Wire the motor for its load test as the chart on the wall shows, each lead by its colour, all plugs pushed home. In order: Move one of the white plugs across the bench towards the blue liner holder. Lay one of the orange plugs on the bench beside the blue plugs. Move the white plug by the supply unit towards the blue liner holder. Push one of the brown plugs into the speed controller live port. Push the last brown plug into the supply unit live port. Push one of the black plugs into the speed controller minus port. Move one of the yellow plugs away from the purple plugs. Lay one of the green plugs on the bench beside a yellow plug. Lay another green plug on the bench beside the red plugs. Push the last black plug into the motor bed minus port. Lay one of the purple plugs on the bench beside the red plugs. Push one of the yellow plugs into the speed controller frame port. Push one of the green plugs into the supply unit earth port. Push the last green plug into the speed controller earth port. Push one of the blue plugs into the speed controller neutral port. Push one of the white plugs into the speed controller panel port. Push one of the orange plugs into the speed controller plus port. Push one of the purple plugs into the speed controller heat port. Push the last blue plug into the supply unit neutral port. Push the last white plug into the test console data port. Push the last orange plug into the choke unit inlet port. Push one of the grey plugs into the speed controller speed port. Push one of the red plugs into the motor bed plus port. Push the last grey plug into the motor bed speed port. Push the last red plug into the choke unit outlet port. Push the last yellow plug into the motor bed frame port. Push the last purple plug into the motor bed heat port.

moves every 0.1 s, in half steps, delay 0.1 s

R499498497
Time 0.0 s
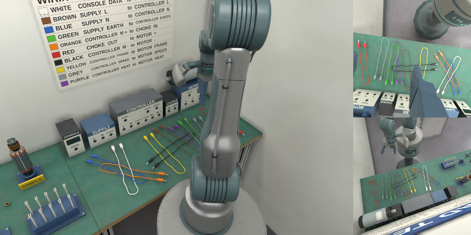C539 R533649455501600500411501454090e532541370

E490498
E466492
E433484
E400476
E376471
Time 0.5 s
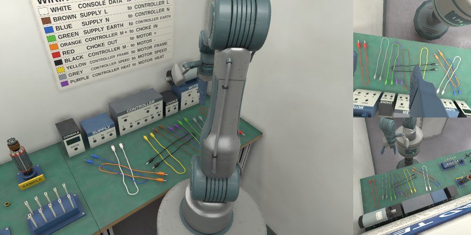C539 R533649455501600500411501454090e532541370

E367469
E375471
E399476
E434485
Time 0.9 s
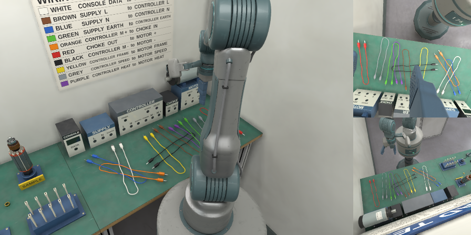C539 R533649455501600500411501454090e532541370

hold
hold
hold
hold
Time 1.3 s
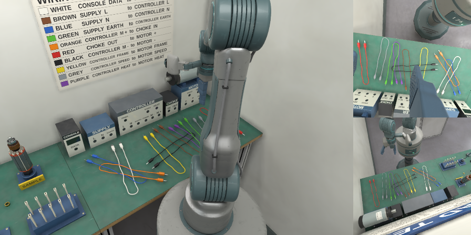C539 R533649455501600500411501454090e532541370

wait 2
E501500
E511504
E533514
E564527
E596541
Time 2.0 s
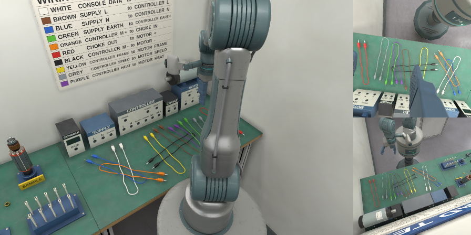C539 R533649455501600500411501454090e532541370

E624553
E645561
E656566
E657566
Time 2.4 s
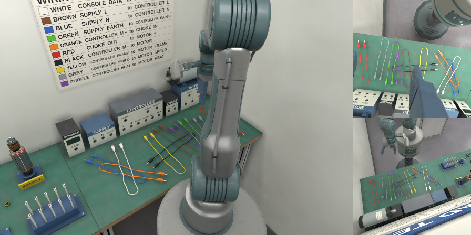C539 R533649455501600500411501454090e532541370

E647563
E629555
E602543
E568529
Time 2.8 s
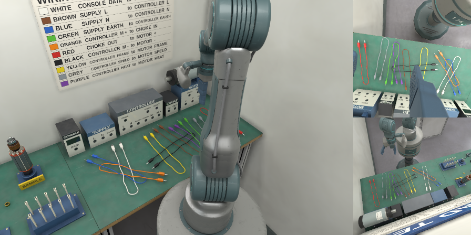C539 R533649455501600500411501454090e532541370

hold
hold
hold
hold
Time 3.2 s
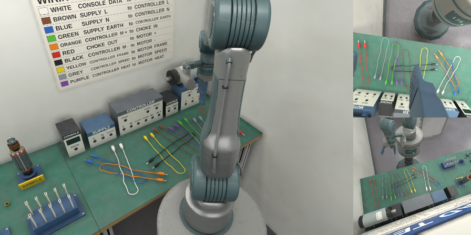C539 R533649455501600500411501454090e532541370

hold
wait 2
R486502509499488502460
R471506521499474502460
R457512536498456503460
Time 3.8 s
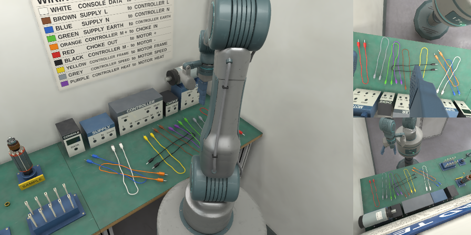C539 R532650456500600500413500451090e532541371

R447516542497442505460
R446518544495434506460
R447516543494432506469
R448516541494432505500
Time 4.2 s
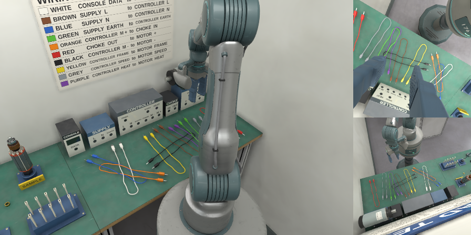C539 R522653465498600496439496421046e529544383

R451514539493432504500
R451514539493432505500
R451514539493432504500
R452516540492432501500
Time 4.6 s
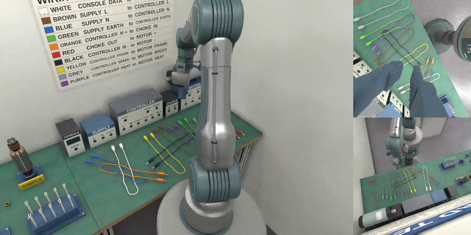C539 R511657474499599489485489402019e525549397

R449516541494432500500
R447518545494434499500
R448516546495436497500
R457514537497450497500
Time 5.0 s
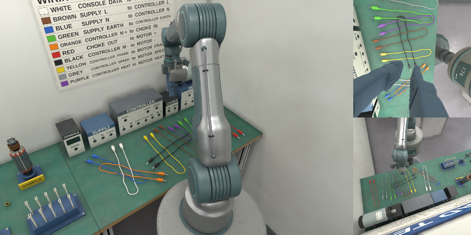C539 R500661483506599484534483408019e518557410

R467510526498466499500
R483504513500482500500
hold
hold
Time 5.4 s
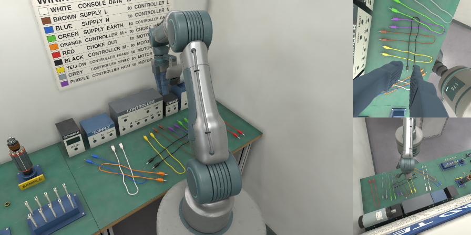C539 R493663490512598484558480421019e512563416

hold
hold
hold
R501496496
hold
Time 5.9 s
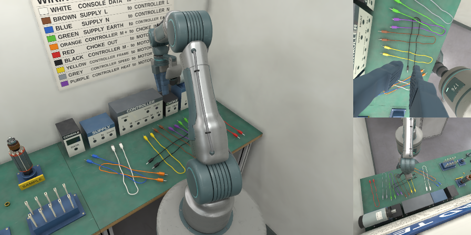C539 R493663490512598484558480421019e512563416

hold
R500496497
hold
R497498498500502500503
R480500493499512502500
R461500489496526505500
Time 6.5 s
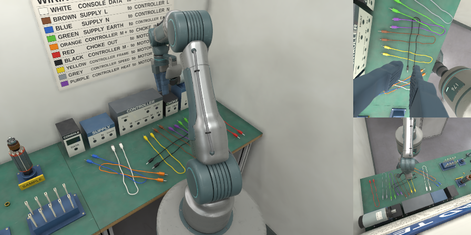C539 R493663490512598484558480421019e512563416

R441502484496544507500
R424504483495560509500
R418504481495568511500
R422504482496570511500
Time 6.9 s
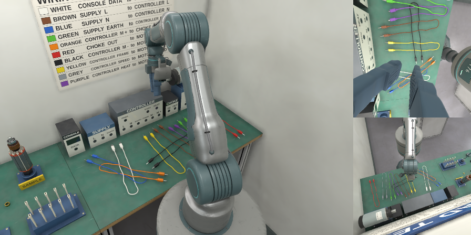C539 R481664487502598479532480408022e510565417

R426502483498570512500
R427502485497570512500
R429502487501572514500
R428504488503572514500
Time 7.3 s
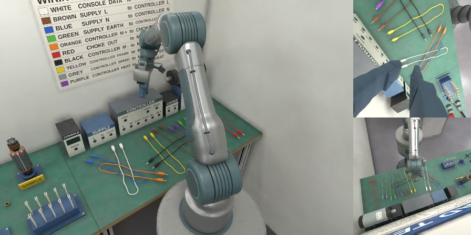C539 R465665484484597481484478404022e508564416

R428502489504570511500
R426504490505570511500
R423502489507570510500
R424502487506566510500
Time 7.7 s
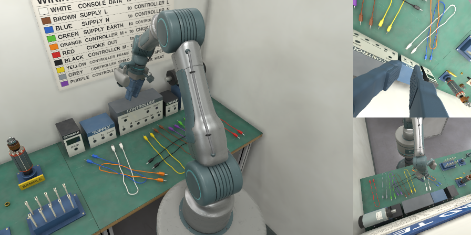C539 R449667482470595496440478423022e505560409

R437502490506552508500
R454502493505536506500
R475498495505520503500
hold
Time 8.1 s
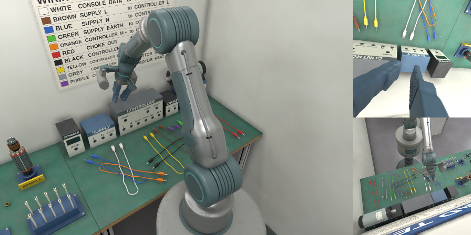C539 R435668480466593512416476451022e501558404

R501496498
hold
hold
hold
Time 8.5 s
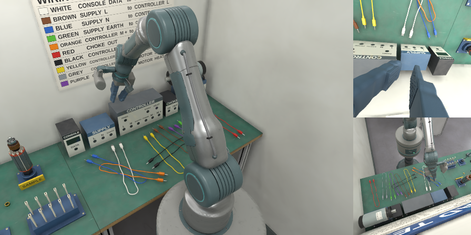C539 R434668480466593514415476454022e500558403

R503498497
hold
hold
R503498499
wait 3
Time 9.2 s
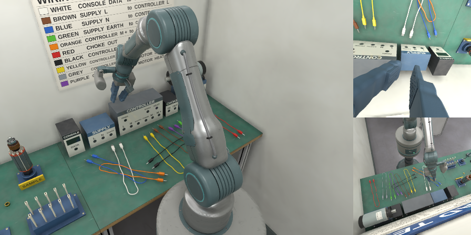C539 R434668480466593514415476453022e501558403

R501506498e498512505
R501518498e498524505
R501528498e498536504
R503536499e498544504
R503544497e498548505
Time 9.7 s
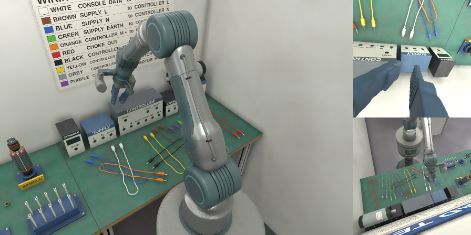C539 R434672480466593514415476453022e500561403

R503552497e496550509
R501548498e497548507
R501544498e497548507
R501540498e498546505
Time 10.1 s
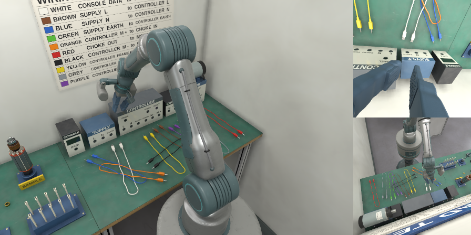C539 R435683480466593514415476453022e500571403

R501538498e498544504
R501538498e498544505
R501536498e498544504
R503538499e498546504
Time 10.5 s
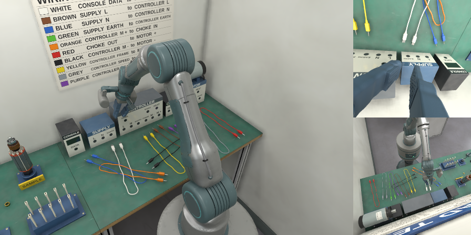C539 R434692480466593514415476453022e500580403

R503538499e498546504
R503540499e498546505
R501540498e498546505
R501538498e498546504
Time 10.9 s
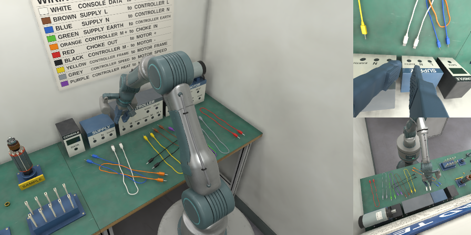C539 R435701480466593514415476453022e500589403

R501540498e498546504
R501538498e498546504
R501540498e498546505
R501538498e498544504
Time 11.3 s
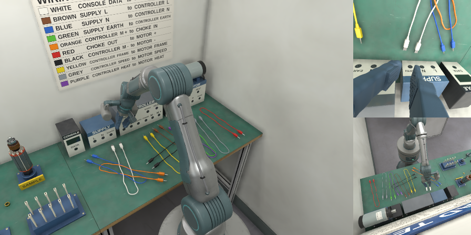C539 R435710480466593514415476453022e500598403

R503540499e498544505
R503538499e498544504
R501536498e498544504
R501530498e500542500
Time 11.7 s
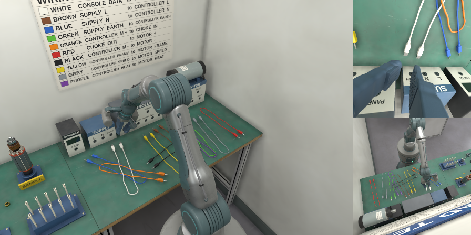C539 R435719480466593514415476453022e500607404

R501520498e500536500
R503510499e499522502
hold
hold
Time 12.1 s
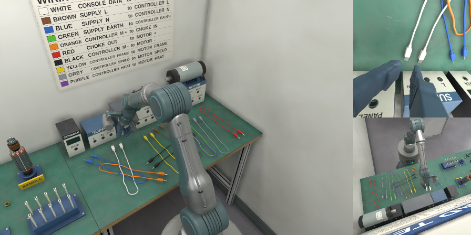C539 R435724480466593514415476453022e501614403

hold
hold
hold
R502520490
R504546482
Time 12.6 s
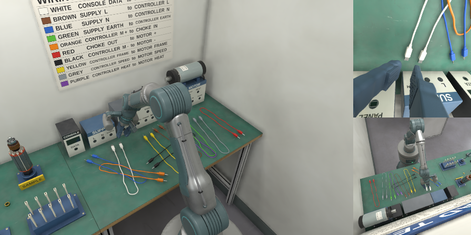C539 R435724480466593514415476453022e501613403

R500572480
R496582485500502500500
R493564492
R495534498
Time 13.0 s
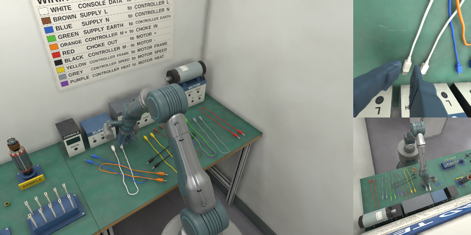C539 R434738477466593514415476454022e497617407

R498508499
hold
R501502498
hold
R501502498500500500478
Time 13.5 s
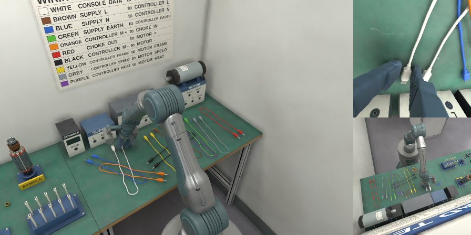C539 R433742477467593515414477454022e495619408

hold
hold
hold
hold
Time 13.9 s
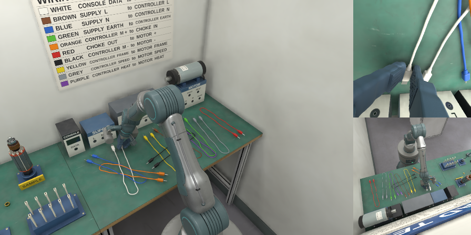C539 R434742477467593515414477454014e495619408

hold
R501478494
R502454486499494502500
R509434460499468502500
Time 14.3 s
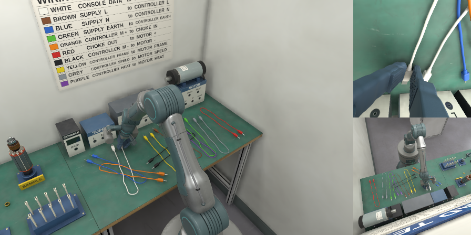C539 R433741477467593514414477454013e496618407

R515434434498440499500
R519450417498426499500
R521472411498420499500
R521486411497418500500
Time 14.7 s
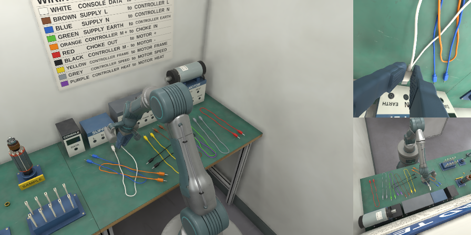C539 R436729465464593502436477427013e502611400

R521494414497418500500
R522496415497418499500
R523498417499418498500
R522498418500418498500
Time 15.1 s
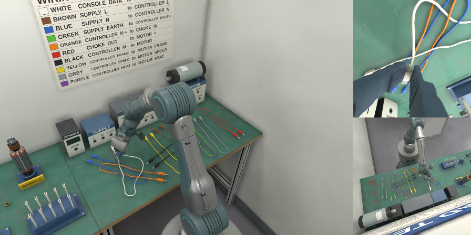C539 R440727447469593481488477403013e503609396

R524498421498420498500
R524498422498420498500
R526498422500418500500
R524498421500418500500
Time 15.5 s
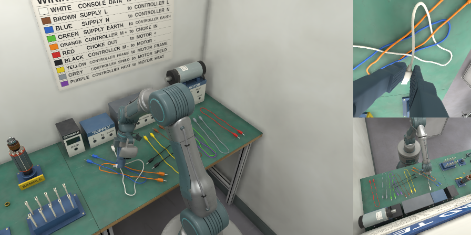C539 R445727430486594468544476413013e501608393

R527500422499420497500
R526502423500420497500
R528506420500420500500
R526520419500422500500
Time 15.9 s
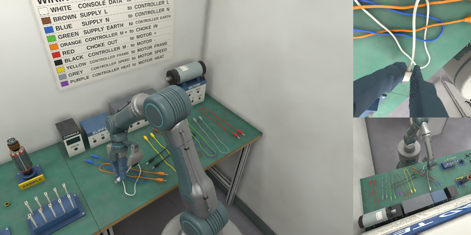C539 R450728414508594466585476454013e499606386

R525536423500424500500
R519550443500440500500
R513554464500458500500
R507542482500478502500
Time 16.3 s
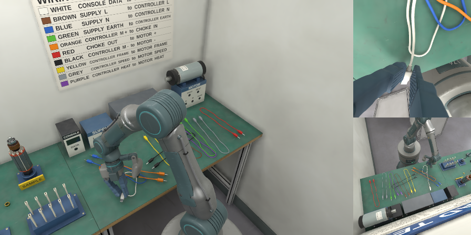C539 R455735399524594475597476504013e494606379

R504524494
hold
R504500500
R502498498
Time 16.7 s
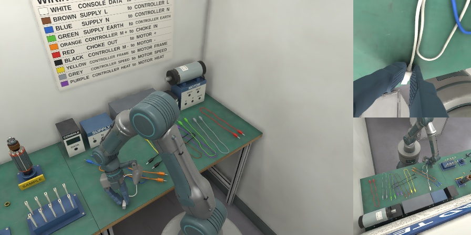C539 R456742397526594477596476513013e491608380

hold
R502498498500500500510
R502498500
hold
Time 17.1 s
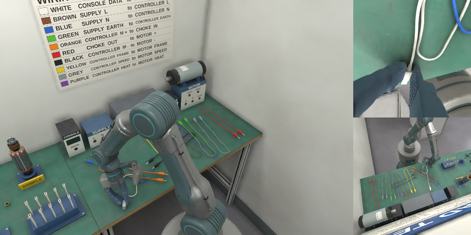C539 R456742396526594477596476513013e491608380

hold
R502494498
R502476498
R502454498500496500500
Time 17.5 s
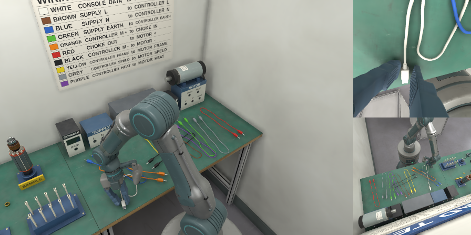C539 R456742396526594477596476513023e491608380

R500424494500478500500
R497404488498456500500
R494400485498440500500
R495406485498432500500
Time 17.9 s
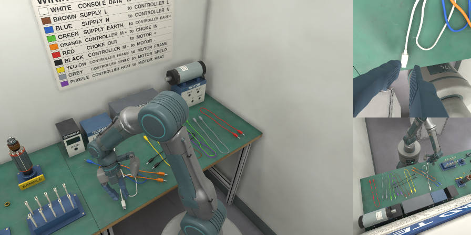C539 R455727395529594482593477529023e498603373

R495410485498430499500
R494412486498428499500
R493414483500428497500
R491422478500430497500
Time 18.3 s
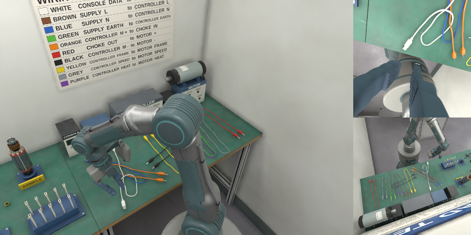C539 R453708392535594498567477570023e507599364

R485466466497436497500
R482516457498446497500
R484544463499468498500
R491544478498488501500
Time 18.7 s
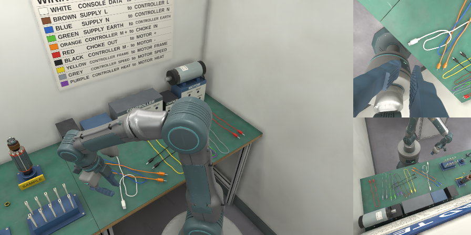C539 R450701386534593514528476593023e511598359

R499526490
hold
R504498499501500502500
hold
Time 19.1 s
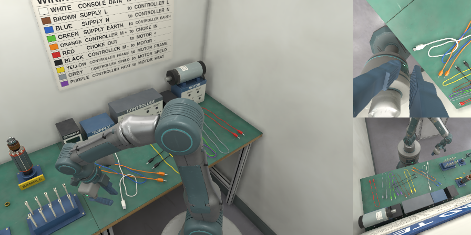C539 R449707383534593515523477595023e508599359

R502498499
hold
B501494500
B504483500
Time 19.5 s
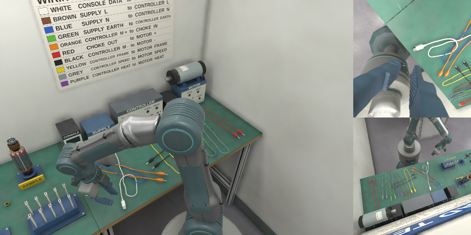C539 R449707383533593515522476595023e508599359

B506470500
B508458500
B510449500
B512442500
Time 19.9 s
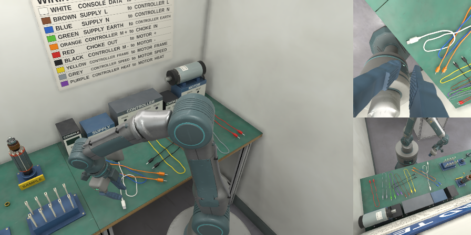C539 R458707390533593515522476595023e517599366

B513438500
B513436500
B513436500
B512439500
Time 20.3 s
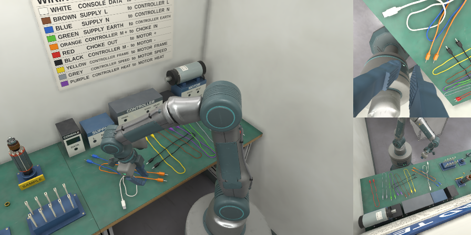C539 R478707407533593515523476595023e537599382

B511445500
B509454500
B507464500
B505476500
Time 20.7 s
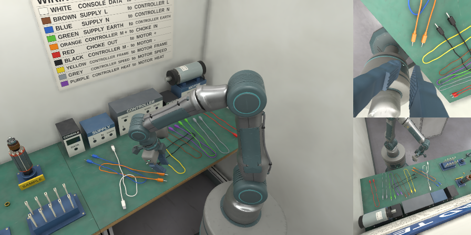C539 R497707422533593515523477595023e556599397

B502489500
hold
hold
hold
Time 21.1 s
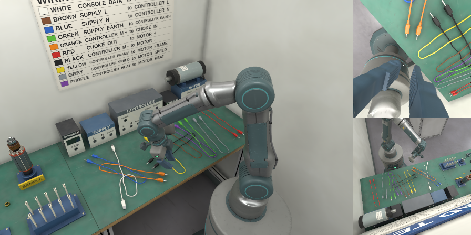C539 R502707425533593515523477595023e561599401

hold
hold
hold
R485530519500504500496
R468564537500508500500
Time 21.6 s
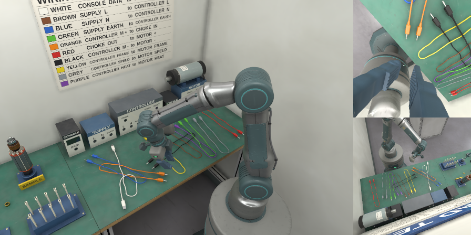C539 R502707425533593515522476595023e561599401

R457580548500512500500
R463572545501510502500
R478544527501506504500
hold
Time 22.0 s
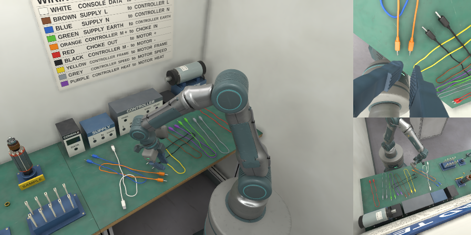C539 R494722434535593512529477593019e545604407

hold
hold
hold
hold
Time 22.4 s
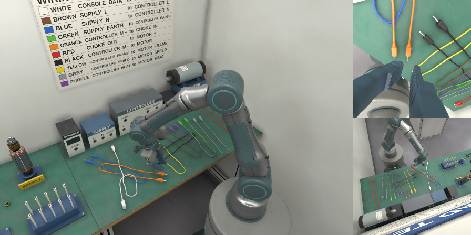C539 R493724435534593513530477592019e543605408

hold
R493514505500500500504
R484532509
R476556514
R479568517
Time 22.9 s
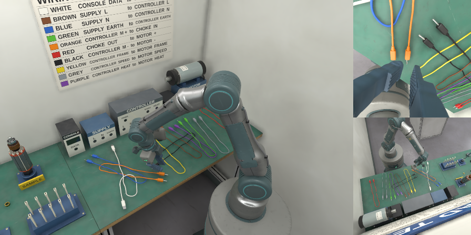C539 R491728436534593513530477592021e540607409

R495562513
R511542506
R519522499
R516512496
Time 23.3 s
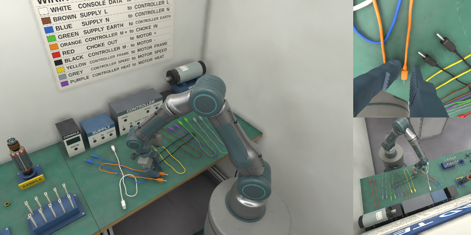C539 R489740439535593512530477593023e531612413

R507504497
R506500498
hold
hold
hold
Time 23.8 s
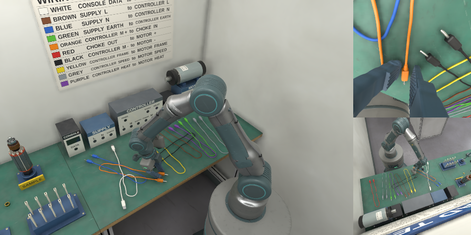C539 R490742439533593512530477592023e531612413

R506500498501500497478
hold
hold
R504500500
hold
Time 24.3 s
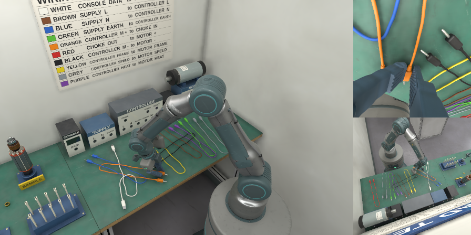C539 R490742439534593513530476592012e531612413

hold
hold
hold
R497480497
R484458493500504500500
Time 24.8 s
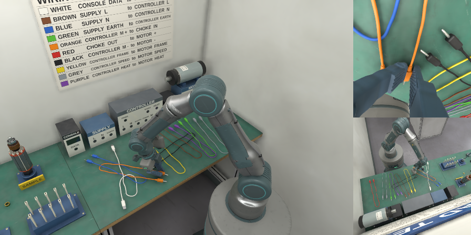C539 R490742439535593513530476592011e531612413

R454438482500528500500
R426430473500554500500
R412432468499568498500
R411436468499574498500
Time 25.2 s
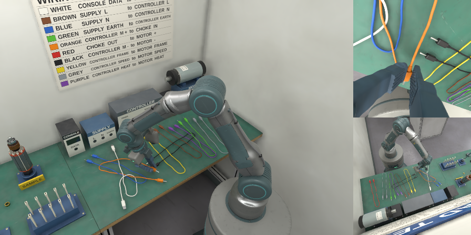C539 R479729435536593504553476581011e531612412

R414442468498578501500
R417446470499578502500
R420450469497578501500
R419452469498576499500
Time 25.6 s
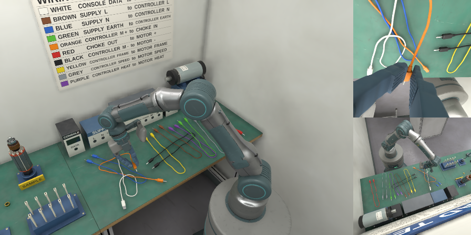C539 R461717428533593484588476541011e524618414

R417458471498576499500
R415464471498578502500
R416474471498578502500
R416484471498578502500
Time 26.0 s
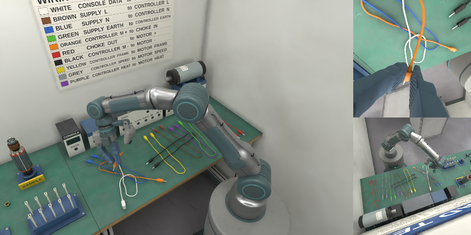C539 R443710422519593469596476488011e519622417

R415506470500578500500
R416528473500578500500
R421548486499578503500
R425558500500578503500
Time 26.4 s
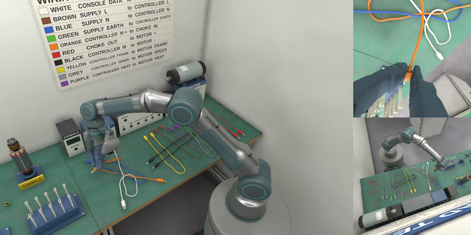C539 R425713416501593464575475438011e514627416

R427562521500578503500
R425564536501578503500
R426566551501576503500
R432568556501570503500
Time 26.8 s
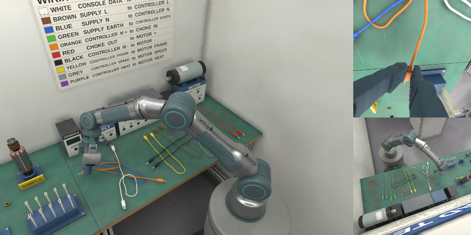C539 R409727421481593469530475408011e509633418

R449564546502554502500
R468556530502534504500
R484538516502518504500
R496520506
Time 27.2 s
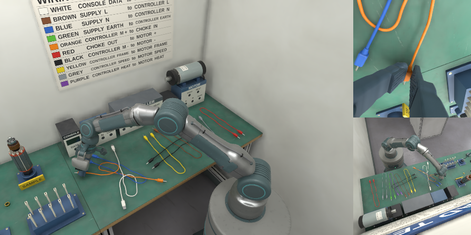C539 R399740429471593477499476403011e503641420

R502508500
hold
hold
hold
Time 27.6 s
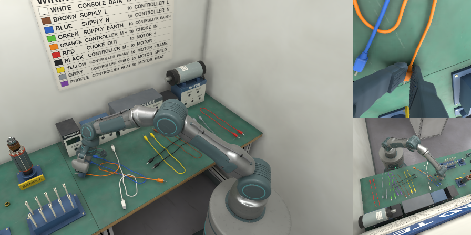C539 R398742429470593478497476403011e502642420

hold
hold
R502496502
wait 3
R504496500500500500510
hold
hold
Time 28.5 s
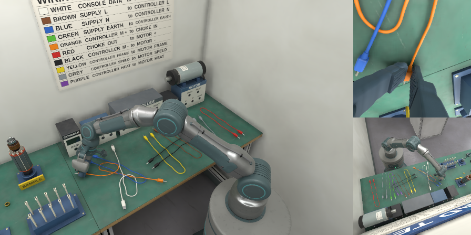C539 R398742430470593478497476403011e502643421

R502496498
hold
hold
R506486503
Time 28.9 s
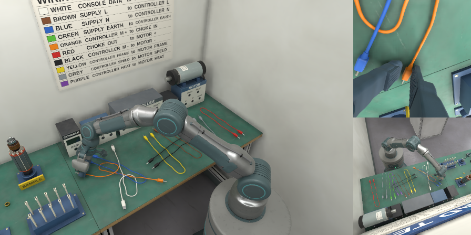C539 R398742430470593478497476403021e502643421

R513468509
R523446524500510500500
R533428547500530500500
R542428571500550500500
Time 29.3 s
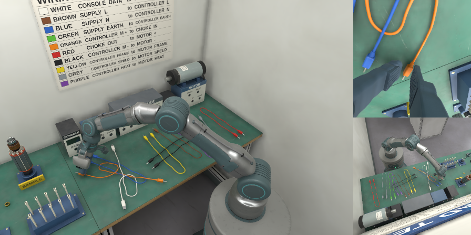C539 R401736432469593479495476403021e505639421

R549448588500564498500
R552472595499570498500
R552486597502572499500
R555492597502570499500
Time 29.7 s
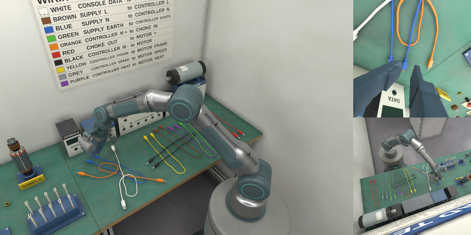C539 R410725449464593493454476415021e516627423

R556494597502568499500
R549494588501558499500
R539494567501540498500
R525496542501522498500
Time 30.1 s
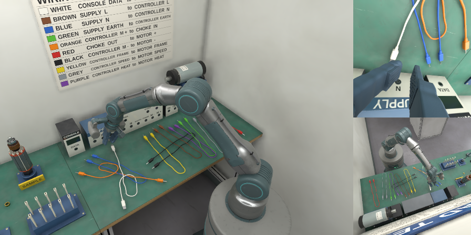C539 R421724470465593511420476446021e522623427

hold
R504498502502502501500
hold
hold
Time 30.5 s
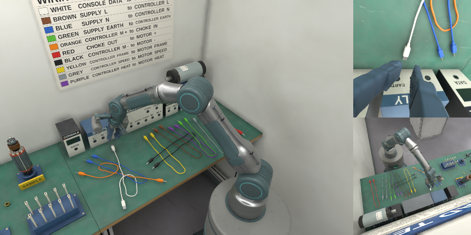C539 R423724475466593514414476454021e523623428

R508520492
R511544485
R509570484501502498500
R504576486
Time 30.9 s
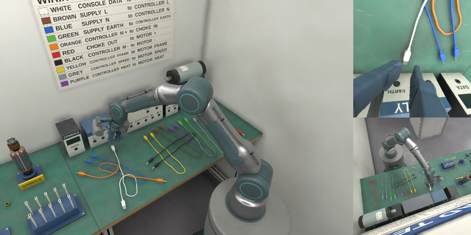C539 R424729474466593515414476454021e522623428

R499560493
R496530498
R499508502
hold
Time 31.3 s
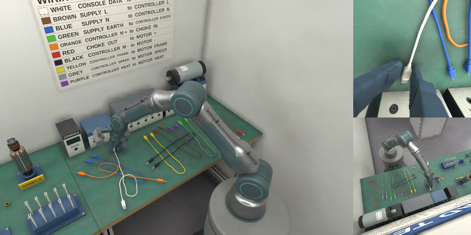C539 R424742472467593515414477455021e517628429

hold
R501498498499500502479
hold
hold
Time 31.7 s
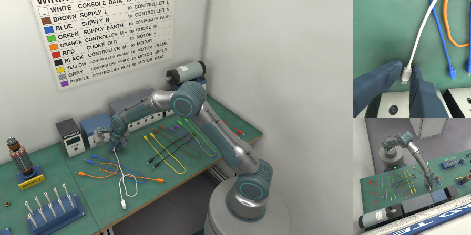C539 R424742472467593515414476455020e517628429

hold
hold
hold
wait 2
R502476494
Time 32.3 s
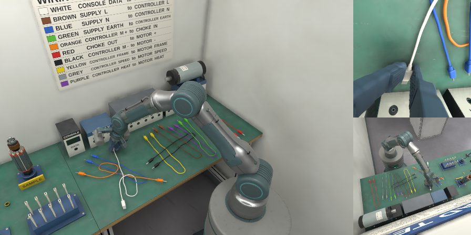C539 R424742472466593515414476455013e517628429

R504452486500494500500
R505432459500470500500
R507434431498442499500
R508450413498426499500
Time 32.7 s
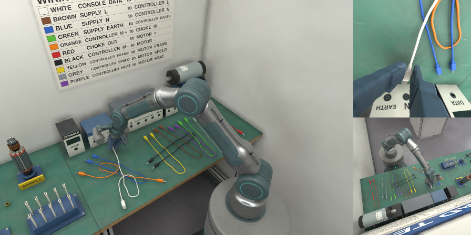C539 R424732466465593510422477443013e521624427

R510472407498420499500
R509486406499420499500
R510492409497420500500
R512496411497420499500
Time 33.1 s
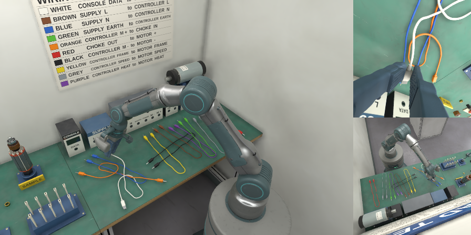C539 R426727447466594490465477409013e525619423

R514498413497420499500
R514498415498420498500
R514498417498420498500
R514498417498420498500
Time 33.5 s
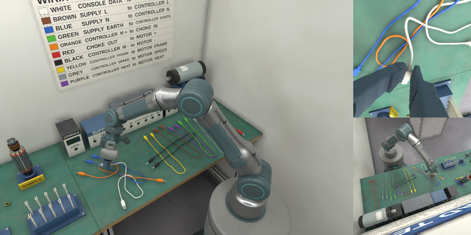C539 R428727429478594472521477405013e522620420

R515498415500420500500
R515502416500420500500
R516508415500422500500
R517522414498422499500
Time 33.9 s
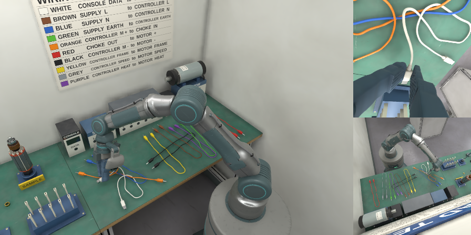C539 R431728411498594466570477433013e517624415

R516538418500424497500
R512550438500440500500
R510554461500462500500
R507540484500482500500
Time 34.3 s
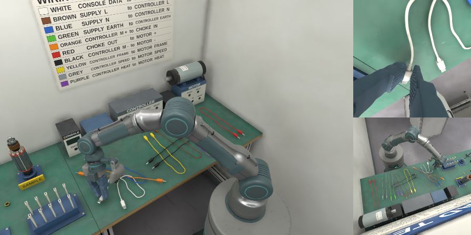C539 R434737396515594469594476474013e508631407

R503524495
hold
R504500499
hold
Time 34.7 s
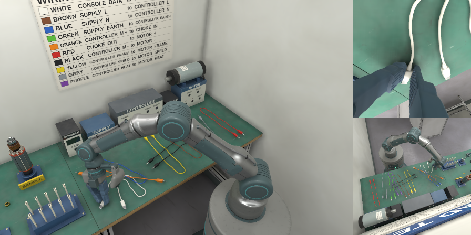C539 R434742395517594470595476479013e505634406

hold
R502498499500500500510
hold
hold
R502496499
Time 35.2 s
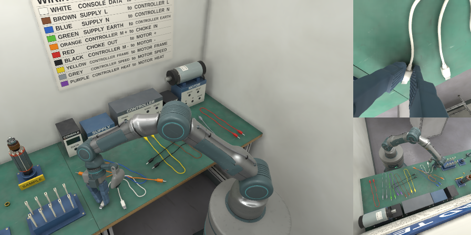C539 R434742395517594470595476479019e505634406

R500494500
R500476506
R501456518501502502500
R511432543501514502500
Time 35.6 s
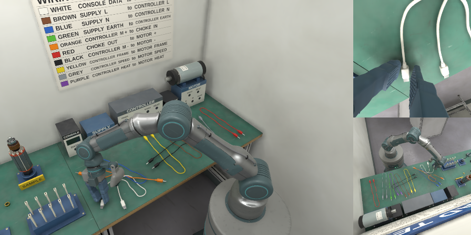C539 R434739396517594470595476479023e506634406

R522424566498530501500
R537438589498540501500
R545464602500546500500
R550482609500552500500
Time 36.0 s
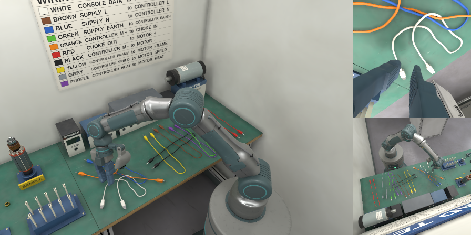C539 R439726412509594466588477458023e515625413

R549492611500554500500
R550496614500556500500
R548496612500558500500
R549496613500560500500
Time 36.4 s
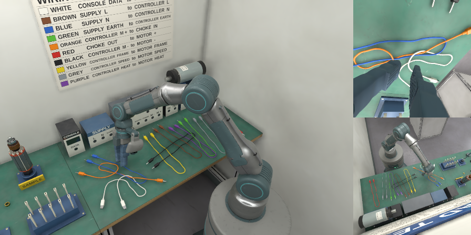C539 R449725436494593465563476426023e527618423

R550496614500560500500
R550498615502562501500
R550496614502562501500
R551496613502562500500
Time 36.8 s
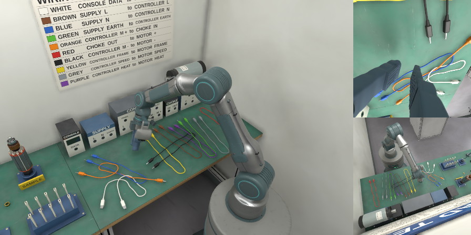C539 R459725461479593470524476406023e537614431

R551496615502560502500
R550496616502558502500
R551498617502558500500
R550498616502556500500
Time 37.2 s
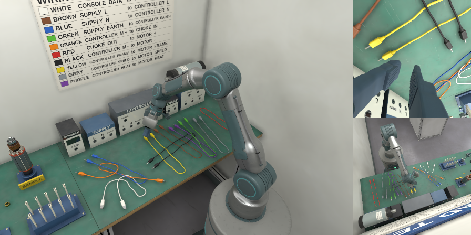C539 R469724485467593482482475405023e545613438

R551498616503552501500
R549496614503548501500
R548496608503544501500
R538498586503534500500
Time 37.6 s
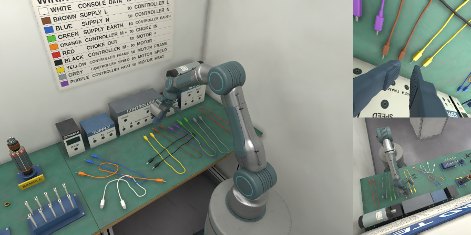C539 R480724510462592496448475418023e551614445

R527498558503522500500
R513496529
R506498509501504499500
hold
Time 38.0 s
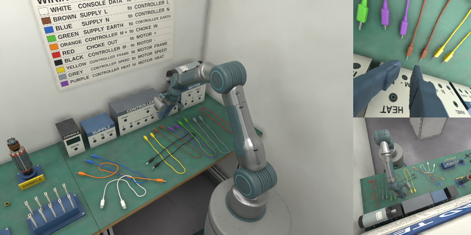C539 R485724521462592502437476426023e553616449

hold
hold
hold
R500498497
R499498496
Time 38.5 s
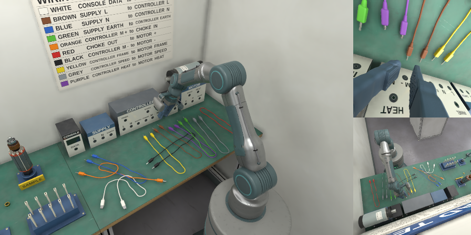C539 R485724521462593503437476426023e553616449

hold
hold
hold
R508518491500500500496
R515542484499500499500
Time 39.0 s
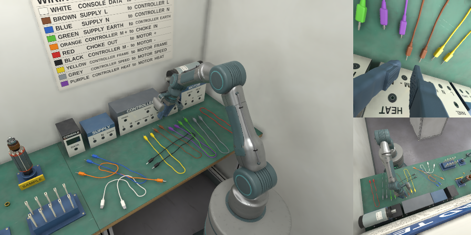C539 R484724521462593503437476426023e553616449

R514568480
R506578480499500499500
R499560487
R497532494
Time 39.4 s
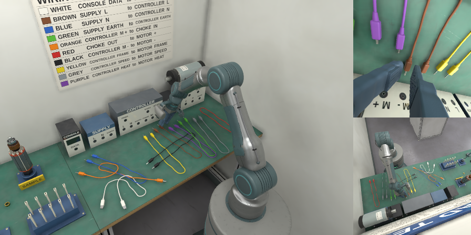C539 R486738517463593502437476426019e551619452

R499508499501500499500
hold
hold
R500498497500500500481
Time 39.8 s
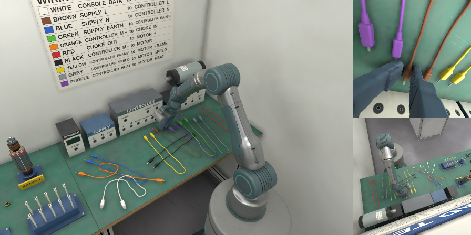C539 R486742517464593502436477426019e549621454

hold
hold
hold
hold
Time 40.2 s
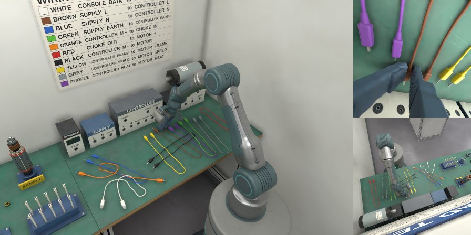C539 R486742517464593502436477426011e549621454

hold
hold
R500488500
R499474499
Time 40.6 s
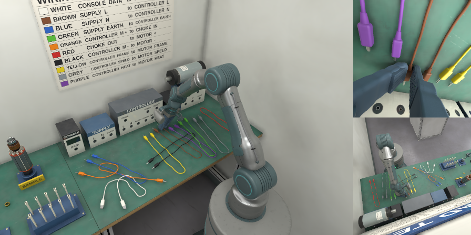C539 R486742517464593502436477426011e549621454

R487450490
R472428480500504500500
R452416466500508500500
R433420454500510500500
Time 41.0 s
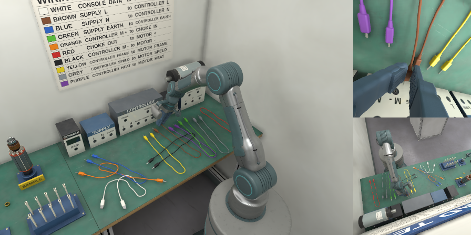C539 R481730514464593503435477428011e550617449

R414442442499510499500
R403466437497512500500
R399490434499512502500
R400508433499512502500
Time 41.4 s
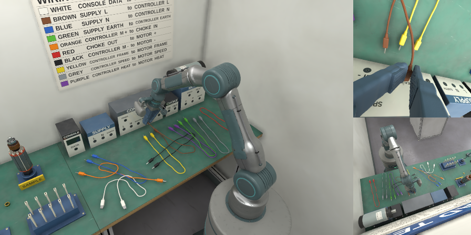C539 R463720502465594505428477434011e545614440

R409534441499512502500
R421556456499510502500
R446558483
R469546506501502503500
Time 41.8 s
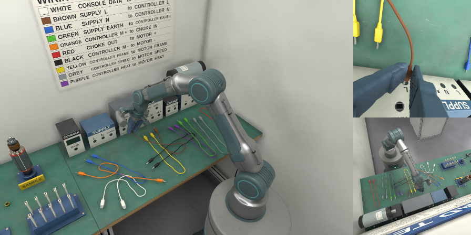C539 R444729491466594507423477440011e533619437

R490522510
R499504504
R503496499
hold
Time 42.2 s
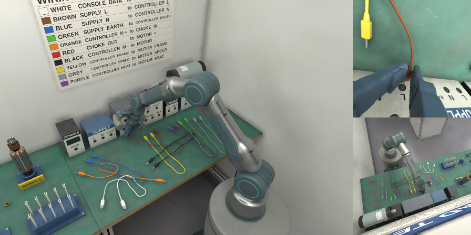C539 R441734492465593507424476440011e529623439

hold
hold
hold
R504496501
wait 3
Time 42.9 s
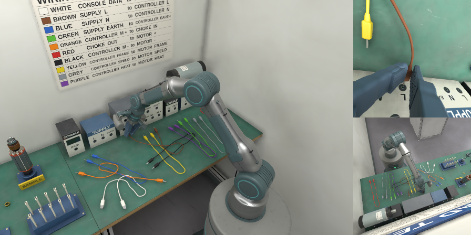C539 R441734492465593507424476440011e529623439

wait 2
R499496504
R494496508
R493498510
R493496510
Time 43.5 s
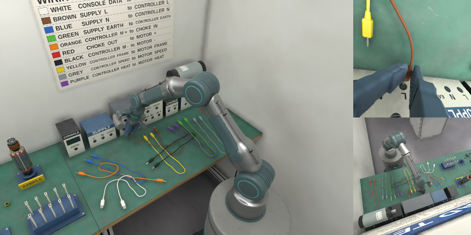C539 R440734493465593507423476440011e529624440

R495496511502500501500
R493496514
R492498516
R489498517
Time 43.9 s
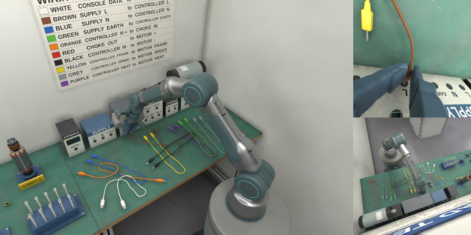C539 R439734495465593508424476440011e528625441

R490498515
R490498515
R492498516
R496498509
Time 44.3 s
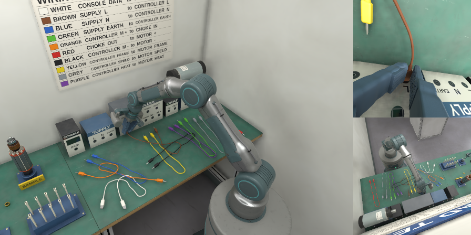C539 R437734498465594507423476440011e526628442

R499498504
R504498498
hold
hold
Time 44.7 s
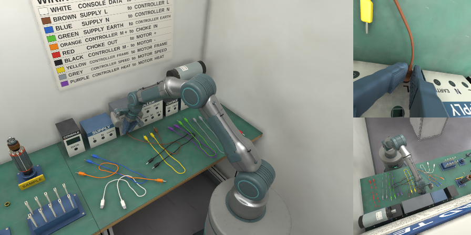C539 R437734498465593508424476440011e526627442

R504498498500500500510
R506498499500500500508
hold
hold
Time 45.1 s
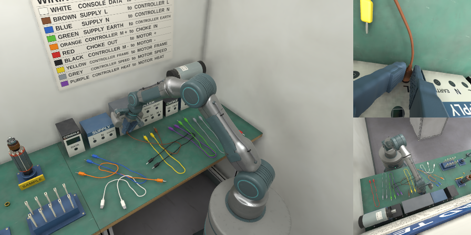C539 R437734498465593508424476440020e527627442

R504494498
R509478494
R521460495
R553454511500494500500
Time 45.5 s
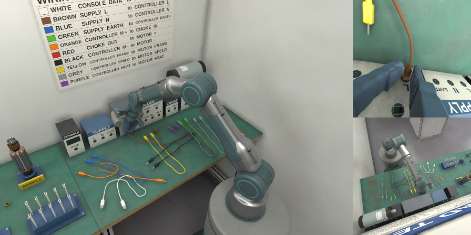C539 R438731497465593508424476440019e527626441

R586462529500490500500
R607476543500486500500
R610486545500484500500
R610492544500484500500
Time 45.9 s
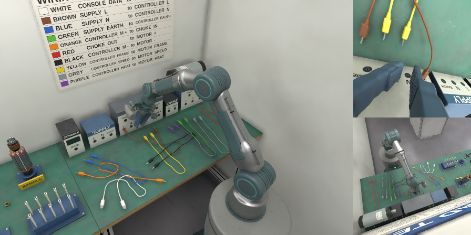C539 R456725504464593505429476434019e538619441

R605494542500486500500
R583494532501490498500
R558496523501492499500
R529498511
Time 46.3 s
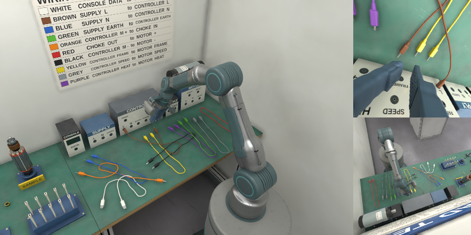C539 R476724512463593502435476427019e548615445

R511498503
hold
hold
R504520493500520500500
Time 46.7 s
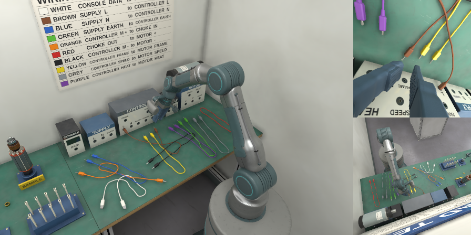C539 R478724513463593502436476427019e550615445

R507544484500538500500
R503570481500550500500
R498578486500554500500
R497562493500536500500
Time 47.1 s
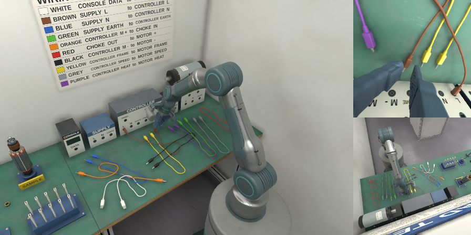C539 R478735510465593512418476447019e548615444

R496532498
R499510502
hold
hold
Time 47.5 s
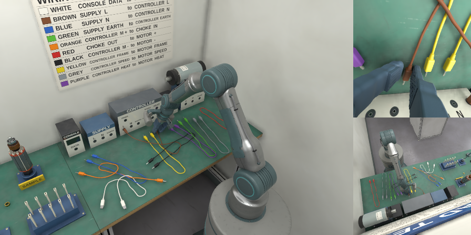C539 R477742510467593515413476456019e544618446

hold
hold
R500500500500500500481
hold
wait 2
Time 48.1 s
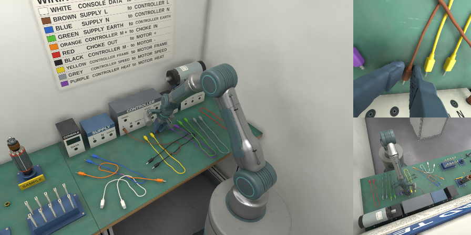C539 R477742510467593515413476457012e544618446

hold
hold
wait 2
R501490498
R499476497
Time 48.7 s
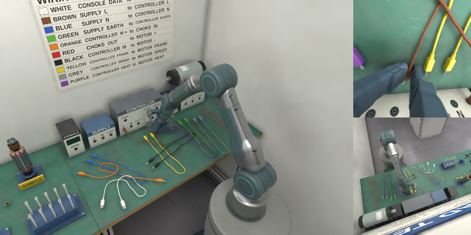C539 R477742510467593515413476457011e544618446

R489450491
R475428481500498500500
R457414467500494500500
R443408459500492500500
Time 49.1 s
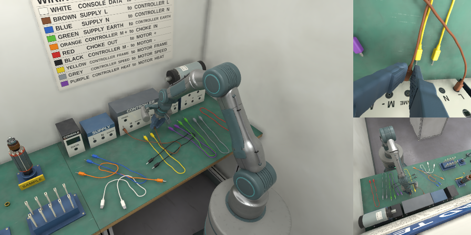C539 R474731508467593515414476456011e546615442

R427416451498492499500
R418432444498490499500
R410452438498490499500
R405468436499490502500
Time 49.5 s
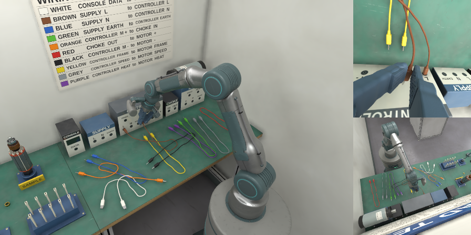C539 R458715497467594513416477450011e544611434

R401482434499490502500
R401492431499490502500
R401502431497490501500
R403512432497490501500
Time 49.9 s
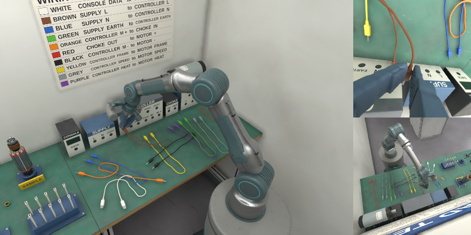C539 R436712482467594510420477445011e535615430

R407528434499490502500
R412542440499490502500
R425564453499490502500
R438580470
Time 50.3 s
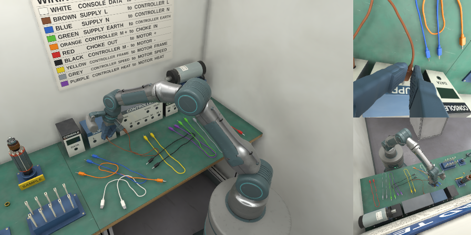C539 R416720469467594507424478439011e521624428

R458572490500496503500
R474548506
R490520510
R499506504499500502500
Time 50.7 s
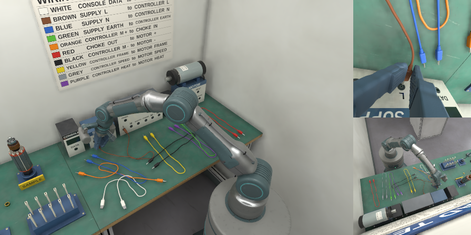C539 R407733467466594506426477437011e511635429

hold
hold
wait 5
R499496504502500501500
R496494509503498502500
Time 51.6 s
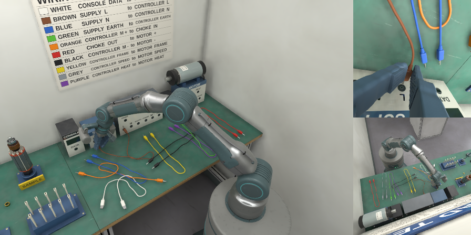C539 R407734468466594505426477437011e510636430

R495494511
R493496510
R493498510
R493498512
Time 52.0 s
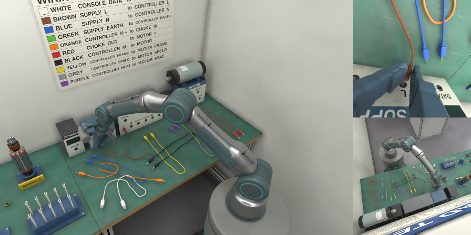C539 R406734470465594506426477436011e510637430

R491496516
R490496517
R491496516
R490496517
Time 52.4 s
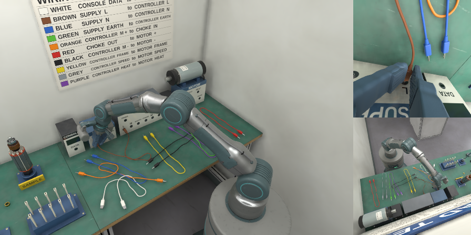C539 R404734472466594506426477437011e508640432

R491496516502500504500
hold
R499496504
R503496500
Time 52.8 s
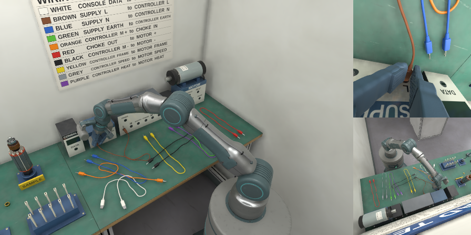C539 R403734473465594506426476437011e508641433

R504496498
hold
hold
R503496500500500500510
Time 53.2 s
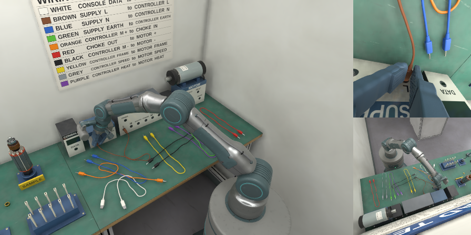C539 R403734473464593506426476437011e508640432

R503496500500500500508
hold
hold
R508486496
R513468490
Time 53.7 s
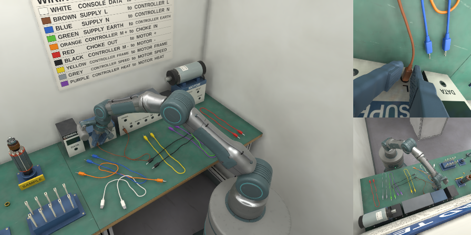C539 R403734473464593506426476437019e508640432

R537456480500486500500
R573458475500462500500
R601470473498440499500
R608482474499430499500
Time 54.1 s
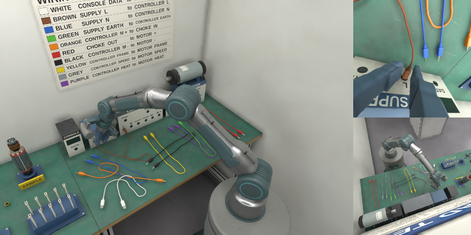C539 R411727469464593502435476428019e515631430

R605494473497426497500
R601496473498424497500
R598496474498424496500
R599496476499424496500
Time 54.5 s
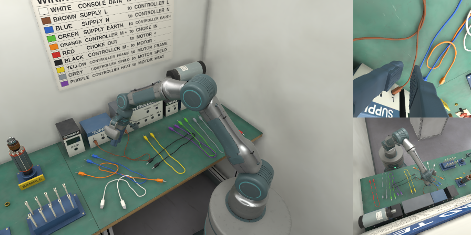C539 R433725464469594484480477405019e527621432

R602498476499424496500
R602498476500424496500
R606496476501424496500
R610496477499426496500
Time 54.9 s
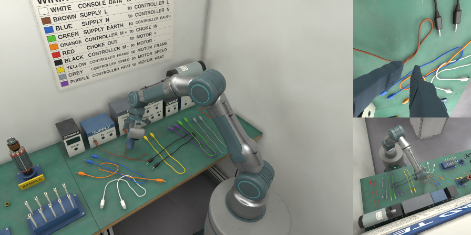C539 R454725459484594471533477408019e533617432

R603496480500438496500
R580498483500454496500
R551498489500472497500
R524498494500488497500
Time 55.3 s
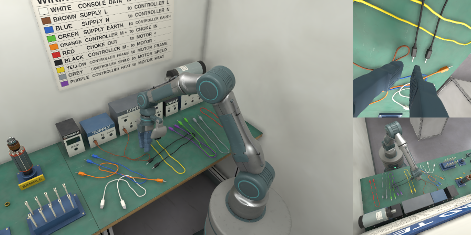C539 R474725455499595468569477431019e540612430

hold
hold
R503498500
R501506499499498501500
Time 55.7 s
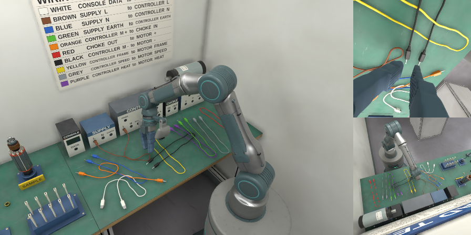C539 R477725455502595468572476435019e540612429

R500520494
R497538489497494503500
R496556482494490506500
R496562479494490506500
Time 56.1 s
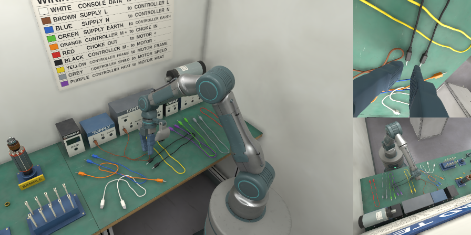C539 R476729454502594466574476437019e538613431

R499552482
R506532492
R514516504
R519504515
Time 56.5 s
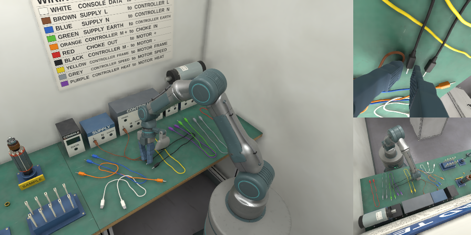C539 R475741450502593464577476441019e533617433

R519500521499500501500
R517500519
R513504515
R509504508
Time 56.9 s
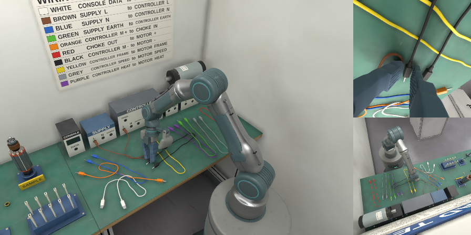C539 R479742454501593463577476441019e535618436

hold
hold
R507504505501502499482
hold
hold
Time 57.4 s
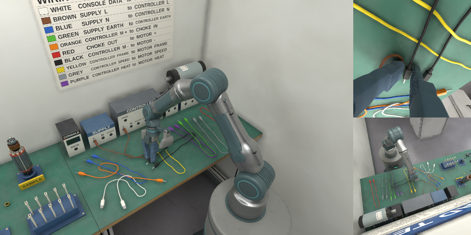C539 R479742455500593463578477441018e535618436

R507502502
hold
hold
hold
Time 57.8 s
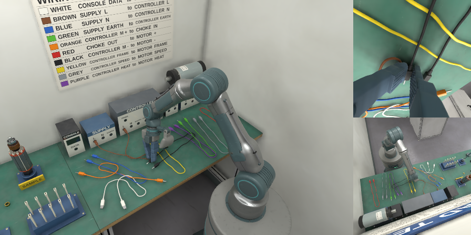C539 R479742455500593463577476441011e535618436

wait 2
R504490499
R504476502500502500500
R502450514500512500500
R501428531500528500500
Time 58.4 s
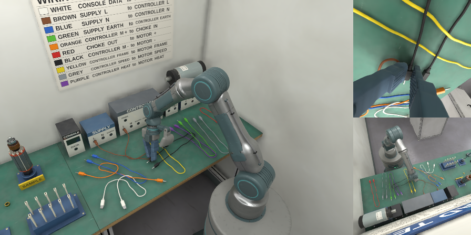C539 R480739456500593463576476440011e536617435

R501416552500550500500
R501418568499566501500
R500432579499574502500
R502450585499576502500
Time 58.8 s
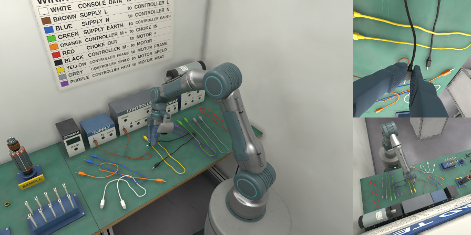C539 R479722468486593466547476415011e545611434

R502470588499576502500
R503482593502576502500
R504492594502576500500
R503500596502576500500
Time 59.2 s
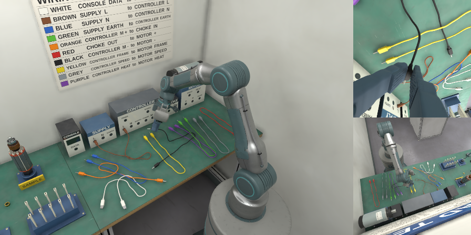C539 R479717487469593479494476403011e552610437

R505512599502576502500
R505524599503576501500
R505548593503576501500
R501566582503570500500
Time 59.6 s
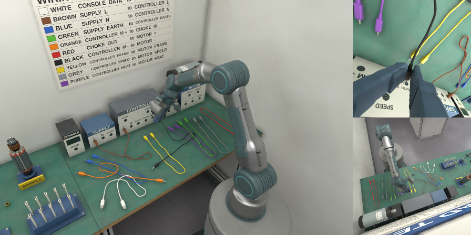C539 R480721508462592499443475421011e553612442

R494564559503546500500
R489548537504520501500
R492526516
hold
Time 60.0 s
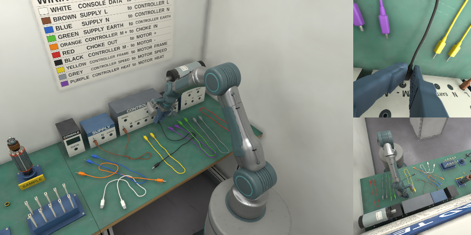C539 R478733520463592510423476440011e548618449

hold
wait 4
R501498498
hold
hold
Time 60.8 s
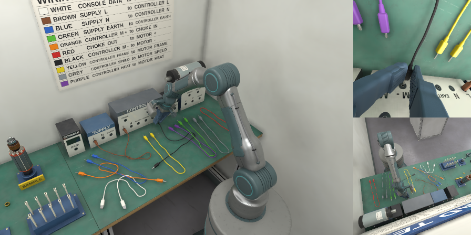C539 R478733520463592511424476440011e548619450

hold
R498496503498500499500
R496496507497498498500
R495498508
R493498510
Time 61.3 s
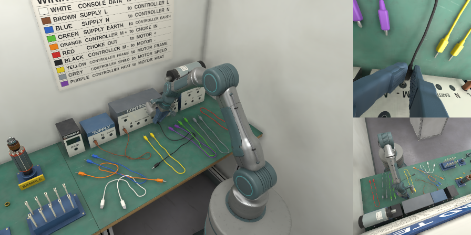C539 R477733521464593509424476440011e547620451

R493498510
R492496512
R491496513500500500500
R489498517
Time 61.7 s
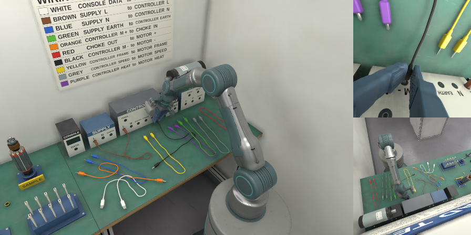C539 R476733523464593509424476440011e546621452

R487498516
R488498514
hold
R493496510
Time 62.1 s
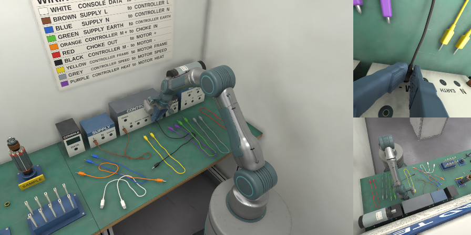C539 R474734525464593508424476440011e545623454

R499496502
R502496497
R503496495
hold
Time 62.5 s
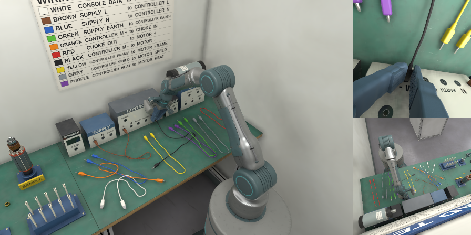C539 R474734525464593509424476440011e545623454

hold
R505496496500500500510
R505496496500500500508
hold
hold
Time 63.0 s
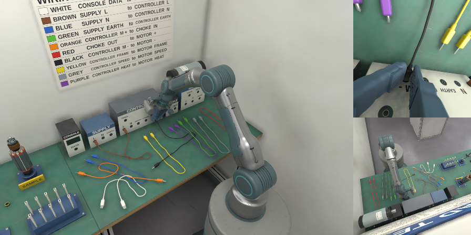C539 R474734525464593509424476440020e545623453

R502486494
R502466482
R501454455500502500500
R497458414498506499500
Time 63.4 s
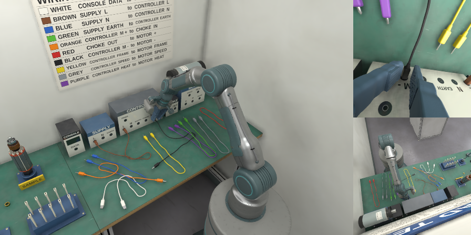C539 R475731524464593509424476440019e546621451

R494470400498508499500
R494484416
R498494450498504499500
R499498478
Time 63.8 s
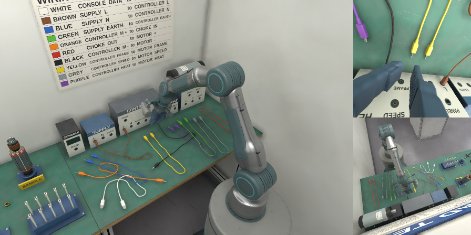C539 R474724506465593511421476443019e549612439

hold
hold
R506518490500498500500
R511542481
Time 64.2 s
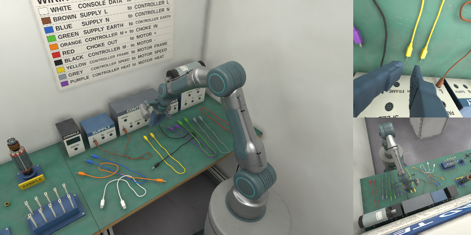C539 R473724503465593510420476444019e549611438

R506568478
R500580481
R497564489
R497532498
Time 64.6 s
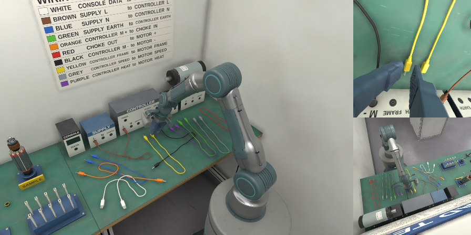C539 R474738499465593510421476444019e545614441

hold
R501500498
hold
hold
R501500498500500500481
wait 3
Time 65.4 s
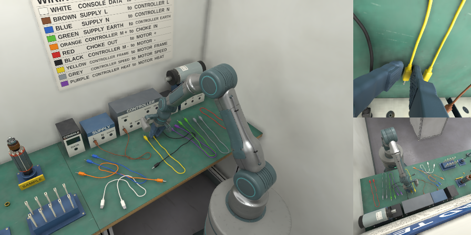C539 R473742499465593510421476444019e543616442

hold
hold
hold
hold
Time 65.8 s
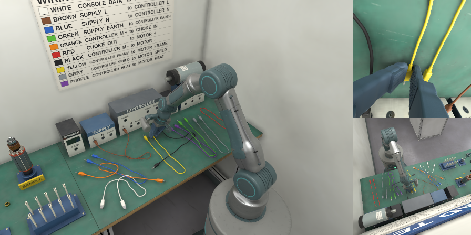C539 R473742499465593510421476444011e543616442

hold
hold
R504478498
R509456494500494500500
R524440479500472500500
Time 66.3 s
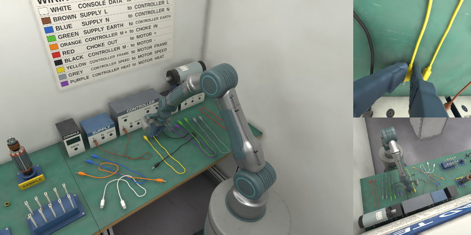C539 R473740499465593510421476443011e544616442

R538440465500446500500
R549450456499432502500
R553466454497428500500
R557482452499426498500
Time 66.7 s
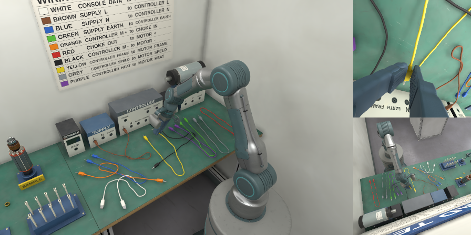C539 R482729492464593496449477417011e552610437

R557490455499424498500
R554494455499424498500
R553496455499424498500
R554498455500424498500
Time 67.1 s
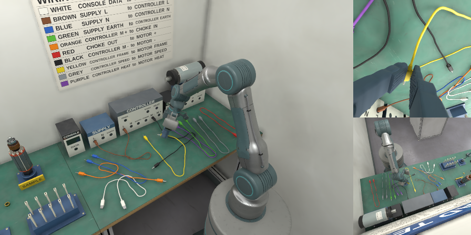C539 R493727483472593478499477403011e556608436

R556498457498426498500
R556500459498426498500
R555500459501424498500
R554498460501424498500
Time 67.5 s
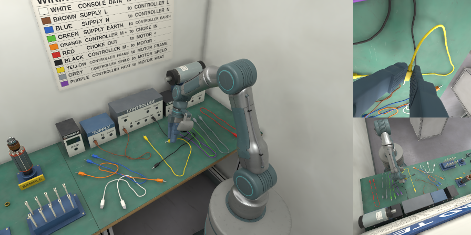C539 R505727474488593467550477417011e557608436

R556498461501424498500
R557500461501426498500
R557502461501426499500
R557506460500426497500
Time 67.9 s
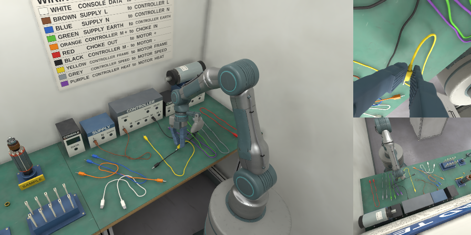C539 R516727466507594466586477455011e557606432

R559512461501426497500
R559524462502426499500
R554536464502430500500
R542546471500444500500
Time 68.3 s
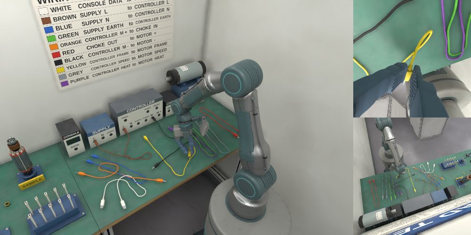C539 R528732458524594476597477507011e558603426

R527550484500462500500
R515538492500480500500
R505522497
R500508498502500500500
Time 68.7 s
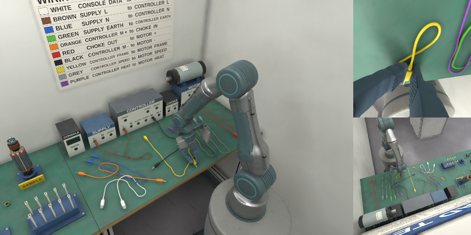C539 R533741455530594482592476531011e555605426

hold
hold
R502496499
hold
hold
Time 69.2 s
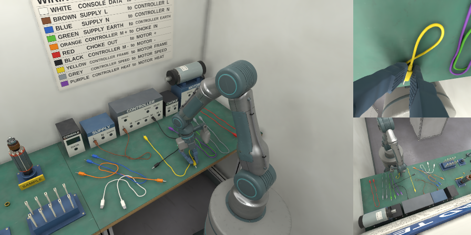C539 R533742455530594483592476530011e554605427

hold
hold
R502498499500500500510
R502498499500500500508
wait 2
R500496500
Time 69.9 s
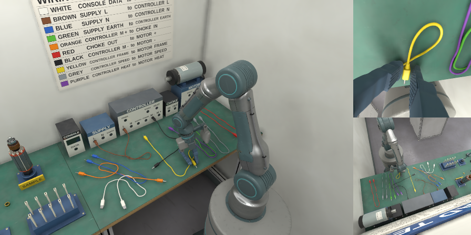C539 R533742455530594483592476530019e555605427

R495478505
R488458514500504500500
R484442529500526500500
R483436543500552500500
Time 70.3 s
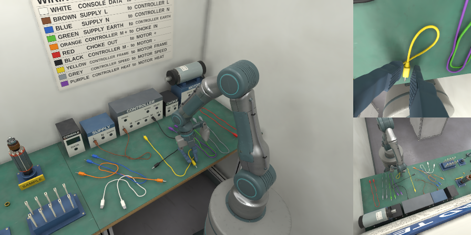C539 R532737456530594482593476529019e556604425

R484446556498566500500
R484462563498572500500
R484478565498576500500
R483488565500576500500
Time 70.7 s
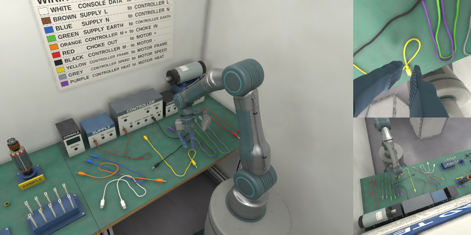C539 R528727468519594471596476487019e560604429

R485492563500574500500
R484496563500574500500
R485498561500574500500
R485498562500574500500
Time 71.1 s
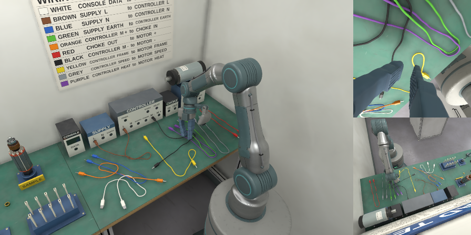C539 R524725481501594465575476438019e562607438

R485498562500574503500
R484496563501574503500
R486496561502574501500
R484498564502574500500
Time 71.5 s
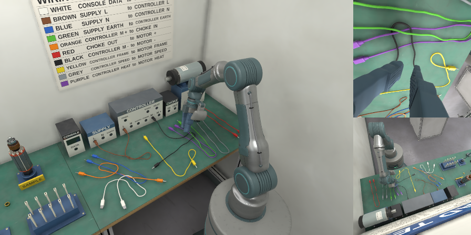C539 R521725495482593469531476408019e564609444

R485498565500574502500
R486498566500574502500
R487496571502574502500
R487496573502574499500
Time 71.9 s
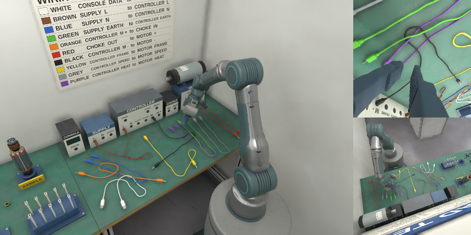C539 R517725509468593483478475406019e566610447

R485498576502572499500
R485498576503568501500
R488496563501556502500
R491496546501540501500
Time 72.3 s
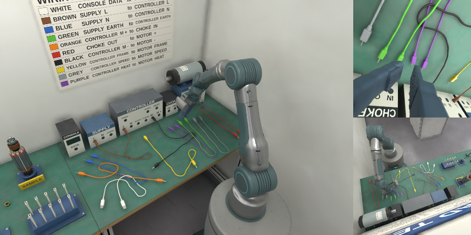C539 R514725525464593502433476430019e566612449

R495498524503520500500
hold
hold
hold
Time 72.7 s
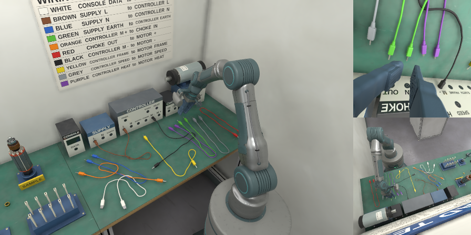C539 R513725532465593509421476443019e565613451

R505518489
R510542480
R507568476
R501578479
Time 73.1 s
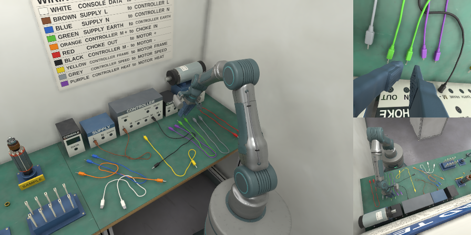C539 R514729530465593510421476443019e564614451

R495562485
R494532494
R497508498
hold
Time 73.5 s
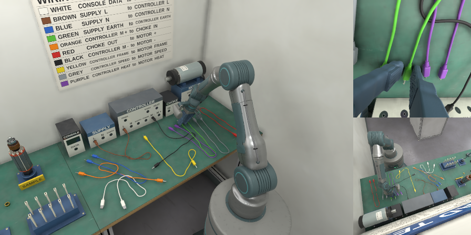C539 R513742528465593509422476443019e562617456

hold
R501500498500500500481
hold
hold
hold
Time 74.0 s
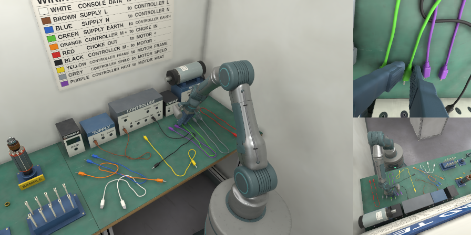C539 R513742528465593509422476443012e562618456

hold
hold
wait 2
R502480489
R504460474500494500500
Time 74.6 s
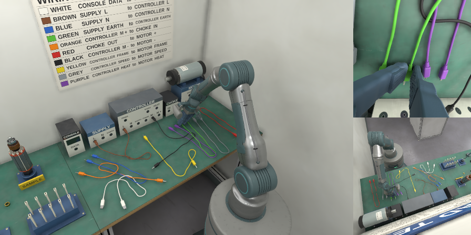C539 R513742528465593509422476443011e562618456

R507450450500468500500
R509458430500440500500
R512466421500424500500
R514470424499420499500
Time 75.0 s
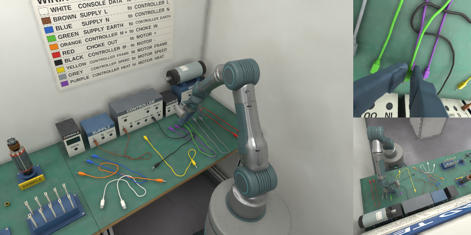C539 R515734518464593502436477427011e565612449

R514474426497418500500
R513480429497418499500
R517482430499418498500
R519484433500418498500
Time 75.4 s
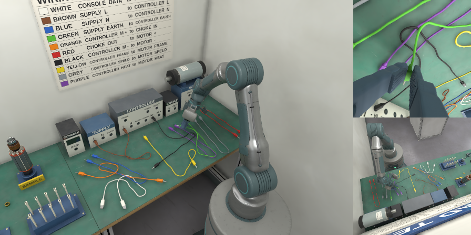C539 R518729503469593482488477403011e566610445

R523486435498418498500
R526492436498418498500
R528496437500418498500
R532498440501420498500
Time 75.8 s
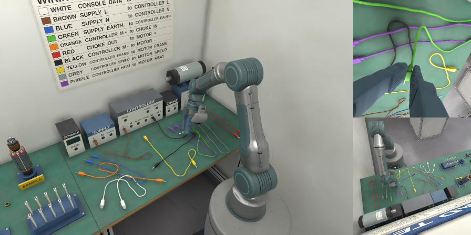C539 R522727490486594468544477413011e564608442

R537504443499420497500
R542510447500420497500
R546516449500420500500
R550520451502420499500
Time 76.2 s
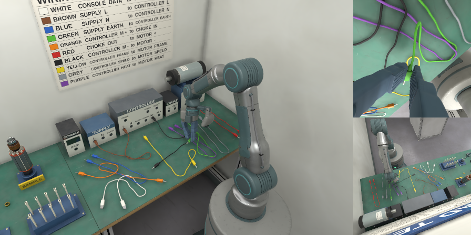C539 R530728478507594466585476453011e562606436

R551526453502420499500
R552532454502424499500
R547540460500436500500
R538542467500454500500
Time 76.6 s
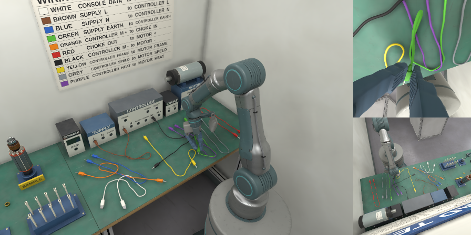C539 R540734468525594476597476508011e562604430

R523534481502476500500
R507522493502492500500
R502508499
R500502500500500500500
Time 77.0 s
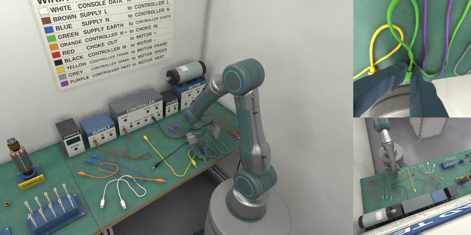C539 R545741464530594483593476529011e560604430

hold
hold
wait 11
R500500498500500500510
R500500498500500500508
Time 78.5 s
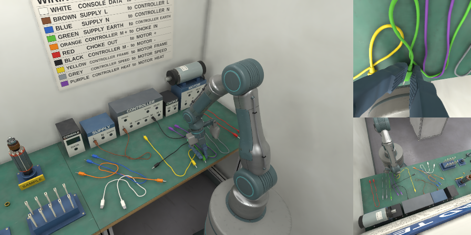C539 R545742464530594483592476530011e560604430

hold
R500500500500502502500
R498492501
R492472508
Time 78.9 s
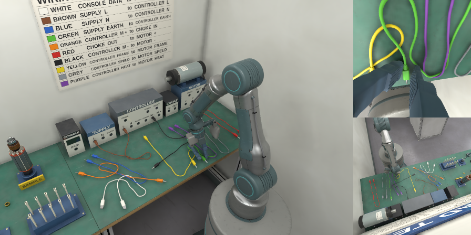C539 R545741464530594482593476529019e560604430

R485450519500512500500
R481436535500538500500
R480440547498562500500
R481454558498574500500
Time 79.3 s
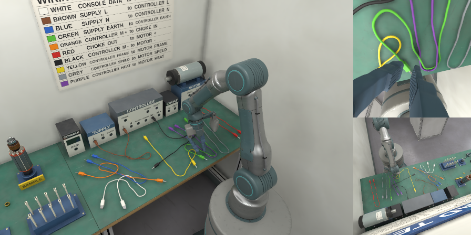C539 R542731469526594478596476512019e563603428

R480470562498578500500
R479480564498580500500
R479488563500578500500
R481494562500578500500
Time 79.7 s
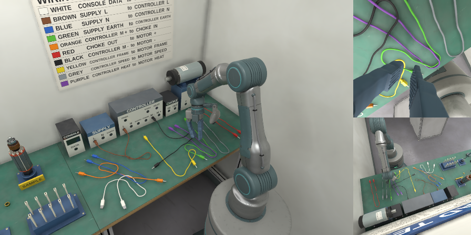C539 R537725482509594466588476458019e565606436

R480496561498578501500
R481496560499576501500
R480496559502576501500
R481496558502578501500
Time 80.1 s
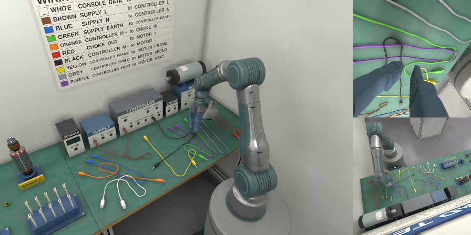C539 R533725496489593466551475418019e567609444

R482496562502578501500
R483498564499576502500
R480496564500576502500
R481498564502576500500
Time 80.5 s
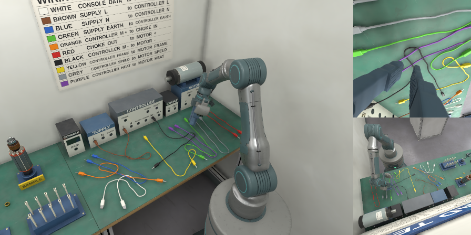C539 R529725509472593477498476403019e570611448

R483496566502578500500
R482496569503578501500
R482496573503576501500
R481496576503574501500
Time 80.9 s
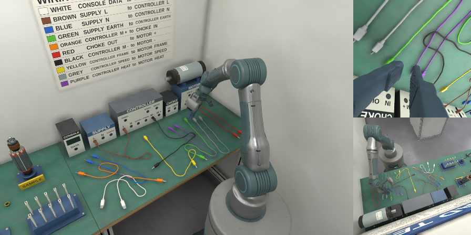C539 R525724524464593496446476419019e570611450

R484496571501566501500
R488498555502552501500
R491498535503532499500
R494496515503514499500
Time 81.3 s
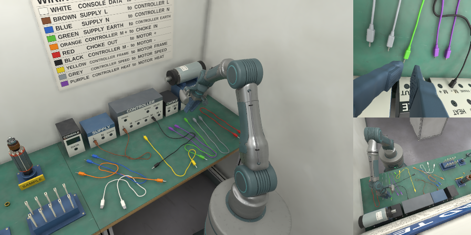C539 R522724538466593512417476450019e568614452

hold
R501498498502500501500
hold
hold
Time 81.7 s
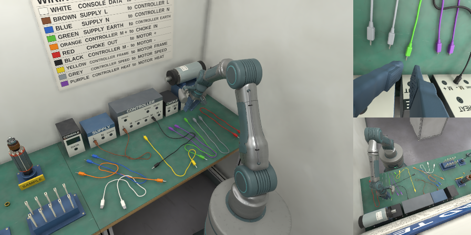C539 R522724539466593514415476453019e568614453

R505518489
R507544479
R504570477500498500500
R498580481
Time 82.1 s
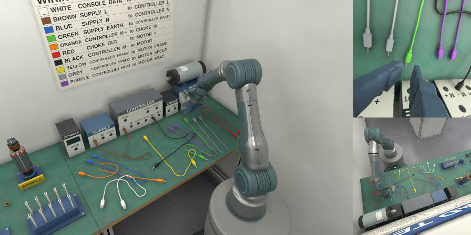C539 R523731537466593514415476453019e568614453

R496562489
R495532496
R496508498
hold
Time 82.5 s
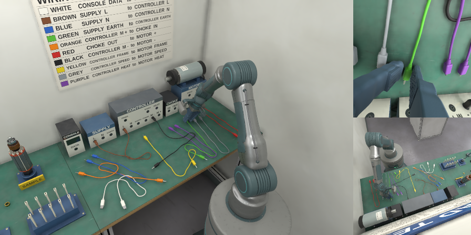C539 R522742535466593514416476452019e566618458

hold
R500500500500500500481
hold
hold
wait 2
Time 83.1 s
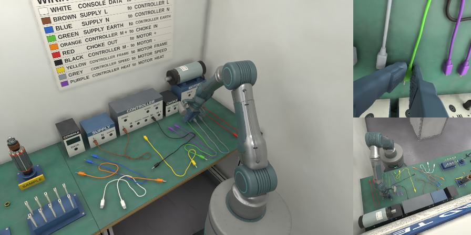C539 R522742535466593513416476452012e566619459

hold
hold
hold
hold
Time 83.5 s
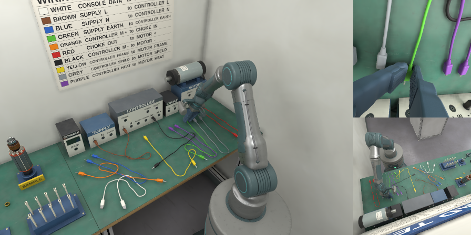C539 R522742535466593513416476452011e566619459

hold
R505482494
R516466485
R543454465500504500500
R569452446500506500500
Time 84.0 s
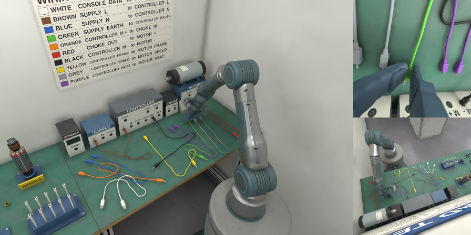C539 R524738533466593514415476452011e567616456

R584456435498508499500
R586464433498510499500
R589470433497512497500
R593474433497512497500
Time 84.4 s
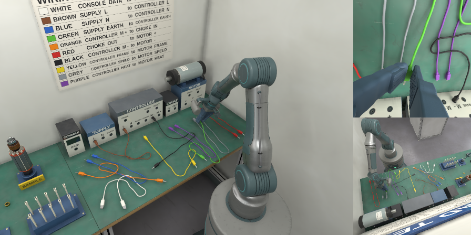C539 R542730520466593516412476458011e576607442

R597484440497512497500
R597498451496512499500
R586526481496512499500
R568552510499510498500
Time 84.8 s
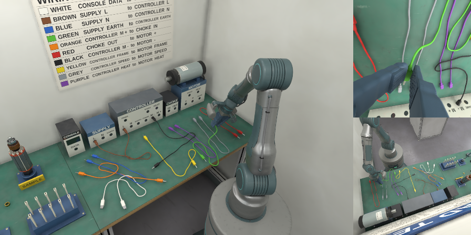C539 R562728509468593518409475467011e583601430

R542564522
R523556516499502498500
R509536506500502498500
R502520500
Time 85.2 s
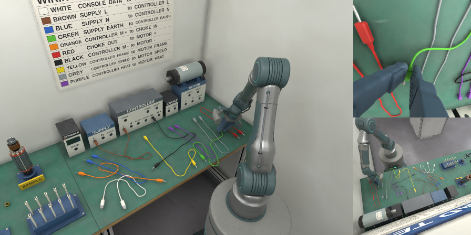C539 R570740513470594517408476470011e587605440

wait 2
R500498498
hold
R499498498500500500510
R499498498500500500508
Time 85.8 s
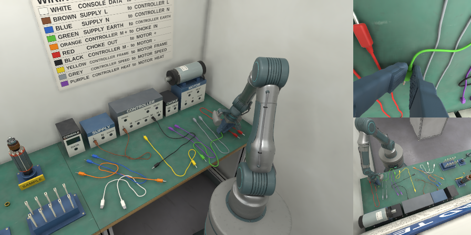C539 R570742513470594518408476470011e587606442

hold
hold
R500494498
R502476492
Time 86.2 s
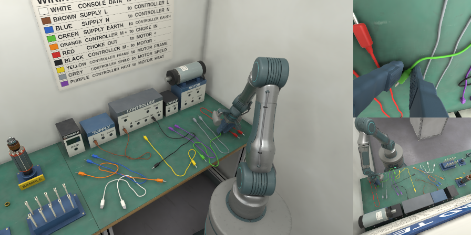C539 R570742513470594518408476470019e587606442

R500454484500498500500
R477432468500480500500
R446424452500460500500
R419442436500446500500
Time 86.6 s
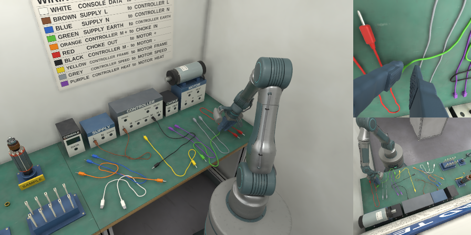C539 R569733510469594517409476465019e586603434

R402466427500438500500
R394486422500430500500
R392494421499426502500
R394496421499422501500
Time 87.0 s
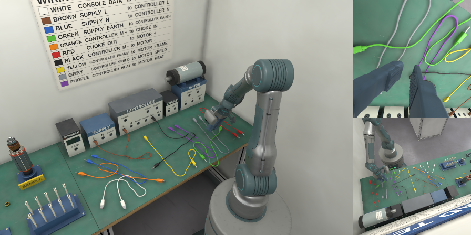C539 R550725496466594503432477430019e581600425

R397498422498422501500
R399498422499422503500
R400498422497422503500
R399498423497422503500
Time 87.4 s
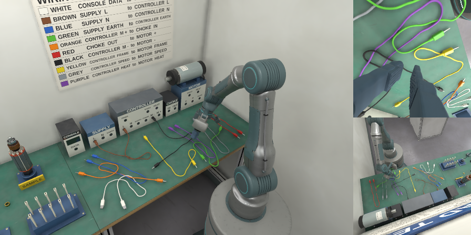C539 R528725479470594484480478405019e574600424

R398498421498422502500
R398498421498424502500
R398498422498428502500
R399498424498434501500
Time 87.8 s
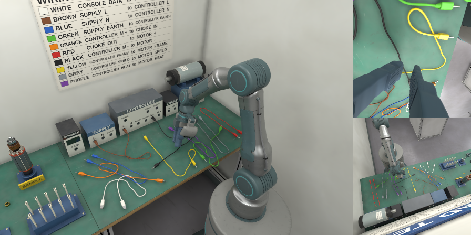C539 R507725463484594470534477409019e562603426

R405498428498440504500
R425498442498454503500
R448498459499470502500
R473498479499486502500
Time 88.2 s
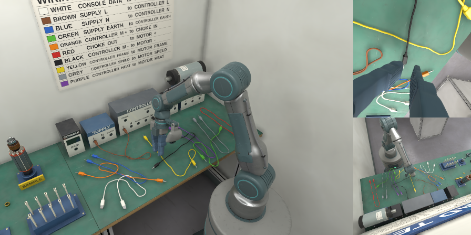C539 R487725449498594466569476431019e549606425

hold
hold
hold
R509520506
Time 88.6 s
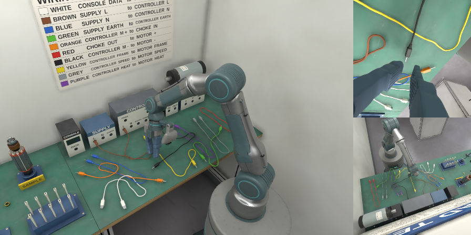C539 R484725447500594465573476436019e546607425

R517544511497502503500
R520570508
R518578501500502503500
R511560494
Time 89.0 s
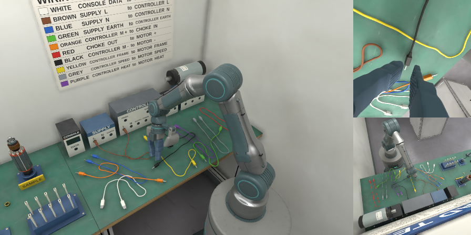C539 R486733448499593463573476436019e543610429

R507530493
R504508496
R503502497500500500500
hold
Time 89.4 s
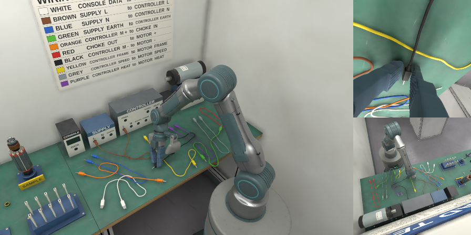C539 R487742448498593464572477435019e541612431

hold
R501502499500500500481
hold
hold
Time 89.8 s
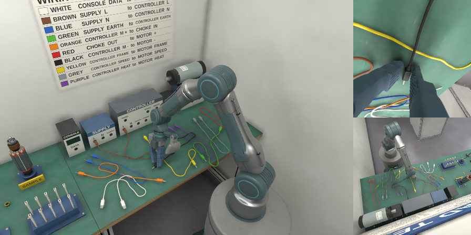C539 R487742448498593464572476435016e540612431

hold
hold
hold
hold
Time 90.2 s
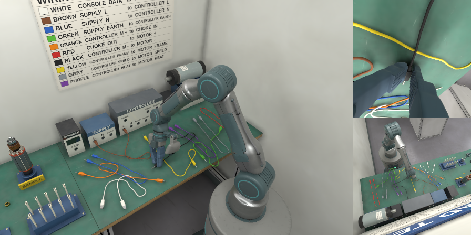C539 R487742448498593464572476435011e540613431

hold
R503492500
R506478503
R520456519499506501500
R535438542499514501500
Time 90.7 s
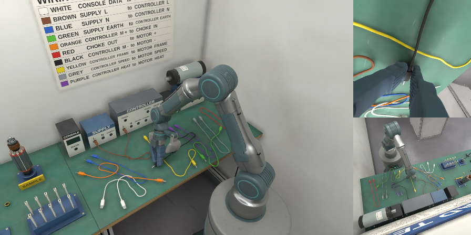C539 R488739448498593464572476435011e541612431

R550428563499524501500
R561426577500532500500
R568432586501538498500
R570438589501542498500
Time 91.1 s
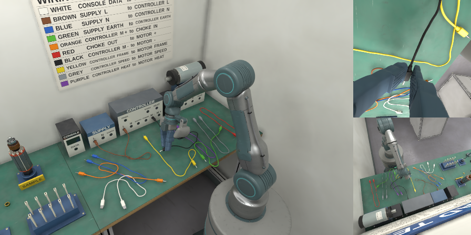C539 R499725462489593464558477422011e554606430

R574450591500544500500
R581464591500546500500
R584480594501548498500
R586492595501550498500
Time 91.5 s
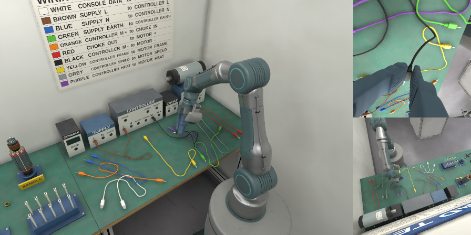C539 R515716482478593469530476407011e565604431

R587506593500550498500
R588516592500550498500
R588524592500552500500
R587528592502552500500
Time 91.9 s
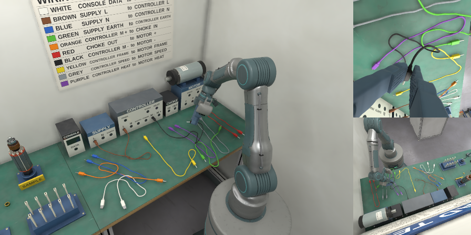C539 R533717502468592478494475403011e573605438

R582528596502550500500
R573528604501548498500
R552528615501548497500
R530526622502548499500
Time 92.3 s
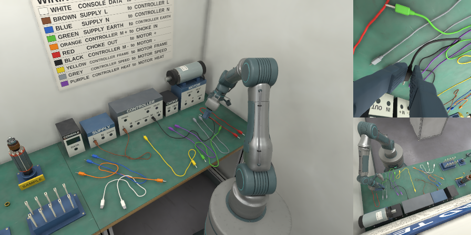C539 R550723523463592491460475412011e580610449

R496520623502546499500
R466516622504542499500
R446518617504538499500
R442522605503534500500
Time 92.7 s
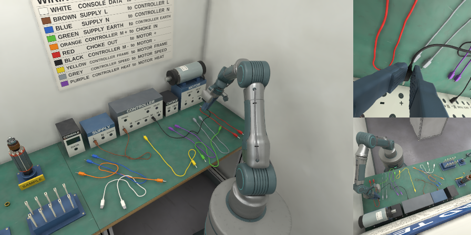C539 R548728549462593503434476429011e580620463

R452528577502522501500
R465528549503510502500
R481516523504504501500
R491504506
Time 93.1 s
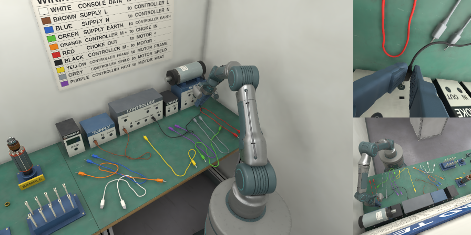C539 R540733564463592508425475438011e575631473

hold
hold
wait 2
R498498496
R497498498
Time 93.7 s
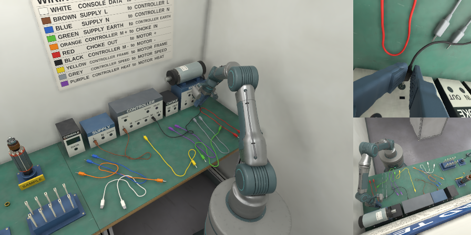C539 R539734565463592509425476438011e575631474

hold
hold
hold
R497496501
R497498505
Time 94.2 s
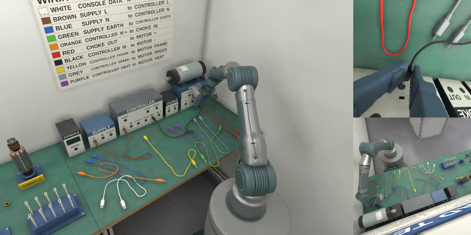C539 R539734565463592509425476438011e575631474

R495498507
R493498507
R490496510
R489496512
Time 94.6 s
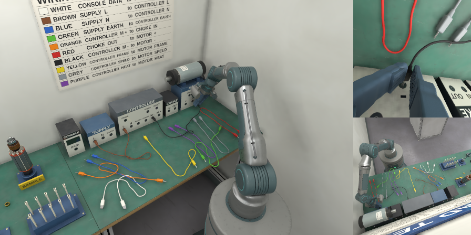C539 R538734566463593509425476438011e574633475

R489498512
R488498514
R489498512
R488496514
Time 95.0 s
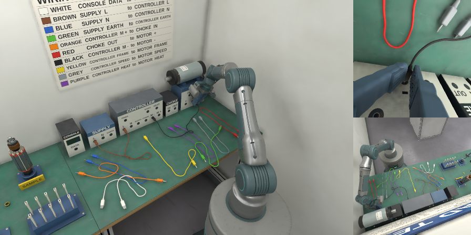C539 R536734569463593509425476438011e573635477

R488496514
R493498507
R497498501
R501498496
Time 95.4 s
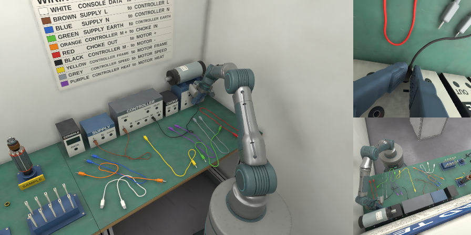C539 R535734570464593508425476438011e573637478

R502496494
R502496494
hold
hold
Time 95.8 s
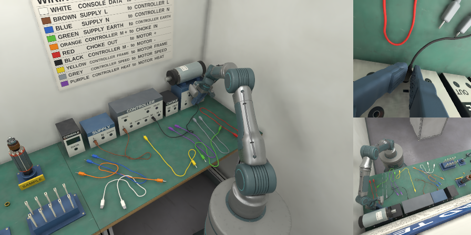C539 R535734570463592510425476438011e573636477

R502496494500500500510
R502496494500500500508
hold
hold
R499488494
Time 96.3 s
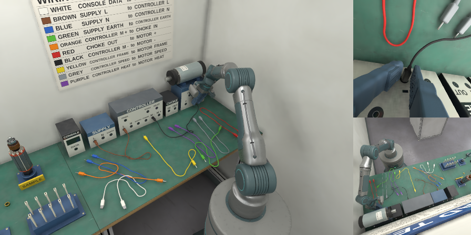C539 R536734569463592510425476438019e573635477

R499470487
R486458464500496500500
R468460434498492499500
R449468413498486499500
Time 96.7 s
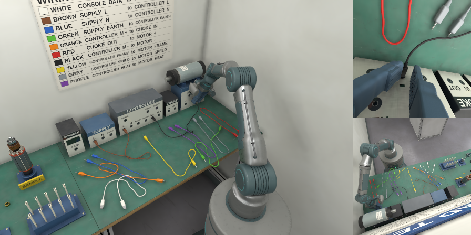C539 R535729566463592509426476438019e573631473

R439480404498482499500
R438490401497480498500
R437496401497478497500
R438496401497480497500
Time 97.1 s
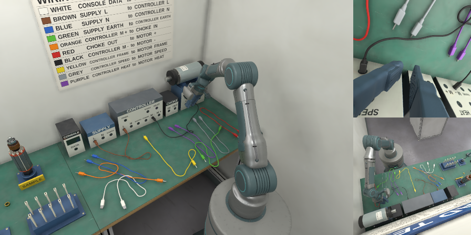C539 R523725547463593504433477430019e568621462

R441496403497480497500
R450494415497484500500
R461496435497490500500
R476496462497494500500
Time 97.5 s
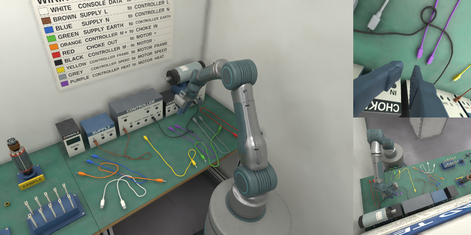C539 R511725527465594498443477421019e563615452

R489498483
hold
hold
hold
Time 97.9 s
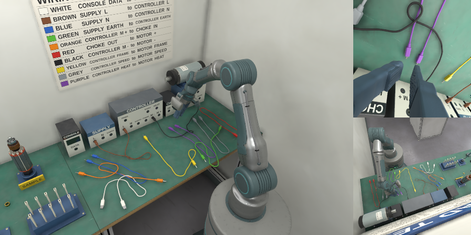C539 R507724522465594496445476420019e562614450

hold
R502496499
R504496499
hold
R502498499
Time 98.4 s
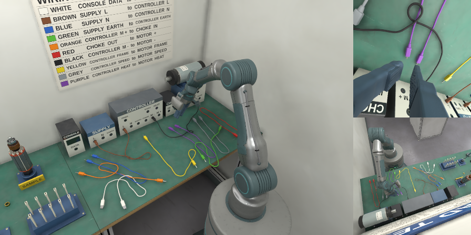C539 R508724523465594496445476420019e562614450

hold
hold
R508520491501496502500
R516544485501494502500
R515570483500492500500
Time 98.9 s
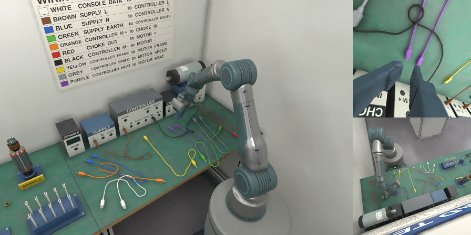C539 R509727522465593496447476419019e562614451

R508580484502490499500
R500562487
R497532492
R497508495501500502500
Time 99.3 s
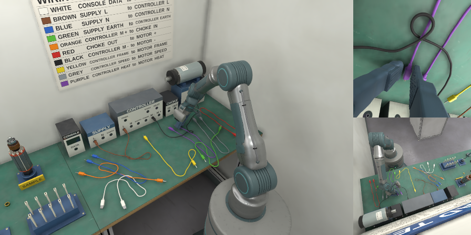C539 R510742519465594494451476416019e561618456

hold
hold
R501500497500500500481
hold
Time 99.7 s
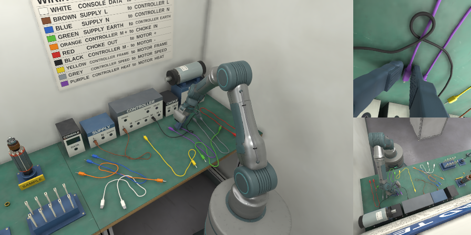C539 R510742519465593494451476416019e560619457

hold
hold
hold
hold
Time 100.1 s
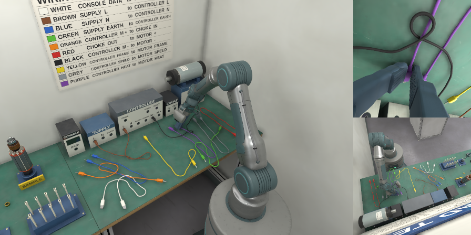C539 R510742519464593494451476416011e560619457

hold
R501478494
R501452487
R506418469500502500500
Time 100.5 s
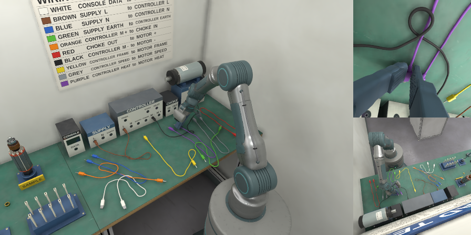C539 R510739519464593494451476416011e561618456

R510398452
R519390440500502500500
R529394433500502500500
R544402431498504501500
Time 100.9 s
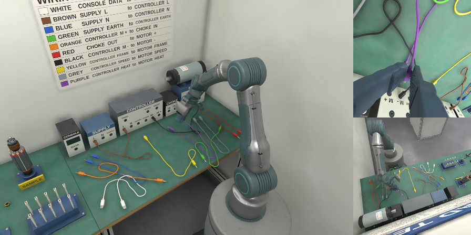C539 R513719508464593496449477417011e566607441

R562410433497504500500
R579420435497504500500
R588430437
R598444440499504498500
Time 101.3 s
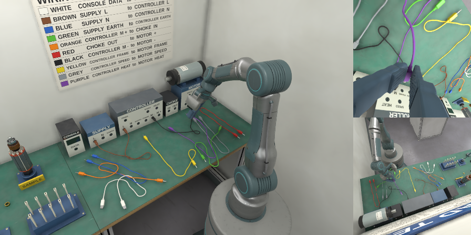C539 R527701495463593497447476419011e577598419

R608456447499504498500
R617480458499504498500
R622504474499504498500
R620530492499504498500
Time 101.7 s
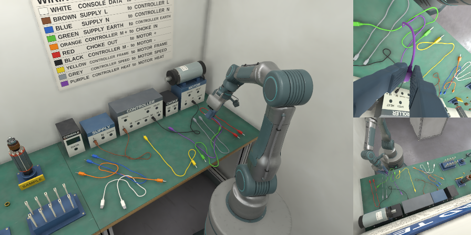C539 R550694485463593498445476420011e584596401

R616550505499504498500
R611566517500504497500
R603576522500504497500
R592586523500504497500
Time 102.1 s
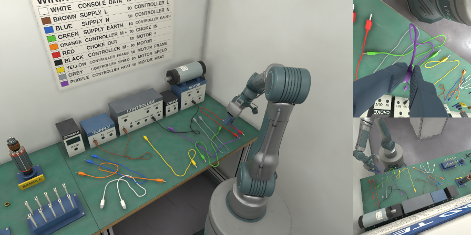C539 R573705487462592499443475422011e586596405

R579596523500504497500
R553606520500504497500
R525612515500504497500
R507600510502504496500
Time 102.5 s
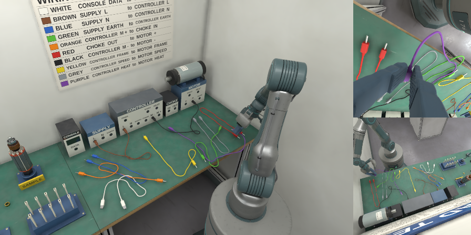C539 R587726492462592499441475423011e592600424

R500576506
R500548500
R500526497
R500510497
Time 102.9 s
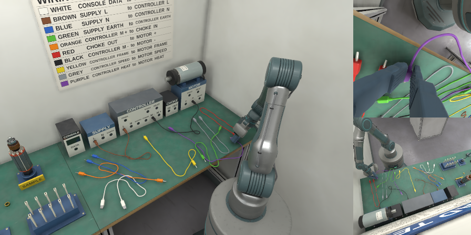C539 R588741493463593500439476424011e596605437

hold
hold
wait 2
R499498499500500500510
R499498499500500500508
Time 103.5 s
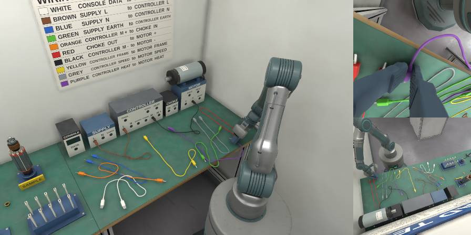C539 R588742493463593501439476424011e597605438

hold
hold
hold
hold
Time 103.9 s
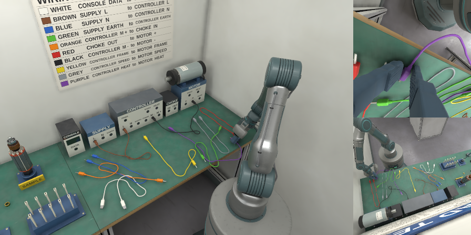C539 R587742493463593500439476424019e596605439

R501484499
R506464497
R487442498500502500500
R453426500500504500500
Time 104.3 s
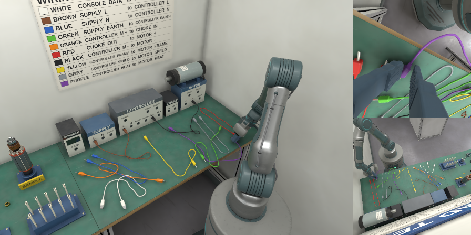C539 R588739493463593500439476424019e596604436

R415432501500504500500
R390454501500506500500
R377478503499508501500
R373490503500508503500
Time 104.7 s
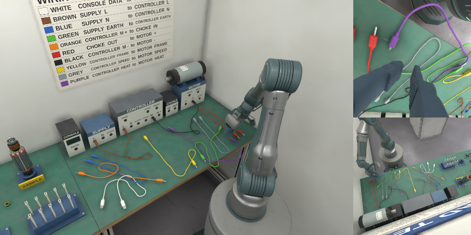C539 R572726494464593502436477426019e588600425

R371496501500508503500
R371498500500508503500
R371498502500508503500
R373498503502508501500
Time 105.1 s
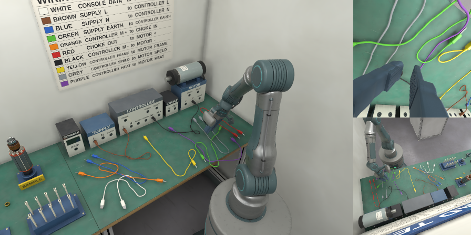C539 R545725495464593504432477431019e580599424

R371496503502510501500
R371496502500510503500
R372498503500508503500
R374498504500508503500
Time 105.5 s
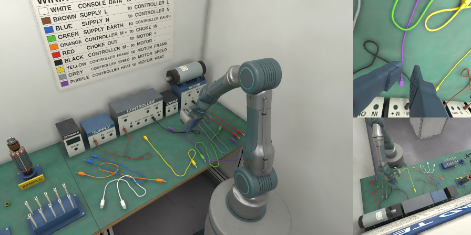C539 R518725495465593506427477435019e571601427

R372498504500508503500
R372498504500508503500
R371498503500508503500
R374496504501506503500
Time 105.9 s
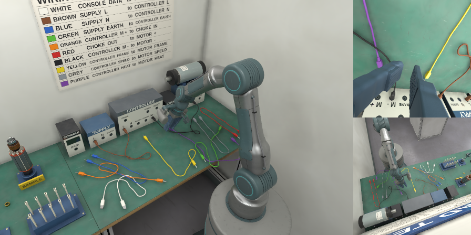C539 R491724496466593508424477440019e559605431

R391498503501506503500
R418498502
R452498501
R480498502
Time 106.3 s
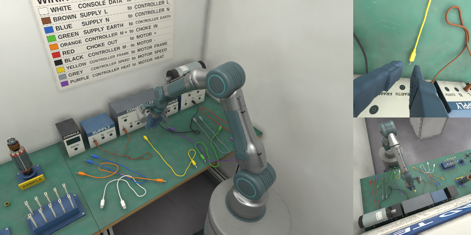C539 R468724496466593510421477443019e547611434

hold
hold
hold
hold
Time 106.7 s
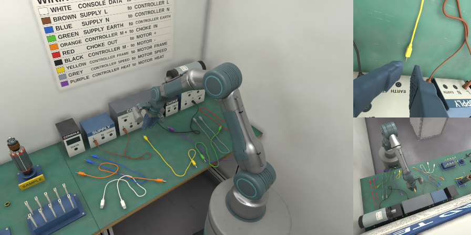C539 R465724497465593510421476443019e545612435

hold
R504498500
hold
R504496500
R503496499
hold
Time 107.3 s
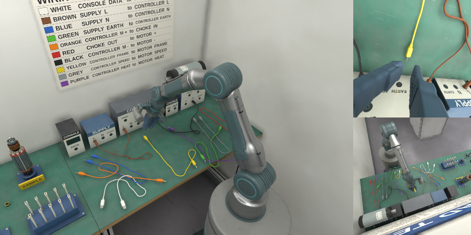C539 R465724497465593510421476443019e546612435

R502502497
R506520490
R509542482
R504566482
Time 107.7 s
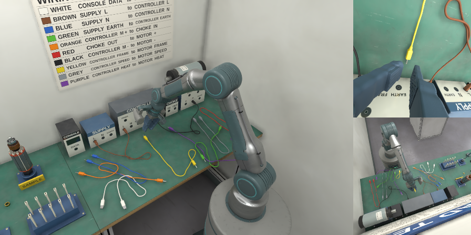C539 R466727496465593510421476443019e545612435

R499578483
R496562491
R496532495
R498508499
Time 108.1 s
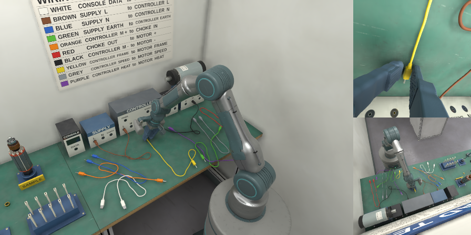C539 R465741493465593510421476443019e540616439

hold
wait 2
R500498500500500500481
hold
hold
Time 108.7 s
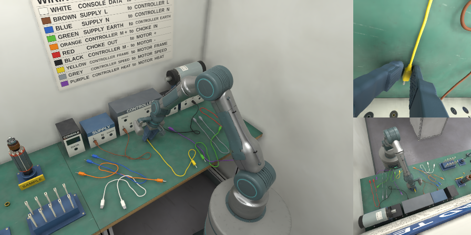C539 R465742493465593510421476443019e539617439

hold
hold
R503498499
hold
hold
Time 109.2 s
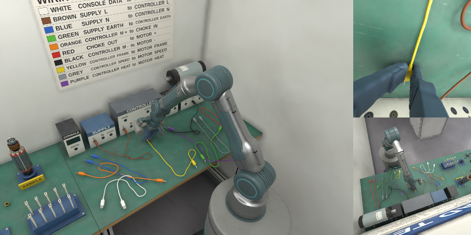C539 R465742493465593510421476443011e539617439

R503488499
R503472502
R508442517
R516424536500498500500
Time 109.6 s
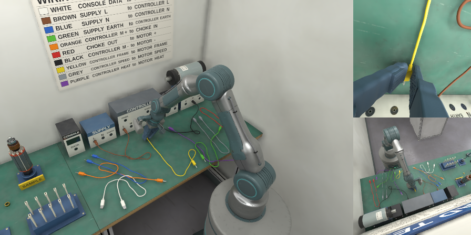C539 R465738494465593510421476443011e540616439

R528442569499496502500
R534480592499496502500
R520516581500496500500
R499530549
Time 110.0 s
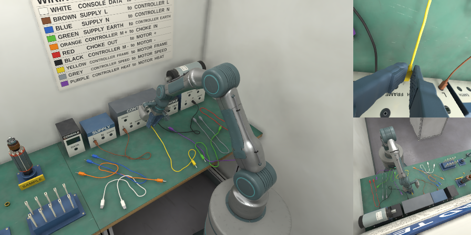C539 R470730509464593508423475441011e545615442

R492522519
hold
R501496498
hold
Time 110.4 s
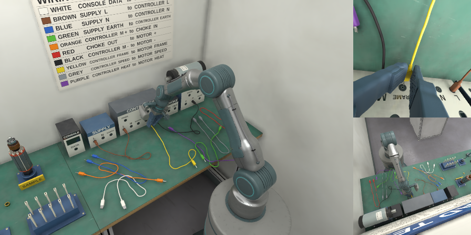C539 R469734513464593509423476440011e543619447

hold
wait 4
R498496503
R496496507502500501500
R493498510
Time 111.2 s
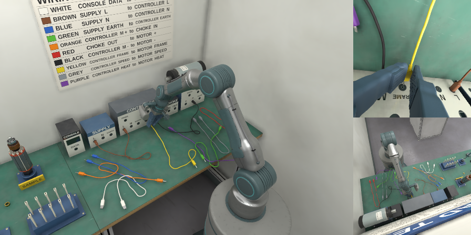C539 R469734513464593509423476440011e543620448

R493498510
R493498510
R492496512
R490498512
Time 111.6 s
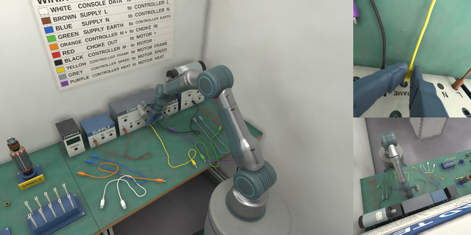C539 R467734516464593509423476440011e542621449

R487498516
R488498514
R490498515
R490498515
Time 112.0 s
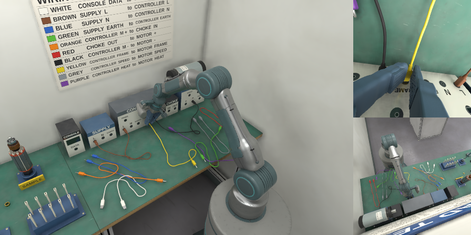C539 R466734518465593509423477440011e540623450

R494498508
R499498502
R502498497
R503498495
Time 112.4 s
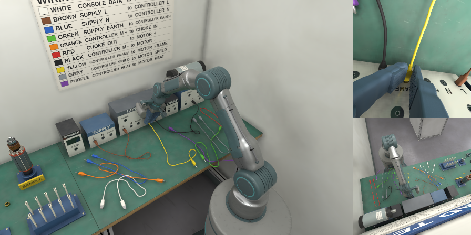C539 R465734518465593509423476440011e540623451

hold
hold
R502496497500500500510
R502496497500500500508
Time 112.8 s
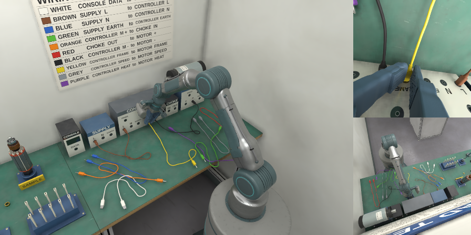C539 R465734518464593510423476440011e541623450

hold
hold
R506488494
R512468486
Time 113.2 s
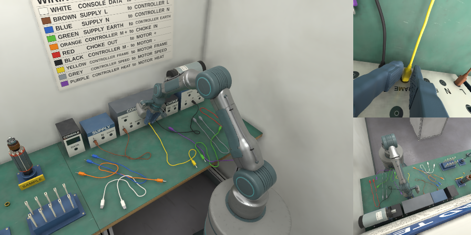C539 R465734518464593510423477440019e541622450

R531454468499482502500
R559458448500454500500
R578472438500432500500
R582484434500422500500
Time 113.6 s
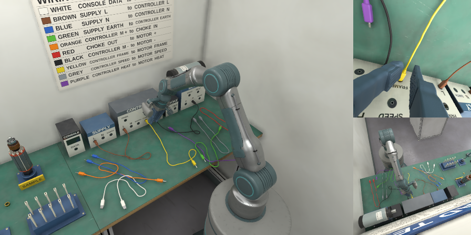C539 R474726510463593502438477425019e547616446

R579492436497418500500
R575496439497418499500
R573498443499418498500
R572498444499418498500
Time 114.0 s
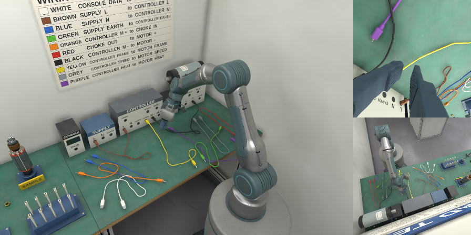C539 R490725497468593481490477403019e554612443

R573498444500418498500
R572498447500420498500
R574498447498420498500
R574498448499418497500
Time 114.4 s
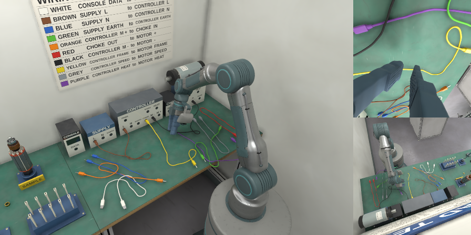C539 R505725486484593467546477414019e557610442

R573498448498418499500
R574498447501418498500
R578498448501418499500
R580496446500418497500
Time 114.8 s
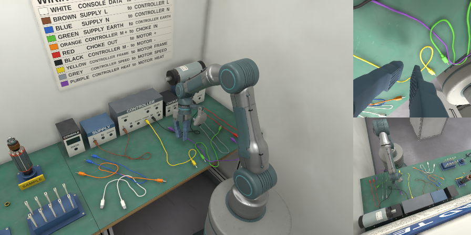C539 R520725475505593464586478454019e559607437

R582496445499420498500
R584498445499420498500
R578498450502430498500
R562498459502448498500
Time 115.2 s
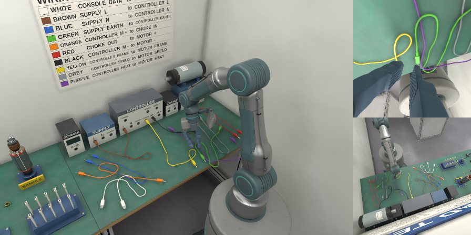C539 R538725464525593473597477509019e564602426

R540498473500468498500
R518498489
hold
R502498498500500500500
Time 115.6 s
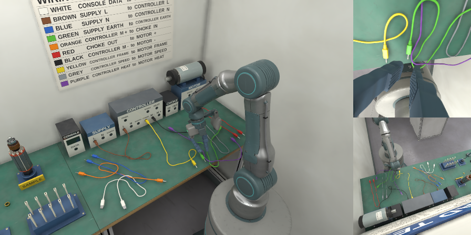C539 R544724460530593479593476528019e568599419

R502498498
hold
R500508502500492500500
R498524508500480500500
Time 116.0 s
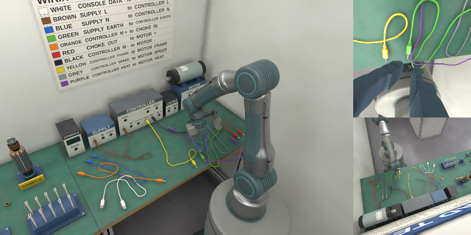C539 R544725460530593479593476528019e568599419

R502544507500472500500
R512564501500472500500
R518566498502478501500
R516552498
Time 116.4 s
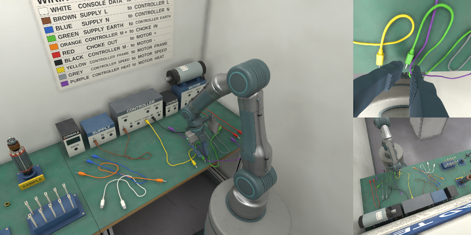C539 R546736461534593485586476545019e563602424

R506530505
R494512517
R488502525
R489504524
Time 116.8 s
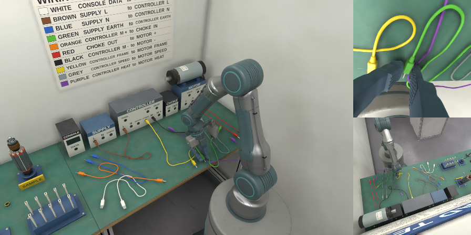C539 R546741463534593486585476547019e559604428

R492502518
hold
hold
hold
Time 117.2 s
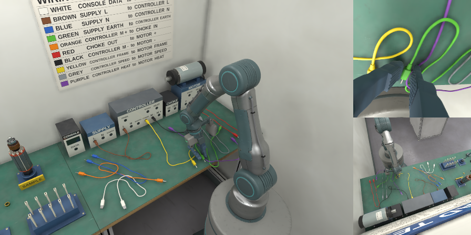C539 R545742465534593486585476547019e558605431

hold
R498500504
R497500505
R497500505
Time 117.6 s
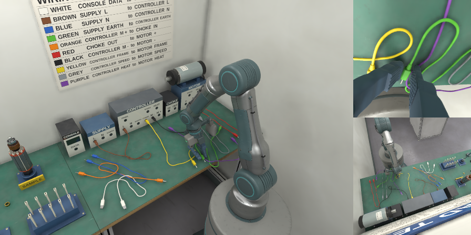C539 R544742466534593486585476547019e558605431

hold
hold
hold
R500498500500500500481
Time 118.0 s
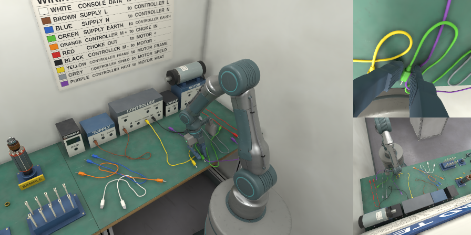C539 R544742466534593486585476547019e558605431

hold
hold
hold
hold
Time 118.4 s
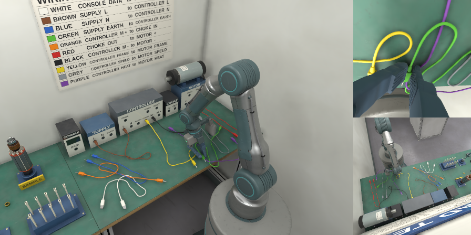C539 R544742466534593486585476547011e557606431

hold
hold
R503488499
R500472500
R491444500499502502500
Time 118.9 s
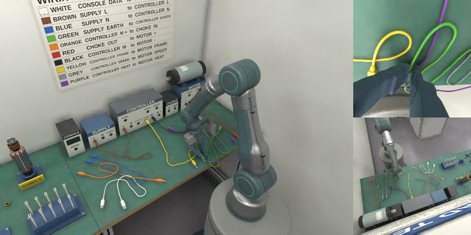C539 R544740466534593486585476547000e558605431

R480424500500506500500
R485444500500506500500
hold
hold
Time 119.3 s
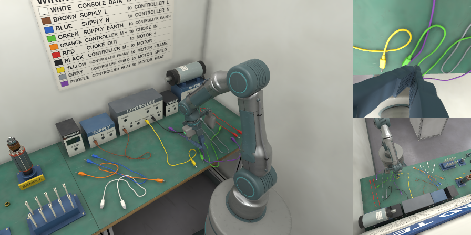C539 R541729466533593485586476545000e563602424

hold
hold
R505478478500532500519
R508462460500558500500
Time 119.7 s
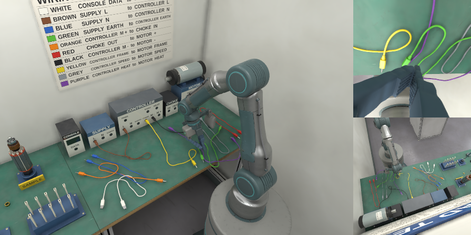C539 R541729466533593484587476543000e562602424

R506468468500546500500
R502488488
hold
hold
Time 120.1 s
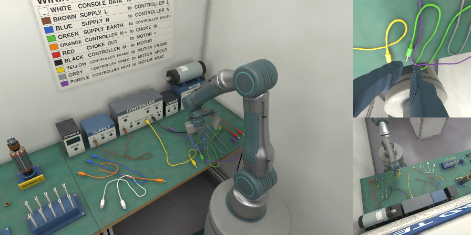C539 R542724461527593476595476518019e567600420

hold
hold
R501508510500502500500
R500522520500506500500
R503546525500510500500
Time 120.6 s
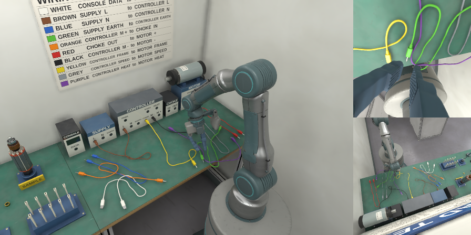C539 R542725462527593476596476518019e566600422

R508564519500512500500
R512564505
R512550491502502500500
R510532488
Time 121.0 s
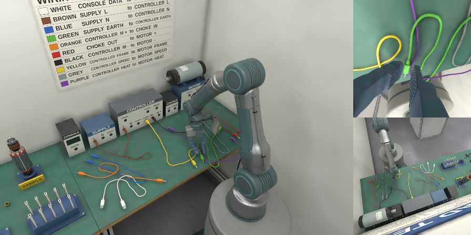C539 R543737466526593473596476511019e561605432

R506516492
R504506498
hold
hold
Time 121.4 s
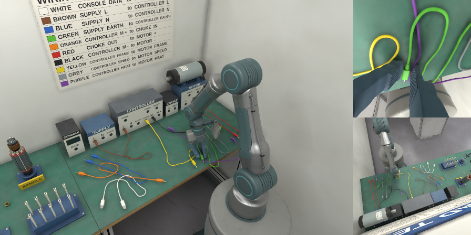C539 R544741465526593475596476511019e560606433

hold
R504504498500500500481
hold
hold
hold
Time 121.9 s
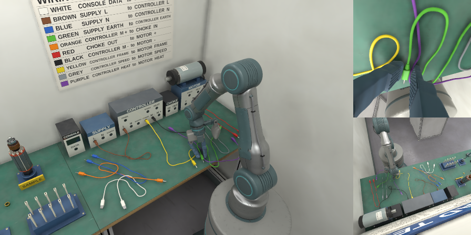C539 R544741465526593475596476511013e560606433

hold
hold
hold
hold
R508498500498500500500
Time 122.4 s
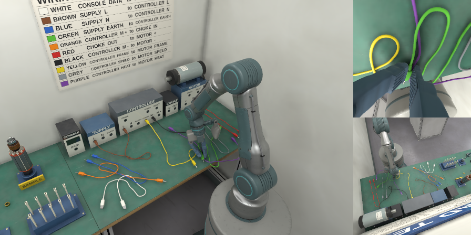C539 R544741465526593475597476511010e560606433

R516494507
R533494517
R543494528498502500500
R547496532
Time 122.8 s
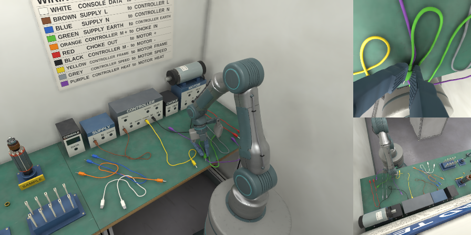C539 R549741467526593474597477511010e562606434

R545498530498500498500
R533502521498500498500
R520508513
R510506504
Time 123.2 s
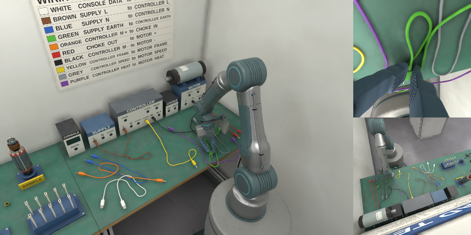C539 R557741473526592471597477511010e565606438

hold
hold
hold
R502500498500500500511
hold
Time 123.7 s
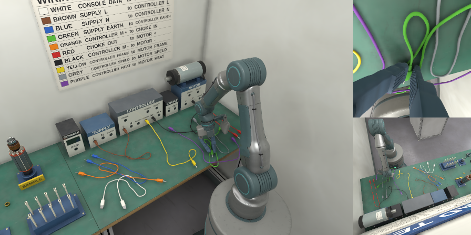C539 R557742473526592471597476511010e565607439

hold
hold
hold
hold
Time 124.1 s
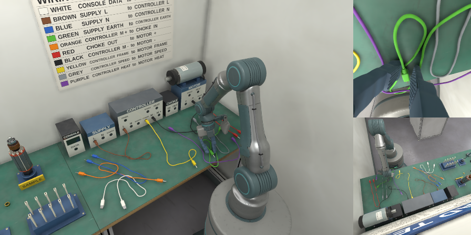C539 R558742473526592471597476511021e565607439

hold
hold
R498498498
hold
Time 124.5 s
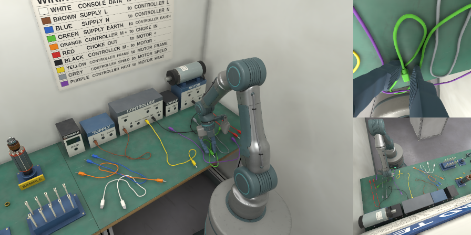C539 R558742473526592471597476511021e565607439

hold
hold
hold
R494470504
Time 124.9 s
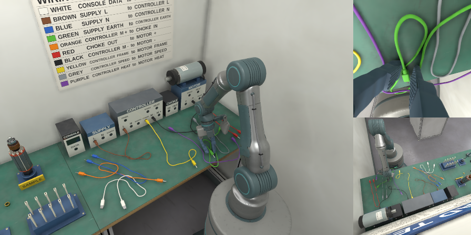C539 R557742473526592471597476511021e565607439

R490438506
R490398496502498500500
R495374482504498500500
R497384476
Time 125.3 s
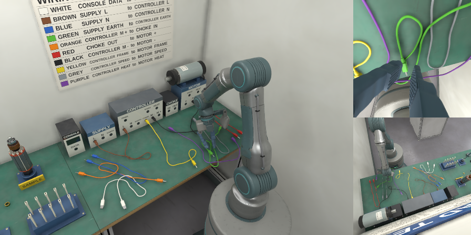C539 R556730474526592472596476511021e568603431

R499418478502500500500
R499460488
R500486494
hold
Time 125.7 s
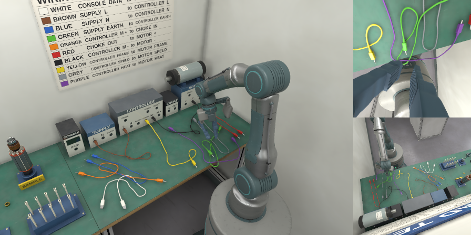C539 R555712470526593475597476511021e575598416

hold
hold
R498514500498492500500
R496534502498480500500
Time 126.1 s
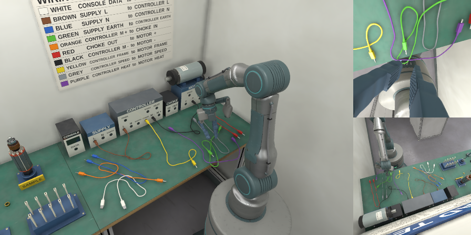C539 R555712470526593474597476511021e575598417

R494558502496464500500
R496574502496450500500
R502582498496448497500
R509580497498456499500
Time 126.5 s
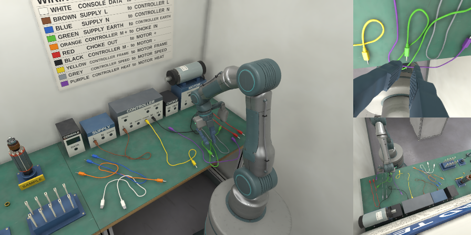C539 R554724471532592479591476535021e569600424

R514566493500474500500
R516548495
R505528503
R494514515
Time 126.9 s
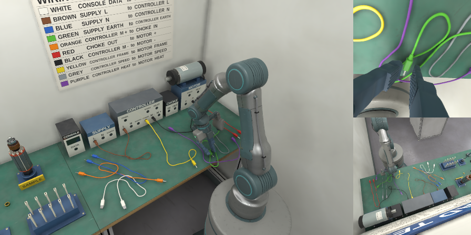C539 R556738470538591485581476554021e563604431

R491506516
R495506509
R499504502
hold
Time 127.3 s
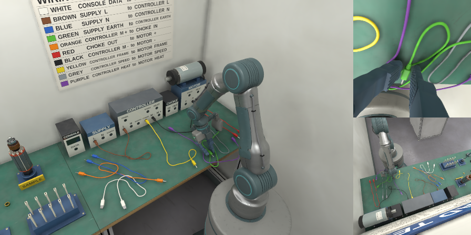C539 R555741473537592485581476553021e561606434

hold
R500502500500500500480
hold
hold
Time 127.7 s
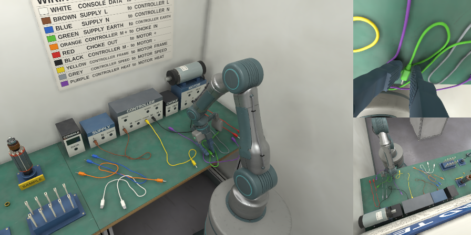C539 R555741473537591485581476553018e561606435

hold
hold
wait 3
R500490500
R497476501
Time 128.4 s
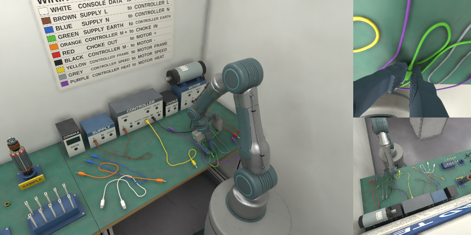C539 R555741473538591485581476553011e561606435

R489450499499504502500
R476424498500512500500
R455404499500530500500
R435398497500550500500
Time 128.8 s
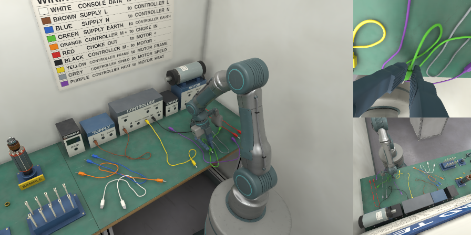C539 R552731473536592484583476550011e564603429

R419400497498562499500
R409408498498568499500
R397424499498574502500
R386440499498576502500
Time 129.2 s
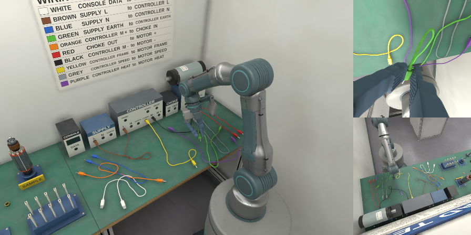C539 R536711473527592472596476512011e565601425

R379458500498578500500
R377472501498578500500
R376484502499578503500
R377492503499578503500
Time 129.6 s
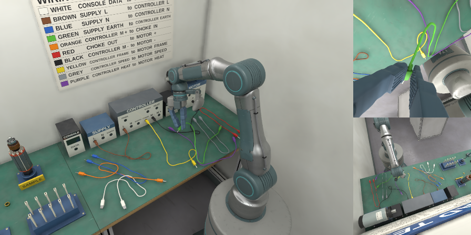C539 R511701473508592462588475459011e560604429

R378496503500580503500
R380498503499580501500
R379500504499580502500
R379504507501578503500
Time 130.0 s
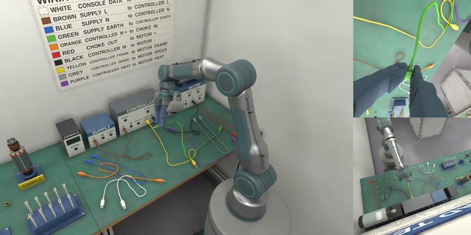C539 R486700474486592464552476418011e554606431

R379510507501578503500
R380518507502580502500
R381534507500580502500
R384548509500578502500
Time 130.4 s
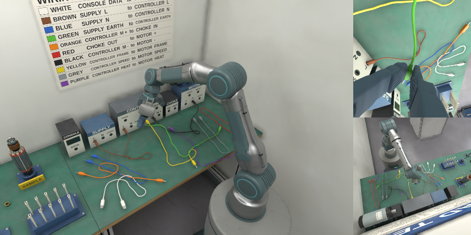C539 R460703475469592478499476403011e547609431

R395568509500574502500
R409582508503570501500
R422592511501566502500
R429592515502558503500
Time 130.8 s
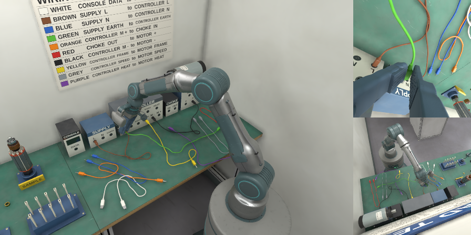C539 R437717477463593496449476417011e534616431

R448576518503536503500
R468552517501516501500
R487524513
hold
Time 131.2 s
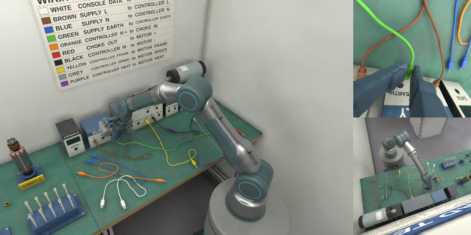C539 R425733480463592508428477434011e522626434

hold
R502498497
hold
hold
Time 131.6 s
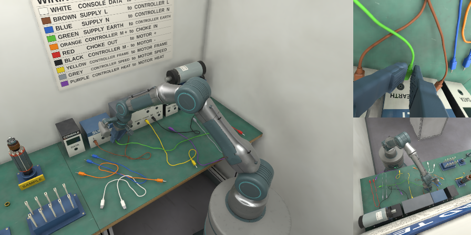C539 R425734481462592508428476435011e521627434

hold
R504496501
hold
hold
hold
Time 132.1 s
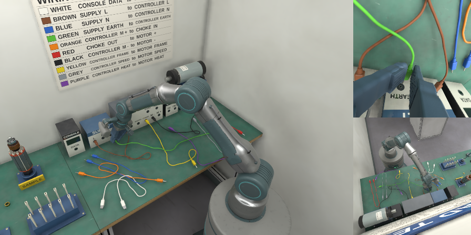C539 R425734481462592508428476435011e521627434

R501498498
hold
R500496500502502501500
R497494508503502502500
R494496511
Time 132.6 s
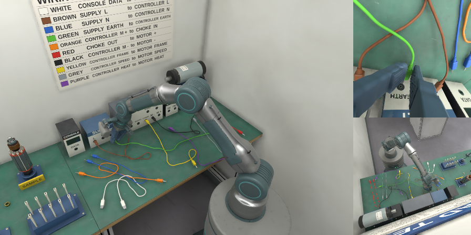C539 R425734481462592509428477435011e521627434

R494498511
R494498511
R492494511
R487494518
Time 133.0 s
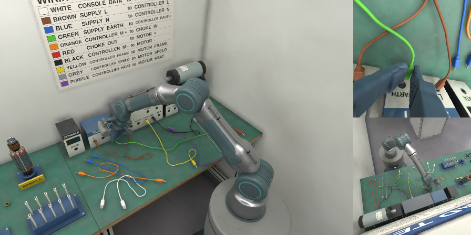C539 R424734483463592509428477435011e520628435

R485496524502500504500
R482498527
R484498525
R493498512
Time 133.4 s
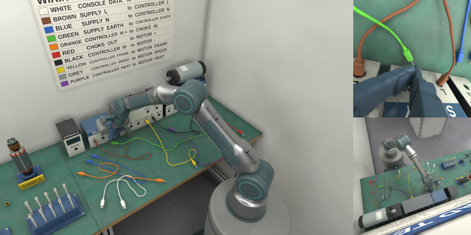C539 R421734487462592509428476435000e519631437

R500494503
hold
hold
R503496500500500500500
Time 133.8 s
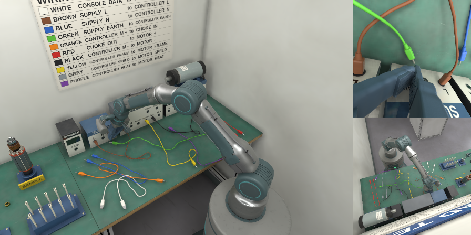C539 R420734487462592509428476435000e518632438

hold
hold
hold
hold
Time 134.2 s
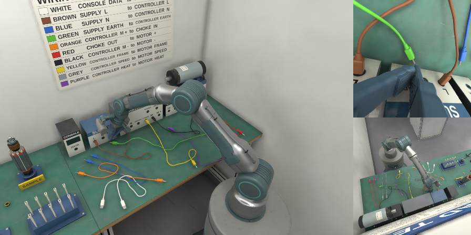C539 R420734487462592509428476435000e518632438

R503496500500500500520
hold
hold
hold
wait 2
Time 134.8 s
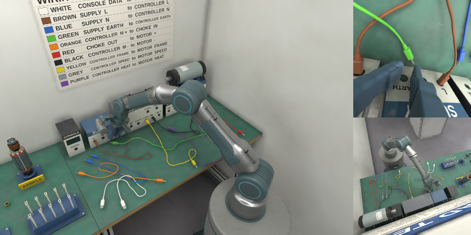C539 R420734486462592509428476435019e518632437

R506490502
R514466498500502500500
R524446491500506500500
R532442477497512498500
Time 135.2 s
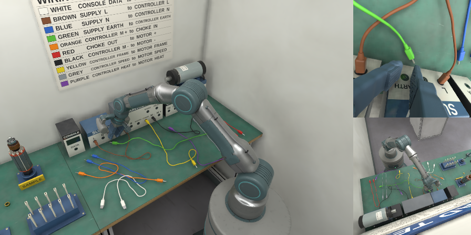C539 R421732487462592509427476435020e520630437

R530456475495514496500
R517476485
R508492495498502499500
hold
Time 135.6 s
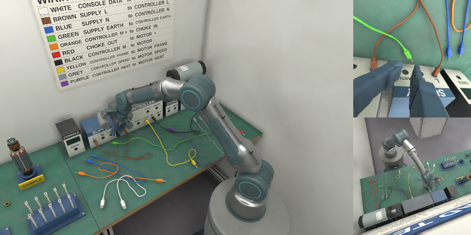C539 R427723483464593510422476442020e525623433

hold
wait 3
R503494499
hold
hold
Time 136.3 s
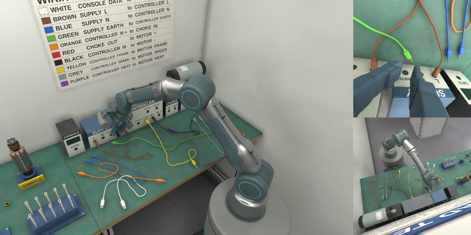C539 R427723483464593509422476442020e525623433

hold
R502498497500482500500
R503500492498458499500
R505502489498430499500
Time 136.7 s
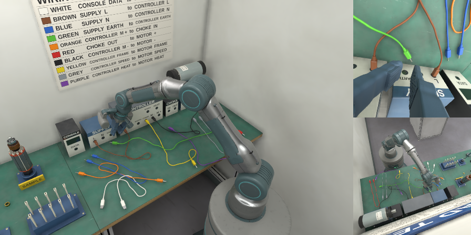C539 R427723483464593508425476438020e525623433

R506502487498412499500
R505500488500420500500
R505498490498442501500
R506498493498470501500
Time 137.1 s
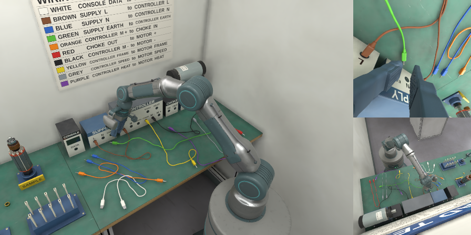C539 R427724481467594488468477408020e523628439

hold
hold
R502496499500500500500
R502500499
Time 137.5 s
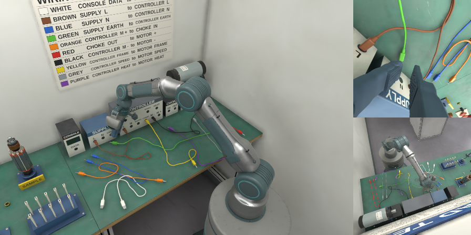C539 R428724480469593483481476405020e522630441

R505518505501500502500
R509542510502502506500
R505568509502502508500
R497578505502502508500
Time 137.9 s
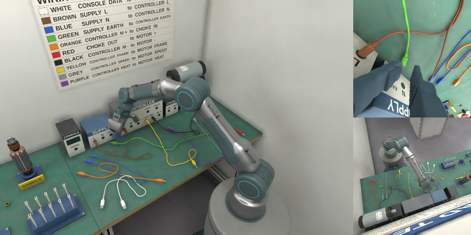C539 R429731481467593483481476405020e522631442

R492560500502502506500
R495530497
R499506496
hold
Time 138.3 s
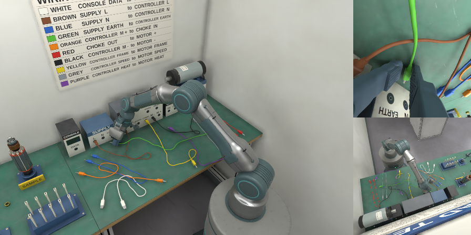C539 R427742481464592484481476405020e519635444

hold
hold
R502496499500500500480
hold
hold
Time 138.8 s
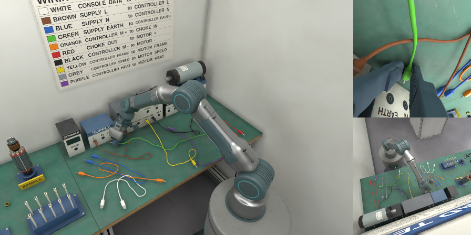C539 R427742481464592484481476405013e519635444

hold
hold
hold
R502486499
R502474499500502500500
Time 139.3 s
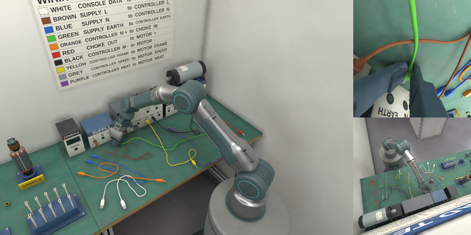C539 R427742481464592484481476405012e519636444

R501454498501514502500
R503442495501530504500
R504440494504550505500
R504454494504566505500
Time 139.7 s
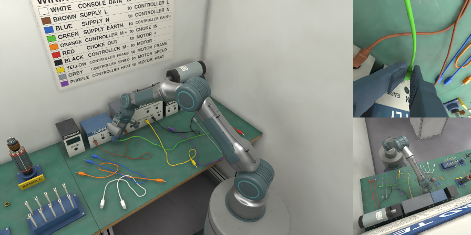C539 R427732481460591491467476409012e522630441

R504480491505572504500
R504504489505568504500
R497522497504548504500
R491530511502524504500
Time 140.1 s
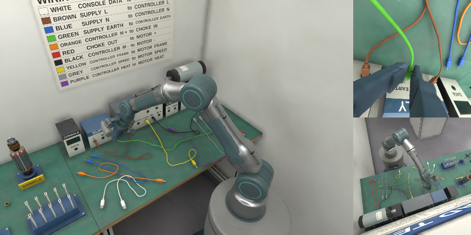C539 R427730479458590514428477434011e526622431

R492524514
R498508506500502500500
hold
hold
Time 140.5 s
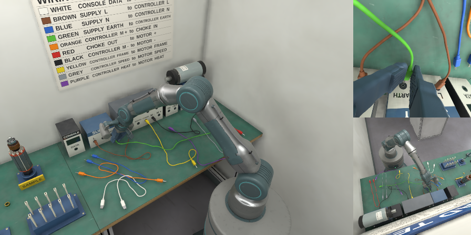C539 R425734481458589517424477439011e523624432

hold
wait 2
R498496503502500501500
R494494510
R492496512
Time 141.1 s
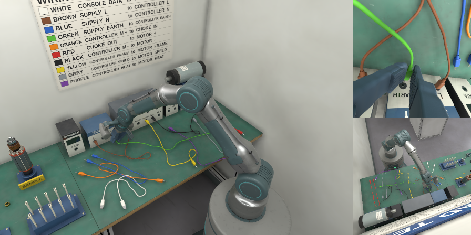C539 R425734481458589518424477439011e523625432

R494496510
R493496510501500503500
R494496513
R490496515
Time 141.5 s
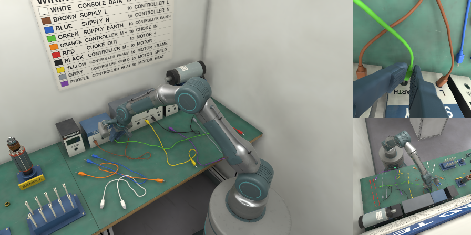C539 R423734484458589518424477439012e521626433

R489496517
R490496515
R489496517
hold
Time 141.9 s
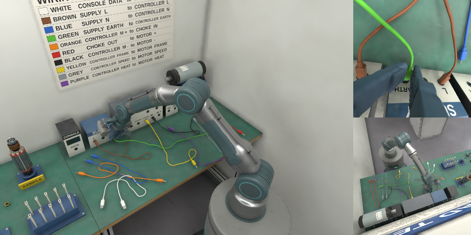C539 R422734486458589517424476439011e520628434

hold
R498498503
R504498498
hold
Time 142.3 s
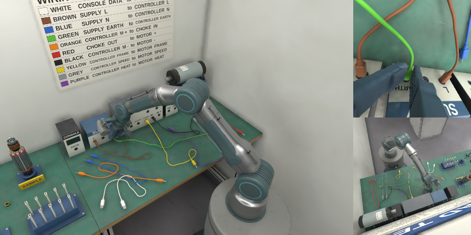C539 R421734486458589517424476439011e520628435

hold
R504496498500500500510
R504496498500500500508
hold
hold
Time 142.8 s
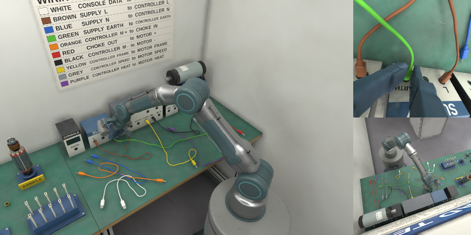C539 R421734486457589518425476439012e521628434

R504494498
R508478495
R520458494500502500500
R556452502498512499500
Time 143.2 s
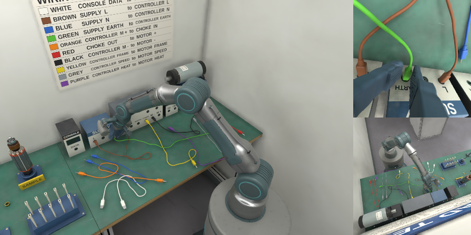C539 R422732486457589518425476439020e521627434

R593460514498522499500
R614470524498528499500
R621480528499534497500
R623486529497536497500
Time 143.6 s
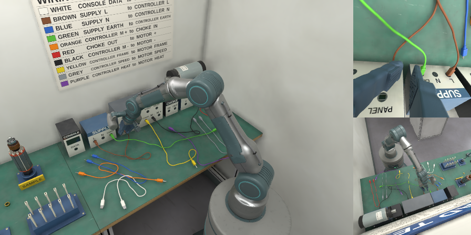C539 R438724488460589523417476450020e533616430

R624486529497538497500
R625486531497540497500
R624486530497542497500
R625486529496544497500
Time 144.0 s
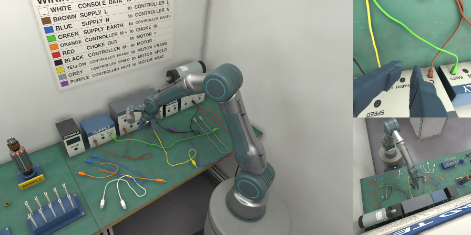C539 R464722495468590530406476475020e546608427

R626486529496544498500
R626488529498546498500
R624488529498546498500
R624486527498546498500
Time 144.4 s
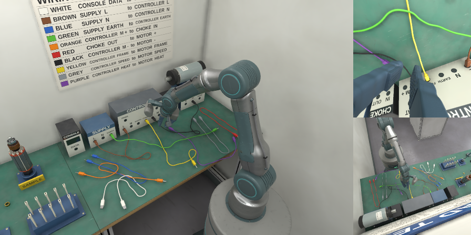C539 R490719501479591536403475506020e558603424

R624486527496546499500
R625486528497544499500
R625486527497544499500
R625486527497544499500
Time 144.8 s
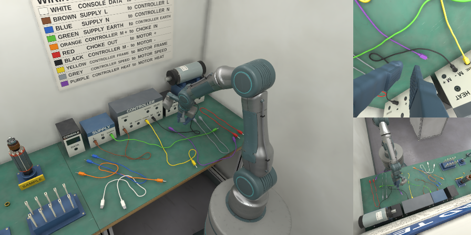C539 R516717507491592539410475537020e567600421

R624486528497542499500
R625486527497540500500
R623486526499538498500
R622486526500536500500
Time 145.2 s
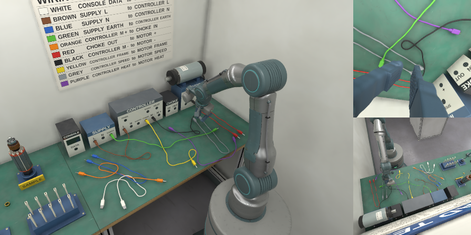C539 R542714513501593537426476563020e574599419

R615486524500532500500
R591488520498524499500
R563490514499516497500
R533494507501508498500
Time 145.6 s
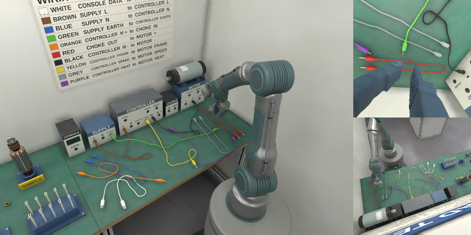C539 R565712518508593535442476578020e579598419

hold
hold
hold
hold
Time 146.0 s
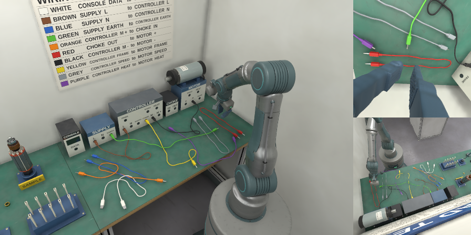C539 R569712519510593535444476580020e580598419

hold
R498498499
hold
hold
hold
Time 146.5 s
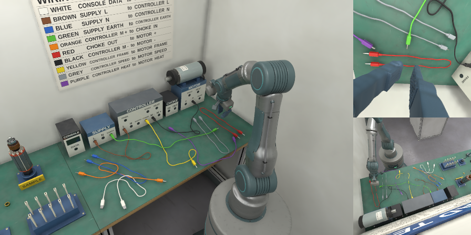C539 R569712519510593535444476580020e580598420

R498514496
R493534496
R487556495
R483572493499500502500
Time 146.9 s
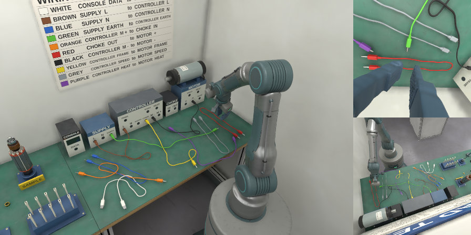C539 R568717519510593535445476580020e579599422

R485582491
R485582494
R491570499
R497554505
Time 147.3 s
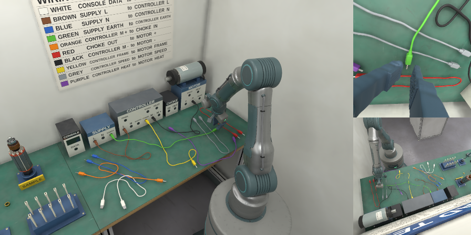C539 R565734518510593534445476580020e575603433

R495534501
R489518496
R486506492
R489502491
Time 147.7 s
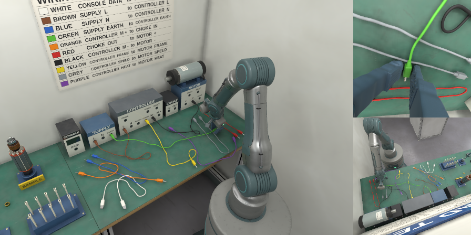C539 R563741519510593535445476580020e573606440

hold
hold
R498500496
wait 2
R496500495
R492500493
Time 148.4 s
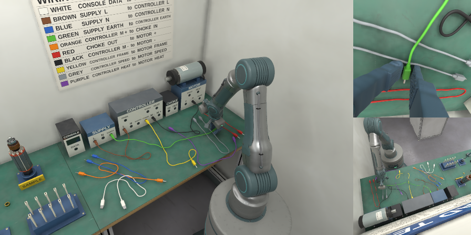C539 R562742518510593535445476580020e572606440

hold
hold
hold
R498500496500500500481
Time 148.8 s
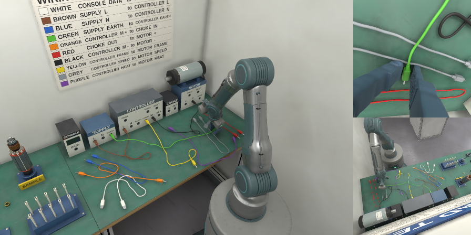C539 R562742518510593535445476580020e572606440

hold
hold
hold
hold
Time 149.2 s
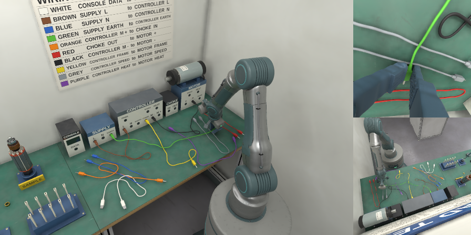C539 R562742518510593535445476580011e572606440

hold
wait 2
R496490495
R491478492499498502500
R472462477500492500500
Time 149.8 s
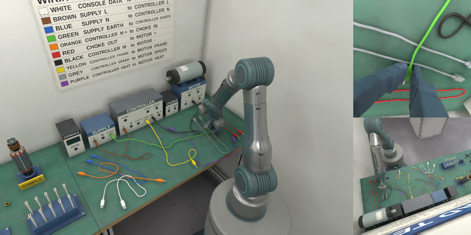C539 R561741518510593535445476580011e572606439

R452450455500484500500
R427446436500470500500
R414450423500460500500
R407456418500452500500
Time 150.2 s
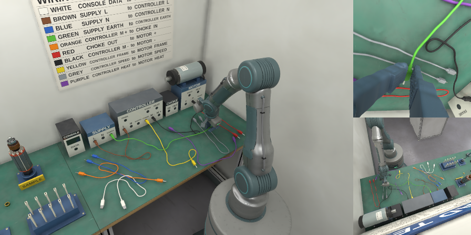C539 R552732509506593536435476572011e572601427

R402460417499448501500
R400462418499446501500
R398462422498444501500
R389468435498442501500
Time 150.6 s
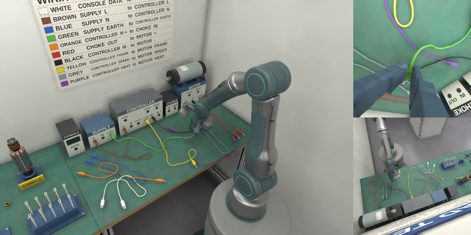C539 R531723492493593537414476544011e574597412

R379478452498440501500
R372492480498440501500
R370504506500440502500
R375514532500442504500
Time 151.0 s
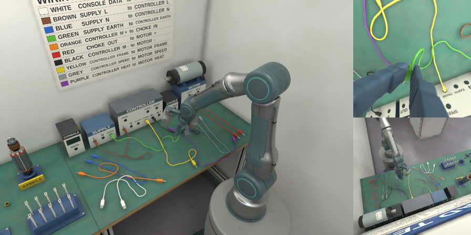C539 R507718482480593531403478505011e571598411

R381522548500444504500
R386528560500446504500
R390532565501448504500
R395536565503454505500
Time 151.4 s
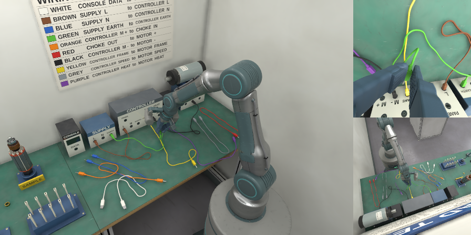C539 R481723491469593520409477466011e555604426

R404538563503460503500
R431536550501474503500
R458532536501488503500
R483518520
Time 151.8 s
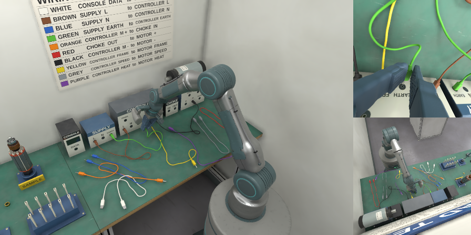C539 R461731503464593511422477441011e540617441

hold
hold
hold
hold
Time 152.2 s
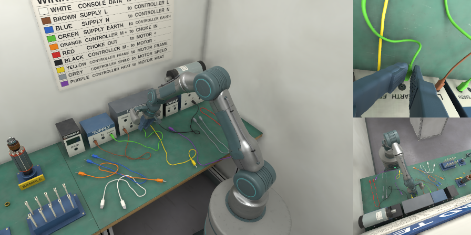C539 R459734506463592511423476440011e538620444

hold
hold
R504496501
hold
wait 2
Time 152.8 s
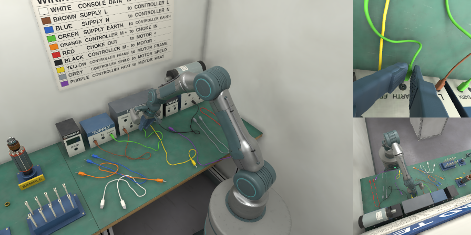C539 R459734506463592511423476440011e538620444

R498498503502498501500
R495496508
R493496510502498501500
R496498509
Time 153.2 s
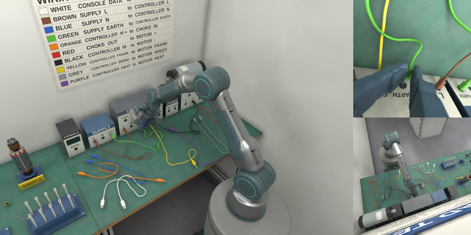C539 R458734507463592511424476439011e538620444

R495498511
R492496516
R490498515
R489498517
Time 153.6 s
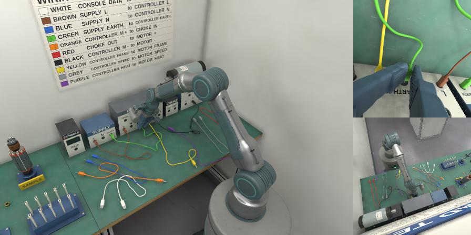C539 R456734509463592511424476439011e537622446

R490498515
R489498517
R490498518
hold
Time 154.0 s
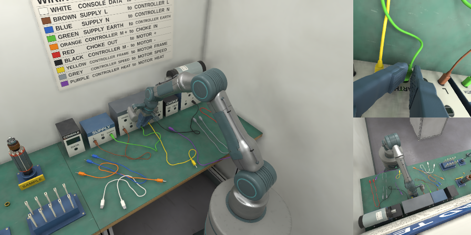C539 R455734511463592510424477439011e536623447

R499498504
R503498499
hold
R504498498
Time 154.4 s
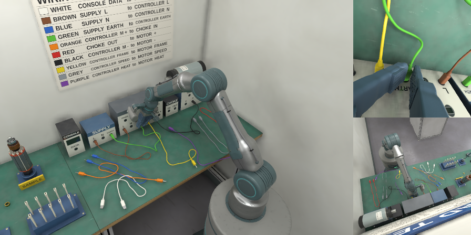C539 R455734511462592511424476439011e536623447

hold
hold
R503498499500500500510
R503498499500500500509
hold
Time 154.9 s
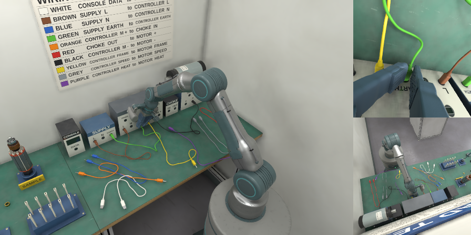C539 R455734511462592511425476439011e536623447

R503498499
R502488494
R500468486
R482456466500496500500
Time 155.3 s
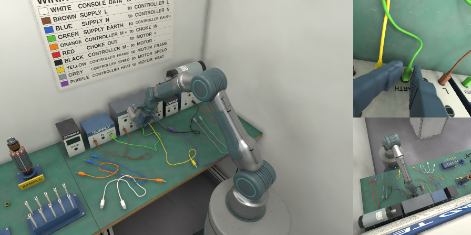C539 R455733511462592511424476439020e536623446

R451458443500486500500
R424470423498478499500
R413484416498472499500
R413492414498470499500
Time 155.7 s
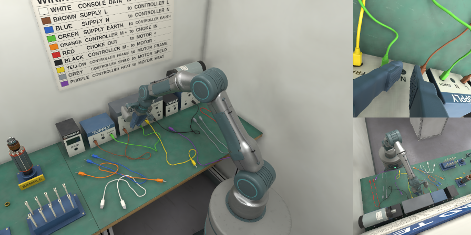C539 R446726500462592508430477433020e534620441

R412494415497468500500
R412494413497466500500
R411496413497466500500
R411496414497470500500
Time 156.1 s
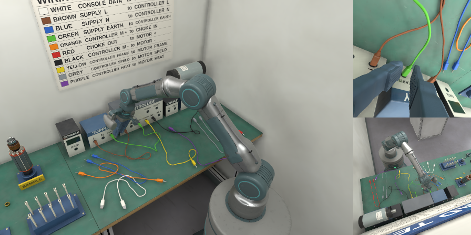C539 R427725482463593498447477418020e524626436

R415496417498472501500
R426496428498476501500
R446496445498484501500
R469496468500490500500
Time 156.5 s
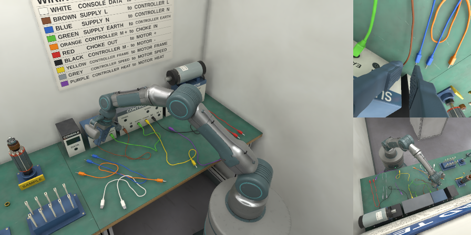C539 R408725464465593490464477409020e513634432

R490496487
hold
hold
R514506496499502503500
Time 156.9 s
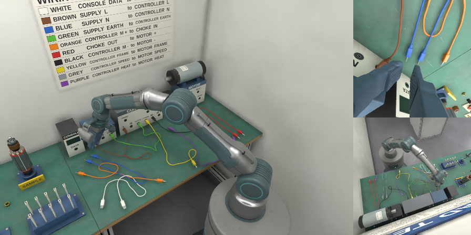C539 R404725460466593488468477408020e510637431

R523522492
R526544491
R517562488500502500500
R501562488
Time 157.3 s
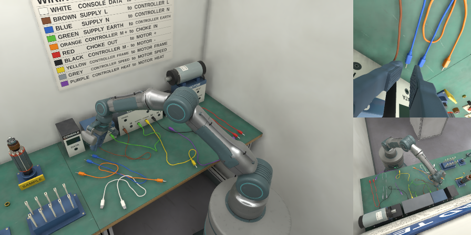C539 R407730459465593488468476408020e511635431

R491550491
R491532495
R497518499
R500508500
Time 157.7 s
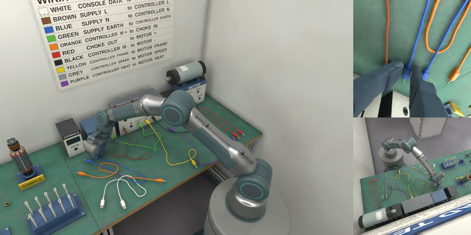C539 R406741457465593488467476408019e508640431

hold
hold
R501502502498500501482
hold
hold
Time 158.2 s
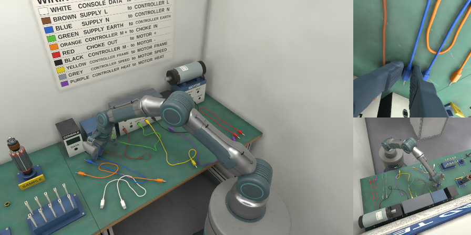C539 R406742457465593489467477408019e507640431

hold
hold
hold
hold
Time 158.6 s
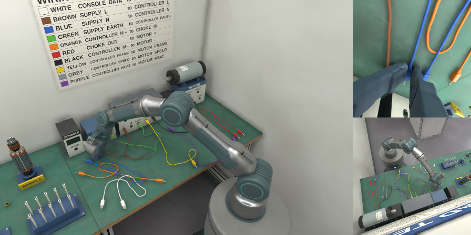C539 R406742457465593488467476409011e507640431

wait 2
R503490501
R503476501
R506444504
R515418509500502500500
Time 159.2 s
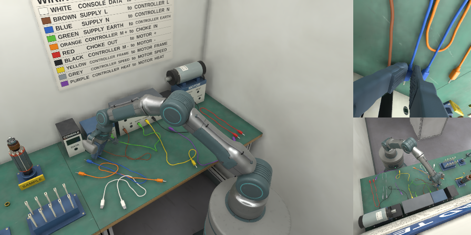C539 R406739457465593488467476409011e508639431

R536404526500512500500
R558408544500520500500
R578432562500528500500
R592460575501530497500
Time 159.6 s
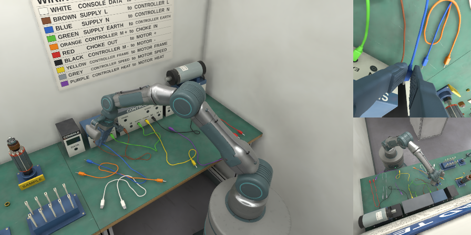C539 R415721464463593492458476413011e517629430

R598484580501532497500
R601494580500534500500
R599506579500534500500
R596520578501532499500
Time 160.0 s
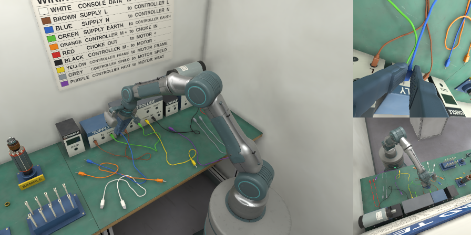C539 R435718482462593500438475425011e530619433

R583548572501530499500
R566566562501526498500
R535566547501516498500
R507548532503508500500
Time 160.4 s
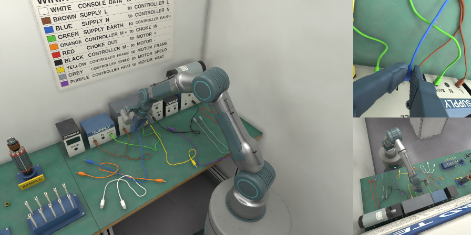C539 R450729496464593508424475439011e536618438

R497526515
hold
R501496498500500500500
hold
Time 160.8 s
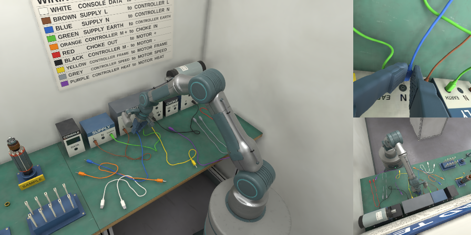C539 R450734499464593509423476441011e534621441

hold
R498498503
R495496508
R493496510
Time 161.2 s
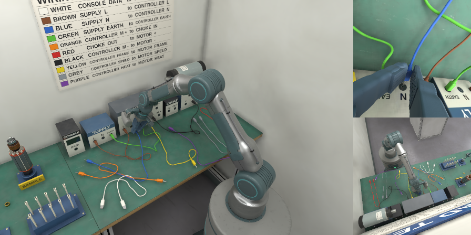C539 R449734500464593509423476441011e533622442

R495496511502500501500
R495498511
R491498513
R490498515
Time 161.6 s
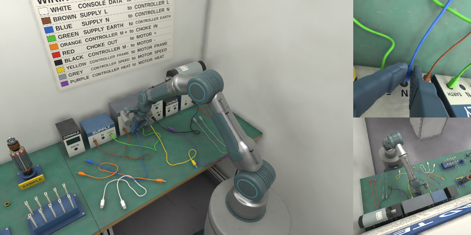C539 R448734502464593510423476441011e532623443

R489498517
R490498515
R489498517
R489498517
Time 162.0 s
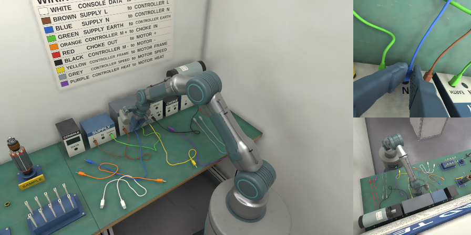C539 R446734504465593509423476441011e531625444

hold
R499498504
R503498499
R504498498
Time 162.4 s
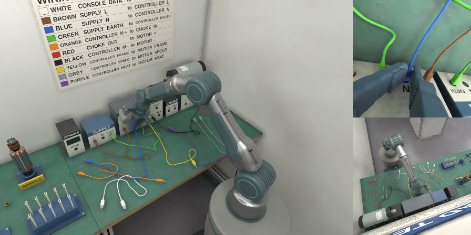C539 R446734504464593509423476441011e531626445

hold
hold
R503498499500500500510
hold
hold
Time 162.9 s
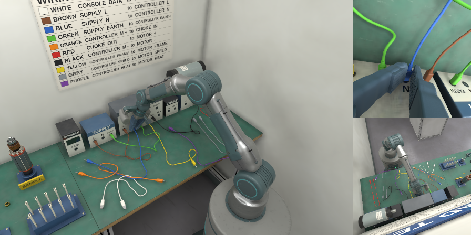C539 R446734504464593509423476440012e531625444

hold
R504486493
R507468483
R507454457500486500500
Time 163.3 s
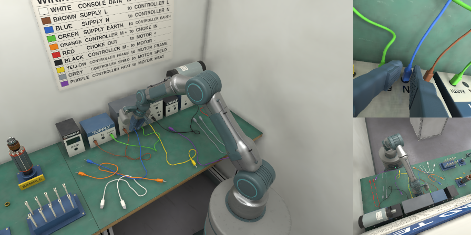C539 R446733504464593509423476441021e531624444

R505454420500458500500
R505464393500436500500
R505474388500426500500
R504482390497422500500
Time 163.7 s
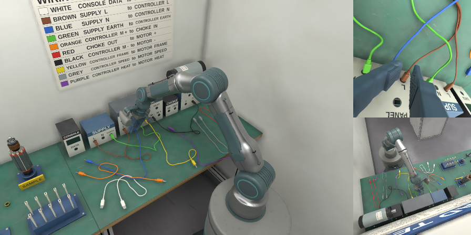C539 R447725489463593500441477422021e536618437

R504484397497422499500
R506486400497422499500
R508484403497422499500
R507484406498422500500
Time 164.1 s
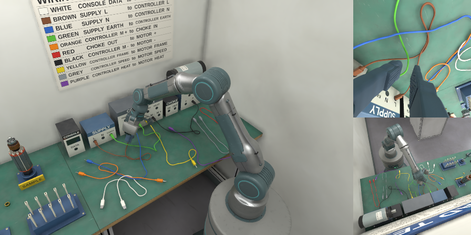C539 R448722467469593481492477403021e536615432

R506486408498422500500
R509486410498422500500
R510486411501422498500
R508486412500422500500
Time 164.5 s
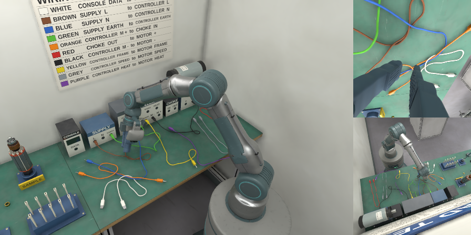C539 R449720448485593467546477414021e532615427

R508486411498422499500
R510486411498424499500
R511486410500424500500
R510486410500424500500
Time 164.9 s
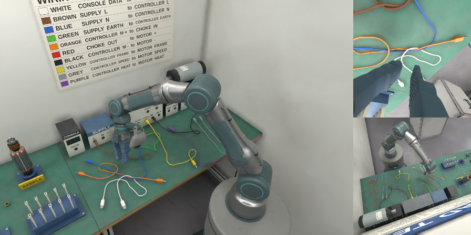C539 R451717429506593465585477452021e527617420

R509486407500424500500
R508486403500424500500
R508482397500426500500
R507484408500436500500
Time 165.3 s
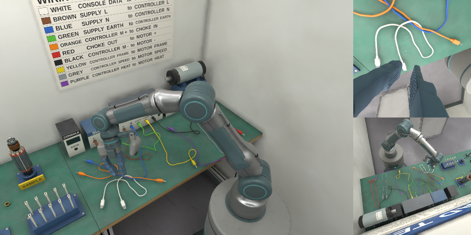C539 R452715409524594474597477506021e523617409

R507488428500454500500
R507492456500472500500
R502494480
hold
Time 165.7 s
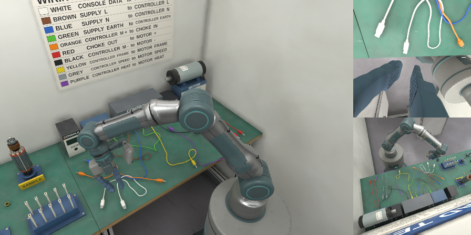C539 R453713394532594485588476540021e521618400

hold
hold
R503514503500500500500
R502532507500498500500
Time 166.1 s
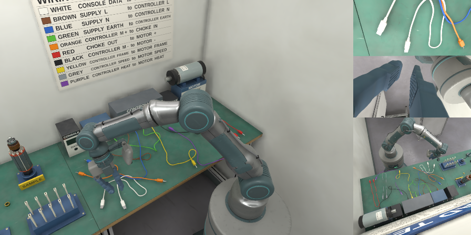C539 R453712393532594485588476541021e521618400

R498556512498496499500
R496574516498496499500
R499584519498496499500
R502582516500494500500
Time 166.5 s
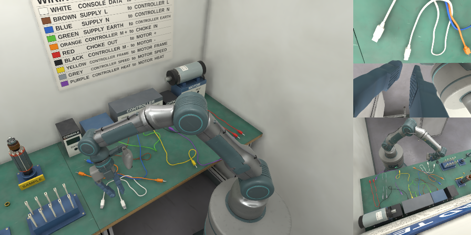C539 R452724395533593485587476543021e516622401

R508570508499496502500
R512556498
R512534497
R508516497
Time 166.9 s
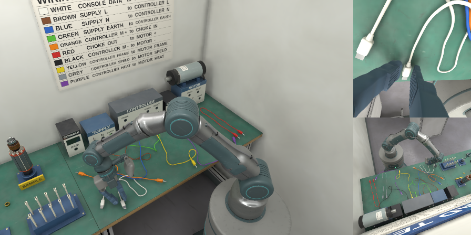C539 R453740397534593485586476546021e511627402

R504504500
hold
hold
R504500500500500500490
R504500500500500500490
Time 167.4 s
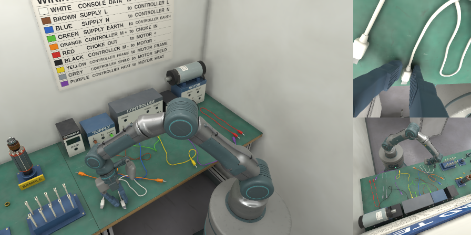C539 R453742397533593485586477546021e510628402

R504500500501500498490
R504500500501500498486
hold
hold
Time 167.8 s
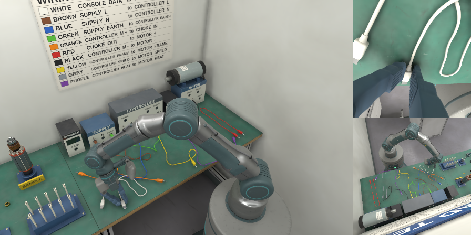C539 R454742397534593485586476545014e510628402

hold
hold
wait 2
R504488500
R503474503500502500500
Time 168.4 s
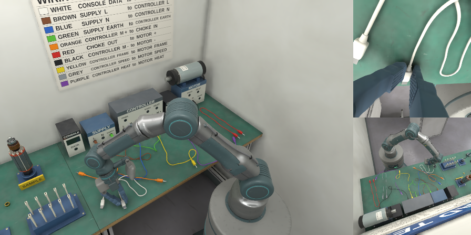C539 R454742397534593485586476545013e510628402

R500448515500514500500
R499428532500530500500
R499414547500550500500
R497414556499566497500
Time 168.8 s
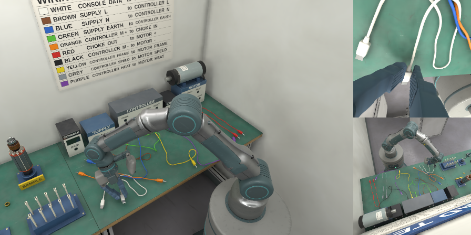C539 R453733401532593482590476536013e515624405

R496420562498574498500
R494432566500576498500
R494444571500576498500
R495458575500576498500
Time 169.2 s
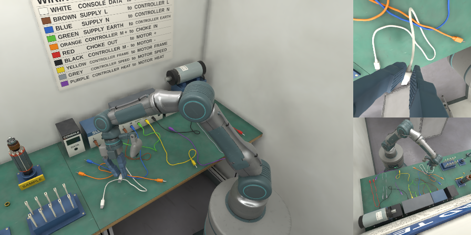C539 R452716414519593468596475486013e524617413

R494468579499576498500
R494474579500576500500
R494482580500576500500
R493488582500576500500
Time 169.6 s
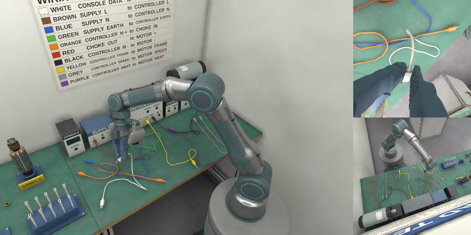C539 R450709431500592462573474437013e532614420

R493492584500576500500
R494496585500576500500
R495496585500576500500
R494496589500576500500
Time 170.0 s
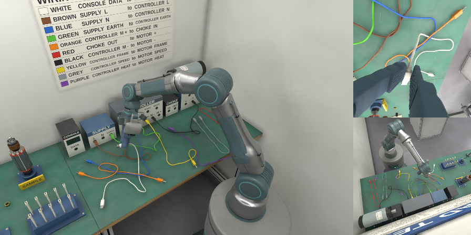C539 R448708449479592467527473408013e537612425

R495498590500576500500
R496500593500576500500
R496504597502578501500
R497510602503578501500
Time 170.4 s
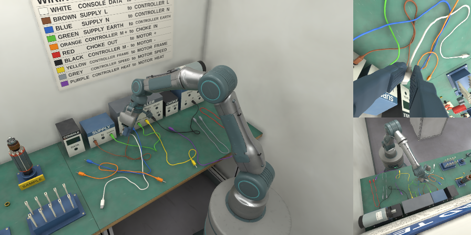C539 R447708468465592482474472408013e541611429

R496524603501576502500
R492538597501568502500
R488546572503546500500
R487538543503522500500
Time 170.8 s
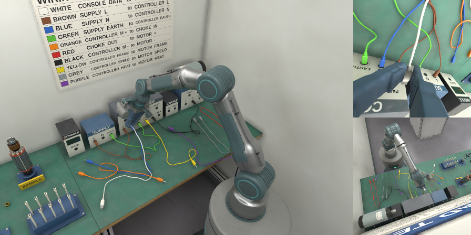C539 R445714490460592502430471435013e539614434

R492522519
hold
hold
hold
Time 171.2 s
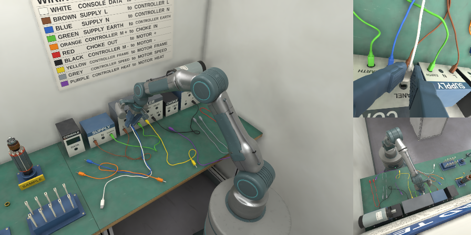C539 R443719496461592507423472442013e535618437

hold
hold
R498498503
R495498508502500501500
R496498510
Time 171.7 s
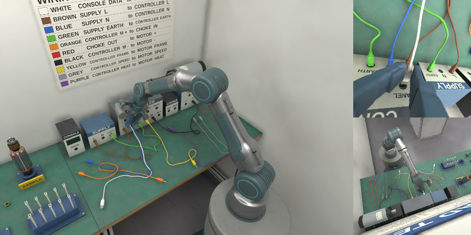C539 R443719496461592507424472442013e535618437

R497496508501500503500
R497494508496500507500
R496496507494500510500
R496498510499502502500
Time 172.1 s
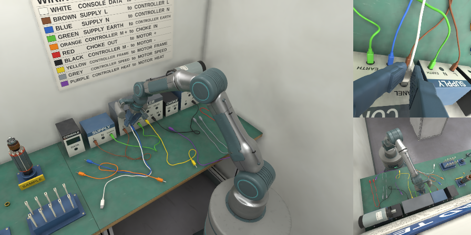C539 R442719497459591506424470442013e535619439

R498498508507502492500
R499498506510500487500
R499500506508500491500
R499498506503500499500
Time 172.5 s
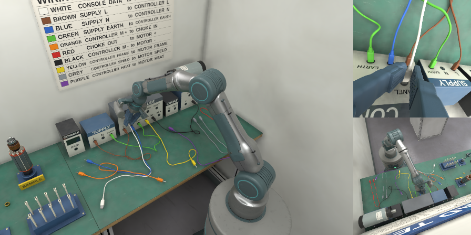C539 R441719498462592508423473442013e533620439

R497498508497500508500
R497498508497500508500
hold
hold
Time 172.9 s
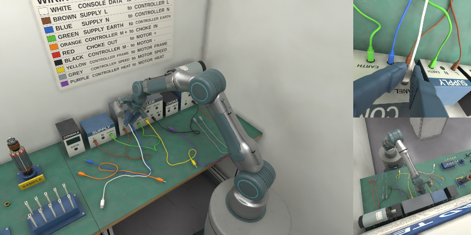C539 R441719498461592507424472442013e534620439

R497498508
R495498511
R492498516
R489498517
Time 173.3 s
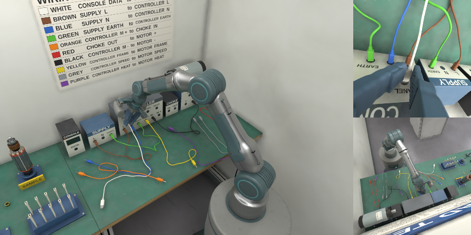C539 R441719498461592507423472442013e533621440

R493500515
R495500511
R499500506
R502500501
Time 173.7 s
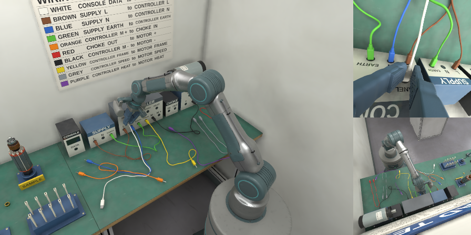C539 R440719499461592507423472442013e532622440

R503500499
hold
hold
R499498506
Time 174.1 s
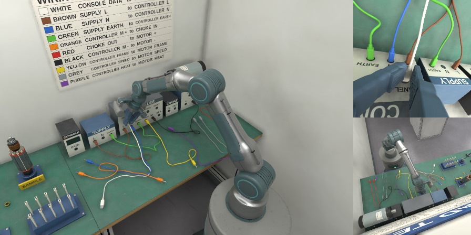C539 R440719499460591508424472442013e533621440

R496498510
R495498511
hold
hold
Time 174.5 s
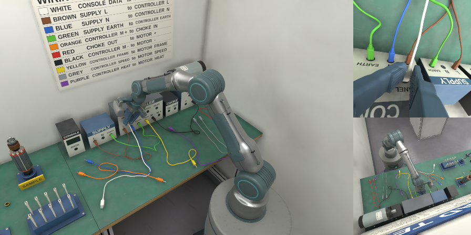C539 R440719499461592507423472442013e533621440

R500500504
R504500498
hold
hold
R506498499500500500511
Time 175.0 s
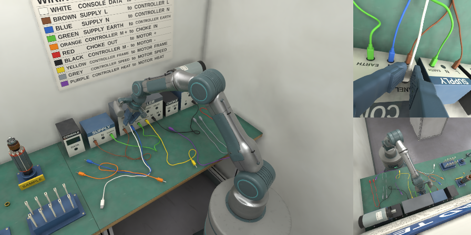C539 R440719499460591508424472442013e533620440

hold
hold
R504498498
R503496495
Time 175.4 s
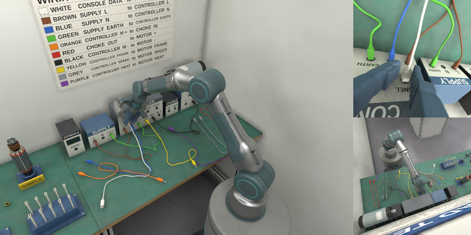C539 R440719499460591508424472442024e534620439

R501482487
R493466474
R471464444500492500500
R450476417501482498500
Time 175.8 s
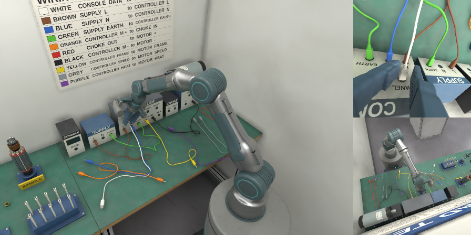C539 R440716497460591508424472442024e534619437

R436488404501474498500
R435494402501472498500
R435496402500468500500
R433496401500466500500
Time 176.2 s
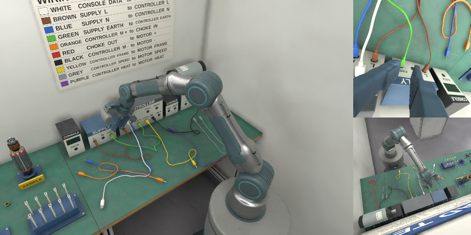C539 R427713478461592502434473430024e529619431

R432496401500466500500
R434498401500466497500
R434502402500466500500
R435510404500468500500
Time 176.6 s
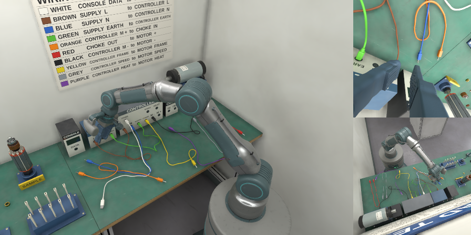C539 R413713457463593493453475415024e520624425

R441526410500470500500
R447542417500474500500
R463546440500480500500
R477536462501486502500
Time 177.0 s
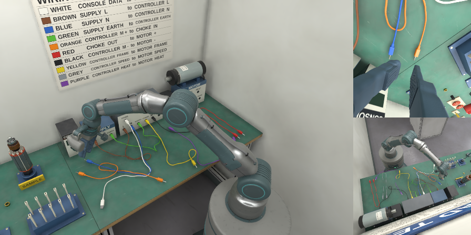C539 R399719437466593486472476407024e509633420

R490516484
hold
hold
R504498499
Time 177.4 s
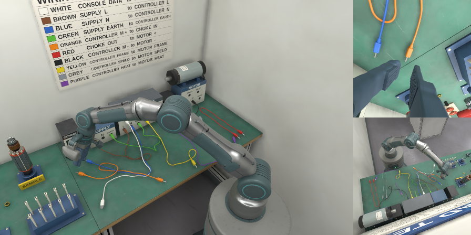C539 R396724432467593484478476405024e506637419

R504502499500500500495
R511518495500504500500
R516542491500508500500
R515566487500510500500
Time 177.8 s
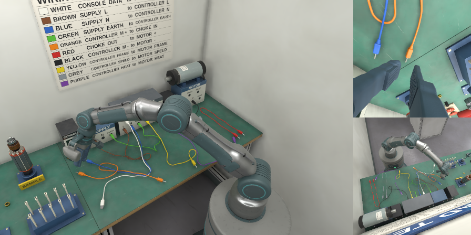C539 R396726432467593485477476406019e506637419

R510578486500510500500
R502560489500508500500
R498528494
R499506498
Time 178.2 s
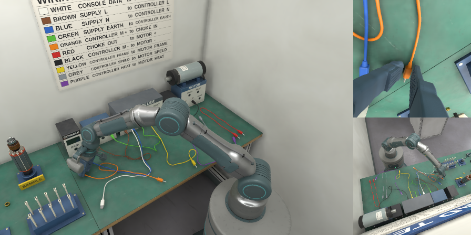C539 R398741429466593487471476407019e504639418

R502500499
hold
hold
R502500499500500500481
hold
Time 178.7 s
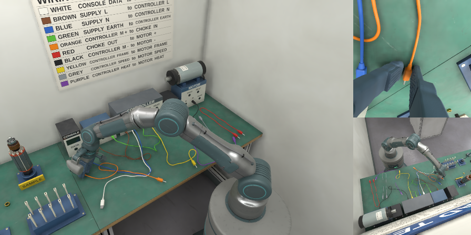C539 R398742429466593487470476408019e503640418

hold
hold
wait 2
R502490499
R507476501
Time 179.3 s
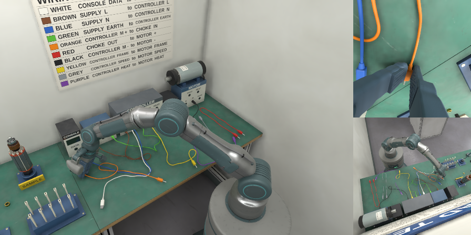C539 R398742429466593487470476408011e503640418

R525450509
R546430518500504500500
R566414529500508500500
R578410536500510500500
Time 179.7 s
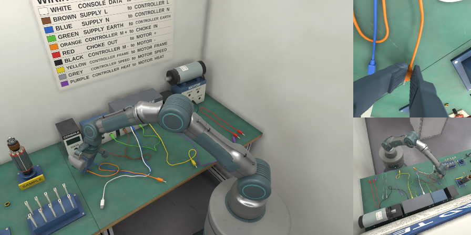C539 R402734431465593487469476408011e509633418

R588410540500512500500
R590414542501514497500
R591418544501514497500
R592422551499514498500
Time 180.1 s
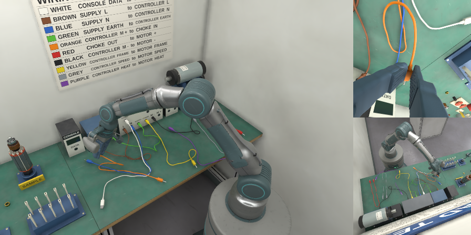C539 R419715440464593490462476411011e526617418

R594432562499516498500
R596444571501516497500
R594462580501516497500
R591474588502516499500
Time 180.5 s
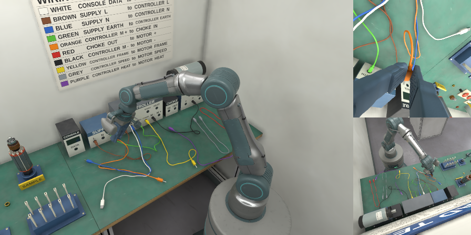C539 R439701452463593494452476416011e543607418

R588488594500518500500
R586498598499518498500
R583508600500516497500
R582514601501516499500
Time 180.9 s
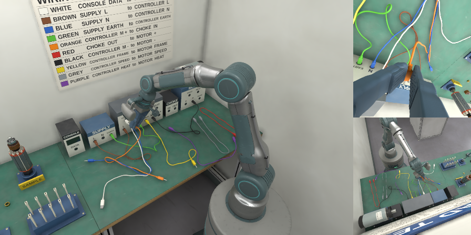C539 R457699472462593498442475422011e553604421

R578520602501518499500
R577528601501516499500
R571540600501516499500
R566552597503516500500
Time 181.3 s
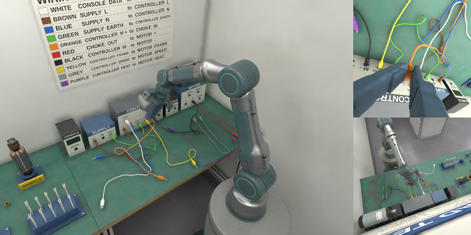C539 R473703494463593502433475430011e557605428

R556568592503514500500
R546582586501514498500
R535590582501514498500
R525588575503512500500
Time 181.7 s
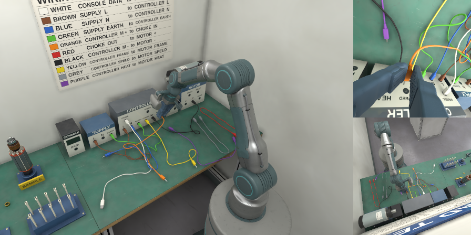C539 R485717513463593506426475437011e555610441

R512572557
R499550538503504499500
R495524518
R498508503
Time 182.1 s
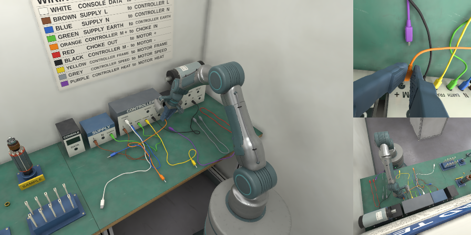C539 R488733526464593509423476441011e552619453

R501498498
hold
hold
hold
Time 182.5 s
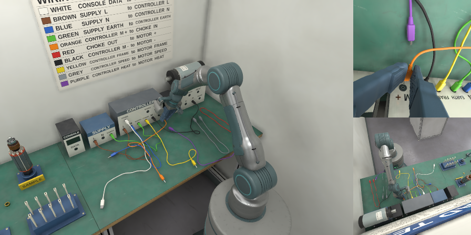C539 R487734527464593510423476441011e551620453

hold
R499496497
hold
hold
hold
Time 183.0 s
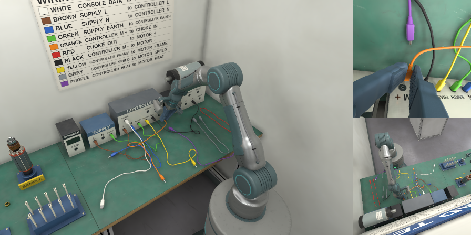C539 R487734527464593509423476441011e551620453

R498498503
R496498507500498500500
R495498508
R495498511
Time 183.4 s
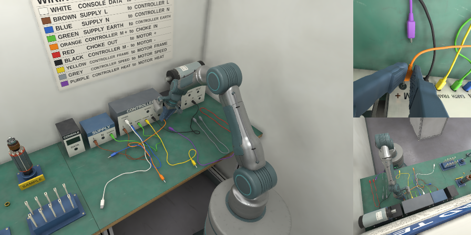C539 R486734528464593509423476441011e551620454

R492498512
R491498513
R488498518
R489500517
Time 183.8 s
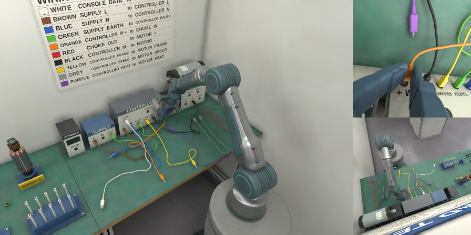C539 R485734530464593509423476441011e550622456

R491498513
R490498515
R490498515
hold
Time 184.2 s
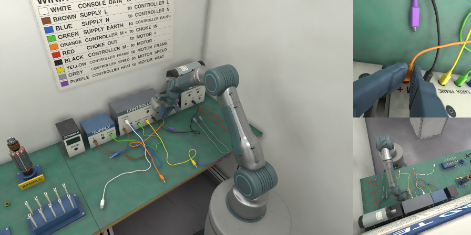C539 R483734532465593508423476441011e549624457

R499500502
R502500497
R503498495
hold
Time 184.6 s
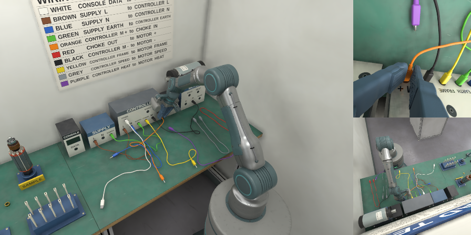C539 R483734532464593509423476440011e549624457

hold
R503498495500500500510
R503498495500500500508
hold
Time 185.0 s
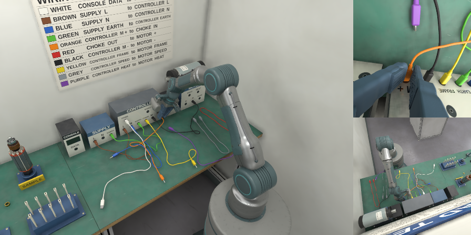C539 R483734532464593509423476440017e549623457

hold
R505486496
R509466487
R529452467500490500500
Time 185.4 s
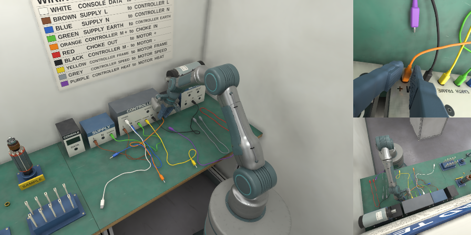C539 R484733531464593509423476441019e549623456

R560454441500470500500
R573468437500462500500
R564484446498468499500
R540494466497480500500
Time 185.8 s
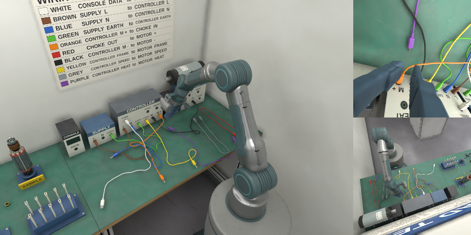C539 R496725520463593503436477427019e557614448

R517498483
R506498495499498499500
hold
hold
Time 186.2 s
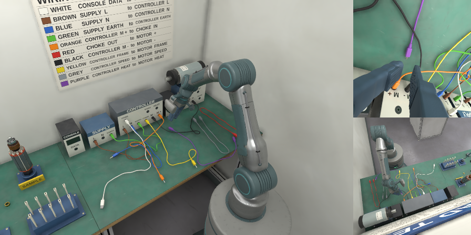C539 R499725517463593499441476423019e560612446

R509510492
R518524487500498500500
R521546481
R515564481
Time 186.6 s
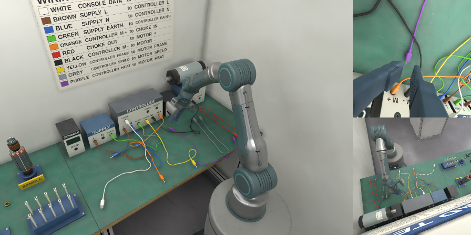C539 R501728515463593499441476423019e560612447

R501564486
R489552494
R490532498
R494516500
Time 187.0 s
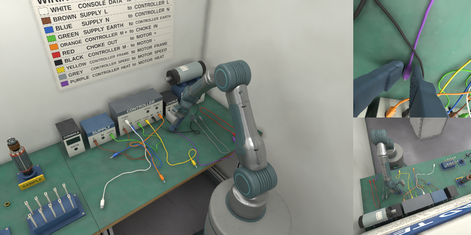C539 R501741513463593498442476423019e557616451

R499504499
R499502499
hold
hold
R499502499500500500481
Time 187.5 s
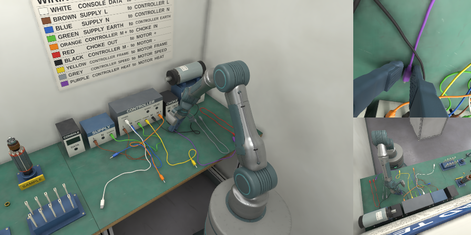C539 R501742513463593499441476423019e557617452

hold
hold
hold
hold
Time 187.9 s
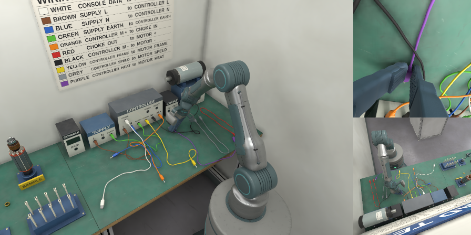C539 R501742513464593498441476423011e556617453

hold
R499492499
R499476499
R496446498
R493420501501502501500
R482398510501514501500
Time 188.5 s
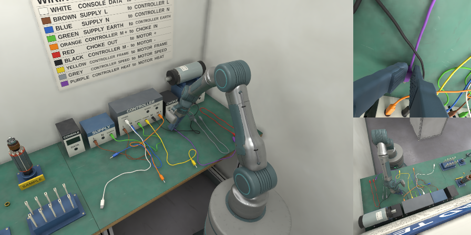C539 R500737513463593499441476423011e558615450

R468394521501528501500
R441420537501534501500
R423460549501530501500
R435500546500520500500
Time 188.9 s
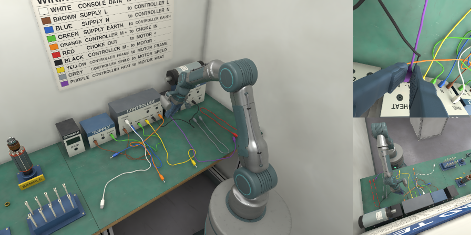C539 R493717518463593506429476434011e559610443

R462520532
R487518515
R498506503
hold
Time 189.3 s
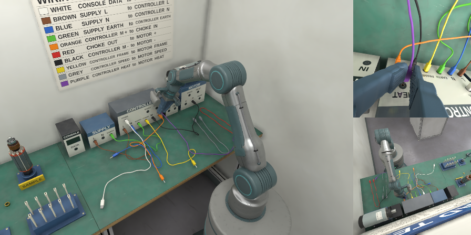C539 R483720526464593509424476440011e552615448

hold
R498498503
R497496508
R495496511
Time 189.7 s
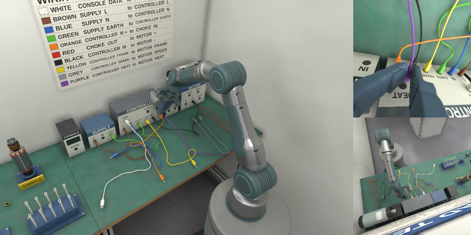C539 R483720526464593510424476440011e552616448

R494498508
R494498508
R493498510
R489498512502498501500
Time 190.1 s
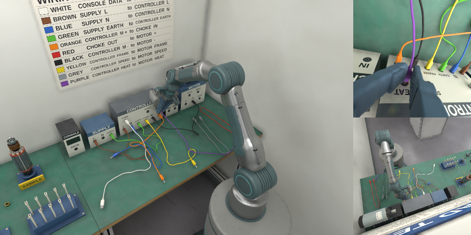C539 R482719528464593509423476440011e551617450

R487498516
hold
hold
R499498502
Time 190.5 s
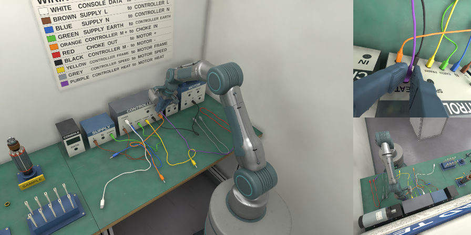C539 R481719529464593509424476440011e550619451

R502498497
R503498495
hold
hold
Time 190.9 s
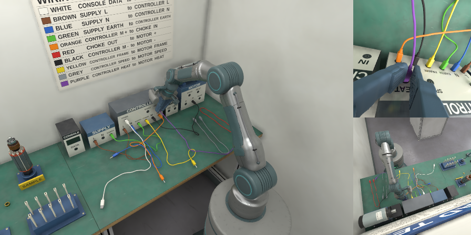C539 R481719529463593510424476439011e551618451

R503498495500500500510
R503498495500500500508
hold
hold
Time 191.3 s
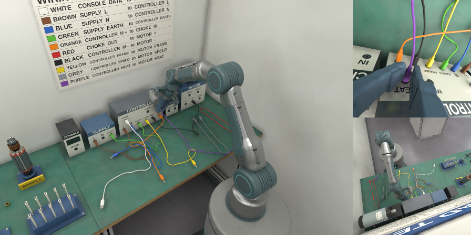C539 R481719529463592510424476439019e551617450

hold
hold
R500488493
R495472482
R477464455500490500500
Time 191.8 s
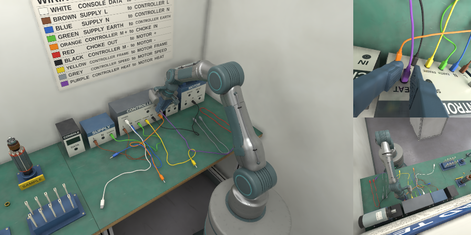C539 R481718528463593510424476439019e551617450

R449472425498470499500
R428484404497450498500
R418492398497438497500
R417498396499432499500
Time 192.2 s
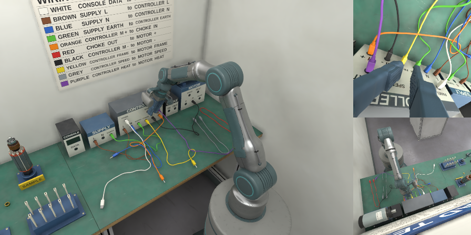C539 R469713512464593499442477422019e549615444

R418498394499428498500
R419498394496424498500
R420498397497422497500
R421500397498424499500
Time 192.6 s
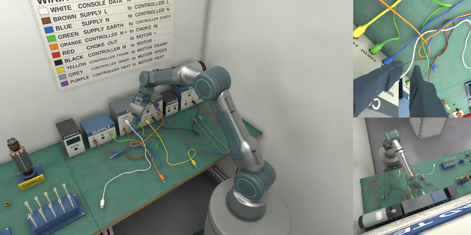C539 R452713490472594481489477403019e538619442

R422502396500426498500
R427516402500430498500
R432536410500436498500
R445548427499448498500
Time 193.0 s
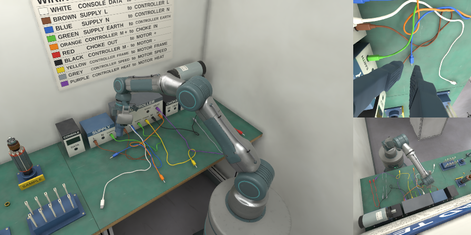C539 R435716469488595470539477411019e523628439

R463544449498464499500
R483530473499480502500
R496510491
hold
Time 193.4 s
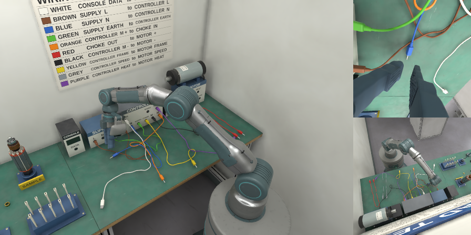C539 R428725459496595468559476423019e512638437

hold
R501498498
R502506497
R501522496
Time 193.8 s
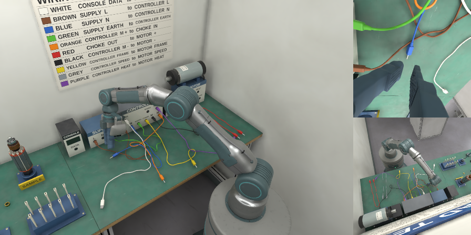C539 R428725459496594468559476423019e512638437

R498544492500498500500
R498564484500496500500
R501564484
R505546489
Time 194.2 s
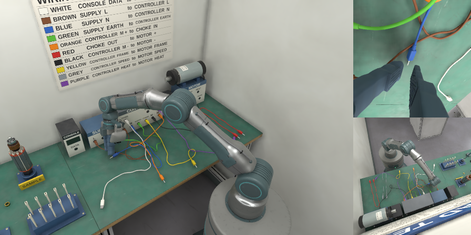C539 R427736457497594467560476424019e510641437

R514524500
R522508510
R528498519
R528498519
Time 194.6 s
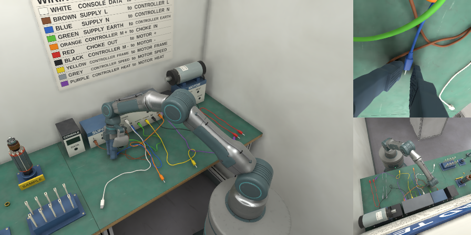C539 R430741458496594467560476424019e509642438

R523500516
R516504511
R511504505
R506502499
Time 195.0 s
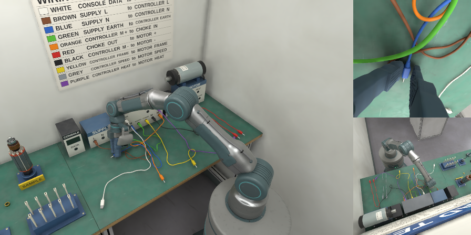C539 R434742461496594467560476424019e512641439

hold
hold
hold
R502470504
R500436510
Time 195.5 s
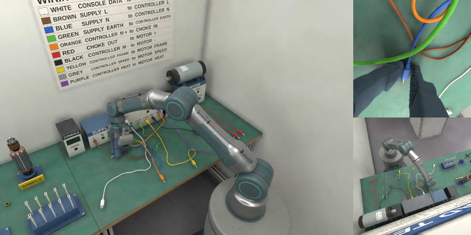C539 R434742461496594467560476424019e512641440

R494392505
R486370495500498500500
R485380490
R490416490
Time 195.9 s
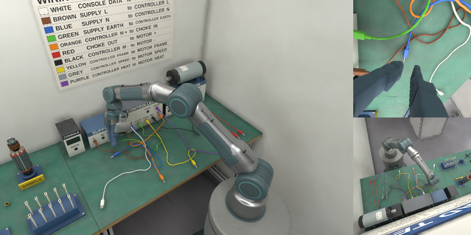C539 R432719462496595468560477424019e515636438

R496456495
R500484497
hold
hold
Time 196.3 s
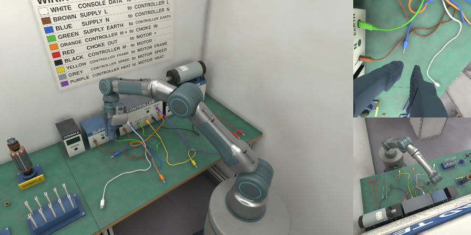C539 R431712461497595468560476424019e515634436

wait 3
R506498499
hold
hold
R503496500
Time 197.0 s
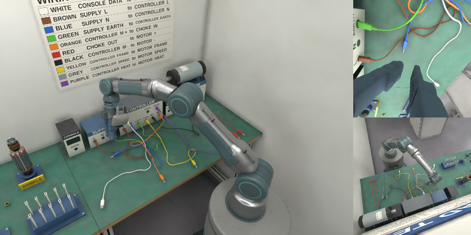C539 R431712461497595468560476424019e515634436

hold
R504506501
R508522503502500501500
R511544508503498502500
R515564510505496503500
R518580513505496503500
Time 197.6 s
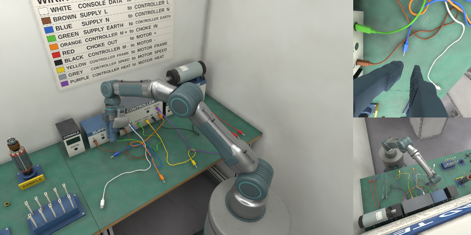C539 R432717462496595468561477424019e515634437

R519588511505496504500
R515580506505496504500
R507566498
R503546492
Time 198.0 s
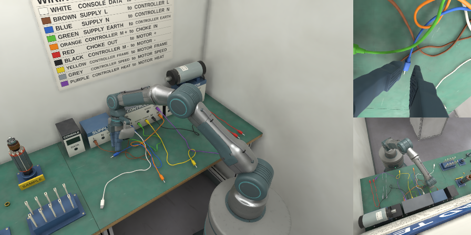C539 R435735464495596471564481426019e514637439

R502526494502500501500
R504510495
hold
hold
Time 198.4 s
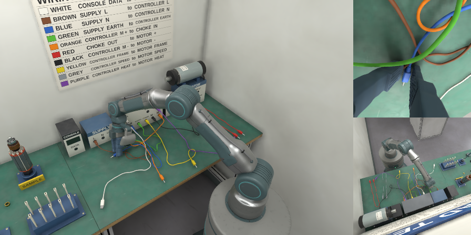C539 R435742463494596472564482426019e513638439

R502500497500500500481
hold
hold
hold
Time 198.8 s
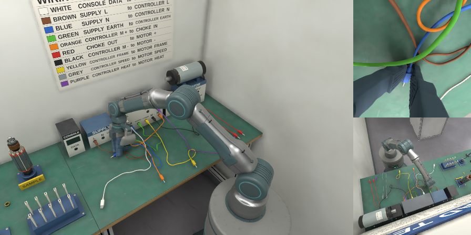C539 R435742463494596472565482426012e513638439

hold
hold
R501488498
R501474498499502502500
R497448500498518503500
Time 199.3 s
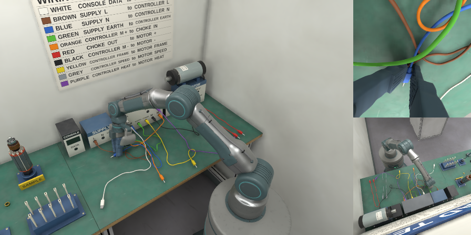C539 R435742463495596472564482426011e513638439

R492428501495536503500
R486422502494556505500
R483426506493570508500
R481432509493578510500
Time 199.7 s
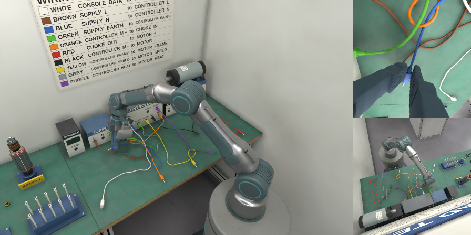C539 R433729463485595472545481413011e518631437

R478438511495580511500
R470458512497580512500
R462482517500578512500
R465518519502580512500
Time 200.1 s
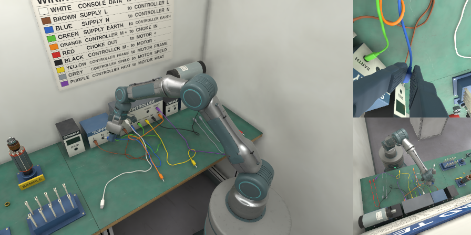C539 R427717466464592483491479403011e526621432

R473542515502580512500
R480552515504572512500
R485552516506564508500
R485550517505550506500
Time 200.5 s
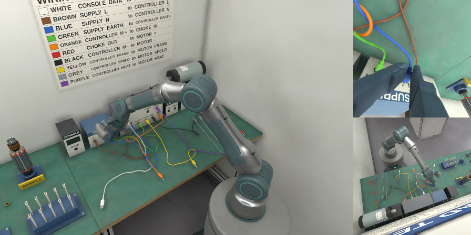C539 R420725470454589508442477422011e525621427

R483546517503530505500
R486534517502512504500
R495516511502504501500
hold
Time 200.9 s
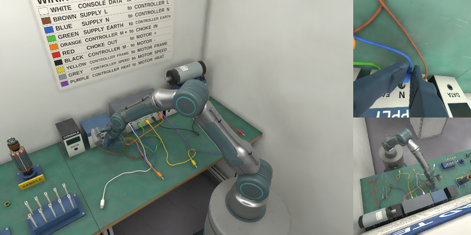C539 R417734473455587521425476439011e519626427

hold
hold
hold
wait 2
R498496503498500499500
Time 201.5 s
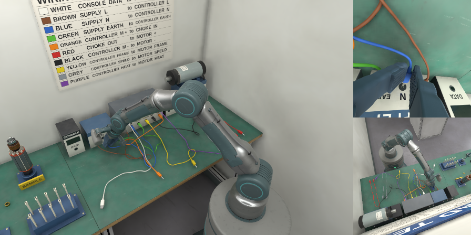C539 R417735474455587522425476439011e519626427

R493496507497500498500
R492496509497500498500
R494496510
R494496510
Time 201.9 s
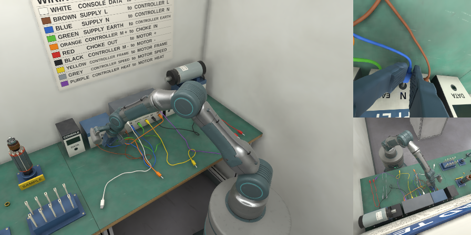C539 R415735475456588520424476439011e517628428

R492496514
R492496514
R488498519
R488500519
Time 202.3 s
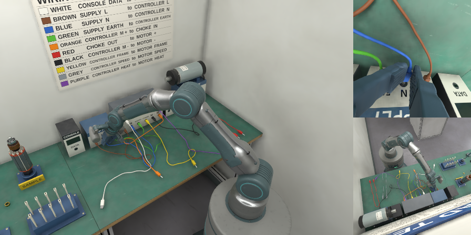C539 R414734477457588520424476439011e516629430

R488500519
hold
hold
R494500510
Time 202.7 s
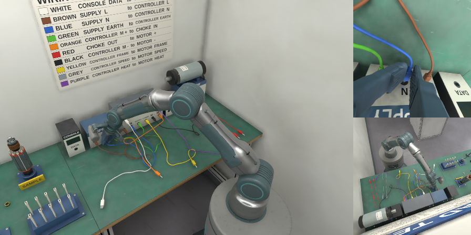C539 R413734478457588519424476440012e515631431

R498500503
hold
R500500504
hold
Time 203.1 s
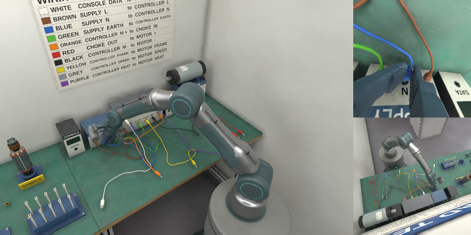C539 R413734478457588520424476439012e516630430

hold
R502500501
R504500498
R505500496
hold
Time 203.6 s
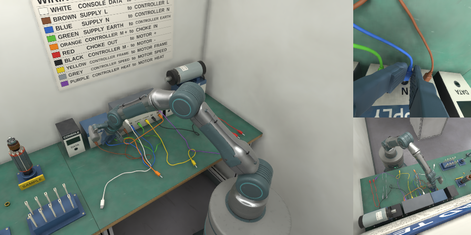C539 R413734478456588520424476439012e516630430

hold
R500500504
R495500511
R494500513
hold
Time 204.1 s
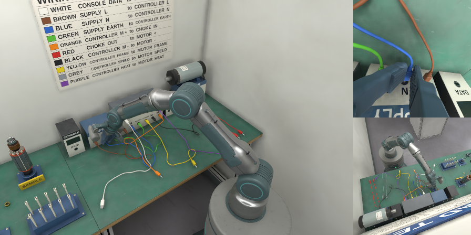C539 R413734478457588520424476439012e516630430

hold
R499500502
R505500496
R506500494
hold
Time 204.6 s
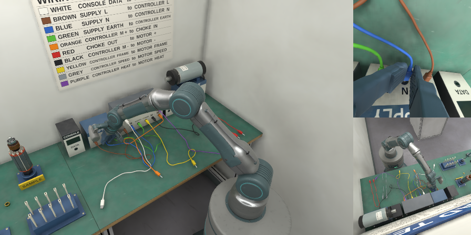C539 R413734478456588520424476439012e516630430

hold
R505500496500500500510
R505500496500500500509
hold
hold
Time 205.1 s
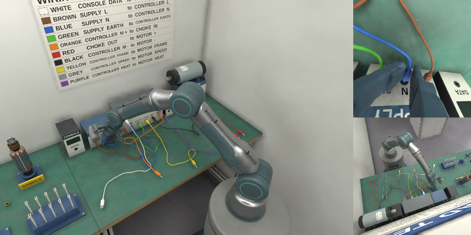C539 R413735478456588520424476439021e516629430

R511474497493500493500
R527430491479500485500
R530418490477500483500
R519450493
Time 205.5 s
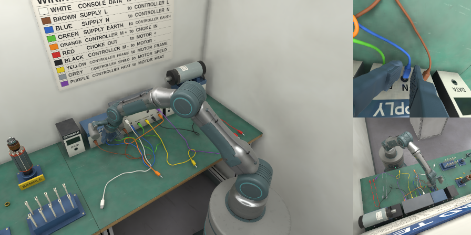C539 R415729477461591514423476441021e518628430

hold
R501498498
hold
hold
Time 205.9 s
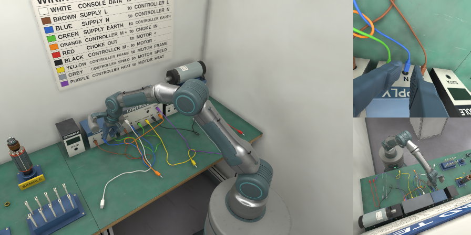C539 R417723476465593510422476442021e520627430

R497510501
R491524504
R485542505
R482546505
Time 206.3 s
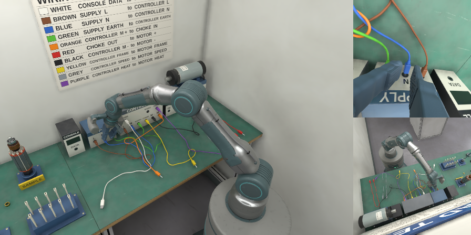C539 R416727477465593509422476442021e518628431

R488536504
R494518501
hold
R501498498
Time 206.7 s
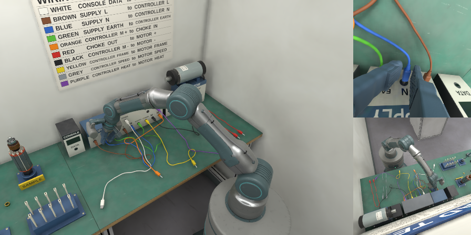C539 R413734478465593509422476442021e514633433

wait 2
R504496500500500500480
R506496502
R506496502
hold
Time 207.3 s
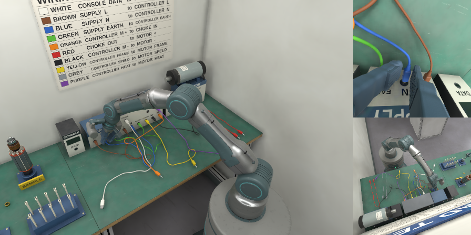C539 R414734478465593509422476442019e514633433

hold
hold
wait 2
R498496506
R494498510
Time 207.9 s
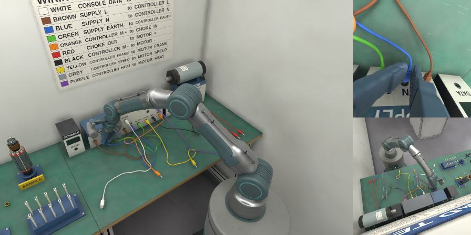C539 R414734478465593509422476442011e514633433

R490498515
R489498517
hold
hold
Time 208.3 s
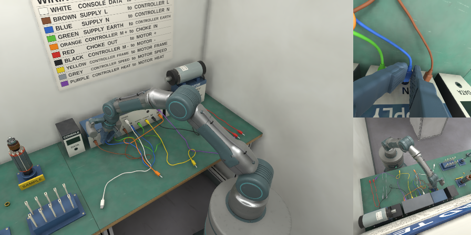C539 R413734479466594509422477442011e513636434

R500498504
R504498498
hold
R506498499
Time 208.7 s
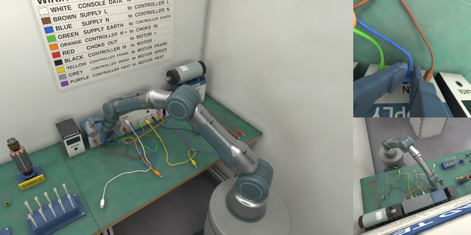C539 R412734479465593509422476442011e513635434

hold
hold
R504498498500502500510
hold
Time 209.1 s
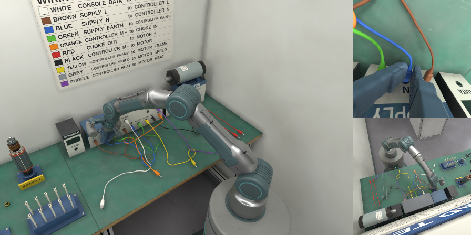C539 R412734479465593509422476442011e513635434

hold
R503496499
R504486493
R507468485
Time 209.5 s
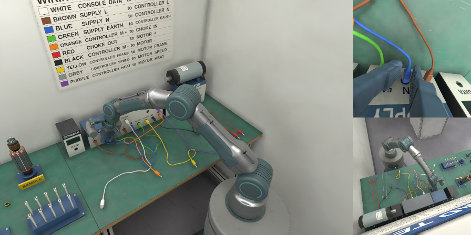C539 R413734479465593509422476442021e513635434

R510456461500484500500
R513456430500458500500
R515468411500436500500
R518480408498428499500
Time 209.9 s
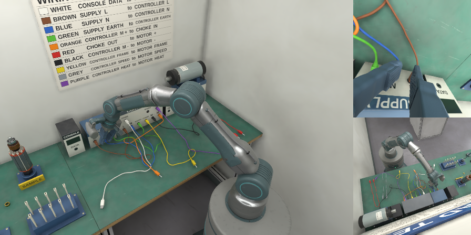C539 R415726468463593503435477428021e517629430

R518490410497426500500
R517496413497424500500
R518496417499424498500
R519496419499424498500
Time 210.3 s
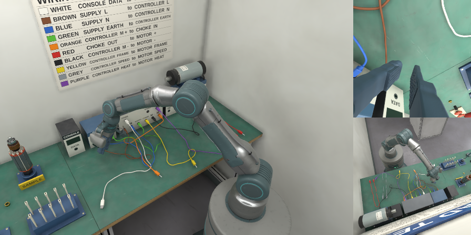C539 R418725450468593483482477404021e519625426

R517494423498424500500
R518496423498424500500
R518496425498424498500
R519496424498424498500
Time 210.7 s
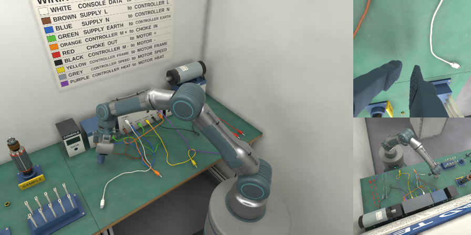C539 R422725433482594469535477409021e516627424

R520498426500424500500
R521496425500424500500
R521496423500426500500
R522496422499426499500
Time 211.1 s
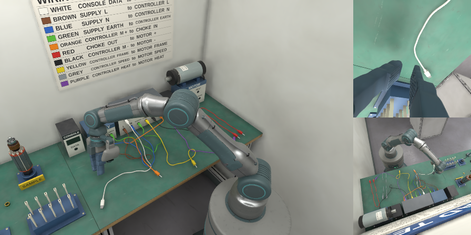C539 R425724418502594465578477442021e511630418

R521496419500426500500
R522498417500428500500
R521496421500436500500
R516496439500452500500
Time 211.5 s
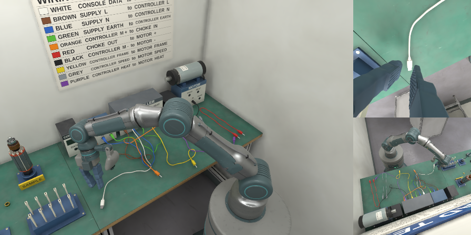C539 R429724400520594471597477490021e507633409

R512496462500472500500
R507498484
R504498496500498500500
hold
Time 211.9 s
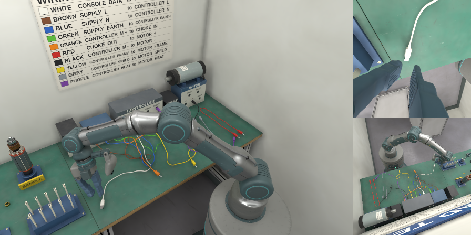C539 R431724394525594476597476507021e506634403

hold
R502518508500498500500
R504544518498496500500
R508570518496496500500
R512578512496494500500
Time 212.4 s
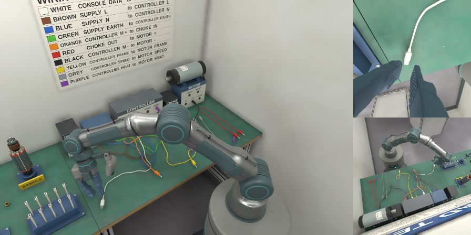C539 R431729395525594476597476509021e504636404

R512560504
R510532498
R506508496
hold
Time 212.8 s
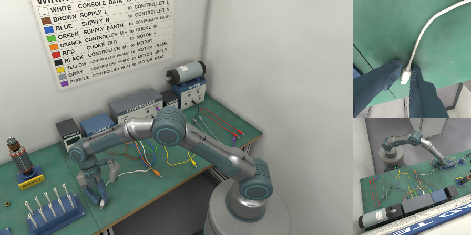C539 R433742397526593474596476512021e501640406

R504500498
hold
R504500498500500500479
hold
hold
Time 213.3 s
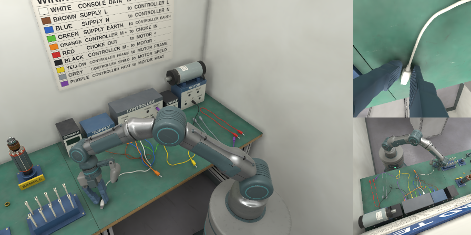C539 R433742397526593475597477512021e501639405

hold
hold
hold
R504490498
R502476500500502500500
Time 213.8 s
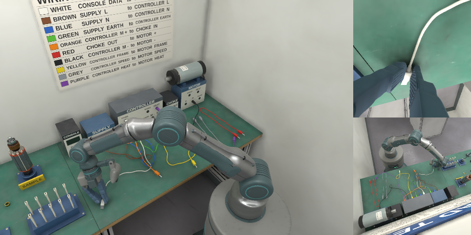C539 R433742397526593475596477512013e501639405

R491450510500514500500
R483432521500528498500
R474424532498550498500
R468428538498566498500
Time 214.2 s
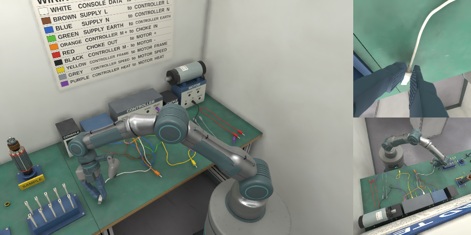C539 R431733399524593472597476502013e503637407

R464436542498572498500
R461446543499574498500
R458458548499574498500
R457466552500574500500
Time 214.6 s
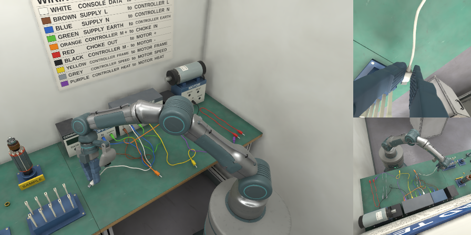C539 R423720408508593463585474454013e507633413

R456476554498574501500
R455482554499574502500
R455490554498574499500
R456494556498574499500
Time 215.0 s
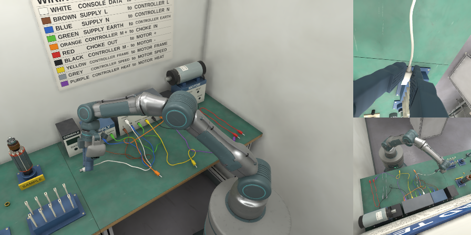C539 R413715419488592463549473417013e510632418

R457500558499574502500
R458502560500574502500
R456506559500574502500
R454512559500574502500
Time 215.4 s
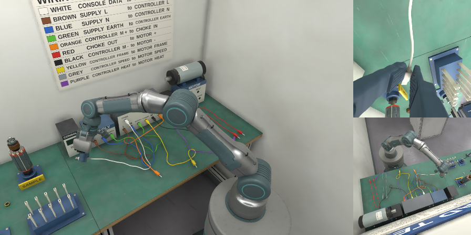C539 R403715431471592473498471404013e510632421

R457524558500574502500
R459536558501574502500
R462554554501572502500
R467562549501568502500
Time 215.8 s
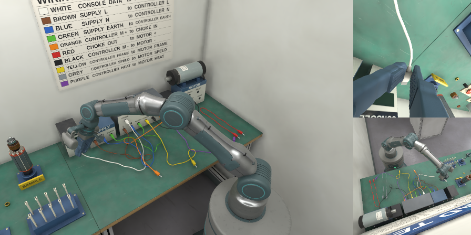C539 R394721444461592491449470420013e507636422

R475558540503546503500
R481542528503520502500
R492522516
hold
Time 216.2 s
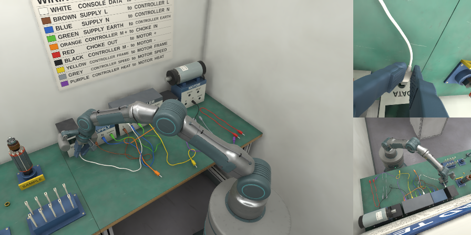C539 R387733453459591505425470441013e501645423

hold
R502494497500500500500
hold
R503498499
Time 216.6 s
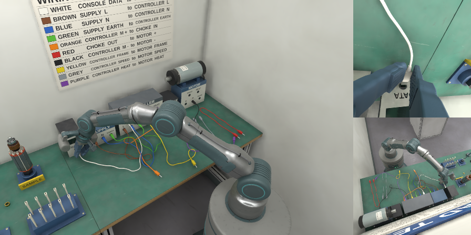C539 R387734454459591506425470441013e501646423

hold
hold
R500496504498500503500
R496494507497502505500
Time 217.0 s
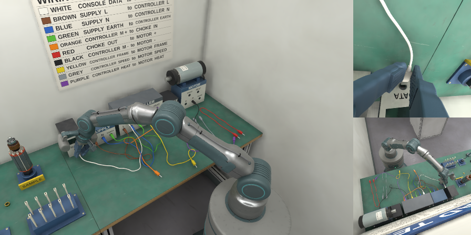C539 R387734454459591506425470442013e501646424

R496496510497500505500
R496496507
R497496505496500507500
R499496506494502510500
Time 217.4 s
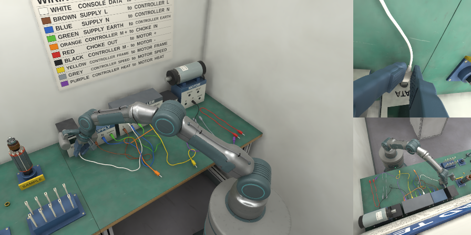C539 R386734455457590504426467442013e501647425

R499496506498500503500
R499498506507500492500
R499498506512500488500
R500498504509500489500
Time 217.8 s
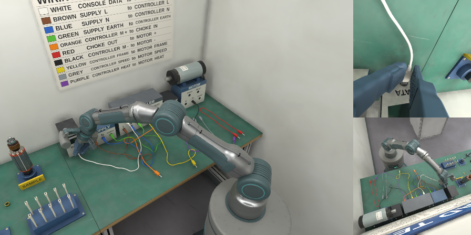C539 R385734456456590503426465443013e500648426

R500498504501500498500
R500498504496500507500
R500498504497500508500
hold
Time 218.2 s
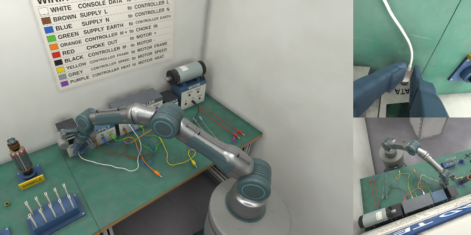C539 R385733457458591504425468442013e499649426

hold
R500498507
R496498510
R493498515
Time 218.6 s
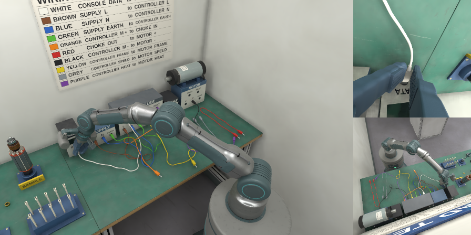C539 R385733457457590504425467442013e500649426

R492498516
R492498516501500503500
R496498510
R500498504
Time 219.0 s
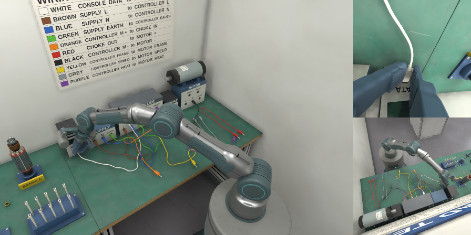C539 R384733458457590504425467442013e499651427

R506498499
hold
R506498499
hold
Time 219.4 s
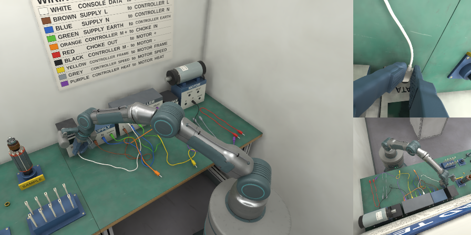C539 R384733458456590504426466442013e500649426

hold
R506498499500500500510
hold
hold
hold
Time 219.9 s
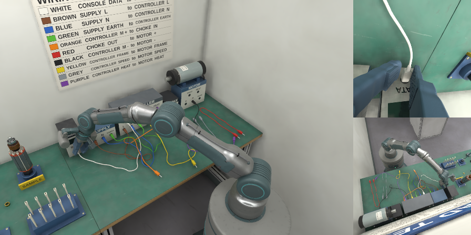C539 R384734458456590504426466442023e500649426

R508486495
R511464490
R522440483500484500500
R540424478501456498500
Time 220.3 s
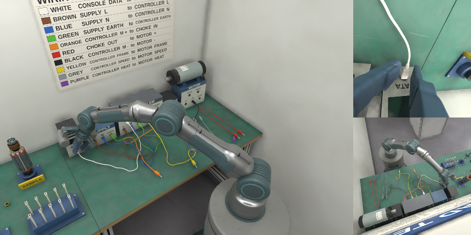C539 R385729456456590504426466441023e501647425

R557424476501434498500
R570436473501424498500
R578456469501420499500
R581470469500420500500
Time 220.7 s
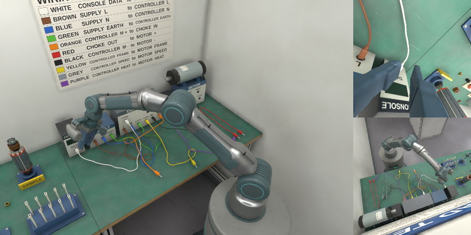C539 R398716451460590485461469413023e509636427

R584484471499420498500
R583492472501420497500
R581496473502420498500
R580496473502420500500
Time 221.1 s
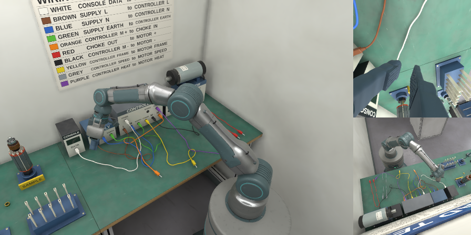C539 R414713445475591467515470406023e515630429

R580498476500420500500
R579498477501420498500
R578498478503420499500
R577498476502420501500
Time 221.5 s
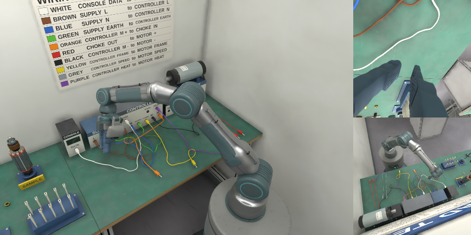C539 R430713441496591460564471429023e517629429

R578498478500420500500
R578498481502420499500
R578498482503420501500
R577498481501420502500
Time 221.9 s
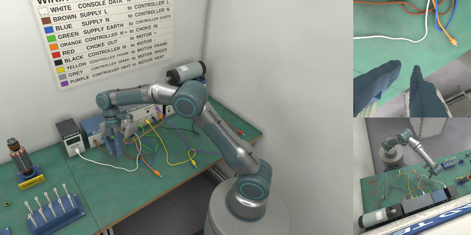C539 R446713437518592465593473476023e518625425

R578498481501420502500
R578498482502420500500
R578496482502420500500
R578498481500422502500
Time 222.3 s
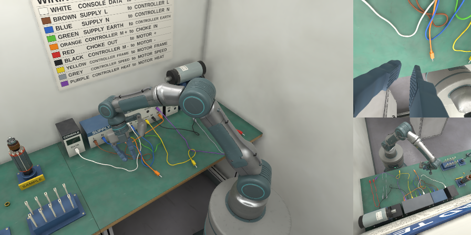C539 R462713433533592481591474531023e524619418

R582504483499422502500
R583510481499422502500
R581522481500422500500
R577534482500424500500
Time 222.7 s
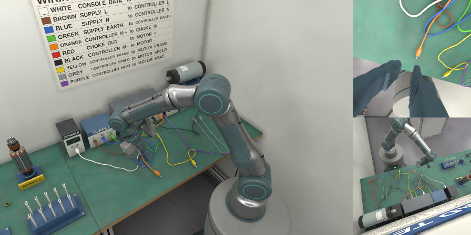C539 R479715429537593500560476576023e534610410

R566540484498434501500
R549536488499450503500
R528526494501470502500
R511510496500488500500
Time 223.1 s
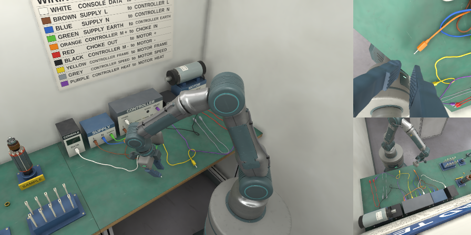C539 R491723426533593516521476595023e543605404

R504500499
hold
hold
R495508512500514500496
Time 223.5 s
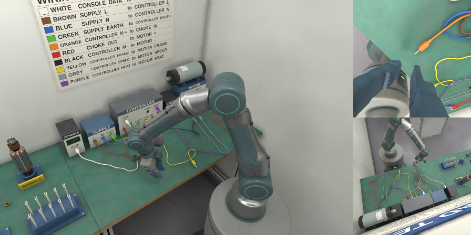C539 R491724426533593517519476595023e544605404

R487522527500530500500
R476540543500552500500
R471550552500568500500
R481558546500560500500
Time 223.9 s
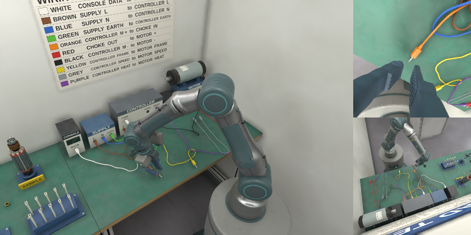C539 R487731433536593507545476586019e537608409

R497556530501540502500
R506540510501518501500
R510522501
R506508497501500501500
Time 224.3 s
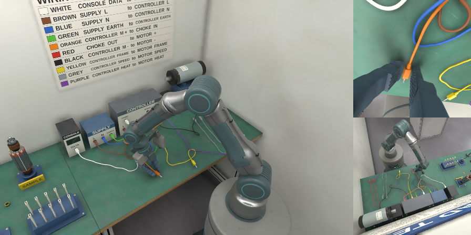C539 R486741438537593497565476572019e528615417

hold
R503498500
hold
R503498500500500500481
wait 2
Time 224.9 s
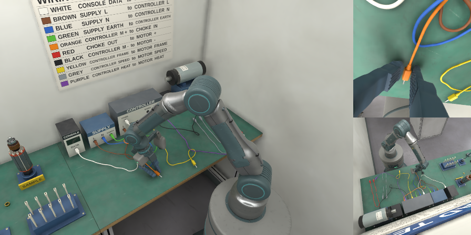C539 R487742438537593498565476572019e528616417

hold
hold
hold
hold
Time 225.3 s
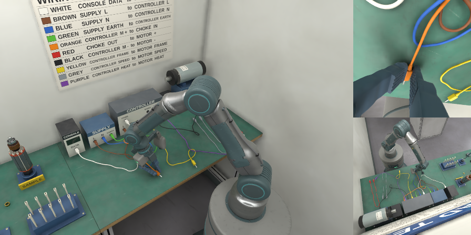C539 R487742438537593498565476572011e528616417

hold
R503488500
R506474503500502500500
R512450517500514500500
R521430533500528500500
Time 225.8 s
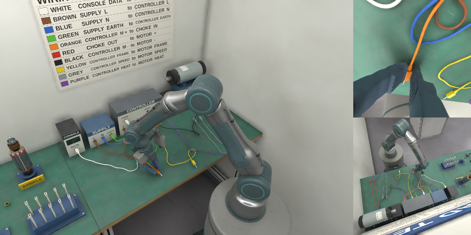C539 R487739439537593497566476571011e529615417

R530416548500550500500
R536414555498568499500
R536418560498576499500
R535424559499578497500
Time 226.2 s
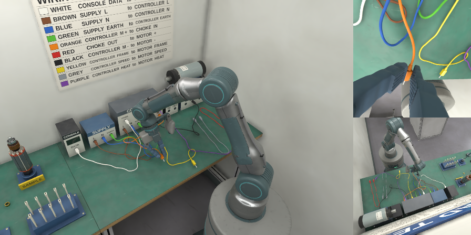C539 R493722450532593483589477539011e540609421

R533432559499578498500
R533442562498578498500
R534454569498576500500
R535464571500576500500
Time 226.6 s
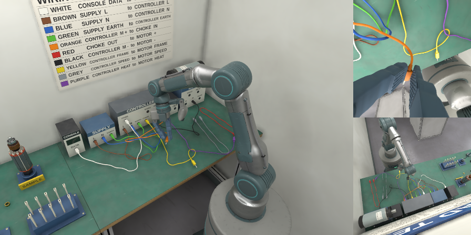C539 R500708463517593467596476484011e551606426

R532476574500578500500
R531486576499578498500
R530498579499576498500
R530506582500576500500
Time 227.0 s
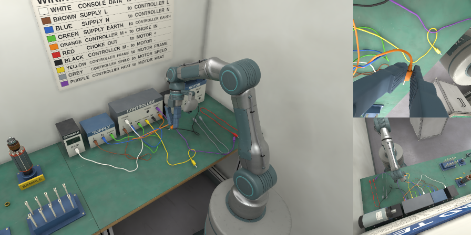C539 R507704479497592462571476434011e559606432

R527514581502576501500
R527520581502578501500
R522526583502578501500
R518528585502576500500
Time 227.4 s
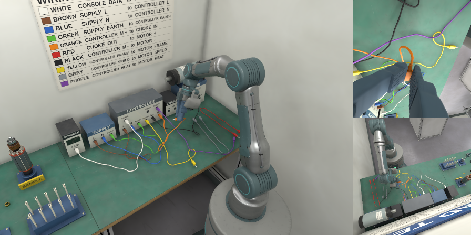C539 R512708497476592470524475406011e564607439

R510534587502576500500
R500540590502578500500
R484546588502578500500
R471554586502578499500
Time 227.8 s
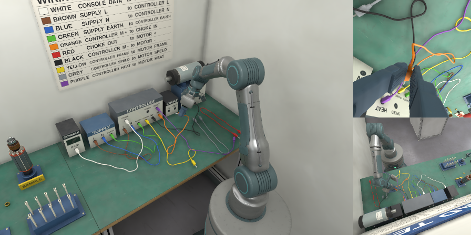C539 R513716516463592487470475408011e567610445

R457562583504576500500
R453564578504570499500
R460556560503546500500
R470542537504520501500
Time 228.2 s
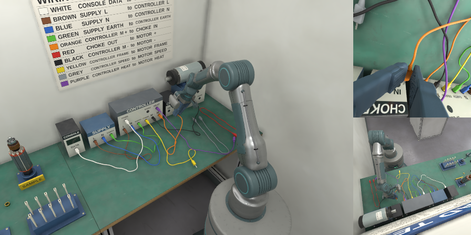C539 R505729534463592507427476436011e561616454

R483522517
R493504503502500501500
hold
hold
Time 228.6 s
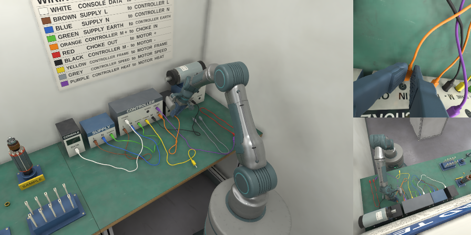C539 R502734537462592510424476439011e558621458

hold
hold
R499498497
R498498496
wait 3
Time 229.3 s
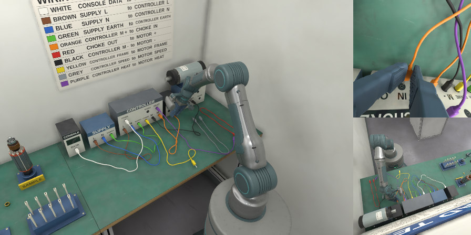C539 R502734537462592510425476439011e558621458

R498498503
R496498507
R493498510
R493498510
R492498509
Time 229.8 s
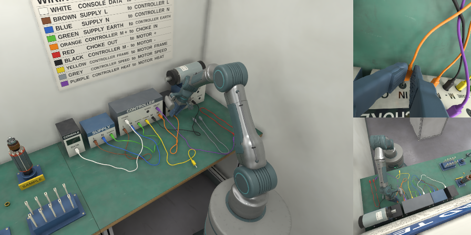C539 R501734539462592510425476439011e558622459

R491496510
R489498512
R487498515
R488498514
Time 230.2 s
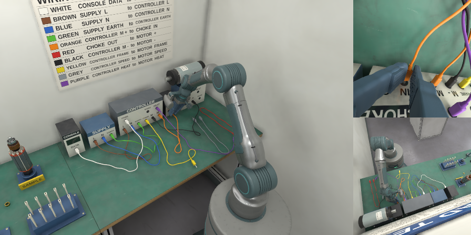C539 R499734541462592510425476439011e557623461

R488498514
hold
hold
R500498500
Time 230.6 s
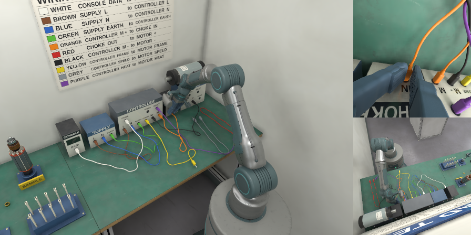C539 R498734543463592509425476439011e556625462

R503498495
hold
hold
R503498495500502500510
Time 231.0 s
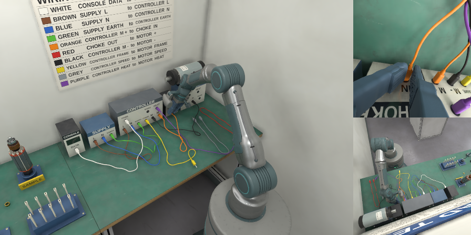C539 R498734543462592510425476439011e556624462

R503498495500502500508
hold
hold
R502494497
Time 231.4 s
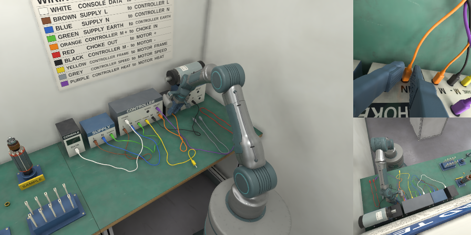C539 R498734542462592511424476439019e556624461

R504478493
R514456490
R534430492500504500500
R557416494498508499500
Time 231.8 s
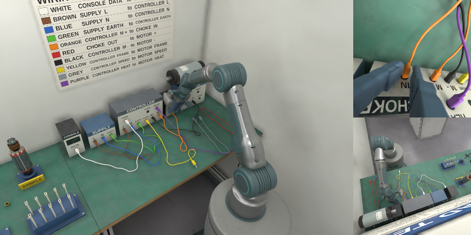C539 R499730541462592511424476439019e558621459

R580422502497510498500
R600444506497512498500
R611472509497514498500
R616496506497514498500
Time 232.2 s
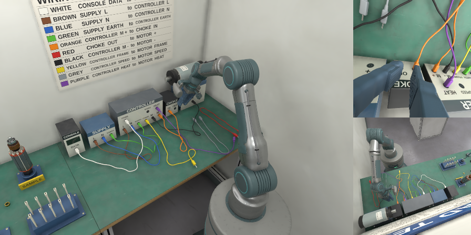C539 R515715542464592512420476445019e567614452

R610524506497514496500
R600544505497512496500
R573548503499510497500
R546540501499506497500
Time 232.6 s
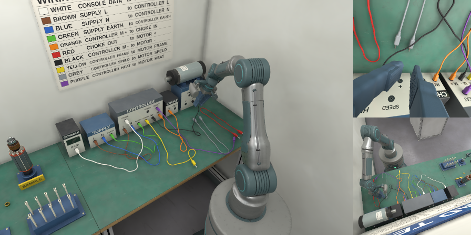C539 R538719543466593514415476454019e575612452

R520520498
R505504498
hold
R499498497
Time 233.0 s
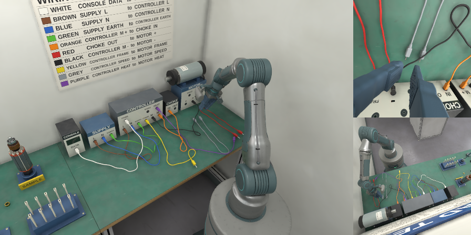C539 R545724544467593514413476456019e577614454

R500502496
R506518485500504500500
R510538476502508501500
R503566477502508501500
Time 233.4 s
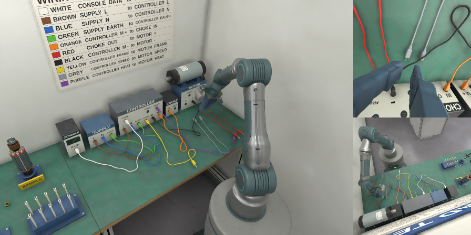C539 R545726543467593514413476457019e577614454

R493582485502506501500
R489566494500504500500
R492532499
R496508499
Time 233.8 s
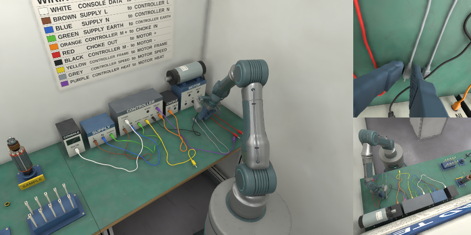C539 R545741540467593516411476461019e576617459

hold
hold
R499500497501500498481
hold
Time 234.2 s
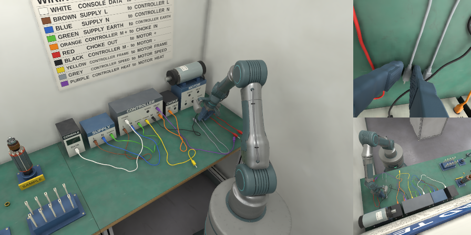C539 R544742540468593517411476461019e576618460

hold
hold
hold
hold
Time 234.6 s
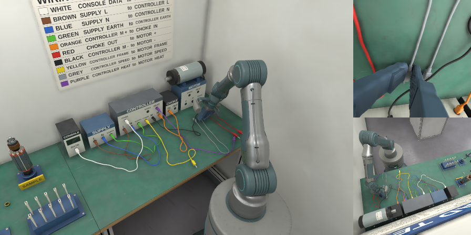C539 R544742540468593517411477461011e576618459

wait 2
R499490497
R497476497
R486450485
R472428471500498500500
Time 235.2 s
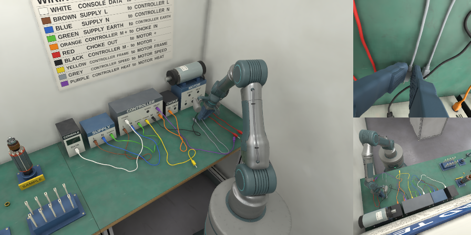C539 R544739540468593517411477461011e576617458

R451416451500494500500
R437416438499490502500
R427420431499488502500
R420424428499488502500
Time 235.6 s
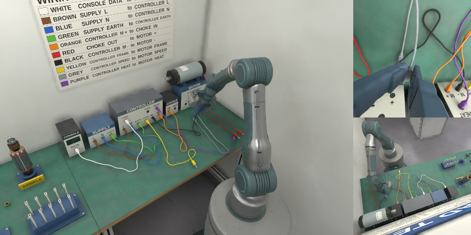C539 R533722529467593516413477457011e574608445

R411434433500486500500
R400446439498486499500
R388466452497486501500
R381484465499486502500
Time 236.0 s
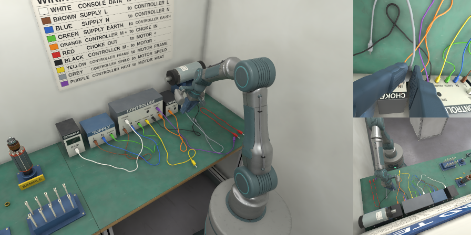C539 R513710516467593513417477449011e570603432

R376504482501486503500
R375518494501488503500
R379532505499488502500
R388536510499490502500
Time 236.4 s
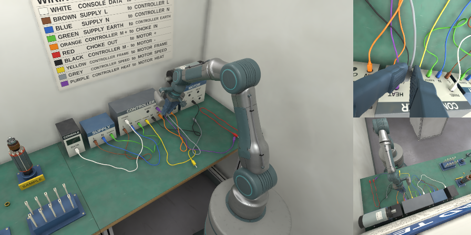C539 R487711513466593510422477442011e560607435

R418538516499494504500
R451532515
R480518511
R495506504502500501500
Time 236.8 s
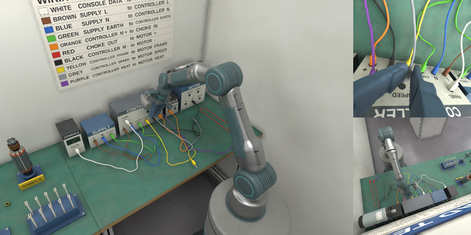C539 R472719516464593508424476439011e548615444

hold
hold
hold
hold
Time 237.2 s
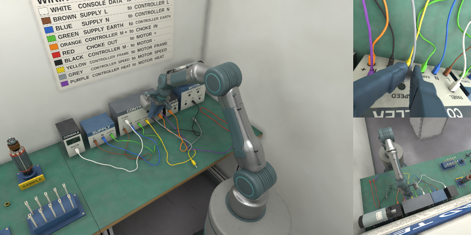C539 R471719516464593508425476439011e548615444

R504498501
hold
hold
hold
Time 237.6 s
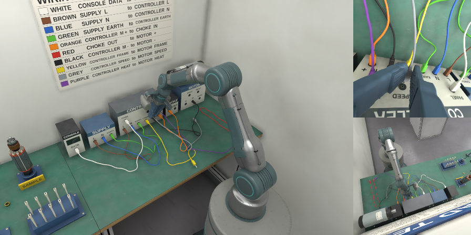C539 R472720516464593508425476439011e548615444

hold
hold
R499496504502500501500
R497496508
R496496509502500501500
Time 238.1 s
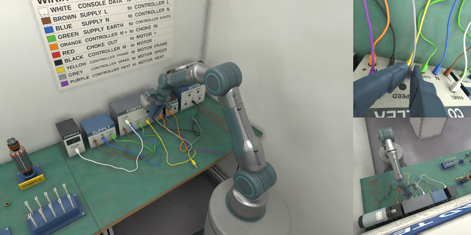C539 R472720516464593509425476439011e548615444

R493498510
R493498510
R492498512
R490498518
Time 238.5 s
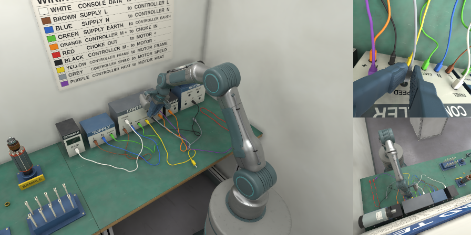C539 R470719518464593509425476439011e547617446

R489498519
R490498518
hold
R501498503
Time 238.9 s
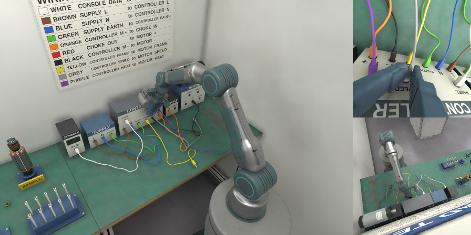C539 R469719520464593508425476439011e545619448

R504498498
hold
R505498496
hold
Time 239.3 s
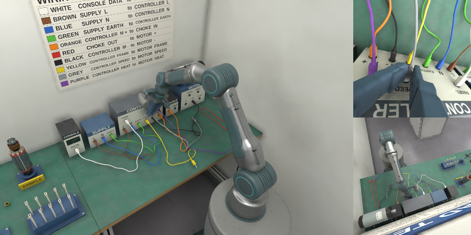C539 R469719520463593509425476439011e546618447

hold
R504498498500500500510
R504498498500500500508
hold
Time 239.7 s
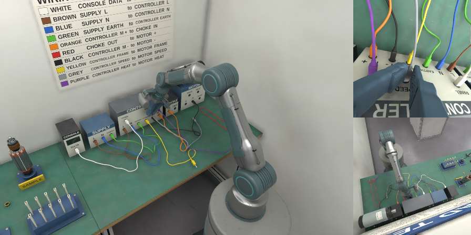C539 R469719520463593509425476438013e546618447

hold
R509488497
R518472491
R548464490500514500500
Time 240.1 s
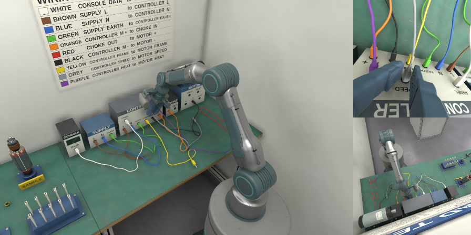C539 R470718520463593509425476438019e546617447

R589472491500538500500
R616482493500560500500
R623490496498570499500
R622496499498576499500
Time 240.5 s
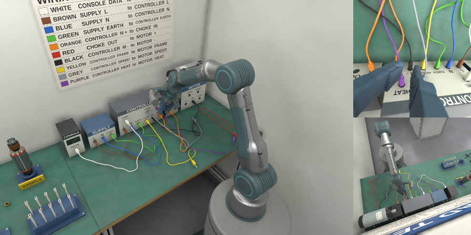C539 R489713518467592520410476465019e556609438

R617500498498576498500
R613500497500576498500
R608498498500578498500
R607498497500578498500
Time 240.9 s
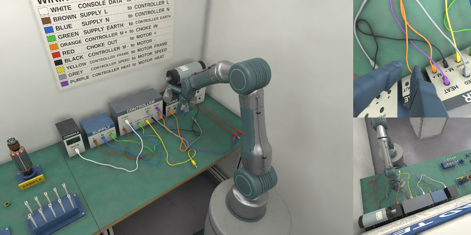C539 R513713518482593533405475518019e565603429

R605498497499578496500
R604498496498578496500
R603498496500578497500
R603498493500576497500
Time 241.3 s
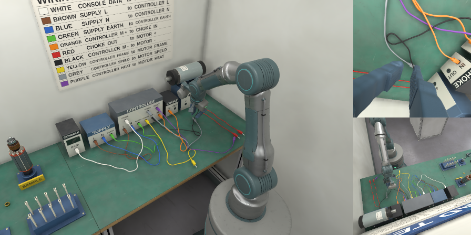C539 R535713518503593536429476567019e570601424

R602498494500576497500
R604498494499578497500
R604498494499578497500
R605498492499578498500
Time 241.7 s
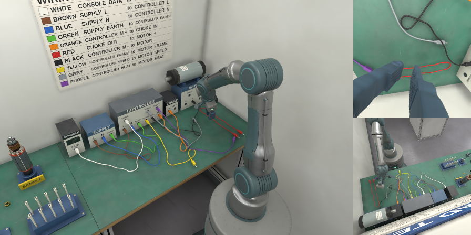C539 R557713517522593529476476594019e573600424

R606498492500578498500
R608500491500578498500
R612504489500578498500
R612518489499576498500
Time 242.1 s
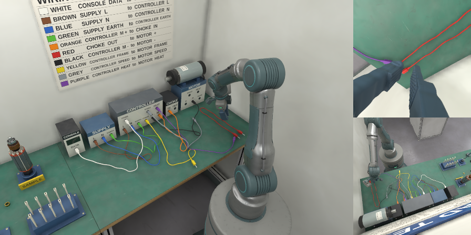C539 R579714515533593513530477592019e576601429

R608536489499572498500
R589546493499562498500
R561544494500546497500
R534532496500526497500
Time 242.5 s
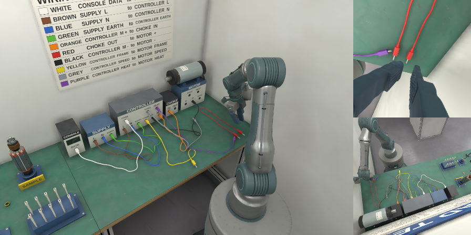C539 R600722514535594495570477567019e582605438

R512514497500510497500
hold
hold
R500496497
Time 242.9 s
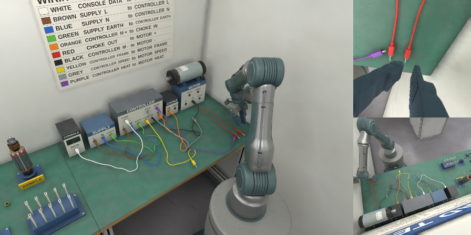C539 R603725513536593492575477562019e583607443

hold
hold
R498496496
hold
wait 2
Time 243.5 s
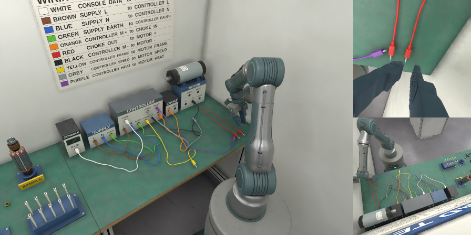C539 R603725513536593492575476562019e583606443

R495520504
R490544510500502500500
R495568514
R503574510
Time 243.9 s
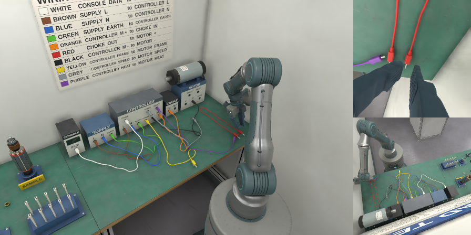C539 R602731515536593492575477562019e582609446

R507556500
R505530496
R502508497
R501500498
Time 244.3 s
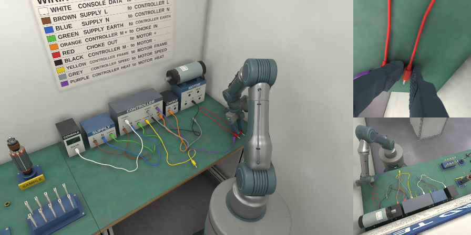C539 R603742516536593492575477561019e583614454

hold
hold
R501500498500500500481
hold
hold
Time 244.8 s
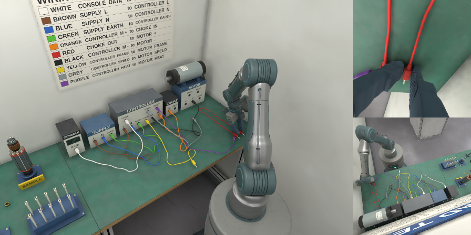C539 R603742516535593492575477562013e583613454

hold
hold
hold
R500488500
R496476502501498498500
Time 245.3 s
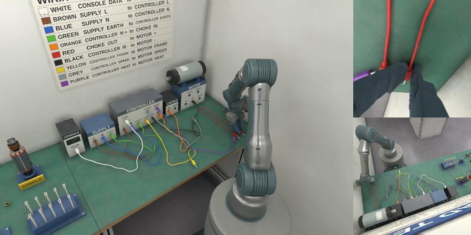C539 R603742516535593492575477562011e583614454

R480456518501484498500
R465444536500464500500
R454442550500444500500
R449446556500430500500
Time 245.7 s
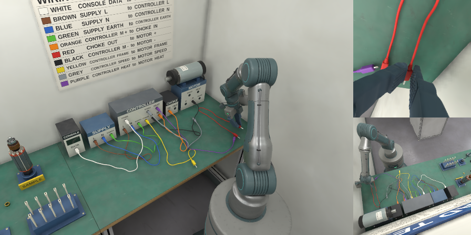C539 R598733521537593498563476574011e581611451

R448452556501422502500
R451456553501420502500
R452460550503422501500
R450460550502422501500
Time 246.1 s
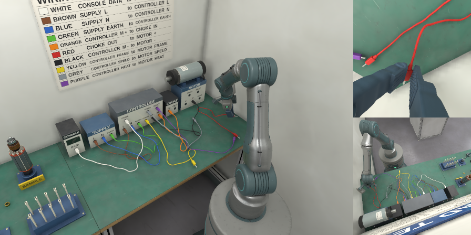C539 R587723533532593518513477596011e578608445

R448464547502420502500
R448468546500420502500
R445474542502420500500
R441478540502420501500
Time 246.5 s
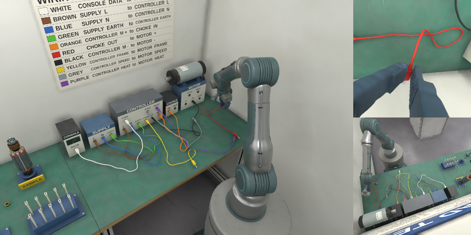C539 R576716544517593533457477587011e578607442

R437486534501422503500
R432492531501422503500
R430502526500420503500
R428510520501420502500
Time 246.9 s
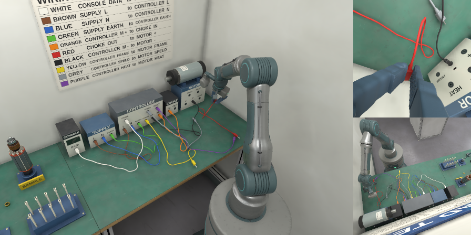C539 R562714551496593537416477549011e578608444

R428520512501420502500
R427528506501420502500
R426536502500420502500
R424542499498420502500
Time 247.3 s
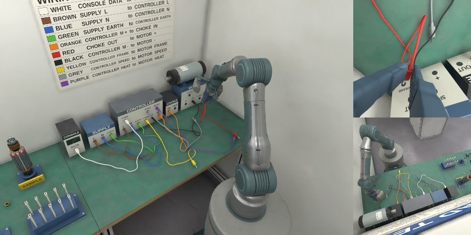C539 R547719554477593529403477494011e576612452

R422548500498422502500
R425550505500428502500
R442548509501452503500
R461538511501478503500
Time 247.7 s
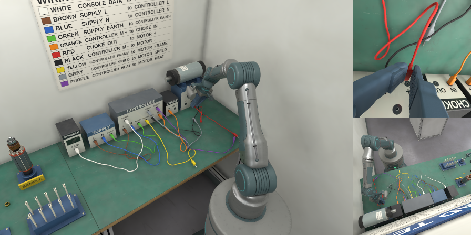C539 R531730555465593512420477445011e572622464

R481520507
R494504501502498501500
hold
R501498498500500500500
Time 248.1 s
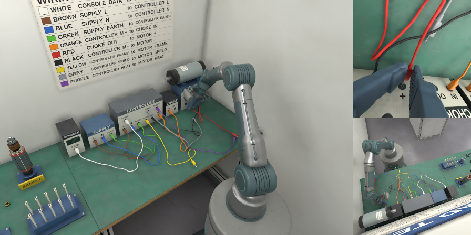C539 R528734557464593510423476440011e569627469

hold
hold
hold
R497496501502498501500
R497496505502496501500
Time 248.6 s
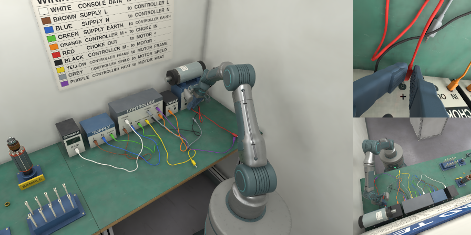C539 R528734557464593510423476441011e569627469

R495496508
R492496509
R490496508
R491498510
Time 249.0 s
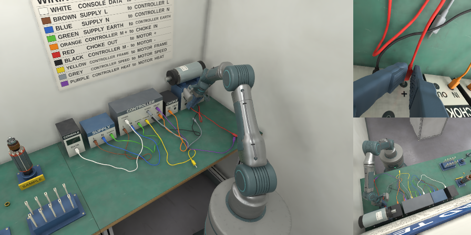C539 R527734559463592510424476439011e569629470

R489498512
R487498515
R488498514
R488498514
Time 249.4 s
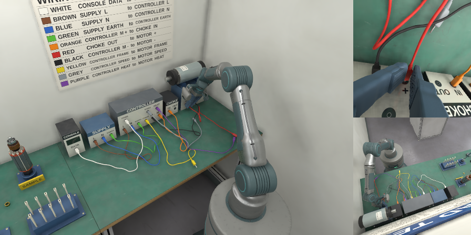C539 R525734561463593509424476439011e568631472

R489498512
hold
R497498501
R502498497
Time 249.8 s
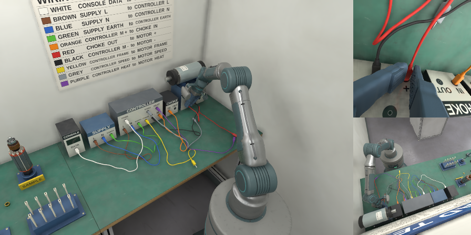C539 R524734562463593509424476439011e567632473

R503498495
hold
R502498494
hold
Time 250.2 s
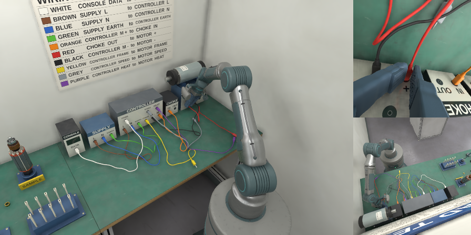C539 R524734562463592510424476439011e568631472

R502498494500500500510
R502498494500500500508
hold
hold
R501492496
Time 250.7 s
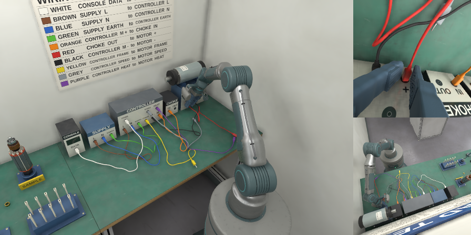C539 R524734561463592510424476439019e568631472

R505474486
R511454469500504500500
R530450431498518499500
R546462398498530499500
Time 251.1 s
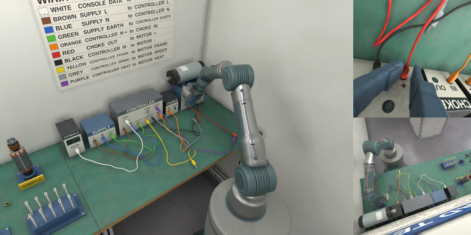C539 R526729559463592510424476440019e569627468

R544476403498528499500
R534488430496520498500
R517498464
hold
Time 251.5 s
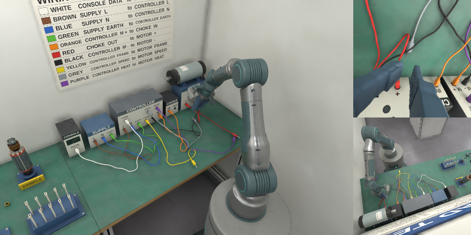C539 R534724541466592516414476455019e573612452

R501498498
hold
hold
hold
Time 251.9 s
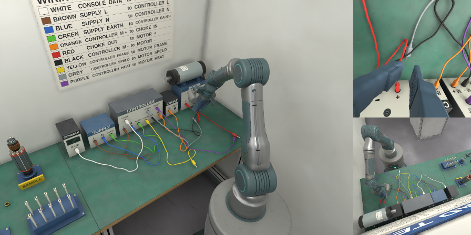C539 R535724539466593516413476456019e574612451

R507502483
R515506467
R526512448501502498500
R534520434
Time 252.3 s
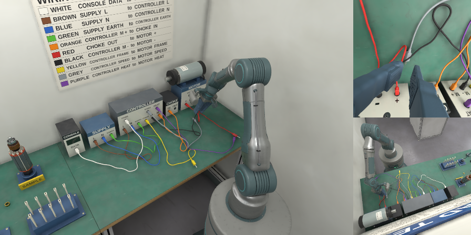C539 R537725535466593516413476456019e574611449

R529534434
R520548445
R503556471498500499500
R490552494
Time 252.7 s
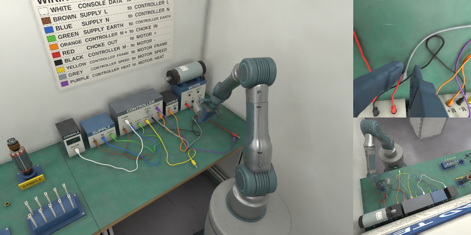C539 R542734523467593516413476457019e576608444

R484538509
R486522514
R486508518
R486500525
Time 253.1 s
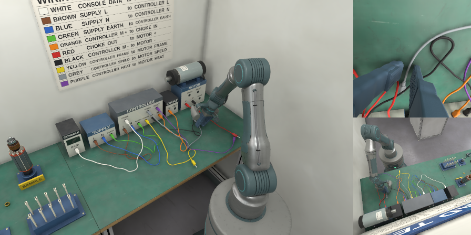C539 R539742525467593515413476457019e574612451

R485498526
R487498527
R487496527
R488496525
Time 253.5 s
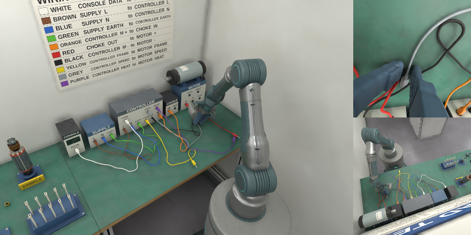C539 R536742531467593515413476457019e573614454

R490498520
R493500512
R496500505
hold
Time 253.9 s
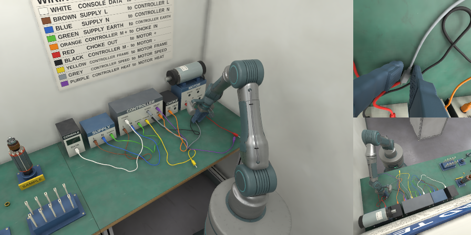C539 R534742535467593515413476457019e571616457

hold
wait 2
R499498504
R497498507
R498498506
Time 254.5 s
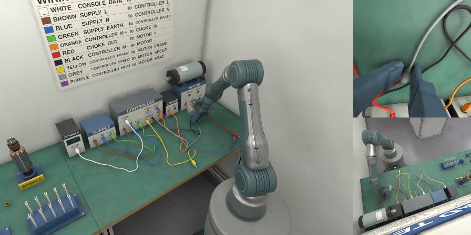C539 R534742536467593515413476457019e571617458

hold
hold
R499498497500500500481
hold
hold
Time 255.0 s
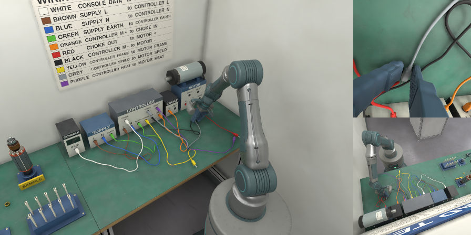C539 R534742537467593515413476457019e571617458

hold
hold
hold
R504496491
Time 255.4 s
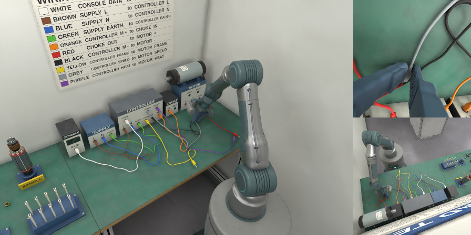C539 R534742537467593515413476457011e571617458

R509496478
R522494455
R530490436
R525450454
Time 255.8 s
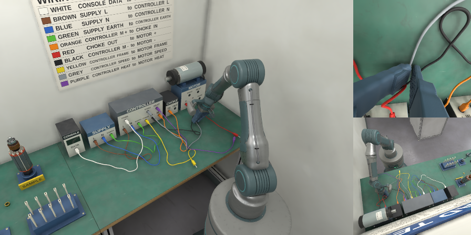C539 R536742532467593515413476457000e572615455

R510432480
R501456496
hold
hold
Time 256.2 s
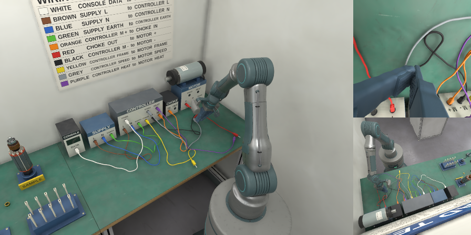C539 R539732526467593516413476457000e575609446

hold
R487480488498490499519
R475458477498478499500
R457432464497460497500
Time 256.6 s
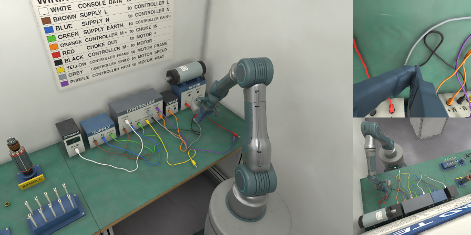C539 R538731526467593514414476455000e575609446

R442412454495444493500
R433402448492430490500
R433400446493424489500
R435402446493422490500
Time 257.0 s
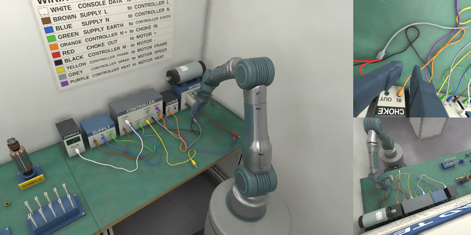C539 R527715517469595499436478427019e572606439

R437404445494420489500
R438408447496418488500
R437408448498418488500
R435406447500420488500
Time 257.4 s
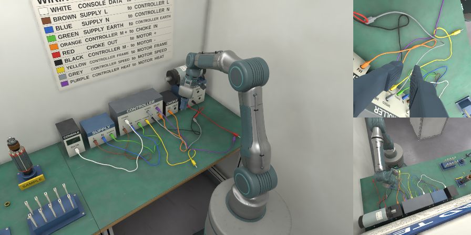C539 R514695506484597482484479403019e566605436

R436402449501422488500
R437404449503428490500
R437410453504436493500
R451428461502450494500
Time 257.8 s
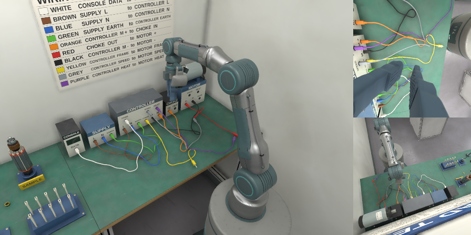C539 R501675495504598480536480409019e557607433

R467448473502468496500
R484474488501484498500
R496490495
hold
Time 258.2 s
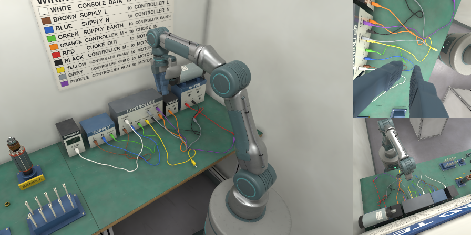C539 R493663490512598485558481421019e551608432

hold
hold
hold
R504498501
hold
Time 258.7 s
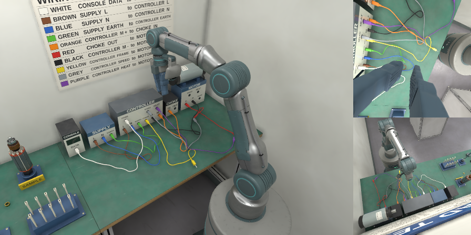C539 R492663490512598484558480421019e551608432

hold
hold
R514514511499510502500
R527532525496524502500
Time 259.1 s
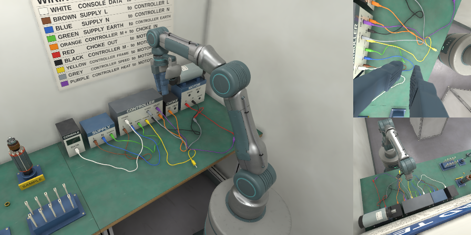C539 R493664490512598484558480421019e551608432

R545554544495544507500
R557570556495560508500
R565578563496572509500
R561580566497578509500
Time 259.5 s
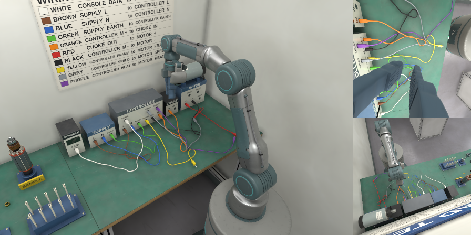C539 R502677500501598478527479406019e556608436

R560578565500580512500
R559574563501580512500
R559572565503580512500
R558574566505580511500
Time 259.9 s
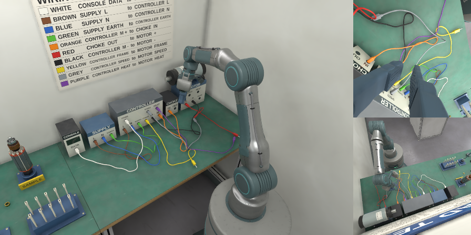C539 R515694514480596482473477407019e564608441

R559578568506580510500
R560580569508580509500
R562582568511576507500
R559580563512568505500
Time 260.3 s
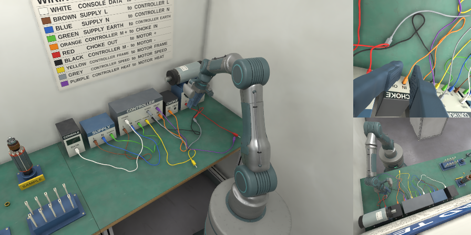C539 R527712529468595501427476436019e571609445

R546566550509550504500
R532546534506532501500
R515522517504516500500
hold
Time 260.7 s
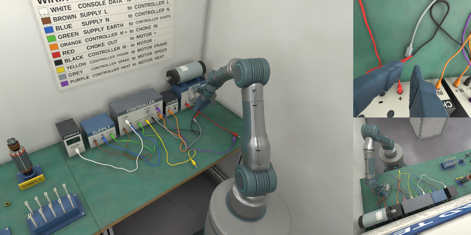C539 R536725539468593516411476462019e574611450

hold
hold
R499498497
hold
R499498497
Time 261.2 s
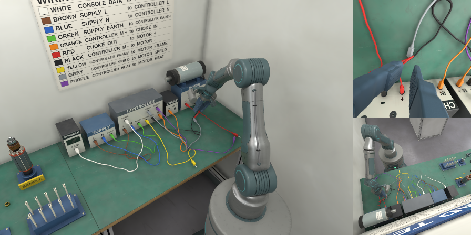C539 R536725539468593517410476463019e574612451

R497498497
hold
hold
hold
R505502485
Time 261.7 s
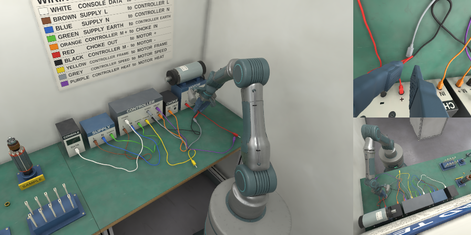C539 R536725539468593517410476463019e573612451

R513506468
R521514450500500500500
R522524440
R511544455498500499500
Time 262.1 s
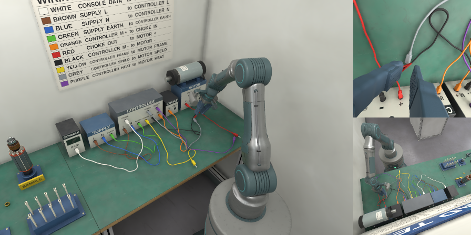C539 R538727533468593517410476463019e575610447

R495558475
R487556494
R487540502
R488522511
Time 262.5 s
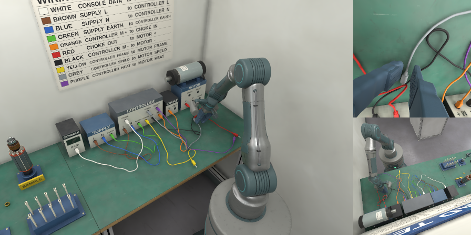C539 R539738528468593516410476463019e574611450

R489508520
R488500523
R488498523
R492502518
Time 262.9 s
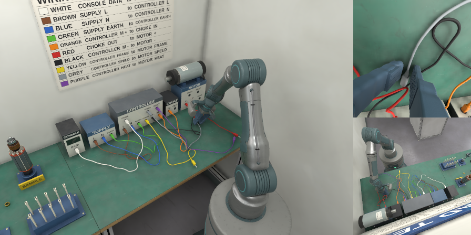C539 R536741532468594516410476463019e572614454

R497504510
R499502504
hold
R498500499
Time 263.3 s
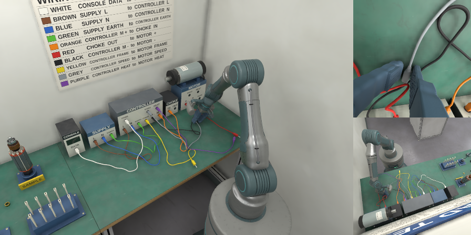C539 R535742534468594516410476463019e571616457

hold
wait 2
R499500497500500500481
hold
hold
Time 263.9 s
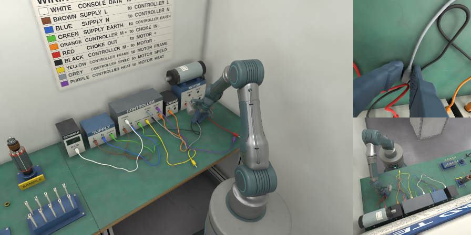C539 R535742534469594516410476463019e571616457

hold
hold
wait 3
R503494497
R511488493502500501500
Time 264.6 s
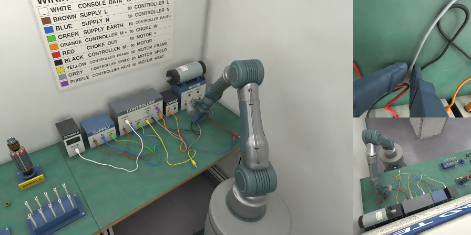C539 R535742534469594516410476463012e571616457

R525488487
R538492481502500501500
R545498479502500501500
R542500480
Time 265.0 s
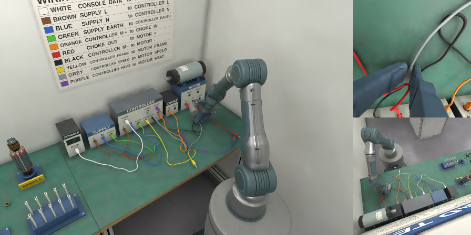C539 R540741532468593517410476463012e574614454

R532502485
R518506491501500498500
R508506496
R501502496
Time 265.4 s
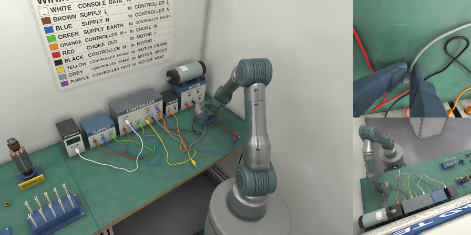C539 R547742530468593518410476463012e577613453

hold
hold
R499500497502500501510
R499500497502500501508
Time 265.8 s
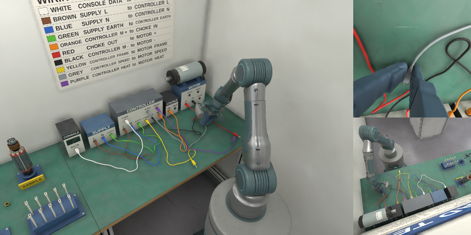C539 R547742530468593518410477463012e577613453

hold
hold
hold
hold
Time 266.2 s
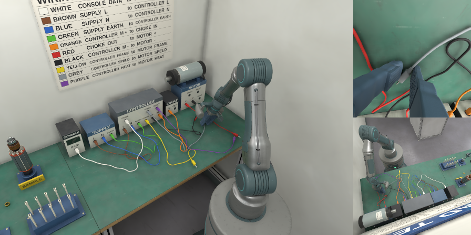C539 R547742530468593519410477462020e577613453

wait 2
R506462496
R511426497
R506408513500500500500
R495424528
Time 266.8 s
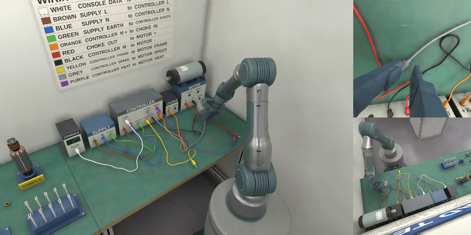C539 R549732529468593519410477462020e578610448

R494456525
R497484510
hold
R499496497500500500500
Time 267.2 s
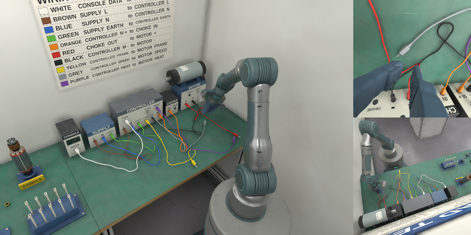C539 R548725534468593518410477463020e579608446

hold
hold
R502510492500514500500
R506526487500534500500
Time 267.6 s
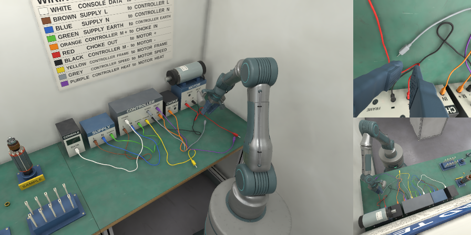C539 R548725534468593518410477464020e579608446

R509540484500556500500
R509550484500570500500
R507556491500562500500
R500556498500542500500
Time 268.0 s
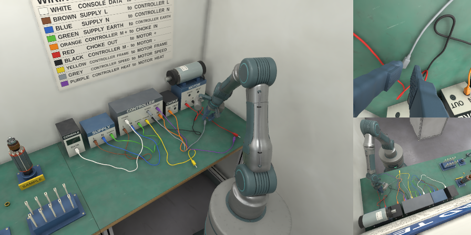C539 R549734531478593529403476504020e577608444

R499542504502522500500
R497522503
R498506500
hold
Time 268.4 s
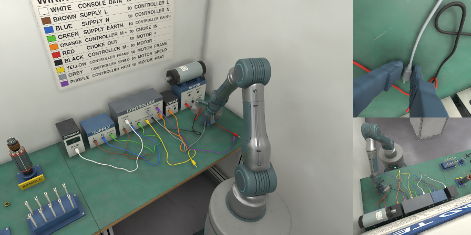C539 R549742532482593533404476517020e574611449

hold
R499500498500500500480
hold
hold
hold
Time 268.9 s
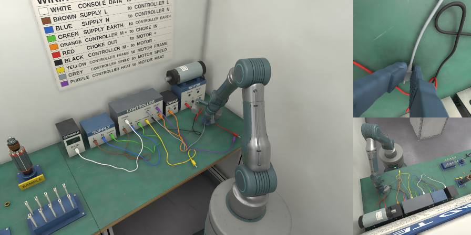C539 R549742532482593533405476517012e574611449

hold
hold
R499492498
R500478500500498500500
R495452505500490500500
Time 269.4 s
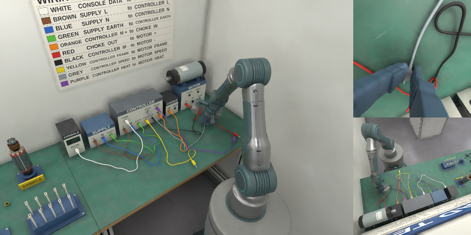C539 R549742532482593533405476517011e574611449

R489428515500480500500
R482408529500462500500
R473402542500442500500
R464416558500432500500
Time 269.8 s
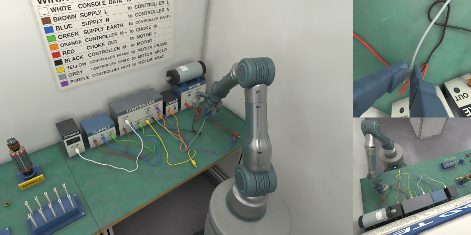C539 R547728536478593530403476502011e576608444

R457442575502430502500
R449474587502432502500
R448498587501440502500
R459518567501462503500
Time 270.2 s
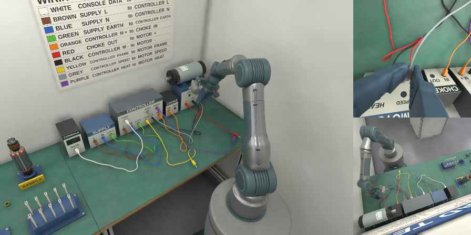C539 R538715551467593516414477456011e575615455

R472524542501484503500
R485516517503496502500
hold
hold
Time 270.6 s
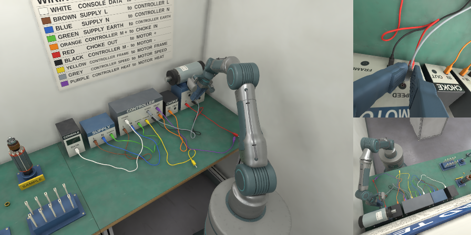C539 R532720561464593509423476441011e572625467

hold
R498498503
R498498506502498501500
R496498507
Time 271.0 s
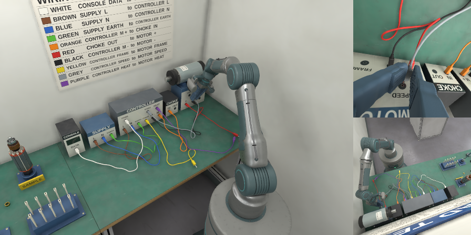C539 R532720561463592510423476441011e572625467

R493496507
R489496509
R490496512
R487498516
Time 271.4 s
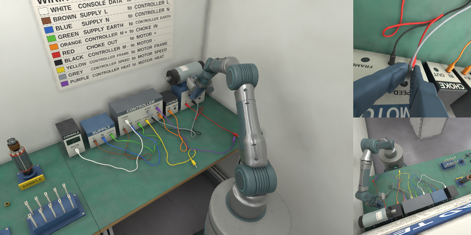C539 R531720563463592510424476440011e572626469

R485498516
hold
hold
R497500501
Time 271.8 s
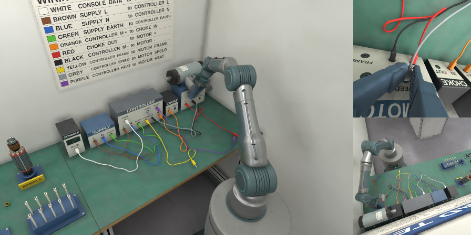C539 R529719565463593509424476440011e571629471

R501500496
hold
R501498496
R501498496
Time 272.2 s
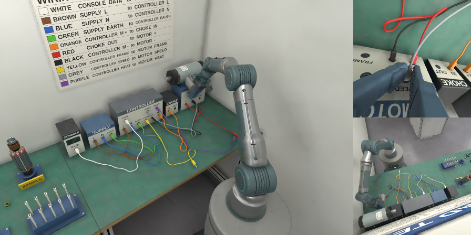C539 R529719565463592511424476440011e571628470

hold
R501498496500500500510
R501498496500500500508
hold
hold
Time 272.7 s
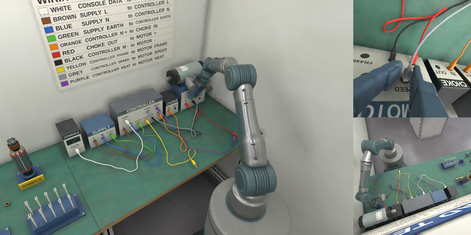C539 R529720565463592510424476440021e571628470

R501494496
R509480487
R519466474500506500500
R540466457500532500500
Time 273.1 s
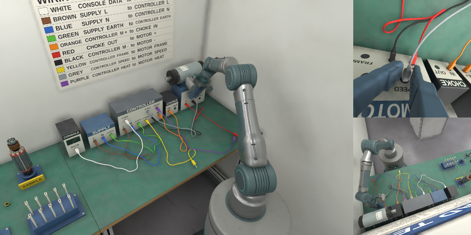C539 R530718564463592510424476440019e571627469

R557478444498560499500
R564486439498574499500
R561494444499578497500
R560498447498578498500
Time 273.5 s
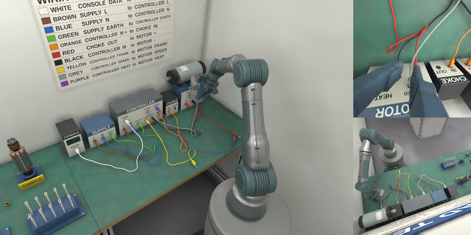C539 R541713554469592523407475472019e576614454

R557498450498578498500
R556498451498578498500
R555498453498580498500
R554498451499580498500
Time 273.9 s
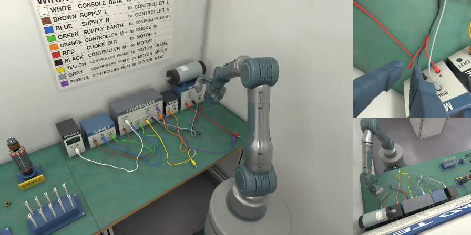C539 R554714544486592535407476527019e577605440

R555498450499580498500
R554498452499578498500
R554496452499580499500
R555498451497580498500
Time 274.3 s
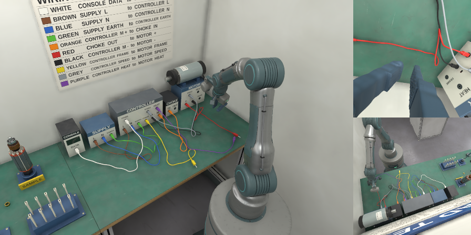C539 R565714534507593537438475574019e577602432

R555496449496580498500
R555500449499580497500
R556502447498580498500
R558508444498580498500
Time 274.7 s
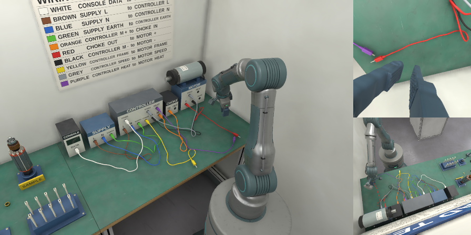C539 R577714523526593526490476596019e578601429

R558514443498580498500
R555526444498578499500
R551538447497574499500
R539538457499560498500
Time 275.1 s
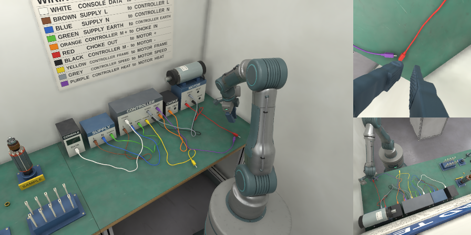C539 R589717512535593508545476586019e579602431

R526530471499542498500
R511516483499522499500
hold
hold
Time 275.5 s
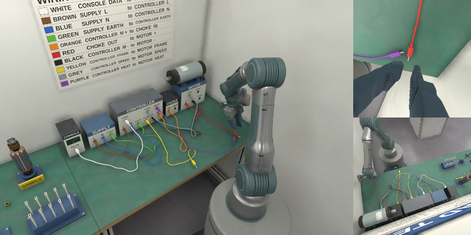C539 R595724506536593495570477567019e580603436

hold
R507512495500496500500
R515530491500494500500
R524550486500492500500
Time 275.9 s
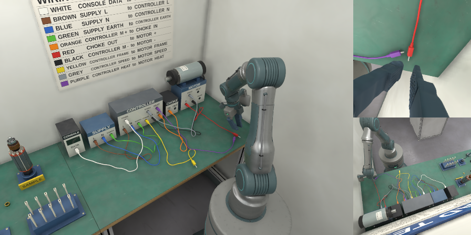C539 R595725505536593495570476568019e580604436

R527560487501490498500
R526558488
R520546494500496500500
R504528504
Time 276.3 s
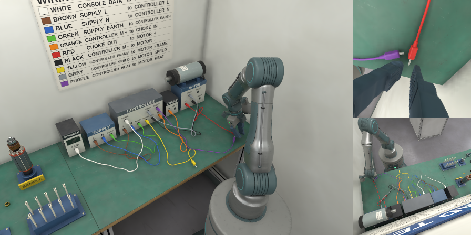C539 R601738503537593497566476571019e582606442

R490512510
R479504519
R475500520
R475498520
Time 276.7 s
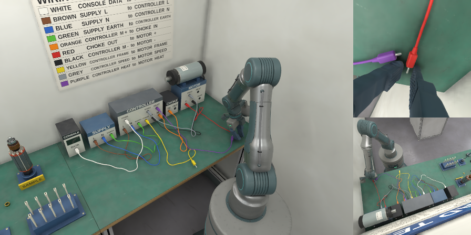C539 R600742505537593497565477572019e581609447

R476498519
R482500516
R485500510
R492500506
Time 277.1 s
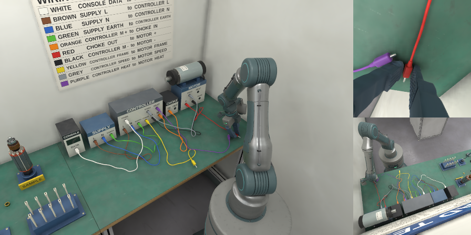C539 R596742510537593497565477572019e579610449

hold
hold
hold
R499500499501500501482
hold
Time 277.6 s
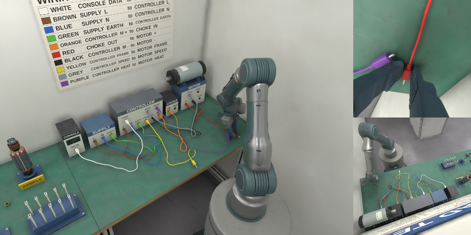C539 R595742510537593497565477572019e579611450

hold
hold
R500500497
hold
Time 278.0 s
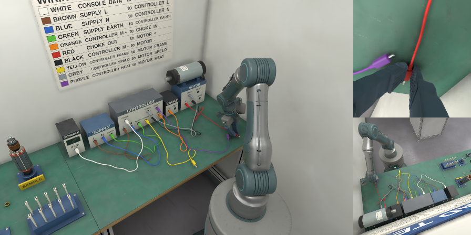C539 R594742511536593498565476572011e579610449

hold
hold
R500490497
R496478499500498500500
R475458503500486500500
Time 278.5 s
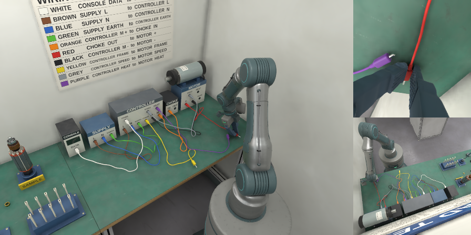C539 R594741511536593498565477572011e579610449

R452442509500468500500
R436438514500448497500
R429442518500432500500
R427450520500426500500
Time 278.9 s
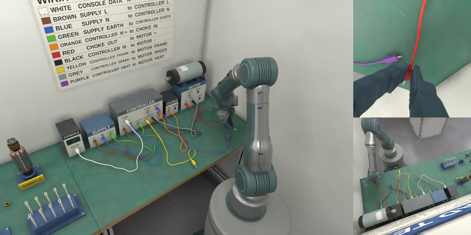C539 R584730513536593508542476588011e576606441

R429454519501424502500
R430458518501424502500
R432460518500424502500
R432466520500424502500
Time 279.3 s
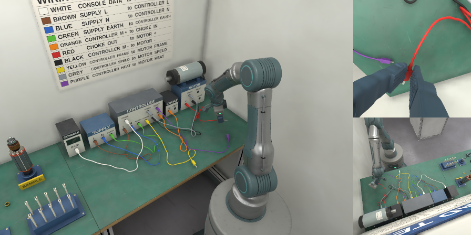C539 R568720517527593526488476596011e574602430

R431470520500424502500
R430476523501424502500
R429482524501424503500
R429490525501424503500
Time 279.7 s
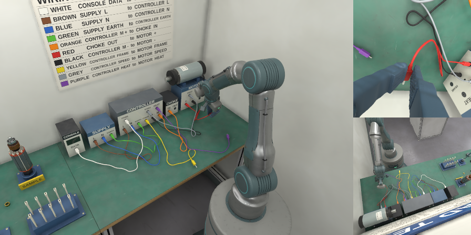C539 R553715522509593536438477575011e574600426

R429498527500424503500
R431506529501424501500
R431514531501424502500
R433522532499424503500
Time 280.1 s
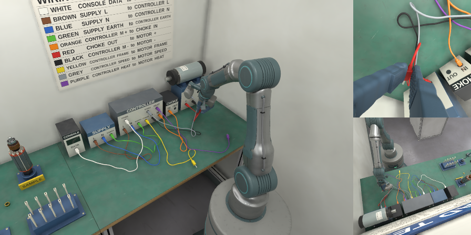C539 R538715528489593535408477531011e573602430

R435530533499424503500
R435536535500422502500
R433540535500424504500
R432546537500426504500
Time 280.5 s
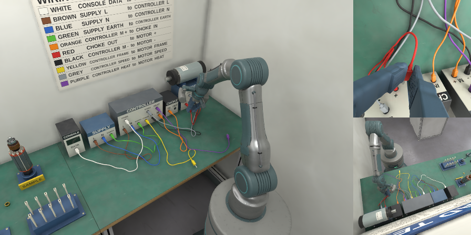C539 R524722535472593523406478476011e569608443

R435548540501430502500
R449546536501454503500
R468538526501480503500
R485520512501494503500
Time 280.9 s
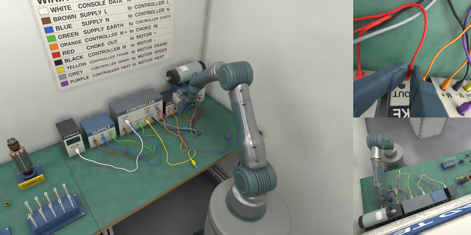C539 R512732543464593509423476440011e563620460

hold
R500498500
hold
R500498500
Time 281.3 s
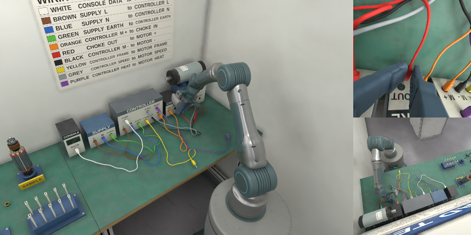C539 R510734544463593509425476439011e562623462

R501496503500498500500
R498496506
R494496508500498500500
R493498507
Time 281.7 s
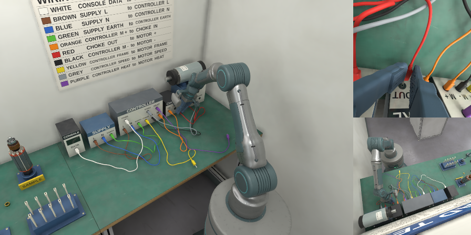C539 R510734545463593508425476438011e562624463

R491498509
R492498511
R489498512
R487498515
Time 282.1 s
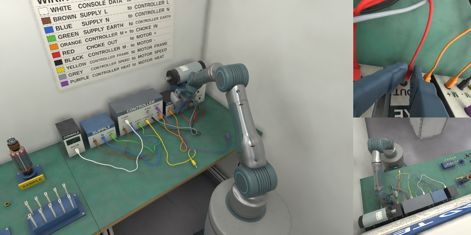C539 R509734547463593508425476438011e561625465

R488498514
R487498515
hold
hold
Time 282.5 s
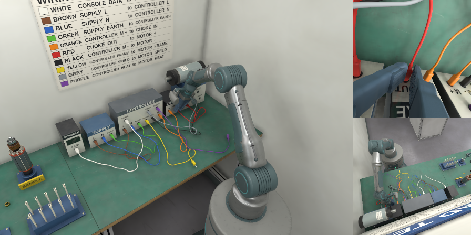C539 R507734549464593507425476438011e560627467

R497498500
R501498496
R502498494
R502498494502500501500
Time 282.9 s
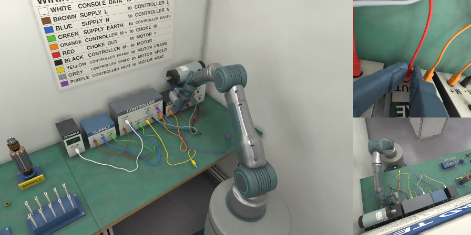C539 R507734549463593508425476438011e560627466

hold
hold
R502498494500500500510
R502498494500500500508
hold
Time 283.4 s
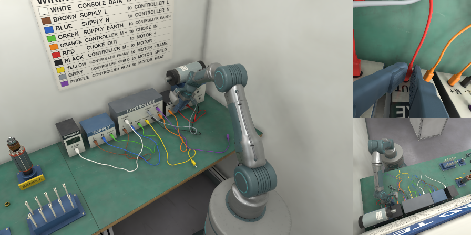C539 R507734549463592509425476438011e560626466

hold
R501494498
R501478491
R505454479500494500500
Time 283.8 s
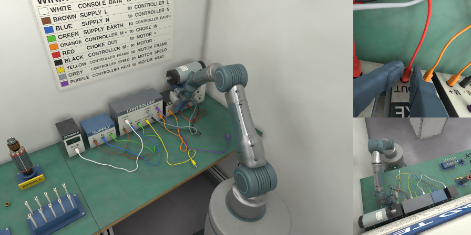C539 R507734549463592509425476438019e560626465

R508428457500470500500
R511418437498446499500
R516428419498430499500
R520446410499424499500
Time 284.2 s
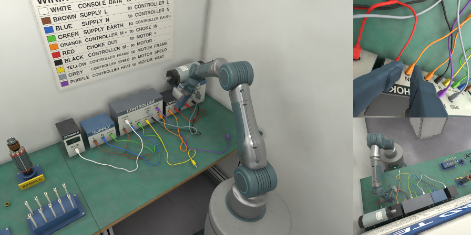C539 R509719539462593499444476420019e563620459

R520468404498422497500
R520482404498422496500
R520492406499422496500
R522496408500422498500
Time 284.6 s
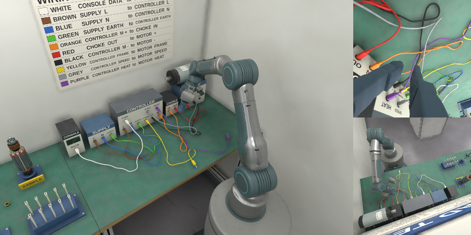C539 R514713519470593480495477403019e564614452

R523498411498422498500
R522498412498420498500
R522500415501420496500
R523500414501422496500
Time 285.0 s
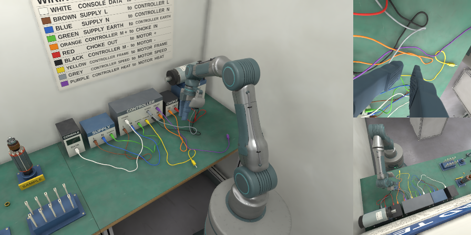C539 R518713501487594467548477415019e563611446

R524498414499424497500
R524498414500424497500
R524498416501422499500
R524498414502422499500
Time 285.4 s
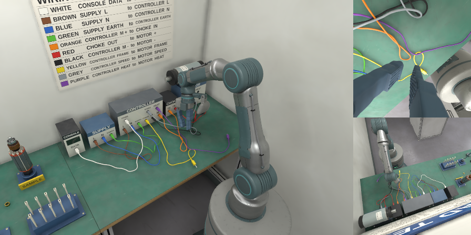C539 R523713484508594467586477454019e562606436

R525502413502424499500
R524510411502424499500
R524524412502426500500
R522538417502430500500
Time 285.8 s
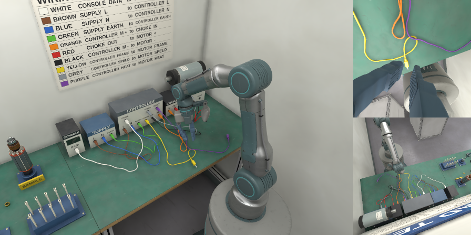C539 R528715465525595479597477508019e564601422

R518540435500444500500
R514534456500462500500
R507520479500482500500
hold
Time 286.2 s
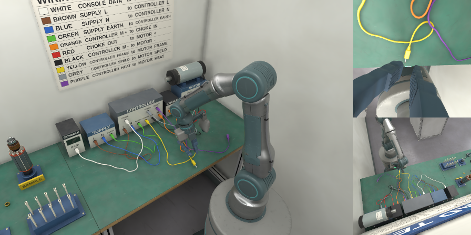C539 R531724453531594490587476542019e565599414

hold
R503498499
R503502499
R500520506498500499500
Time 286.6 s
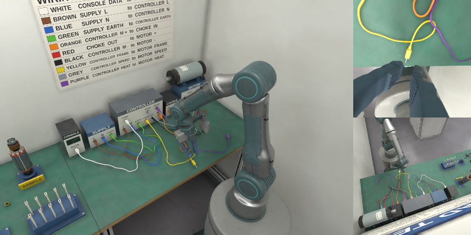C539 R531724453531595490587476543019e565599414

R496542514494500498500
R500570515493502497500
R506582511493502497500
R512562503
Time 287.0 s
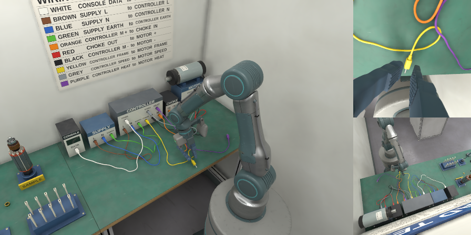C539 R531735455533593485587476543019e558602421

R510532497
R506510496
hold
hold
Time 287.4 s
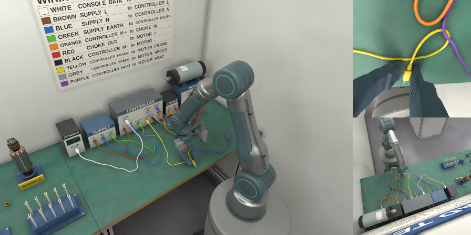C539 R532742456533593485587476543019e552606427

R503500499500500500481
hold
hold
hold
hold
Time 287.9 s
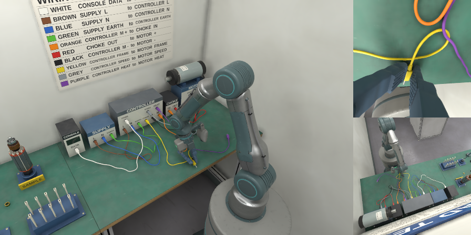C539 R532742456533593485587476543011e552606427

hold
R503490499
R503476503500502500500
R506448517500512500500
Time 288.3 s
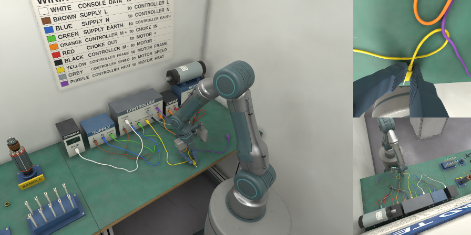C539 R532741456533593484587476543011e553606427

R508424535500526500500
R511406553500544500500
R515398567498560499500
R516400581498570500500
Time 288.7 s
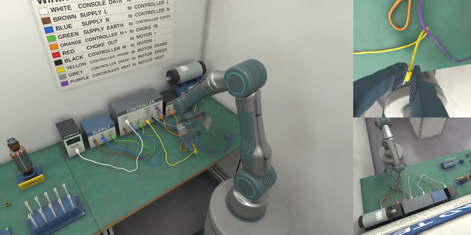C539 R534725464528593477595477521011e561602424

R517410590498576498500
R517426597498578498500
R519442604500578498500
R520460610500580500500
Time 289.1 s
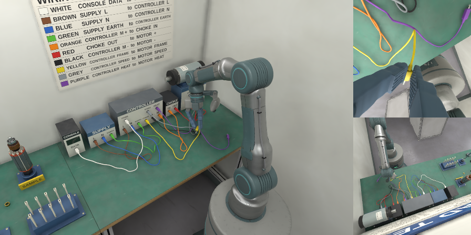C539 R537707484511593465592477468011e567603430

R521474611500580500500
R521486613500580500500
R521494615500580500500
R521498613500580500500
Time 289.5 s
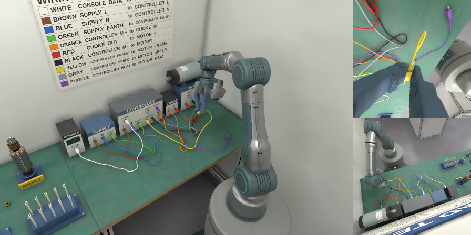C539 R541702508490593464558476422011e571608443

R520500615500580500500
R520506616502580501500
R521514618502580500500
R522526619502580500500
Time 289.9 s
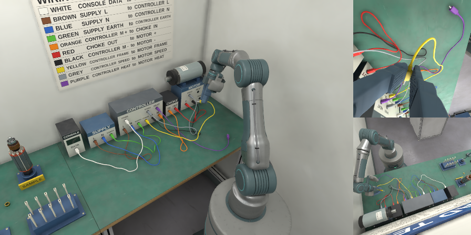C539 R546703533472593475505475403011e576616457

R522540618502580500500
R521562610502580500500
R519580600502576499500
R514592590503570501500
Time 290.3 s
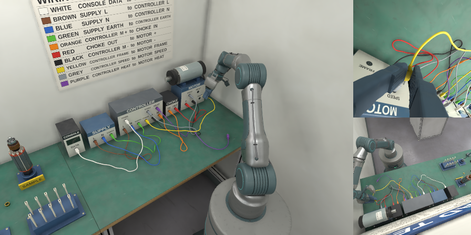C539 R551714557463593494452475416011e580625469

R508594578504562499500
R499576558504540499500
R490552538503518500500
R490526517503506500500
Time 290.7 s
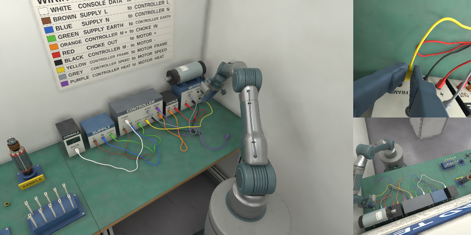C539 R552732572463593508425476439011e581635478

hold
R499496497
hold
hold
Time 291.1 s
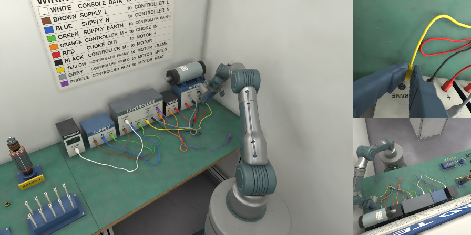C539 R551734574464593509424476440011e580638479

hold
R499496502500502500500
R497496505
R496498507
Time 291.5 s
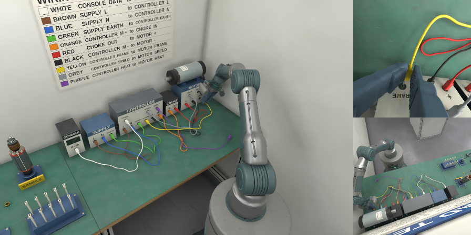C539 R551734574464593509424476440011e580638480

R493498507
R490498508
R488496511
R486500515
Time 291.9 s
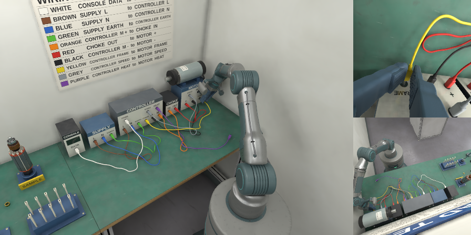C539 R550734576464593509423476440011e580640481

R486498514
R488498511
R488498514
R488498514
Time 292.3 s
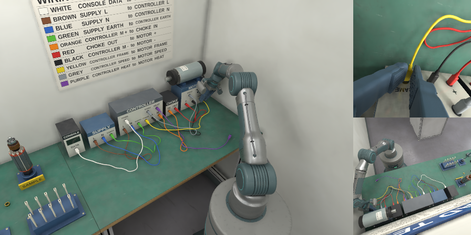C539 R548734578464593509423476441011e579643483

R493498507
R497498501
R501500496
R502500494
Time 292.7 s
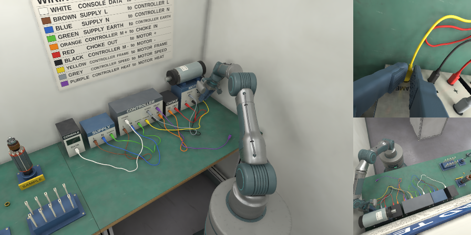C539 R548734579464593509423476440011e578644483

hold
hold
R494498501
R491498506
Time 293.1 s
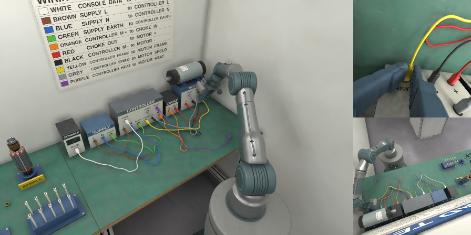C539 R548734579464593510423476440011e579642482

R490498508
hold
hold
R497500501
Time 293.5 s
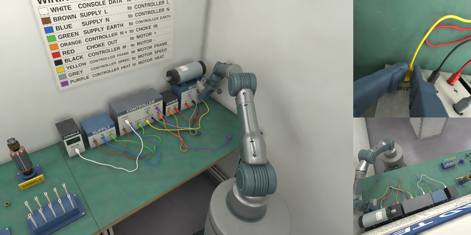C539 R548734579464593508423476441011e578644483

R502500494
hold
R502498494
hold
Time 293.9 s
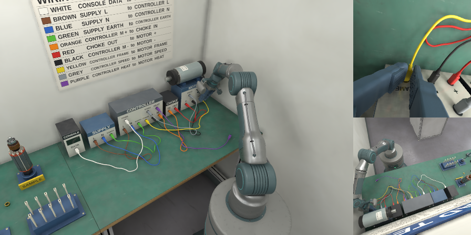C539 R548734579464593510423476440011e579642483

hold
R502498494500500500510
R502498494500500500508
hold
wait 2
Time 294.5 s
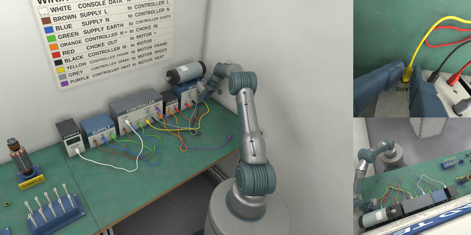C539 R548734578463593510424476440019e579642482

hold
R500486493
R503466485
R511438469500504500500
R521414447500512500500
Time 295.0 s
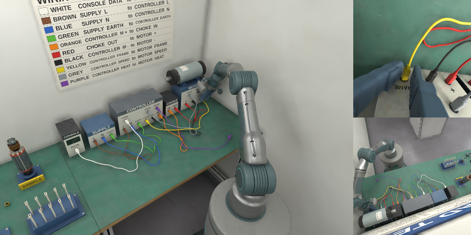C539 R548731577464593510423476440019e579640481

R534412422498520499500
R541432401498526499500
R547460389498530499500
R550482382498530499500
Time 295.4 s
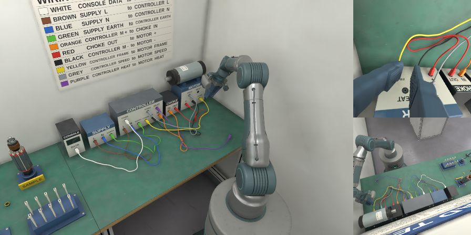C539 R555715562465593514416476451019e582621464

R552494378498530499500
R555498377498532499500
R553500378497532497500
R553504378497530497500
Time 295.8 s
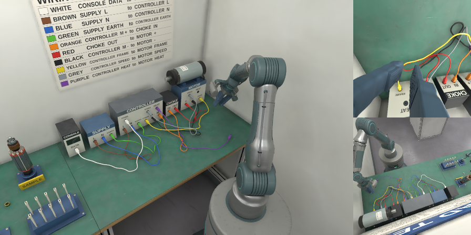C539 R566713537469592522407476472019e585605441

R550516384498528500500
R549536390498526500500
R540548410498522498500
R526546436498516498500
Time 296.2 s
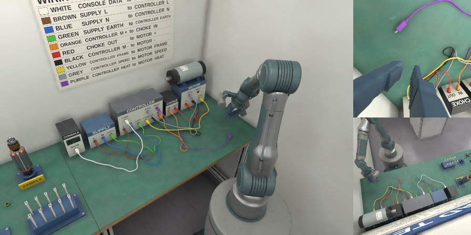C539 R577717513474593528403475492019e587599421

R515532463498508498500
hold
R502502496
R500498498
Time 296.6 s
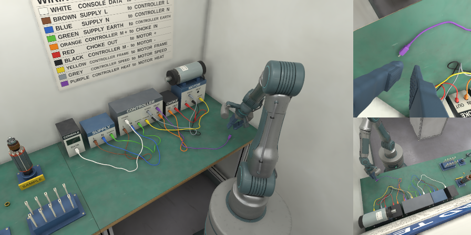C539 R581724504477593529403476499019e587598418

hold
R500510494500510500500
R503530486500528500500
R502556484500544500500
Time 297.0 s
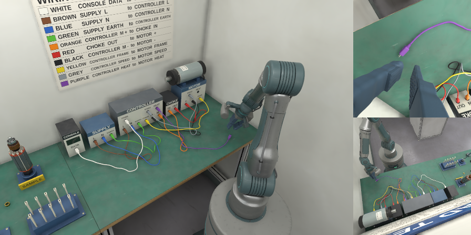C539 R581725504478593529403476502019e587598418

R502576488500554500500
R502572493500548500500
R501546497499524498500
R500520500
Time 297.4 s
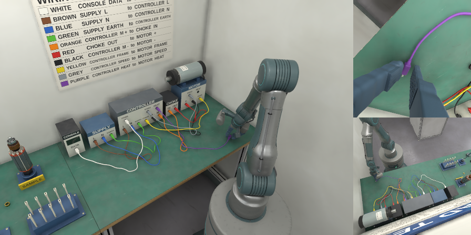C539 R581740502488593535409476535019e586600427

hold
hold
R500502500500500500500
hold
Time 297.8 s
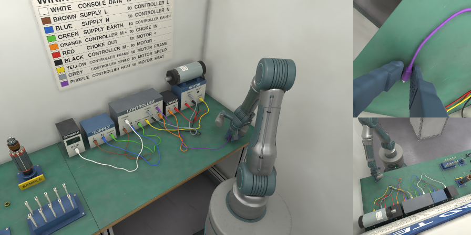C539 R581742502490593535410476537019e586601430

hold
R500502500500500500481
hold
hold
hold
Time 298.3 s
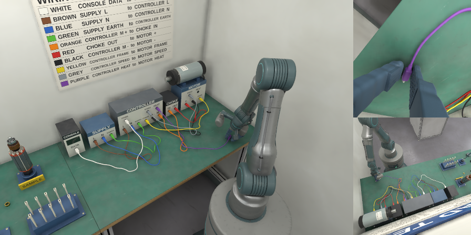C539 R581742502489593535410476537019e586601430

hold
hold
hold
hold
R498490501
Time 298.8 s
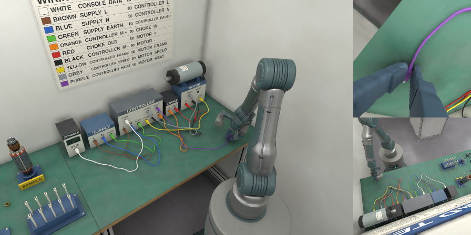C539 R581742502489593535410476537011e586601430

R497478504502498499500
R491452514502492499500
R485430528500486500500
R477414544500474500500
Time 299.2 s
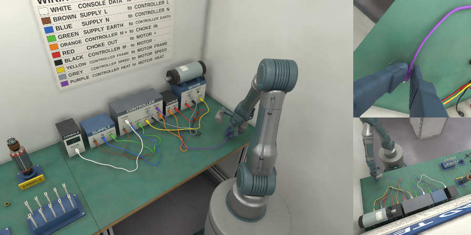C539 R580735505489593535409476534011e586600426

R469408562500464500500
R459418578501456502500
R452434590499450502500
R448454601500448502500
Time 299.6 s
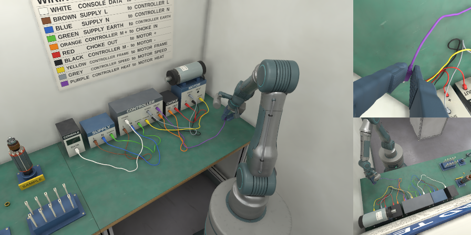C539 R573718519480593530403477508011e585599423

R447470604502448502500
R445486607502446502500
R445494606502446502500
R445498608502450502500
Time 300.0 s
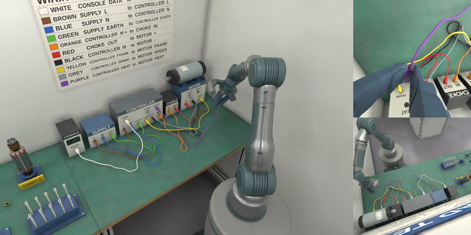C539 R562713542470594519407477470011e584606442

R446500607501454502500
R446510604503458503500
R450520596504462502500
R462528568503476502500
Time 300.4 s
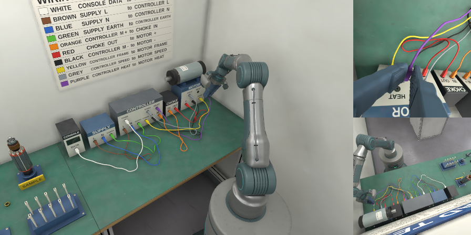C539 R550715564465593508423476442011e580622466

R473530539
R485516516
hold
R500498497500500500500
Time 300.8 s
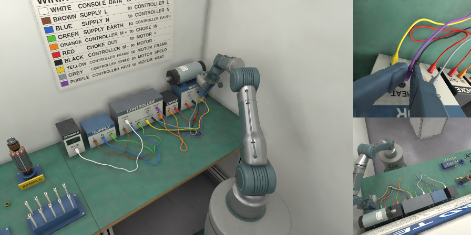C539 R545720572464593506427476436011e578634476

hold
hold
R500498500502500501500
R499498504503498502500
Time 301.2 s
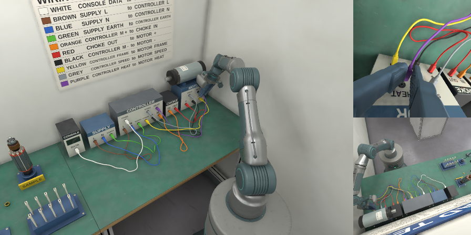C539 R546720572464593506427476436011e578634477

R497498508
R494498508
R491496508
R490496510
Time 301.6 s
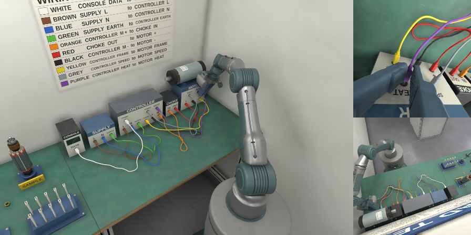C539 R545720574463593506428476435011e578636478

R487496513
R486496515
R485498513
hold
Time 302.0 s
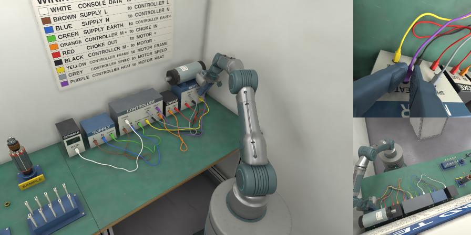C539 R544719576463593506428476435011e577638479

R494500501
R498500496
R499500494
hold
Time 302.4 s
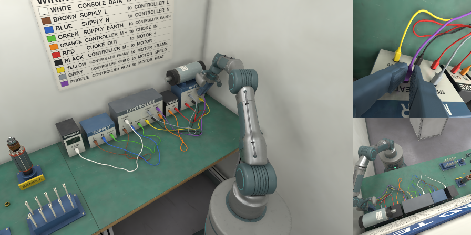C539 R544720576463593507428476435011e577638479

hold
hold
R493498502
R490498507
R488498509
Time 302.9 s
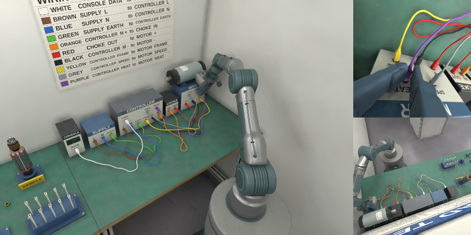C539 R544720575463593506428476435011e577637479

hold
hold
R496500502
R501500496
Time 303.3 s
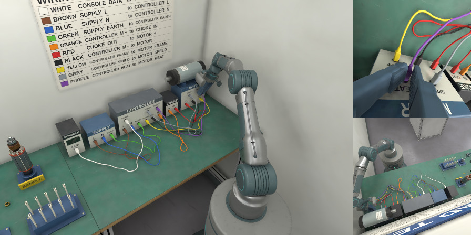C539 R544719576463593506428475435011e577639480

R502500494
R500500493
hold
hold
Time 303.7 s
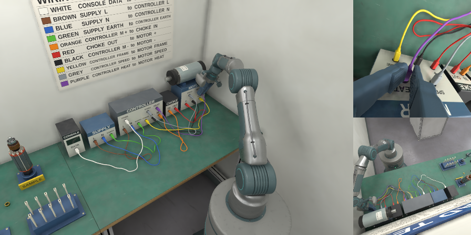C539 R544720575463592507428476435011e577637479

R501498496500500500520
hold
hold
hold
hold
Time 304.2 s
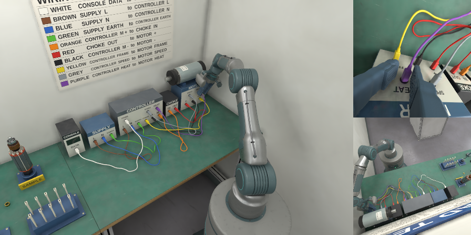C539 R544720575462592507428476435031e577637478

hold
R501494496
R500480487
R501462473
R497444445501502498500
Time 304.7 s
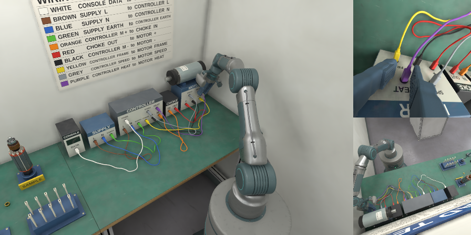C539 R544719574462592507428476435031e578635477

R494438420501504498500
R489438402501506498500
R488442396500506497500
R487444395501506496500
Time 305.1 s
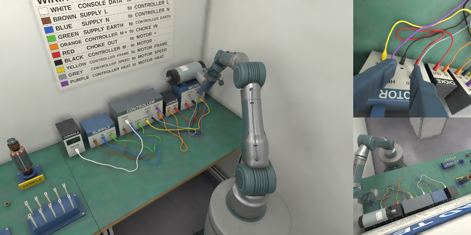C539 R543707560463593509426477437031e578620462

R489446394501506496500
R490446396499506497500
R489450403
R491460422498504499500
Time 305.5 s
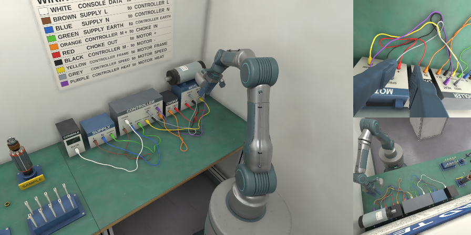C539 R541696538466593513422480440031e578606440

R493472445
R497484472
hold
R499498497498500499500
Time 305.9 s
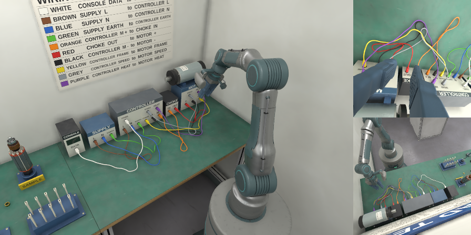C539 R540690526467593513421480442031e579601428

hold
R499496497
hold
hold
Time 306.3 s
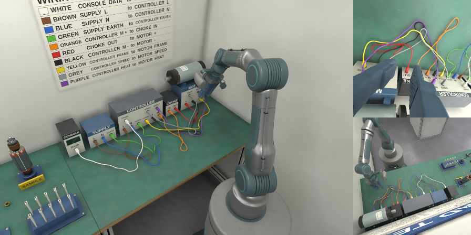C539 R540690526467594513421480442031e579601428

hold
hold
hold
hold
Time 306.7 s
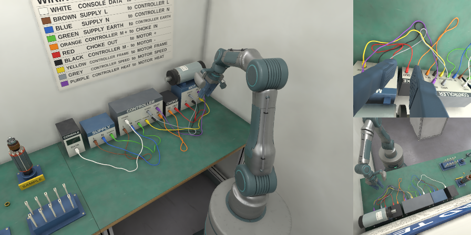C539 R540690526467594512421480442031e579601428

hold
hold
hold
hold
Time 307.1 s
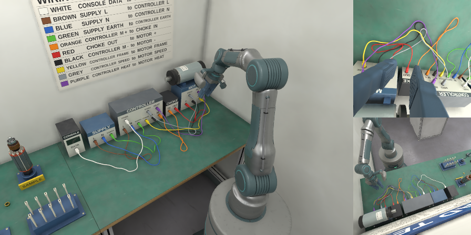C539 R540690526467594512421480442031e579601428

done
